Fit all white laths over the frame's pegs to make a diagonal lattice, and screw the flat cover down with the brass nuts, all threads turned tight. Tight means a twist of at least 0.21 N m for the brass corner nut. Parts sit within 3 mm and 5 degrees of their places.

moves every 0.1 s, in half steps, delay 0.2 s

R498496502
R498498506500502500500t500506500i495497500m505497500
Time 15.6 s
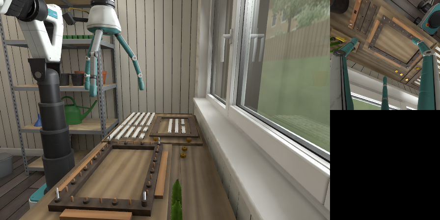C512 R462510383500600500507500600175t500404700i583548700m417548700e372446363

R499502512500504500500t500512500i490494500m510494500
R500512530500510500500t500512500i490494500m510494500
R502526556500520500500t500511500i491495500m509495500
R504542588500532500500t500511500i490495500m510495500
R506556616500544500500t500511500i491495500m509495500
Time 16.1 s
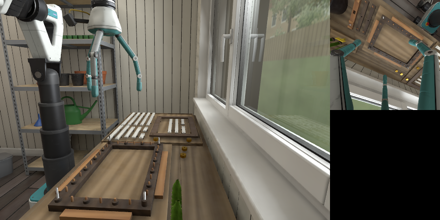C512 R462511384500600500509500600157t500415700i573542700m427542700e373447364

R508566636500552500500t500511500i491495500m509495500
R508572646500558500500t500511500i491494500m509494500
R509576652500560500500t500511500i491494500m509494500
R509576652500560498500t500511500i490494500m510494500
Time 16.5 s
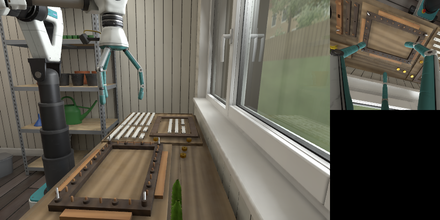C512 R463520402500600500532500595130t500430700i562536700m438536700e379454367

R509576652500558498500t500511500i490495500m510495500
R509574650500558498500t500511500i490495500m510495500
R509574650500560500500t500512500i490494500m510494500
R509574650500560500500t500512500i490494500m510494500e552576589
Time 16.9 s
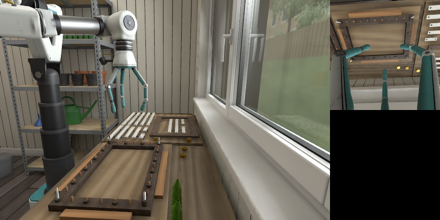C512 R465534428500600500564500577101t500444700i550529700m450529700e389468377

R509578652500560500500t500512500i490494500m510494500
R509580652500560498500t500512500i489494500m511494500
R509588652500560498500t500512500i489494500m511494500
R509598650500558498500t500506500i489494500m511494500
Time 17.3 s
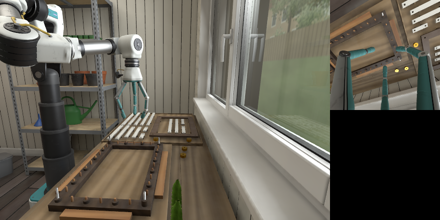C512 R467548454499600500587501550071t500460700i537521700m463521700e400482394

R508610644500556498500t500505500i495497500m505497500
R507616634502552498500i499499499
R506604610500544498500t500510498i492495497m509495497
R504584580500532498500t500501500i499499500m501499500
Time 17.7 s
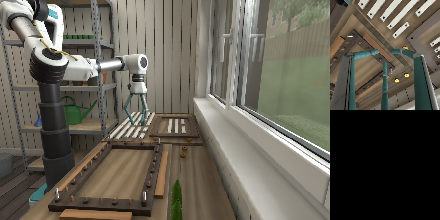C512 R469565480499600500599501516044t500471700i524514700m475514700e405496416

R501556548500520496500i500500501m500500501
R500532524m497502501
R499512508
R498504502
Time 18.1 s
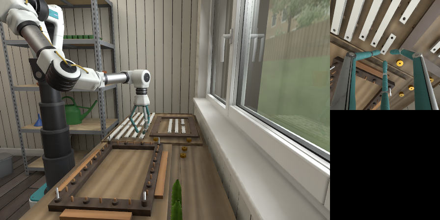C512 R470581496499600499600501494038t500475700i522513699m478513699e405503433

hold
hold
hold
hold
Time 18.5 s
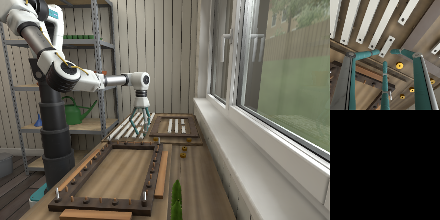C512 R470583497500600500600500493040t500474700i523513700m477513699e404504434

hold
R498496502
hold
hold
R498496502
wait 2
R498498502
R498502504e506494498
R499504508500500502500
R499508508
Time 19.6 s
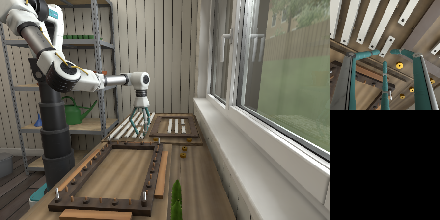C512 R470583497500600500600500493040t500474700i523513700m477513699e404504434

R497510508
R496512506
R498512504
R498516502
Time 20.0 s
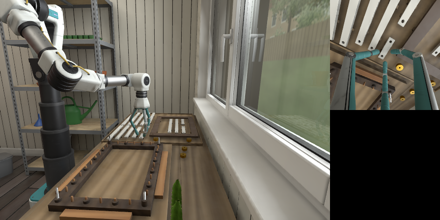C512 R470585498499600500600501493040t500474700i523513700m477513699e405503434

R498518502t500504500i497499500m502499500
R498516502t500506500i495497500m504497500
R498512502t500506500
Rt500506500i496497500m504498500
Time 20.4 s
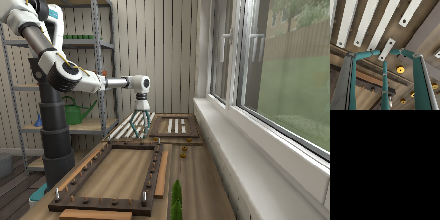C512 R470588498499600500600501493034t500477700i521512700m479512699e405504436

Rt500506500i496497500m504498500
Rt500501500i495497500m504498500
Ri500500499m504497500
Ri502500500m504496500
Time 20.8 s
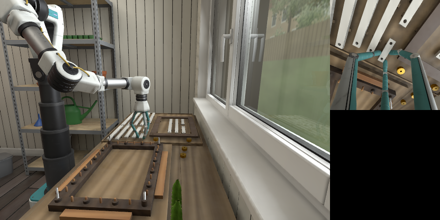C512 R470589498499600500600501493026t500480700i516510700m484511700e405504436

Rm504496500
Ri501500500m505496499
Rt500505498i495497498m504497498
R500496502t500509497i490494496m508494496
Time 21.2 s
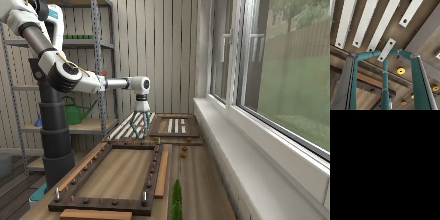C512 R470589498499600500600501493025t500479700i517510700m487509700e405504436

R498490500i491494497
R498470496t500508498i497496499m503494498
R495450484500498500500t500507498i502497500m500494499
R489430459500492500500i504497501m498494500
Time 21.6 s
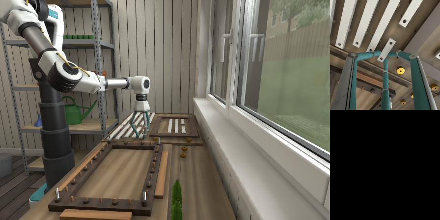C512 R470588498499600500600501493018t500480699i510509697m491509698e405504436

R481420429500486500500t500506499i504497501m498494500
R470424392500482500500i498497499m502496499
R464438364500476500500i496497499m503497499e461464368
R457460347500474500500i496498499e448456361
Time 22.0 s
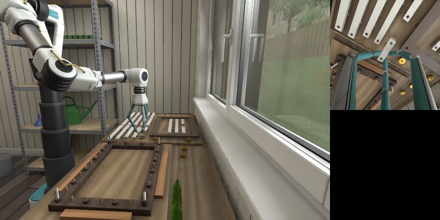C512 R468577490500600500600500498021t500479700i514509699m489508699e404502427

R457478341500472500500i498498499
R457492339500472502500i500497499m501496499
R457496339500472502500
R457496339498472502500
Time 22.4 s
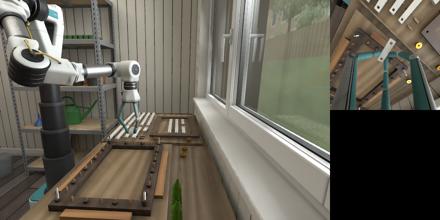C512 R461570463500600500599499514019t500480700i511509698m491509698e395496404

R456496337498472500500i500497500
R456496337498472500500
R456498337500472500500
R458498337500470500500
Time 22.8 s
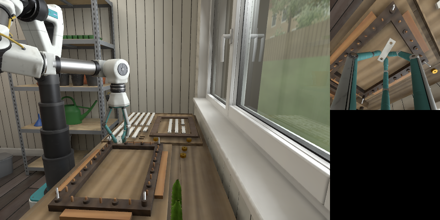C512 R454570434500600500595500531019t500480700i512509698m491509698e381485384

R458498337500470500500
R456496337500472500500
R459494339500472500500
R457496343498472500500
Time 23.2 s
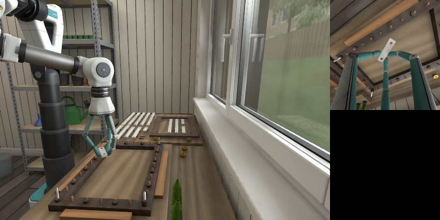C512 R447571405500600501588500547019t500480700i512509698m491509698e368471371

R462496352498474500500
R467502378498478500500
R475506408500484500500
R484516445500490500500
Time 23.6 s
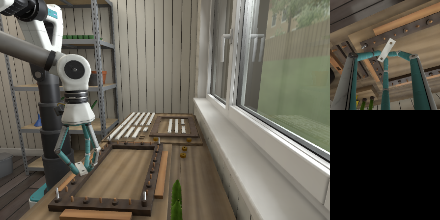C512 R439570377500600500579500561019t500480700i512509698m491509698e359458364

R490524473
R493530490498498500500e508510503
R496528500e510514505
R500518502
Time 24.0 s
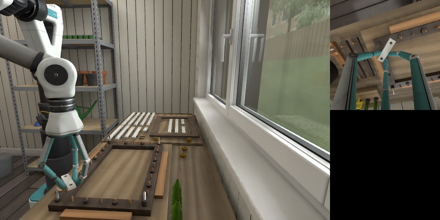C512 R437574367500600501576500565019t500480700i512509698m491509698e357455363

R498510504
hold
hold
R498498502
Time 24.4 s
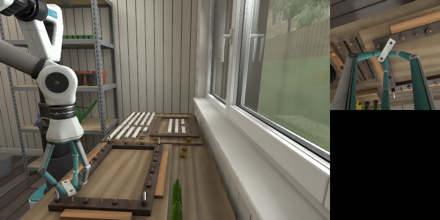C512 R437578367500600500575500566019t500480700i512509698m491509698e358457363

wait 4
R498498502
R498500502502500500500
R500502502
R500502502502500502500
R500502504
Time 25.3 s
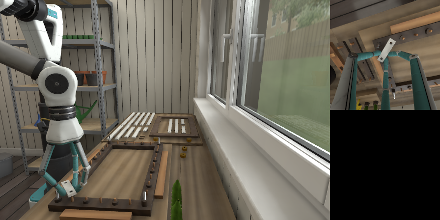C512 R437578367500600501575500566019t500480700i512509698m491509698e358457363

R498504504
R496510504
R496514502
R498512502
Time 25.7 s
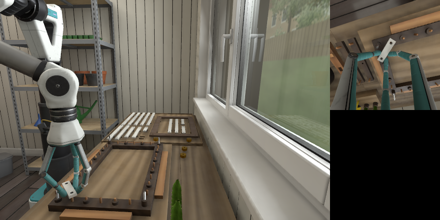C512 R437579367499600501575500566019t500480700i512509698m491509698e359458364

hold
hold
R498496502
hold
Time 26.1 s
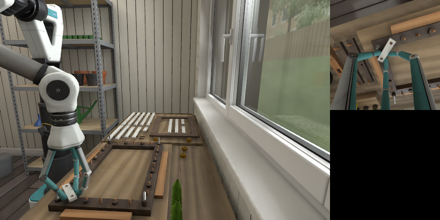C512 R437581367499600501575500566019t500480700i512509698m491509698e359460364

hold
hold
R498504502t500514495i489491495m511490495
R498512502t500515495i486490494m514489494
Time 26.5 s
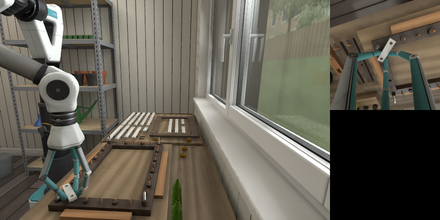C512 R437581367499600501575500566019t500480700i512509698m491509698e359459364

Rt500505499i497497499m503497499
Rt500499501i506501502m494501502
Rt500498501i507502502m493501502
Rt500497500i506501501m494501501
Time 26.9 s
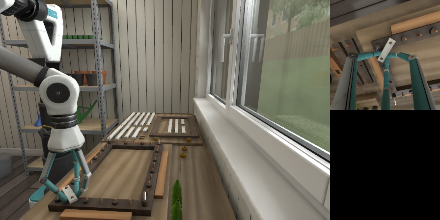C512 R437583367499600501575500566015t500480699i507509697m496509697e360460365

Rt500496500i504501500m496501500
Rt500495500i504502500m495502500
Rt500494500m497501500
Ri502501500
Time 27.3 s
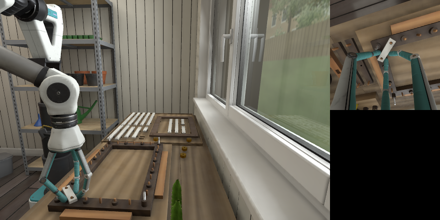C512 R437583367499600501575500566024t500478699i514511698m489511698e360461365

Rt500496501
Rt500497501
R498496502m499500500
R498490502t500495501i503501501m494503501
R498472502t500495501i505501501m492502501
R498452502t500499500
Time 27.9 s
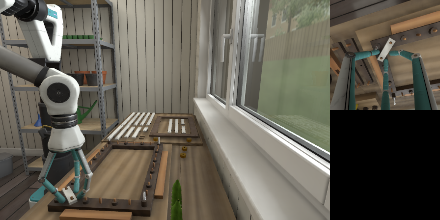C512 R437583367499600501575500566031t500473700i517512698m486512698e360461365

R499438508t500503499i503500500m496500500
R499438518500502500500t500504499
R501450546500506500500i501500500
R505466576500510500500m499500500
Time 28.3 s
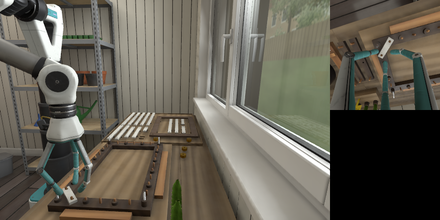C512 R437575368499600501576500566040t500472700i522513699m478513699e358457363

R508482614500516500500
R510492642500520500500
R511496662500524500500
R512498670500524500500
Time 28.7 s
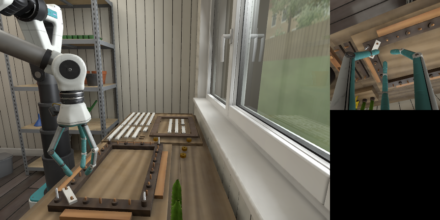C512 R439570385499600501581500559040t500473699i522513699m477513699e359457364

R512498672500526500500
R512498674500526500500e551578544
R512496674500526500500
R514496671498524500500
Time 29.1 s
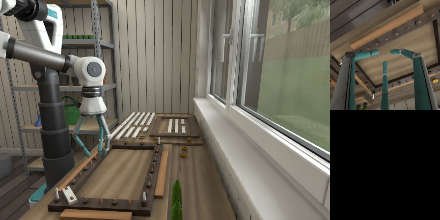C512 R441570411499600501588500547040t500473699i522513699m477513699e364467368

R514498671500524500500
R512498672500524500500
R512498672500526498500
R512498672500526498500
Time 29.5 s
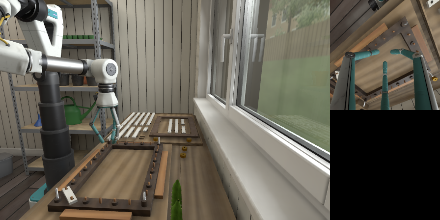C512 R444570445499600501595501532040t500473699i522513699m477513699e377486383

R512498672500526500500
R512496672500526500500e563560622
R512500672498524500500
R514504671498524498500
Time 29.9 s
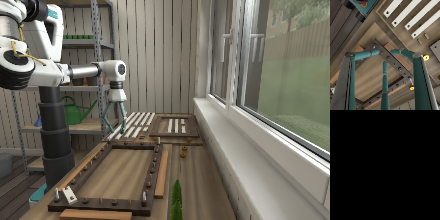C512 R446570475499600501599501516040t500473699i522513699m477513699e389500404

R512516668500524498500
R511526662500524498500
R508538640500520498500
R506544612500516498500e515514597
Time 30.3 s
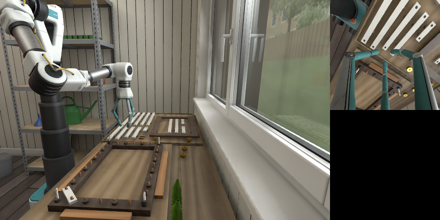C512 R448572500499600500600501503040t500473699i522513699m477513699e396506423

R503546572502510498500
R503540540502506498500
R499528518
R498514506
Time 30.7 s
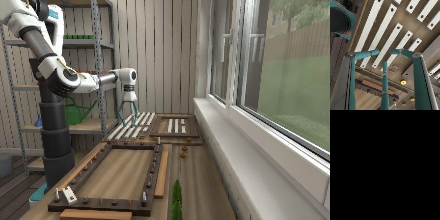C512 R450581519500600500600500494040t500473699i522513699m477513699e399510444

R498504502
hold
hold
hold
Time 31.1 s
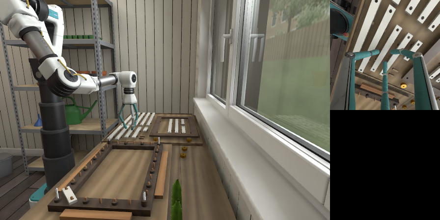C512 R450583520500600500600500494040t500473699i522513699m477513699e399510444

hold
R500504502500502500500
R500512502
R500518502
R498522502
R498524502
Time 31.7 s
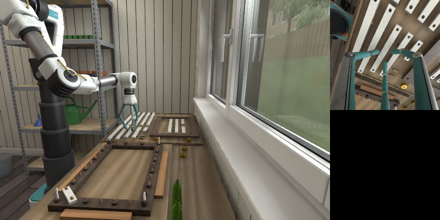C512 R450584520500600500600500493040t500473699i522513699m477513699e398510444

R498524502t500502500i498499500m502499500
R498518502t500505500i496498500m504498500
R498512500
Rt500504500i496498500m504497500
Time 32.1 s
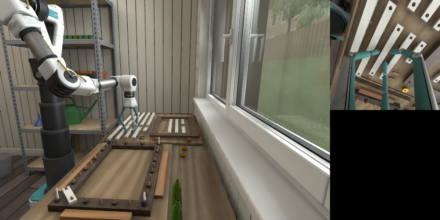C512 R450588520500600500600500493038t500474699i521513699m478513699e398511445

R498502500t500504500i497498500m504497500
Rt500504500i497498500
Rt500499500i497497500m504497500
Rt500499500i501500500m504497500
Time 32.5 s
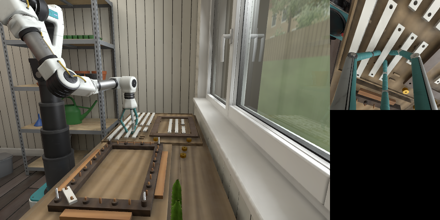C512 R450590520500600500600500493027t500480700i517510699m483510699e397511445

Rm504497500
Rt500505499i496498499m502498499
R498498502t500510497i490494497m506496497
R498494502t500511497i489493497m507495497
R498486500t500508498i495495498m505494497
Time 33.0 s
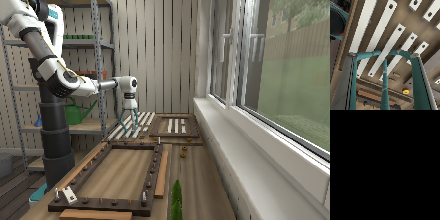C512 R450590520500600500600500493025t500478700i516510699m486508700e397511445

R500468496t500506498i500495499m502494498
R499450486500498500500t500505499i502495500m500495499
R497430460500494500500m499495500
R495420428500488502500i502496500e507480423
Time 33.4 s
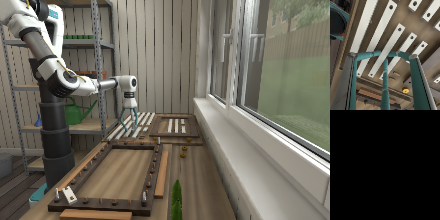C512 R450588519500600500600500493019t500480699i511509698m489509698e397511445

R494424388498482502500i502497500m498496500e500472390
R494438360498478500500e489464368
R493458342500474500500t500506499
R492476334500472500500
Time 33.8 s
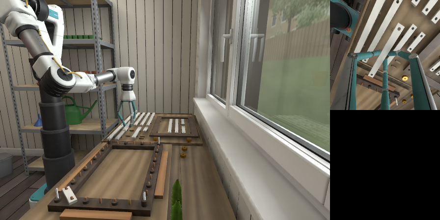C512 R450574505500600500600500501021t500479700i513508699m488508699e397507427

R492490332500472502500
R492496332498472502500t500505498i498498499m502498499
R492498334498472500500
R492498334498472500500
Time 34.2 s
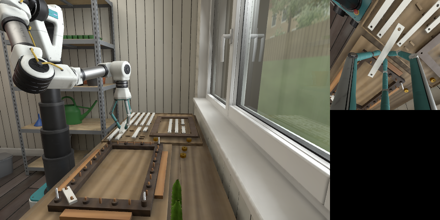C512 R449570480500600501599500515021t500479700i513508699m488508699e391501408

R490498332498474500500e440418390
R492496332500474500500
R492496332500472500500
R492496332500472500500
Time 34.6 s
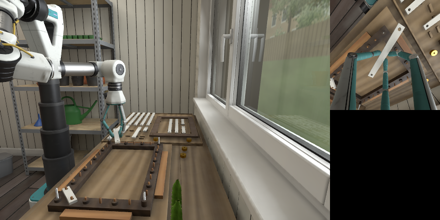C512 R447570450500600500595500532021t500479699i512509698m488509698e381489387

R492496332498472500500
R494498332498474500500
R492502334498472500500
R493508338500474500500
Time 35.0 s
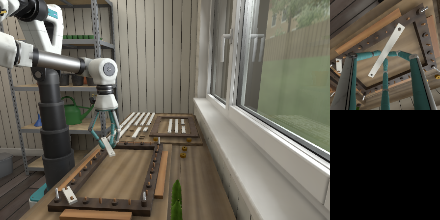C512 R446570420500600500588500547021t500479699i512509698m488509698e371474373

R492518356500476500500
R494526382500480500500
R494530420498486500500
R497528452
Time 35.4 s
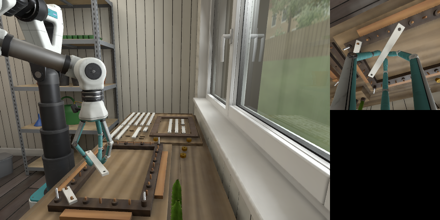C512 R445573388499600501579500562021t500479699i512509698m488509698e364463366

R497520480498496498500
R498510494
hold
R498500502
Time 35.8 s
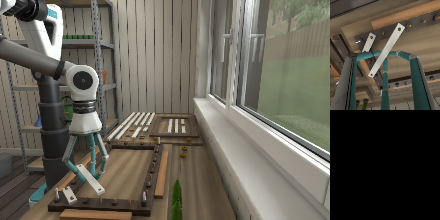C512 R445577380500600500576500565021t500479699i512509698m488509698e364463366

hold
R498498504
hold
hold
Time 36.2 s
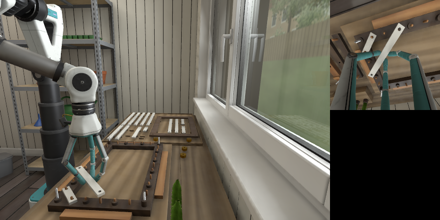C512 R445578380500600500575500566021t500479699i512509698m488509698e363464366

hold
R498498502502500502500
R498500500
R500502500502500502500
R500502502502500502500
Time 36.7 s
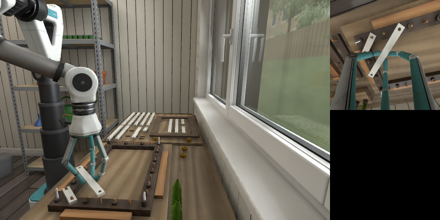C512 R445578380500600500576500566021t500479699i512509698m488509698e364464367

R498502502
R498504502
R498508502
R498510502
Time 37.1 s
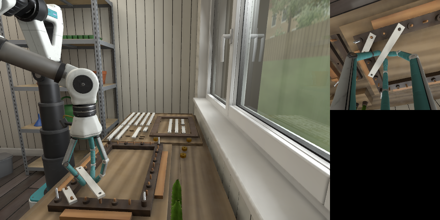C512 R445579380498600502576500566021t500479699i512509698m488509698e364465367

R500508504
R500504504
R498502502
R494502500
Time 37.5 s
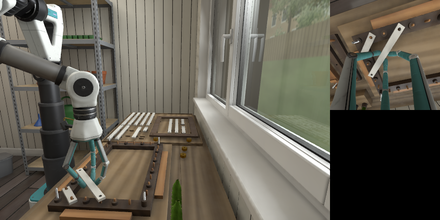C512 R445581380498600502576500566020t500479699i512509698m488509698e365466368

R496504500
hold
R498500502
hold
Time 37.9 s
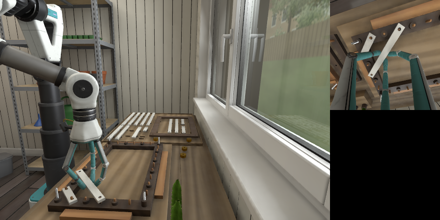C512 R445582380498600502576500566020t500479699i512509698m488509698e365466368

hold
R498506502
R498512502t500504500i499498500m501498500
Rt500501500i500499500m500499500
Rt500499500i501500500m499500500
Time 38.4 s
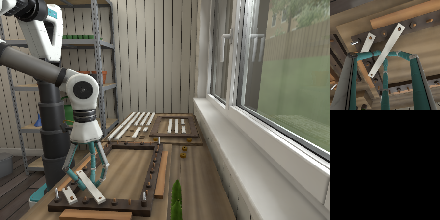C512 R445583380498600502576500566020t500479699i512509698m488509698e365467368

Ri501501500m499501500
Rt500498500i502501500m498501500
Rt500498500i503501500m497501500
Rt500498500
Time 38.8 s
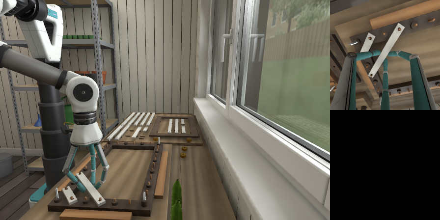C512 R445584380498600502576500566024t500477699i513510699m487510699e365467368

Ri505502500m495502500
Rt500501500i505502501m495502501
R498496502498500498500t500501500
R498492504496500496500
R498478504i501500500m499500500
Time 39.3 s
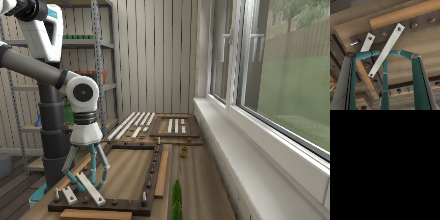C512 R445584380498600502576500566033t500476699i519512699m481512699e365467368

R498462502t500497500i503501500m497501500
R500438500i503501500m497501500
R498414500
R498386502
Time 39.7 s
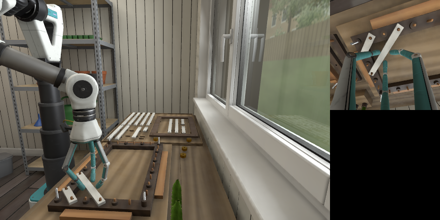C512 R445582380500600500576500566035t500476699i520512699m480512700e364466367

R498362502
R498342502
R498332502
R498330502
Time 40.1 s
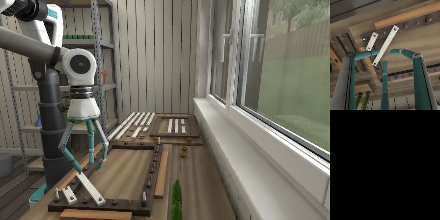C512 R445564379500600500576500565039t500474699i522513700m478513700e361456363

R498338504
R498354504
R498378504
R498420502
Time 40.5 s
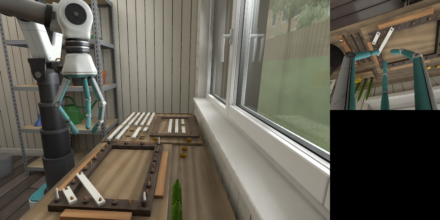C512 R445535379501600499576500566040t500474699i522513700m478513700e357443360

R498460502
hold
hold
hold
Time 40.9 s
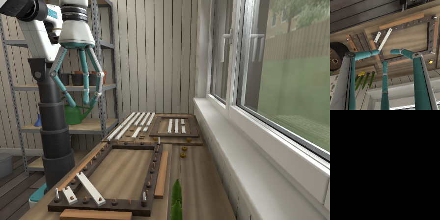C512 R445519380500600500575500566040t500474699i522513700m478513700e355438359

hold
R498502502e500502500
R498512502e500512500
R498526502e500528500
R498540502e498542500
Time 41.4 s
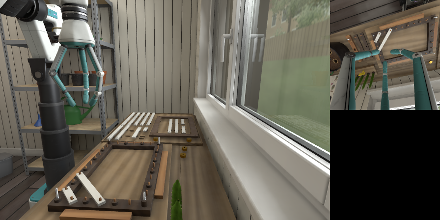C512 R445520379500600500576500566040t500474699i522513700m478513700e355439359

R498550502e500548500
R498556502e500552500
R498556504e500556500
R498556502e500556500
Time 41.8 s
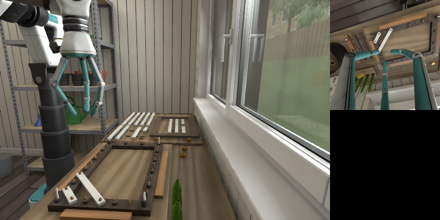C512 R445527379500600500576500566040t500474699i522513700m478513700e355445359

R498552502e500554500
R498548502e500550500
R498544504e500546500
R496540504e500542500
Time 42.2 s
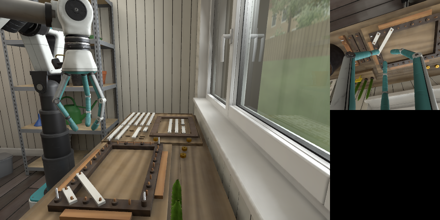C512 R445537379500600500576500566040t500474699i522513700m478513700e356455359

R498536502500500500500e500538498
R498544502e500544498
R498548502e500548498
R498554502e500552498
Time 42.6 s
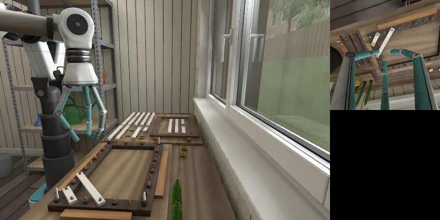C512 R445545379500600500576500566040t500474699i522513700m478513700e356463359

R498554502e500552498
R498552502e502550498
R498554502e502548498
R498554502e502546498
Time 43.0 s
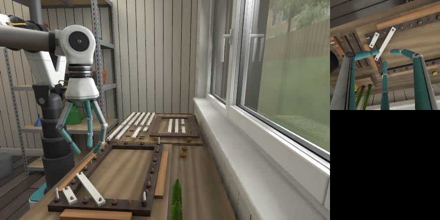C512 R445555379500600500576500566040t500474699i522513700m478513700e356471359

R498554502e502546498
R498554502e502544498
R498548502e502538498
R498540502e502532498
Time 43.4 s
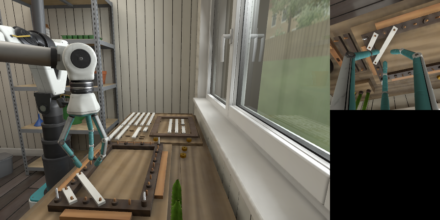C512 R445565379500600500576500566040t500474699i522513700m478513700e356480359

R498526502e502522498
hold
hold
hold
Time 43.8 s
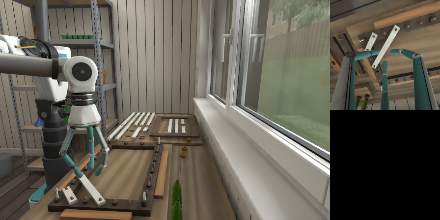C512 R445572379500600500576500565040t500474699i522513700m478513700e356486358

hold
hold
R500500502 B500501501
B500509508
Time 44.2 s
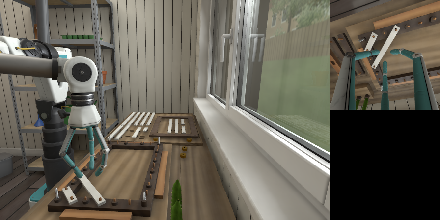C512 R445572379500600500576500566040t500474699i522513700m478513700e356486358

B499522519
B497536531
B496549541
B495557549
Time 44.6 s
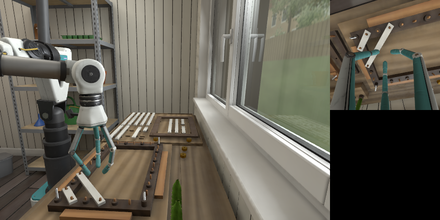C512 R450573388500600501573500568040t500474699i522513700m478513700e360486362

B495560552
B495559553
B496554549
B496546543
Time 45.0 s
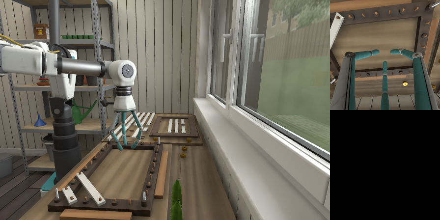C512 R465572432500600500562500578040t500474699i522513700m478513700e379487390

B497536533
B498523522
B499509509
hold
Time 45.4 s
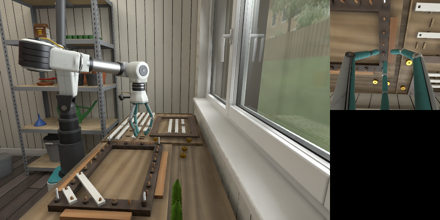C512 R472572467500600499552501585040t500474699i522513700m478513700e394486419

hold
hold
hold
hold
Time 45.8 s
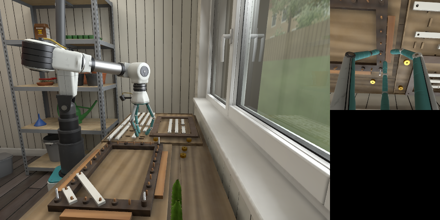C512 R473573465500600500552500586040t500474699i522513700m478513700e394486418

hold
hold
hold
hold
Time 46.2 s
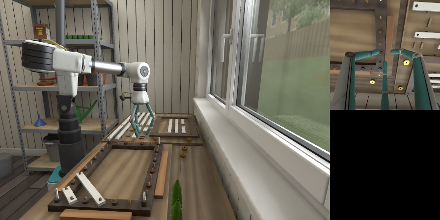C512 R472572466500600500552500586040t500474699i522513700m478513700e394486419

R498494501
R498492501
R498486501
R501486506500502500500
R506488518500506500500
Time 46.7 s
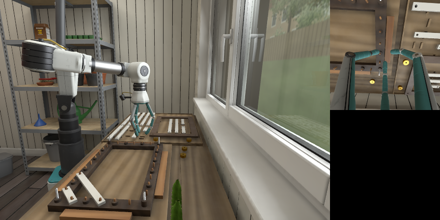C512 R472572467500600500552500586040t500474699i522513700m478513700e394486419

R515492539500514500500
R530496571500524500500
R545498602500536500500
R557498629498546500500
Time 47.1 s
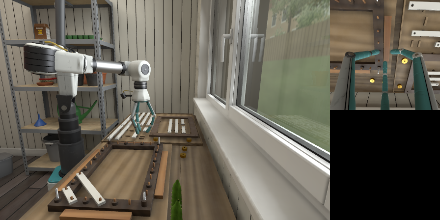C512 R473570469500600500555500584040t500474699i522513700m478513700e396490420

R564498648498552500500e613614602
R566496656498554500500e620566608
R568496659500556498500e616526605
R568496657500556498500e610504607
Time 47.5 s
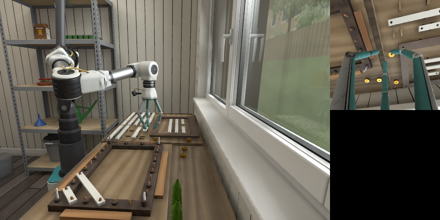C512 R484570492499600500577501564040t500474699i522513700m478513700e418515438

R568496657500556498500e602496612
R566498656500556498500e596494620
R567504655500556498500e586492626
R564514648500552498500e571500629
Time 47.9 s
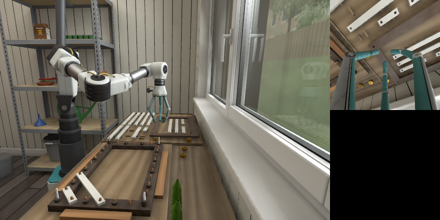C512 R495570517499600500592501539040t500474699i522513700m478513700e433516453

R559526636500548498500e557508629
R545540610500540498500
R533546582500530498500
R518546546500518498500
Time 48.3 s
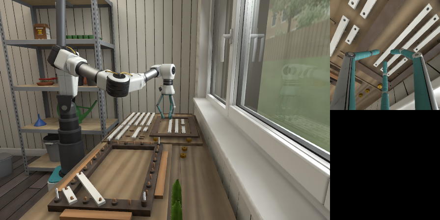C512 R508574545499600500600501505040t500474699i522513700m478513700e448516481

R507540522
R501528506
R500514502
hold
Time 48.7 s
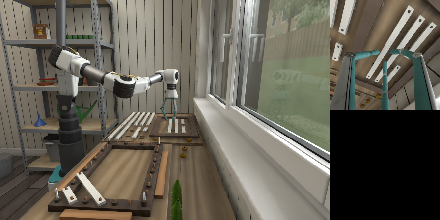C512 R512581554499600500600501494040t500474699i522513700m478513700e449519488

R498500501
hold
hold
hold
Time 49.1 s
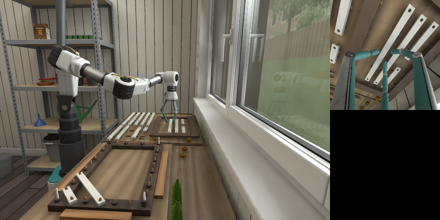C512 R512583554500600500600500494040t500474699i522513700m478513700e449520488

hold
hold
hold
R497496503
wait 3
R498500500
R499504498500502498500
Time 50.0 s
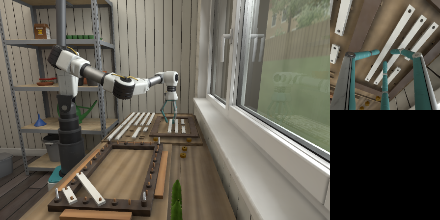C512 R512583554500600500600500494040t500474699i522513700m478513700e449520488

R499508498
R499508498
R498510500
R498512500
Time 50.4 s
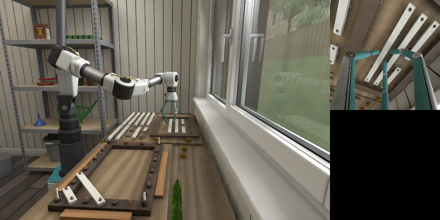C512 R512584554500600500600500493040t500474699i522513700m478513700e448521487

R498516501
R498518501t500503500i498498500m502498500
R498516501t500505500i496497500m504497500
R498510501t500505500m504497500
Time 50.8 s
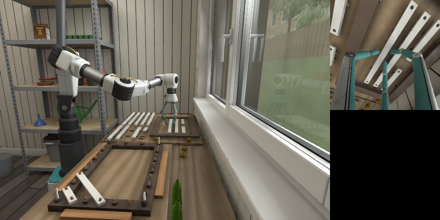C512 R512587553500600500600500493039t500474699i522513700m478513700e448521487

R498504501t500505500i496498500m505498500
Rt500505500i496498500m505498500
Rt500499500i496498500m505497500
Rt500499500i501500500m505496500
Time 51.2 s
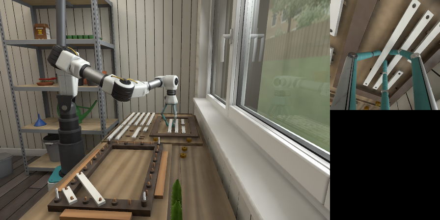C512 R512589553500600500600500493027t500480700i517510700m483510700e447523488

Ri501500500m505496500
Rt500503499i497498499m502498499
Rt500508498i491495497m505496497
Rt500512496i486492495m510493495
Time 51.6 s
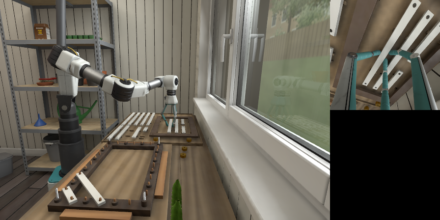C512 R512589553500600500600500493025t500478700i517510700m487508700e447523488

R498492501t500510497i492494497m508493496
R496486499t500507498i499495500m504493498
R495466495t500506499i499496500m502495499
R493448486500498500500
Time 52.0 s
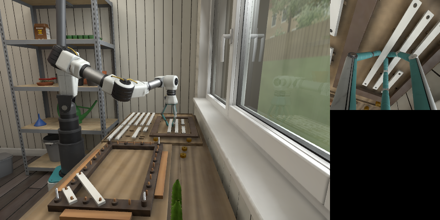C512 R512589553500600500600500493017t500480699i509508698m491508698e447523488

R485428461500494500500t500506499m501496499
R474420432498490500500t500505498i499497499e491466430
R462424394500486500500i500497499e474464395
R452438367500482502500
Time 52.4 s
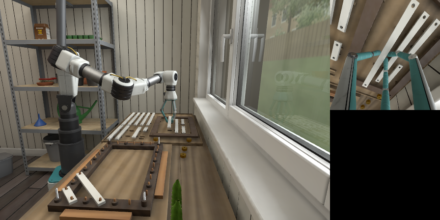C512 R510578548501600500600499496018t500479700i510508698m491508698e447519481

R447460349500480502500t500505499m500497500
R444478342500478502500i500498500
R442490342500478502500
R442494342500478502500
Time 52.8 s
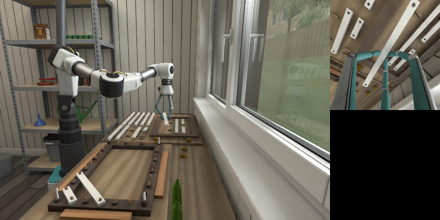C512 R503571526501600500600499506018t500479699i510508698m491508698e441514464

R442496342498478501500
R443496340498478500500m501496499
R442496342500478500500
R443496340500478500500
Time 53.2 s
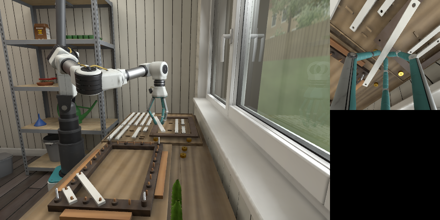C512 R493570498500600500598500519018t500479699i510509698m491508699e425508441

R443496340500478502500
R444496342498478501500
R444494342500478502500
R442496342500476502500
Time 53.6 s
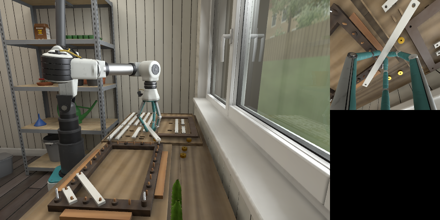C512 R483570469500600500595500532018t500479699i510508698m491508698e405495424

R443496340500476500500
R443496340498478500500e422424483
R443496340498478500500e431438489
R444496342498478500500e442452494
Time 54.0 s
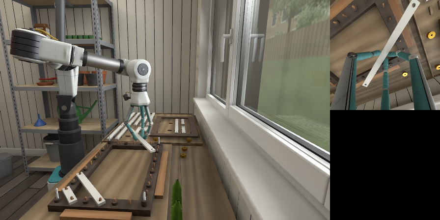C512 R474570441500600500589500546018t500479699i510508698m491508698e389478417

R444500342500478500500
R444508344500478500500
R449518358498480500500
R455526375498482500500
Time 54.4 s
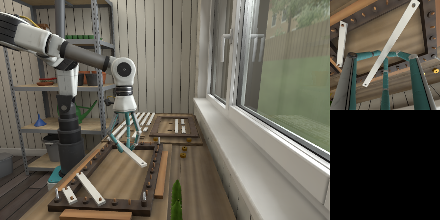C512 R464571413500600500582500557018t500479699i510508698m491508698e377468416

R466528411498486500500
R479526443
R488518474
R494510490498498501500
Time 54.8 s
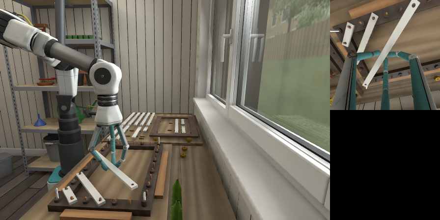C512 R457575392500600501576500565018t500479699i510508698m491508698e374465416

hold
hold
R497498503
hold
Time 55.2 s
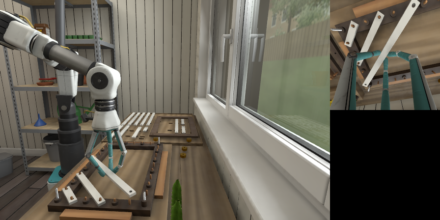C512 R456578389499600500575501566018t500479699i510508698m491508698e375466416

R497496503500500498500
R498496501
hold
hold
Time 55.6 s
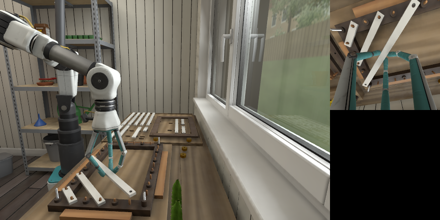C512 R456578390500600500575500566018t500479699i510508698m491508698e375466416

R498498500
R496498499501500502500
R495500497503500503500
R495500497503500503500
R494500499
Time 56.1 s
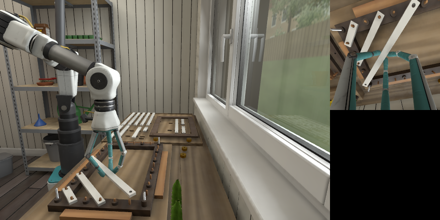C512 R456578389500600500575500566018t500479699i510508698m491508698e375466416

R496502501
R498506501
R500512502
R500510502
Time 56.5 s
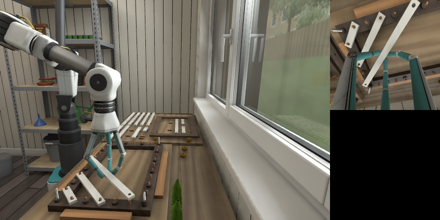C512 R456579389498600502575500566018t500479699i510508698m491508698e376467416

R499508504
R498504501
R494502501
R496502501
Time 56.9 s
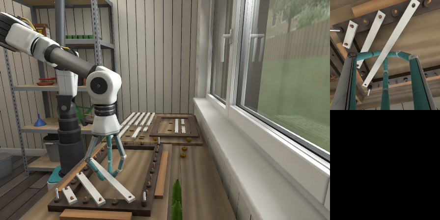C512 R456581389498600502575500566018t500479699i510508698m491508698e377468416

hold
R499500504
R500498502
hold
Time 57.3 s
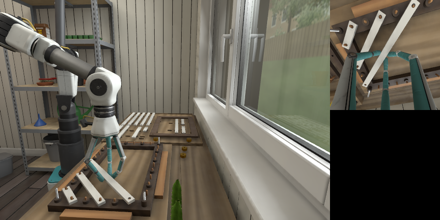C512 R456582389498600502575500566018t500479699i510508698m491508698e377468416

hold
hold
R498504501t500513496i490491495m511490494
R498510501t500515495i487490494m514489493
R498510501t500505499i496497499m504497499
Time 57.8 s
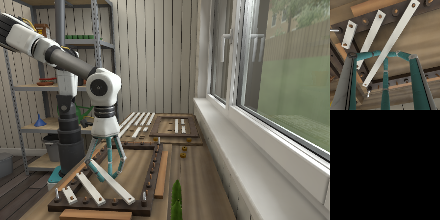C512 R456582389498600502575500566017t500479699i509508698m492508698e377469416

Rt500499500i504501502m495501502
Rt500498501i505502502m494501502
Rt500498500i506502501m495501501
Rt500498500m496501500
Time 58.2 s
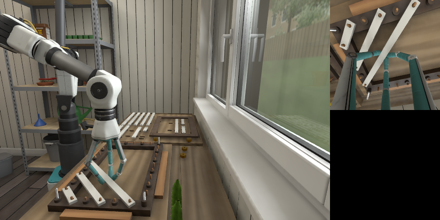C512 R456584389498600502575500566017t500478699i508509698m493509698e378469416

Rt500497500i504502500m496502500
Rt500498500i504502500m495502500
Rt500500499i506502500m493502501
Rt500502500i505501501m494501501
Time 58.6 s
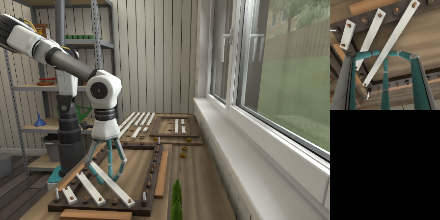C512 R456584389498600502575500566027t500475700i514511699m487510698e378469416

hold
R497492503m498500501
R497486503t500497500i503501500m496502500
R500468508t500497500
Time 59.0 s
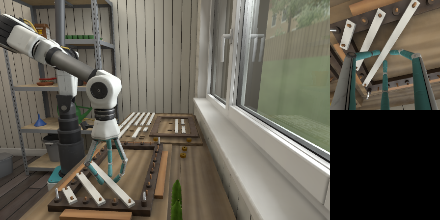C512 R456584389498600502575500566033t500476699i520512700m481512699e378469416

R502452517500502500500
R512438544500504500500i501500500
R518436577500508500500
R528446612500512500500
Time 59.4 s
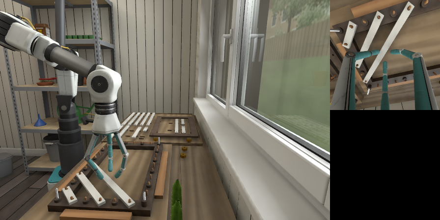C512 R457577392498600502576500565040t500474699i522513700m477513699e376467416

R531464640500514500500
R533480659500516500500e521524499
R532492664500516500500
R529496668500518500500
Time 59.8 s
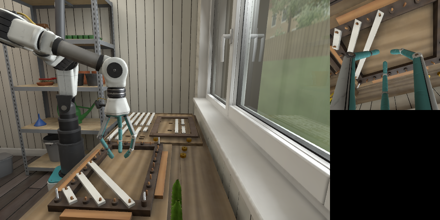C512 R461570410499600501580500560040t500474699i522513700m477513699e375465416

R523496666500518500500
R518498667500518500500
R515498666500518498500
R509498665500518498500
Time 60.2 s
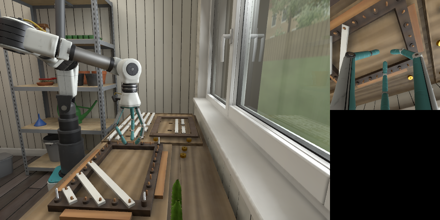C512 R467570439498600501586501551040t500474699i522513700m477513699e380471416

R505496664502516500500
R501496665502516500500
R497498664500518500500
R490498664500518500500
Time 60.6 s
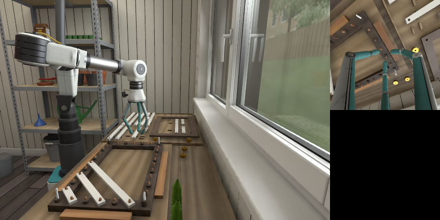C512 R469570471499600501591501541040t500474699i522513700m477513699e394485419

R486498664500518498500e586580552
R483496663500518498500e589576563
R477498661500518500500
R470498662500516500500
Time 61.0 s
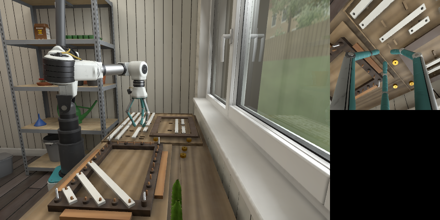C512 R467570496499600501595500532040t500474699i522513700m477513699e406497425

R467498661500516500500
R462496662500516500500
R458498661500518500500e586540610
R454498660500518500500e588508610
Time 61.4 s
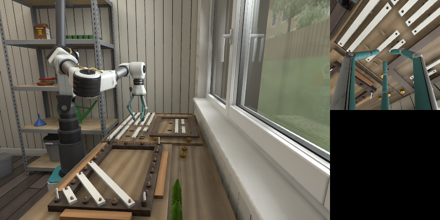C512 R463570525499600500597500522040t500474699i522513700m477513699e423511440

R451498659500518498500e588482612
R445500657500518498500e579482621
R441504656500518500500e573476629
R435514655502518500500e557494638
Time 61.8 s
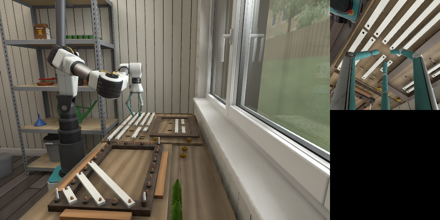C512 R455570553500600500599500512040t500474699i522513700m477513699e439515462

R431526654502516500500e539516643
R429542647502516500500e518540643
R432548636500514498500e504546633
R443548607500512498500e495542606
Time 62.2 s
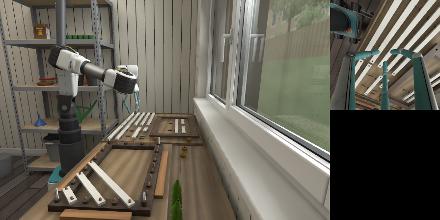C512 R443575583500600499600500500040t500474699i522513700m477513699e452516494

R458540578502508499500
R475526543502506500500
R487514519
R494506507
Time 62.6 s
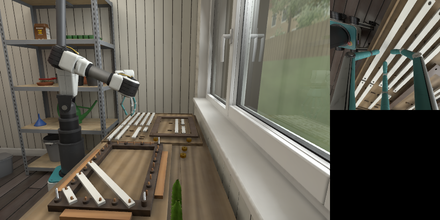C512 R435582599500600499600500494040t500474699i522513700m477513699e451522510

hold
hold
hold
hold
R498500501
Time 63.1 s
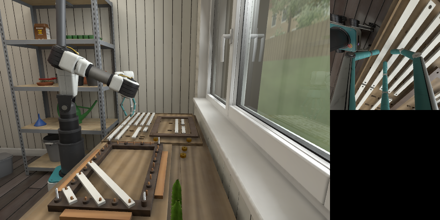C512 R434583599500600500600500493040t500474699i522513700m477513699e450523510

R497504503
R497508505
R497512505500500498500
R497514503
R498514501
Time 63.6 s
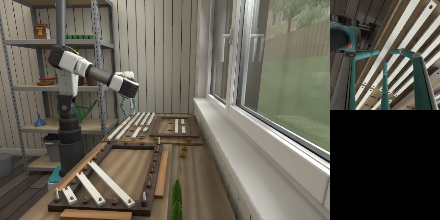C512 R434585600500600500600500493040t500474699i522513700m477513699e450523511

R498518501
R498520501t500503500i498499500m502499500
R498518501t500505500i496497500m504498500
R498512501t500505500
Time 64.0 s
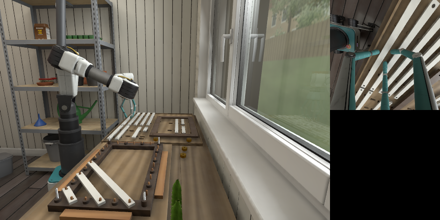C512 R434588600500600500600500493039t500474699i522513700m477513699e449525510

Rt500505500i496497500m504498500
Rt500505500i496498500m504497500
Rt500501500i499500500
Rt500499500m504497500
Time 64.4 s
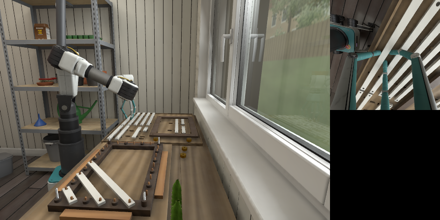C512 R434590600500600500600500493028t500480700i518510700m482511699e449526510

Ri501500500m504497500
Rm504497500
Rt500504499i497498499m502498499
Rt500509497i492495497m506496497
R498494501t500511497i489493496m509494496
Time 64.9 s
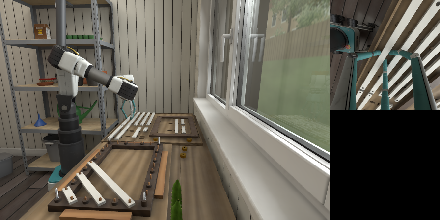C512 R434590600500600500600500493027t500478700i518510700m486509700e449526510

R498486500t500508498i493495498m507494497
R501468496t500506498i499496499m503493498
R507450487i501496500m500494499
R521430464500496500500t500505498i499497499m502496499e526440461
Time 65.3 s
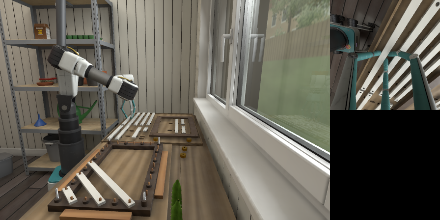C512 R434589600500600500600500493019t500480699i511509698m490509698e449526510

R536420437500492500500t500505499m502497499e532414430
R555422402500488500500m501498499e522414392
R566436376500486502500i499498500e501434364
R572458357500484502500e480452347
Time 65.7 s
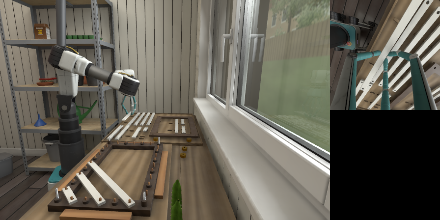C512 R438579595501600500600499495020t500480699i512509698m490509698e453517505

R572476351498482501500m501497500e466460345
R566490349498482500500
R562496350498482500500
R556498349498482500500i500497499
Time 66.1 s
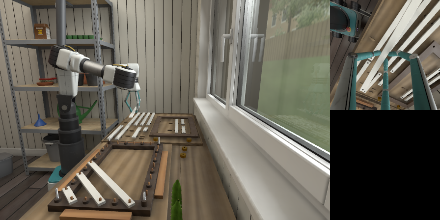C512 R450570571500600501600500505020t500480699i512509698m489509698e451507479

R552498348498482500500
R548498347498480500500
R542498346498480500500
R536496344498482500500
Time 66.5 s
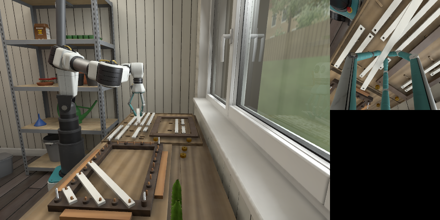C512 R461570544500600501599500516020t500480699i512509698m489509699e439502455

R533496343498482500500
R526496344498482500500
R522498343498482500500
R516498341498482500500
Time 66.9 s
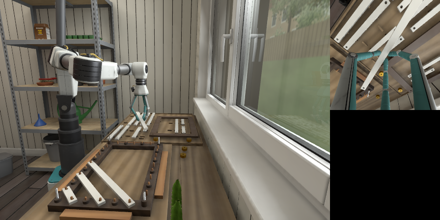C512 R468570517500600500596500527020t500480699i512509698m489509699e423496436

R510496342498482500500
R504496340498482500500
R500496339498482500500
R497496338498482500500
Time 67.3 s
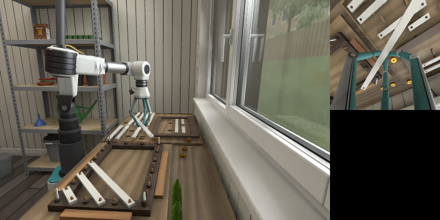C512 R472570488500600500593500537020t500480699i512509698m489509699e406490424

R490496339498480500500
R486496338500480500500i500498500
R481496337500482500500
R475498335498482500500e435476486
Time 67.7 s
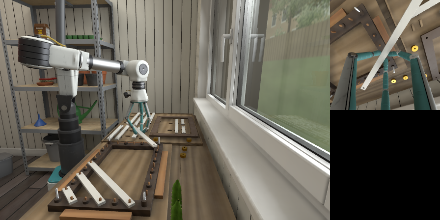C512 R472570460500600500588500548020t500480699i512509698m489509699e391482418

R470498336498482500500
R467502341498482500500
R465506349498484500500
R465518376498486500500
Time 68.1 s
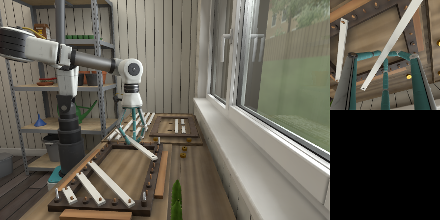C512 R468570431500600500582500557020t500480699i512509698m489509699e379477415

R472524405498488500500
R481528442
R489528470
R494520490
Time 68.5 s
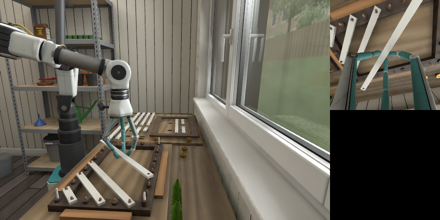C512 R463573407500600500577500564020t500480699i512509698m489509699e373475414

R498510500
hold
hold
hold
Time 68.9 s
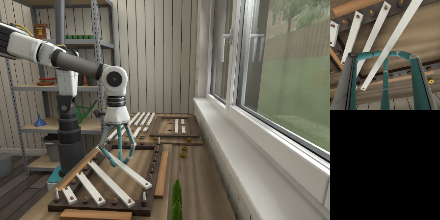C512 R461578403500600500576500565020t500480699i512509698m489509699e374475414

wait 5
R498498501502500500500
R498500501
R498502500502498500500
R498502500
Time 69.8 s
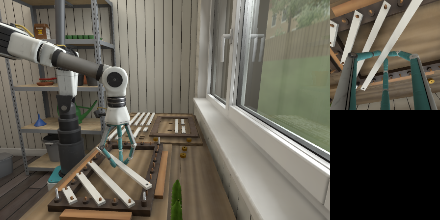C512 R462578403500600500576500565020t500480699i512509698m489509699e374475414

R498502501
R498504501
R498506501
R498510501
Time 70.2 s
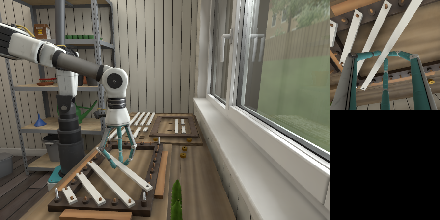C512 R462579403499600501575500566020t500480699i512509698m489509699e374475414

R499508504i499499500m501496499
R499506504
R498502501
R496502499
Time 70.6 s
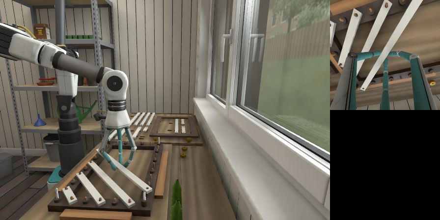C512 R462581403499600501575500566020t500480699i512510698m489509699e375475414

R496502499
R498502501
hold
hold
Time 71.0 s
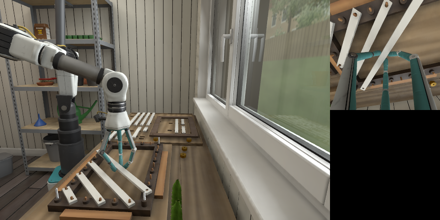C512 R461582403499600501575500566020t500480699i512510698m490509698e375476415

hold
hold
R498504501t500513496i489491495m512491494
R498510501t500514495i486490494m515490493
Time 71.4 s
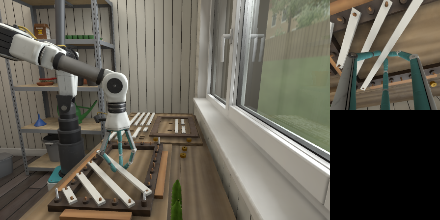C512 R461582403499600501575500566020t500480699i512510698m490509698e375476415

R498510501t500504499i497497499m504497499
Rt500499500i506501502m494501502
Rt500498501i507502502m493501502
Rt500497500i506502501m493501501
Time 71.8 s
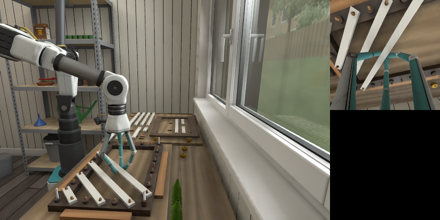C512 R462584403499600501575500566015t500480699i507509697m495509697e376476415

Rt500497500i504502500m495501501
Ri503501500
Rt500499500m498501500
Rt500501500i504500500m495501500
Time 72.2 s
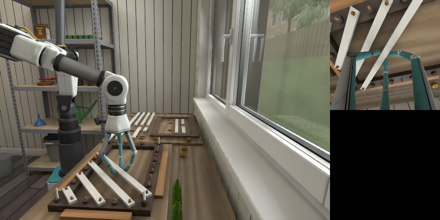C512 R462584403499600501575500566027t500476699i515512698m487511698e376476415

R500492502t500501500i504500501m494501501
R499486504t500498500i505501501m493502501
R500468508i504501501
R500452518500502500500t500497500i503501500m497501500
R506438543500506500500e494504499
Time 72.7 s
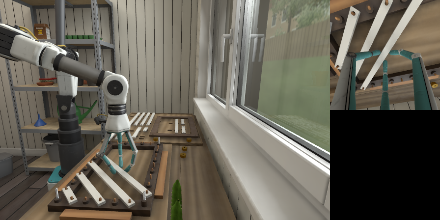C512 R462583403499600501575500566034t500476699i519512699m480512699e376476415

R512436575500508500500
R518446612500512500500
R521462641500516500500
R522480660500518500500
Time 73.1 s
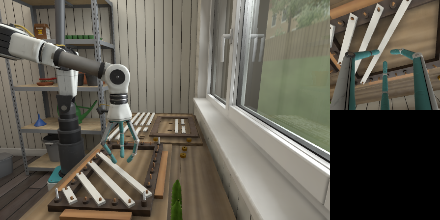C512 R463574409500600501577500564039t500473699i522513699m478513699e374475414

R520492668502518500500
R516496669502518500500
R512496670502518500500
R507498671500520500500
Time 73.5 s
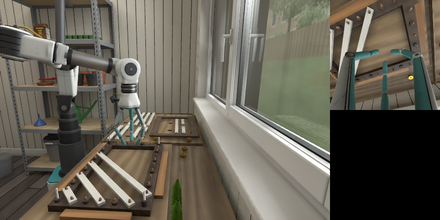C512 R467570435500600500583500556040t500473699i522513699m478513699e379477415

R505498670500520500500
R500498669500520500500
R498496668502520500500
R494496667502520500500e591540541
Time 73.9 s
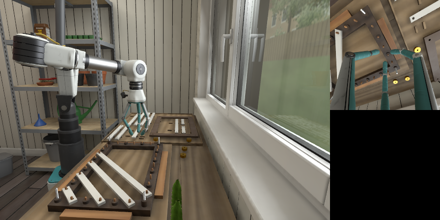C512 R469570465500600500589500546040t500473699i522513699m478513699e391483418

R490498666502518500500e598538553
R486498665500518500500
R482498666500518498500
R478498665500520498500
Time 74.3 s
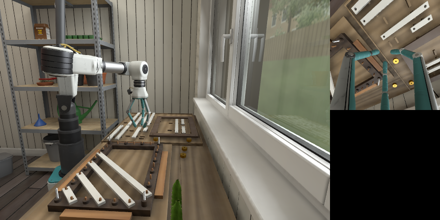C512 R469570494499600500594501535040t500473699i522513699m478513699e408491425

R476496665500520498500e600540595
R471496666500520500500e598538604
R468496665500520500500e593536616
R464498664502520500500e585536624
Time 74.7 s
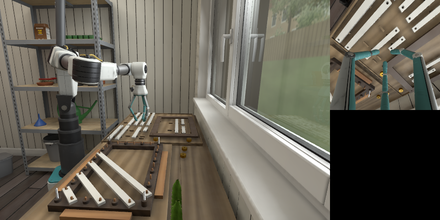C512 R465570527500600500597500523040t500473699i522513699m478513699e432500445

R460498663502520500500e575534630
R455500664502518500500e567532638
R452504663500518498500e557532646
R448516662500518498500e543534651
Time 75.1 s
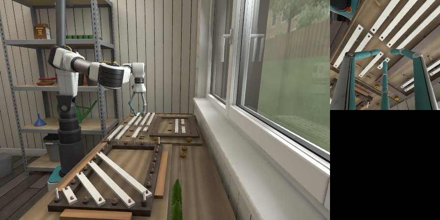C512 R460570552500600500599500512040t500473699i522513699m478513699e444505463

R447528658500518498500e529538649
R449540642500518500500e514540633
R454548620502514500500e501540612
R464548586502510499500
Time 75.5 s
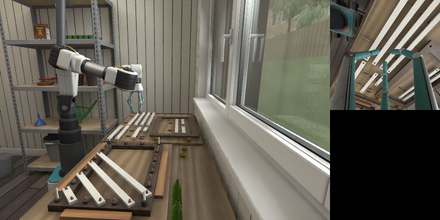C512 R452573580500600499600500501040t500473699i522513699m478513699e453511490

R476540554502506499500
R487528526
R496514509
R498506501
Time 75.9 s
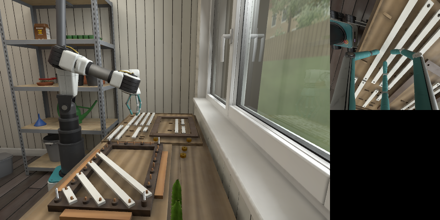C512 R445581598500600499600500494040t500473699i522513699m478513699e453517507

hold
hold
hold
hold
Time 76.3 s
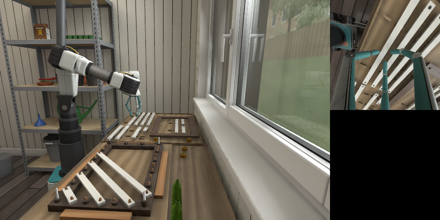C512 R445583599500600500600500494040t500473699i522513699m478513699e452518508

R498500501
R497504503
R497508503500502500500
R497512503
R497514503
R498514501
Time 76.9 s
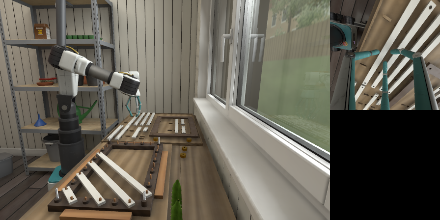C512 R445584599500600500600500493040t500473699i522513699m478513699e452519508

R498516501
R498520501t500502500i498499500m502499500
R498518501t500504500i496498500m504497500
R498512501t500504500
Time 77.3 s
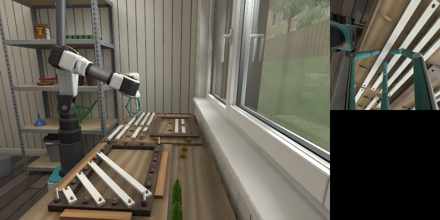C512 R445587599500600500600500493040t500473699i522513699m478513699e451520508

Rt500504500i496498500m504498500
Rt500504500i496498500m504498500
Rt500504500i496498500m504498500
Rt500499500i496497500m504497500
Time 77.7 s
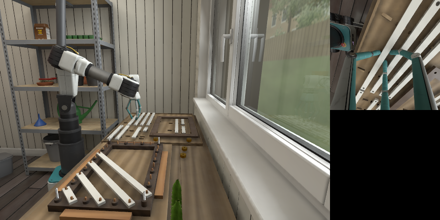C512 R445589599500600500600500493030t500478699i518511699m482511699e451521508

Rt500499500i501500500m504497500
Rm504497500
Rt500504499i497498499m502498499
Rt500508498i491494497m506495497
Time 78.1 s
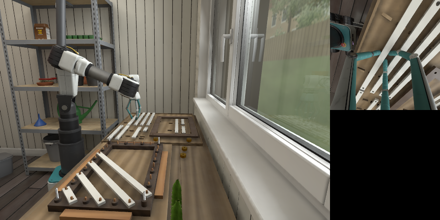C512 R445589599500600500600500493025t500478700i516510699m486509700e451521508

R498496501t500510497i488493496m508494496
R500488500t500507498i494495498m506495497
R501468496i500496500m503495499
R505448487498498500500t500505499i503496501m500495500
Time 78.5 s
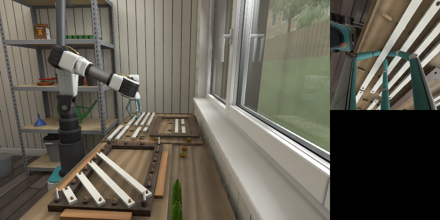C512 R445589599500600500600500493019t500479699i510508698m489508698e451522508

R516430461498494500500m499495500
R527418432500490500500m498495500e515448432
R540424397500486500500
R551436368500484500500i502496500m498496500
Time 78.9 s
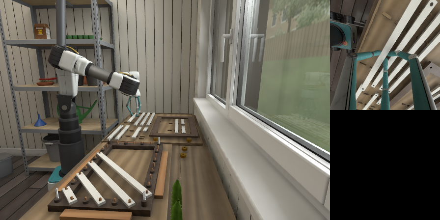C512 R446582597500600500600500494019t500479699i511508699m490508699e452518506

R553458350498480500500t500505499
R553476344498480500500
R547490343498478501500
R543496342498480501500i498498499m502498499e437466353
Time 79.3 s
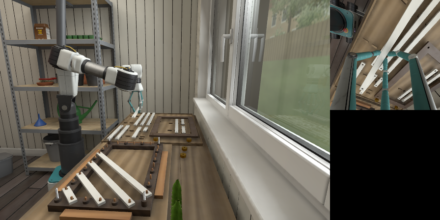C512 R454571576501600501600499503019t500478700i511508699m489507699e452509484

R539496341500480500500e426462358
R535496340500480500500m501498499e417462368
R530498338498478500500e409462377
R525498339498478500500
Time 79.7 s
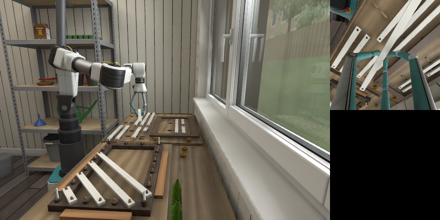C512 R463570547500600500599500516019t500478700i511508699m490508699e441504458

R521496340498478500500
R517496339498480500500
R513498338498480500500
R507498337498480500500
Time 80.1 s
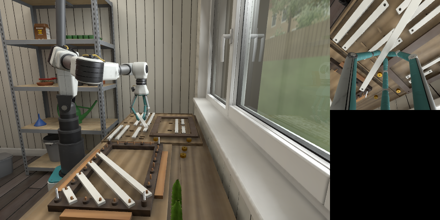C512 R468570519500600501596500529019t500478700i510508699m490508698e425497438

R503496336498478500500
R499496335498478500500
R495496336498478500500
R489496335498478500500
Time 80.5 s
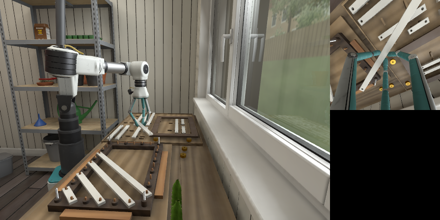C512 R470570490500600500591500541019t500479700i510508699m490508698e406490424

R483496335498478500500
R481496335498480500500e417462477
R476496338500480500500e424470483
R475498343500480500500e435478488
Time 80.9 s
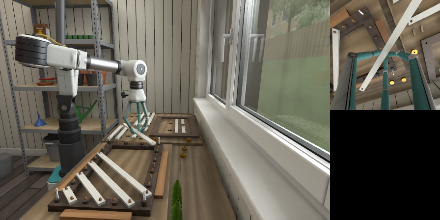C512 R468570457500600500584500554019t500479700i510508699m490508698e385480416

R473502366498482500500
R477508393498486500500
R484516432498490500500
R491524463
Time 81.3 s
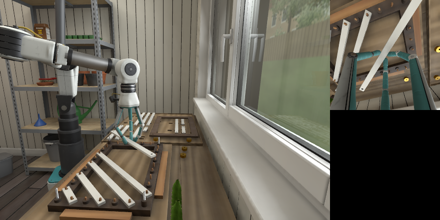C512 R465570433500600500578500562019t500479700i510508699m490508698e376476415

R493528486
R497528497
R498518501
R498510501
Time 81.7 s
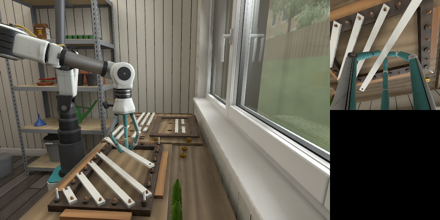C512 R463574423500600500576500565019t500479700i510508699m490508698e374475414

hold
R497500503
hold
hold
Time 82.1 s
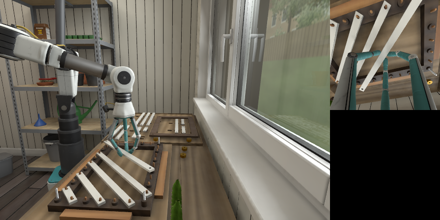C512 R463577423500600500576500565019t500479700i510508699m490508698e375476414

hold
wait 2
R498498501502500500500
hold
R500500500503498503500
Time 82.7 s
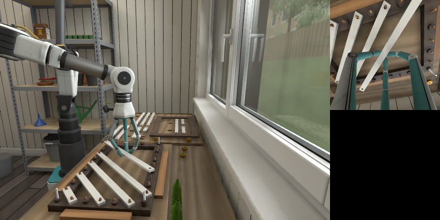C512 R463578423500600500576500565019t500479700i510508699m490508698e375476414

R502500500505498503500
R502500500505498503500
R500500500503498503500
hold
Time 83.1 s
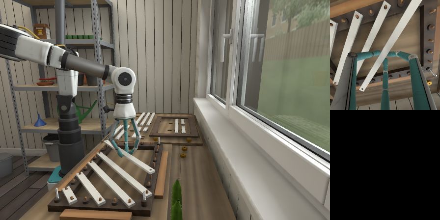C512 R463578423498600502575500566019t500479700i510508699m490508698e376476415

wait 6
R497498503
R497500503
R495502503
R498504501
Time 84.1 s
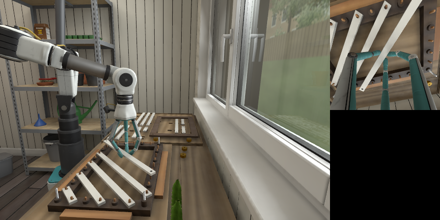C512 R463579423497600503575500567019t500479700i510508699m490508698e377477415

R498506501
R498506501
R500506502
R500504502
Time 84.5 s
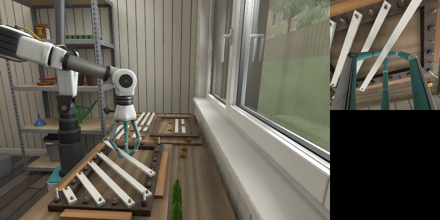C512 R463580423497600503575500567019t500479700i510508699m490508698e377477415

R498502501
R494502499
R496500501
R498500501
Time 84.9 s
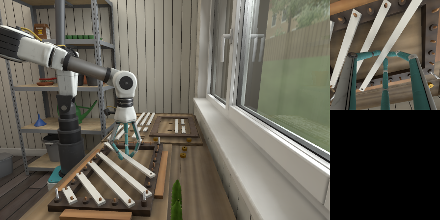C512 R463581423497600503575500567019t500479700i510508699m490508698e378477415

hold
hold
R500498502
hold
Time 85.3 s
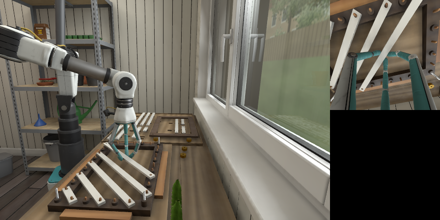C512 R463582423497600503575500567019t500479700i510508699m490508698e378477415

hold
R498504501t500508497i495494497m505496498
R498510501t500510497i492493496m509494497
R498510501t500503499i498498499m503498499
Rt500499501i502501501m497500501
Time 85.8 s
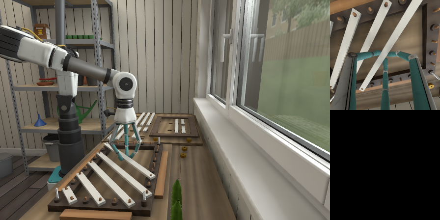C512 R463582423497600503575500567018t500479699i510508698m490508698e378477415

Rt500498500i504501501m495501500
Rt500498500i504501501m495501501
Rt500497500i504501500m496501500
Rt500496500i504502500m496502500
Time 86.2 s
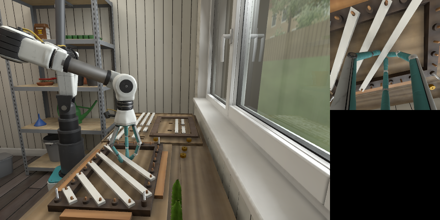C512 R463584423497600503575500567020t500477700i510509698m490509698e378477415

Rt500498500i505503500m495503500
Rt500502500i505502501m494502501
Ri504501501
R498496501i503500501m497500501
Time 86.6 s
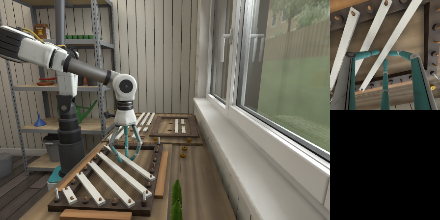C512 R463584423497600503575500567030t500473700i515511699m485511698e378477415

R498492501i502500500
R497486503t500498500i503501500m497501500
R500468508500502500500t500497500i503501500m497502500
R504452517500504500500
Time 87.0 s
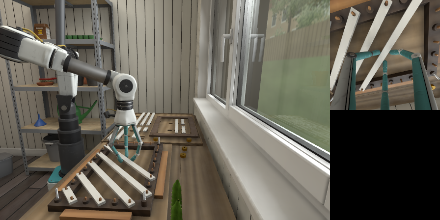C512 R463583423497600503575500567034t500476700i520512700m480512700e378477415

R517438541500508500500
R528436569498512500500
R546448604498516500500
R557464629498522500500
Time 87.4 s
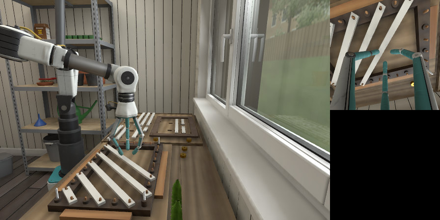C512 R465576427498600503577500564040t500473700i522513700m477513700e378477415

R564480648498524500500
R567490655500526500500
R568496657500526500500
R568496657500528500500e615546551
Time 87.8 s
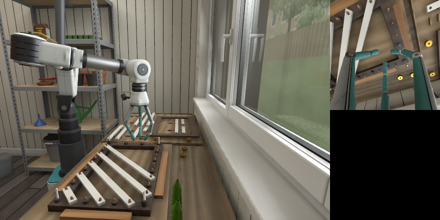C512 R475570449498600502584501554040t500473700i522513700m477513700e388481417

R569498655498528500500e619544562
R568496657499528498500e615538569
R568496657499528498500
R568496657499526498500
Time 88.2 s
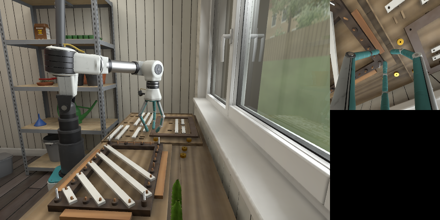C512 R488570477498600502592501539040t500473700i522513700m477513700e408490425

R569496655499526498500
R569498655499526498500
R568500657500528498500e598522621
R568504657500528498500
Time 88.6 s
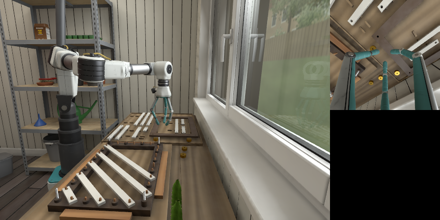C512 R500570504499600501597501523040t500473700i522513700m477513700e429496441

R566514656499528498500
R565526652499526498500
R559540638499524498500
R551548618500520498500
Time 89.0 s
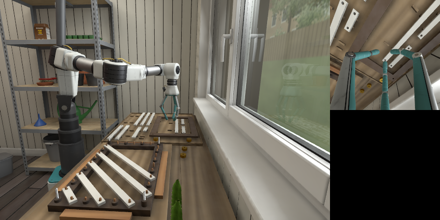C512 R515572535499600500600501505040t500473700i522513700m477513700e449501471

R535546585500514498500
R522540553501508496500
R510526525
R502514509500502498500e503502511
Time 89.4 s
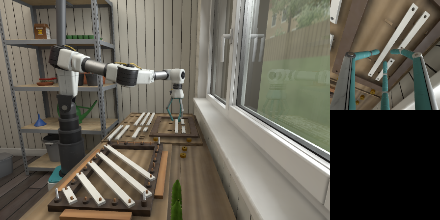C512 R522580551499600500600501495040t500473700i522513700m477513700e454505487

hold
hold
hold
R498498501
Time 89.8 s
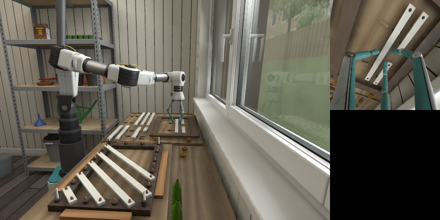C512 R523583553500600500600500494040t500473700i522513700m477513700e454506491

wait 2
R498502501
R498508500499502498500
R498514500
R498518500
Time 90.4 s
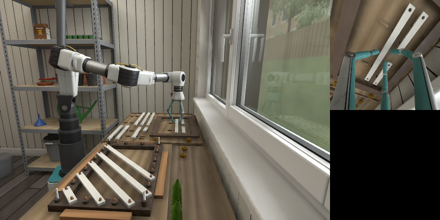C512 R523583553500600500600500494040t500473700i522513700m477513700e454506491

R498520501
R498522501t500503500i497499500m502498500
R498518501t500505500i495498500m504497500
R498512501t500505500i495498500m504497500
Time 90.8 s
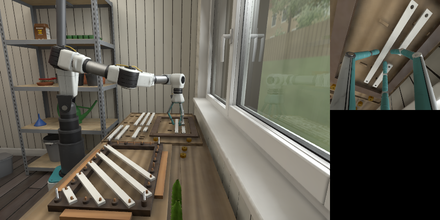C512 R523587552501600500600499493040t500473700i522513700m477513700e454507491

R498504501t500505500i496497500m504498500
Rt500505500i496497500m504498500
Rt500501500i496497500m504497500
Ri500499500m505497500
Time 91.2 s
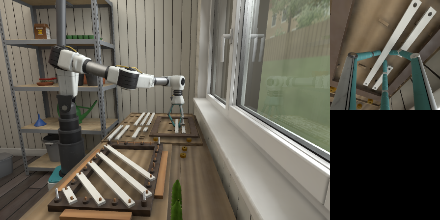C512 R523590552501600500600499493028t500479700i517510700m482511700e454509491

Rm505497500
Rm505496499
Rm505496499
Rm501498499
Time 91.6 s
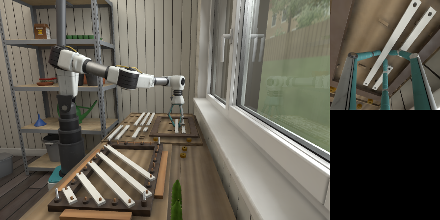C512 R523590552501600500600499493025t500479700i516510700m486509700e454509491

R498492501t500506498i494496498m505496498
R496486499t500511497i489494496m510493496
R495466497t500509497i491495497m508494497
R491448487500498500500t500507498i497496499m505493498
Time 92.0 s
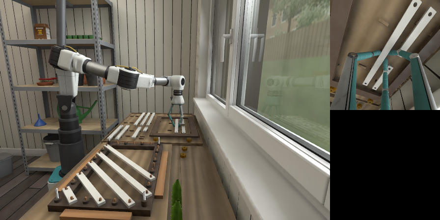C512 R523589552501600500600499493020t500479700i512508699m490509699e454508491

R480428462500492500500i498496499m503495498
R465418434500486502500t500506498i498497499
R451422397500480502500t500506499i498497499m502495499e470462388
R437436373500476502500
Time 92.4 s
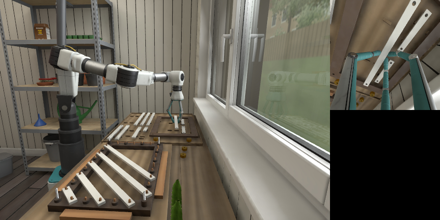C512 R521580549501600500600499496018t500480699i511508698m492508699e453506487

R429458355500472502500i499497499
R426476350500470502500
R426490348500470502500t500506498
R424496349500470502500
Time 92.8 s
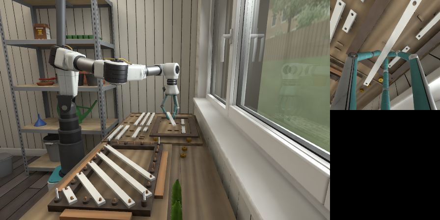C512 R511570526501600500599499511018t500479700i511508698m492508699e446500465

R424496349500470502500m501495499
R424496347500470500500t500505499i499498500
R426496348500470500500
R424498347500470502500
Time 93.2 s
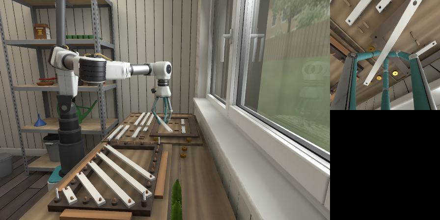C512 R498570499501600500596499529018t500479699i511508698m492508699e429497442

R426496350500470502500
R426498350500470502500
R426502350498470500500
R427508352498470500500
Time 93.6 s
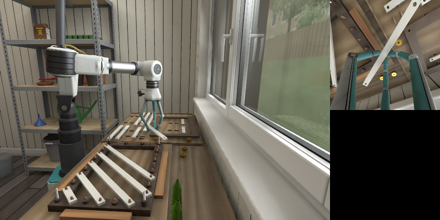C512 R484570469500600501588499548018t500479700i511508698m491508699e403488423

R434518366498472501500
R443526387500478502500
R460530420500484502500
R475528451500490500500e475498492
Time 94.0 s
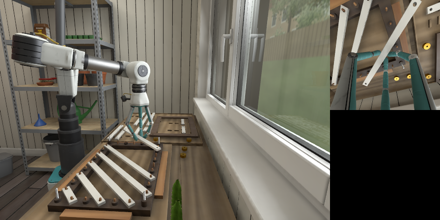C512 R472573445500600500578500562018t500479700i511508698m491508699e386480416

R487518478e488506497
R496510493498498500500e498508500
Re504502501
hold
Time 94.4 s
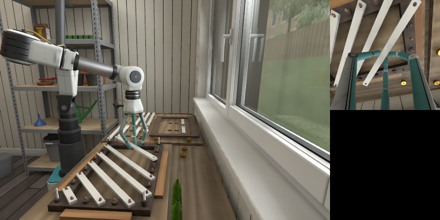C512 R469577438500600500576500565018t500479700i511508698m491508699e382480415

hold
hold
hold
hold
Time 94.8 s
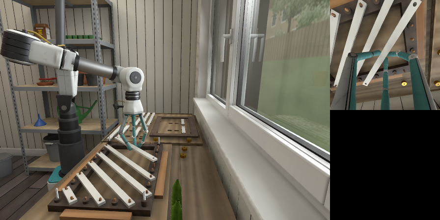C512 R469578438500600500576500566018t500479700i511508698m491508699e383480416

hold
R498500501
R500504502502500500500
R500506502
R500508502
R498508501
R498510501
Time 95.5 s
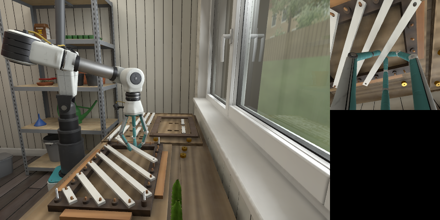C512 R469579438500600500576500566018t500479700i511508698m491508699e383480416

R500506502
R500504502
R498502501
R494502499
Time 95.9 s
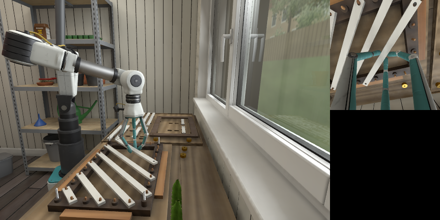C512 R469581438499600501575500566018t500479700i511508698m491508699e384480416

R496502499
R498502501
R500500502
hold
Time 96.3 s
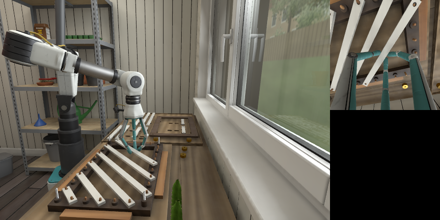C512 R469582438500600501576500566018t500479700i511508698m491508699e384480416

hold
hold
R498504501t500514495i489491495m512490494
R498510501t500516495i486490494m515489493
R498510501t500505499i496497499m504496499
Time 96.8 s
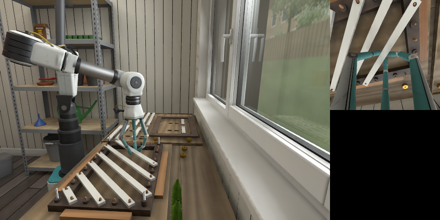C512 R469582438500600501576500566018t500479700i511508698m491508699e384480416

Rt500498501i505501502m495501502
Rt500498500i506501501
Rt500498500i506502501m494501501
Rt500498500i504502500m496501500
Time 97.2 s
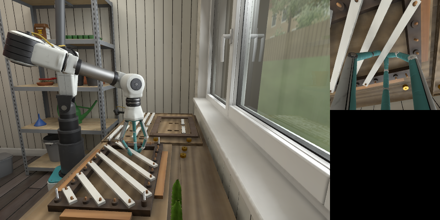C512 R469584438500600501576500566016t500479700i507508698m494508698e385481416

Rt500496500i506503500m493503500
Rt500497500i506502501m491503500
Rt500500499i505501501
Rt500503500i503500501
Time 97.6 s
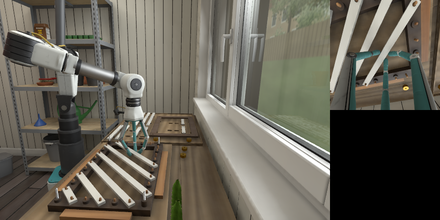C512 R469584438500600501576500566026t500475700i514511699m488510699e385481416

Rt500502500i502500500m498500500
R498492501
R497486503t500498500i503501500m497501500
R498468508
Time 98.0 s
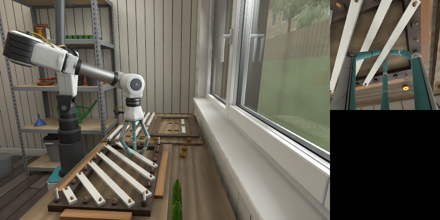C512 R469584438500600501576500566034t500476700i520512700m480512699e385481416

R496452517500504500500t500498500i502501500
R495438544500512500500
R492434576500520500500
R488446615500530500500
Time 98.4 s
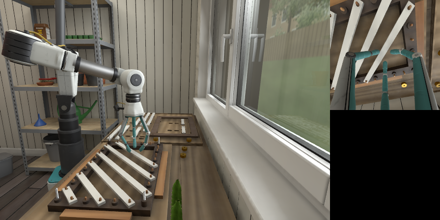C512 R469579439500600501576500564039t500474700i522513700m477513699e384480416

R483464642500538500500
R481480660500542500500
R481490668500546500500
R481498670500546500500
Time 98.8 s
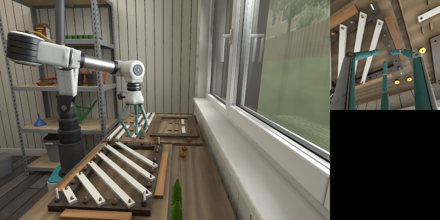C512 R467570459500600500587500549040t500474700i522513700m477513699e386480416

R483504671500548500500
R483516671500548500500
R482528666502546500500e606552561
R484540650502542500500
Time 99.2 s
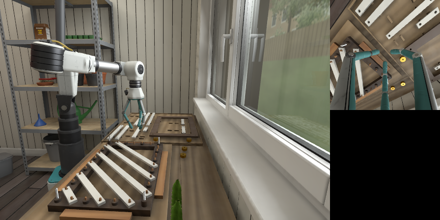C512 R464571489500600499597500523040t500474700i522513700m477513699e400487421

R485546628502536499500
R488546592500526498500
R492540558500516498500
R495528528500508500500
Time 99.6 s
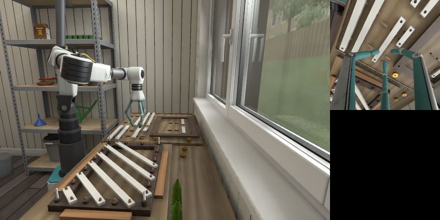C512 R462578514500600500600500499040t500474700i522513700m477513699e418497432

R497514512
R497506503
hold
hold
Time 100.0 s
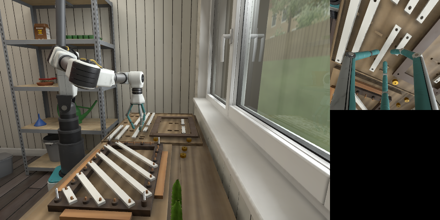C512 R462583519500600499600500494040t500474700i522513700m477513699e423502437

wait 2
R498500501
R496504501500502500500
R494508499
R494510499
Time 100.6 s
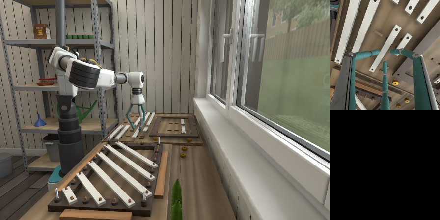C512 R461583519500600500600500494040t500474700i522513700m477513699e423502437

R496510499
R498512501
R498516501
R498520501t500503500i498499500m502499500
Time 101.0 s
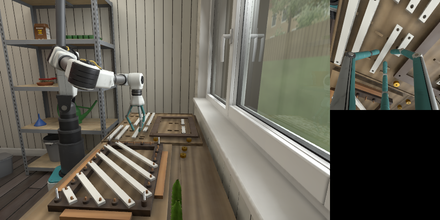C512 R461585519500600500600500493040t500474700i522513700m477513699e422503437

R498518501t500505500i496498500m504497500
R498512501t500505500i496498500
Rt500505500i496498500m504497500
R498500501t500505500i496497500m504498500
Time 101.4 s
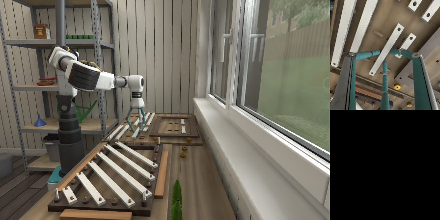C512 R461589519500600500600500493033t500478700i520511699m480511699e422504437

Rt500501500i496497500m504498500
Ri496497500m499500500
Ri495497500
Rt500505499i497498499m504497499
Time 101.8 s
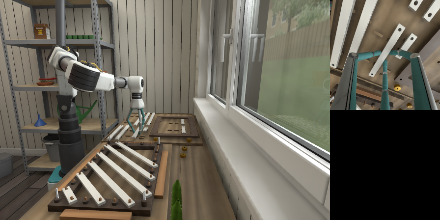C512 R461590519500600500600500493027t500480700i517510700m483510700e422504437

Rt500510497i493495497m510494497
Rt500513496i490492495m514492495
R498494501t500510497i492492496m507494497
R498486501t500508498i497493498m501494499
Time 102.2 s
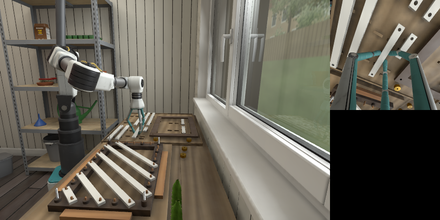C512 R461590519500600500600500493023t500480700i513510700m486510699e422504437

R499468496t500507498i501493500m496495501
R501448486502496499500i503494500m496495501
R510428459500488498500t500506498i499496499m501496499
R518418428500478500500i499497499m502497499
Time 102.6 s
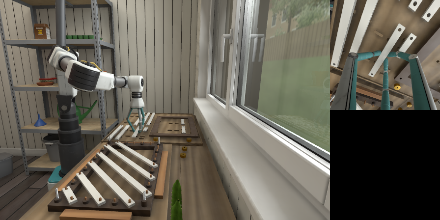C512 R461588519500600500600500493018t500480700i510509698m490509698e422504437

R526422393500466500500m501497499
R533436366500458502500m500497500
R537458349500452500500t500506499
R539476341498450500500
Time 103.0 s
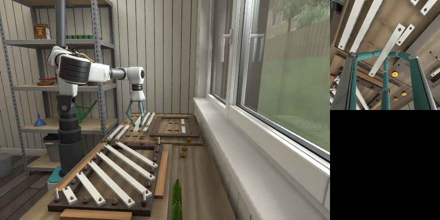C512 R464575508500600500600499505019t500480699i510509698m490509698e415496430

R540490337498448500500i500496499
R540496337498448500500
R539502343498448500500
R536506352498452500500i500497500
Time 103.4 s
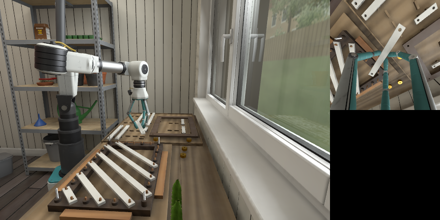C512 R471570481500600501594500534019t500480700i510509698m489509698e401487421

R528516379498460500500
R520524410498470500500
R512530450498482500500
R504528476
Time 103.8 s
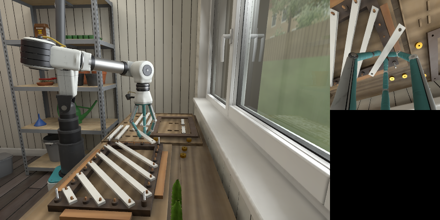C512 R478572454500600501581500559019t500480700i510509698m489509698e394484419

R499520494
R498510500499498498500
hold
hold
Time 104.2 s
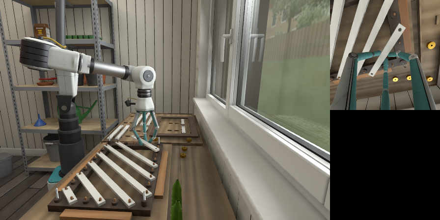C512 R479577447499600500576500565019t500480700i510509698m489509698e394485419

R500498502
hold
hold
hold
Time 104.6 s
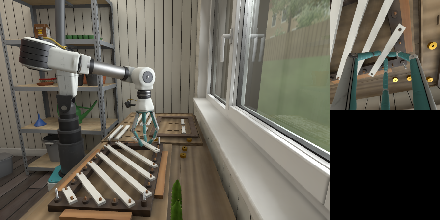C512 R480578447500600500575500566019t500480700i510509698m489509698e393484419

hold
R498498501
R495500503499500498500
R495502503
R495502503497500497500
R496504501
R498506501
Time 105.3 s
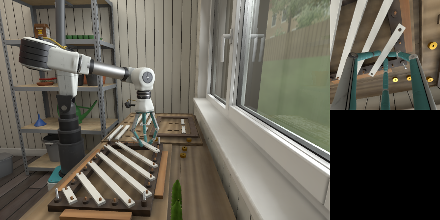C512 R480578447501600499575500566019t500480700i510509698m489509698e393484418

R498508501
R498508501
R500508502
R499504504
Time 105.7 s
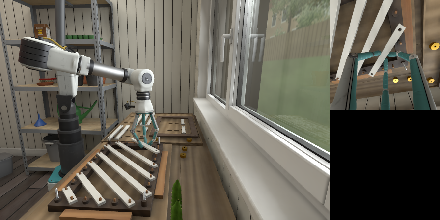C512 R479580447502600498575500566019t500480700i510509698m489509698e393485419

R498504501
R494502499
R496502499
R498502501
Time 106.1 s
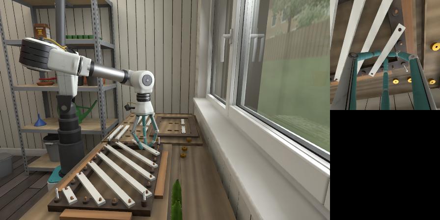C512 R480581447502600498575500566019t500480700i510509698m489509699e394485419

hold
hold
hold
R498504501t500509498i496494498m504495498
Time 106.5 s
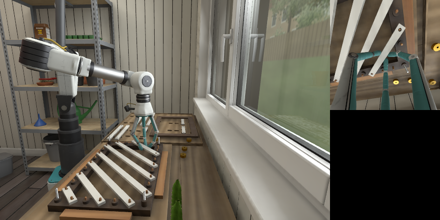C512 R479582447502600498575500566019t500480700i510509698m489509699e394485419

R498510501t500511497i492493497m508493497
R498510501t500503499i498498499m502498499
Rt500499500i501501500m498500500
Rt500498500i503501500m497501500
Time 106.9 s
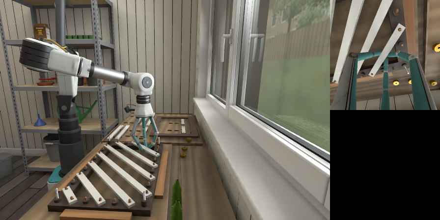C512 R479584447502600498575500566017t500481700i509509698m491509698e394485419

Rt500498500i504501501m496501501
Rt500498500
Rt500496500i506503501m494503501
Rt500498499i507502500m494502500
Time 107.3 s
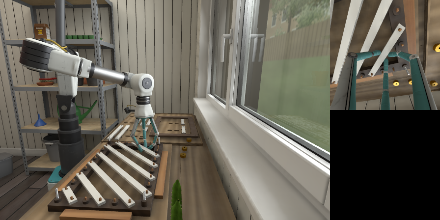C512 R479584447502600498575500566023t500478700i512511699m488510699e394486419

Ri506501500m494501500
Rt500501500
Ri502500500
R498492501
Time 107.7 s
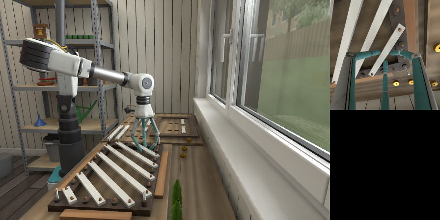C512 R479584447502600498575500566034t500476699i519512699m481512699e394485419

R500486502t500498500i503501500m497501500
R498468508
R498452518500504500500
R493438544500512500500
R492436576502520500500
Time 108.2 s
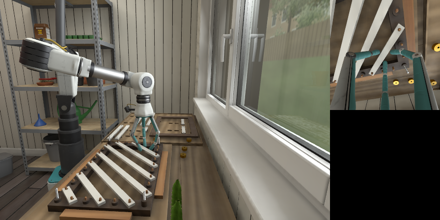C512 R480582447502600498575500566038t500474700i522513699m478513699e394485419

R490446615502528500500
R487464643502536500500e551518519
R485480659502542500500e565524528
R485490667502544500500e577530538
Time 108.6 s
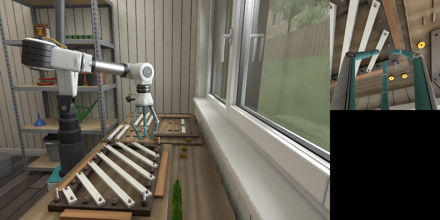C512 R479572459502600499582499557039t500474700i522513699m478513699e395485419

R485498669501544502500e589534549
R485504671502546500500
R485516671502546500500
R483528669502546500500
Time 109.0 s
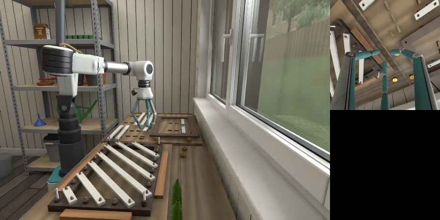C512 R476570487501600499594499535039t500474700i522513699m478513699e409490425

R485540659502542500500
R488546641502538500500e575550580
R488546608502530500500
R490540574502520500500
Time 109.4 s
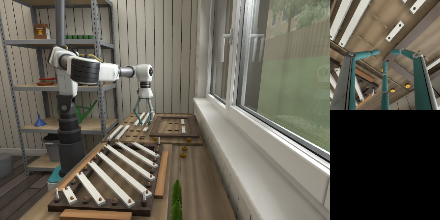C512 R474576520500600499600500506039t500474700i522513699m478513699e429501443

R494526540
R496514517500504498500
R497506505500502498500
hold
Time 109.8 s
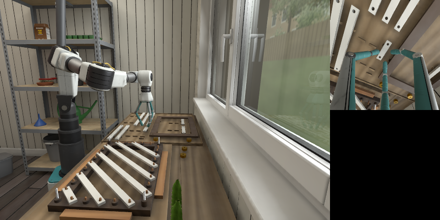C512 R473582532500600500600500494039t500474700i522513699m478513699e434505449

hold
hold
hold
R498500500
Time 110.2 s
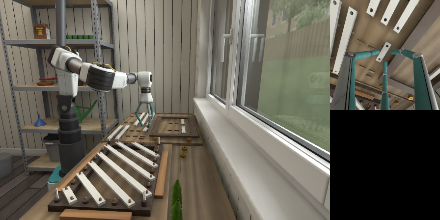C512 R473583532500600500600500493039t500474700i522513699m478513699e434506449

R498504500
R498508500
R498510500500502500500
R496512501
R498512501
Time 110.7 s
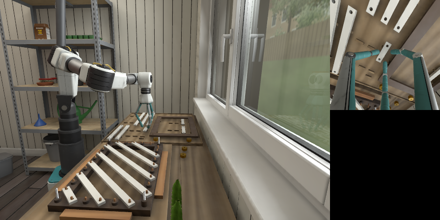C512 R473584532500600500600500493039t500474700i522513699m478513699e434506449

R498516501
R498518501t500503500i499499500m502499500
R498516501t500505500i497498500m503498500
R498512501t500505500m503498500
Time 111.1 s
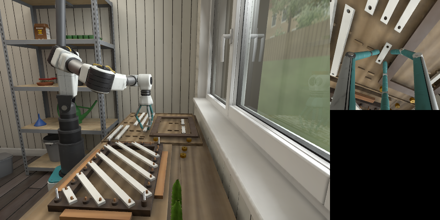C512 R473587532500600500600500492039t500474700i522513699m478513699e433507449

Rt500505500i497498500m503498500
Rt500505500i497498500m503498500
Rt500505500i497498500m503498500
Rt500499500i501500500m504497500
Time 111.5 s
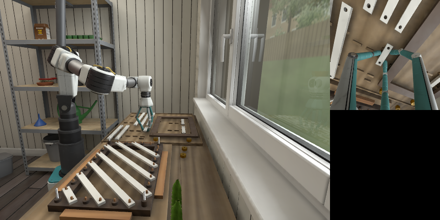C512 R473589532500600500600500492030t500480700i519511699m481511699e433509450

hold
Rm504497500
Rm504496500
R498498501m504496500
R498494501m505495499
R498488501m505495499
R499470496500498500500t500501500m505495499
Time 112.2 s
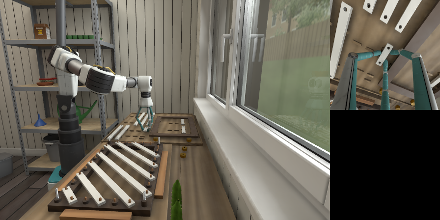C512 R473589532500600500600500492029t500480700i520512699m484511700e433509450

R501448486500494500500m501497499
R508428459500488500500t500506498i495497499m505495498
R515416430500480500500t500511496i490494497m509494496
R522422392500468500500t500509497i492495498m507495497
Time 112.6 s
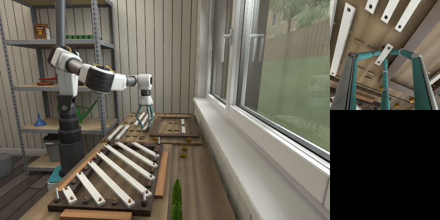C512 R473584530500600500600500495027t500479700i520512699m487509700e432505447

R529436365500458500500t500506498i498497499e432440424
R534458346500454500500t500505499i502498500m502492498
R536476338500452500500i503498500m501492499
R536490336498450500500m500492499
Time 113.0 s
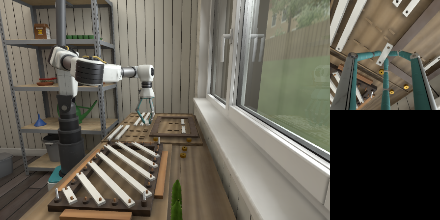C512 R477573515500600500599500511020t500481699i514510698m490510699e425498438

R536494336498450500500
R536496338498450500500
R534498346498454500500t500506499m501494499
R529502367498460500500i502498501
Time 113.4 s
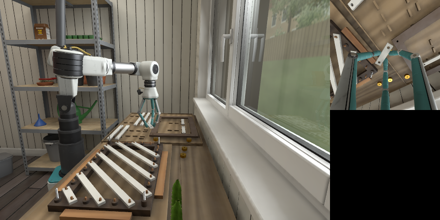C512 R484570482500600501590500543022t500480699i516510698m489508699e409490426

R522508394498468500500
R514516434498478500500
R507524465498488500500m501495499
R501528486498494500500
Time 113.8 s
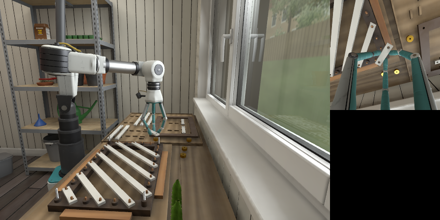C512 R489571461500600501579500561023t500480700i517510699m489508699e405489424

R499528498
R498520501
R498512501
hold
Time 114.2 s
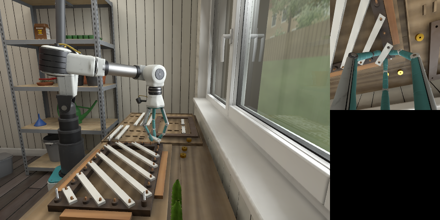C512 R490576456500600500576500565023t500480700i517510699m489508699e405490423

hold
R500498502500500498500
hold
R498496501
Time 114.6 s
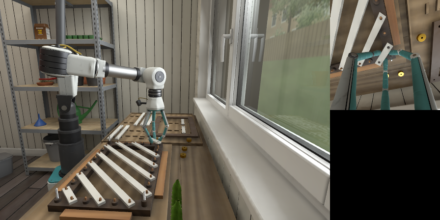C512 R490578456500600500576500565023t500480700i517510699m489508699e405490424

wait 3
R498498501
R498500501501500502500
R498504501501498502500
R498504501
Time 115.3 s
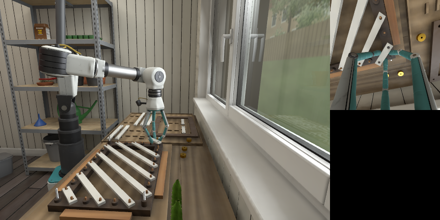C512 R490578456500600500576500565023t500480700i517510699m489508699e405490423

R498504501
R498506501
R498510501
R498514501
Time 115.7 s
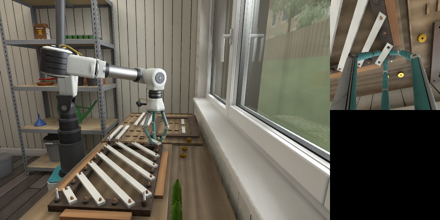C512 R490579456499600501575500566023t500480700i517510699m489508699e405490424

R498510501
hold
R498500501
hold
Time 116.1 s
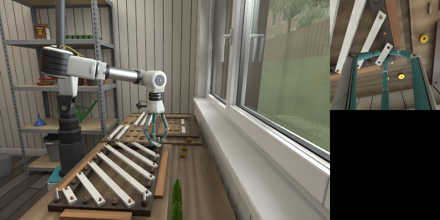C512 R490581456499600501575500566023t500480700i517510699m489508699e406491424

hold
R498502501t500511497i496495498m504492498
R498506501t500512496i492493496m508491496
R498506501t500504499i498498499m503497499
Rt500499500i502501501m499500500
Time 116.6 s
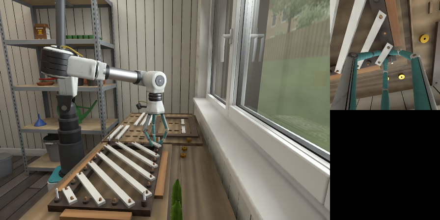C512 R490582456499600501575500566023t500480700i517509699m489508699e406491424

Rt500498500i504502501m497500500
Rt500498500i504502501m497501500
Rt500498500i504501500m497501500
Rt500497500i503501500m496502500
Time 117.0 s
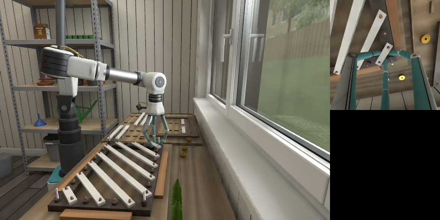C512 R490583456499600501575500566024t500478700i517510699m489509699e406491424

Ri501500500m496502500
Rt500499500
R498492501m499500500
R498486501t500498500i502501500m495502501
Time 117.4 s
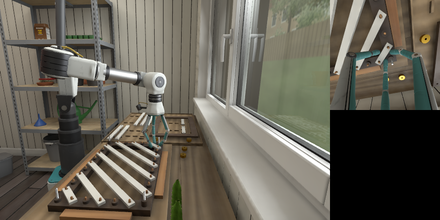C512 R490583456499600501575500566032t500475700i521511699m485511699e406491424

R498468501m494502501
R499452504i502502501
R501440506500502500500m497500500
R504440516500504500500i501501500e511490505
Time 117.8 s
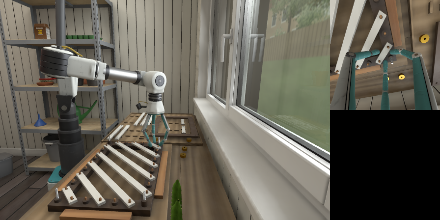C512 R490580456499600501575500566038t500473700i522512699m479513700e405490424

R520452538500512500500m499500500e529498515
R535468566500520500500e552510529
R554484600500530500500e579524548
R568492624500536500500e595528565
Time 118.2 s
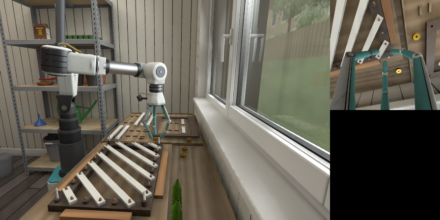C512 R493571460500600501578500563040t500473700i523513699m478513700e409490426

R577496640498542500500
R579496647498544500500
R580498650498546500500
R581504650500546498500
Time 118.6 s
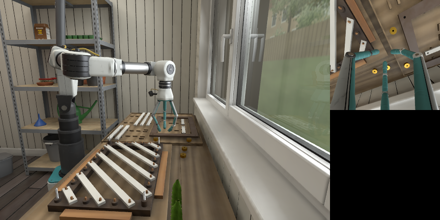C512 R503570478499600501588500547040t500473700i523513699m478513700e422493434

R582514650500546498500
R581526648499544498500e586522637
R575538638499542498500
R565546621499536498500
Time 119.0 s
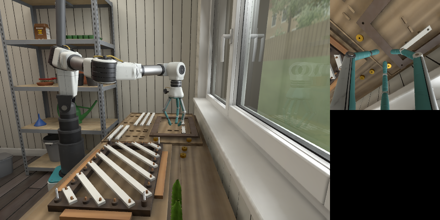C512 R518571504499600501598501521040t500473700i523513699m478513700e440499455

R546546590499528498500
R530540561500518498500
R515526531500510498500
R505514514
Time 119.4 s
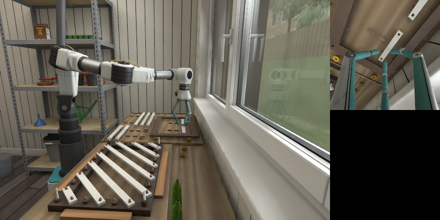C512 R530579526499600500600501498040t500473700i523513699m478513700e451502478

hold
R498500501
hold
hold
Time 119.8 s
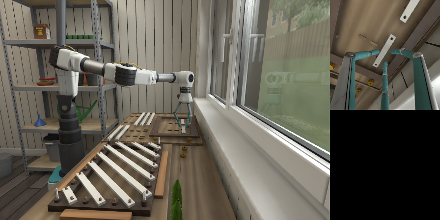C512 R532583530500600500600501494040t500473700i523513699m478513700e453504483

hold
R496500501
R496504499
R496508499499502498500
R497510497
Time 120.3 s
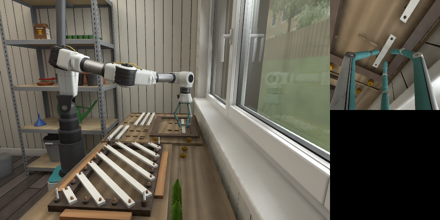C512 R532583530500600500600500494040t500473700i523513699m478513700e453504483

R496510499
R498512500
R498514501
R498516501t500503500i498499500m502499500
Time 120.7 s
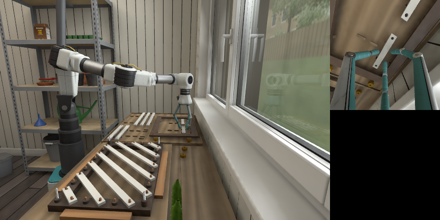C512 R532586529501600500600499493040t500473700i523513699m478513700e452505482

R498514501t500506500i496498500m504497500
R498510501m504497500
Rt500506500i496498500m504497500
Rt500506500i496498500m504498500
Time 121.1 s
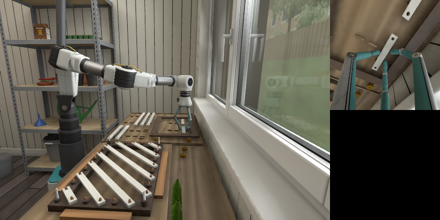C512 R532589529501600500600499493033t500478700i520512699m480511700e452507483

Rt500501500i496497500m501500500
Ri496497500
Ri496496500
Ri496496500
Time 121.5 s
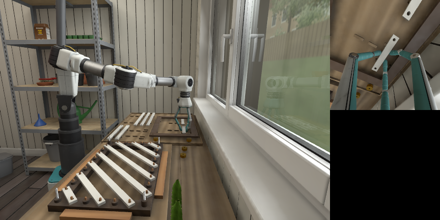C512 R532589529501600500600499493027t500480700i516510700m483511700e452507483

Ri495496500
Rt500506498i496497498m504497498
R496494501t500510497i492494496m510494497
R496486499t500512496i491493495m511493496
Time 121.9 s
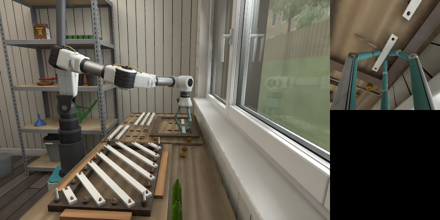C512 R532589529501600500600499493025t500479700i513509700m483510699e452507483

R495468495t500510497i493492497m506494498
R493448486500502500500t500509498i498492499m500495500
R483428461500506500500i501492499m498494500e493468455
R474418430500510500500t500508498i497494498m503495499e481462427
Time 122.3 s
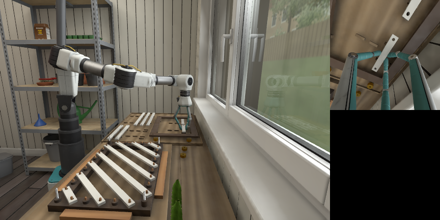C512 R532585528501600500600499493017t500481699i508509698m490509698e452506481

R462422394502516500500e465462399
R452438367502520500500i497495498m503497498
R446460351501522502500
R444476344500522502500m502496499
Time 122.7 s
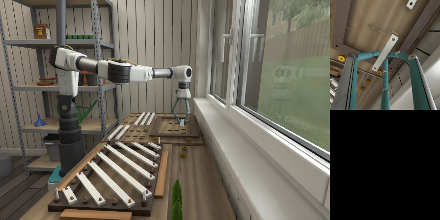C512 R528574515501600500599499486017t500480700i508508698m490509698e449501470

R442490342500522502500
R443496340500522502500
R443496340500522500500
R443496340500522500500
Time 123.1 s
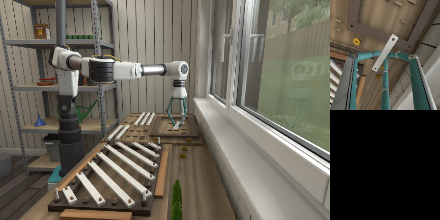C512 R517570484501600500596500471017t500480700i508509698m490509698e432497445

R444496342500524502500e422474431
R445496340500524502500
R445496340500524502500
R443496340498522500500
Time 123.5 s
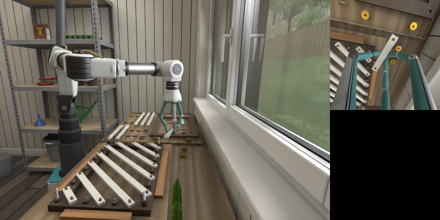C512 R509570459500600500591500460017t500480700i508509698m490509698e421494434

R442496342498522500500
R445496340498522500500
R445496340500524500500
R445498340500524500500
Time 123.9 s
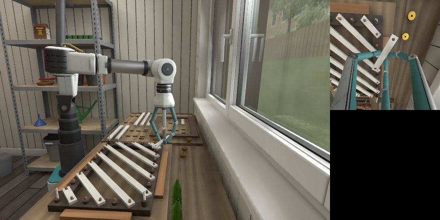C512 R499570431500600500585500447017t500480700i508509698m490509698e408490425

R443496340498522500500
R442498342498522500500
R444500344498522500500
R446506351498522500500
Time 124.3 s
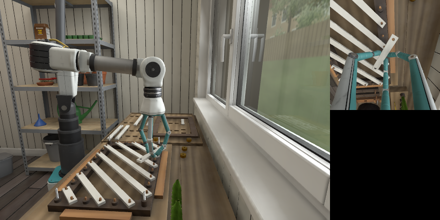C512 R490570402500600500577500436017t500480700i508509698m490509698e399486421

R454516371498518500500
R461524398498516500500
R473528436
R482526465498506501500
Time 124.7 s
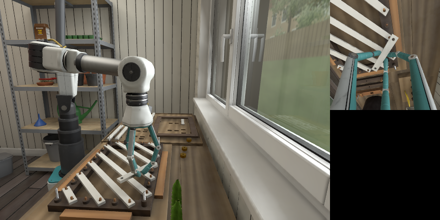C512 R482572377500600500568500427017t500480700i508509698m490509698e399487421

R491518487
hold
R498502501
R497498503
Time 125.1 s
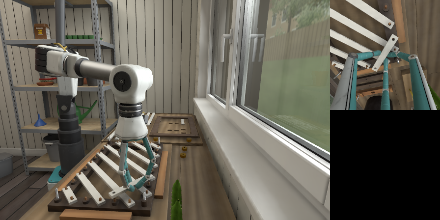C512 R479577369500600500565500424017t500480700i508509698m490509698e403489422

hold
R497496505500500498500
hold
hold
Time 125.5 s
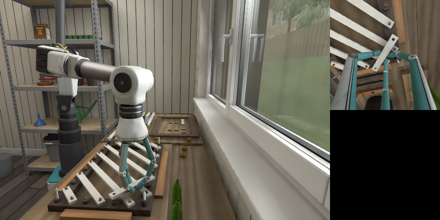C512 R479578369500600500565500424017t500480700i508509698m490509698e403490423

hold
R497498505
R496500507500500502500
R496502507
R496502507498498501500
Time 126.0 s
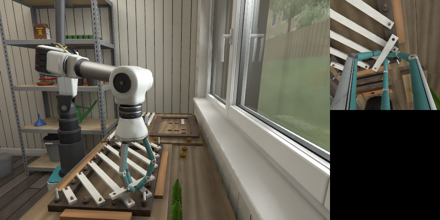C512 R479578370500600500565500424017t500480700i508509698m490509698e402489422

R496502507
R495504505
R497510505
R497514503
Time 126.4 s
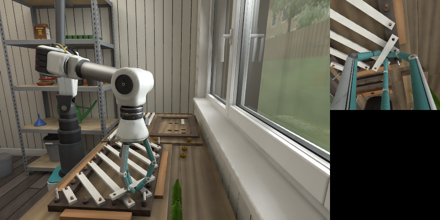C512 R479579370499600499566500425017t500480700i508509698m490509698e402490422

R497510503
hold
hold
hold
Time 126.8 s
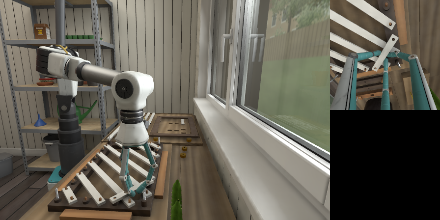C512 R479581370499600499566500425017t500480700i508509698m490509698e403491423

Rt500506498i498496499m501497499
Rt500502500i499499500m500499500
Rt500499500i501500500m499500500
Rt500499500i501500500m499501500
Rt500498500i502501500m498501500
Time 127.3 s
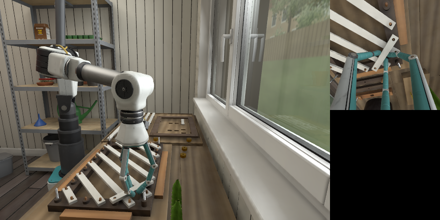C512 R479582370499600499566500425018t500479700i508509698m490509698e403491423

Rt500498500i503501500m497501500
Rt500496500i504502500m496502500
Rt500498500i504501500
Rt500500499i506501501m495501501
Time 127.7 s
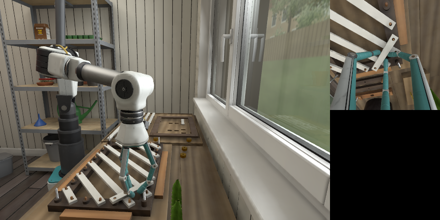C512 R479581370499600499566500425025t500476700i511511698m487511698e403491423

Rt500501500i506501501m495500501
Rt500501500i506501501
R497492503i506501501m496500501
R497486505t500498500i508502501m494502501
R498470510i509502502m493503501
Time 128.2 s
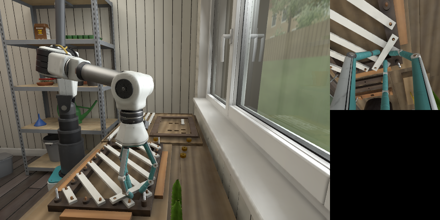C512 R479581370499600499566500425030t500476700i516511698m483511698e403491423

R500454518i504501501m496502501
R507444545500496500500i500501500m499500500
R517446574500492500500i499500500
R528460612500488500500
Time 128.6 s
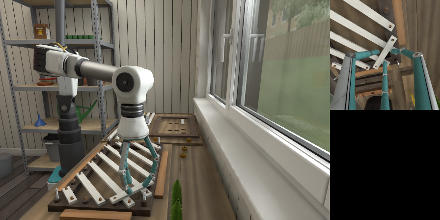C512 R480576372499600499566500425041t500474700i524513700m476514700e402489422

R534474638500484500500
R537488658502482500500
R540494664502482500500
R541496667502482499500
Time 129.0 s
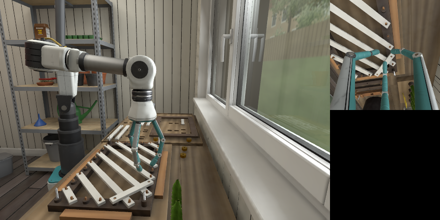C512 R486570395499600498573499431040t500474700i523513700m477513699e397485420

R541496667502482499500e535514515
R541496667502482499500e549512520
R544496665502482500500e559520529
R544496665502482500500e566526535
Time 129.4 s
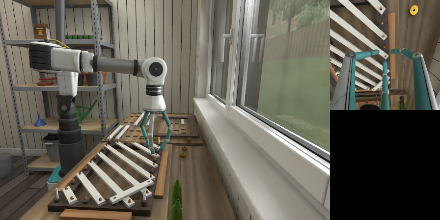C512 R493570420500600499579500439040t500474700i523513700m477513699e399487421

R542498665502482500500e570528540
R539498666500482500500e571524544
R541496667500482500500e581526555
R541496667500482500500
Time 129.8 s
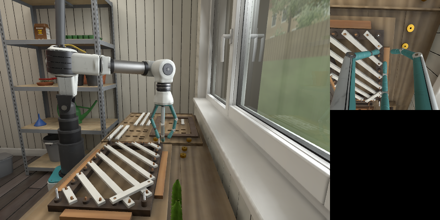C512 R501570449499600499585500448040t500474700i523513700m477513699e409490426

R544496665500482498500
R542496665502482499500
R542496665502480499500
R542496665500480500500e582518594
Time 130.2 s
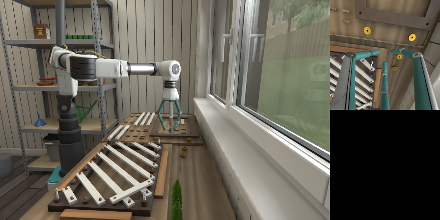C512 R508570478500600499591500458040t500474700i523513700m477513699e424495436

R542496665500482500500
R544496665500482498500
R542498665500482498500
R541496667500482498500
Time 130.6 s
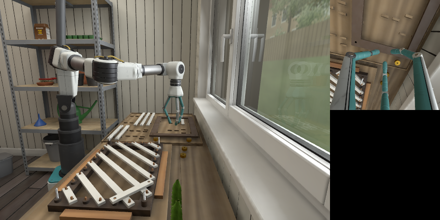C512 R518570510500600500595500470040t500474700i523513700m477513699e442499458

R541498667500482500500e562502643
R541498667500482498500e554496649
R542502665500482498500e543494659
R541514660500482498500e530498670
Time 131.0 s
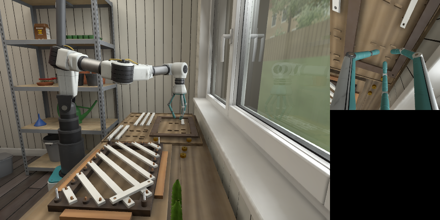C512 R524570536499600500598501479040t500474700i523513700m477513699e451500476

R539526652500482498500e518500677
R530540627500484498500e502504665
R523546598501488496500e493508645
R514546561e489510604
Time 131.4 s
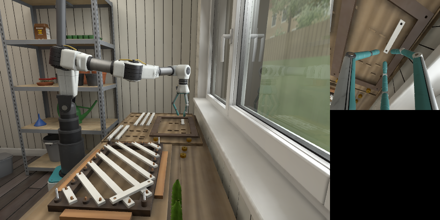C512 R532574564499600500599501490040t500474700i523513700m477513699e457499505

R505540530e491514568
R501526511e495512536
R500514502500500498500
hold
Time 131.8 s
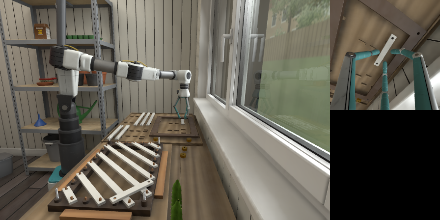C512 R535582574500600500600500494040t500474700i523513700m477513699e456501526

hold
hold
hold
hold
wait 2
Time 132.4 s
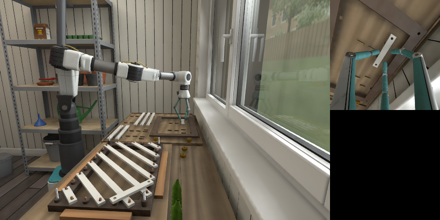C512 R535583575500600500600500494040t500474700i523513700m477513699e456502526

R492496500
hold
hold
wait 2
R496500499
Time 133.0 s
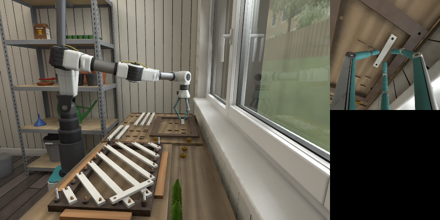C512 R535583574500600500600500494040t500474700i523513700m477513699e456502525

R496504499
R496508499500502502500
R496510499
R496510499
R496512499
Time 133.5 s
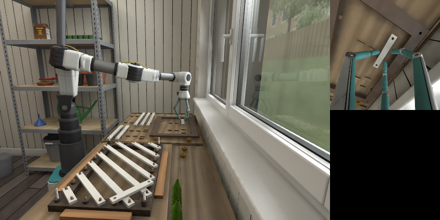C512 R535584574500600500600500493040t500474700i523513700m477513699e456502526

R496514499
R496516501t500503500i497498500m502499500
R496512501t500506500i495497500m504498500
R494508499i495497500m504498500
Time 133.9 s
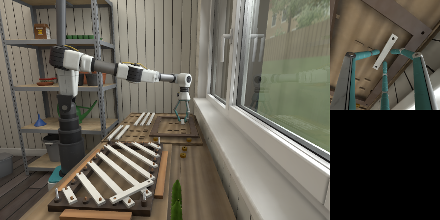C512 R535587574499600500600501493040t500474700i523513700m477513699e455503529

Rt500506500i495497500m504498500
R494500499t500506500i495497500m504498500
Rt500501500i499499500m504497500
Rm504497500
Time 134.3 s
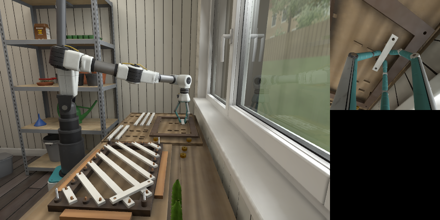C512 R535589574499600500600501493028t500481700i517510700m482511700e454504529

Rm505496500
hold
Rt500501499m505496499
Rm506496499
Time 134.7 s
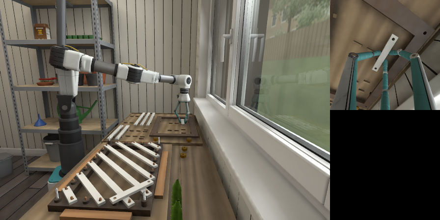C512 R535589574499600500600501493026t500479700i517510700m485510700e454504530

R494492499t500503499i498498499m502498499
R494486499t500508498i492495497m505495497
R493466494t500512497i488493496m509492496
R486448488500502500500i491494497
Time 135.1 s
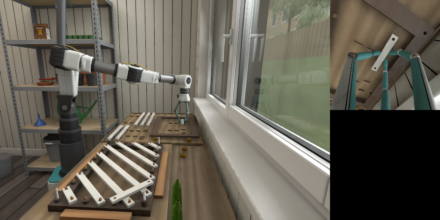C512 R535589574499600500600501493023t500479700i515509699m488509700e455504529

R471428466500506500500t500510498
R451418440500512500500m504493498e514484361
R428422408500518500500t500509497i499495499m502493498e502490325
R411436385500522500500m501493498e484494313
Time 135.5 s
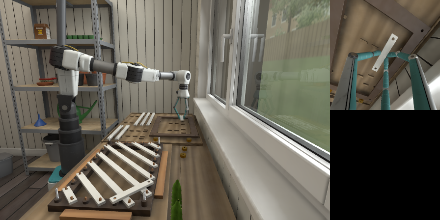C512 R532580571500600500600500491016t500480700i508508698m493508698e456502520

R400460370500524502500
R397478365500524502500i500495499
R395492365500526502500i500494499m501492499
R393496364500526502500t500509498
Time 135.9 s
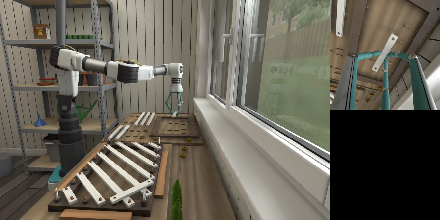C512 R518570551501600500598499478016t500480699i509508698m493508698e455501488

R393498364500526502500e417492352
R396498363500526502500e409482360
R395498365500526502500e401474368
R395498365500526502500i500495499m500493498
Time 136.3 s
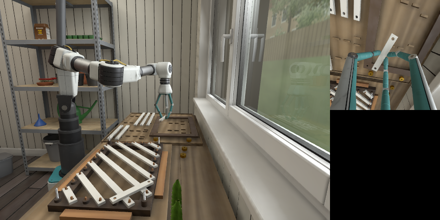C512 R498570523501600500592499461016t500479700i509507698m493507698e438501453

R395498365500524502500
R395498365501524502500
R397496365500526502500
R397496365500526502500i501495500m499493500
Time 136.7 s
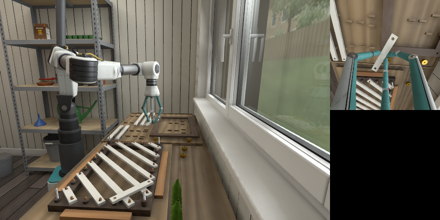C512 R482570502501600500586499449016t500479700i509507697m492507698e423497436

R397498365500526502500
R397498365500526502500
R399502368500524502500i498496499m504495498
R405506378500524502500e362428474
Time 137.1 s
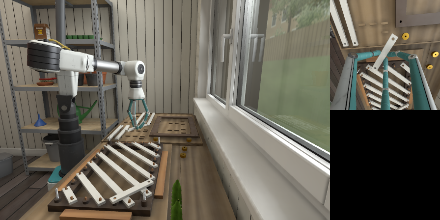C512 R464570478501600500577500436016t500479700i509507698m492507698e398486420

R418516397500520502500
R437524421500516500500
R461530449
R480528474
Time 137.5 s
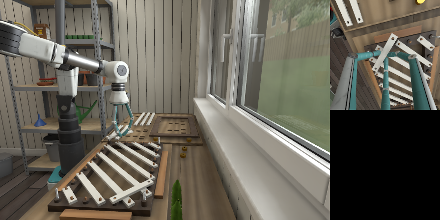C512 R448572457500600500568500426016t500480700i509508698m493508698e373473414

R492520492
R496512499m502493498
hold
hold
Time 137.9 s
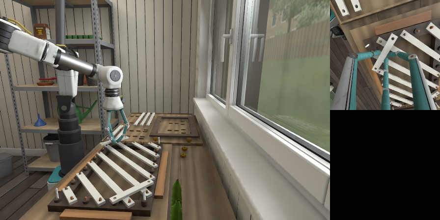C512 R445577452500600500566500425016t500480700i509508698m493508698e368470414

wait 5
Rm501493499
hold
R501498502
hold
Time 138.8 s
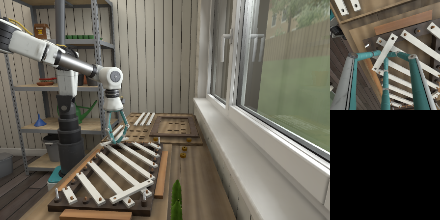C512 R445577452500600500566500425016t500479700i509508698m493508698e368470414

hold
hold
hold
R498500501500502498500
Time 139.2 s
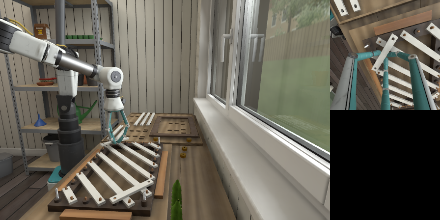C512 R445577452500600500566500425016t500479700i509508698m493508698e368470414

R498504501
R498506501
R498508501
R498514501
R498516501
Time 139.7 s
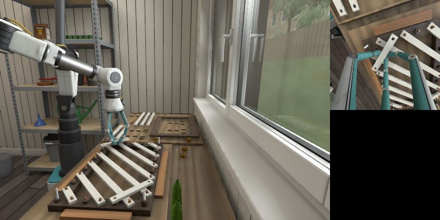C512 R445579452501600500565500424016t500479700i509508698m492508698e368470414

R498512501
hold
hold
hold
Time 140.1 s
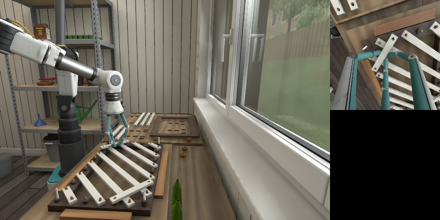C512 R445581452501600501565500424016t500479700i508508698m492508698e369470414

Rt500507498i499496499m501494499
Rt500502500i500499500m500498500
Rt500499500i501500500m499500500
Rt500499500i501501500m499501500
Rt500499500i502501500m498501500
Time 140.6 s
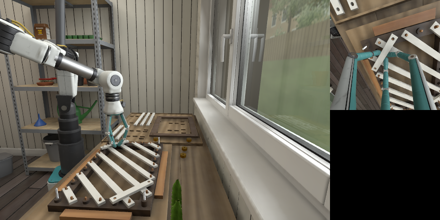C512 R445581452501600500565500424017t500478700i508508698m492508698e369471414

Rt500498500i503501500m497501500
Rt500495499i507503500m493503500
Rt500497500i508503501m491503501
Rt500500499i507502501m492502501
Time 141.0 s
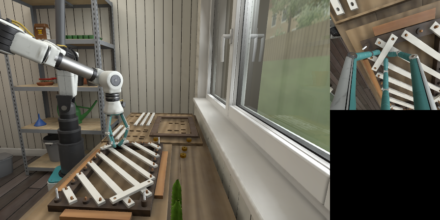C512 R445581452501600500565500424022t500476700i511509698m490509698e369471414

Rt500503500i505501502
Ri506501502m495500501
R498494501i507501502
R499488504t500498500i510502502m492502501
R501472506i510503501m492503501
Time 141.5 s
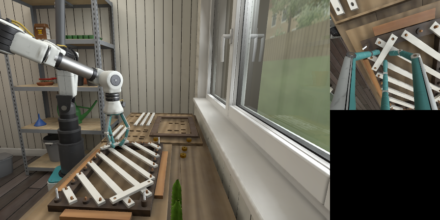C512 R445581452501600500565500424030t500476699i516511698m483511699e369470414

R506456516500498500500i503502500m496502500
R521446538500494500500i498500499m500501500
R539446565500488500500m502500500
R558460599500484500500
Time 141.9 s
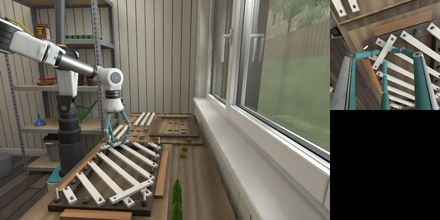C512 R446578453501600500565500424043t500474700i526514700m475513700e369470414

R570476624500480500500
R574488642500476500500
R573494648500476500500
R567496653500474500500e644576558
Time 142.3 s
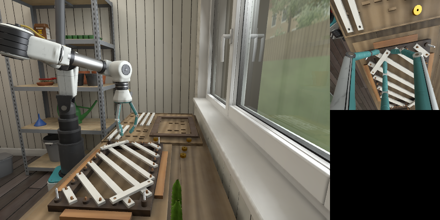C512 R455570468501600501572500430040t500474700i523513699m477513700e381477415

R561496653500474500500e637570569
R556496656498474500500e636560583
R550498658500476500500
R543498659500476498500
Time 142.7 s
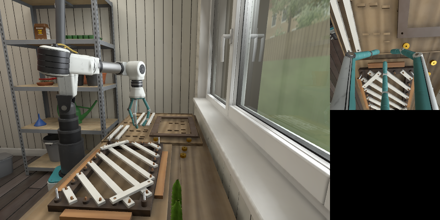C512 R467570494500600500582500442040t500474700i523513699m477513700e407491425

R535498659500474498500
R528496661500474498500
R522496662500474500500e592528621
R517496663500476500500e584520628
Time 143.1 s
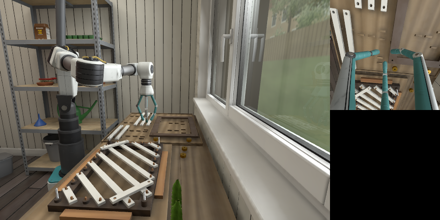C512 R477570525500600500590500457040t500474700i523513699m477513700e434503448

R511496665500476498500e575516632
R504500666500474498500e563516635
R498504666500474498500e552516639
R492516667500474498500e541516642
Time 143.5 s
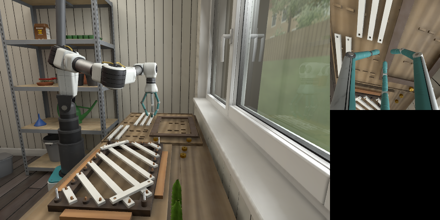C512 R480570554500600500596500471040t500474700i523513699m477513700e448506472

R486528664500476498500
R485542645500478498500
R483548619502482500500
R487548579502488500500
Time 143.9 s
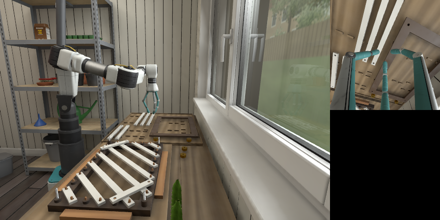C512 R479573579500600499599500485040t500474700i523513699m477513700e454508492

R490540547502494499500
R495526521
R496514507
hold
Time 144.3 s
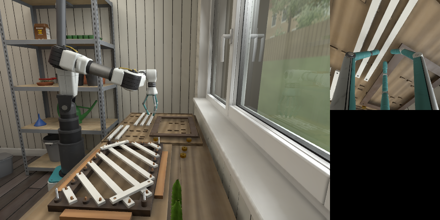C512 R477581596499600500600501493040t500474700i523513699m477513700e454512507

hold
hold
R498498501
hold
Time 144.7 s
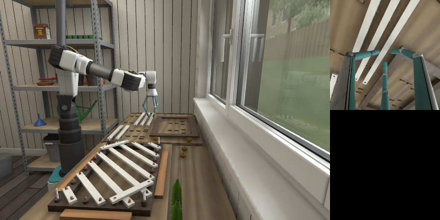C512 R477583597500600500600500494040t500474700i523513699m477513700e454513508

hold
R498502501
R497508503
R497516503
R498518501
R498520500
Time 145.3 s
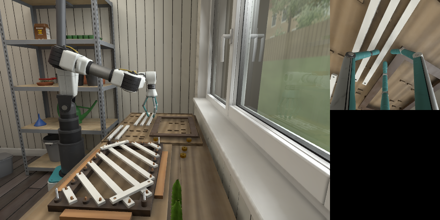C512 R477585597500600500600500494040t500474700i523513699m477513700e454514508

R498518500t500503500i498499500m503498500
R498516501t500505500i496498500m505497500
R498510501t500505500i496498500m505497500
R498506501t500505500i496498500m505497500
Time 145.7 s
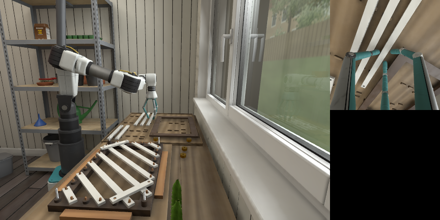C512 R477588597500600500600500494035t500477699i522512699m480512700e453516508

Rt500505500i496498500m505497500
Rt500500499i496498500m501499500
Rt500499499i496497500
Ri496497500
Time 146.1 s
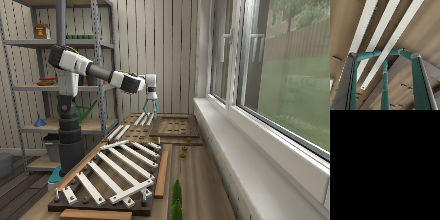C512 R477589597500600500600500494027t500480700i518511699m484510700e453516508

Rt500499500i496497500
Ri496497500
Ri495497500
R498492501i495496499
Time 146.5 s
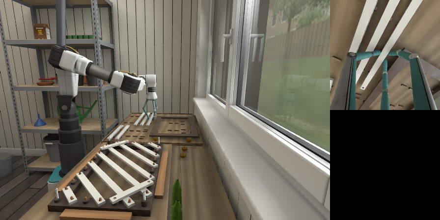C512 R477589597500600500600500494026t500478699i514509700m483510700e453516508

R498486500t500503499i497497498m505497498
R499468496500502500500t500508498i493495497m510494497e508480494
R498450485t500510497i492494496m512493496
R494428459500506500500i494494497m506495498
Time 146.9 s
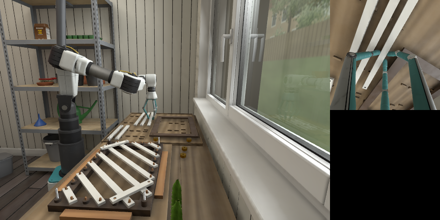C512 R477587597500600500600500493020t500478699i510507699m487508699e453515508

R491420428500510502500t500508498i496492497m501496499
R490424388500516502500i497492498m499496500
R487440359498520501500t500507499i498492499m499496500
R485460342498522500500i499491499e468478352
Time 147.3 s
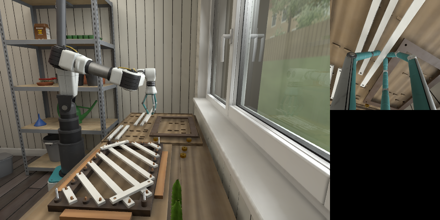C512 R476576588500600500599500489016t500478699i507507698m491507698e454511501

R483478335498522500500m499496499e453480346
R483490333500522502500t500508498m499496500e439480345
R483496333500524502500i499493498m498496500e428480350
R484498331498524501500e418476356
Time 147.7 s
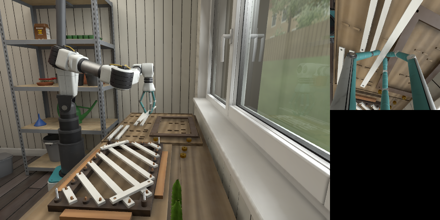C512 R474570557500600500597500475016t500477700i508506699m490506698e447506469

R484496331498524501500e408470364
R483496333498522500500e398462372
R483496333498522500500
R483498333498522500500
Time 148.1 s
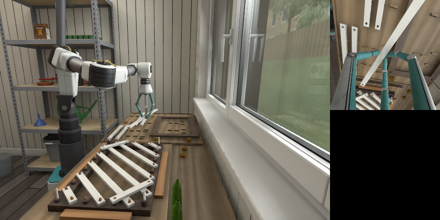C512 R472570531500600500593500463017t500477700i508506698m490506698e436503450

R486498332498524501500
R486498332500524502500
R486496332500524500500
R484496331498524500500
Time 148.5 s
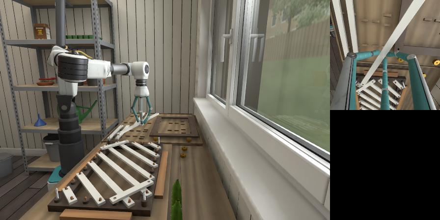C512 R469570501500600500587500450017t500477700i508506698m490506698e416495430

R483496333498522500500
R483496333498522500500
R485496334498522500500
R485496336498524500500e418460480
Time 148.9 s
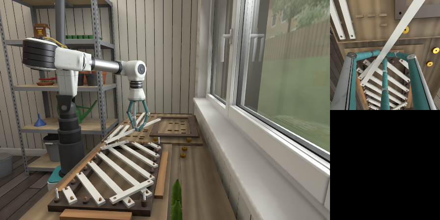C512 R467570471500600500579500438017t500477700i508506698m490506698e395485419

R487496344500522500500
R487496369500518500500
R490496399498514500500
R491498438498508500500
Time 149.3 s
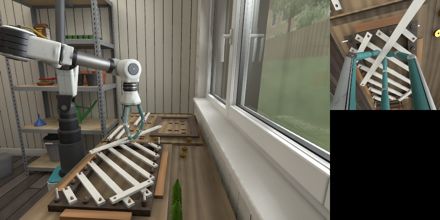C512 R465570442500600500569500428017t500477700i508506698m490506698e380477415

R496500468
R497502489498502500500
R498504500
R498504501
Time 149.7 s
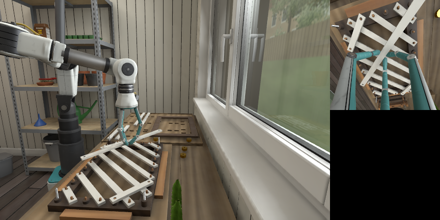C512 R464570431500600500566500425017t500477700i508506698m490506698e376474415

hold
hold
R499498504
hold
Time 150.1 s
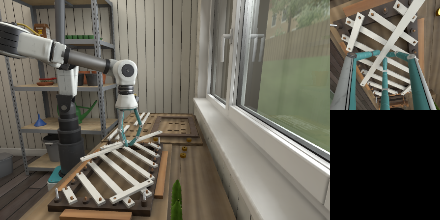C512 R464571431500600499566500424017t500477700i508506698m490506698e376474415

hold
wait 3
R498496501502500500500
R498498501
R500498500501498504500
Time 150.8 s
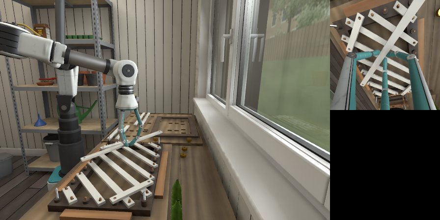C512 R464571431500600499566500425017t500477700i508506698m490506698e376474415

R500500500498496508500
R502500500498496510500
R501500502498496510500
hold
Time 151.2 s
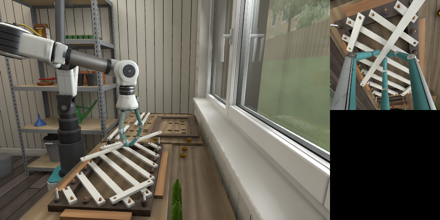C512 R464572431498600500566501425017t500477700i508506698m490506698e378475415

R498498501499498504500
hold
hold
hold
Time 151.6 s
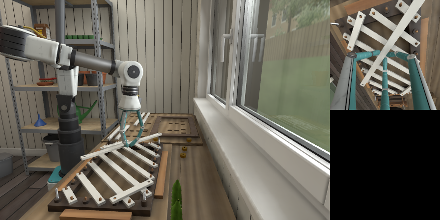C512 R464572431493600499568504426017t500477700i508506698m490506698e381477415

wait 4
R500498502500500502500
R500500502
R500502502498500501500
R498502500
R496504501
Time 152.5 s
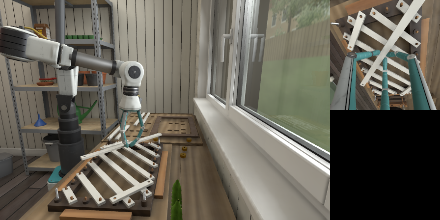C512 R464573431492600499568505427017t500477700i508506698m490506698e382477415

R498508501
R497508503
R497506503
R498504501
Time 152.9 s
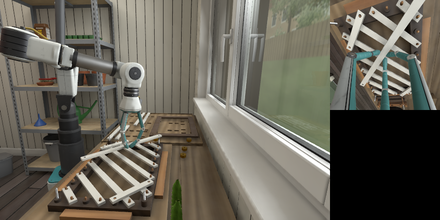C512 R464574431492600498568504427017t500477700i508506698m490506698e382477415

R500502498
R500502498
R498500501
R497500503
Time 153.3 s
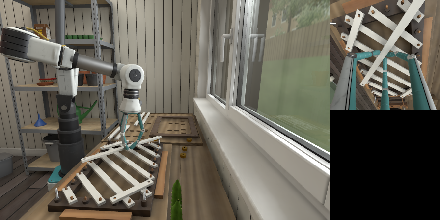C512 R464575431492600498568504427017t500477700i508506698m490506698e382478416

hold
hold
hold
R498496501
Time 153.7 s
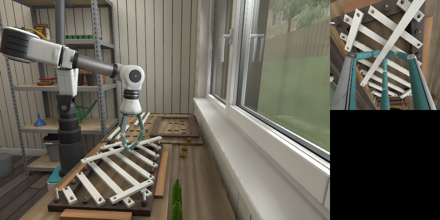C512 R464576431492600498568504427017t500477700i508506698m490506698e383478416

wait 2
R498504501
R498510501
R498516501
R498518501
R498514501
R498510501
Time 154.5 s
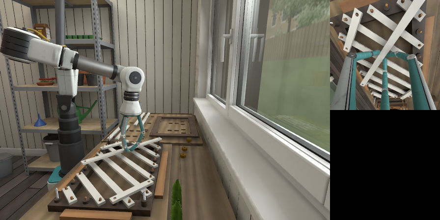C512 R464578431492600498568504427017t500477700i508506698m490506698e383478416

R498506501500498500500
R498504501
R497502503500500500500
R495502503500502500500
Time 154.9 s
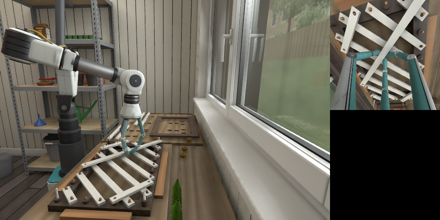C512 R464580431492600498568504427017t500477700i508506698m490506698e384478416

hold
R498500501
hold
hold
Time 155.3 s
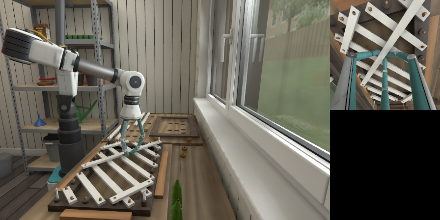C512 R464581431492600498568504426017t500477700i508506698m490506698e384479416

hold
Rt500507498i500495499m499497500
Rt500502499i500498500m500499500
Rt500499500i501500500m499500500
Rt500499500i501501500m499501500
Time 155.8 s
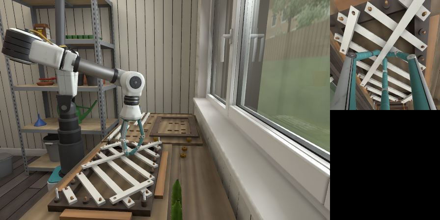C512 R464581431492600498568504426017t500477700i508506698m490506698e384479416

Rt500499500i502501500m498501500
Rt500498500i503501500m497501500
Rt500496500i504501500m496502500
Rt500498500
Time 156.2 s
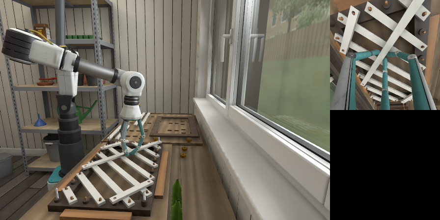C512 R464581431492600498568504426020t500475700i509507699m489507698e384479416

Rt500501500i507504501m494503501
Rt500503500i507504501m495503501
Rt500504500i508504501
R500494502i508504501
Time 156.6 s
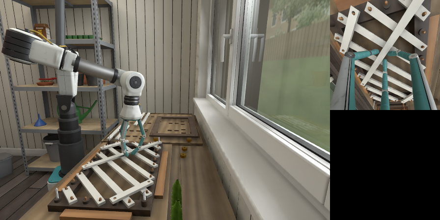C512 R464581431492600498568504426028t500472700i513508699m484509699e384479416

R499488504t500499500i510505501m497502500
R500470508500498498500i512505502m497502500
R498456518m497502500
R498444543500494500500i501500500
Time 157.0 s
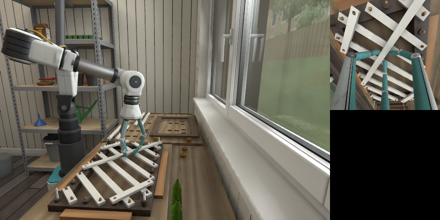C512 R464581431492600498568504426033t500476700i519512699m480511699e384479416

R498446576502490500500i497499500
R499460613502484500500
R500474642502482499500i498499500
R500488661502480499500
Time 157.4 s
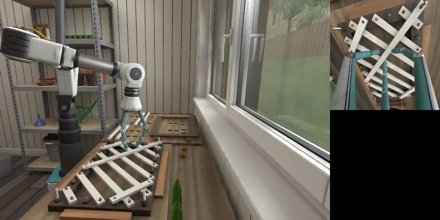C512 R464573437492600498570504429041t500474700i525514700m477513699e383478416

R500494669502478499500
R499498671502478499500
R499498673503478497500
R497498672503478497500e592550543
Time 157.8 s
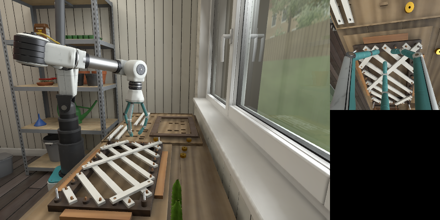C512 R465570463493600498578504438040t500474700i523513700m477513699e392482418

R499496673502478499500e603550556
R499496671502476499500
R499496671502476499500
R497498670503478497500
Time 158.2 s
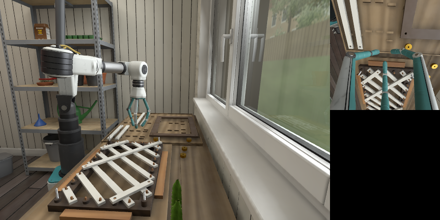C512 R465570494495600498586503449040t500474700i523513700m477513699e409492426

R499498673503478497500
R499498673503478497500e601542618
R499498673502478499500e595534626
R499496671500478498500e587528633
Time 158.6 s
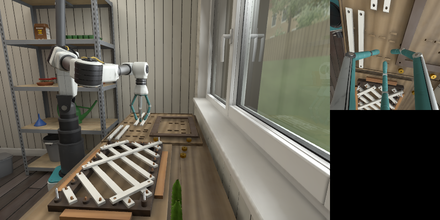C512 R465570523497600499592503461040t500474700i523513700m477513699e428502442

R499498671501478496500e577526640
R499500671501476496500e565522646
R497504670503478497500e552518647
R498516666503478497500
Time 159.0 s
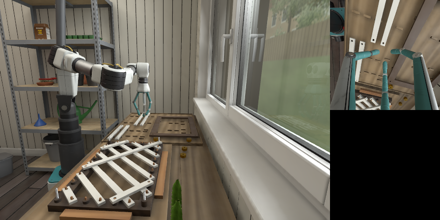C512 R466570554498600499597502474040t500474700i523513700m477513699e445507467

R498528658503480497500
R498542633503482497500
R497548604502486499500
R496548565500490498500
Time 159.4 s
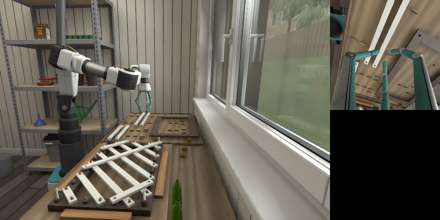C512 R466573583499600499599501487040t500474700i523513700m477513699e453510494

R498540534
R499526512
R499514504
hold
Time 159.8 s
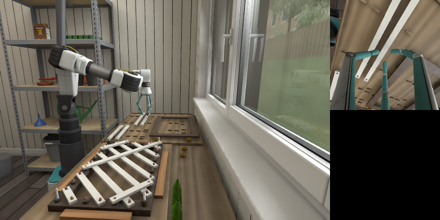C512 R466582597500600499600500494040t500474700i523513700m477513699e453515507

hold
hold
hold
hold
R498502501
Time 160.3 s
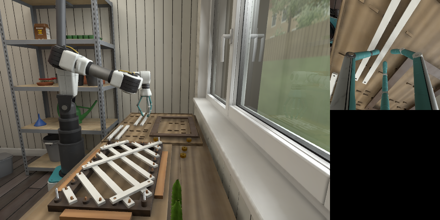C512 R466583598500600500600500495040t500474700i523513700m477513699e453516507

R498506501500502500500
R498510501
R498510501502504500500
R498510501
R500512502
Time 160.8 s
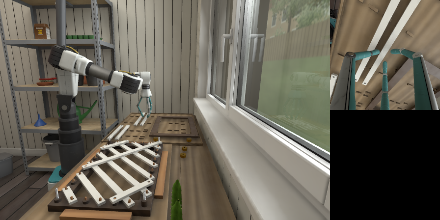C512 R466585598500600500600500494040t500474700i523513700m477513699e453516507

R500516502
R498518501t500503500i497498500m502499500
R498516501t500505500i495497500m504498500e500502500
R498510501t500505500i495497500
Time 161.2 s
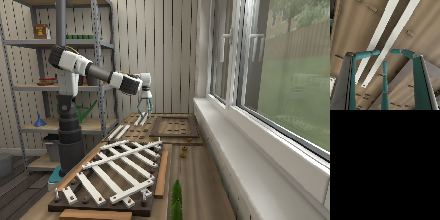C512 R466587598499600501600501492040t500474700i523513700m477513699e452518507

R498504501t500505500i495497500m504498500
Rt500505500i495497500m504498500
Rt500501500i499499500m504497500
Rm504497500
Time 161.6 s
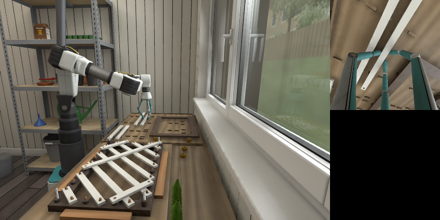C512 R466589598500600501600501492028t500480700i517510700m482511700e452518507

Rm504497500
Rm505497500
Rm505496499
Rm505496499
R498494501m505496499
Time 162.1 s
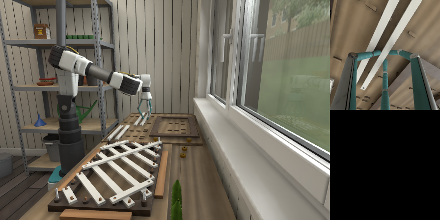C512 R466589598500600501600501492026t500479700i517510700m486509700e452518507

R498488500t500504499i497498499m502497499
R499468496t500508497i491495497m506494497
R498448485499502498500t500512496i488493495m510492495
R498428458499504498500t500511497i492494497m509492496
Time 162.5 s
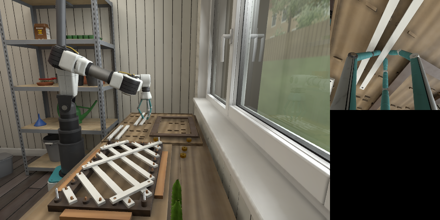C512 R466587597499600501600501492022t500479700i515509699m489508700e452517506

R497420427500508500500t500509498i498495499m507491497
R497424388500514500500i501495500m503491498
R496438359500518502500m502491498e484468364
R494460342500520502500m501491498e467472348
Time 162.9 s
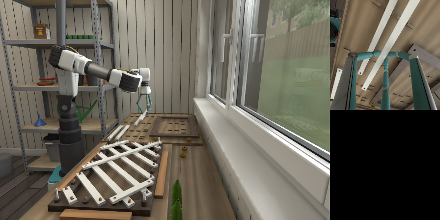C512 R466576589500600501599500489017t500479700i511508698m493508698e453514500

R494478334498520501500e452476344
R492492331498520501500e437480344
R494496332498520500500i501496500m501491498e424476347
R494498332498520500500e413470353
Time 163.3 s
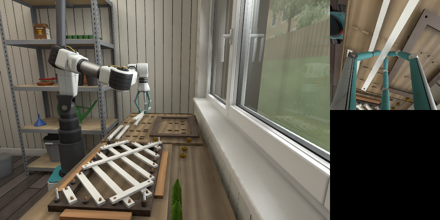C512 R466570561500600501597500478017t500479700i511507698m492507699e448509475

R494496334498520500500e401462358
R492498331498520501500e392456368
R492498333500522502500e384450379
R494496332500522502500e378444392
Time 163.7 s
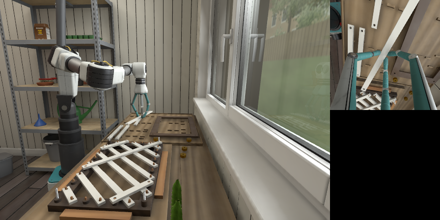C512 R465570528501600500593500464018t500479700i512507698m492507699e429502443

R494496332498520501500
R494496332498520500500
R494498332498520500500
R494498332498520500500
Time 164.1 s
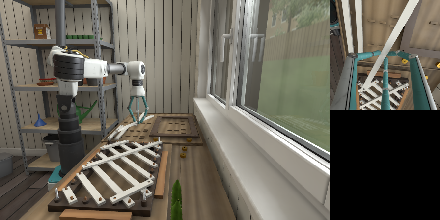C512 R464570501500600501589501454018t500479700i512507698m492507699e413494429

R494498332498520500500
R494496332498520500500
R494496332498522500500
R494496332498522500500e425460486
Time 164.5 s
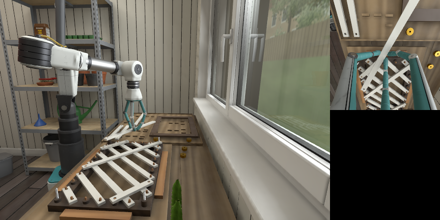C512 R463570468500600500582500442018t500479700i512507698m492507698e388481417

R494498332498520500500e436470490
R494500332500520500500e448478493
R493504336498520500500e466486496
R493514352498518500500
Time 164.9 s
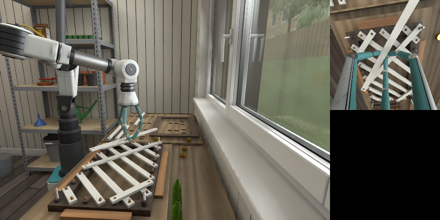C512 R463570441500600500575500433018t500479700i512507698m492507699e378475415

R494526375498516500500
R497530413
R497528446498506500500
R498518477
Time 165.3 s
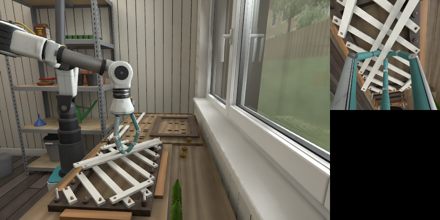C512 R462575414500600500567501425018t500479700i512507698m492507699e374473415

R498508491498502500500
R498502500
hold
R497498503
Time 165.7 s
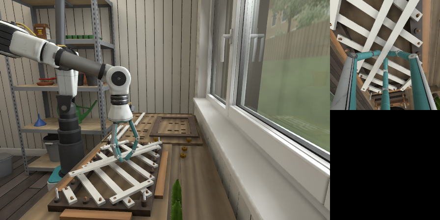C512 R462577411500600500566500425018t500479700i512507698m492507699e374473415

hold
hold
hold
hold
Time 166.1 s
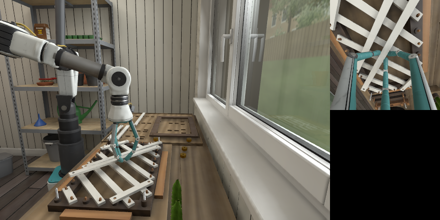C512 R462578411500600500566500424018t500479700i512507698m492507699e374473415

R498496501502502499500
R496498501503502497500
R496498499503504495500
R496498499503504495500
R498498501
R498500501
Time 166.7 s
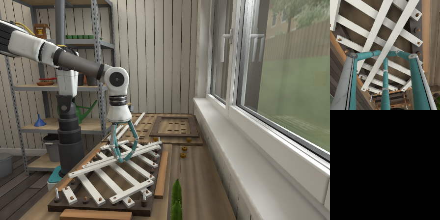C512 R462578411502600501564500423018t500479700i512507698m492507698e373473414

R497508503
R498514501
R497514503
R497508503
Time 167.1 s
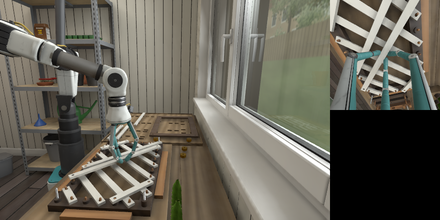C512 R462579411503600502564500423018t500479700i512507698m492507698e373473414

R498502501
R500500498
R498500500
R498500501
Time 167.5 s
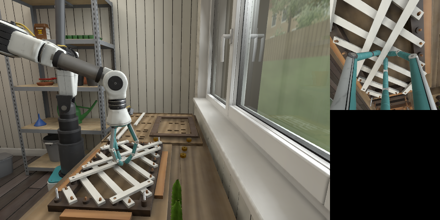C512 R462581411503600502564500423018t500479700i512507698m492507698e374473414

hold
hold
R498498501
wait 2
Rt500507498m501494499
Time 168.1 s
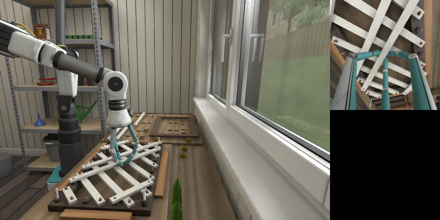C512 R462581411503600502564500423018t500479700i512507698m492507698e374473415

Rt500502499i500499500m500498500
Rt500499500i501500500m499500500
Rt500499500i501501500m499501500
Rt500499500i502501500m498501500
Rt500498500i503501500m497501500
Rt500496500i506503500m494502500
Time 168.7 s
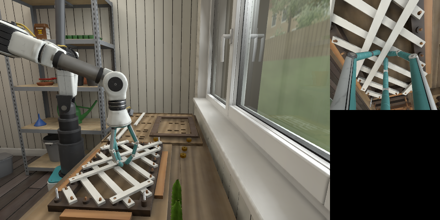C512 R462582411503600502564500423020t500477700i512508698m491508699e374473415

Rt500497500i506503501m491503501
Rt500500499i505502501m492502501
R498496501t500503500m493502501
R498496501i504501501m493502501
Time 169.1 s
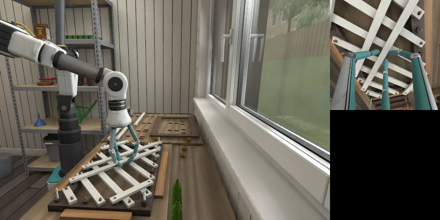C512 R462581411503600502564500423030t500473700i517510699m486510699e374473415

R498494501497500503500i504502501m492502501
R500488502497500505500t500498500i506503501m490503501
R498470501497500505500m489503501
R500452502i501501500m497502501
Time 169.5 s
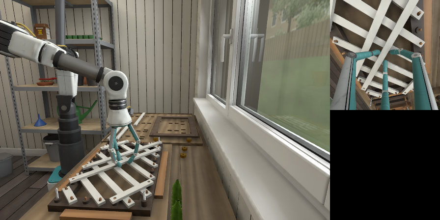C512 R462581411501600501564500423037t500476700i522512700m478512699e374473415

R497434503m502500500
R497432503
R497444503
R498460501
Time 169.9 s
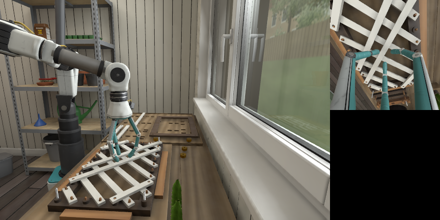C512 R462573411500600500564500423041t500474700i523514700m475514700e373472415

R498478501
hold
hold
R498496501
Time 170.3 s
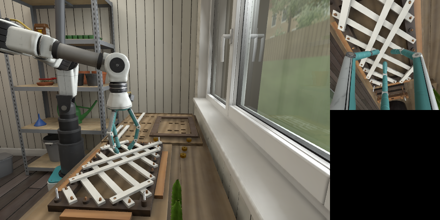C512 R462567411500600500564500423040t500474700i523514700m476513700e371471414

hold
B500500499
B497495490
B492486474
B486476457
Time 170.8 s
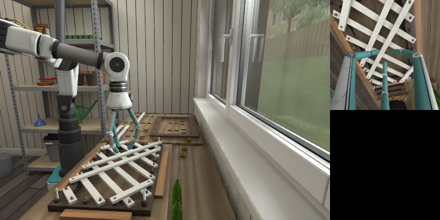C512 R460566410500600500563500422040t500474700i523514700m477513700e370471413

B481469444
B478466438
B479467438
B481471445
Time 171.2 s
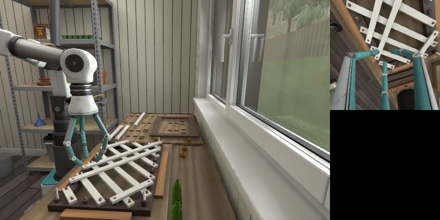C512 R436567383500600500552500415040t500474700i523514700m477513700e351471402

B486478457
B491488474
hold
hold
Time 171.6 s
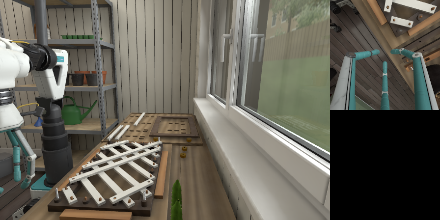C512 R403567355501600501538501408040t500474700i523514700m477513700e317471387

hold
hold
hold
hold
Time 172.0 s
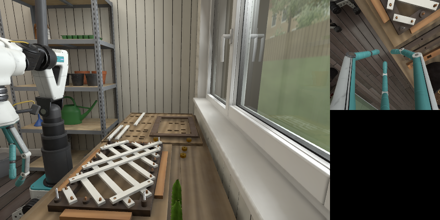C512 R403566358500600500538500408040t500474700i523514700m477513700e317471387

hold
hold
hold
hold
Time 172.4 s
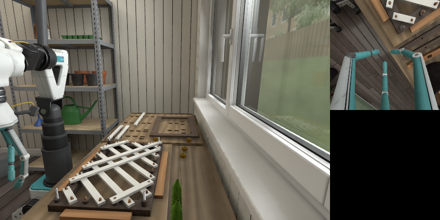C512 R403567357500600500538500408040t500474700i523514700m477513700e317471387

R500496508
R503498518500498500500
R512498543500494500500
R522498573500490500500
R534498610500486500500
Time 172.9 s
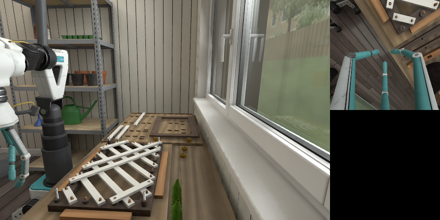C512 R403567358500600500538500408040t500474700i523514700m477513700e317471387

R544498636500482500500
R549500653500480500500
R551500661500478500500
R547500666500478500500
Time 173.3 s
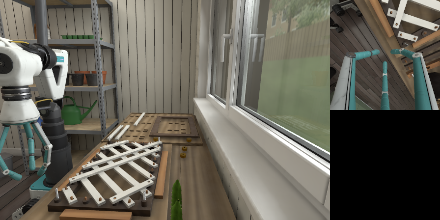C512 R409567374500600500545500411040t500474700i523514700m477513700e319472386

R548498666502478500500
R546500666502478500500
R546500666502478500500
R546500666500478500500
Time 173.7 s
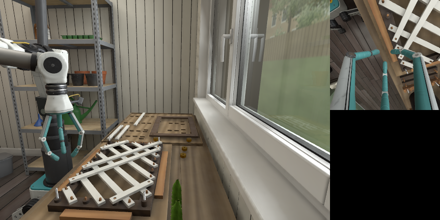C512 R418567402500600499557500418040t500474700i523514700m477513700e329477385

R544500666500478500500e613564510
R542500666500478498500
R540498666502478498500
R538500666502478500500
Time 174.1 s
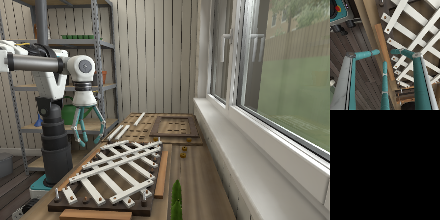C512 R426568431500600500567500426040t500474700i523514700m477513700e347488385

R538500666502478500500
R538500668500478500500e642558572
R536500668500478500500e639550584
R534498668500478500500e634542597
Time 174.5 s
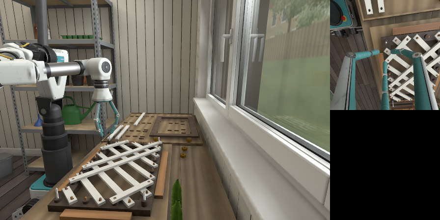C512 R433568460500600500577500436040t500474700i523514700m477513700e372500392

R534500668500478500500e626536607
R532500668500478498500e617534618
R530500669500478498500e607524622
R528500669502478498500e601494624
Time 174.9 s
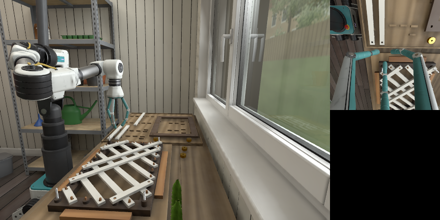C512 R440569493499600500585500448040t500474700i523514700m477513700e403510415

R528500669502478500500e592486629
R528500667502478500500e582486638
R526500669500478500500e568496644
R524500669500478498500e555496649
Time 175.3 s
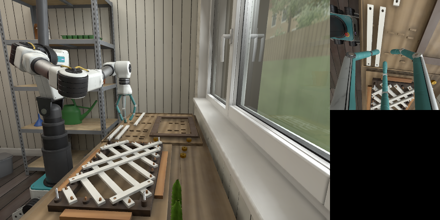C512 R446569522500600500592500460040t500474700i523514700m477513700e420509440

R522500669502478498500e543496654
R522502669502478498500e531494654
R520506669502478498500e519492657
R520518669502478498500e507494662
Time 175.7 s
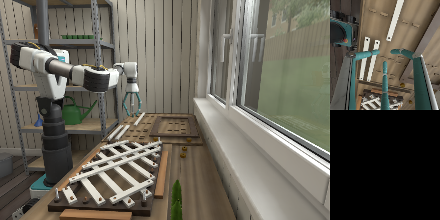C512 R451570552499600499596500473040t500474700i523514700m477513700e429508468

R517530665502478498500e493496661
R515542651502480498500e483502651
R511550630502484498500e474504634
R507548594502488498500
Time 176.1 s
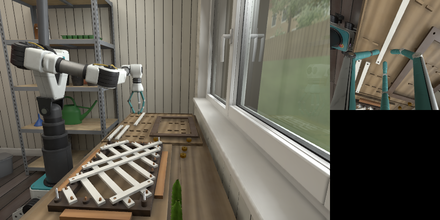C512 R454572577499600499599501484040t500474700i523514700m477513700e430507490

R505542558
R502528528502496498500
R501516510
hold
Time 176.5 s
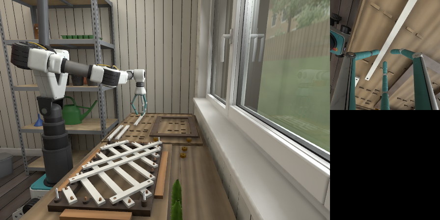C512 R456581596499600499600501492040t500474700i523514700m477513700e425508510

hold
R498500500
hold
hold
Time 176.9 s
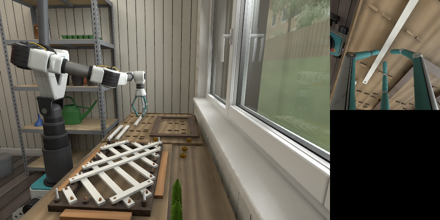C512 R456583598500600500600500493040t500474700i523514700m477513700e425509511

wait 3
R498498498
R498498494
hold
hold
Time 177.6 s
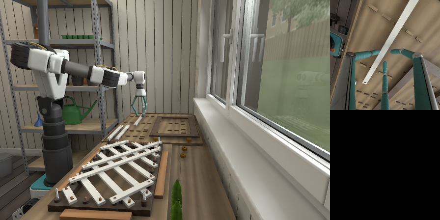C512 R456583598500600500600500493040t500474700i523514700m477513700e425509511

hold
R496500502
R496504504
R496508506
R496510506
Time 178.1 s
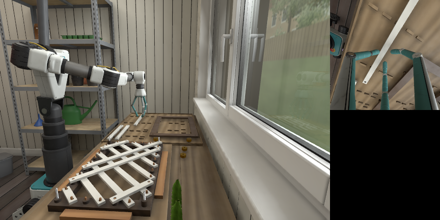C512 R456583597500600500600500493040t500474700i523514700m477513700e425509510

R496510504
R496512500
R498514500
R498516500t500503500i497498500m503499500
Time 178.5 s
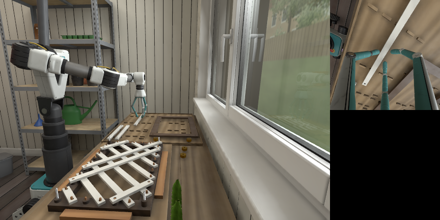C512 R456585598500600500600500493040t500474700i523514700m477513700e424510511

R498514500t500506500i495497500m505497500
R498510500i495497500
Rt500506500i495497500m504497500
Rt500506500i495497500m505497500
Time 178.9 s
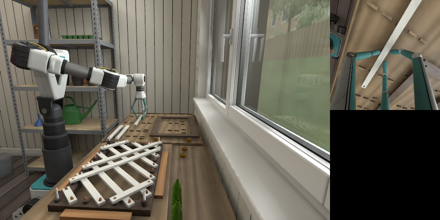C512 R455588598500600500600500493034t500477700i520512700m479512700e424511511

Rt500501500i499499500
Rm505497499
Rt500500499m505496499
Rm505496499
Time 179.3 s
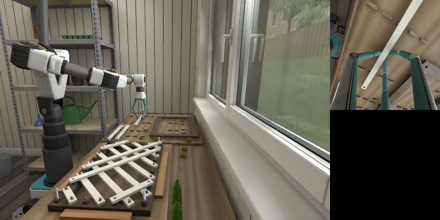C512 R455589598500600500600500493026t500480700i516511700m483511700e424512511

Rt500503499i498498499m501498499
Rt500508498i493495497m504496498
R498494500t500512497i488493496m509493496
R498488498m510493496
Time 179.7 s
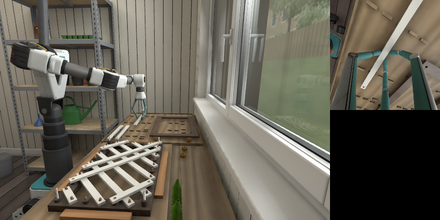C512 R455589598500600500600500493025t500479700i516510700m486509700e424512511

R500468494500502500500t500510497i495494498m508493497
R499450484t500509497i496494498m505494498
R500430458500506500500
R500420426500508500500e531472420
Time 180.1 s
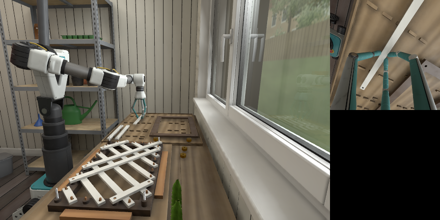C512 R455587598500600500600500493017t500481700i510509698m491509698e424511511

R501426386500512500500e533476382
R502438358500516500500t500508498e528482358
R501460340500518502500
R500478332498518502500
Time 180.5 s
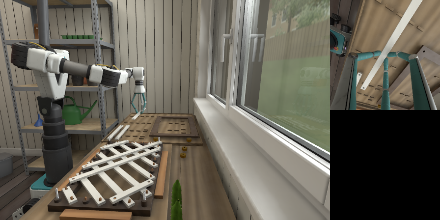C512 R456574583501600500599499487017t500481699i510509698m491509698e430506491

R500492330498518502500
R500496332498518502500
R500498332498518502500e465502348
R500498332498518502500e456496352
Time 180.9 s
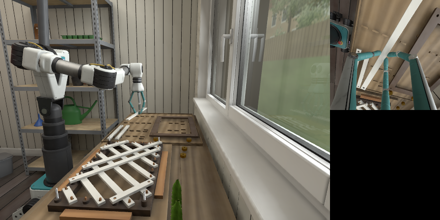C512 R456570558501600501597500478017t500480699i509509698m491509698e430507470

R502498332498518500500e446494357
R503498334498520500500e436494361
R503498334498520500500e428490368
R500498332498518500500e421486376
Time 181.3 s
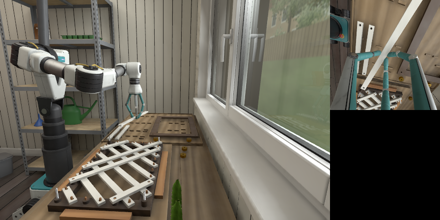C512 R457570524500600501594500466017t500480699i509509698m491509698e419507437

R500498332498518500500e413484383
R500496332498518500500e410482393
R503496334498520502500e408478401
R503496334498518502500e407476411
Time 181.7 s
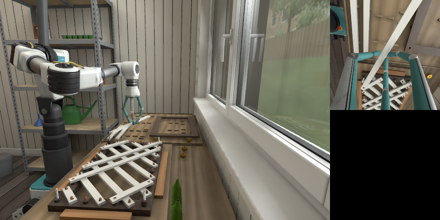C512 R458570497501600500590500456017t500480699i509509698m491509698e408506420

R503496334498518500500e407476421
R500498332498518500500e408476431
R500498332498520500500e410476439
R502496332500520500500e417474449
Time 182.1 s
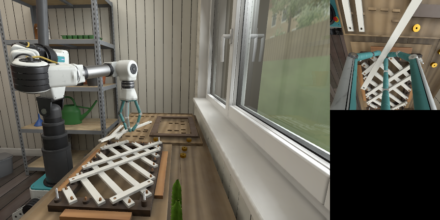C512 R458570468500600500584500446017t500480699i509509698m491509698e392501404

R502496332498518500500
R502496332498518500500
R500496332498518500500
R503496334498518498500i498495499m503494499
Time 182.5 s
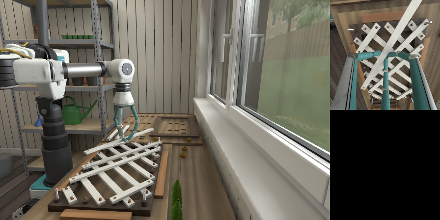C512 R459570434500600500577500436017t500480699i509509698m491509698e375496393

R501496342498518498500
R500498356498516498500
R499496384498514500500
R499496418498510500500e498492498
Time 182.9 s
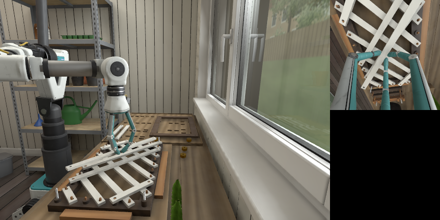C512 R459570405500600500569500428018t500480699i510509698m491509699e368494390

R499498454
hold
R500500496
R500502500
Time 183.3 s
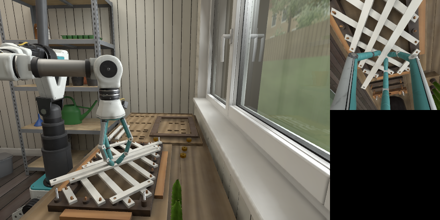C512 R460570390500600500565500424018t500480699i510509698m491509699e367493389

R498502502
hold
R498498504
hold
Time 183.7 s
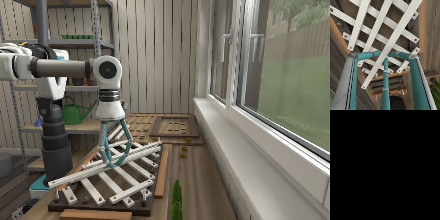C512 R460571390500600499565500424018t500480699i510509698m491509699e367493390

hold
R498498502502500500500
hold
hold
hold
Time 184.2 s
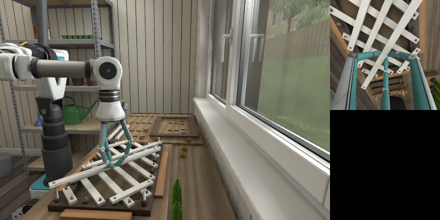C512 R460571390500600500565500424018t500480699i510509698m491509699e367493390

hold
hold
R498494502
hold
R498494504
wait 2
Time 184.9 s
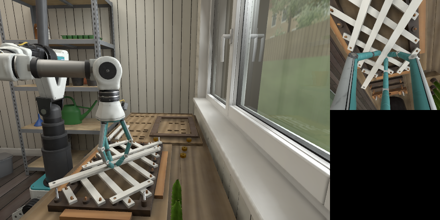C512 R460571390500600500565500424018t500480699i510509698m491509699e367493390

hold
R498498504
R500500506m504494498
R500504506502500502500
R502504508
R500506506502500502500
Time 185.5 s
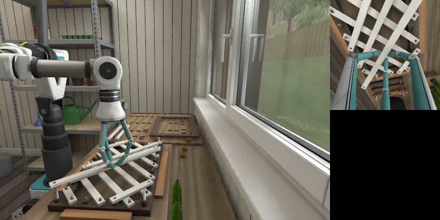C512 R460571391499600500565501424018t500480699i510509698m491509699e368493390

R500506504
R498506502
R498508502
R496506504
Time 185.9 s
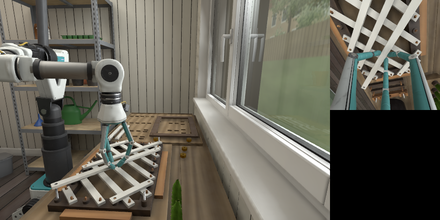C512 R460573391499600502565502424018t500480699i510509698m491509699e369494390

R494504504
R498502502
R500502498
R500502500
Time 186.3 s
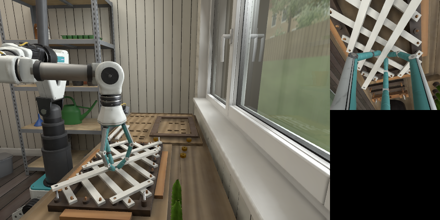C512 R460574391499600501565502424018t500480699i510509698m491509699e368494390

R498502502
hold
hold
hold
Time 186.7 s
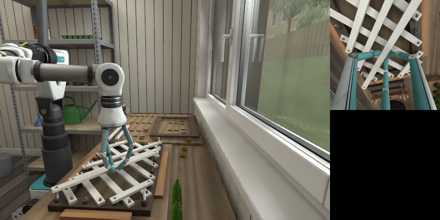C512 R460575391499600501565502424018t500480699i510509698m491509699e369495390

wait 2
R498504502
R498512502
R498518502
R498518502
R498514502
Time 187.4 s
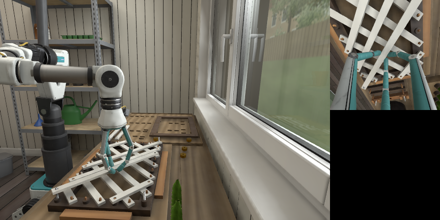C512 R460577391499600501565502424018t500480699i510509698m491509699e369495390

R498510502
R498506502
R496502504500498500500
R498502502500500500500m504493497
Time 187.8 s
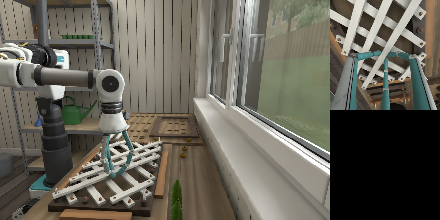C512 R460580391499600501565502424018t500480699i510509698m491509699e369496391

R500502500
R500502500
R498500502
hold
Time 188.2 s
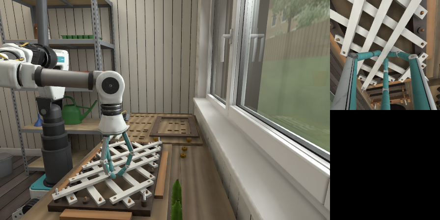C512 R460581391498600502565502424017t500480700i510509698m491509698e369497391

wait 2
Rt500504499i498498499m502497499
Rt500501500i500500501m500500501
Rt500499500i501500500m499500500
Rt500498500i502501500m498500500
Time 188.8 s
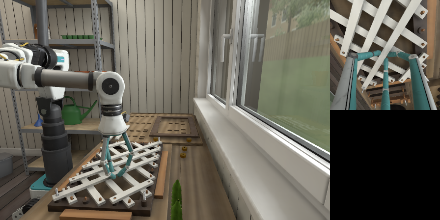C512 R460581391498600502565502424018t500480700i510509698m491509698e369497391

Ri502501499m498501499
Rt500498500i503501500m497501500
Rt500497500i507502501m493502501
Ri507502501m492502501
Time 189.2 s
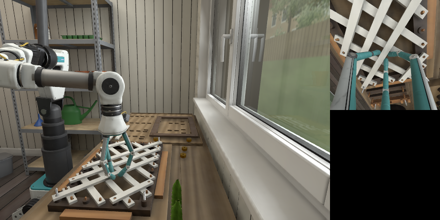C512 R460581391498600502565502424023t500478700i512510698m489510698e369497391

Rt500500499i506501501
Rt500501500m494501501
R498496502t500501500i503500501m494501502
R498492502i504500501m493501502
R498480506t500498500i507502501m490503502
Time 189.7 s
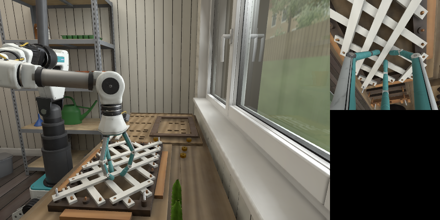C512 R460581391499600502565502424031t500476700i518512699m484511698e369497391

R499462512500498500500i507502500m492503501
R498448532500494500500i502501500m498501500
R495442560500490500500i499500500m502500499
R493450597500484500500i498500500m503499499
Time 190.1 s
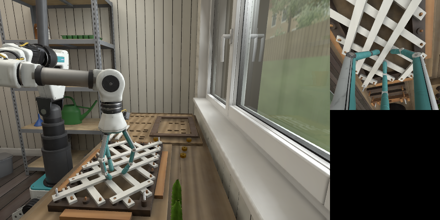C512 R460579392498600502565502424042t500474700i524513700m475514700e369496390

R489466629500480500500e510494503
R487480651500476498500
R481492663500472500500
R478496670500472500500
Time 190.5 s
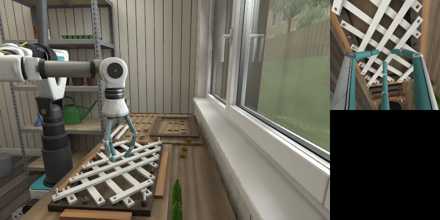C512 R460570406499600501572502430041t500474700i523513700m476513699e369494390

R474498672500470500500
R470498668500472500500
R465498666502472500500e554516529
R461498666502472500500
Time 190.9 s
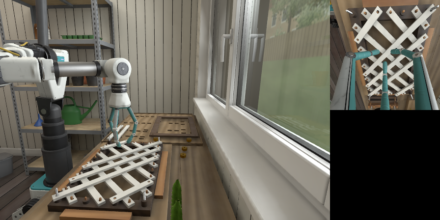C512 R456570438499600500584501445040t500474700i523513700m477513699e377498394

R457496665502470500500
R453498663500470500500
R449498661500472500500
R445500661500472500500e578526566
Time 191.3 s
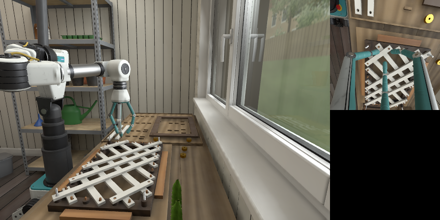C512 R450570464499600500591501458040t500474700i523513700m477513699e386500399

R441502662500472500500
R439510658500472500500
R437522652502472500500
R442534634502476500500
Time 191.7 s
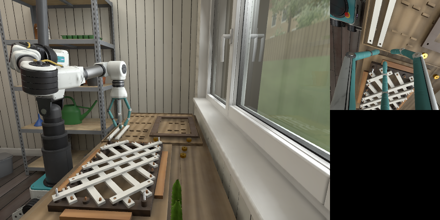C512 R441570492500600500597500475040t500474700i523513700m477513699e400505411

R450544607502480500500
R464548574500486500500
R478546541
R489534519
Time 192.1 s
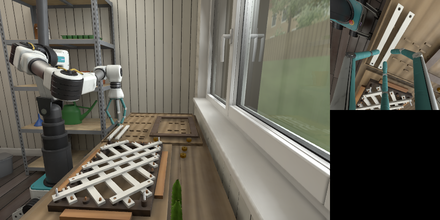C512 R431575516500600500599500490040t500474700i523513700m477513699e412513428

R494522506
hold
hold
R498500502
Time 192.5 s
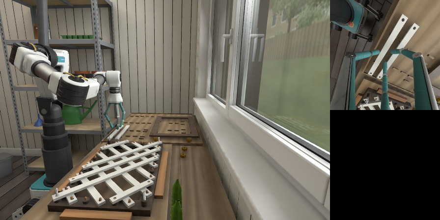C512 R429583521500600500600500493040t500474700i523513700m477513699e413518432

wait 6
R500500502
hold
hold
R498498502
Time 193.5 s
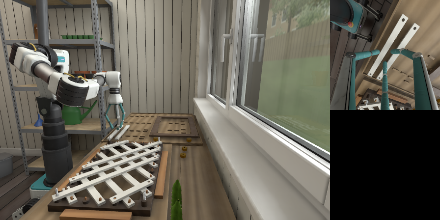C512 R429583521500600500600500493040t500474700i523513700m477513699e412518432

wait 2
R498504502
R498508502500500498500
R498516502e494502494
R498518502
R498520502
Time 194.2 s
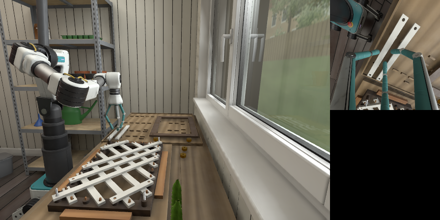C512 R429584521500600500600500493040t500474700i523513700m477513699e412519432

R498520502t500503500i497498500m502499500
R500516502t500505500i495497500m504498500
R498510502t500505500i495497500m504498500
Rt500505500i495497500m504498500
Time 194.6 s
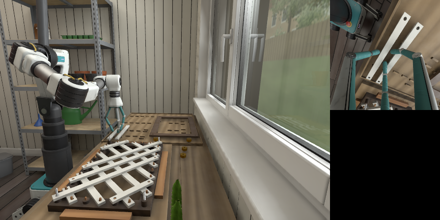C512 R429588521500600500600500493037t500476700i522512700m478513699e411520432

Rt500505500i495497500m504498500
Rt500501500i499499500m504498500
Rm504497500
Rm504497500
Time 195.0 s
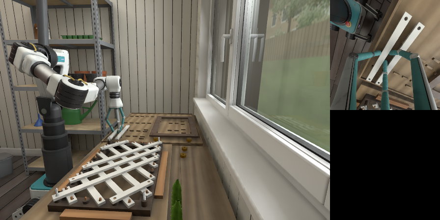C512 R429589521500600500600500493027t500480700i516510700m482511700e411520432

Rm504496500
Rm505496499
Rm505496499
R498496502m505496499
R498488500t500505499i496497499m503497499
R500468496t500509497i490494497m507494497
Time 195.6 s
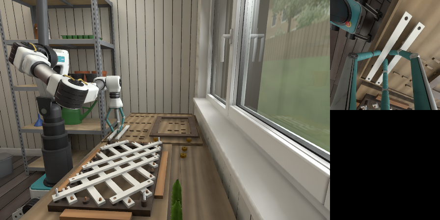C512 R429589521500600500600500493025t500479700i517510700m488509700e411520432

R503448486500502500500t500512496i488493495m510492495
R512430461500508500500t500511497i493494497m508492496
R520420431500512500500t500509498i498495499m506491497
R530424394500518500500i501495500m503491498
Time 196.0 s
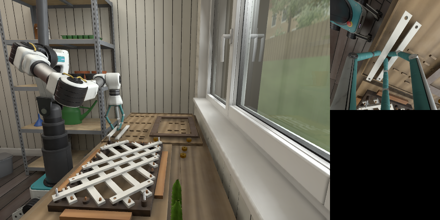C512 R429583520501600500600499493017t500480699i510509698m491509699e411518431

R538438366500522500500m502491498e432440394
R541460349500524500500t500509497i500495499m501491498e414448391
R545478341500526500500e406454401
R545490339498526502500i500495499m500491498e403462411
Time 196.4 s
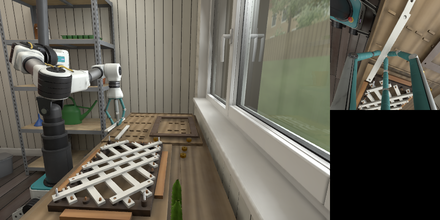C512 R436571497501600501598499480018t500479700i511508698m492508698e401507413

R547494339498526500500i501496500e408462425
R545496339498526500500i502495500m501492499
R547496339498526500500
R547496337498526500500
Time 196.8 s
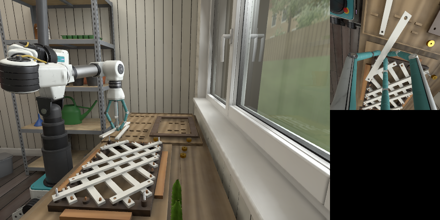C512 R444570469500600500593500464018t500479700i511508698m491507698e385500399

R547498337498526500500
R545498337498526498500
R545498339498526498500
R545496339498526498500
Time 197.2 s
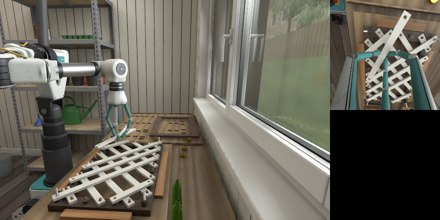C512 R452570443500600500588500452018t500479700i512507698m491507699e376497394

R545496339500526498500e486488493
R545500339500526500500e502490500
R545506339498526500500
R543516349498526500500
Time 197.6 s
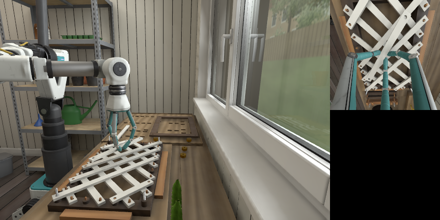C512 R460570414500600501579500438018t500479700i512507698m491507699e371495391

R538524364498524498500
R528526394498518498500
R518526427496512498500
R512518461
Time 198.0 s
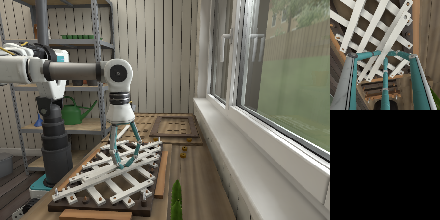C512 R468573388499600501568501427018t500479700i512507698m491507699e375495393

hold
R500502498
hold
hold
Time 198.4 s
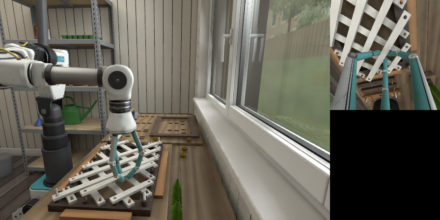C512 R470577380500600500566500425018t500479700i512507698m491507699e378497395

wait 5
R498496502
hold
hold
R498496502502502500500
R498498502
R498502502502504498500
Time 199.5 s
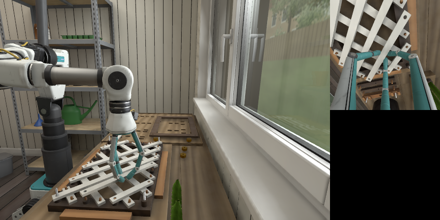C512 R470577380500600500566500425018t500479700i512507698m491507699e378497395

R498504502
R498504502
R498504502
R498506502
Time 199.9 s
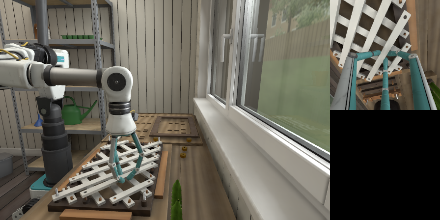C512 R470578380501600501564500423018t500479700i512507698m491507699e378498394

R498508502
R496506504
R496504504
R498502502
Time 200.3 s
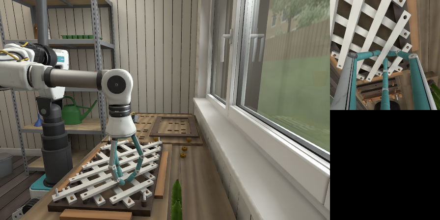C512 R470580380501600501564500423018t500479700i512507698m491507699e378498395

R500500498
R500500500
R498500502
hold
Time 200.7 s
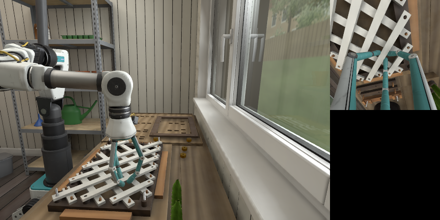C512 R470581380501600501564500423018t500479700i512507698m491507699e378498395

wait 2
R498496504t500505499i501498500m501496499
Rt500499500i500500501m500500501
Ri501500500m499500500
Rt500499500i502501500m498501500
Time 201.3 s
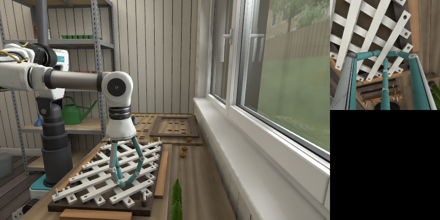C512 R470581380501600501564500423019t500478700i512507699m491508699e378499395

Rt500499500i503501500m497501500
Rt500498500i503501500m497501500
Rt500496500i503502500m497501500
Rt500498500i504502500m496502500
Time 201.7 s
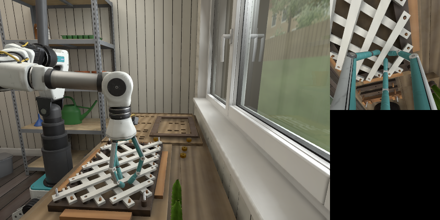C512 R470581381501600501564500423024t500476700i514509699m489509699e378499395

Rt500501500i504502500m493503500
Rt500503499i503501500m494502500
R498494502
R498490502t500501500m497501501
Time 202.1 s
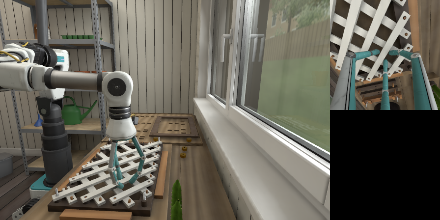C512 R470581381501600501564500423032t500475700i518511699m483511699e378499395

R496478504t500497501i504502501m494502501
R495460510t500497500m496501500
R492448531500496500500t500498500
R485444559500490500500e487482491
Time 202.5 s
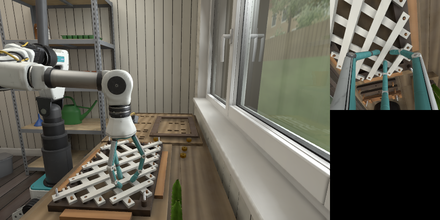C512 R470579381501600501564500423037t500475700i521512699m478513700e378498395

R477452593500484500500e479482487
R469468626498480500500e481490489
R466482650500476500500e484496493
R463492662500474502500
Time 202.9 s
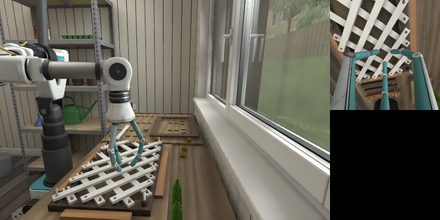C512 R468571392501600500569500428040t500473700i523513700m477513699e375495393

R461496666500472502500
R462498668500472502500
R462498668502472500500
R462498668502472500500e535514518
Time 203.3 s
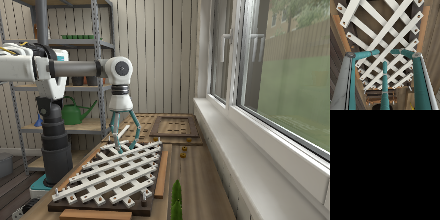C512 R462570419501600499580499440040t500473700i523513700m477513699e373495392

R460498669502472502500e545514523
R462496668500472502500e560516533
R462498668500472502500
R464496668502472500500
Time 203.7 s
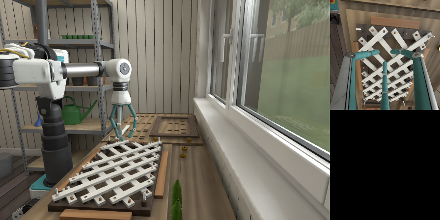C512 R455570449501600500589499454040t500473700i523513700m477513699e379498395

R462500668502472500500
R462502668502474500500
R461510666500474500500e587530581
R461522666500472500500e585532593
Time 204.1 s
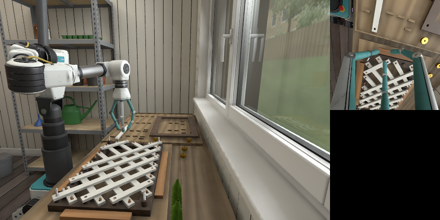C512 R449570478501600500595499470040t500473700i523513700m477513699e392502404

R463534658500474500500
R466546644500476500500
R473548616502482502500
R480546579502486500500
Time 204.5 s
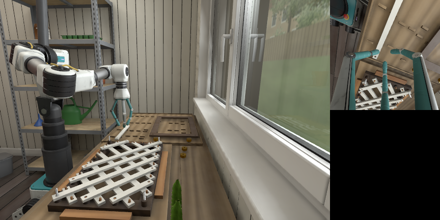C512 R442575510501600499599499487040t500473700i523513700m477513699e411510425

R489534547502492500500
R493520520
R496508508
hold
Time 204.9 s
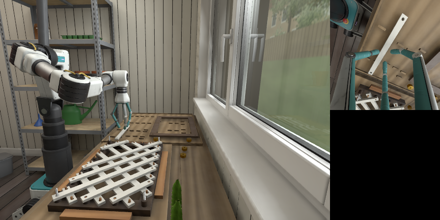C512 R440582520500600500600500493040t500473700i523513700m477513699e414515432

R498500500
hold
hold
hold
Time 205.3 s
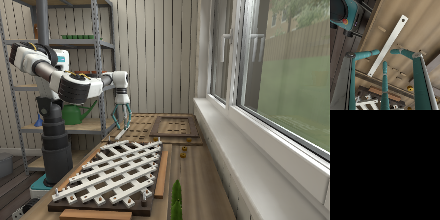C512 R439583521500600500600500493040t500473700i523513700m477513699e414516433

hold
hold
R500500502
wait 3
R498504500
R500510500
R500516500
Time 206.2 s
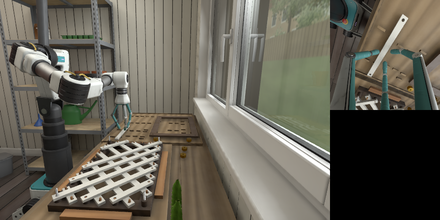C512 R440583521500600500600500493040t500473700i523513700m477513699e414516433

R500518502
R498520502
R498520502t500503500i497498500m502499500
R498516502t500505500i495497500m504498500
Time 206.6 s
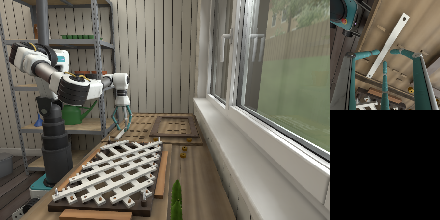C512 R440586520500600500600500493040t500473700i523513700m477513699e413517433

R498510502t500505500i495497500
R498504502t500505500i495497500m504498500
Rt500505500i495497500m504498500
Rt500501500i499500500m504498500
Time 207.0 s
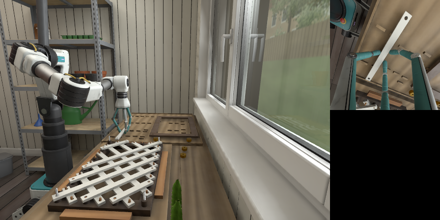C512 R440589520500600500600500493030t500478700i518510700m481511699e413519433

Rm504497500
Rm504497500
Rm504497500
Rm505496500
Rm505496500
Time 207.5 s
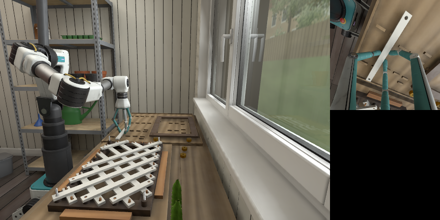C512 R440589520500600500600500493026t500479700i516510700m485510700e412519433

R498494502t500505498i495496498m504497498
R500488500498502500500t500510497i490493496m508494496
R500468496t500511497i489493496m509493495
R501448486500506500500i494495498m507492497e503470482
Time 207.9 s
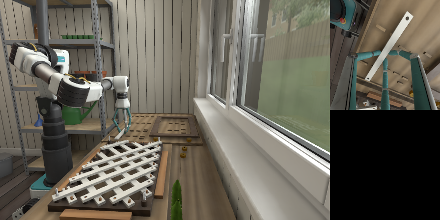C512 R440589520500600500600500493022t500479699i514509699m488509700e413519433

R506428460500512500500t500509498i498495499m503492498e494456462
R512420429500522500500t500508498i500495500e476450437
R518424393500532500500m501492498e453450415
R524438362500540500500i500495499m501492498e432452398
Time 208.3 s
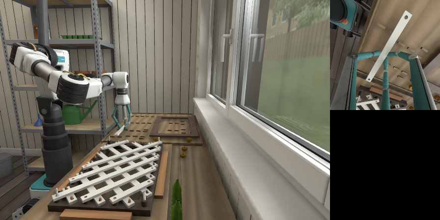C512 R440582518500600500599500490017t500480699i510508698m491508698e413515430

R527460344500544500500i500495499m500492498
R529476338500546500500i501495499
R529488336498548500500i496496498m505495498
R529496334498548500500
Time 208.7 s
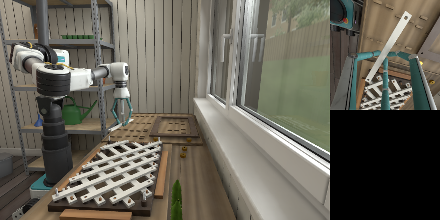C512 R444571496500600500595500469018t500479700i510508698m491508698e403506414

R529502336498548500500
R527506342498546500500e419472445
R524516360498540500500
R521524385500534500500
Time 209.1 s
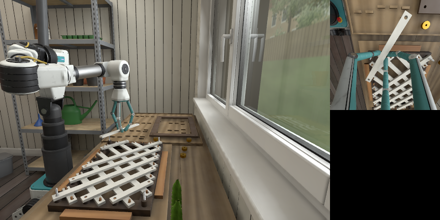C512 R450570466500600500582500443017t500480700i510508698m491508698e386502400

R514528421500524500500
R507526454
R501518482498506498500
R500510494
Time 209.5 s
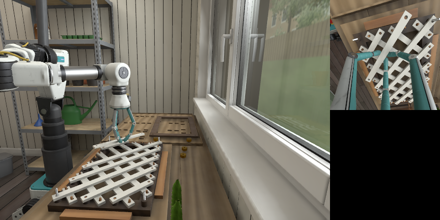C512 R454574444499600501567501426017t500480700i510508698m492508698e377499394

R498504500
hold
Ri497495499m503493498
hold
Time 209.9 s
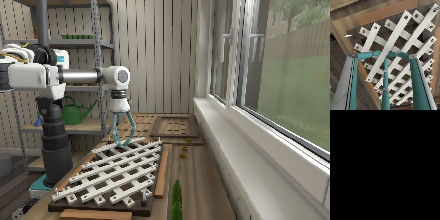C512 R454577442500600500565500424017t500480700i510508698m492508698e376500394

hold
hold
hold
R498498502
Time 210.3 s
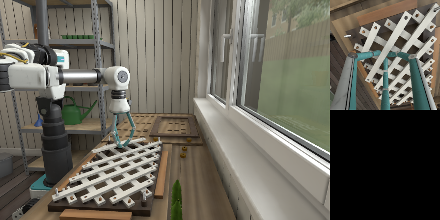C512 R454577442500600500565500424017t500479700i509508698m491508698e376500394

R498500502502500498500
R496502502
R496504500502500498500m504495498
R496506500
R498508502
R498510502
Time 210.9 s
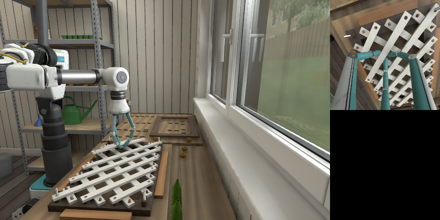C512 R454578442501600501565500424017t500479700i509508698m491508698e375500393

R498510504
R498508504
R498504504
R500502500
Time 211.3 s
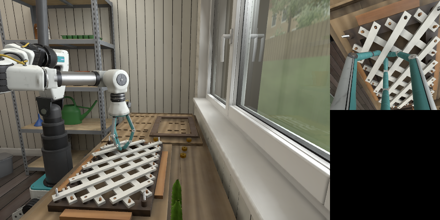C512 R454580442501600501565500424017t500480700i509508698m492508698e374501394

R500500498
R500500500
R498500502
hold
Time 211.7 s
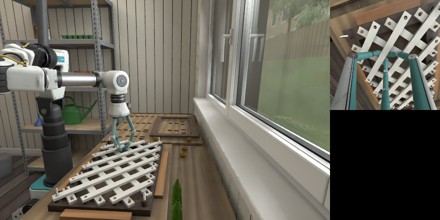C512 R454581441501600501565500424017t500479700i509508698m492508698e374501394

hold
hold
Rt500506499i498497499m502495499
Rt500502500i499499500m501498500
R498496502t500499500i501500500m499500500
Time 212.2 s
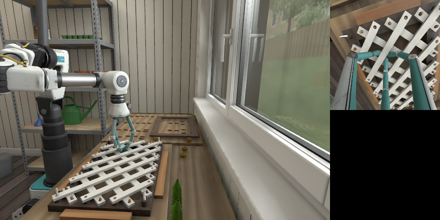C512 R454581442501600501565500424017t500479700i509508698m492508698e375501394

Ri501501500m499501500
Rt500498500i502501500m498501500
Rt500498500i503501500m498501500
Rt500496500i504502500m496502500
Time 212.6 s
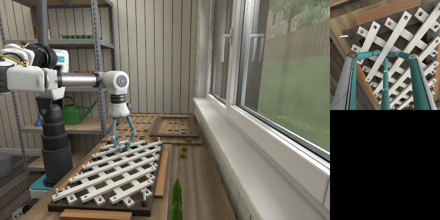C512 R454581442501600501565500424021t500477700i510509698m490509698e375501394

Rt500498499i506502500m494503500
Rt500501500i506502501m493502501
Rt500502500i505501501m494501501
Rm495500501
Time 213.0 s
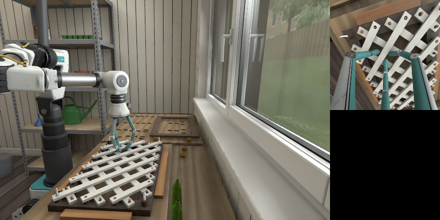C512 R454581442501600501565500424030t500474699i516511698m486512698e375501394

Ri503500501m495500501
Rm495501501
Ri504501501m494501501
hold
Rm493501501
Ri505501501
Rm493501502
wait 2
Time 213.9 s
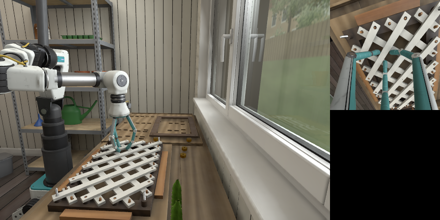C512 R454581442501600501565500424034t500476700i520512699m480511699e375501394

Ri500501500
R498500502i498500500
R498496502
R498490502t500497500i501501500m494503501
R498472508t500492500i507504500m488507501
R503454518500498498500t500487500i512507500m486508500
R512444543500492498500t500488500i511506500m492506499
R522446573500486500500m498502499
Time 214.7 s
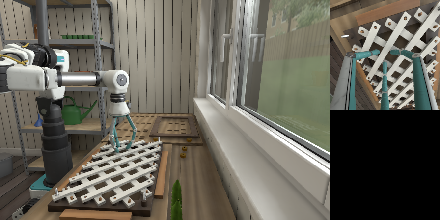C512 R454580442501600501565500424044t500472700i523514700m473515700e375501394

R532460610500478500500e581506543
R542474638500472500500e600512562
R547488654498470500500e611518580
R549494661498468500500e614522594
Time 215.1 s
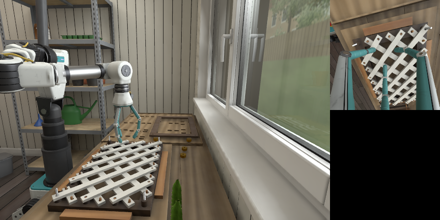C512 R458571456502600501572500431066t500461700i533520700m465520699e387501400

R549498663498468500500e610520604
R549498663500468500500e602516610
R549496663500468500500e597510619
R550496665500466500500e589506627
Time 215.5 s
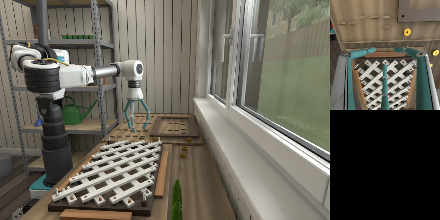C512 R466570480501600500583499444066t500461700i534520700m465520699e403504413

R550498665500466500500e582500636
R549498663500468498500
R547498664500468498500
R547502662500468498500
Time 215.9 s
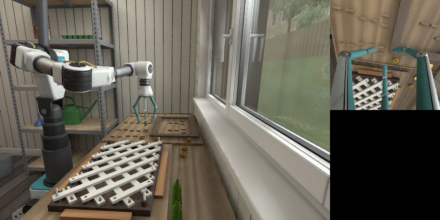C512 R476570508500600500593500462066t500461700i534520700m465520699e420505436

R547510658500468498500
R544520646500472498500e527492653
R535532618500476498500e513496629
R525540585500482498500
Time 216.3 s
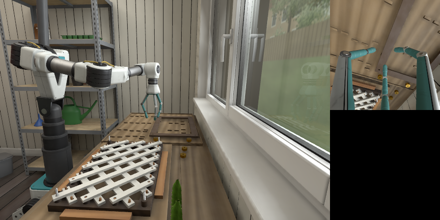C512 R484571537499600500598500481066t500461700i534520700m465520699e430504463

R515542549
R505538524
R500524508
R498514502
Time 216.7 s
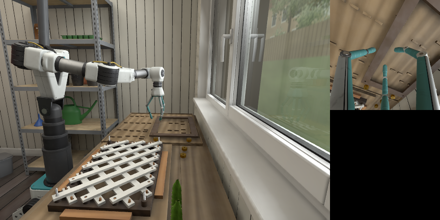C512 R490577554499600499600500493066t500461700i534520700m465520699e431504483

hold
hold
hold
R498498502
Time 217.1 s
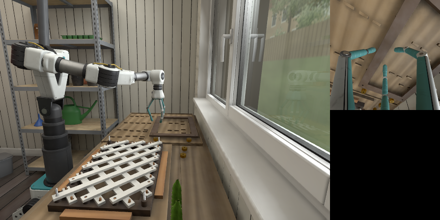C512 R490581555500600500600500493066t500461700i534520700m465520699e431506484

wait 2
R496504502
R494512502
R494520502
R496524502
R498526502500498500500
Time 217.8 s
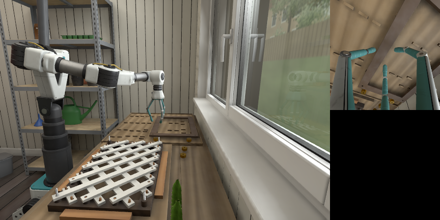C512 R490583555500600500600500493066t500461700i534520700m465520699e430507484

R498526500t500503500i497498500m502499500
R498520500t500505500i496497500m504498500
R498514500t500505500i496497500m504498500
Rt500506500i495497500m504498500
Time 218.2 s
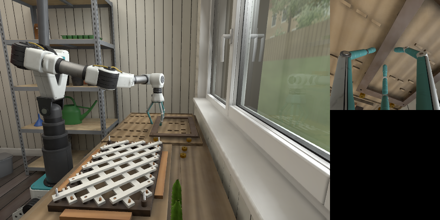C512 R490587555500600500600500494065t500461700i533519700m466520699e430509485

Rt500506500i495497500m504497500
Rt500506500i495497500m504497500
Rt500501500i495497500m504497500
Ri495497500m504498500
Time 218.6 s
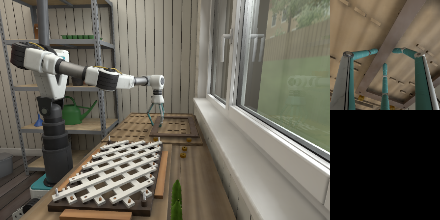C512 R490589555500600500600500494052t500468700i527516700m471517700e429510485

Ri495496499m500501500
R498498502t500500499i495496499m499501500
Ri495496499
hold
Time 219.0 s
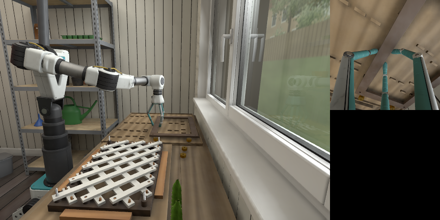C512 R490589555500600500600500494047t500467700i521514700m473516700e429510485

Ri495496500
Rt500514497i484489494m517490495
Rt500529491i468480485m535480486
Rt500541485i458472476m544474478
Rt500541485i469472481m528476485
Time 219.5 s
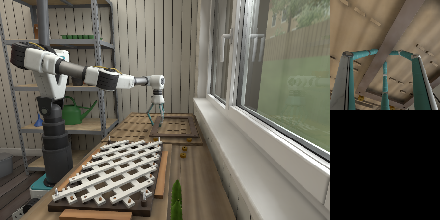C512 R490589555500600500600500494036t500468699i514512698m482513698e429510485

Rt500544484i477469484m518474489
Rt500541486i479467484m517472489
hold
Rt500541485i480466484m516471488
R498494500i482466484m515471488
Ri483465484m514471489
Ri484465485m513471490
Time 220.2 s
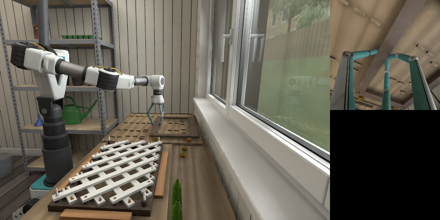C512 R490589555500600500600500494024t500469698i503511695m494511695e429510485

Ri485465485m512471490
Rt500544484i486465485m510472490
Ri487465485m509472490
R498496502i488465486m508471491
R498494502500502496500
R496488502500502494500i489465487m507470491
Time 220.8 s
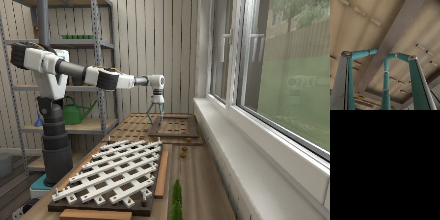C512 R490589555500600500600500494023t500467698i503509696m494509695e429510485

R496484502500500492500
R496480502500500492500
R496476502500500492500
R496474500500500492500
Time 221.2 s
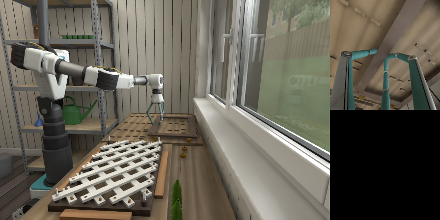C512 R490587555503600500600497493023t500467698i503509696m492509696e430510483

R496474498
R496470492e505484486
R491458486e507478478
R486444471e506474460
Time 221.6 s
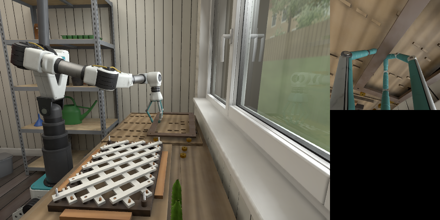C512 R490583554506600500600494493023t500466698i502509696m492508696e430508480

R479434453e503476440
R472438433e498480422
R463456418i491466487m510471489e491490406
R458472404e482496395
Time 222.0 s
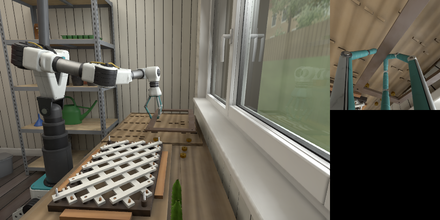C512 R487573547506600500600494493023t500466698i502509696m492508696e431504470

R454486394
R454492388
R451496387
R451496387
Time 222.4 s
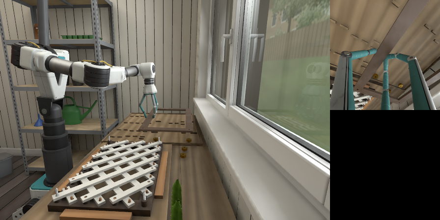C512 R479570529507600500600493493023t500466698i502509696m492508696e426504451

R451498387e448498393
R451496387e442492395
R451496387
R451496387
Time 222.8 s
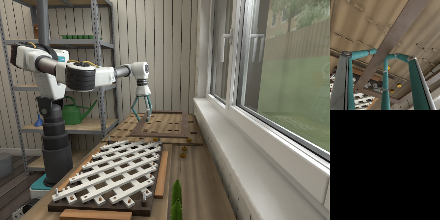C512 R472570511507600500600493493023t500466698i502509696m492508696e420505436

R451496387
R451496387t500546483i492466487
R453496386
R451496387e411480419
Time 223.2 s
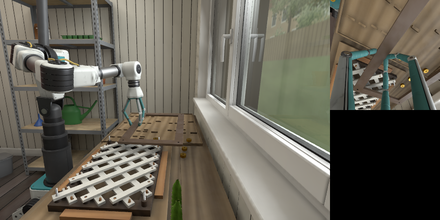C512 R463570488506600500600494493023t500466698i502509696m492508696e404503414

R451496387e407476423
R451494387498498498500e404474429
R451496387e400474436
R453496386
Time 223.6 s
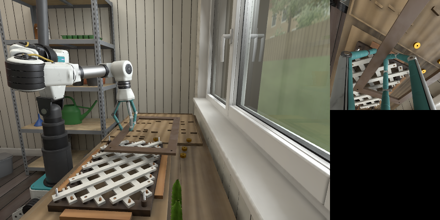C512 R455570467506600500600494494023t500466698i502509696m492508696e388499400

R453496386
R453496386
R451496387i493466488
R452494389
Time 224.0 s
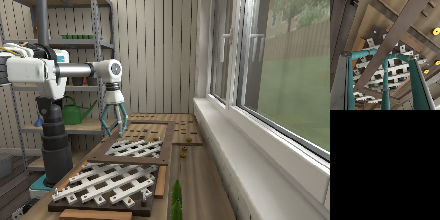C512 R448570449507600500600493494023t500466698i502509696m492508696e374496393

R454494392
R458494400
R463496412
R468496428
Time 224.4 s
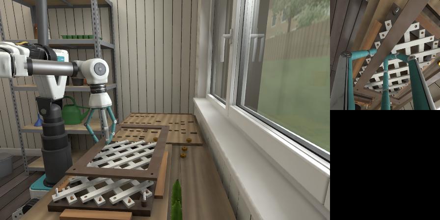C512 R440570430506600500600494494023t500466698i502509696m492508696e357491386

R475498445
R484498463
R491500478
R493500490
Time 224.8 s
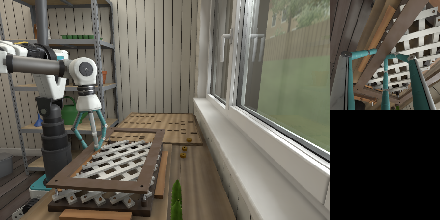C512 R434570416506600500600494494023t500466698i502509696m492508696e344486384

hold
hold
hold
hold
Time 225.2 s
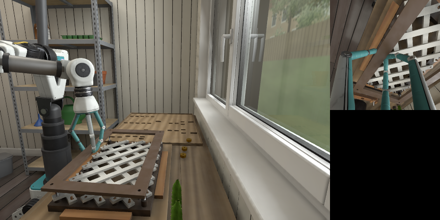C512 R434571415506600499600494494023t500466698i502509696m492508696e343486384

hold
hold
Rt500547483i494467489
hold
R498496502
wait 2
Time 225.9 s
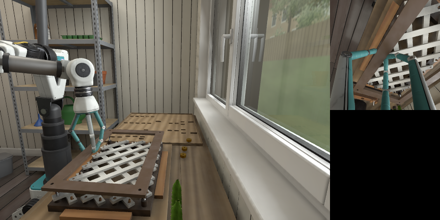C512 R434571415506600499600494494023t500467698i503509696m492508696e343486384

hold
hold
R500496504498498498500
R500496504498496498500
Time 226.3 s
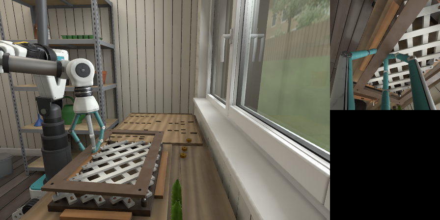C512 R434571415506600499600494494023t500467698i503509696m492508696e343486384

R500496506498494498500
R500496504498494498500
R500496504
R500496504498498498500
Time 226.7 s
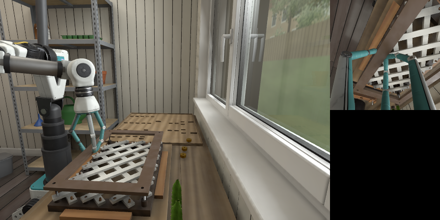C512 R434571415506600499600494497023t500467698i503509696m492508696e344486384

hold
hold
hold
hold
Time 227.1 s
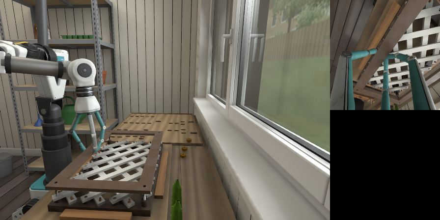C512 R434571415506600498600494498023t500467698i503509696m492508696e344486384

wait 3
R498498500
R496500500
R496502500
R496504502
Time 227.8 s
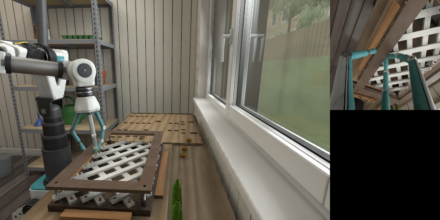C512 R434572415506600498600494498023t500467698i503509696m492508696e344486384

R498508502
R498512502
R500514502
R500514502
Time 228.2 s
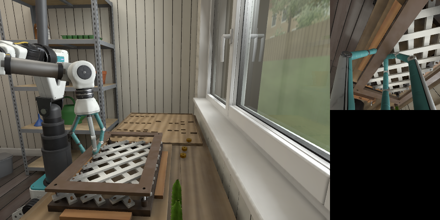C512 R434573415506600498600494498023t500467698i503509696m492508696e344486384

hold
R498502504
hold
hold
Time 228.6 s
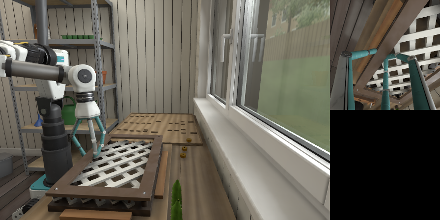C512 R434576415506600498600494498023t500467698i503509696m492508696e345487385

hold
R498498502
R498500502
R498506502
R498510502
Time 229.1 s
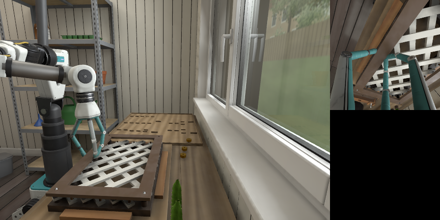C512 R434576415506600498600494498023t500467698i503509696m492508696e345487384

R498510502
R498506502
hold
R498498502
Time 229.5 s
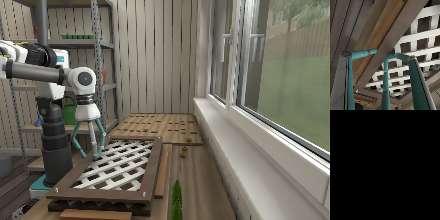C512 R434578415506600498600494498023t500467698i503509696m492508696e345488385

hold
hold
R498496502498500500500t500525493i495484495m508489496
Rt500501500i499500500m500500501
Rt500499500i501500500m499500500
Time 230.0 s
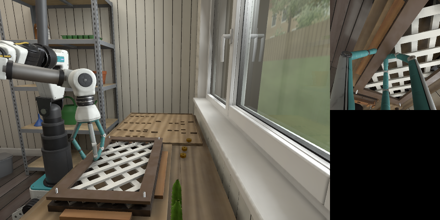C512 R434579415506600498600494498023t500466698i503509696m492508696e345488385

Rt500498500i502500500m498500500
Rt500499500i502500500m498500500
Rt500498500i503500500m497500500
Rt500493500i514504501m486505501
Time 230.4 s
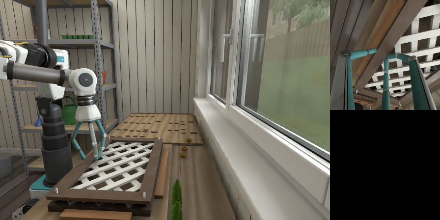C512 R434579415506600497600494498029t500463698i504511697m490510697e346488385

Rt500492501i525507502m481507502
Rt500496501i523507502m485506502
Rt500501500i512503501
R498494502t500504500
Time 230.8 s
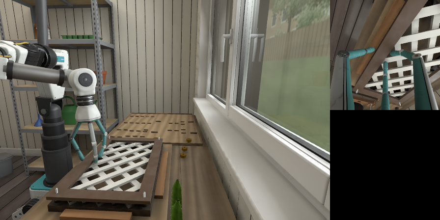C512 R434579415506600497600494498059t500456699i527517699m473517699e345488385

R498490502t500504500
R500480504500498500500t500504500i496498500m503497500
R505464510500494500500t500508500
R515454525500482502500t500512500i496498500m503498500
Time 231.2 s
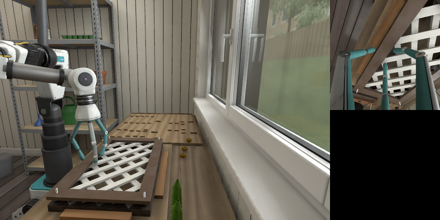C512 R434578415506600497600494498059t500460699i530517699m471517699e345488385

R533452550498464502500t500501500i499499500m501500500
R555464579498440504500t500508498i486492497m514492497e581520513
R574478606496418504500t500502500i499499500m501499500e612528524
R587488625496402504500t500510499i491494498m509495498
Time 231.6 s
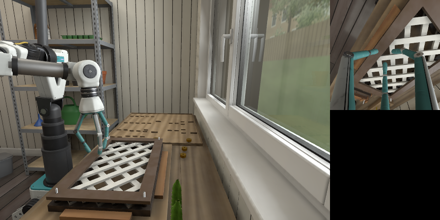C512 R438571420506600498599495512048t500467699i525515699m475515699e348488385

R594494637496394504500t500500501i505503502m494503502
R596496641496390504500
R596496641496388504500t500497501
R596500641498388504500i502501500e637518586
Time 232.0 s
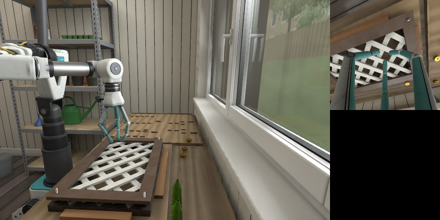C512 R455570445503600499570499572038t500473699i521513699m478512699e377495394

R596504641498388502500
R596512639500390502500
R594526639500392502500
R587538627500400502500
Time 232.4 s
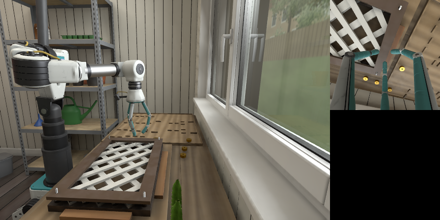C512 R470570466501600499518501598042t500472699i523514699m476513699e396498406

R574550610500414500500
R555552581500434500500
R533548550500458498500
R515534525500478498500
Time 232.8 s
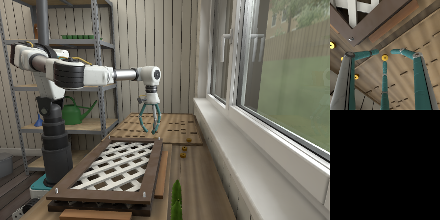C512 R485578487499600500461500592042t500472699i523514699m476513699e414501426

R505520510e504506508
hold
R498502502
hold
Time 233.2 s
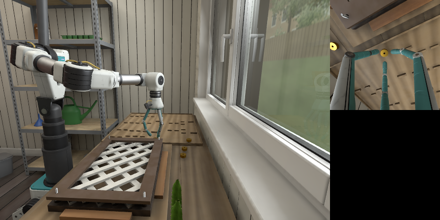C512 R489584492500600499448500585042t500472699i523514699m476513699e418504433

hold
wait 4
R500500500t500502500i498498500m503499500
R500504498t500506499i492495498m508496498
R500508498t500501500i498499500m502499500
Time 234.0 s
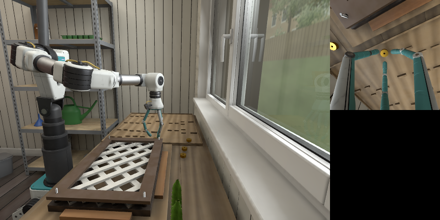C512 R489584492500600500448500586042t500473699i523514699m476513699e418504433

R500512500i502501500m498501500
R500518502m496502501
R498524502t500502500i498499500m502499500
R498520502t500504500
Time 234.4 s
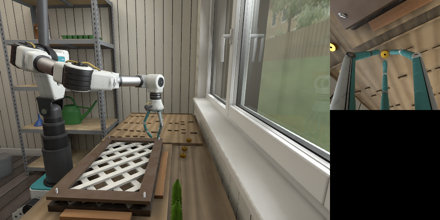C512 R489587492500600500448500586038t500474699i522512699m478512699e418505434

R498514502t500504500m504498500
R498506502t500504500i497498500m504498500
Rt500504500i497498500
Rt500504500m504498500
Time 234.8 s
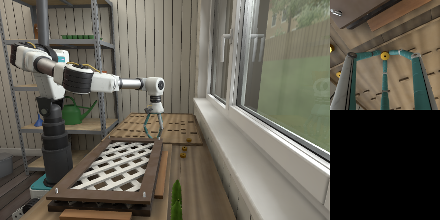C512 R489590492500600500448500586029t500479699i518510699m483510699e418507434

Rt500504500i497498500m503498500
Rt500501500i499500500m501499500
Rt500505498i493496498m506496498
Rt500509497i488493496m511493496
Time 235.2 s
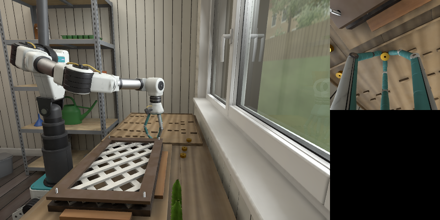C512 R489590492500600500448500586024t500482700i517509699m484509700e418507434

Rt500511496i486492495m514492495
hold
R498494502t500509497i488493495
R498490502m514492495
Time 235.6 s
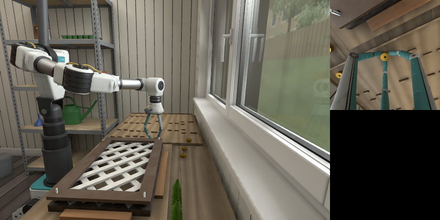C512 R489590492500600500448500586022t500483699i515509699m485509699e418507434

R496476500500498500500
R490458499500494500500
R473438490500478500500
R447420479500454500500
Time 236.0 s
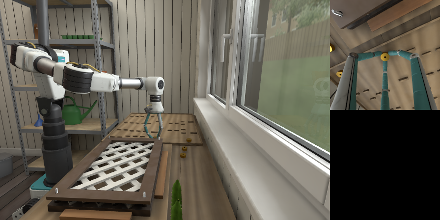C512 R489588492500600500448500585022t500483698i515509699m485509699e418506434

R416414463500426500500e455454420
R385422448500398500500e434454402
R364442440500378500500e416460393
R350464436500368502500
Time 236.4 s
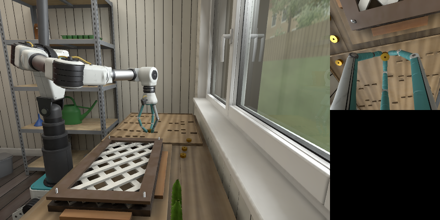C512 R476574486501600500419501558022t500483698i515509699m485509699e411498420

R348480435500364502500
R348492435498364502500
R358498440498372502500
R375500449498388502500
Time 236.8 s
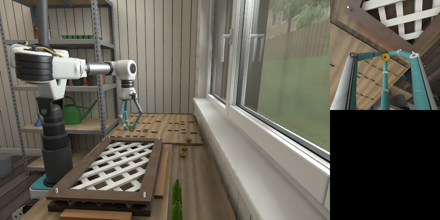C512 R454569475501600500400501492022t500483698i515509699m485509699e397495406

R404500461500414502500
R437502476500442502500
R465504488500468502500t500508498i487494496m514491494
hold
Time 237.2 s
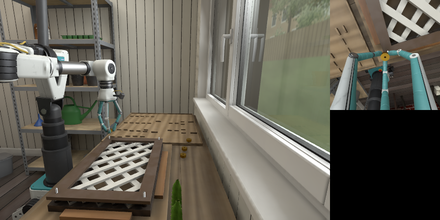C512 R433569466501600500425501434022t500483698i515509699m485509699e379493394

hold
hold
hold
hold
hold
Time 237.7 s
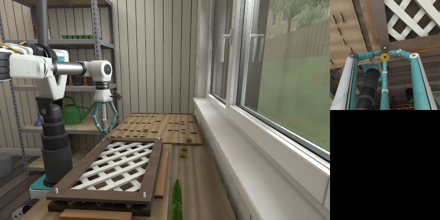C512 R430570465500600500432500427022t500483699i515509699m485508699e375492392

hold
R498498502
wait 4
R498498502
hold
hold
R502500500
R506502500
R514504497e504498504
R518506497e506496504
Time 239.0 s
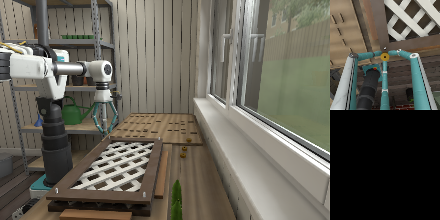C512 R431571465500600500431500427022t500483699i515509699m485508699e375493393

R518504497m514493495
R514502499
R506502502
R500502502
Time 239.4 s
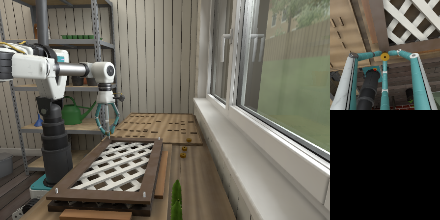C512 R434572464500600500431500427022t500483699i515509699m485509699e376492393

R498504502
R498506502
R500508502
R500508502
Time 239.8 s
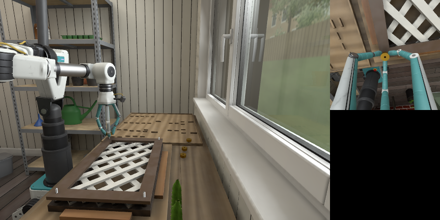C512 R434573464500600500431500427022t500483699i515509699m485509699e377493393

hold
hold
hold
R498500502500504500500t500510498i486492495m516491494
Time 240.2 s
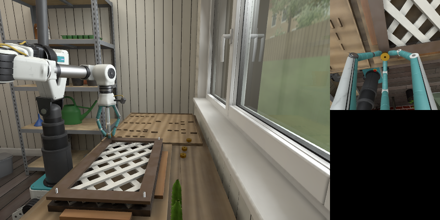C512 R435575464500600500431500427022t500483699i515509699m485509699e377493393

R498502502500516500500t500511497i484492494m517491493
R496504502500556500500m518490493
R496504502500600500500i484492494
R496500500500630500500
R496500500500642500500i483493494m517489493e494504498
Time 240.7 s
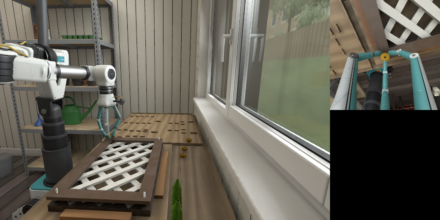C512 R435575464500600501419500442021t500483699i516508699m486509699e377494393

R496500502500644500500
R496500502500646500500
R496500502500646502500
R496500502500646502500e498504500
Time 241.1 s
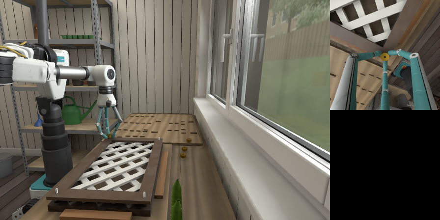C512 R434575464501600500402501522021t500483699i515508699m486509699e376495393

R496500502500644502500
R496500502500644500500
R496500504500644500500
R496500504500646500500
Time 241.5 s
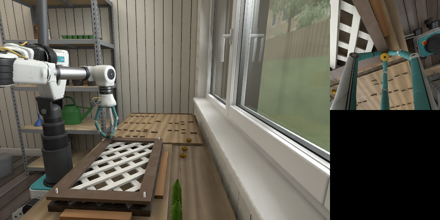C512 R434575464500600500455500589021t500483699i515508698m485509699e376496393

R498500504500646502500e498506500
R498500504500646502500
R498500504500644500500
R498500504500644500500e496504498
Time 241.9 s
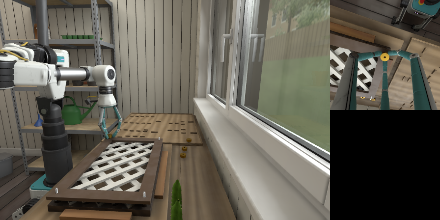C512 R434576464500600500550500587021t500483699i515508698m485509699e376498394

R498500504500644500500i483494495m517489493
R498500504502646500500
R498500504502646500500
R498500502500646500500
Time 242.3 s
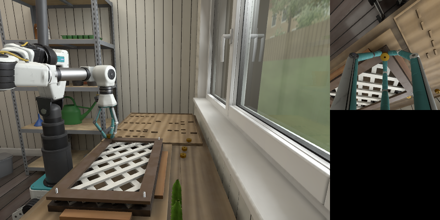C512 R434576464500600500598500518021t500483699i514508699m485508699e376499394

R498500502500646500500e496506500
R500500502500646500500
R500500502500644500500
R498500502500644500500e494504498
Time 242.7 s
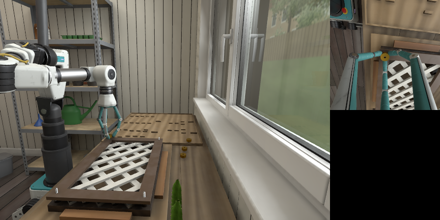C512 R435576464500600500583500444021t500483699i514509699m485509699e376500394

R498500502500646500500
R498500502500638500500
R498500502500596500500
R498500502500550500500
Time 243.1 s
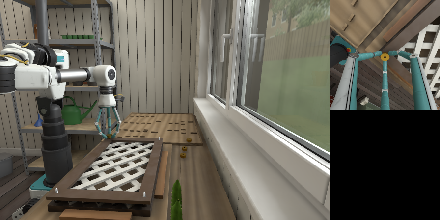C512 R435576464500600500510500401021t500483699i515509699m485509699e376501394

hold
hold
hold
R498496502500492500500t500508498i488494496m514492495
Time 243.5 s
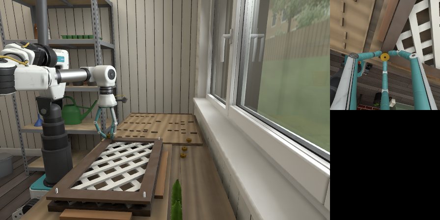C512 R435576464500600500478500402021t500483699i515509699m485509699e376502394

R498492502500480500500t500503500i496498499m505497499
R498492502500438500500t500499500i501500500m499500500
R498494502500396498500i501501500m499501500e498486496
R498494502500366498500t500499499i502501499m499501499
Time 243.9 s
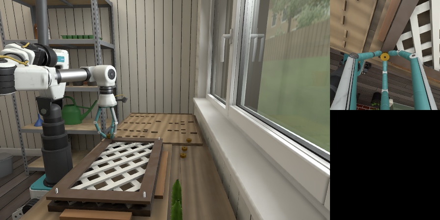C512 R435575464500600500485500401023t500482700i515509699m484509699e376502394

R498496500500356500500t500498500i502501500m499502500
R498498502500352500500t500498500
R498498502500352500500t500498500m499501500
R498498502500352500500i501500500e496492496
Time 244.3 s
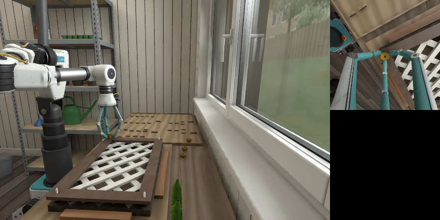C512 R435575464500600500559500419028t500480699i517511699m482510699e376500394

R498496502500352500500t500499500i501500500
R500498502500350500500m499500500
R498498502500350500500i501500500e498488496
R498498502500352498500
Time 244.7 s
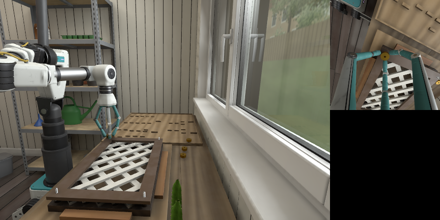C512 R435575464500600500600500496030t500479699i518511699m481511699e376499394

R498496502500352498500
R498498502500352500500t500499500
R500498502498350500500
R500498502498352500500e500490498
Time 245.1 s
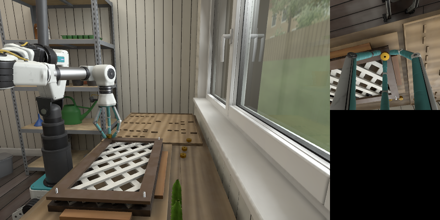C512 R434575464500600501565499576031t500478699i519511699m481511699e376498394

R498498502500352498500
R498496502500352500500
R498498502500350500500
R500496502500350500500
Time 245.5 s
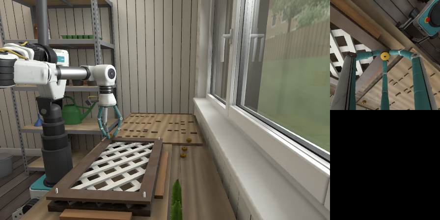C512 R435575464500600500481500598032t500477699i519511699m481511699e377497394

R498498502500352500500e498488496
R496498502500352498500
R496498502500352498500
R498498502500352500500
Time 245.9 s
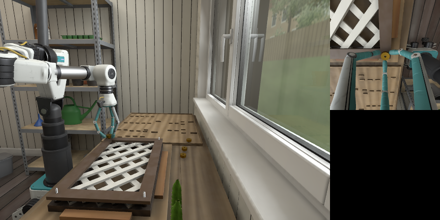C512 R435575464500600500411500546032t500477699i519511699m481511699e377496394

R498498502500352500500t500502500i498499500m502499500
R498498502500350500500t500504500i496498500m504498500
R498498502500360498500e496490498
R498496502500406498500t500504500i496498500m504498500
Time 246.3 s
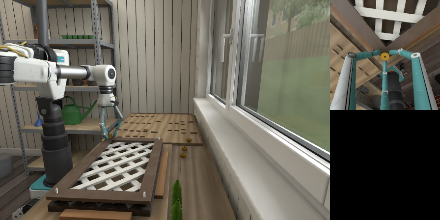C512 R435575464500600500409500460029t500479699i518510699m482510699e377495394

R498496502500466500500t500499500i501500500m504498500
R498498502500538500500t500503499i495497498m506498498
R500498500500592500500t500509497i487492495m513494495
R500498502500624500500t500511496i485492494m514492494
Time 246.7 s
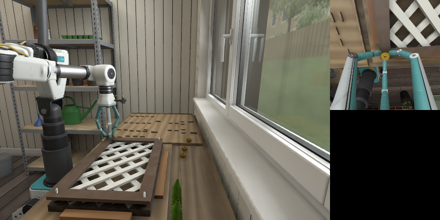C512 R434575464500600500438500422025t500481699i517510700m484508700e377493393

R498498502500634500500t500510497i485494495m513490495
R498496502500638500500i485496496e498500500
R498496502500638500500m512489495
R498496502500640500500
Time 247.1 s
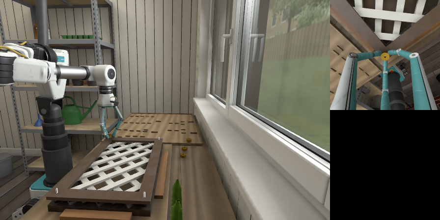C512 R435575464500600500402500482022t500483698i516507699m486510699e377495394

R498498502500638500500i485496495
R498498502500638500500
R500496502500638500500
R498496502500640500500e498502500
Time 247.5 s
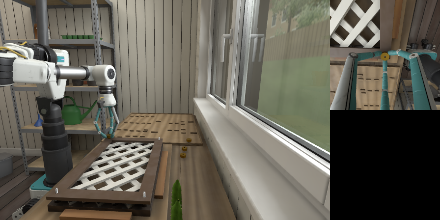C512 R434575464500600500421500561022t500483698i515508699m485509699e376495393

R500496502500640500500
R500498502500640500500
R500498502500638500500i485497495m513489494
R500498502500638500500t500511497i482496494m515487493
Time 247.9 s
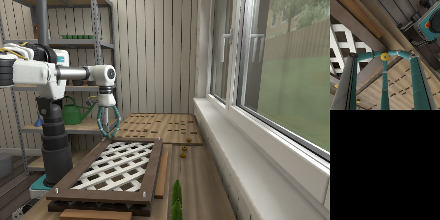C512 R434575464500600500493500600022t500483698i515508699m485509699e376497394

R500496502500638500500t500512496i480495493m517486492e496502498
R500496502500640500500t500514495i479494492m519485491
R500496502500640500500
R500498502500640500500
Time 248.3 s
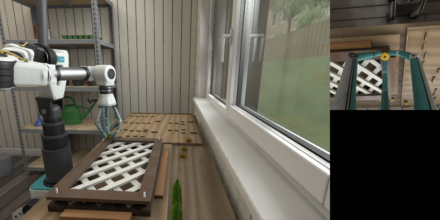C512 R434575464500600500576500565021t500483698i514508699m485508699e376498394

R500496500500638500500
R498496500500638500500e494500498
R498496500500638500500
R498496500500640500500
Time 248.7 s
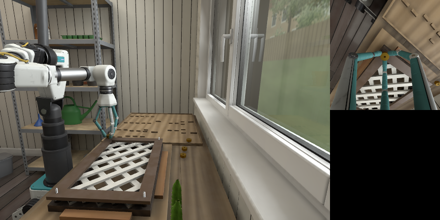C512 R435575464500600500600500497021t500483698i514508698m485508699e376500394

R498498500500640500500
R498496500500640500500
R498496502500638500500e494502496
R498496502500638500500
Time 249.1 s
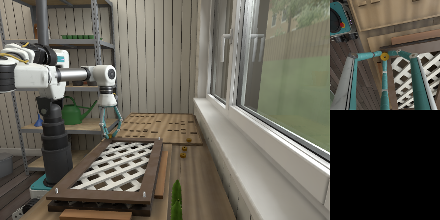C512 R435575464500600500564500423021t500483698i514508698m485508699e376500394

R498496502500632500500t500514496i479495493m519487492
R496496502500592500500t500509498i486498496m513490495
R496496502500548500500
Ri487497496m515489494
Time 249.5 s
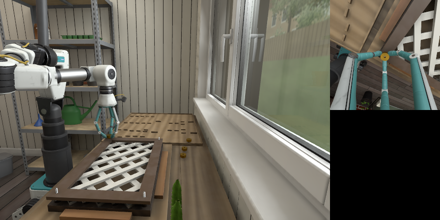C512 R435575464500600500483500401021t500483698i514509699m484508699e376502394

Ri485496495m516489493
Rt500511496i483495494m518488492
Rt500509497i486496495m514490494
R496496502498496500500t500503499i495499498m505497498
R496496502498484500500t500499500i501500500m499500500
R498498502500444500500t500499500i501501500m499501500
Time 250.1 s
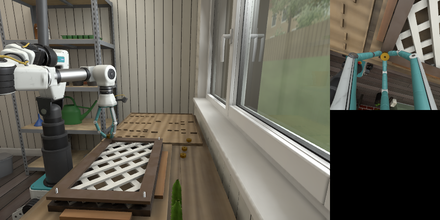C512 R435575464500600501477500403022t500483698i514509699m484508699e375502394

R498498502500404500500t500498500i501501500m498501500
R498498500500376500500i501501500e496488496
R498496502500366500500m499501500
R498496502500362500500
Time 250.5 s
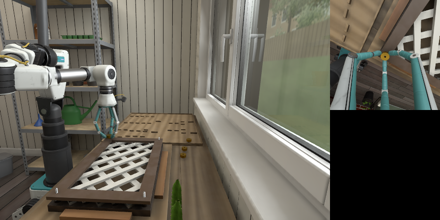C512 R435575464500600500504500400026t500481699i516510699m482509699e376502394

R498498502500360500500
R498498502500360500500i501500500m499501500
R498498502500362500500t500499500i502500500e496488494
R498498502500362500500t500499501
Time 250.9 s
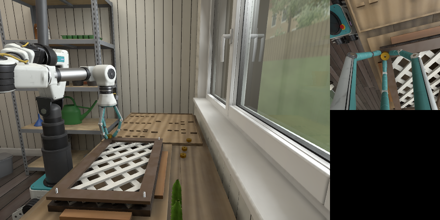C512 R434575464500600500576500435028t500479699i517511699m481510699e376500394

R500496502500362500500t500499501m500501500
R498498502500362500500
R500496502500362500500t500499500i501500500
R498498502500362500500e496492496
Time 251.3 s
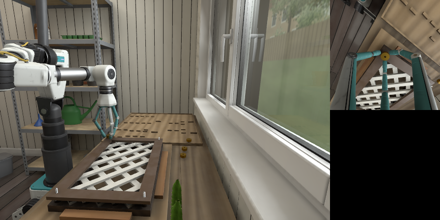C512 R434575464500600500599500513031t500478699i519511699m481511699e376499394

R498498502500360500500
R498498502500360500500
R498498502500362500500
R500496502500362498500e498490498
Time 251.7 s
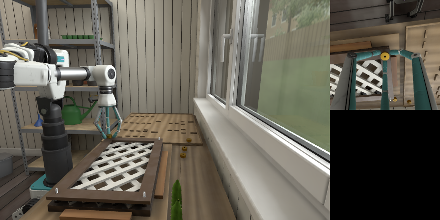C512 R434575464500600500556500583032t500477699i519511699m481511699e376498394

R500496502500362498500
R498496502500360498500
R498498502500360500500
R498498502498362500500e500490498
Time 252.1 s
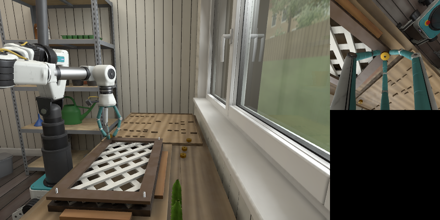C512 R435575464500600500466500594032t500477699i519511699m481511699e376496394

R498498502498362500500
R498498502500362500500
R498498502500362500500
R498498500500362500500
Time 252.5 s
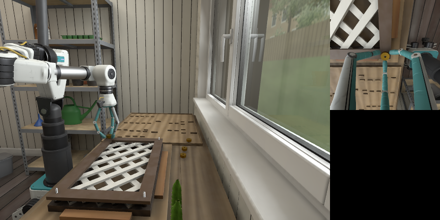C512 R435575464500600500412500547032t500477699i519511699m481511699e377495394

R498498502500362500500t500503500i498499500m502499500
R498496502500360500500t500505500i496498500m504498500e496490496
R498498502500370500500t500505500
R498498502500412498500t500501500i496498500m504498500
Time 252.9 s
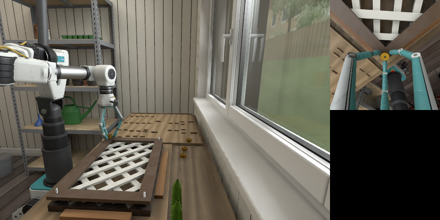C512 R435575464500600500410500456029t500479699i518510699m482511699e377495394

R498498502500468500500t500499500i496498500m501500500
R498496502500538500500t500504499i497497499m505498499
R500498502500592500500t500511497i490493496m512493496
R498498502500624500500t500513496i486492494m516491494e494502496
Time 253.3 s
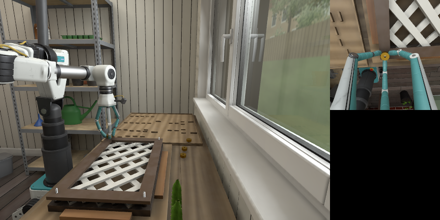C512 R434575464500600500438500422025t500480700i515509700m483509700e377494394

R498498502500636500500i485493494m514490494
R498496502500638500500
R498496502500640500500
R498496502500640500500
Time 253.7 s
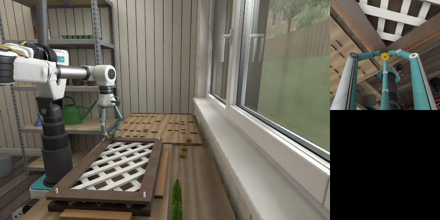C512 R434575464500600500404500472022t500483699i515508699m485510699e377495394

R498496502500640500500e496504500
R498498502500638500500
R498498502498638500500
R498496502500638500500e496502498
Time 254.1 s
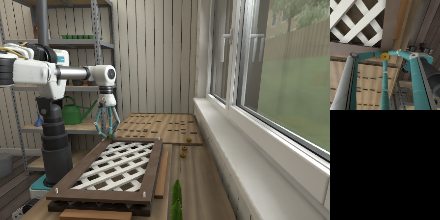C512 R435575464500600501415500553022t500483699i515508699m485510699e376496394

R498496502500638500500i485494495
R498496500500640500500
R498496502500640500500
R498498502500640500500
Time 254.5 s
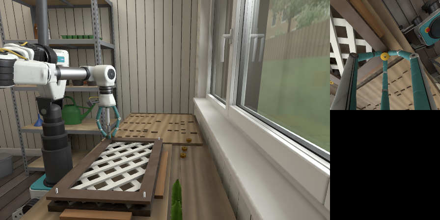C512 R435575464500600500482500598022t500483699i515508699m485510699e376497394

R498498502500638500500e496504500
R498496502500638500500
R498496502500638500500
R498496502500640500500e496502498
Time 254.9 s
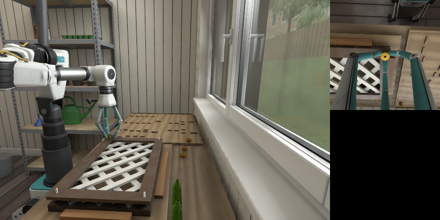C512 R434575464500600500561500579022t500483699i515509699m485510699e376498394

R500496502500640500500
R500496502500640500500
R498496502500638500500
R498498502500638500500
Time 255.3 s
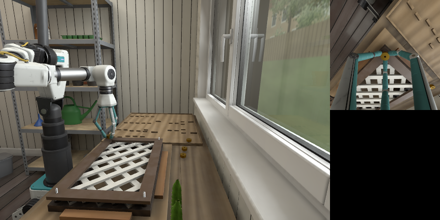C512 R434575464500600500600500507022t500483699i515509699m485510699e376499394

R498498502500638500500e492504496
R498496502500640500500
R498496502500640500500
R498496502500638500500
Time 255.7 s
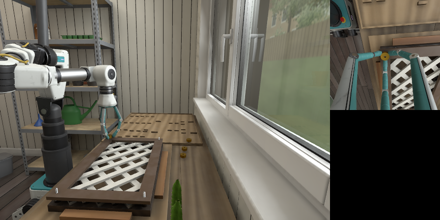C512 R434575464500600500572500431022t500483699i514509699m485510699e376501394

R498496502500630500500e494502498
R498496502500592500500
R498496502498548500500
Ri485495495m514490494
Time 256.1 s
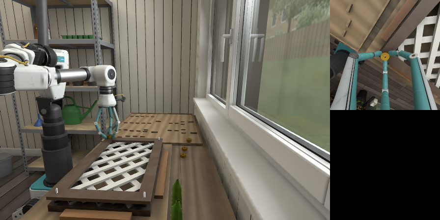C512 R434575464500600501498501400022t500483699i515509699m485510699e375502394

hold
R498496502500500498500
hold
hold
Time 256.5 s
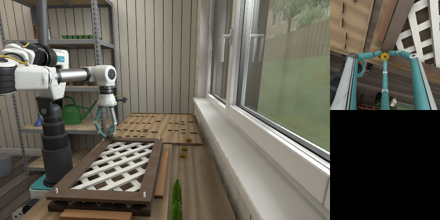C512 R435575464500600500477500403022t500483699i514509699m485509699e376502394

R498496500500496500500t500508498i489495497m511493496
R498496502500484500500t500503499i496498499m504498499
R498496502500446500500t500499500i501500500m499500500
R498498502500404500500t500499500i501501500m499501500
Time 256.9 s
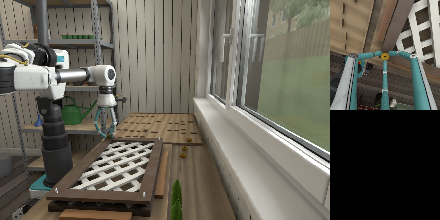C512 R435575464500600500477500403022t500483699i514510699m485509699e375502394

R498498502500376500500t500498500i502500500m499501500
R498498502500364500500t500498500i502500500m498502500e498488496
R498498502500362500500t500498500
R498496502500362500500
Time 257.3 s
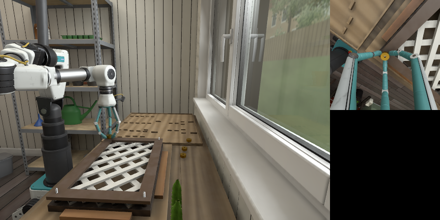C512 R435575464500600500524500403026t500481699i516511699m483510700e375501394

R498498502500362500500t500499500i502500500m499500500
R498498502500362500500t500499500
R498498502500360500500e498488496
R498496502500360498500t500499500
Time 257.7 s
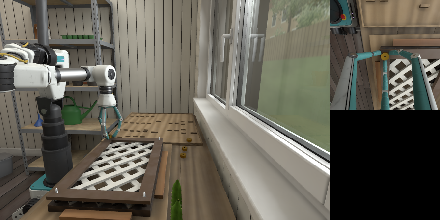C512 R434575464500600500588500452030t500479699i518511699m481512700e376500394

R498496500500362498500
R498498502500362500500
R500498502498362500500
R500498502498360500500e500492498
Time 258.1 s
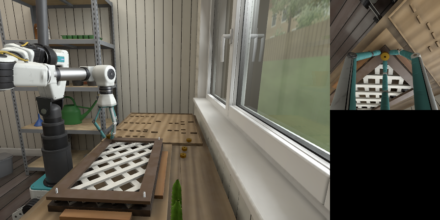C512 R434575464500600500594500534032t500478699i519511700m481511700e376498394

R498498502500360500500
R498498502500362500500
R498496502500362500500
R498498502500362498500e498488498
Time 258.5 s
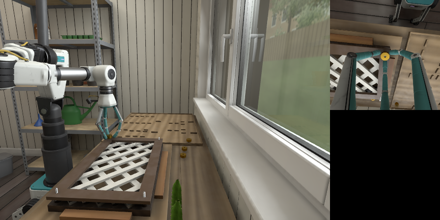C512 R434575464500600500527500596032t500478699i519511700m481511700e376497394

R498498502500362498500
R498498502500362500500
R498496502500360500500
R498496502500360500500
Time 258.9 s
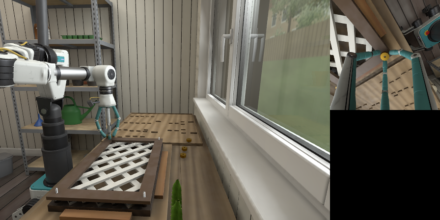C512 R435575464500600500456500590032t500478699i519511700m481511700e376496394

R498496502500362498500
R498498502500362498500e498490498
R498498502500362498500
R500498502498360500500t500502500i498498500m503498500
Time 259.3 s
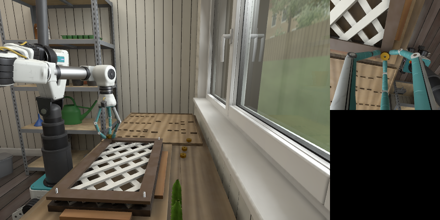C512 R434575464500600500402500517032t500478699i519511700m481511700e377495393

R498498502498360500500t500505500i496497500m505497500
R498498502500370500500
R498498502500414500500t500505500i496498500m501500500
R498496502500470500500t500501500i498498499m503499499
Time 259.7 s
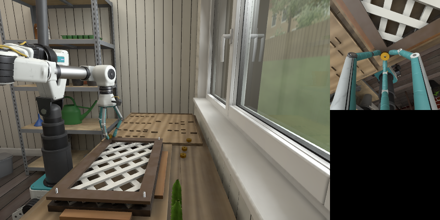C512 R435575464500600500415500447027t500480699i517510700m483510700e377494394

R498498502500538500500t500507497i490494496m510494496
R498498502500592500500t500513495i483489493m518489493e494498496
R498498502500624500500t500516494i478488491m521487491
R498496502500636500500
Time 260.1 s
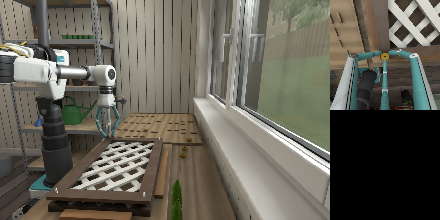C512 R435575464500600500429500430023t500483699i516508699m485509699e377494394

R498496502500638500500i478491492
R498496502500638500500m519486492
R498496502500638500500e496504500
R498496502500638500500
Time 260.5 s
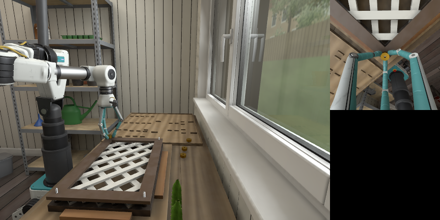C512 R435576464500600500400500492021t500483698i516507699m486509699e377495394

R498496502500640500500t500510497i484495495m514490495
R498496502500640500500
R498496502498640500500e498502498
R500496504498638500500m514489494
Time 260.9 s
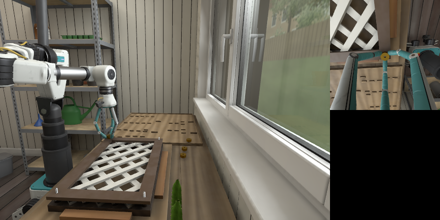C512 R434576464500600501428500569021t500483698i515508699m485509699e376496394

R500496502500638500500
R500496502500638500500
R500496502500640500500t500512496i482493493m516489493
R500496502500640500500t500513496i480492492m518487492e496504500
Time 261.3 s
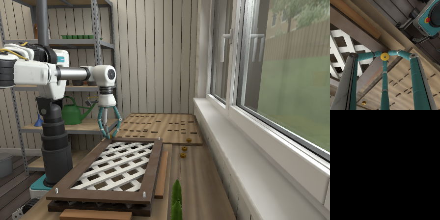C512 R434576464500600500503500600022t500483699i515508699m485509699e377497394

R500496502500640500500t500512496i482493493m516488493
R498496500500638500500t500513496i480492493m518487493
R498496500500638500500t500515495i478491491m520486491
R498496500500638500500e494502498
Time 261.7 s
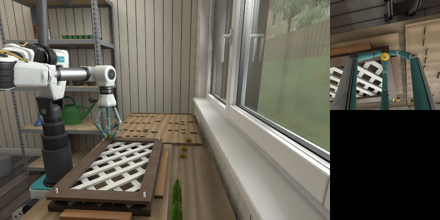C512 R434576464500600500576500564021t500483699i515508699m485508699e376498394

R498496500500640500500t500513496i480492493m518487493
R498496500500640500500t500515495i478491491m520486491
R498496500500640500500
R498496500500638500500e494504498
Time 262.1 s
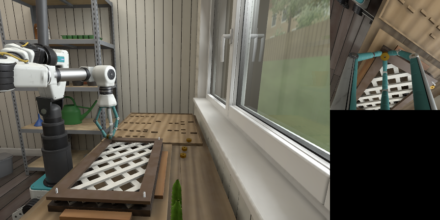C512 R435576464500600500599500487021t500483699i515508699m485508699e376499394

R498496500500638500500
R498496502500638500500
R496496502500640500500e496502498
R496496502500632500500
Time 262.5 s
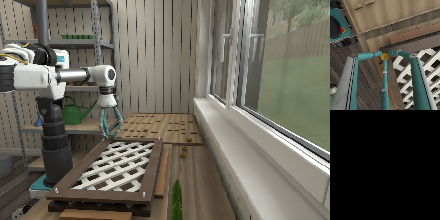C512 R435576464500600500556500417021t500483699i515508699m485508699e375501394

R496496502500592500500t500510497i484495495m514490495
R496496502500548500500i483495494m515490494
Rt500512496i481494493m518488493
Rt500514496i479492492m520487492
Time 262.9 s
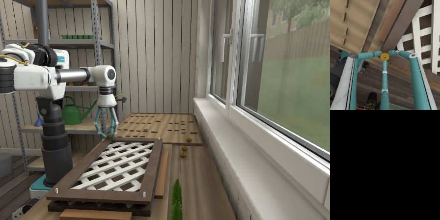C512 R435576464500600500480500402021t500483699i515508699m485508699e375502394

Rt500515495i478491491m521487491
R498496502500498500500t500511497i483493494m516490494
R498496502500494500500t500504499i494498498m505496498
R498496500500482500500t500499500i500501500m499500500
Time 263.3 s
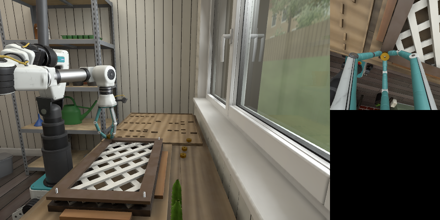C512 R435576464500600500476500403021t500483699i515508699m485508699e375502394

R498496500500444500500t500499500i501501500m499501500
R498496500500404500500t500498500i502501500m499501500
R496498502498376500500t500498500i502501500m499502500
R498498502498366500500i502501500m499501500e500488498
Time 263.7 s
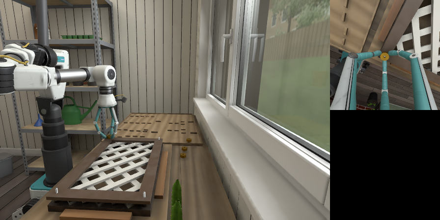C512 R435575464500600500496500400025t500481699i516510699m483509700e375502394

R498498502500362500500
R500496502500362500500i502501500m499501500
R498498502500362500500m499501500
R498498502500360500500t500499500
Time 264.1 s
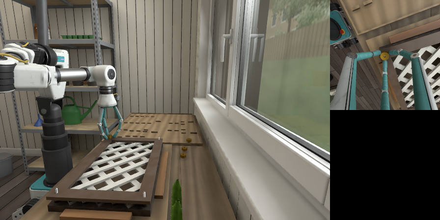C512 R435576464500600500576500435029t500479699i518511699m482510700e376500394

R498498502500360500500
R498498502500360500500e498488496
R498496502500362500500
R498496502500362500500
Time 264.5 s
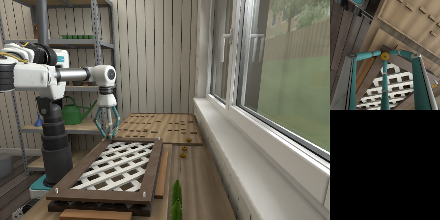C512 R435576464500600500600500504031t500478699i519511699m481511700e376500394

R498496502500362500500
R498498502500362500500
R498498502500362498500e498490498
R498498502500360498500
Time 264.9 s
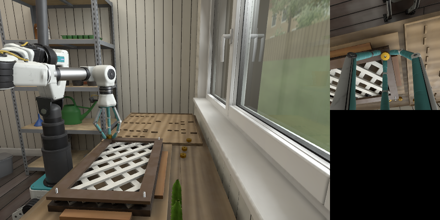C512 R434575464500600500564500577032t500478699i519511699m481511700e376498394

R498498502500360498500
R498498502498360500500
R500498502498362500500
R500498502498362500500e500490498
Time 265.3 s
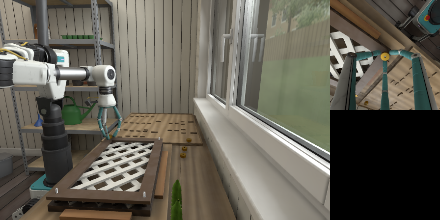C512 R434576464500600501486499599032t500478699i519511699m481511700e376497393

R498498502500362500500
R498496502500362500500
R498496502500362500500
R498496502500360500500
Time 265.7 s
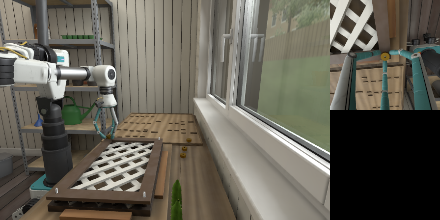C512 R434576464500600500412500547032t500478699i519511699m481511700e377496394

R498498502500360500500e496490496
R498498502500360498500t500502500i498498500m503498500
R498498502500362498500t500504500i496497500m505497500
R498498502500370500500
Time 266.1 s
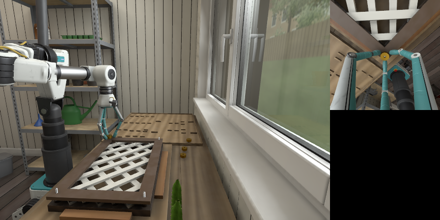C512 R434576464500600500403500475031t500478699i519511699m481511700e377495394

R498498502500412500500t500504500i496498500m505497499
R498500502500468500500t500499500i496498500m501500499
R498500500500536500500t500504499i494496498m508497498
R498500500500588500500t500514495i482488492m521490492e496500498
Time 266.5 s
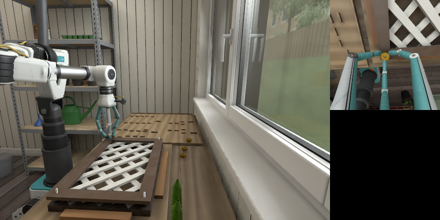C512 R435576464500600500440500420024t500481699i515509700m483508700e377494394

R500500502500618500500t500520493i475486489m527486489
R500498502500630500500t500520492i474487488m526485488
R500498500500632500500t500522492i470485487m529483486
R498498500500632500500t500519494i473486488m527485488
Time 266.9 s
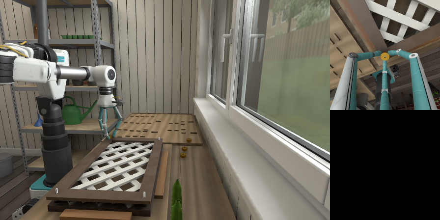C512 R434576464500600500409500459021t500483698i515508699m485507699e377494393

R498498500500632500500t500516495i476487490m525487489e496504500
R498498502500632500500t500518494i475485489m528487488
R498498502500632500500t500521493i472483487m531485486
R498500502500632500500t500523492i468482485m534483484
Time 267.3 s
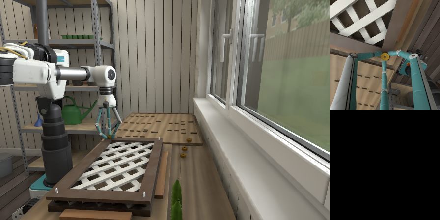C512 R435576464500600500411500546021t500483698i514509699m485507699e376496394

R498500502500632500500t500516495i476487490m526487489e498502500
R498500502500634500500
R498500502500634500500t500519493i473485487m529486487
R498500502500628500500t500522492i469483485m532484485
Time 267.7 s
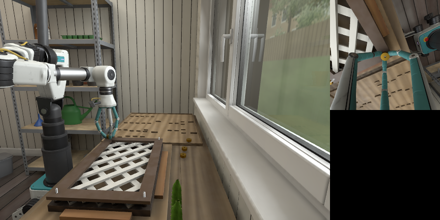C512 R435576464500600500461500592020t500483698i514509699m485507699e376497394

R498500502500604502500t500524491i465482483m534481483
R498500502500580502500
R498500502500562500500
R498500502500552500500i465483484
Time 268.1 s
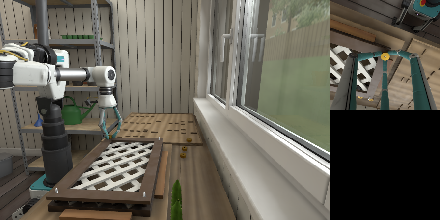C512 R435576464500600500531500595020t500484698i515508699m486507699e376498394

R498500502500534500500
hold
hold
hold
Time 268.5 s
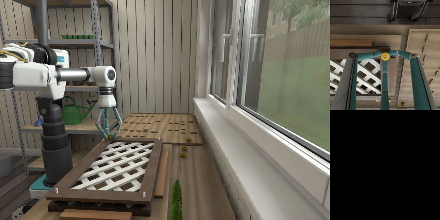C512 R435576464500600500556500583020t500484698i515508699m486507699e376499394

hold
R498500502500518500500
R498500502500534500500i464484483e498494498
R498500502500548500500
R498498502498550500500
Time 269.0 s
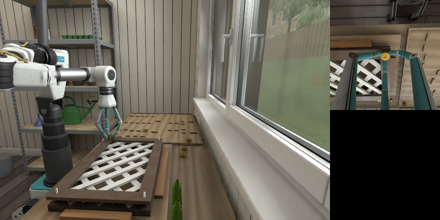C512 R435576464500600500559500581020t500484698i515508699m486508699e376499394

R498498502498552500500
R498500502500548500500i463486483m532479483
R498500502500534500500
R498500502500518500500
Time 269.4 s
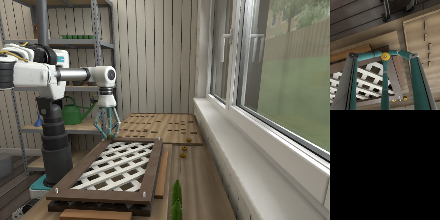C512 R435576464500600500580500560020t500484698i516507699m487509699e376498394

Rt501523491i462488483m531477483
hold
Rt501524491i461490483m530475483
R500498502500502500500
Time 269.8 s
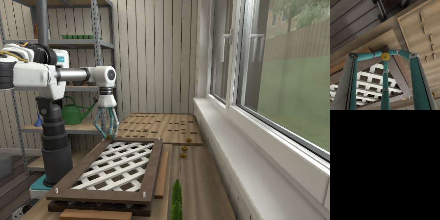C512 R434576464500600500588500547020t500484698i516506699m487510699e376499394

R498498502500514500500
R498498500500528500500t501523492i461491483m530474483
R498500500500538500500
R498500500500542500500t501523491i460493483m530473482
R500498500500542500500t501523491m529472482
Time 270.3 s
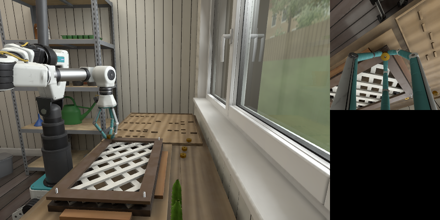C512 R434576464500600500591500541020t500484698i516506699m487510699e376499394

R500498500498540500500t501522492i459495483m528470482
R500498500498528500500
Rt501522492i458497483m528469482
R500498500500506500500
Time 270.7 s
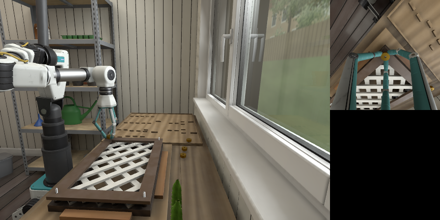C512 R434576464500600500598500517020t500484698i516505699m488511699e376499394

Rt501522492i457498483m527468482
Rt501522492i457499483m527467482
R500498500500504500500t501522492
R498498500500514500500t501522492i457500483m527467482
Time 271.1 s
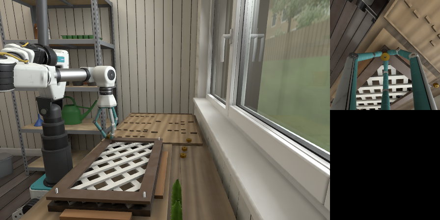C512 R434576464500600500599500511020t500484698i516505699m488511699e376500394

R498500500500524500500t501522492
R498500500498532500500t501522492m527466481
R500498500498532500500t502522492
R500498498500524500500t502522492m527465481
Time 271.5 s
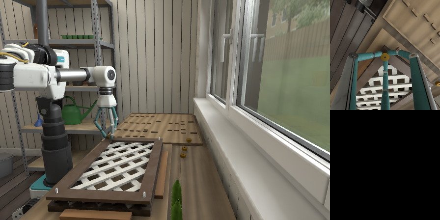C512 R434576464500600501600500505020t500484698i515506699m487510699e376500394

R500498498500514500500t502522492
Rt502522492m527464481
Rt502522493
Rt502522493m526463481
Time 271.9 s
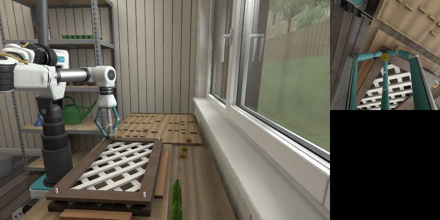C512 R434576465500600501600500491019t500484698i515505698m486510699e376500394

Rt501517495i468494488m525477487
Rt500506498i489499497m508491497
Rt500500499i500501500m501501500
Rt500499500i500502500m499501500
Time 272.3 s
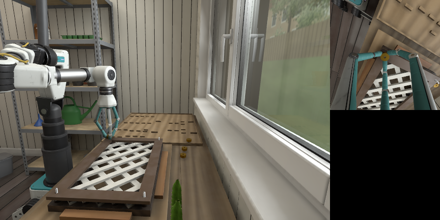C512 R434576465500600500600500490020t500484698i515505699m485509699e376500394

Rt500499500i500502500m498501500
Rt500498500i500502500m498501500
Rt500495500i503505500m495502500
Rt500493501i504507500
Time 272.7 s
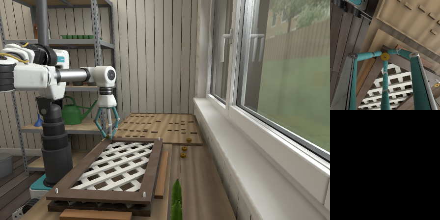C512 R434576464500600500599500490025t500482698i518505699m484511699e376500394

Rt500496501i503507500m496501500
Ri501503500
hold
R498494502
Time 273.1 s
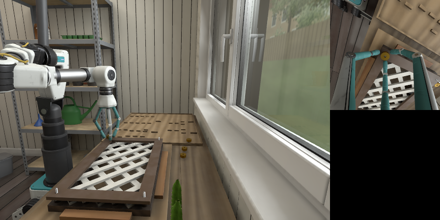C512 R435576464500600500599500489037t500475699i522513699m479513699e376500394

R498486502t500497500i502501500m497501500
R498472502
R498458502m498501500
R498452502e500476496
R498454502
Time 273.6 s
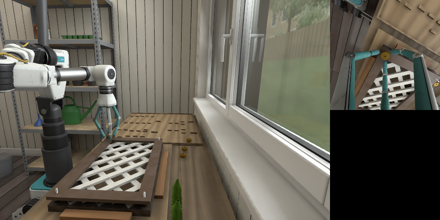C512 R435574464500600500599500490042t500473699i524514699m476514700e376499394

R498466502
hold
hold
R498496504
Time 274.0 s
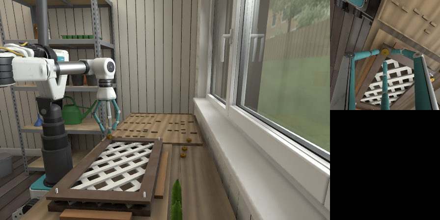C512 R435567464500600500599500490042t500473699i524514699m476514700e376496393

hold
hold
hold
B501500501
B508500510
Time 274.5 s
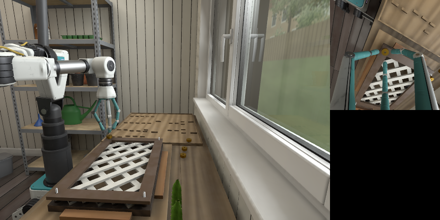C512 R434566464500600500599500490042t500473699i524514699m476514700e376496393

B519501525
B526503533
B523503529
B512501515
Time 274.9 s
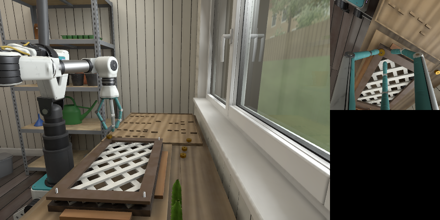C512 R443566469500600500600500494042t500473699i524514699m476514700e392496397

hold
hold
hold
hold
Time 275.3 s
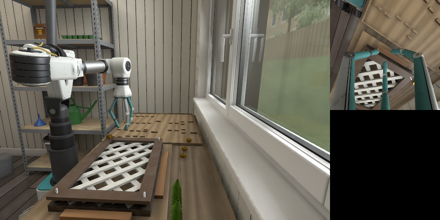C512 R450566475500600500600500498042t500473699i524514699m476514700e398496399

hold
hold
R504498502500496500500
R514498504500488500500
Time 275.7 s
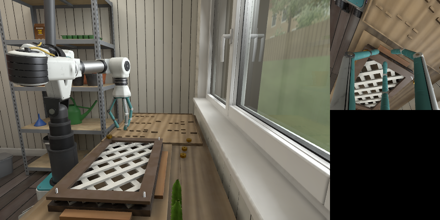C512 R450566474500600500600500498042t500473699i524514699m476514700e398496399

R542500509500468500500
R572500516500448500500
R609502521500420500500
R637502526500400498500
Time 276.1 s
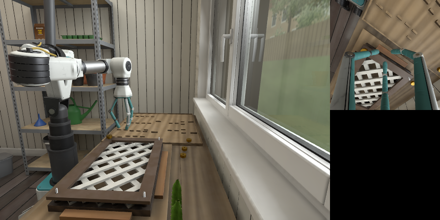C512 R452567475500600500600500506042t500473699i524514699m476514700e400496400

R655504531500386498500e592504575
R661504533500380498500
R665502533498376498500
R665502531500376496500
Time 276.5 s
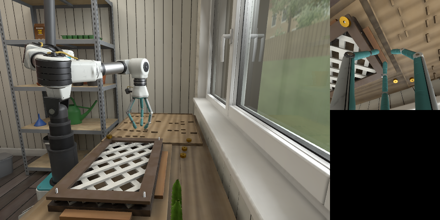C512 R474568479499600501582500557042t500473699i524514699m476514700e414498410

R661504531500378496500
R657504529500380496500e582486627
R647506528498388496500e576482638
R637510526498398496500
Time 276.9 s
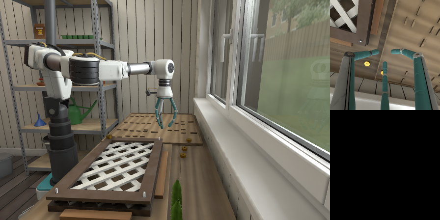C512 R504569484498600501522500598042t500473699i524514699m476514700e430498429

R605522521500420496500
R572534514500444496500
R538546505498468496500
R514554502
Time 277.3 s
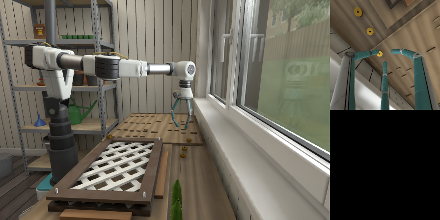C512 R528571489498600500461499592042t500473699i524514699m476514700e443495454

R502552500
R498544502
R498528502500500498500
R496516502
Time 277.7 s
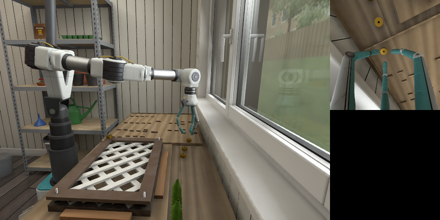C512 R533580489499600500448500586042t500473699i524514699m476514700e445499464

hold
hold
hold
hold
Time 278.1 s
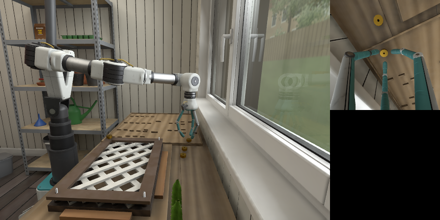C512 R533584489500600500448500586042t500473699i524514699m476514700e444501465

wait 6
R494496502
hold
hold
R496496502
hold
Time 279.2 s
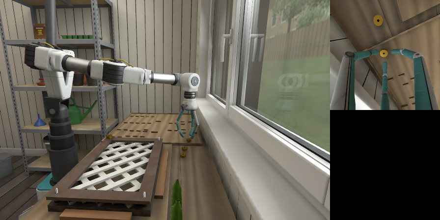C512 R533584489500600500448500586042t500473699i524514699m476514700e444501464

hold
R498498500
R500500498
R500504498
R500504498
R498506498
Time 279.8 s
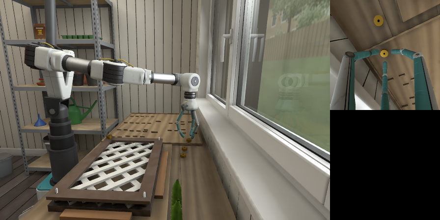C512 R534585489500600500449500586042t500473699i524514699m476514700e444501465

R496506500
R496514502
R496520502t500501500i499499500m502499500
R496522502t500504500i496498500m504497500
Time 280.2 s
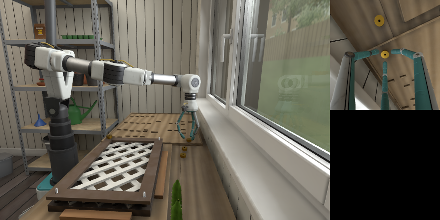C512 R534586488500600500448500586042t500473699i524514699m476514700e444501466

R496514502m504497500
R496506502t500504500i496498500m504497500
Rt500504500i496497500m504498500
Rt500504500m504498500
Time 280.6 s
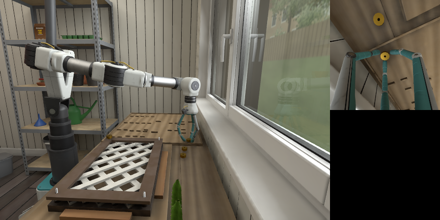C512 R534590489500600500448500586034t500476699i520512699m480511699e444503468

Rt500504500i496498500m504498500
Rt500504500i496498500m504498500
Rt500499500i501500500m504498500
Rt500502500i497498499m504498499
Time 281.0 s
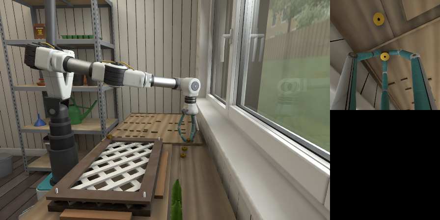C512 R534590488500600500448500586025t500481699i517510699m484509700e444503468

Rt500506498i491495497m509495497
R494492500t500508497i489494496m509495496
R494486500
R490468498500496500500
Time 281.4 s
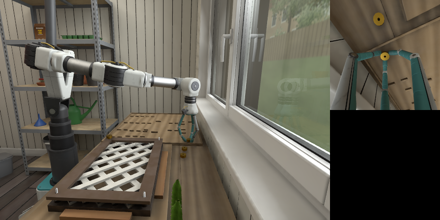C512 R534590489500600500448500586023t500481699i516509699m486508700e444503468

R484448496500488500500t500506499i491495497e497476464
R464428485500468500500m509494497e488468422
R441416468500444500500e473464385
R410416447500414500500e452466352
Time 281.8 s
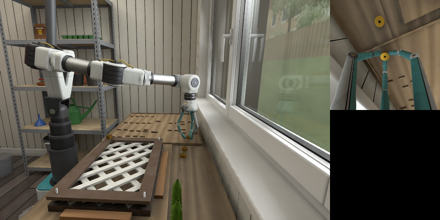C512 R533585488500600500445500583023t500481699i516509699m486508699e444502464

R386428435500390500500t500509497i489494496m511494496e435470342
R370448426500374502500t500510497i488493496m512493496e419478345
R364470424500368502500i487493495m513492495e408486357
R370488428500374504500i487492495e410492379
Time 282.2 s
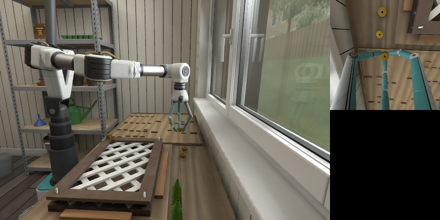C512 R518571478501600499410501544022t500482699i516509699m486508699e437495439

R384498436500386504500e415494401
R411502453500412504500
R441504470500440502500
R468502485500468502500
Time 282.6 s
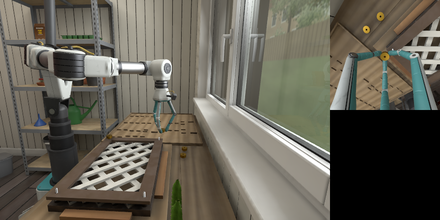C512 R494569465501600500406501467022t500482699i516509699m486508699e418493413

hold
R496498500
R498498502
hold
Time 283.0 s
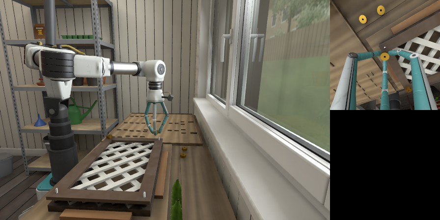C512 R490570463500600500411500454022t500482699i516509699m486508699e415493410

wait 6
R500498502
hold
hold
hold
R502498500
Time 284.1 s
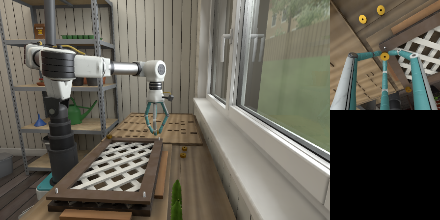C512 R491570463500600500411500454022t500482699i516509699m486508699e415493410

R506500496
R512502492
R516504490
R514504490
R512504492
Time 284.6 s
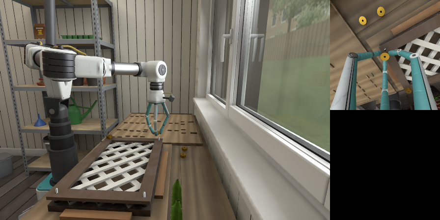C512 R492571462500600500411500454022t500482699i516509699m486508699e415493411

hold
R500502500
R498504502
R498506502
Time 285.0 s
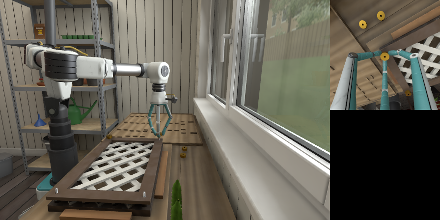C512 R495572460500600500411500454022t500482699i516509699m486508699e416494412

R498506502
R498506502
R498506502
R498506502
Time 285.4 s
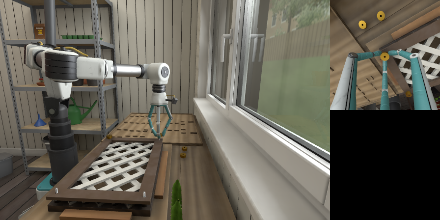C512 R495573460500600500411500454022t500482699i515509699m486508699e416494412

hold
hold
R498504502
R500502502i488493496m512491495
hold
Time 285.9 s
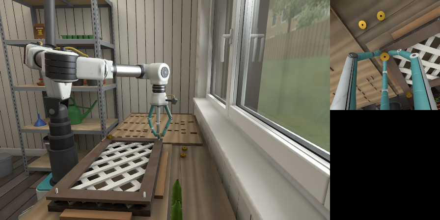C512 R495573460500600500411500454022t500482699i515509699m486508699e417494412

R498502504
hold
R496502504
R494502504
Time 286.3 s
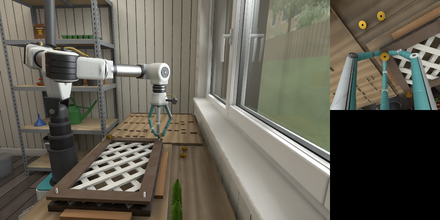C512 R495573460500600500411500454022t500482699i516509699m486508699e417494412

R494502502
hold
R494502500
R496502498
hold
R498502500500500500500
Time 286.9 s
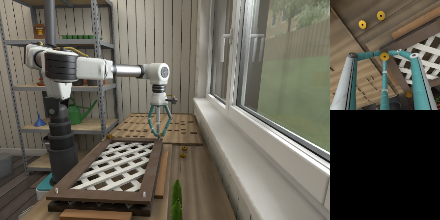C512 R495573460500600500411500454022t500481699i516509699m486507698e416494412

R500502500
hold
R498504502
hold
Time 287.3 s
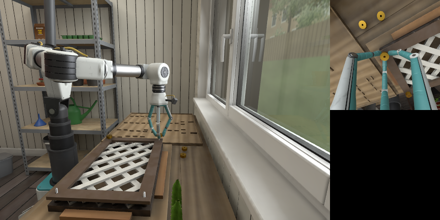C512 R495573460500600500411500454022t500481699i515509699m486507698e416494412

R496506504
hold
hold
R500504502m512493496
R502502502
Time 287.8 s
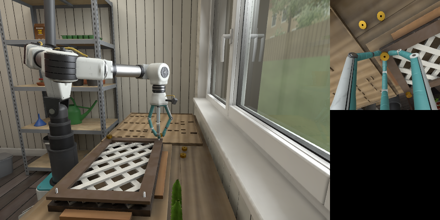C512 R495573460500600500411500454022t500481699i515509698m486507698e416494412

R502500504
R500502506
R496502506
R492502506
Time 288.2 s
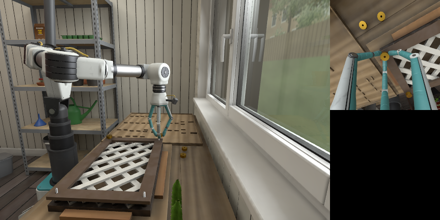C512 R495573460500600500411500454022t500482699i515509699m486508698e417494412

R490502504
R490502502
R492502498
R494502496
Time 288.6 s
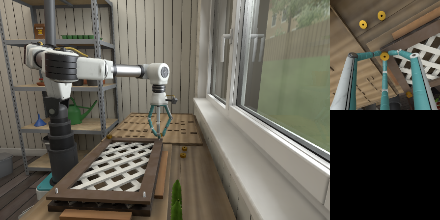C512 R494573461500600500411500454022t500481699i516508699m486508698e416494412

R496502494
R498502494
R504498498
R504496500t500509497i491493497m510493497
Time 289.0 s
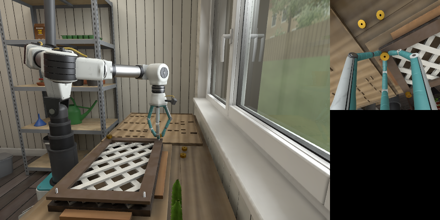C512 R494574460500600500411500454022t500482699i515509699m486507699e416494411

R502498502t500510497i490492497m512492496
R500498504t500510497m514492495
hold
R498498504i489492496
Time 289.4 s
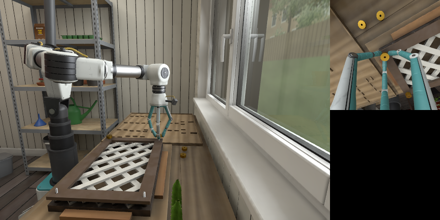C512 R494574460500600500411500454022t500482698i515509699m484508699e416495412

Rt500506499i493495498m509493497
hold
R498498502
Rt500507498i492496497m509494497
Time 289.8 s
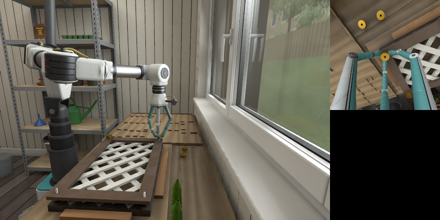C512 R494574460500600500411500454022t500482699i516508699m485508699e416495412

hold
Rt500508497i491495496m511493496
R498500502500504500500i490494496
R498502502500516500500m512493495
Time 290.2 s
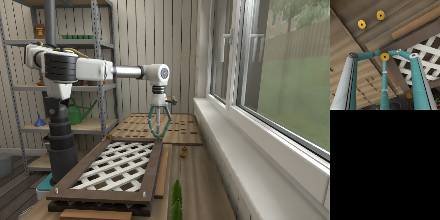C512 R494574460500600500411500454022t500482699i515509699m485508699e416495412

R500504502500556500500t500508498e502502502
R500502502500600500500
R498500502500630500500
R498498502500642500500t500509498i487494496m514490495
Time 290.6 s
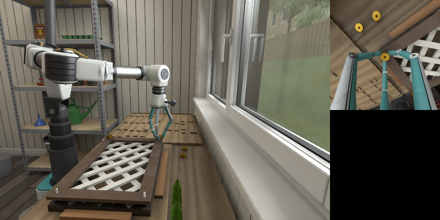C512 R494575460500600500404500472022t500483698i515508699m485508699e416495412

R498498502500644500500t500510497i485493495m515488494e498508500
R498498502500644500500t500511497i484493495m516488494
R498498502500644500500
R498498502500646500500e502504502
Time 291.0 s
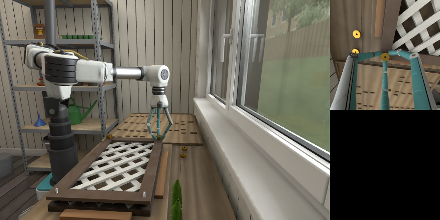C512 R494575460500600500415500553022t500483698i516508699m486509699e416496412

R498498502500646500500
R500498502500646500500
R500498502500644500500i483494494
R500498502500644500500e504506504
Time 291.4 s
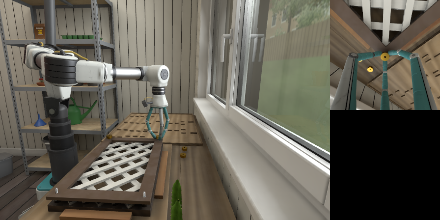C512 R494575460500600500486500599022t500483699i516508699m486509699e416497412

R500498502500644500500t500512496i482494494m516488493
R500498502500646500500
R500498502500646500500
R500498502500646500500i482495494
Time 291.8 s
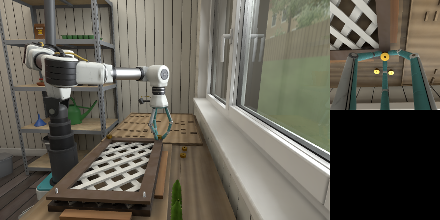C512 R494576460500600500567500574021t500483699i516508699m486508699e416498412

R498498502500646500500e500508502
R498498502500644500500
R498498502500644500500
R500498502500644500500
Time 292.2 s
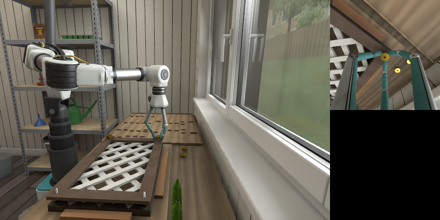C512 R494576460500600500600500495021t500483698i515509699m485508699e416500412

R500498502500646500500t500507498i489497497m512492496e500508502
R498498502500646500500
R498498502500646500500m514492495
R498498502500644500500
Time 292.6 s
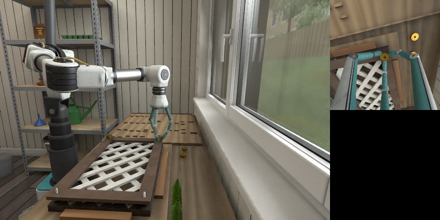C512 R495576460500600500561500420022t500483698i514509699m484508699e416502413

R498498502500644500500e498510502
R498498502500636500500
R498498502500598500500
hold
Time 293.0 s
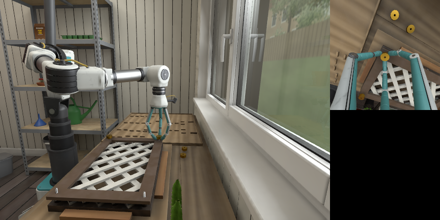C512 R495576460500600500468500405022t500483698i515509699m484508699e415504413

hold
hold
hold
R498494502498496500500t500505498i492497497m511494496
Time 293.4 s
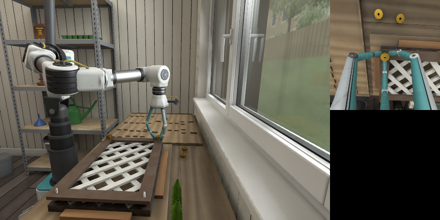C512 R495576460500600501448500414022t500483698i515509699m484508699e415505413

R498490502498484500500t500502499i497499499m504498499
R498490502500442498500t500499500i501500500m499500500
R498490502500398498500t500499500i501500500m499501500
R496492502500366500500t500498500i502501500m499501500e500486496
R498496502500354500500m499501500e504486498
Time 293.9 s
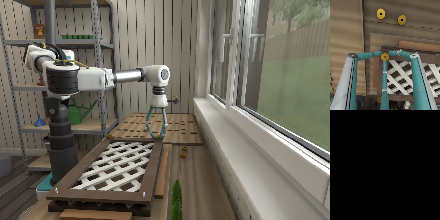C512 R495575460500600500459500409024t500482698i515510699m483508700e415504413

R500498502500352500500
R498498502500352500500i501500500m499501499
R498498502500352500500t500499500i502500500m499502499e500490498
R498496502500352500500t500499501
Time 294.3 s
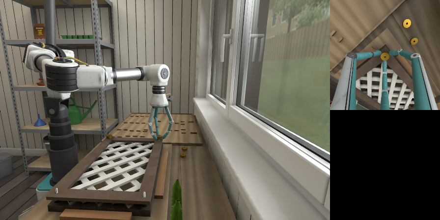C512 R495575460500600500540500408028t500480698i517511699m482509700e415502413

R498496500500352500500t500498501
R498498502500352500500
R498498502500350500500e500490498
R498498502500350500500
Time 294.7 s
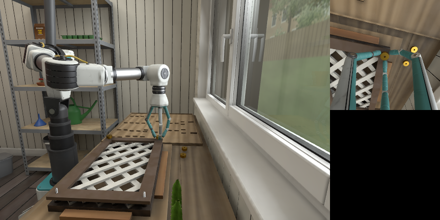C512 R495575460500600500597500474031t500479699i519511699m481511699e416500412

R498496502500352500500
R498496502500352500500
R498498502500352498500e500490498
R498498502500352498500
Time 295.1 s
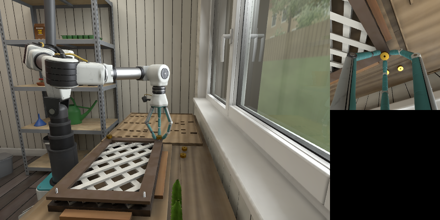C512 R495575460500600500580500560032t500478699i519511699m481511699e416499412

R498496500498352498500
R498496502498350500500
R498498502498350500500e502492500
R498498502500352500500
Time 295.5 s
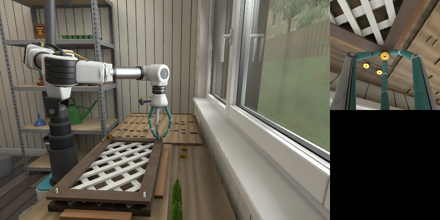C512 R495575460500600500504500600032t500478699i519511699m481511699e416497412

R498496502500352500500
R498496502500352500500
R498496502500352500500e502492500
R498498502500352500500t500502500i498499500m501499500
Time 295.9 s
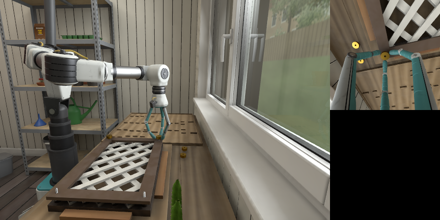C512 R495575460500600500424500565032t500478699i519511699m481511699e416496412

R498496500500350498500t500505500i497498500m503498500
R498498502500360498500i497498500
R498496502500406500500t500504500i496498500m503498500
R498498502500466500500t500499500i496498500m503498500
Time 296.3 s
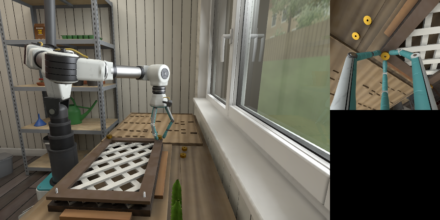C512 R494575460500600500402500481028t500480699i518510699m482511699e416495412

R498498502500538500500t500501500i500499500m500501500e502498502
R498498502500592500500t500507498i493495497m508497498
R498496502500624500500t500514496i485491494m515492495
R498498502500634500500t500515495i481491493m517489493
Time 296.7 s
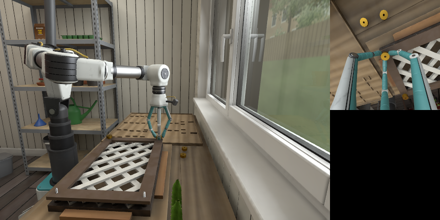C512 R495575460500600500409500458025t500481700i516509700m483510699e416495412

R496496502500638500500t500511496i484495495m512490495e500506500
R496496502500638500500i483496495m511489495
R498496504500638500500i482496495m512488495
R498496504500638500500t500513496i480495494m514488494
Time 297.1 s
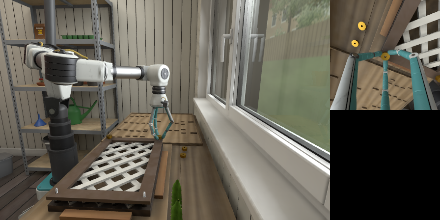C512 R495575460500600500403500526021t500484699i516507699m486510699e416496412

R498496504500640500500t500515495i479494492m517487492e504504504
R498496504500640500500i478494492m518486492
R500496504500640500500
R500496504500638500500i478494492
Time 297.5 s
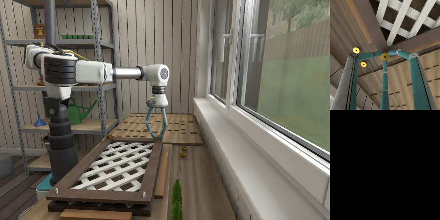C512 R494575460500600500455500589021t500484699i515507699m485509699e416497412

R500496504500638500500e500508502
R500496504500638500500
R500496504500640500500
R502496502500640500500i478495492e500508502
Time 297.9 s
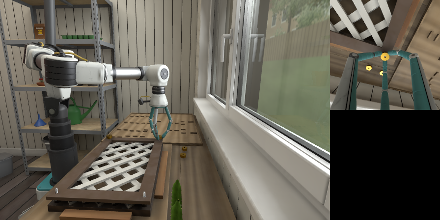C512 R494575460500600500536500593021t500484699i515507699m485509699e416498412

R502496502500640500500
R500496502500638498500
R500496502500638498500e498508500
R500496500500638498500
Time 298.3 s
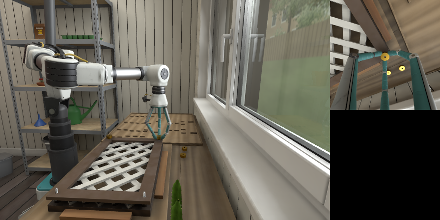C512 R494575460499600500597500525021t500484699i514508699m484508699e416500412

R500496500500640500500
R500496500500640500500
R500496500500640500500e500508502
R498496500500638500500
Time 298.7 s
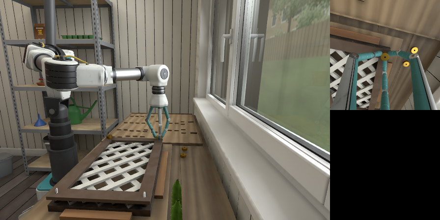C512 R494575461500600500589500454021t500484699i514508699m484508699e415501412

R498496500500638500500t500515495m520488492
R498496500500638500500e500508502
R496496500500640500500
R496496500500632500500
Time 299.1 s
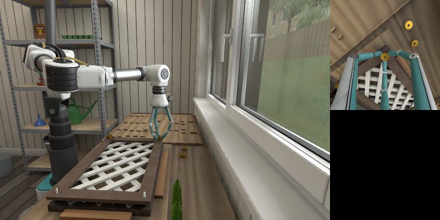C512 R495575460500600500525500403021t500484699i514508699m484508699e415503413

R496496502500592500500
R496496502500548500500
hold
hold
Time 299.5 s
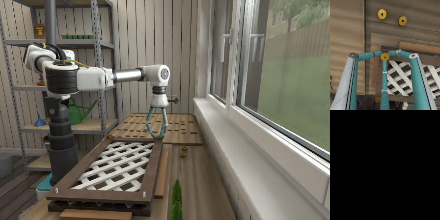C512 R495575460500600501452500413021t500484699i514508699m484508699e415504413

hold
R496496504498494500500t500511496i484496495m515491494
R496496504498482500500t500504499i495499499m505497499
R496496504500444500500t500499500i501500500m499500500
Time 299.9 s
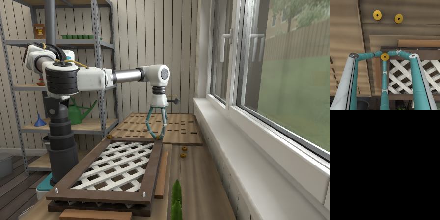C512 R495575460500600501445501416021t500484699i514508699m484508699e415505413

R496496502500402500500t500499500i501500500m499501500e502488498
R496498502500374500500t500498500i501500500m499501500
R498498502500364500500t500498500i502500500m499502500
R498498504500362500500
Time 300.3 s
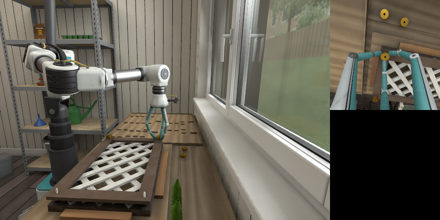C512 R495575460500600500470500405025t500482699i515510699m482508699e415504413

R498496504500360500500i501500499e502488498
R498496502500360500500
R498496502500360500500t500499500i501501500
R498498500500362500500t500498500i502501501
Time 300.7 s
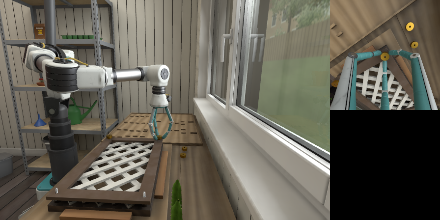C512 R494575460500600500550500414028t500480699i517510699m481510699e415502413

R498498502500362500500m500501500e500490498
R498496502500362500500
R498496502500360500500
R498496502500360500500
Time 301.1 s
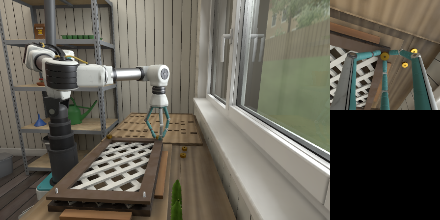C512 R495575460500600500598500480031t500478699i519511699m481510699e416501412

R498498500500362500500e502490500
R498498502500362500500
R498496502500362500500
R498496502500360498500
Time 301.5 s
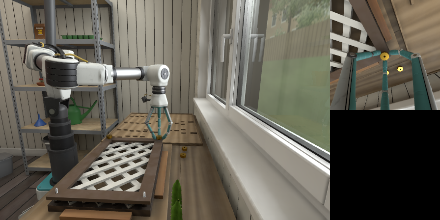C512 R495575460500600500580500560031t500478699i519511699m481511699e416499412

R498496502500360498500
R498498502500362498500e502492500
R498498502498362500500
R498496502498362500500
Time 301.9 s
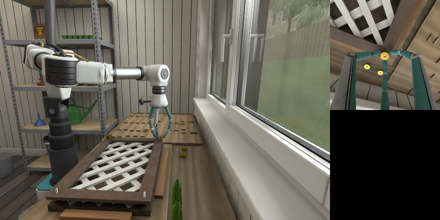C512 R495575460500600500509500600031t500478699i519511699m481511699e416498412

R498498502500360500500
R498496502500360500500e502492500
R498498500500362500500
R498496502500362500500
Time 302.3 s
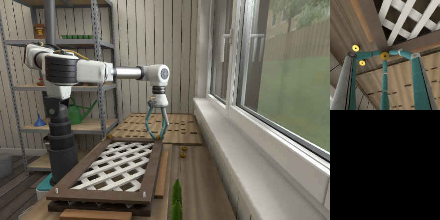C512 R495575460500600500424500566031t500478699i519511699m481511699e416496412

R498496502500362500500t500502500i498498500m502499500
R498498502500360498500t500504500i496497500m504498500e500494498
R498498502500370498500
R498496502500412498500t500504500i499500500m504498500
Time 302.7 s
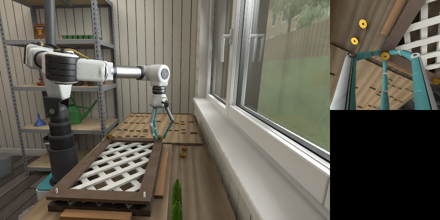C512 R495575460500600500400500498030t500478699i518511700m481511699e416495412

R498496502500468500500t500504500m500500501
R498496502500538500500t500504501m500501500
R498498502500592500500t500503499i493495498m507497498
R498498500500624500500t500508497i485491495m514492495e502504502
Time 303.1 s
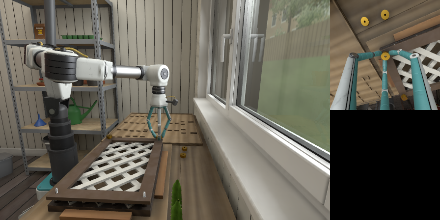C512 R495575460500600500417500444025t500483699i517511700m483509700e416494412

R498498500500636500500i485493495
R498496500500638500500t500510496i484493494m512493495
R498496502500640500500t500511496i483493494m513493495
R498496502500640500500e502506502
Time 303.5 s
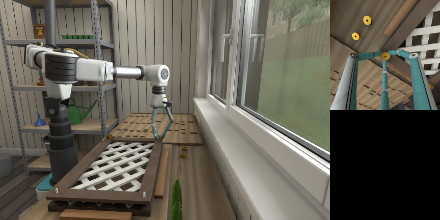C512 R495575460500600500400500504022t500483699i516509700m485508699e416495412

R498496502500640500500i484492494m514494495
R496496502500638500500
R496496504500638500500
R496496504500638500500e500508502
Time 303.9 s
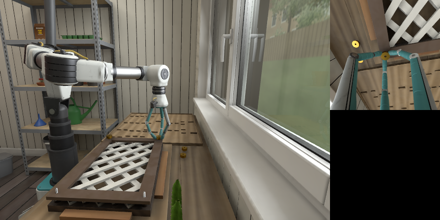C512 R495575460500600500445500584021t500484699i516509699m486508699e416497412

R498496504500638500500t500512496i482491493m516493494
R498496504500638500500t500514495i480490492m518492493
R498496504500640500500t500516494i478489491m520491492e500506502
R498496504500640500500
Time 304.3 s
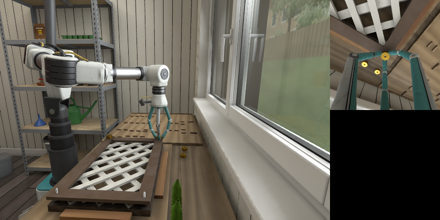C512 R495575460500600500515500599021t500484699i516509699m485508699e416498412

R498496506500638500500
R500496506500638500500t500515495
R500496506500638500500e500508502
R500496506500640498500
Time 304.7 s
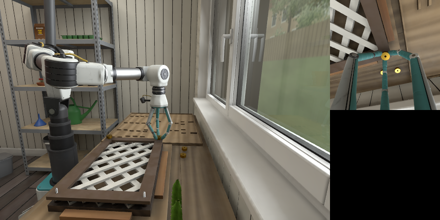C512 R494575460500600500589500546021t500484698i516509699m486507699e416500412

R500496506500640498500
R500496504500638498500e498508500
R502496504502638498500
R502496504500638498500
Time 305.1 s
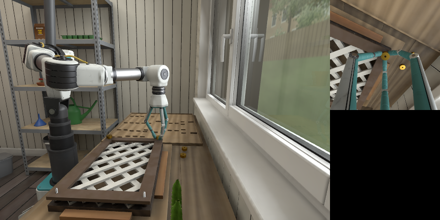C512 R494575460500600500597500474021t500484698i515509699m485507699e416501412

R502496504500640500500
R502496502500640500500m521492493e500508504
R502496502500640498500
R500496502500638498500
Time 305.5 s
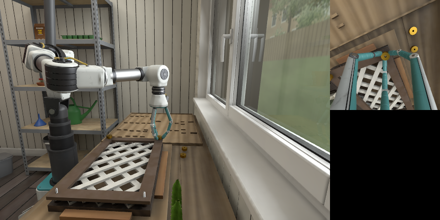C512 R494575460500600500546500411021t500484698i515509699m485507699e415503413

R500496502500630498500e500508502
R500496502500592500500
R500496500500548500500
hold
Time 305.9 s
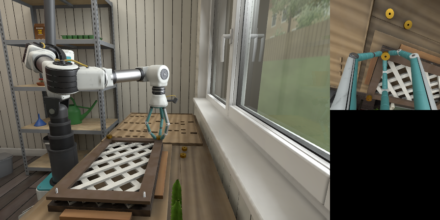C512 R494575461500600500465500406021t500484698i515509699m485508699e415504413

Rt500513496i481490493m519493493
Rt500515495i479488492m522492492
Rt500511496i484491494m516494494
R498496500500494498500t500504499i494497498m506498498
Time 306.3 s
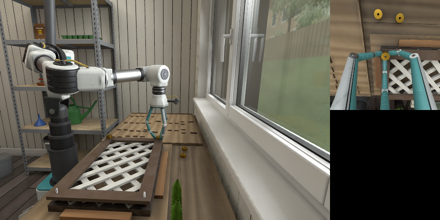C512 R494575461500600500446500416021t500484698i515509699m485508699e415504413

R498496502500482498500t500499500i501500500m499500500
R498496502500444500500t500499500i501501500
R498496502500404500500t500498500i501501500m499501500
R498498502500376500500t500498500i502501500m499502500
R498498502500364500500t500498500i502500500m499502500e502488498
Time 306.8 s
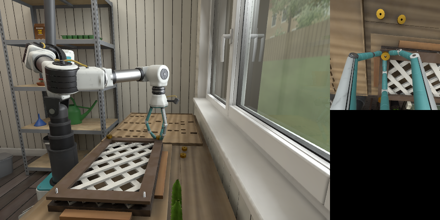C512 R494575461500600500463500407025t500483699i517511700m483508700e415504413

R498498502500362500500m499501500
R500496502500362498500t500499500m499501500
R498496502500362498500t500499500m499501500
R498496502500362500500e500490498
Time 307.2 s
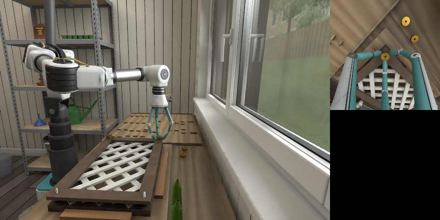C512 R494575461500600500532500405029t500480699i519511700m481510700e415502413

R498496502498362500500t500498501
R498496502498362500500
R498498502500360500500
R498498502500360500500e500492498
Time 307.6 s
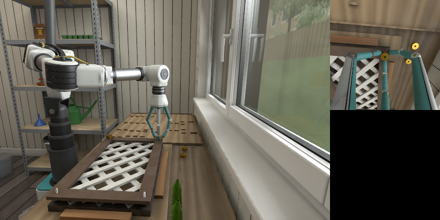C512 R495575460500600500592500460031t500479699i519511700m481511700e416501412

R498498502500362500500
R498496502500362500500
R498496500500362500500e502490500
R498498500500362500500
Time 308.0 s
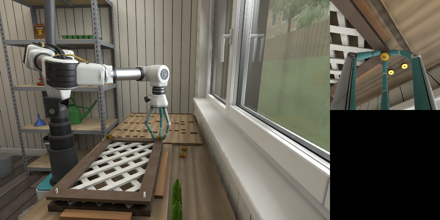C512 R495575461500600500591500542032t500478700i519511700m481511700e416499412

R498498502498360500500
R498496502500360498500
R498496502500360500500e502492500
R498496502500362500500
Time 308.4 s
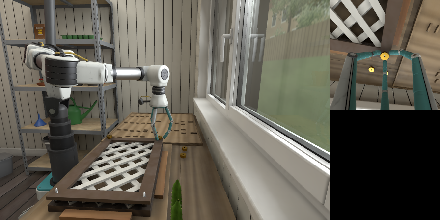C512 R494575460500600500529500596032t500478700i519511700m481511700e416498412

R498496502498362500500
R498498502500362500500
R498498502500362500500e500492498
R498498502500362500500
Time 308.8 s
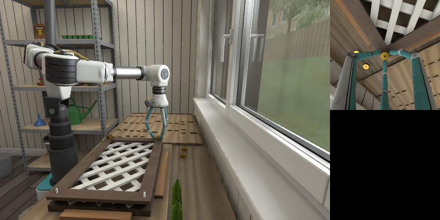C512 R495575461500600500448500586032t500478700i519511700m481511700e416497412

R498496502500362498500
R498496502500360498500t500503500i497498500m503499500
R498496502500360498500t500506500i495497500m505498500e502490500
R498498502500370500500
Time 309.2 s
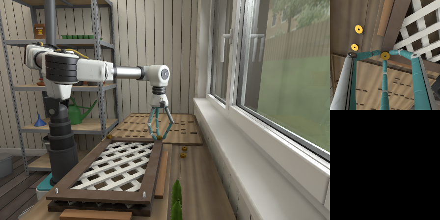C512 R495575461500600500402500519032t500478700i519511700m481511700e416496412

R498496502500414500500t500506500i500499500m505497500
R498498502500468500500t500503499i495496498m505497498
R498498502500538500500t500509497i487490495m513493495
R498498502500592500500t500514494i480486491m519490492
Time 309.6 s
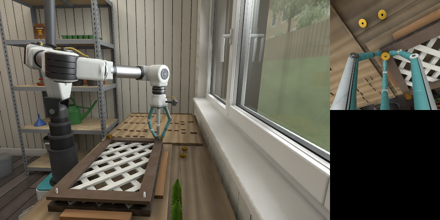C512 R494575461500600500415500447024t500483700i516511700m484509700e416494412

R498496502500624500500t500511496i484489494m515491494
R498496502500636500500i483491494e498508500
R498496502500638500500m512490495
R498496502500640500500
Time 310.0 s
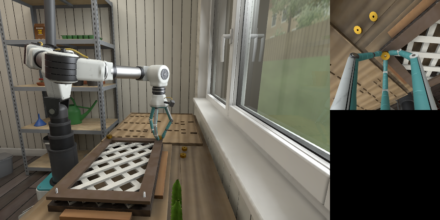C512 R494575461500600500401500484021t500484699i516509699m487510699e416495412

R498496502500638500500e502504502
R498496502500638500500
R498496502500638500500
R498496502500640500500
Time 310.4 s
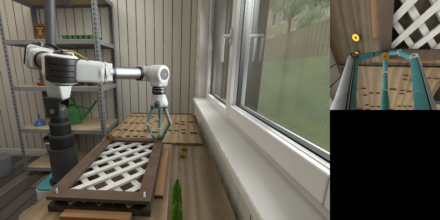C512 R495575460500600500422500562022t500483699i516509699m486509699e416496412

R498496504500640500500e502506502
R498496504500640500500
R498496504500638500500
R496496504500638500500t500514496i483491494m516491494
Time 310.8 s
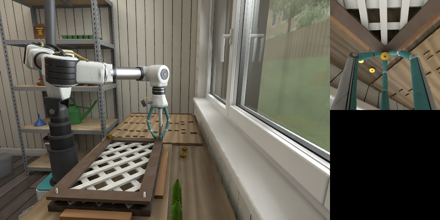C512 R495575460500600500494500600022t500483699i515509699m486508699e416498412

R498496504500638500500t500516495i481490493m518490493e500508502
R498496504500640500500t500518494i480488492m520489492
R498496504500640500500
R498496504502638500500
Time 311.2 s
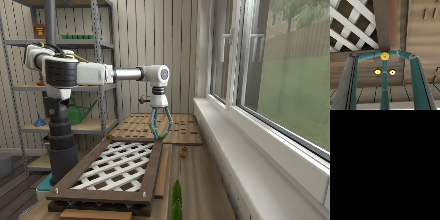C512 R495575460500600500577500563021t500483699i514509699m485508699e416499412

R498496504502638500500e498506500
R498496504500638498500
R498496506500640500500
R498496506500638500500
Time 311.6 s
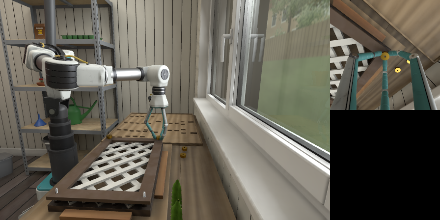C512 R494575460500600500600500495021t500483699i514509699m485508699e416500412

R500496504500638500500e498508502
R500496504500638500500t500516494i480486491m520487491
R500496504500640498500
R500496504500640498500
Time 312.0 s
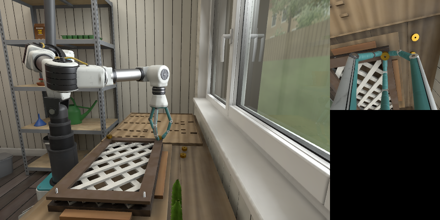C512 R494575460500600500563500423021t500484699i514510699m485509699e416502413

R500496504500638498500e500510502
R500496504500630500500
R500496504500592500500
R500496504500548500500
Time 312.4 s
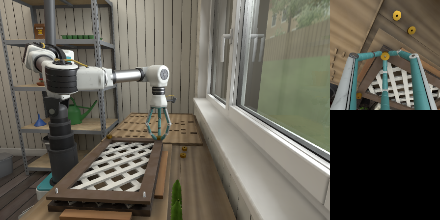C512 R494576460500600500485500401021t500484699i514510699m485509699e415504413

hold
hold
hold
R500496502500494498500t500512497i485489494m515490494
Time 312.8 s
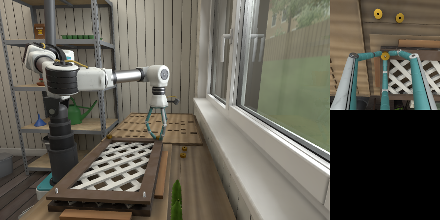C512 R494576460500600500446500416021t500484698i515510699m486509699e415505413

R500496502500482498500t500504499i495496498m505496498
R500496502500444500500t500499500i501500500m499500500
R500496502500404500500t500499500i501500500m499501500e502490498
R498496502500376500500t500498500i502500500
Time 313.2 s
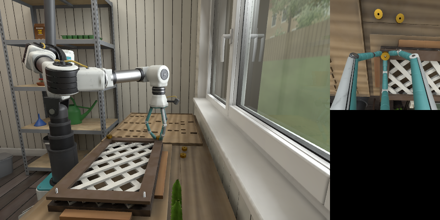C512 R494575460500600500449500414022t500484699i515510699m485509699e415504413

R496496502500364500500t500498500i502500500m500502500
R498496502500362500500t500498500i502501500m499502500
R498498502500362500500e500490498
R498498502500362500500
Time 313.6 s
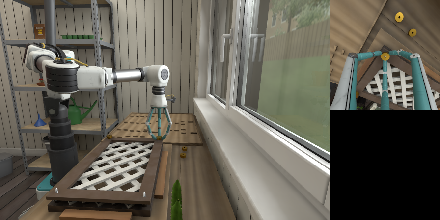C512 R494575461500600500512500401027t500481699i517511700m482510700e415503413

R498496500500360500500t500499500i501500500m499500500
R498496500500360500500t500498500
R498498500500362500500e500490498
R498498502500362500500
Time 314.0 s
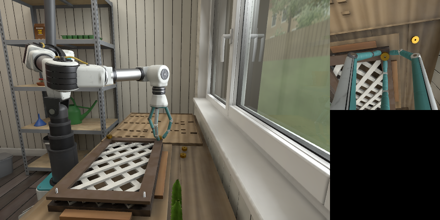C512 R494575461500600500582500442030t500480699i518512700m482512700e416501413

R498498502500362500500
R498496502500360500500
R498496502500360500500e502490500
R498496502500362500500
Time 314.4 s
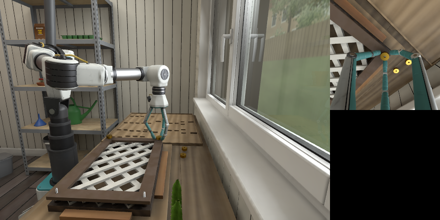C512 R494575460500600500597500522032t500478699i519512700m481511700e416500412

R498496502500362498500
R498498502500362498500
R498498502500360500500e502492500
R498498502498362500500
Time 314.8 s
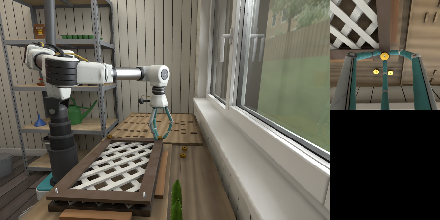C512 R494575460500600500539500592032t500478699i519512700m481511700e416498412

R500496502498362500500
R498496502500362500500
R498496500500360500500e500492498
R498498502500360500500
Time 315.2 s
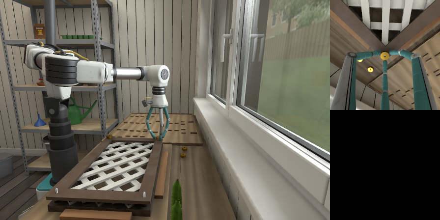C512 R495575460500600500458500591032t500478699i519512700m481511700e416497412

R498498502500362500500
R498496502500362500500
R498496502500362498500t500502501i497498500m503498500e498494498
R498496502500360498500t500504501i496497500m504497500
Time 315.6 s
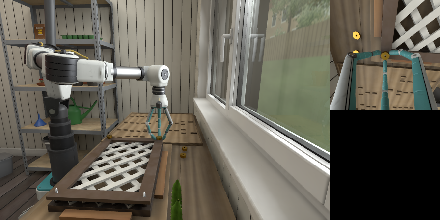C512 R495575460500600500408500539032t500478699i519512700m481511700e416496412

R498498502500370500500t500504500i496497500m504497500
R498498502500412500500t500506500i500499500m505497500
R500500502500468500500t500502500m501500500
R498500502500536500500t500510497i486491495m513493495e500498500
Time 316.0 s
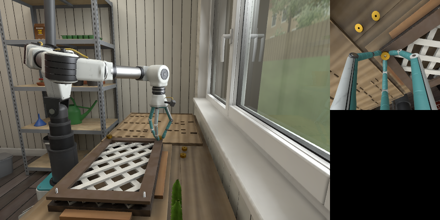C512 R494575460500600500413500451025t500481700i517511700m484509700e416495412

R496500500500588500500t500517493i474486489m524487489
R498498502500618500500t500519492i472486488m525485488
R498498502500628500500t500518493i473489489m524485489
R496498502500630500500
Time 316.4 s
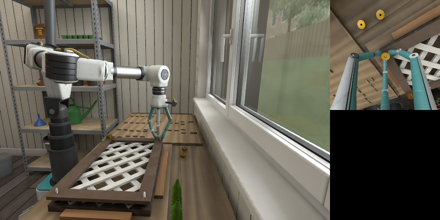C512 R495576460500600500407500463021t500484699i516508700m486509699e416495412

R496498502500632500500i472490490e500504500
R496498504500632500500t500519493i471490488m525484488
R498498504500632500500t500522492i468489487m529482487
R498498504500630500500t500524490i465487484m532481484
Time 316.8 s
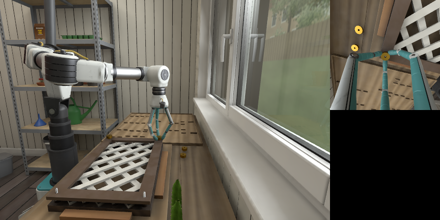C512 R495576460500600500412500548020t500484699i516508699m486508699e416496412

R498498504500630500500t500526490i463486483m534480483
R498498506500630500500t500525490e500508502
R498498506500632500500m533479483
R498498506500632500500
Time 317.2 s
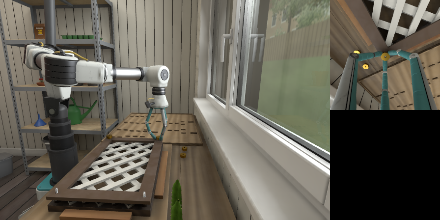C512 R495576460500600500463500593020t500485698i515508699m486509699e416498412

R500498506500626500500i463487483e500506502
R500498506500604500500
R500498506500580500500
R500498504500562500500i464487484m535481483
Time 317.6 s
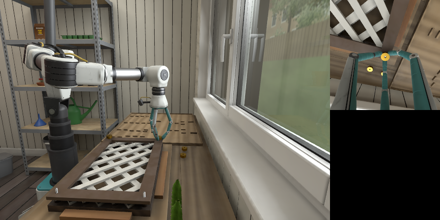C512 R494576460500600500540500592020t500485698i514508699m485508699e416499412

R502498504500550500500
R502498504500534498500
Rm536483483
hold
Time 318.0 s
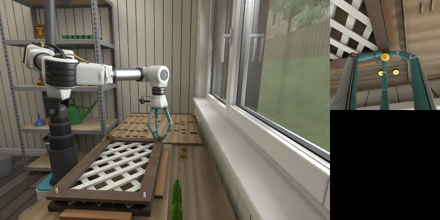C512 R494576460500600500575500566020t500485698i513509699m484507699e416499412

hold
hold
R502498502500516500500
R502498502500534500500
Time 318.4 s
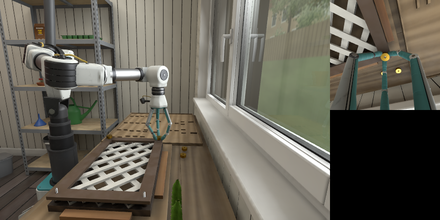C512 R494576460500600500580500560020t500485698i513509699m484507699e416500412

R502498504500546500500
R502498504502550500500e500500500
R502498502502552500500m537483483
R502498502500552500500
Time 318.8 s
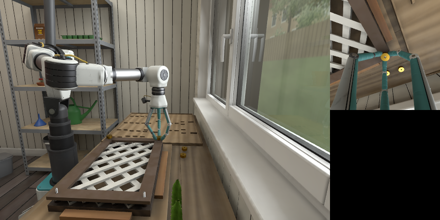C512 R494576460500600500590500543020t500485698i513509699m484507699e416500412

R502498502500552500500
R502498502500548498500
R502498502500534498500
hold
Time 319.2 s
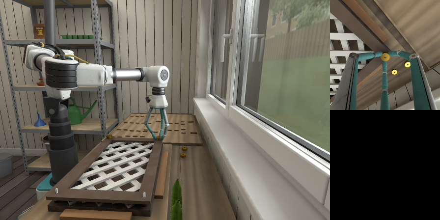C512 R494576460500600500599500513020t500485698i514509699m484508699e416500412

Rt500524491m537483482
hold
hold
R502498502500518500500
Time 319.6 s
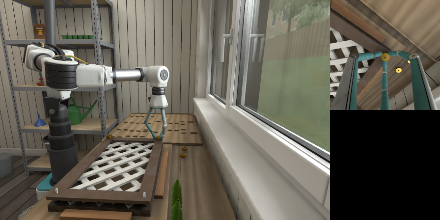C512 R494576460500600500600500502020t500485698i514509699m484508699e416501412

R502498502500534500500
R502498500500546500500
R500498500500550500500e500498500
R500498500500552500500
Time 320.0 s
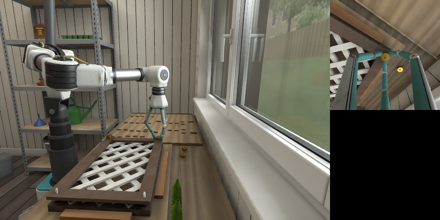C512 R494576460500600500599500489020t500485698i514509699m484508699e416501413

R500498500500552498500t500523492i464487484m537483482
R500498500500552498500
R500498500500548498500
R500498500500534500500
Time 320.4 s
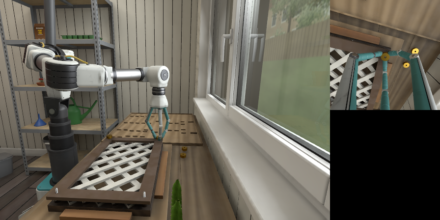C512 R494576460500600500593500463020t500485698i514509699m485508699e416501413

R502498500500518500500
Rt500522492i463488484m536481482
hold
hold
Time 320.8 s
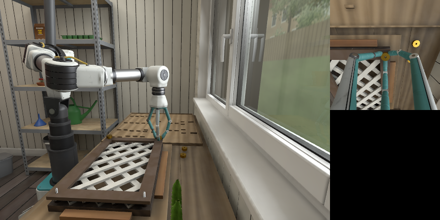C512 R494576460500600500582500443020t500485698i515509699m485509699e415502413

R500498500500514500500i462489484
R500498500500528500500
R500498500500538500500
R500498500500542498500
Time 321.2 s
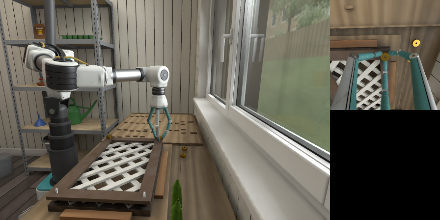C512 R494576460500600500579500439020t500485698i514509699m485509699e415502413

R498498500500542498500
R498498500500540500500t500521493i462490484
R500498500500528500500
R500498500i461491483m535479481
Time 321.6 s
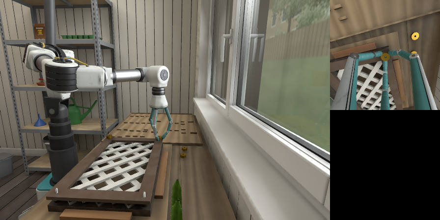C512 R494576461500600500565500424020t500485698i515509699m486509699e415502413

hold
hold
Ri460492483
R498498500500504500500
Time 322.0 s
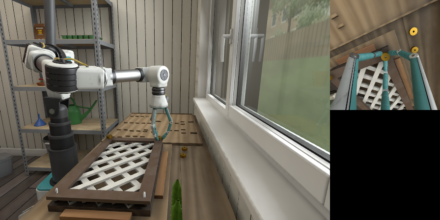C512 R494576461500600500555500416020t500485698i515509699m486510699e415503413

R500498500500514500500e502496500
R500498502500528500500i460493483m535478481
R500498502500538500500
R500498502500542500500
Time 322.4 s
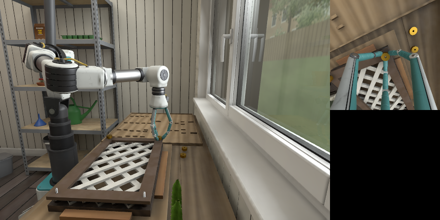C512 R494576461500600500551500414020t500485698i515509699m486510699e415502413

R500498500500542500500
R500498500500540500500t500519493i459494483m534476481
R498498500500530500500
hold
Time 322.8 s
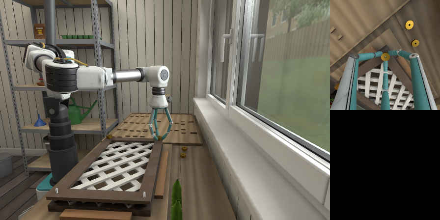C512 R494576461500600500532500405020t500486698i515508699m486511699e415503413

hold
hold
hold
R498498500498516500500i459496483m533474481
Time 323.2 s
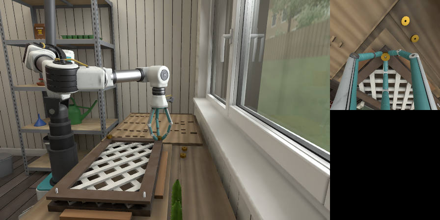C512 R494576461500600500520500402020t500486698i515508699m486511699e415503413

R498498500498530500500
R498498500500540500500
R498498500500542500500
R498498500500532500500e500498500
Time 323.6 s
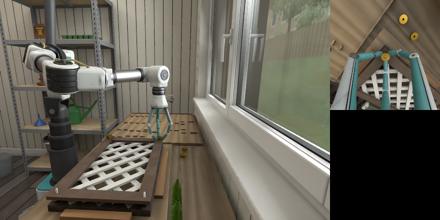C512 R494576461500600500510500401020t500486698i515508699m486511699e415504413

hold
Rt500520493i459498484m532472481
hold
Rm531470481
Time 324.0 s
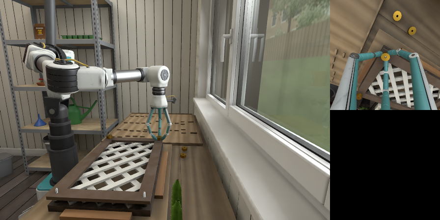C512 R495576461500600500494500400020t500486698i516507699m487512699e415504413

Rt500515495i470493489m526479487
Rt500505498i489500497m509492496
Rt500499500i500501500m499500500
Rt500499500i500502500m499501500
Rt500499500i501502500m498501500
Rt500499500i501503500m498501500
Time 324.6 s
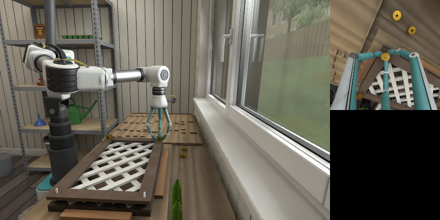C512 R494576460500600500494500400022t500484698i517506699m486512699e415503413

Rt500495500i504504500m495502500
Rt500493500i503504500m495500500
hold
R498496504t500497501m498499500
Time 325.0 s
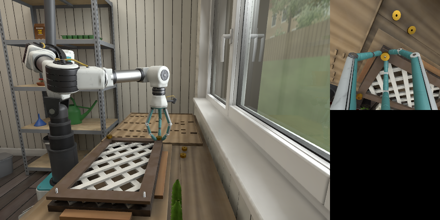C512 R494576460500600500493500400029t500481699i519509699m483514699e415503413

Ri500501500m499499500
R498492504
R498486502
R504476502500494500500
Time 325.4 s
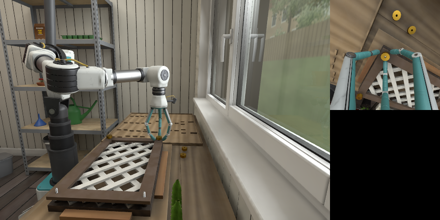C512 R494576460500600500493500400037t500475700i521512699m479513699e415503413

R512466504500486500500t500498500i502501500m497501500
R536466509500464500500
R560474514500440500500t500501500i499500500m500499500
R590488517500412500500i499499500m502499500
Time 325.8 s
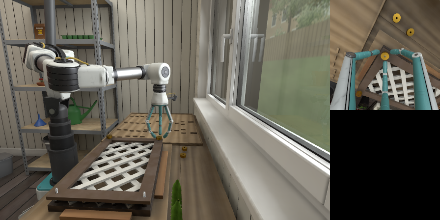C512 R496572461500600500498500400039t500474700i522513699m477513699e416502413

R609502521500394498500e575488586
R611518521500390498500
R599532519498400498500t500497500i502501500m498501500
R572544514498426498500
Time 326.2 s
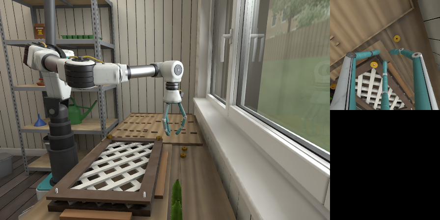C512 R512571464499600501549501413037t500475700i522512699m479512699e426501424

R544552509498452498500t500498500
R520550505500476498500
R506542502
R500528502
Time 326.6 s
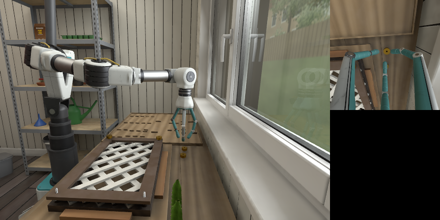C512 R524579466499600500581501441042t500473700i524513700m477513699e436501439

R498514502
hold
hold
R496498502
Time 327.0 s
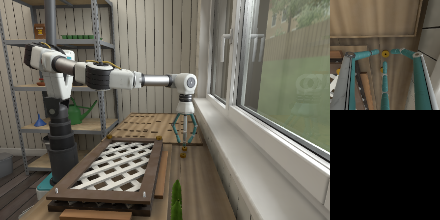C512 R525584466499600500582501443042t500473700i524513700m477513699e436504441

hold
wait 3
R498500498
R500504496
R500508496
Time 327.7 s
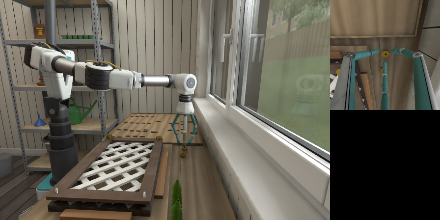C512 R525585466500600500582501442042t500473700i524513700m477513699e436504441

R500510496
R498512498
R498516500
R496520502
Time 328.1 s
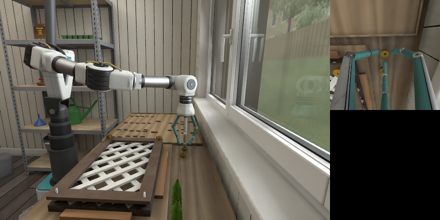C512 R525587465500600500582501442042t500473700i524513700m477513699e436505442

R496524502t500503500i497499500m502499500
R498520502t500505500i495498500m504498500
R498512502t500505500
R498504502t500505500i496497500m504498500
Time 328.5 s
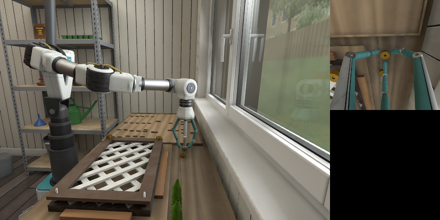C512 R525591465499600500582501442037t500475700i521512699m478512699e436507443

Rt500505500i496497500m504498500
Rt500505500i496497500m504498500
Rt500505500i496498500m504498500
Rt500501500i499500500m504498500
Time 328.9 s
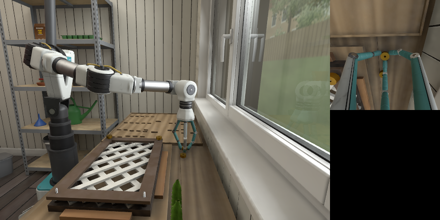C512 R525592465500600500582501443025t500481700i517509700m483510699e436508443

Rt500503499i496498499m503498499
Rt500507497i491494496m508495497
Rt500509497i489493496m509494497
R498494502
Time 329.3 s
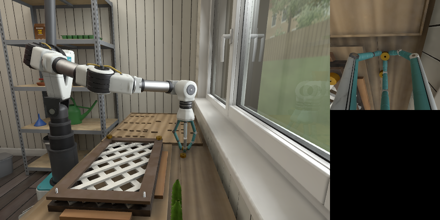C512 R525592465500600500582501442024t500482700i516510700m484510700e436508443

R496486502500498498500
R496468498500494498500i491493497e500482492
R492446488500486500500e497472482
R483422463498466500500e489462462
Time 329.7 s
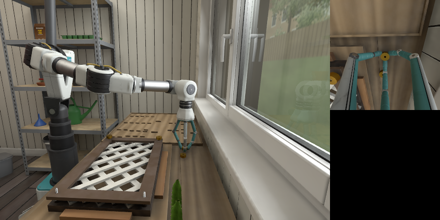C512 R525591465500600500582500443022t500483699i515509699m485509699e436507443

R472410435498442500500e478460439
R459410403500412500500e460458419
R450420376500388500500i490492496m509494496e451460410
R444442360500372502500t500510497i489492496m511493496e443470414
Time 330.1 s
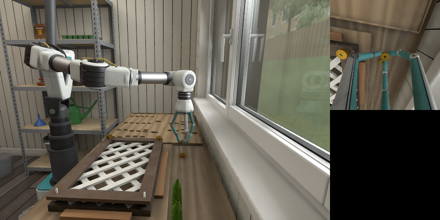C512 R522577455501600500596499471022t500483699i515509699m485509699e431500431

R442464354500366502500t500511497i487491495m512492495e438476420
R442482354500362502500m512492495e438484430
R443490352500362500500e440486436
R441494352498362500500i487491495e442488444
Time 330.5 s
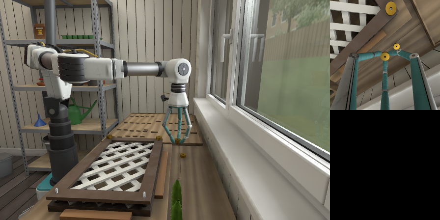C512 R513570433500600500592500538022t500483699i515509699m485509699e423495419

R441496352498362500500e445490452
R442496354498362500500e451492460
R442496356498364500500e459494467
R444496360498368500500e465492473
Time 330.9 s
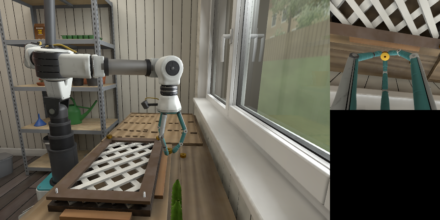C512 R504569406500600500534500594022t500483699i515509699m486509699e411493407

R444496362498370500500
R448496370498378500500
R452498382498388500500
R463500411498414500500
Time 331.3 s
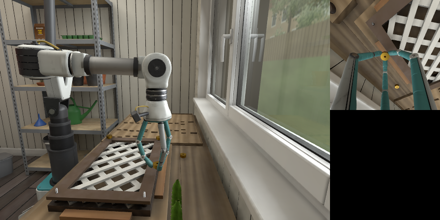C512 R493569378500600500448500586022t500483699i515509699m486509699e402491401

R474500443498442500500
R487500474498468500500
R492498490t500508498i491492497m507494498
hold
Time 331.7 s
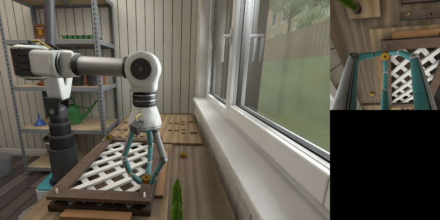C512 R488570366500600500419500559022t500483699i515509699m486509699e401491400

hold
Ri491493497m508494497
hold
hold
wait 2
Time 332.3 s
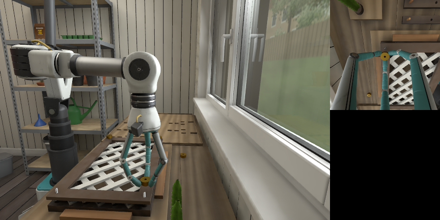C512 R488570365500600500417500556022t500483700i515508700m485509699e401491400

R496498500
R496500496
R494502488
R494504484
R492504484
R494502488
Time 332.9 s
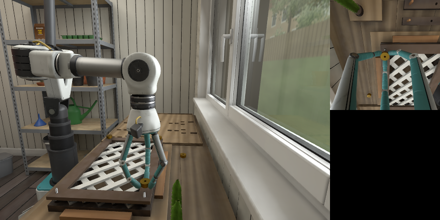C512 R488571362500600500417500556022t500483700i515508700m485509699e402491400

R494500494
R496500498
R496504502
R496506504
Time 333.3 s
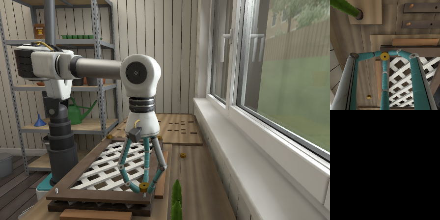C512 R488572360500600500417500556022t500483700i515508700m485509699e403492401

R496506504
R496506504
hold
hold
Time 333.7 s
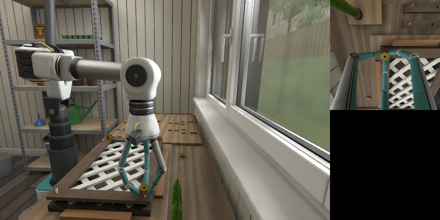C512 R488574360500600500417500556022t500483700i515508700m485509699e403492401

hold
hold
R496498504500504500500t500510497i489491496m510493496
R496500504500516500500t500511497m510492496
R498502504500556500500i489491495
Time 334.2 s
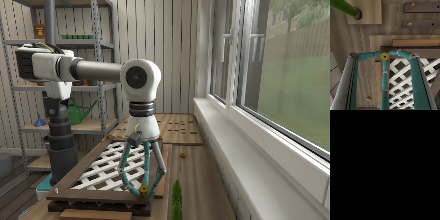C512 R488574360500600500417500556022t500483700i515508700m485509699e403493401

R498502504500598500500e518502515
R498500504500628498500
R498498502500638498500t500511496i487490495m511491495
R498498502500642500500
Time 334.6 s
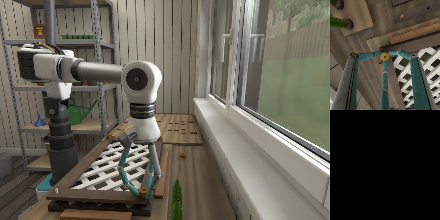C512 R488575361500600500444500583022t500483700i516508699m485509699e404493402

R498498502500644500500
R498498504500644500500t500512496i485490494m512489495e516502510
R496498502500644498500t500514495i482490493m512488494
R496496502500642498500
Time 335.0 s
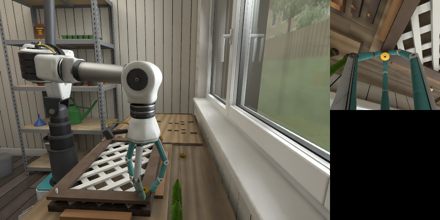C512 R488575360500600500526500597022t500483699i517507699m486509698e404493402

R496496502500642500500t500514496
R498496502500644500500
R498498502500644500500e518502515
R496498502500644498500
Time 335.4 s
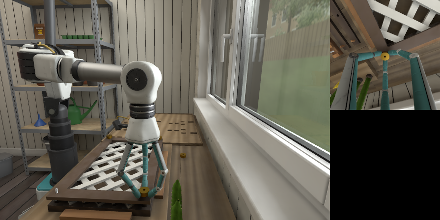C512 R488575360500600500590500543021t500483699i516508699m486509698e404493402

R496496502500644498500
R496496502500644498500
R496496502500642500500
R496498504500642500500e514502510
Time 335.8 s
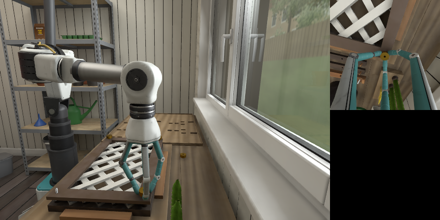C512 R488575360500600500591500459021t500482699i516507699m486508698e404493402

R496498504500642500500
R496496504500644498500
R496496504500644498500t501511497i489494496m508492497
R496498504500644500500t501511497
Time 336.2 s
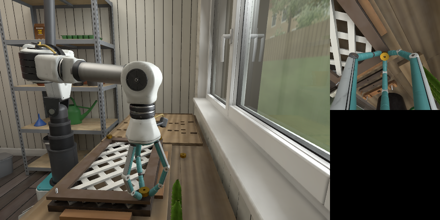C512 R488575360500600500528500404021t500482699i515507699m485508698e405494402

R496498504500644500500i490493496e512506510
R496498504500644500500
R496496504500642500500t501512497i489491496m510492496
R496498504500642500500t501511497i490492497m509492497e510502508
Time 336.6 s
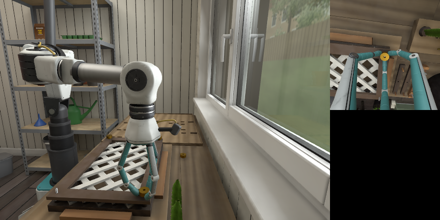C512 R488575360500600500445500417022t500482699i514508699m484508699e404495402

R496498504500636500500
R496496504498596500500t501512497i489491496m510492496
R496498504500550500500t501513496i487490495m512490495
hold
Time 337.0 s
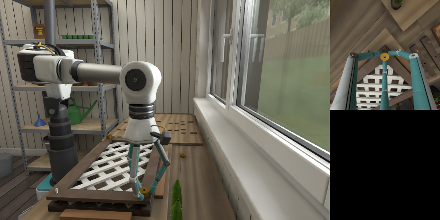C512 R487575360500600500400500491022t500483699i515508699m484508699e404494402

hold
Rm512491495
Rt500509497i491492496m509493496
R498494504498494500500t500503499i497497499m503498499
R498492504498480500500t500499500i501500500m499500500
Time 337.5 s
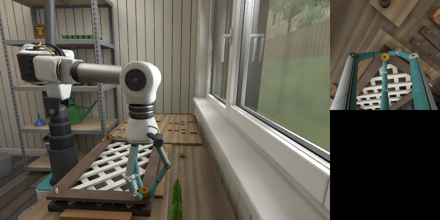C512 R487575360500600500400500498022t500483699i515508699m485508699e404494402

R498490504500440500500t500499500i501501500m499501500
R498492504500398500500t500498500i502500500m499501500
R498494504500366500500t500498500i502500500m498501500
R496496504500356500500t500498500i502501500m498501500e512500510
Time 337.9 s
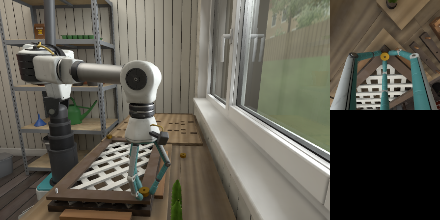C512 R488575360500600500403500477026t500481699i516510700m483509699e404494402

R496496504500352500500t500498500
R496496502500352500500i501501500
R496496504500350500500i501501500m500501500
R496496504500352500500e512498508
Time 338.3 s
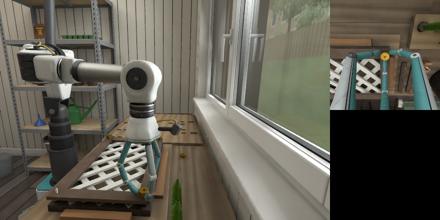C512 R488575360500600500465500406031t500478699i519511700m481510699e404494402

R496496504500352500500
R496494502500352500500
R496496504500350500500
R496498504500350500500
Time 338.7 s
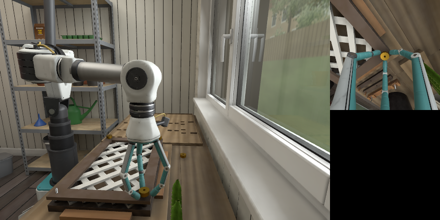C512 R488575360500600500541500409031t500478699i519511700m481511699e404494402

R496496504500352500500e512498508
R496496504500352500500
R498494504500352500500
R498496504500352500500
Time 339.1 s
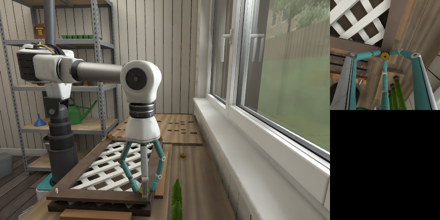C512 R488575360500600500597500476031t500478699i519511700m481511699e404494402

R496496504500352500500
R496496504500350500500e512500510
R496496504500350500500
R496496504498352500500
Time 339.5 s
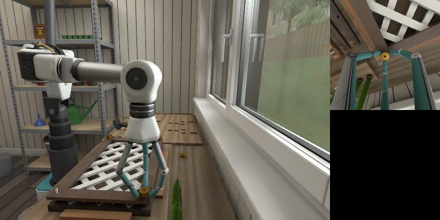C512 R488575360500600500572500569031t500478699i519511700m481511699e404493402

R496496504498352500500
R496496504500352500500
R496496502500352500500e514498510
R498496504500352500500t500503500i497498500m501499501
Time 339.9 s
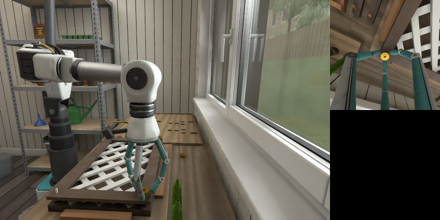C512 R488575360500600500502500600031t500478699i519511700m481511699e404493402

R496496504500350498500t500505500i495497500m503498501
R496496504500360500500t500505500m504498500
R496498504500406500500t500505500i495497500m505497500
R498496504500466500500t500501500i499499500m501499500
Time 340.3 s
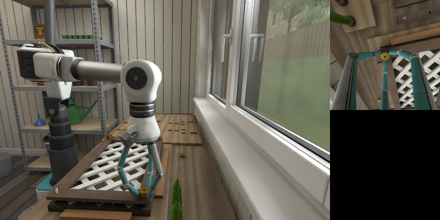C512 R488575360500600500423500564025t500481699i516510700m483510700e404493402

R496496504500538500500t500507498i491495497m509495497
R496496504500592500500t500513495i484490493m517491493e512500508
R496496504500624500500t500517493i478488490m522487490
R496496504500634500500t500516494i477490491m520487491
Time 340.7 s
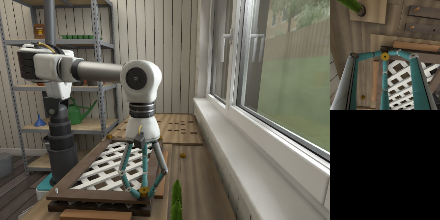C512 R488575360500600500415500553022t500483700i516508700m485509700e404493402

R496494504500638498500
R496494506500638500500m520486491
R498494504500640500500i477491491e514502512
R498494504500638500500
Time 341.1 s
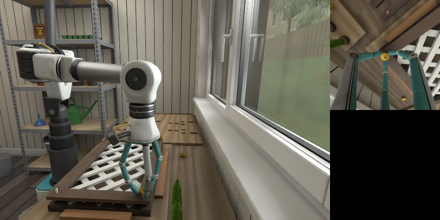C512 R487575360500600500489500599021t500484698i515507699m485510699e403493401

R498494504498638500500
R498494504500638500500
R498494504500640500500i477492491m519485491e516502512
R498494504500640498500
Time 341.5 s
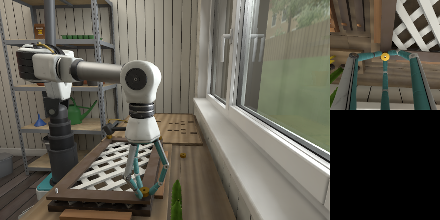C512 R487575360500600500559500581021t500484698i515508699m486510699e404493402

R498494504498640500500
R498494502500638500500
R498494502500638500500
R496494502500640498500e514504508
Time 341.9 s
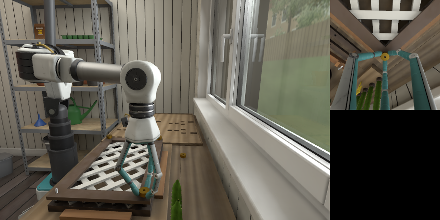C512 R487575361500600500599500510021t500484699i514508699m485509699e403493401

R496494502500640500500
R496494502500640500500
R496494502500638500500i477493492m520487492e514502508
R496494502498638500500
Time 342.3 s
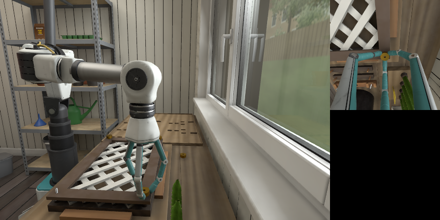C512 R488575361500600500574500433021t500483699i514508699m485508699e404494402

R494494502498638500500
R494494502500640500500
R494494502500640498500
R494494502500640500500t500515495m522487491e512500510
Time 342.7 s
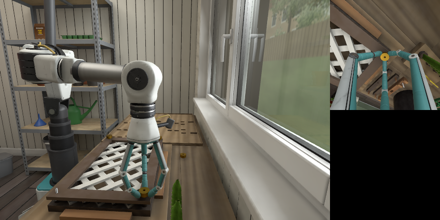C512 R488575360500600500500500400021t500484699i513509699m484508699e404494402

R494494504500638500500
R494494504500638500500
R494496504500638500500
R494494506500632500500
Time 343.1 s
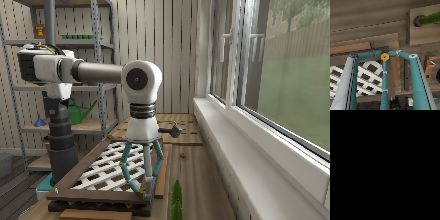C512 R488575360500600500425500433021t500484699i513509699m484508699e404494402

R496494506500594500500
R496494506
hold
hold
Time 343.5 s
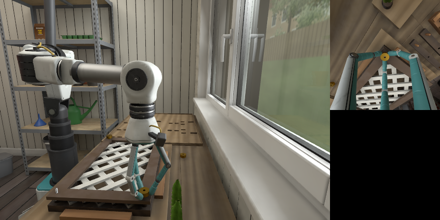C512 R488575360500600500400500497021t500484699i513509699m484508699e404495402

hold
R496494506500494500500t500511497i484493494m517491494
R496494506500484500500t500504499i494498498m506497498
R496494506500444500500t500499500i501500500m499500500e514498512
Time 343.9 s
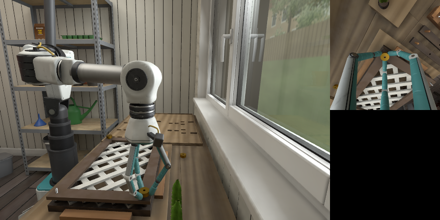C512 R488575360500600500400500500021t500484699i513509699m484508699e404495402

R496494506500404498500t500499500i501501500m499501500
R496494506500374498500t500499500i501501500m499501500
R496496504500364500500t500499500i502501500m498502500
R498498504498360500500t500498500e516500510
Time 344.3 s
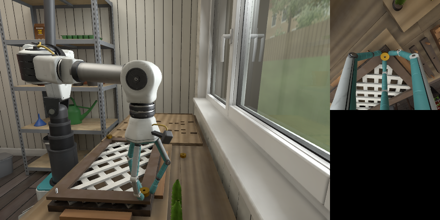C512 R488575360500600500407500464025t500481699i515510700m482509700e404494402

R498498504498360500500
R496496504500360500500i502501500
R496496504500362500500m500501500
R496496504500362500500t500499500
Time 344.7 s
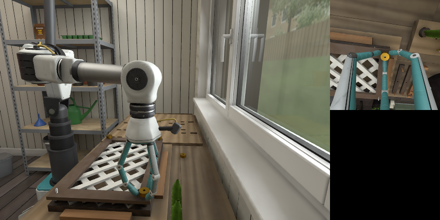C512 R488575360500600500465500406029t500479699i517511700m480510700e404494402

R496496504500362500500i501500500e512498508
R494496502500362500500
R496496504500362500500
R498496504500362500500
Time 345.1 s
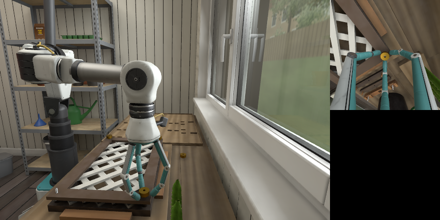C512 R488575360500600500555500417031t500478699i519512700m481511700e404493402

R496496504500360500500
R496496504500360500500
R496496504500360500500e514498510
R498496504500362500500
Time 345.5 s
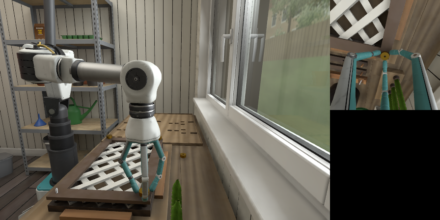C512 R488575360500600500597500475032t500478699i519511700m481511700e404494402

R498494504498362500500
R496496504498362500500
R496496504500362500500
R496496504500362500500e514500508
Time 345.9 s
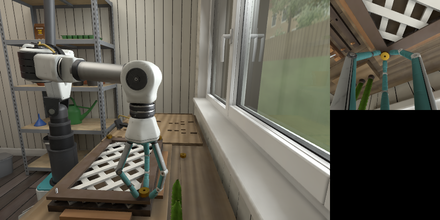C512 R488575360500600500583500555032t500478699i519511700m481511700e404493402

R496496504500360500500
R496496504498360500500
R496496504500360500500
R496496504500362500500
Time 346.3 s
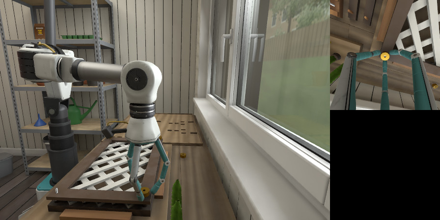C512 R488575360500600500504500600032t500478699i519511700m481511700e404493402

R498496504500362500500t500502500i497498500m503499500e514500510
R496496504500362500500t500504500i496497500m505497500
R496494502500370498500i496497500
R496496504500412498500t500504501i499499500m505497500
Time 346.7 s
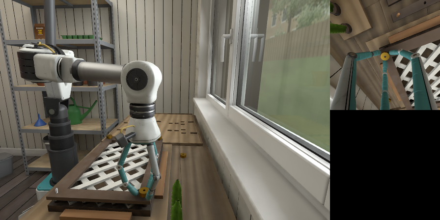C512 R488575360500600500436500577029t500479699i518511700m482510700e404493402

R496496504500468500500t500502499i496498498m505498498
R496496504500538500500t500508497i488493495m513495495
R496496502500592500500t500511496i484490494m516493494e516502510
R496496502500624500500
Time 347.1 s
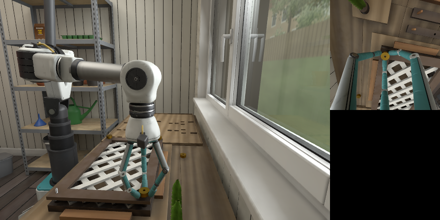C512 R488575360500600500409500541023t500482699i516509699m484508700e404493402

R496496502500636500500i484492495
R496496504500638500500t500511496i483491494m516492494
R496496504500640500500m517492494e512502510
R496496504500640500500
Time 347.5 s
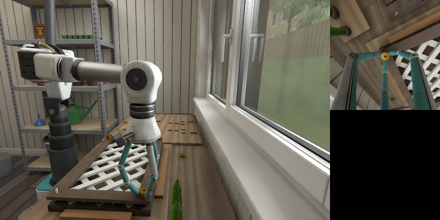C512 R488575360500600500459500591021t500483699i516509699m485508699e404493402

R496494504500640500500t500511496i482490493
R496496504500638500500t500512496m518492493
R496496506500638500500i481490493
R496496506500638500500i480490493e512502508
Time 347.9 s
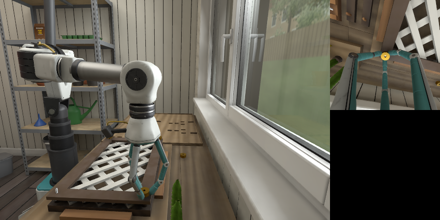C512 R488575360500600500541500591021t500483698i516509699m486508699e404493402

R496496506500638500500t500513496m518491493
R496494506500638500500t500514496i479489492m520491492
R498494506500640500500i478489492m521490492
R498496504500640500500m521491492
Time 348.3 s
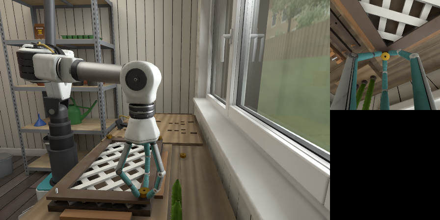C512 R488575360500600500595500531021t500483698i515509699m486507699e404493402

R498496504500640500500t500514495e516502512
R498496504500638500500
R498496504500638498500
R498494504500638498500
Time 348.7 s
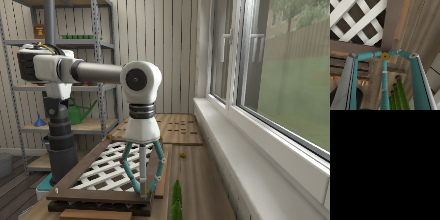C512 R487575360500600500587500450021t500483698i515508699m486507699e404494402

R498494504500640500500
R498496504500640500500e516502512
R498496504500640500500
R498494504500638498500
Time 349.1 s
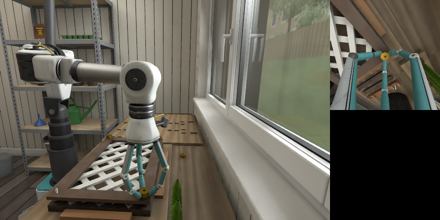C512 R487575360500600500521500402021t500483698i515508699m486507699e404494402

R498496502500638500500
R498496502500638500500
R498496502500640500500e514502510
R496494502498640500500i479488492m522492492
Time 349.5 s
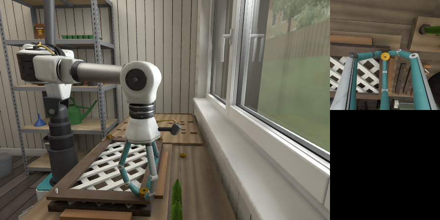C512 R488575361500600500441500419021t500483698i515509699m485507699e404494402

R496494502498632500500
R496496502500592500500
R496496502500548498500
hold
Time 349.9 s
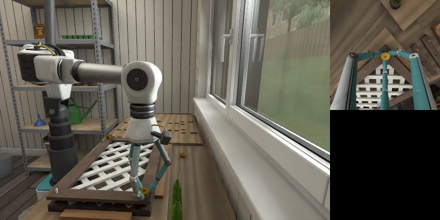C512 R488575361500600500401500487021t500484698i515509699m486508699e404494402

hold
hold
R496494502500496500500t500510497i483491494m516493494
R496494502500484500500t500503499i494497498m506498498
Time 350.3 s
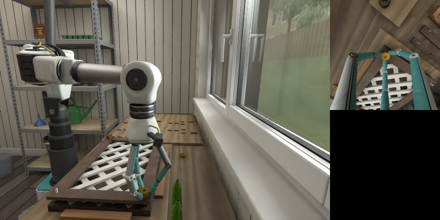C512 R488575361500600500400500499021t500484698i515509699m486508699e404495402

R496496502500444500500t500499500i501500500m500501500
R496496502500404500500t500499500i502500500m499501500
R496496502500376500500t500498500i502500500m500502500e514498512
R496496504500364500500t500498500i502501500m500502500
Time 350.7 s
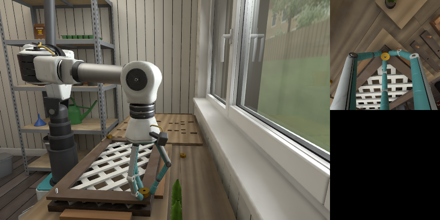C512 R488575360500600500402500480024t500482698i516510700m483508699e404495402

R498496504500362500500
R498496504500362500500
R498496504500362500500
R496496504500360498500t500501500e508496504
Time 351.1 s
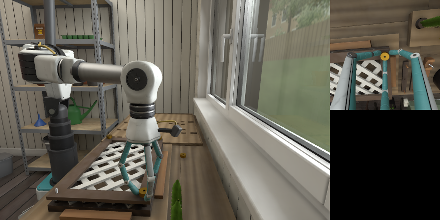C512 R488575360500600500446500416028t500480698i518510700m482510700e404494402

R496496504500360498500
R496494504500360500500i501501500m499501500
R496496504500362500500
R496496504500362500500i501500500
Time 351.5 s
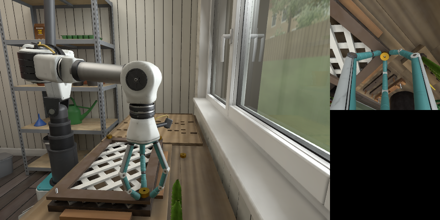C512 R488575360500600500537500407029t500480698i519511700m482511700e404493402

R496496504500362500500
R494496504498362500500e512502506
R496498504498360500500
R496496504500360500500
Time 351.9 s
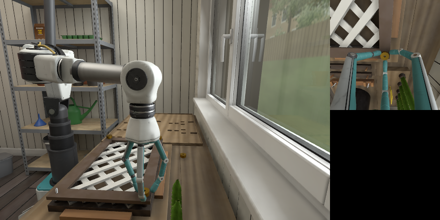C512 R488575360500600500590500456030t500480698i520511700m481511700e404494402

R496496504500362500500
R498496504500362500500e516498510
R498496504500362500500
R496494504500360500500
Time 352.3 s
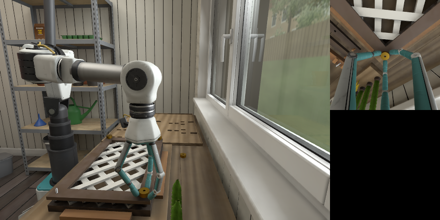C512 R488575360500600500593500537030t500480698i520511700m481511700e404494402

R498496504500360500500t500499500
R496496504500360500500
R496496504500362500500
R496496504498362498500t500499501m499500500e510498504
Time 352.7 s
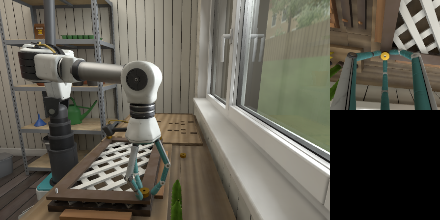C512 R488575360500600500534500594030t500480698i520511700m481511700e404493402

R496496504498362498500t500499501
R496496502498362500500t500501501i497499500m503498500
R496496504500362500500t500504500i495498500m505497500
R498498504500370500500t500505500i495498500
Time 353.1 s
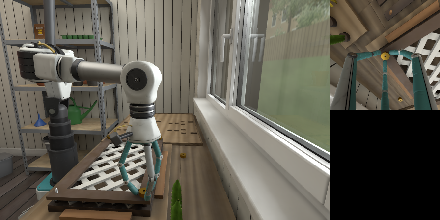C512 R488575360500600500453500588031t500479699i520511700m481511700e404493402

R496496504500412500500t500505500i495497500m505497500
R496496504500468500500t500505500i500499499m501500499
R496496504500538500500t500503499i495496498m507498498e512500508
R496496502500592500500t500509497i487491495m515494495
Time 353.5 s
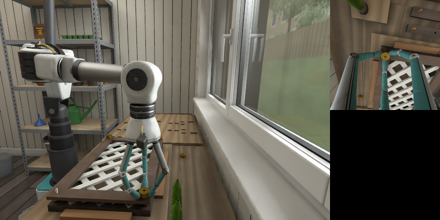C512 R488575360500600500408500539024t500483700i516511700m483508700e404493402

R494496502500624500500t500515494i478487492m521489492
R494496502500636500500t500516494i476487491m521487491
R494496504500638500500e510502508
R494494504500638500500
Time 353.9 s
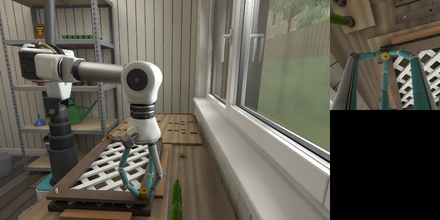C512 R488575360500600500440500580021t500484699i516509700m486508699e404493402

R496494504500638500500i478488491m521490491
R496494504500640500500
R496494506500640500500
R496494506500638500500e512502510
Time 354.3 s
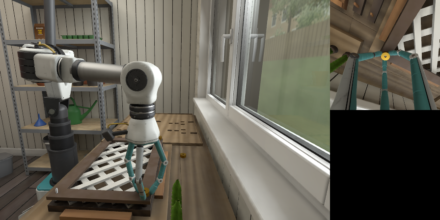C512 R488575360500600500520500598020t500484699i515509700m486507699e404493402

R496494506500638500500
R498494506500638500500
R498494506500640500500
R498494506500640500500e514502510
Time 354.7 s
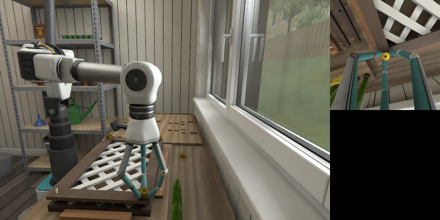C512 R488576360500600500586500551020t500484699i516509700m486507699e404493402

R498494506500640498500
R498494506500638498500
R500494506500638498500
R500494506500638500500i477490491m520490492
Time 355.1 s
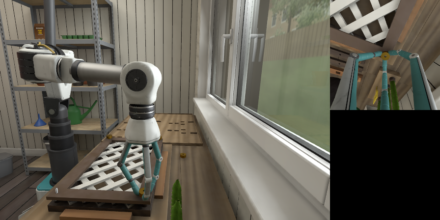C512 R487576360500600500595500469020t500484699i516509700m486507699e404493402

R500494506500638500500e518504515
R498494504500640500500
R498494504500640498500
R498494502500640498500
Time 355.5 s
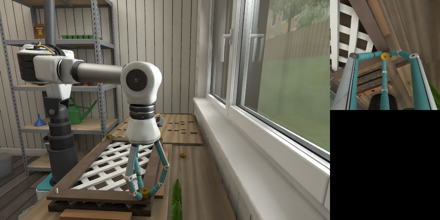C512 R488576360500600500541500409020t500484699i515510700m485506699e404494402

R498494502500638500500e514502512
R498494502500638500500
R498494502498638500500t500516494i478488491m522491492
R496494502498640500500
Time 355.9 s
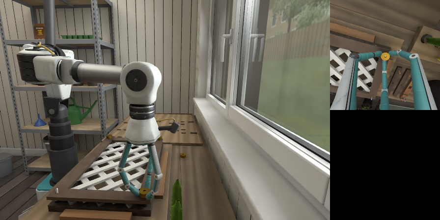C512 R488576361500600501460500408020t500484699i515510700m485506699e404494402

R496494500500640500500e514500510
R496494500500632500500
R494494500500592500500
R494494502500548500500
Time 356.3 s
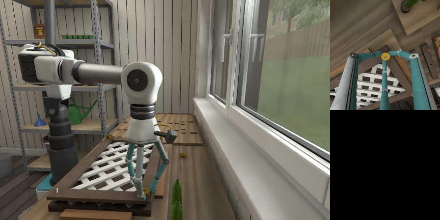C512 R488576361500600500405500469020t500485699i515510700m485507699e404495402

hold
Rt500515495i479487491
hold
Rt500512496i484490494m517493494
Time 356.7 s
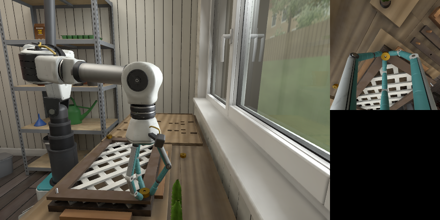C512 R488576361500600500400500499020t500485699i515510700m485507699e405494402

R494494502498492500500t500504499i494497498m506498498
R494494502498478500500t500499500i500501500m499500500
R496494502498438498500t500499500i501501500m499501500
R496496502500396498500t500499500i502501500m499501500
R496496502500366500500t500498500i503501500m500502500
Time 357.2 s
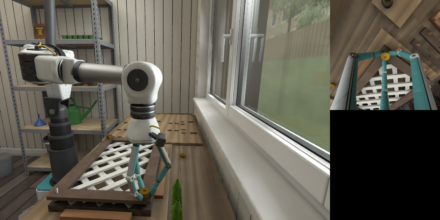C512 R488576361500600500400500491024t500482699i515511700m483507700e404494402

R496496504500354500500t500497500i503501500m499502500e518498511
R496496504500352500500
R496494504500352500500
R496496504500352500500m499501500
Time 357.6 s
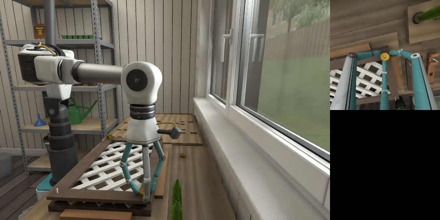C512 R488576360500600500436500423030t500480699i519512700m481509700e404494402

R498498506498350500500i500499500
R496498504500350500500e512500510
R496496504500352500500t500499500m500501499
R496494504500352500500
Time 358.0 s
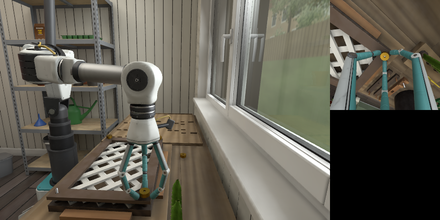C512 R488576360500600500531500405031t500479699i519512700m480510700e404494402

R498496504500352500500m500501500
R496496504500350500500
R496496504500352500500e514500510
R496496504500352500500
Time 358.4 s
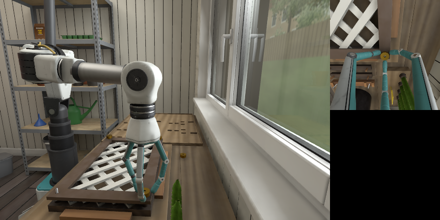C512 R488575360500600500589500454032t500478699i519512700m480511699e404494402

R496494502500352500500
R496496504500350500500
R496496504498350500500e512500508
R496496504498352498500
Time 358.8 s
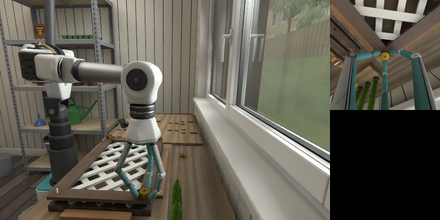C512 R488575360500600500586500551032t500478699i519512700m480511700e405494402

R496494502500352498500
R496496504500352500500
R498498504500352500500
R498496504498352500500e514500508
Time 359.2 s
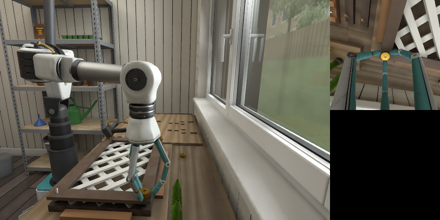C512 R488575360500600500524500597032t500478699i519512700m480511700e404493402

R496496504498352500500t500502501i497498500m503498500
R496496504498350500500t500504501i495497500m505497500
R496496504500360500500t500505500i495497500
R496498504500406500500t500506500i495497500m505497500
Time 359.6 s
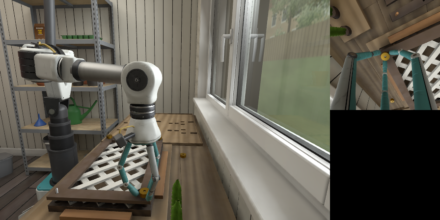C512 R488575360500600500439500580029t500479700i518511700m482510700e404493402

R496498504500466500500t500506499i500499499m501500499
R496498504500538500500t500510497i488490495m513493495
R496498504500592500500t500520492i475483488m526486489e514500510
R496498504500624500500t500528488i464478482m535479483
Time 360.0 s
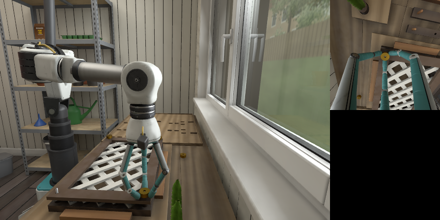C512 R488576360500600500412500547023t500483700i515510700m484509699e405493402

R496496502500636500500t500524490i468482485m528481486
R496496504500640500500t500518493i475485489m521483490
R496496504500640500500
R496496504500640498500e510502506
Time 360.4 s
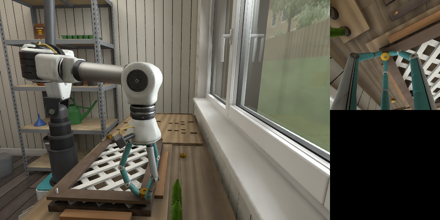C512 R488576360500600500460500592020t500485699i514510699m487510699e405493402

R496498504500640498500t500519493
R496498504500640500500
R496498504500640500500
R498498504500640500500e516504508
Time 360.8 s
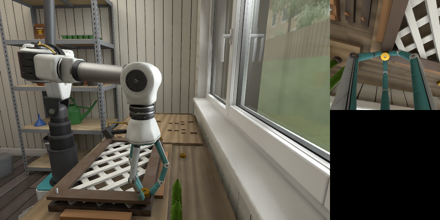C512 R488576360501600500551500586021t500484699i515509699m486509699e404493402

R496498504500640500500t500521492i473485488m522482489
R496498504500640500500t500524491i470483486m526480487
R498498504500636500500t500526490i467481484m529479485
R498498502500612500500t500524491i470482486m527480487
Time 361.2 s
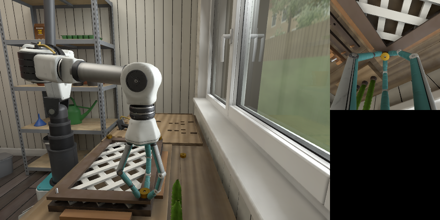C512 R488576360500600500598500518020t500484699i514509699m486508699e404494402

R498498502500582500500t500522492i473484488m524482488
R496498504500562500500t500523491i471483487m526480487e514500510
R496498504500552500500t500527490i468482485m529479486
R496498504500536498500t500528489i466481483m530477484
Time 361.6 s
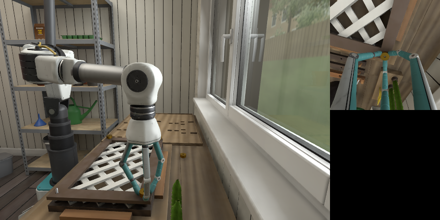C512 R488576360500600500593500462020t500483699i514509699m486508699e405494403

hold
hold
R498498504500500500500
hold
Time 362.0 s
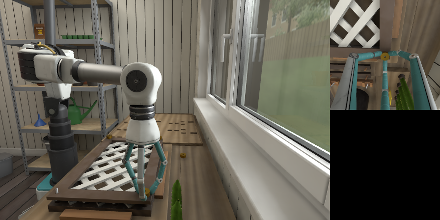C512 R488576360501600500585499448020t500484699i514509699m486508699e404494402

hold
R498498504500534500500
R498498504500566500500
R498498504500578500500
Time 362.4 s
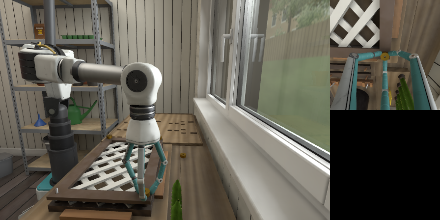C512 R488576360500600500585500447020t500484699i513509699m486508699e404494402

R498498504500568500500i467481484m529476484
R498498504500558500500
R498498504500554500500
R498498504500552498500
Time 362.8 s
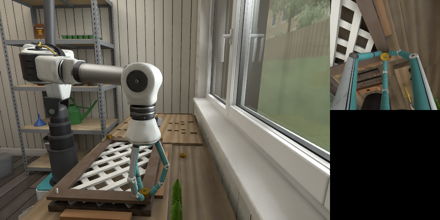C512 R488576360500600500556500417020t500483699i514508699m486509699e405494403

R498498504500550498500i465483484m528474484e510498506
R498498504500536498500
Ri464484483m526472484
R500498504500506500500
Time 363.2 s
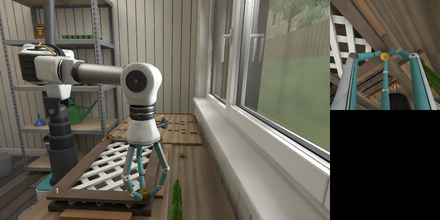C512 R488576360500600500529500404020t500483699i515507699m488510699e404494402

Ri464485483m525471484
hold
Rt501528489i463486483m525470484
R498496504500502500500
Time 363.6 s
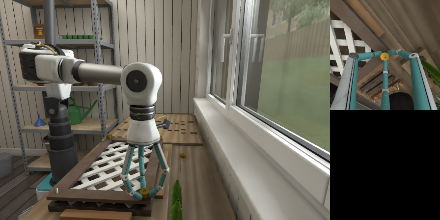C512 R488576360500600500524500403020t500483699i515507699m487510699e405494403

R498496504500514500500
R498498504500528498500t501528489i463486483m524469484
R498498504500540498500
R498498504500544498500
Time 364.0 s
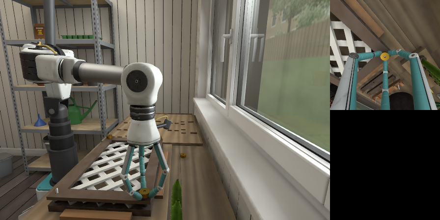C512 R488576360500600500520500402020t500483699i515507699m487509699e405494403

R498498504500544500500t501528489i463487484m523467484
R498496504500540500500
R498496504500530500500t501528489i462489484m523466484
Rt501527490i462488483m528482486
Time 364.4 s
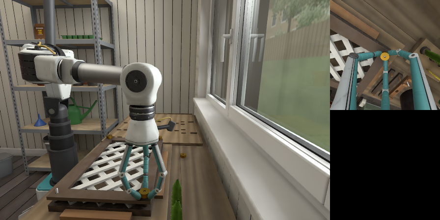C512 R488576361500600500493500400020t500484698i515508699m483500698e405494403

Ri470480484m526505492
Rt500518493i474478485
hold
Rt500521491i469474481m531501488
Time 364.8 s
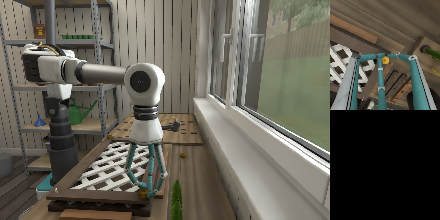C512 R490576362501600501486501401011t500494695i505512698m492485693e406494403

R480482493t500526488i464471476m536498483
R480468493t500520491i471477483m525493487
R480458493t500507498i490492496m510500497
R480458497t500498500i502502500m499501500
R480470499t500493502i505503501m494503502
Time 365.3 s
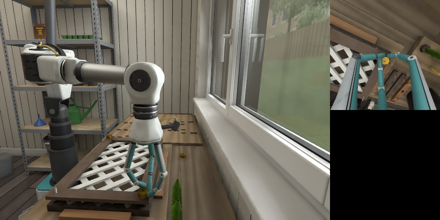C512 R490574361501600500486501401006t500498694i502509697m495484691e405493402

R482482499t500493501i505504501m495504502
Rt500495501i504503501m497505502
Rt500489502i509502501m491511503
Rt500483503i514502501m486518505
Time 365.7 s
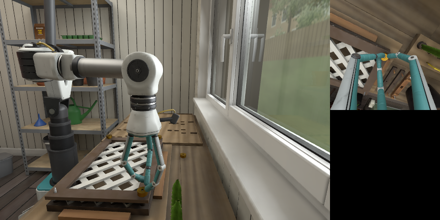C512 R488570360500600500485500401013t500494695i506512697m490484692e404492402

Rt500485503i513501501m489522505
Rt500491502i508501501m494517504
Ri504500501m498510502
hold
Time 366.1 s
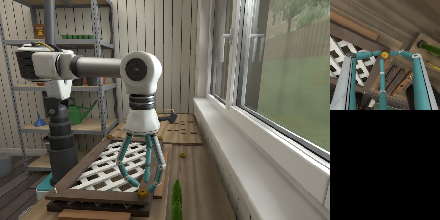C512 R488570360500600500485500401036t500475698i521514699m477506698e404492402

Rm500502500
hold
Rm500501500
hold
R496496504
Rt500499501
hold
R494496504
hold
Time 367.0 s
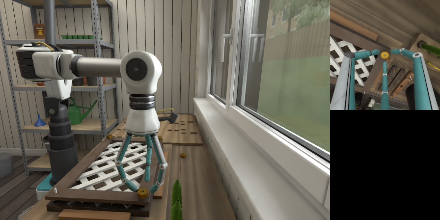C512 R488570360500600500486500401041t500473700i523514700m477513699e404492402

hold
hold
R496498504
R492500504
R490502502
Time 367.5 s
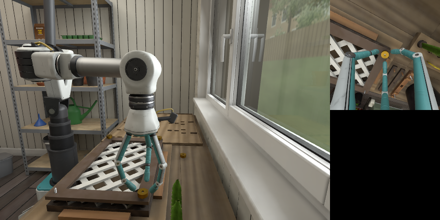C512 R488570360500600500486500401042t500472700i523514700m477513699e403492401

R490502502
R492504502
R494506504
R494516504
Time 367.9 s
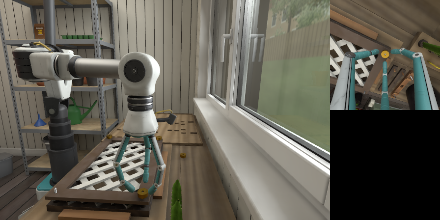C512 R487571360500600500486500401042t500472700i523514700m477513699e402492401

R496524502
R496520502
hold
hold
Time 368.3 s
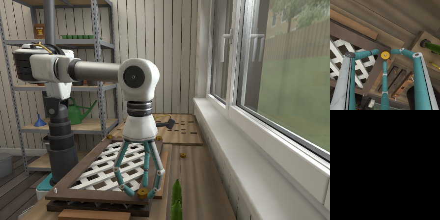C512 R486575360500600500486500401042t500472700i523514700m477513699e402494401

hold
R496496504500494500500t500503500i498499500m502499500
R498498504500484500500t500506498i494496498m506497498
R498496504498446500500t500502500i499499500m501499500
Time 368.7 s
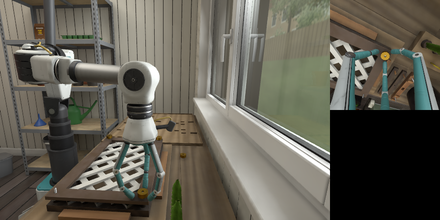C512 R486575360500600500486500401041t500473700i523514700m477513699e402494401

R496496504498404500500e512500506
R496496504500374500500i502501501m498501501
R496496504500364500500
R498496504500362500500
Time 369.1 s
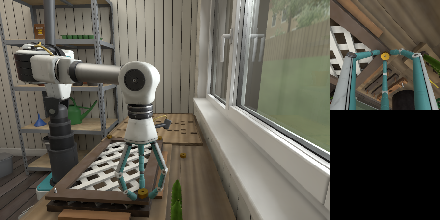C512 R486576360500600500523500403037t500475700i521512700m479512699e402494401

R498496504500362500500t500504500i497498500m502499501e512498508
R496496504500362500500t500506500i495497500m504498501
R496494504500368500500t500506500m504498500
R496496502500408500500t500506500i495497500m506497500
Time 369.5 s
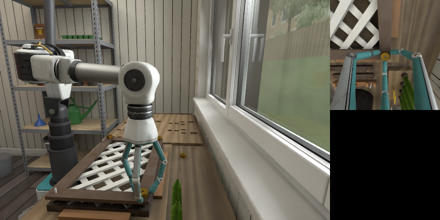C512 R486576360500600500588500452033t500478700i520512700m479512700e402494401

R496496502500452500500t500506500i495497500m506497500
Rt500502500i499500500m501500500
R498496504500500500500t500511496i487492495m513493495
R496498504500518500500t500521491i475484488m526486488
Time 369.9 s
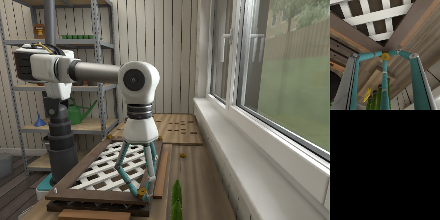C512 R486575360500600500600500501024t500483701i516510700m483509701e402493401

R496500504500534500500t500528487i465479482m536481482
R498500504500546500500t500527488
R498498506500550500500t500526490m533482484
R498498506500552500500i465482483m531480485
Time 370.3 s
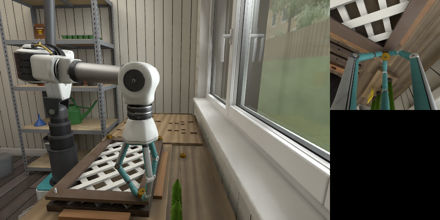C512 R486576360500600500599500485020t500485698i516508699m486509699e403494401

R498498508500550500500i463484483m529479485
R500498508500536498500i461486483m527477485
Ri459488483m524475486
Ri459490483m523474486
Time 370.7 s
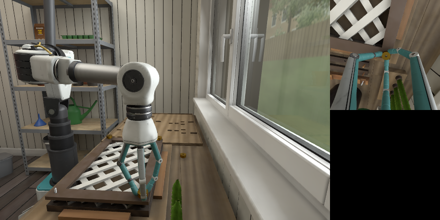C512 R486576359500600500592500460020t500486698i519504699m491512698e403494401

Ri460490483m526472485
Ri462492484m528472484
R498498502500502500500e516496510
R496498502500518500500t501526490i462493484m528471483
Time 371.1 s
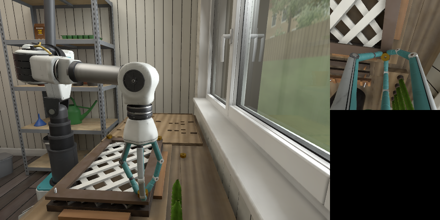C512 R486576360500600500590500456019t500485698i515504699m487512699e402494401

R496498502500534500500
R496498502500546500500i461495483m527469483
R496498502500548500500
R496498500500536500500t501525490i460498484m525466483
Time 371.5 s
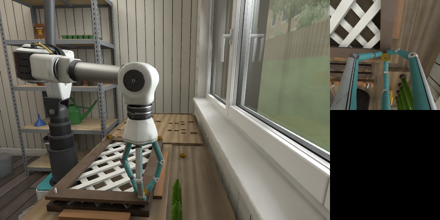C512 R487576361500600500584500445019t500486698i515503698m487513699e402493401

R496498500t501525490i460500484m524463483
Rt501525490i460502484m522461482
Rt501525490i460504484m522460482
hold
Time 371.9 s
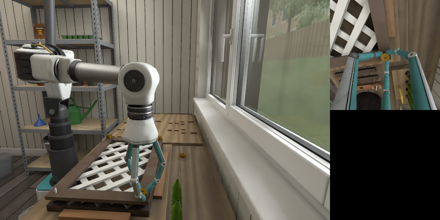C512 R487576361500600500572500431019t500486698i514501698m488514699e402494401

Rt501519493i470499489m521472487
Rt500507498i490500497m507490497
Rt500499500i500501500m499500500
Rt500499500i500502500m498500500
Rt500499500i500502500m497500500
Rt500498500i500503500m497501500
Rt500494500i504506500m495502500
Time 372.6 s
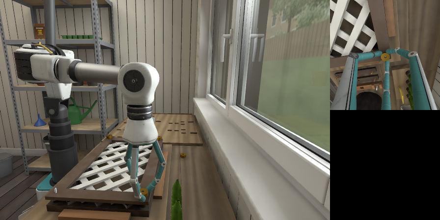C512 R486576360500600500572500430023t500483699i517500698m487516699e402494401

Rt500492500i504510500m494499500
Rt500495501i504511501m495497501
Ri501506501
R496494504m498498500
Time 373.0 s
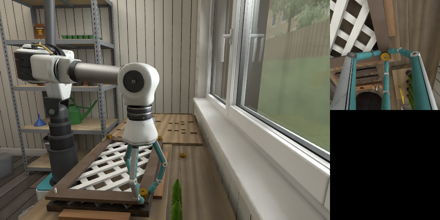C512 R486576360500600500572500430033t500477699i521507698m482516699e402494401

R496490504
R498486506
R500474510498498500500
R503466518498492500500t500497500i502501500m498501500
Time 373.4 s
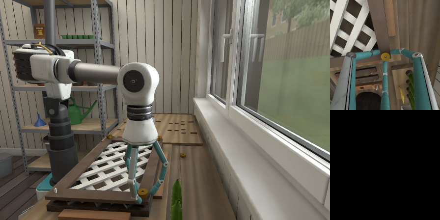C512 R486576360500600500572500430037t500475700i522513699m479513699e402493401

R513464542500476500500
R524470573500458500500
R539482609500438500500
R550490636500422500500e527502519
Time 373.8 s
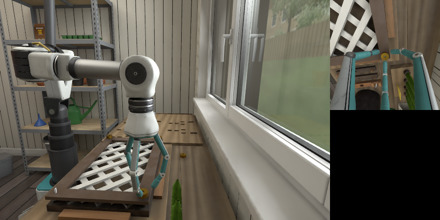C512 R488571364500600500577500437041t500473700i524514699m477514699e401492400

R555496652500412500500e541500525
R559496658500408500500
R559498660500406500500
R561498660500406500500
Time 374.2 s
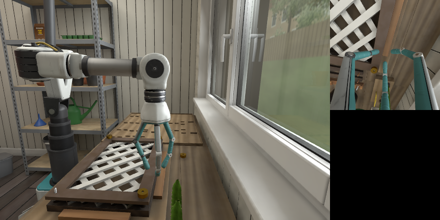C512 R496570384500600500596499472042t500472700i524514699m477514699e404492402

R561500660500406500500
R559506660500406500500
R559520660500408500500e576514576
R557534654500410500500e575516584
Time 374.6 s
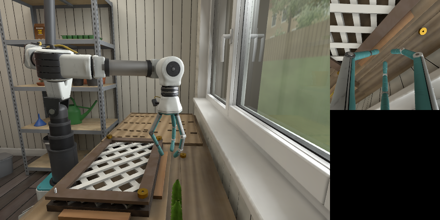C512 R507570411500600499596500528042t500472700i524514699m477514699e414493409

R552546636500420500500
R541554611500434500500
R526550575500456500500
R515542544500474500500
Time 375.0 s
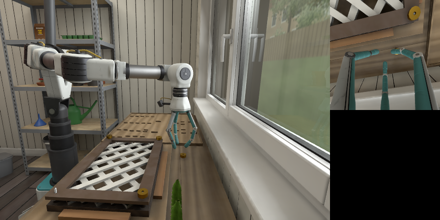C512 R518575438500600500567500574042t500472700i524514699m477514699e426496423

R503526520
R500514508
hold
R498500500500500498500
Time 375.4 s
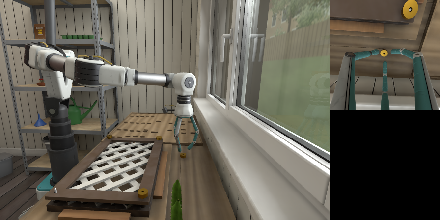C512 R521584448499600500550501586042t500472700i524514699m477514699e431500431

hold
hold
R496496502
hold
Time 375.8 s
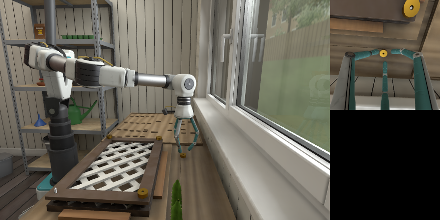C512 R522585448500600500550500587042t500472700i524514699m477514699e431500431

hold
hold
R498500500
R500504496
R500508494
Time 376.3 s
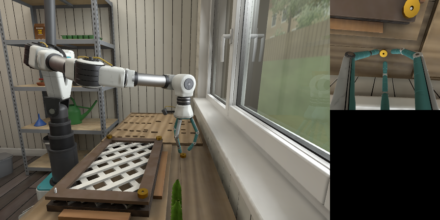C512 R522585448500600500550500587042t500472700i524514699m477514699e431500430

R500510494
R498512498
R498514500
R498520502
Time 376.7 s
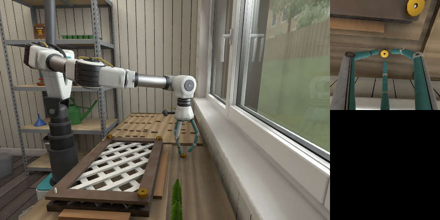C512 R522587447500600500550500587042t500472700i524514699m477514699e431501431

R498524502t500503500i498499500m502499500
R498520502t500505500i496498500m504497500
R498512502t500505500
Rt500505500i496498500m504497500
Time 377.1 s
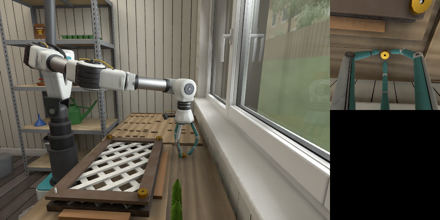C512 R522590447500600500550500587041t500473700i524514699m477514699e431503432

R496500502t500505500i496498500m504498500
Rt500505500i496498500m504498500
Rt500505500i496498500m504498500
Rt500505500i496498500m504498500
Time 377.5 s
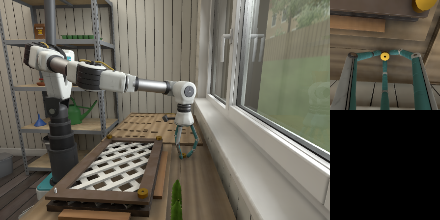C512 R522592447500600500550500587028t500480700i518511699m482510699e431504433

Rt500503499i497498499m504498499
Rt500506497i491494496m509494496
Rt500510496i486491494m514491494
Rt500511496i486492495
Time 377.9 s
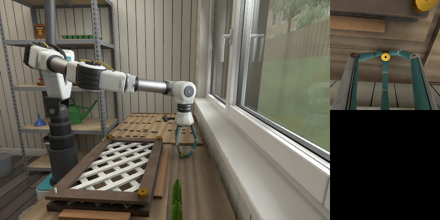C512 R522592447500600500550500587024t500483700i517510700m484510700e431504432

R498494502i487494496
R498490502
R496476500500498500500t500510497
R490458496500496500500
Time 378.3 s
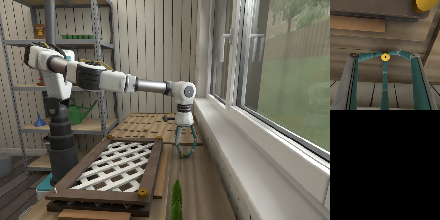C512 R522592447500600500550500587022t500484699i516509699m485509699e431504432

R475434483500488500500e483468461
R453416465500476500500
R424408442500462500500
R396414421500448500500
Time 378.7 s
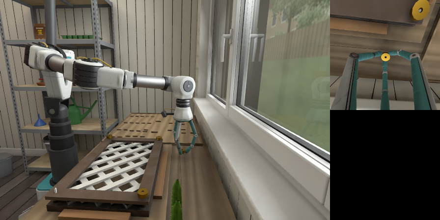C512 R520585445500600500546500589022t500484699i516509699m485509699e430501429

R379430406500438502500
R369454398500432502500
R367474396500430502500
R365488396500428502500e370476418
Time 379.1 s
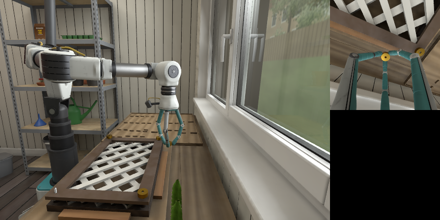C512 R503571431501600499516501599022t500484699i516509699m485509699e415494410

R365494396500428502500e368474430
R367496396500428502500
R367496396500430502500
R365496394500430502500
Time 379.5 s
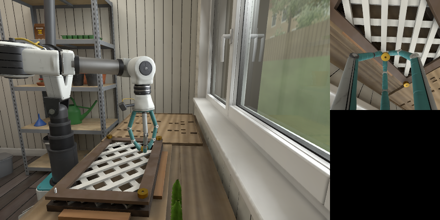C512 R479569412501600500473501596022t500484699i516509699m485509699e391490394

R367496394500428502500
R365496394500428502500t500509497i486494495
R369496398500428502500
R369498398500430502500
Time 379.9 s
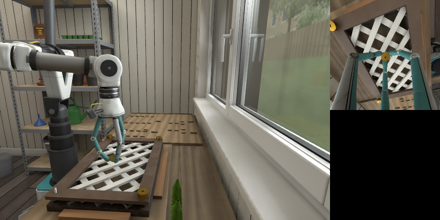C512 R456569393500600500435500576022t500484699i516509699m485509699e367485387

R383500408500436500500e398476503
R400502423500448500500e420484506
R428502446500462500500
R457500469500476502500
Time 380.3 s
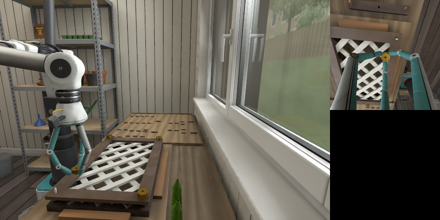C512 R432570374500600500409500541022t500484699i515510699m484509699e342478386

R478500485
R492498496498496500500
hold
hold
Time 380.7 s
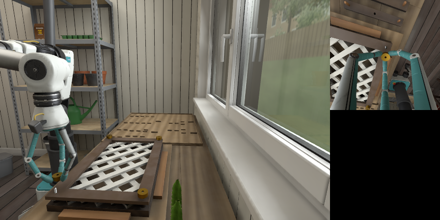C512 R427570369500600500405500531022t500484699i515510699m484509699e338477387

R498496502500500500500
hold
Rt500508498m515492495
hold
hold
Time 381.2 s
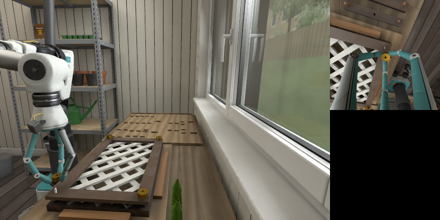C512 R426570369500600500405500531022t500484699i515510699m484509699e337477387

hold
hold
R500498502
hold
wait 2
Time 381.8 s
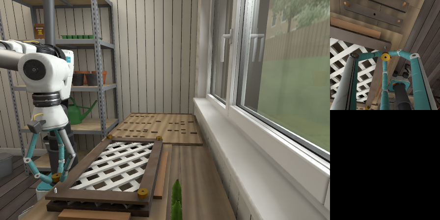C512 R427571369500600500405500531022t500484699i515510699m484509699e338477387

R498496498
R500498496
R500500490
R500500486
R501502482
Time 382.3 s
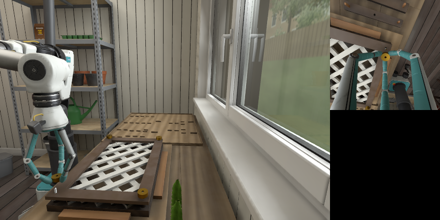C512 R427571368500600500405500531022t500484699i515510699m484509699e338478387

R501502482
R500502486i487493496m516492494
R500500492
hold
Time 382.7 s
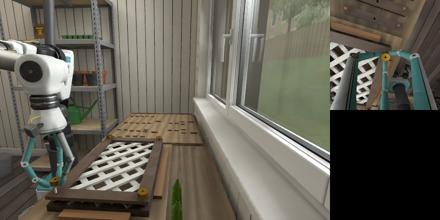C512 R427572365500600500405500531022t500484699i515509699m484509699e339478386

R498500500
R498502502
R498506502
R498508502
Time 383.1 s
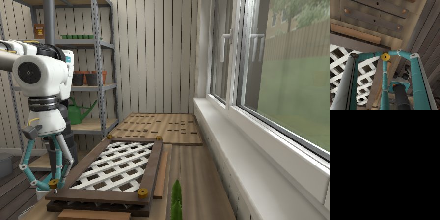C512 R428572364500600500405500531022t500484699i516509699m485509699e340478386

R498508502
hold
Ri486495496m514492495
hold
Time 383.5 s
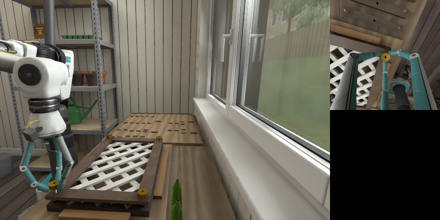C512 R428573364500600500405500531021t500484699i516509699m485509699e340478386

hold
R500502502
hold
R500502504
hold
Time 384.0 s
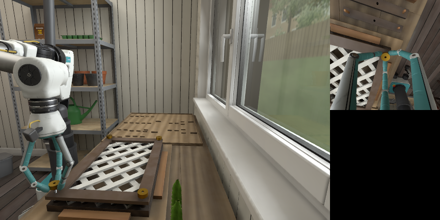C512 R428573364500600500405500531022t500484699i516509699m485509699e340478386

R498502506
R496502504
hold
R494502502
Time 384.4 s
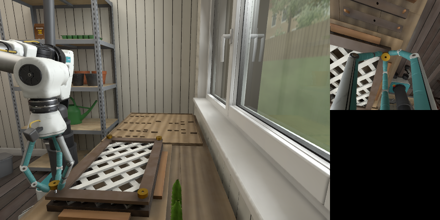C512 R428573364500600500405500531022t500484699i516509699m485509699e340478386

Ri485495495m514491495
R496502500
hold
R498502500
hold
R500502502
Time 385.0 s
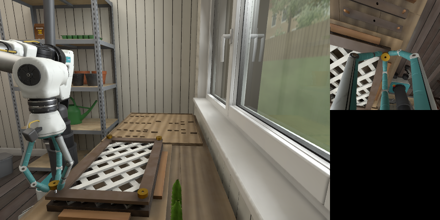C512 R428573364500600500405500531021t500484699i515509699m484509699e340478386

hold
R498504504
hold
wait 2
R500502502
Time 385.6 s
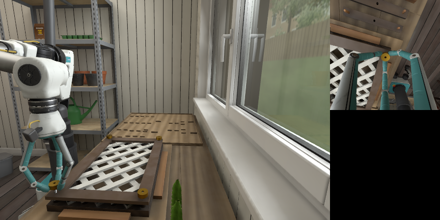C512 R428573364500600500405500531021t500484699i515510699m485509699e340478386

R502502502
R502502504
R500502508
R498502508i486493496m515492495
R494502508
R492502504
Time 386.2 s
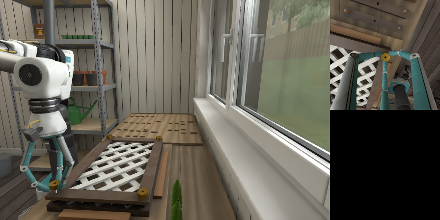C512 R428573364500600500405500531022t500484699i515510699m485509699e340478386

R490502502
R492502500
R492502498i487495496m515493495
R498498496
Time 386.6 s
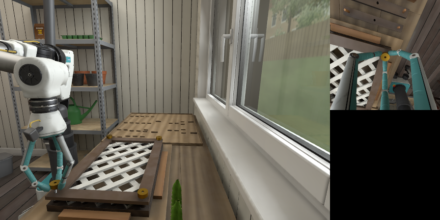C512 R428573364500600500405500531021t500484699i515509699m485508699e340478386

R500496496
R502496496
R504496498
R502498500
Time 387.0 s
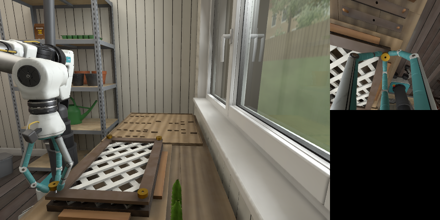C512 R427574364500600500405500531022t500484699i514510699m484509699e340478386

R500498502t499507498i488492495
R498498502
R498498502
hold
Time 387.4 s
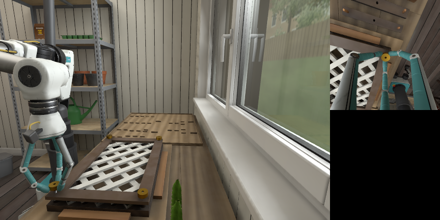C512 R428574364500600500405500531022t500485699i514510699m484510699e340478386

R498498502
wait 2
R498500502500504498500t499509497i484491494m520490493
R498502502500516498500t499510497m520490492
R498504500500556500500t499510497
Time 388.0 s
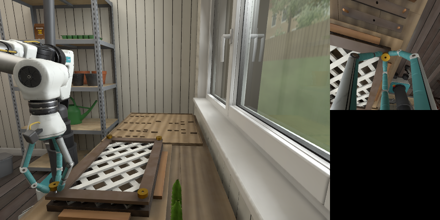C512 R427574364500600500405500531022t500485699i515510699m484510699e340478386

R498504500500600500500t499510497e508508498
R498502500500630500500t499510497m519490493
R496498500500640500500t499510497
R496496500500644500500
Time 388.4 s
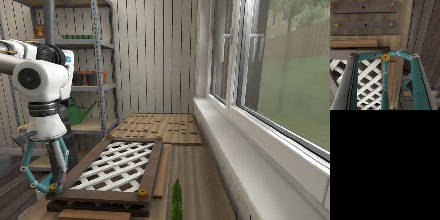C512 R427575364500600500424500565021t500485699i515509699m485511699e340478386

R496498500500644500500t499509497i482493493m518488493
R496498502500646500500e500504500
R496496502500646500500
R496496504500646500500i482494494m517487493
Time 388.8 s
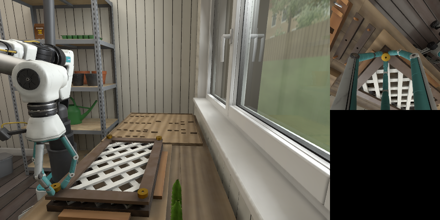C512 R427575364500600500511500599021t500486699i516509699m485511699e340478386

R496498504500644500500
R498498504500644500500t499509497m518486492e500506500
R498496504500644500500
R500496504500646500500
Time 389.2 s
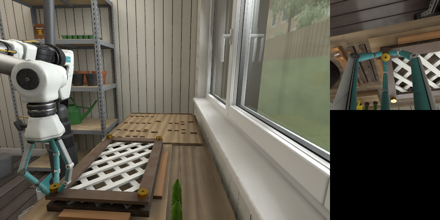C512 R426575364500600500577500564021t500485699i516509699m485510699e339478386

R500496504500646500500
R500498504500646500500
R500498504500644500500
R500496504500644500500t499510497i482496494m518488493e508508498
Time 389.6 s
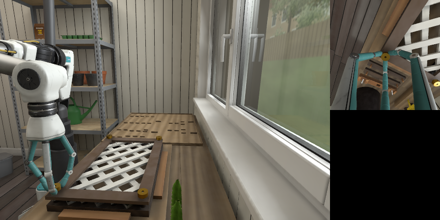C512 R427575365500600500596500471021t500484699i516509699m485509699e339478386

R502496504500644500500
R502496502500646498500
R502498502498646500500
R502496502500644500500
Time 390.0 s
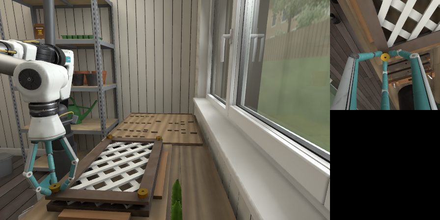C512 R427575365500600500549500413021t500484699i515509699m484509699e340478386

R502498500500644500500e510508498
R502496500500644498500
R500496500498646498500
R500496500500646500500
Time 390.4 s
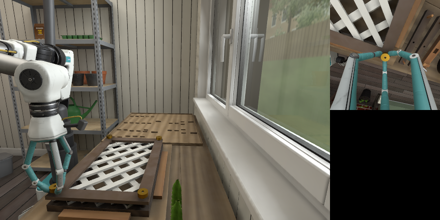C512 R427575365500600500465500406021t500484699i514510698m484508699e340478386

R500498500500638500500
R500498500500596500500
Rt499510497i485493494m519490492
R500496502500516500500
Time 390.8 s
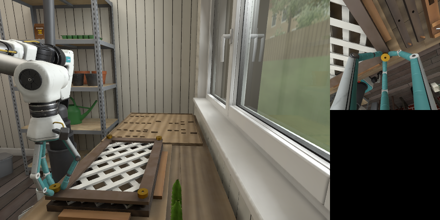C512 R428576364500600500405500470021t500485699i514510698m483509699e340478386

hold
hold
R496494502498494500500t499507498i488495496m515492495
R494490502498484500500t500502500i496498499m505497499
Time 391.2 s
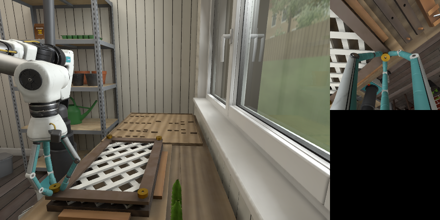C512 R428576364500600500403500477021t500485699i514510698m484510699e341478386

R494490502500446500500t500499500i501500500m499500500e498506500
R496492502500404500500t500499500i501501500m499501500e498510500
R496494504500376500500t500499499i502501499m499502499
R496496504500364500500t500499500i502501500m499502500
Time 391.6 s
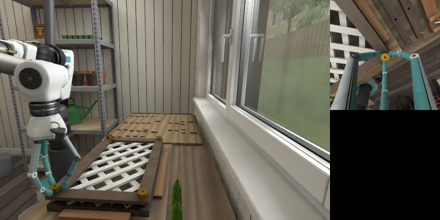C512 R427575364500600500409500459024t500483700i515510699m482509700e340478386

R496498502500362500500t500499500i502501500m499502500
R498498502500362500500m500501500
R498496502500362500500t500500499m501499500
R498496502500362500500t500500499e502502500
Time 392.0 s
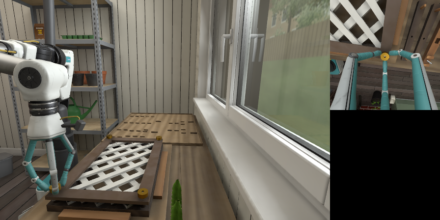C512 R427575365500600500467500406029t500481699i517512699m480512699e340478386

R498496502500360500500m501499500
R498498502500360500500i499500500
R498496502500360500500
R498498502500362500500t500501500e508508498
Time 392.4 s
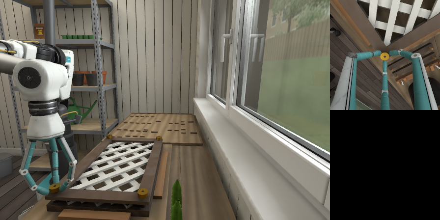C512 R427575365500600500548500412029t500480699i517512699m482511699e340478386

R500496502500362500500
R500496502500362500500
R500496502500362500500
R498498504500362500500t500501500
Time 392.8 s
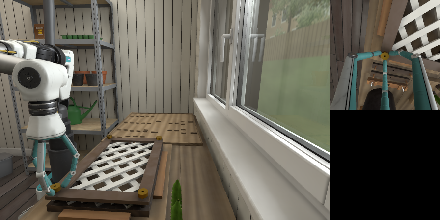C512 R427575364500600500597500477028t500480699i516512699m482511699e340478386

R498498502500360500500e502502500
R498498502500360500500t500502500
R498496502500360500500
R498496502498362500500
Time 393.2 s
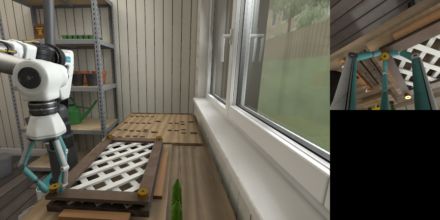C512 R427575364500600500582500557028t500481699i516512699m482511699e340478386

R498496502498362498500e500506500
R498496502500362500500i500499500
R500498502500362500500t500500499
R500496502500362500500t500499500
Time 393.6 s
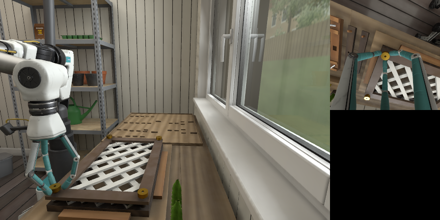C512 R427575364500600500502500600027t500482699i516512699m482511699e339478386

R498498504500362500500
R498496504500360500500t500500501i502499501m502499500e506506498
R498496502500360500500t500503501m504498501
R498496502500370498500t500504500m504498500
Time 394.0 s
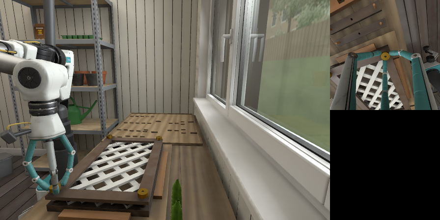C512 R427575365500600500427500568028t500481699i517511699m482510699e340478386

R496498502500414500500t500505500m504498500
R496498502500468500500t500504499i495497499m506497498
R498498502500538500500t500509497i487492496m514494495
R496498502500592500500t500514494i481489493m520491492
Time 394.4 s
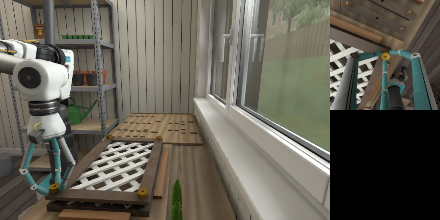C512 R427575365500600500402500518024t500484700i518511700m484508700e340478386

R496496502498624500500t500516494i480489492m522489491e502502500
R496496500498636500500i480490492
R496496502500640500500i480491492m520489492
R496496502500640500500e502504500
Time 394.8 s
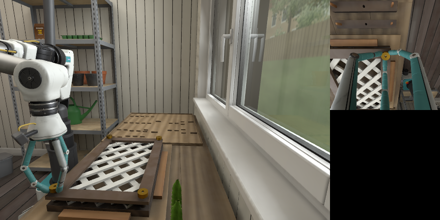C512 R427575365500600500424500564021t500485699i517508699m486508699e340478386

R496496502500640500500
R498496504500640500500
R498496504500642500500
R498496504500640500500e506506498
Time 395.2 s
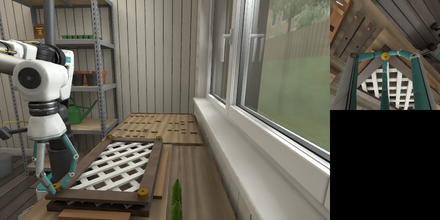C512 R427575364500600500497500600020t500485699i516509699m486507699e340478386

R498496504500640500500
R500496504500638498500
R500496504500638498500
R500496504500638498500t500512496i483493494m517492494
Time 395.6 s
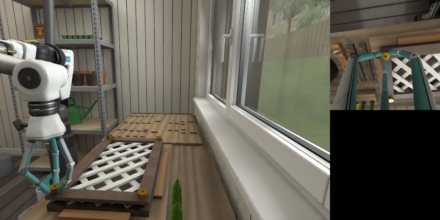C512 R427575364500600500573500568020t500485699i516509699m486507699e340478386

R502496504500640500500t500514495i481492493m519491493e504506500
R502496504500640500500t500515495i480491493m520490492
R502496504500638500500
R502496504500638498500
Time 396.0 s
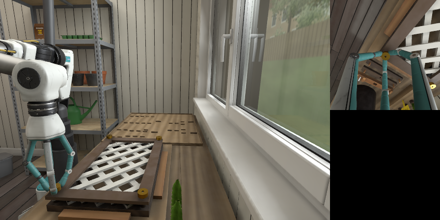C512 R427575364500600500600500491021t500485699i516509699m486507699e339478386

R502496502500638498500
R504496502500640498500e508506498
R504496502500640498500
R504496500500638498500
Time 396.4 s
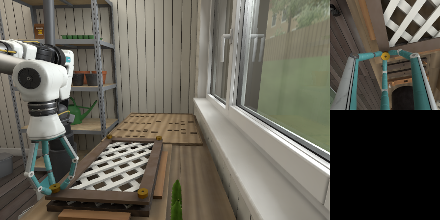C512 R426575365499600500552500414020t500485699i516509699m486507699e340478386

R502496500500638498500
R502496500500638500500
R502496500498640500500e504504500
R502496498498640500500
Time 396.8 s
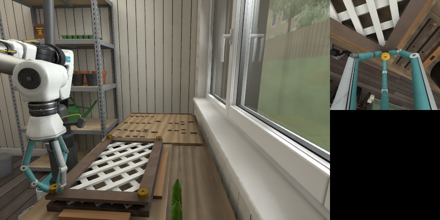C512 R427575365500600500471500404020t500485699i516509699m485507699e340477386

R500496498498640498500
R500496498500632498500
R498496498500592498500
R498496498500548500500
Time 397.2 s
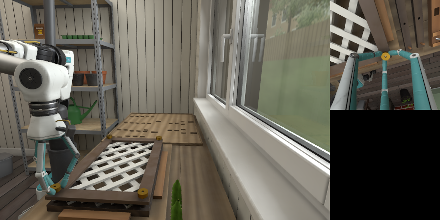C512 R427575365500600500410500457020t500485699i516509699m485507699e340478386

Rm521491492
hold
hold
R498496500498494500500t500511496i485493494m516493494
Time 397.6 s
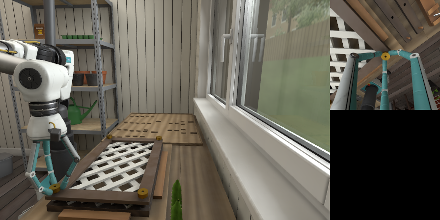C512 R427575365500600500403500477020t500485699i516509699m485507699e340477386

R498496500498482500500t500504499i495498499m506498499
R498496500500444500500t500499500i501500500m499500500e500508500
R498496500500404500500t500499500i501500500m499501500
R498496500500374500500t500498500i502500500m499502500
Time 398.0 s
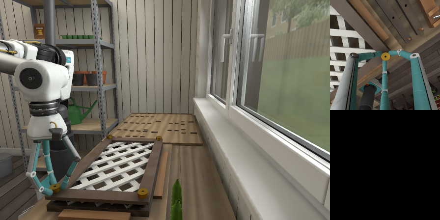C512 R427575365500600500404500471022t500484699i516510699m484507699e340477386

R498496502500364500500t500498500i502501500
R498496502500362500500t500498500i502501500m500501500
R498496502500362500500i501500500e504508498
R498496502500362498500i499500500
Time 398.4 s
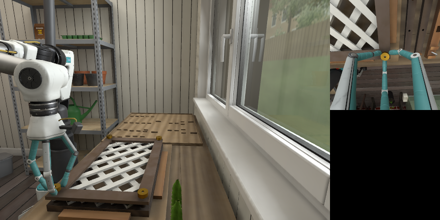C512 R427575365500600500457500410028t500481699i519511699m482509700e340478386

R500496502500362498500t500499500i499500500m499501500
R498498502500360500500t500498500i500501500
R498498502500360500500i501500500
R498498502500360500500
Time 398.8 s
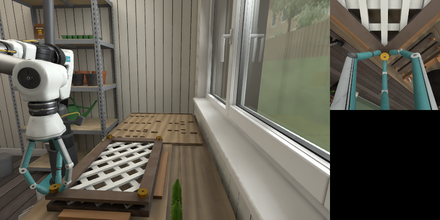C512 R427575365500600500539500408030t500479699i518511699m481510700e339478386

R498496502500362500500m500501499e502506500
R498496504498362500500
R498496504498362500500t500499500m500501500
R498496502500362500500
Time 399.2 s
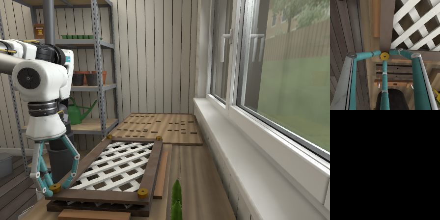C512 R427575365500600500594500467031t500478699i519511699m481511699e340478386

R498496502500362500500
R500498502500360500500e508508498
R498498502500360500500
R498496502500360500500
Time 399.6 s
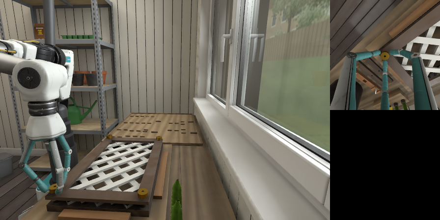C512 R427575365500600500592500539032t500477699i519511699m481511699e340478386

R498496502498362500500
R498496504498362500500
R498498504498362500500
R498498502500362500500e502506500
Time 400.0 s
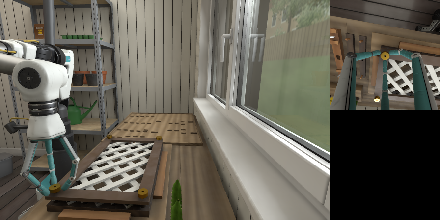C512 R427575365500600500532500595032t500477699i519511699m481511699e340478386

R498496502500362500500
R498496502500360500500
R498496502500360500500t500502500i498499500m502499500
R498496502500360500500t500504500i496498500m504497500
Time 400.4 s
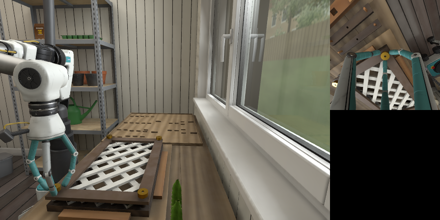C512 R427575365500600500451500587032t500477699i519511699m481511699e340478386

R500498502500370500500e508508498
R498498502500414500500t500504500i496498500m504497500
R498496502500470498500t500504500i501500500m500501500
R498496502500538498500i501499500
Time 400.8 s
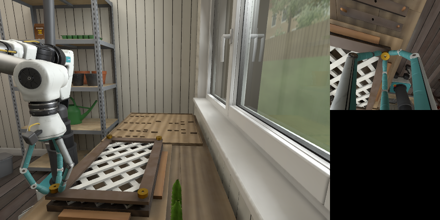C512 R427575365500600500403500525025t500481699i517510700m483509700e340478386

R500496502500592500500t500503499i495496498m507497498
R498498502500624500500t500508497i485491495m515491495
R498498502500636500500t500514494i477488491m522488491
R496498502500638500500t500515495i476489491m520488492
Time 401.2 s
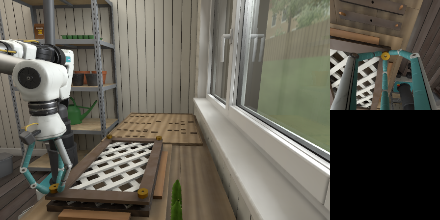C512 R427575365500600500412500548023t500483699i517509699m485509699e339478386

R498496502500638500500i477490491e508506498
R498496502500638500500m519490492
R498496504500638500500m520491492
R498496504500640500500
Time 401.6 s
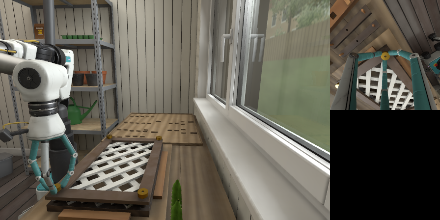C512 R427575364500600500487500599021t500484698i516509699m486507699e340478386

R498496504500640500500e504504500
R498496504500640500500
R498496504500638500500
R500496504500638500500
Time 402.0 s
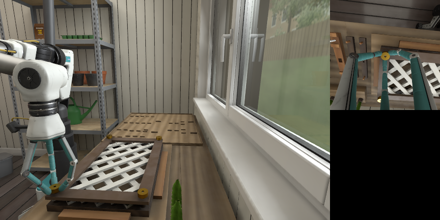C512 R427575364500600500565500576021t500484698i516509699m486507699e340478386

R500496504500638500500e508508498
R500496504500638498500i477491491
R500496504500640498500
R500496504500640498500
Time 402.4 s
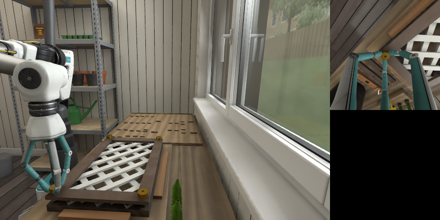C512 R427575364500600500599501513021t500484698i516508699m486507699e340478386

R502496504500638500500
R502496502500638500500
R502496502500638498500e508508498
R502496502500640498500m521492492
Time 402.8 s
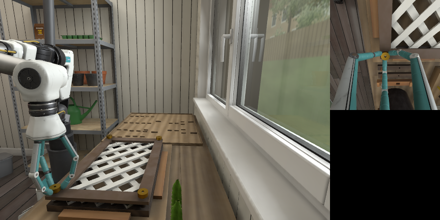C512 R427575365499600500569500427021t500484698i515509699m485507699e340477386

R502496502500640498500
R502496500500640500500
R502496500500638500500
R500496500500638500500e502502500
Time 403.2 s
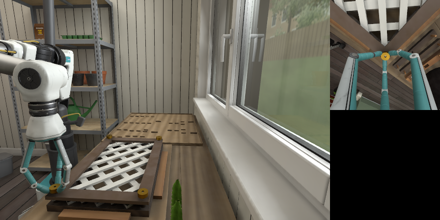C512 R427575365500600500502500400021t500484698i515509699m485508699e340478386

R500496500498638498500i478490492m523492492
R498496500498640498500
R498496500498632500500
R498496500500592500500
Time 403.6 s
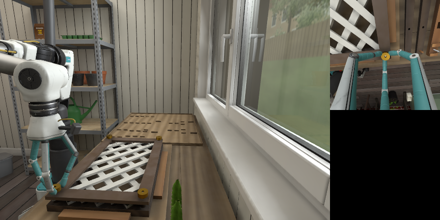C512 R427575365500600500427500431021t500485698i515510699m485508699e340478386

R498496500500548500500
hold
hold
hold
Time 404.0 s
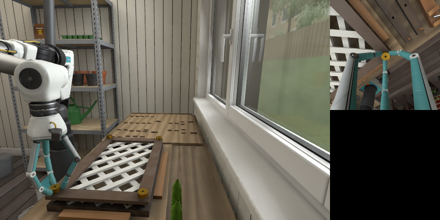C512 R427575365500600500403500476021t500485698i515510699m485508699e340477386

R498496500500494500500t500510497i483492494m517494495
R498496500500482500500t500503499i494497498m506498498e500508500
R498496500500444500500t500499500i501500500m499500500
R498496500500404500500t500499500i501500500m499501500
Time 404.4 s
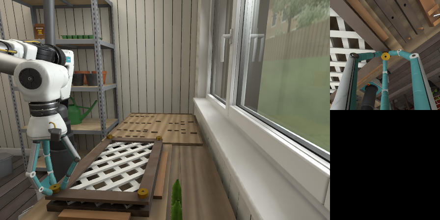C512 R427575365500600500403500475021t500485698i515510699m485509699e340477386

R498498502500376500500t500498500i502500500m500502500
R498498502500364500500t500498500i503501500m500502500
R498498504500362500500t500498500m500501499e500506500
R498496504500360498500i501501500
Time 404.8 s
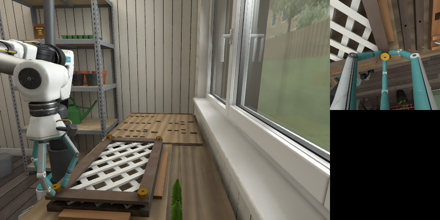C512 R427575365500600500432500427026t500482699i517510699m482510700e340478386

R498496502500362498500
R498496502500362500500
R498498502498362500500t500499500m499501500
R498498502498360500500t500499500e508506498
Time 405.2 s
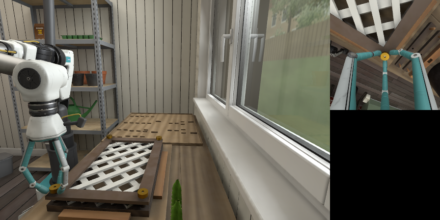C512 R427575365500600500509500400029t500480699i519512699m482510699e340478386

R498496502500360500500
R498496502500362500500t500499500i501500500
R498496502500362500500
R498498502500362500500
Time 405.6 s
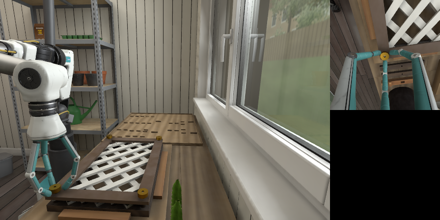C512 R427575365500600500580500440031t500479699i519512699m481511699e340478386

R498496502500360500500t500499501e508508498
R498498502500360500500
R500496504500360500500
R498498504498362500500
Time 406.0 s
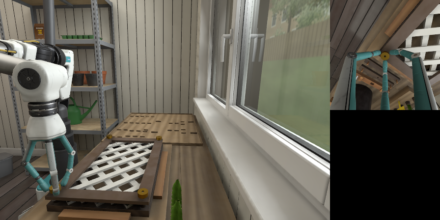C512 R427575365500600500595500530032t500478700i520512699m481511699e340478386

R498496504498362500500
R498496502500362500500
R498496502500362500500e502504500
R498498502500362500500
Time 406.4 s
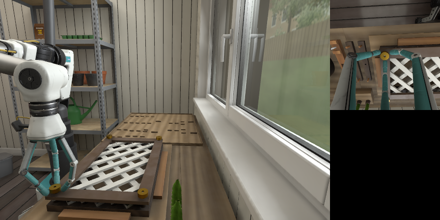C512 R427575365500600500551500586032t500478700i520512699m481511699e340478386

R498498502500360500500
R498496502500360500500
R498496502500362500500e502504500
R498496502500362498500t500504500i498498500m501499501
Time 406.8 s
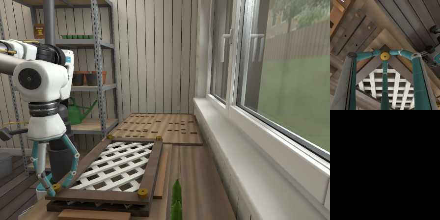C512 R427575365500600500470500595032t500478700i520512699m481511699e340478386

R498496502500362498500t500506500i496497500m503498501
R498496502498370500500t500506500
R498498502498412500500t500506500i496498500m505497500
R500498502500468500500t500502499i499499499m502499499
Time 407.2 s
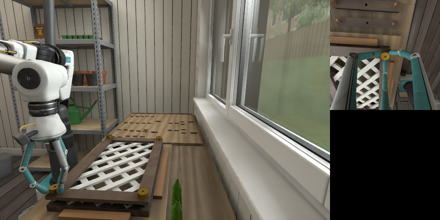C512 R427575365500600500409500542026t500482700i517510699m483510700e340478386

R498498502500538500500t500508497i491494497m510495496e506510498
R498498502500592500500t500514495i484489494m518490493
R498496502500624500500t500517494i479487492m522487491
R498496502500636500500m520486492
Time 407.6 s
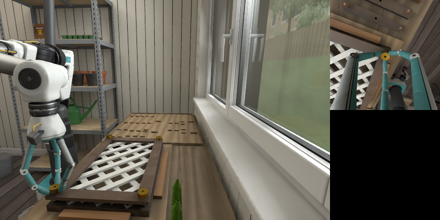C512 R427575365500600500405500531023t500484699i516509699m485510699e340478386

R498496502500638500500t500517494m519486492
R498496502500638500500
R498496504500638500500e502504500
R498496504500640500500
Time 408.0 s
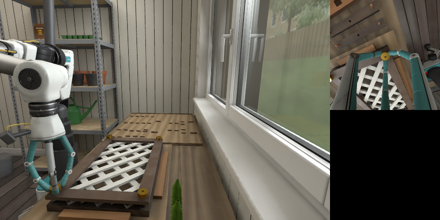C512 R427575365500600500456500590021t500484699i515509699m486510699e340478386

R498496504500640500500
R500496504500640500500m518485492
R500496504500638500500e502506500
R500496504500638500500
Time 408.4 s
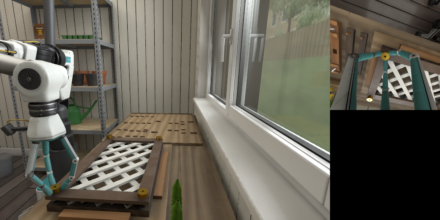C512 R427575364500600500538500592021t500484699i515509699m486510699e340478386

R500496502500638500500
R500496502500640500500
R500496502500640500500
R500496502500638498500e506504498
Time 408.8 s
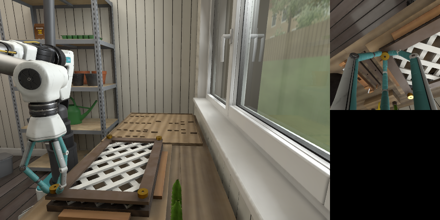C512 R427575365500600500594500534021t500483699i515508699m485509699e340478386

R500496502500638498500
R498496502500638500500
R498496502500640500500
R500496502500640500500e502504500
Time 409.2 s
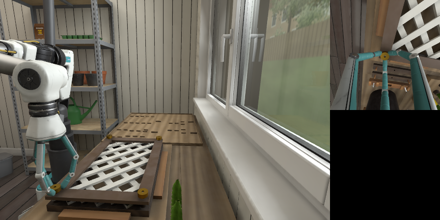C512 R427575365500600500588500453021t500483699i514508699m485509699e340478386

R500496504500640500500
R500496502500638500500
R500496502500638500500
R500496502500638500500i482487492e502502500
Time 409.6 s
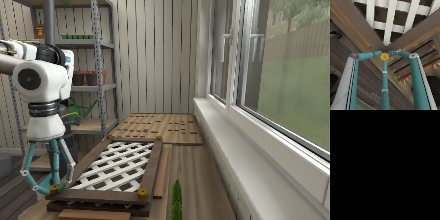C512 R427575365500600500513500401021t500483699i514509699m485509699e340478386

R498496504500640500500
R498496502500640500500
R500496504498638500500e506508498
R500496502498630500500
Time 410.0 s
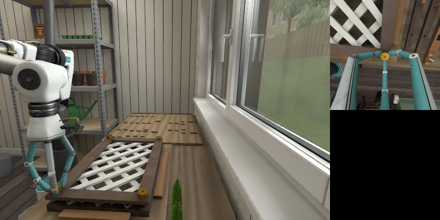C512 R427575365500600500443500418021t500484699i514509699m485509699e340478386

R500496502500592500500
R500496502500548500500m518484491
hold
hold
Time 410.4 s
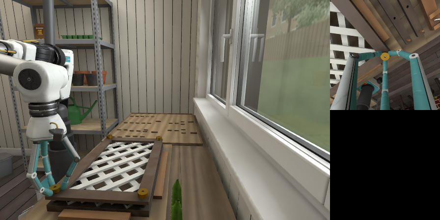C512 R427575365500600500404500473021t500484699i515509699m485509699e340478386

hold
R498496504500494498500t500513496i486489494m514488494
R498496504500482498500t500504499i495496499m505496499
R498496504500444500500t500499500i501500500m499500500
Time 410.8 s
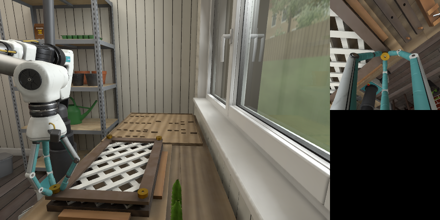C512 R427575365500600500403500476021t500484699i514509699m485509699e340478386

R498496502500404500500t500499500i501500500m499501500
R498496502500376500500t500498500i501500500m499501500
R498496502500364500500t500498500i501500500m498501500
R496498502498362500500t500497500i502501500m498502500e502504500
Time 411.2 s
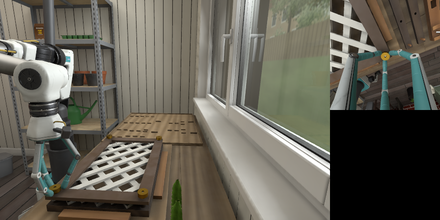C512 R427575365500600500419500442025t500482699i517511700m483510700e340478386

R498498502500362500500
R498498502500362500500
R498496502500362500500t500499500
R498496502500360500500i501500500e502502500
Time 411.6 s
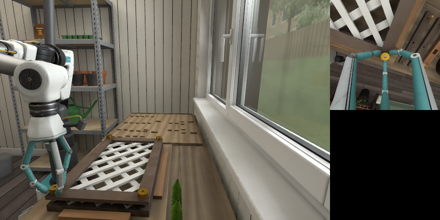C512 R427575365500600500488500401031t500479699i518511700m481511700e340478386

R498496502500360500500
R498496502500362500500
R498498502500362500500
R498498502500362500500e506508498
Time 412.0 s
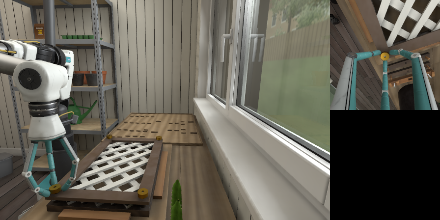C512 R427575365500600500566500425032t500478699i519511700m481512700e340478386

R498498502500362500500
R500496502500362500500
R498496502500360500500
R498496502500360500500
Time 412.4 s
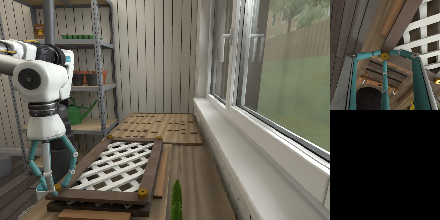C512 R427575365500600500600500498032t500478699i519511700m481512700e340478386

R498496502500360500500e502506500
R498498502498362500500
R498498504498362500500
R498496504500362500500
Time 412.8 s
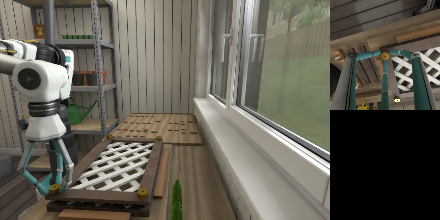C512 R427575365500600500568500574032t500478699i519511700m481512700e340478386

R498496502500362500500
R498496502500362500500
R498498502500360500500e502504500
R498496502500360500500
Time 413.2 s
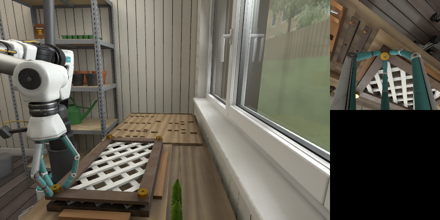C512 R427575365500600500491500600032t500478699i519511700m481512700e340478386

R498496502500362500500t500503500i497498500m503498500
R500496502500362500500t500505500i495497500m505497500
R498498502500370500500t500505500m505497500e506508498
R498498502500412498500t500505500i495497500m505497500
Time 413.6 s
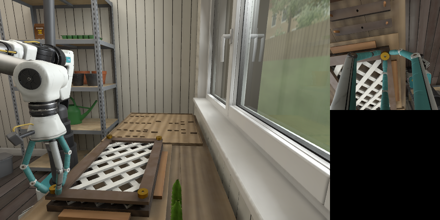C512 R427575365500600500414500551026t500481699i517510700m483510700e340478386

R498500502500468498500t500505498i493494497m507496497
R498500502500538500500t500515494i480486491m520488491
R500500504500590500500t500525490i469479484m532482484
R500498502500622500500t500527489i466479483m533481483
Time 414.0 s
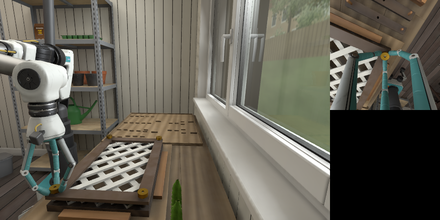C512 R427575365500600500402500519023t500482699i515510700m485509700e339478386

R498498502500634500500t500519493i475484488m522484489
R498498502500638500500t500518494i475486489m519484491
R498498502500638500500m519483491e502504500
R498498502500638500500
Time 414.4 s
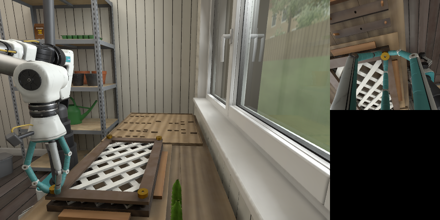C512 R427576365500600500438500578020t500484698i515508699m488510699e340478386

R498498502500636500500
R498498502500636500500
R498498502500636500500e502504500
R498498502500638500500
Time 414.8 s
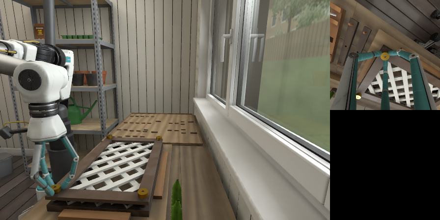C512 R427576365500600500516500599020t500483699i515509699m487509699e340478386

R498498502500638500500
R498498502500638500500m520483490
R498498504500632500500i476485489
R498500504500608500500e506508498
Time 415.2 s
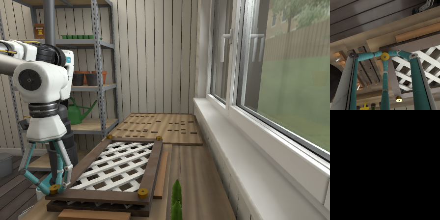C512 R427576365500600500584500555020t500483699i515509699m487509699e340478386

R498500504500580500500
R498498504500562500500t500520493i475484488m522482489
R498498504500552500500t500523492i472483487m525480488
R498498504500534500500t500525490i468481484m528478485
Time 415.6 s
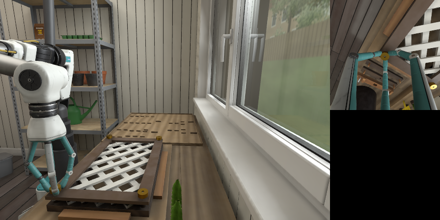C512 R427576365500600500600500496020t500483699i514508699m487509699e340478386

Rt500526489i467480483m529477484
Rm529476484
R498498504500502500500t500526490
hold
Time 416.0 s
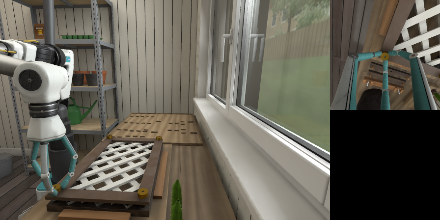C512 R427576365500600500597500477020t500484698i515508699m487509699e340478386

hold
R498498504500516500500
R498498504500534500500
R498498504500546500500i466481483m528475484
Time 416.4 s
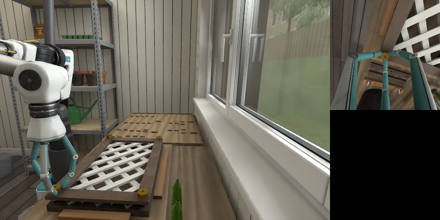C512 R427576365500600500597500476020t500483698i515508699m487509699e340478386

R498498504500550500500
R498498504500552500500
R498498504500552500500m527474484
R498498504500552500500
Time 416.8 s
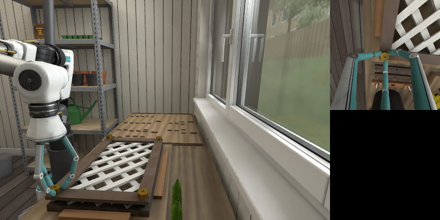C512 R427576364500600500587500451020t500483698i515507699m488510699e340478386

R498498504500550498500i464484483m525472485
R498498504500536498500m524471485
Rt501526490i463486483m523470485
R500498504
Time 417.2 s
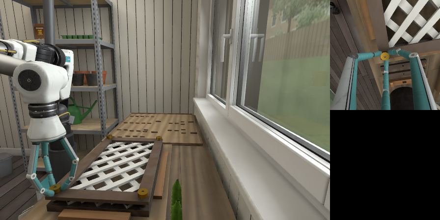C512 R427576364500600500567500426020t500483698i516506699m489511698e340477386

Rm523468485
hold
R500498504500502500500t501526491i462487483m522467485
R500498504500512500500
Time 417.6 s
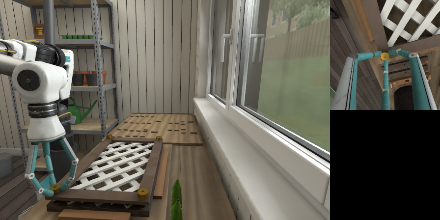C512 R427576364500600500565500424020t500483698i516506699m489511698e340477386

R500498504500524500500
R498498504500532500500t501526490i462488483m522466484e508512498
R498498504500532500500
R498498504500524500500
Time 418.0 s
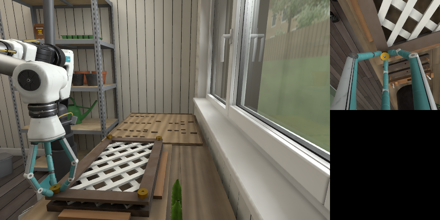C512 R427576364500600500558500419020t500483698i515506699m488510699e340477386

Rt501526490i462489483m521465484
hold
hold
Rt501520493i472490489m520477489
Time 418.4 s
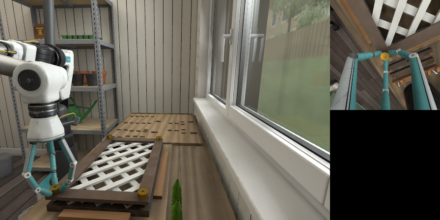C512 R427576364500600500548500412020t500483698i515507699m488510699e339478386

Rt500507498i490497497m506491497
Rt500499500i501500500m499500500
R500498504i501500500m498500500
Rt500498500i501501500m498500500
Rt500498500i501501500m498499500
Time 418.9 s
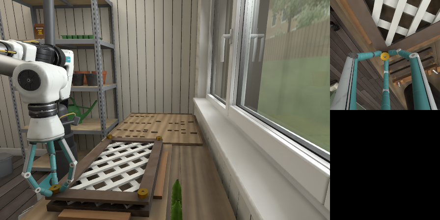C512 R427576364500600500548500412022t500482698i516507699m488512699e339478386

Rt500495500i505503500m494501500
R498496502t500495500i504503500m492500500
Rt500497501i503503500
Rm497499500
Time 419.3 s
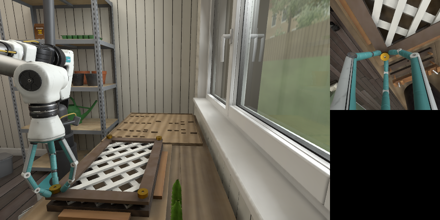C512 R427576365500600500547500412032t500477699i520510699m483513699e340478386

hold
R498494502i500501500
R498488502t500497500i503502500m498501500
R498470502t500491500i508505500m493504500
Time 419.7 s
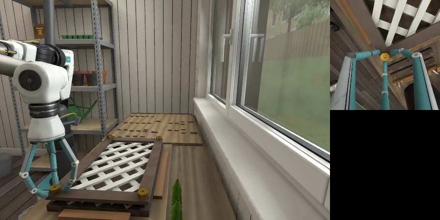C512 R427576365500600500547500412037t500476699i521512699m478513699e340478386

R498450502t500486500i512507500m488507500
R498424502t500487500i511507500m489507500
R498402502i507504500
R498386504
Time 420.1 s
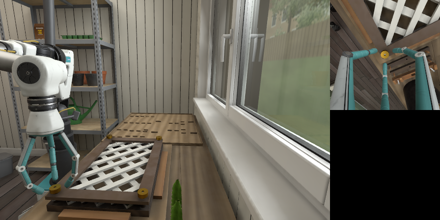C512 R427571365500600500547500412059t500464700i531518699m469518699e339478386

R498382504
R498392504
R496410508
R485438524e496506500
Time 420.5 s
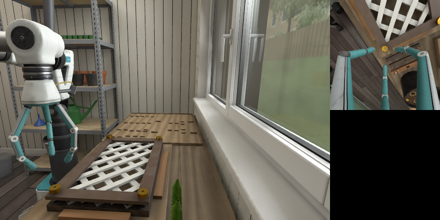C512 R427550365501600500547499412069t500459700i535520699m465521699e336476387

R477462541
R473480547
R475490543
R483496529
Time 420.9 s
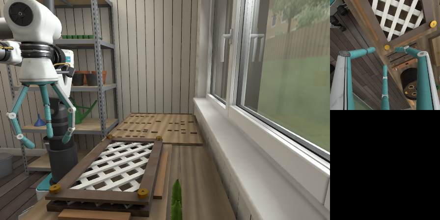C512 R425542369500600500547499412069t500459700i536521699m465521699e334477387

R492498516
hold
hold
hold
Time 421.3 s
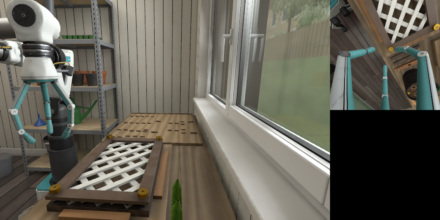C512 R422541373500600500547499412069t500459700i536521699m465521699e331476388

hold
hold
hold
hold
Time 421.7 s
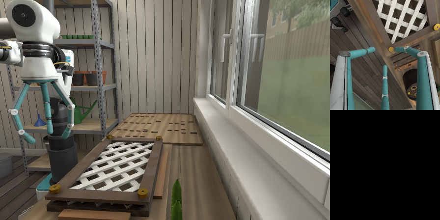C512 R422541373500600500547500412069t500459700i536521699m465521699e331476388

hold
hold
hold
hold
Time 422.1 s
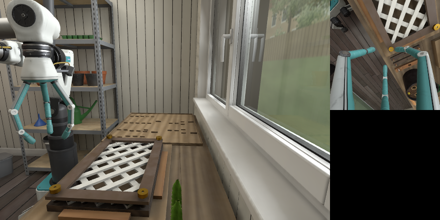C512 R422541373500600500547500412069t500459700i536521699m465521699e331476388

done
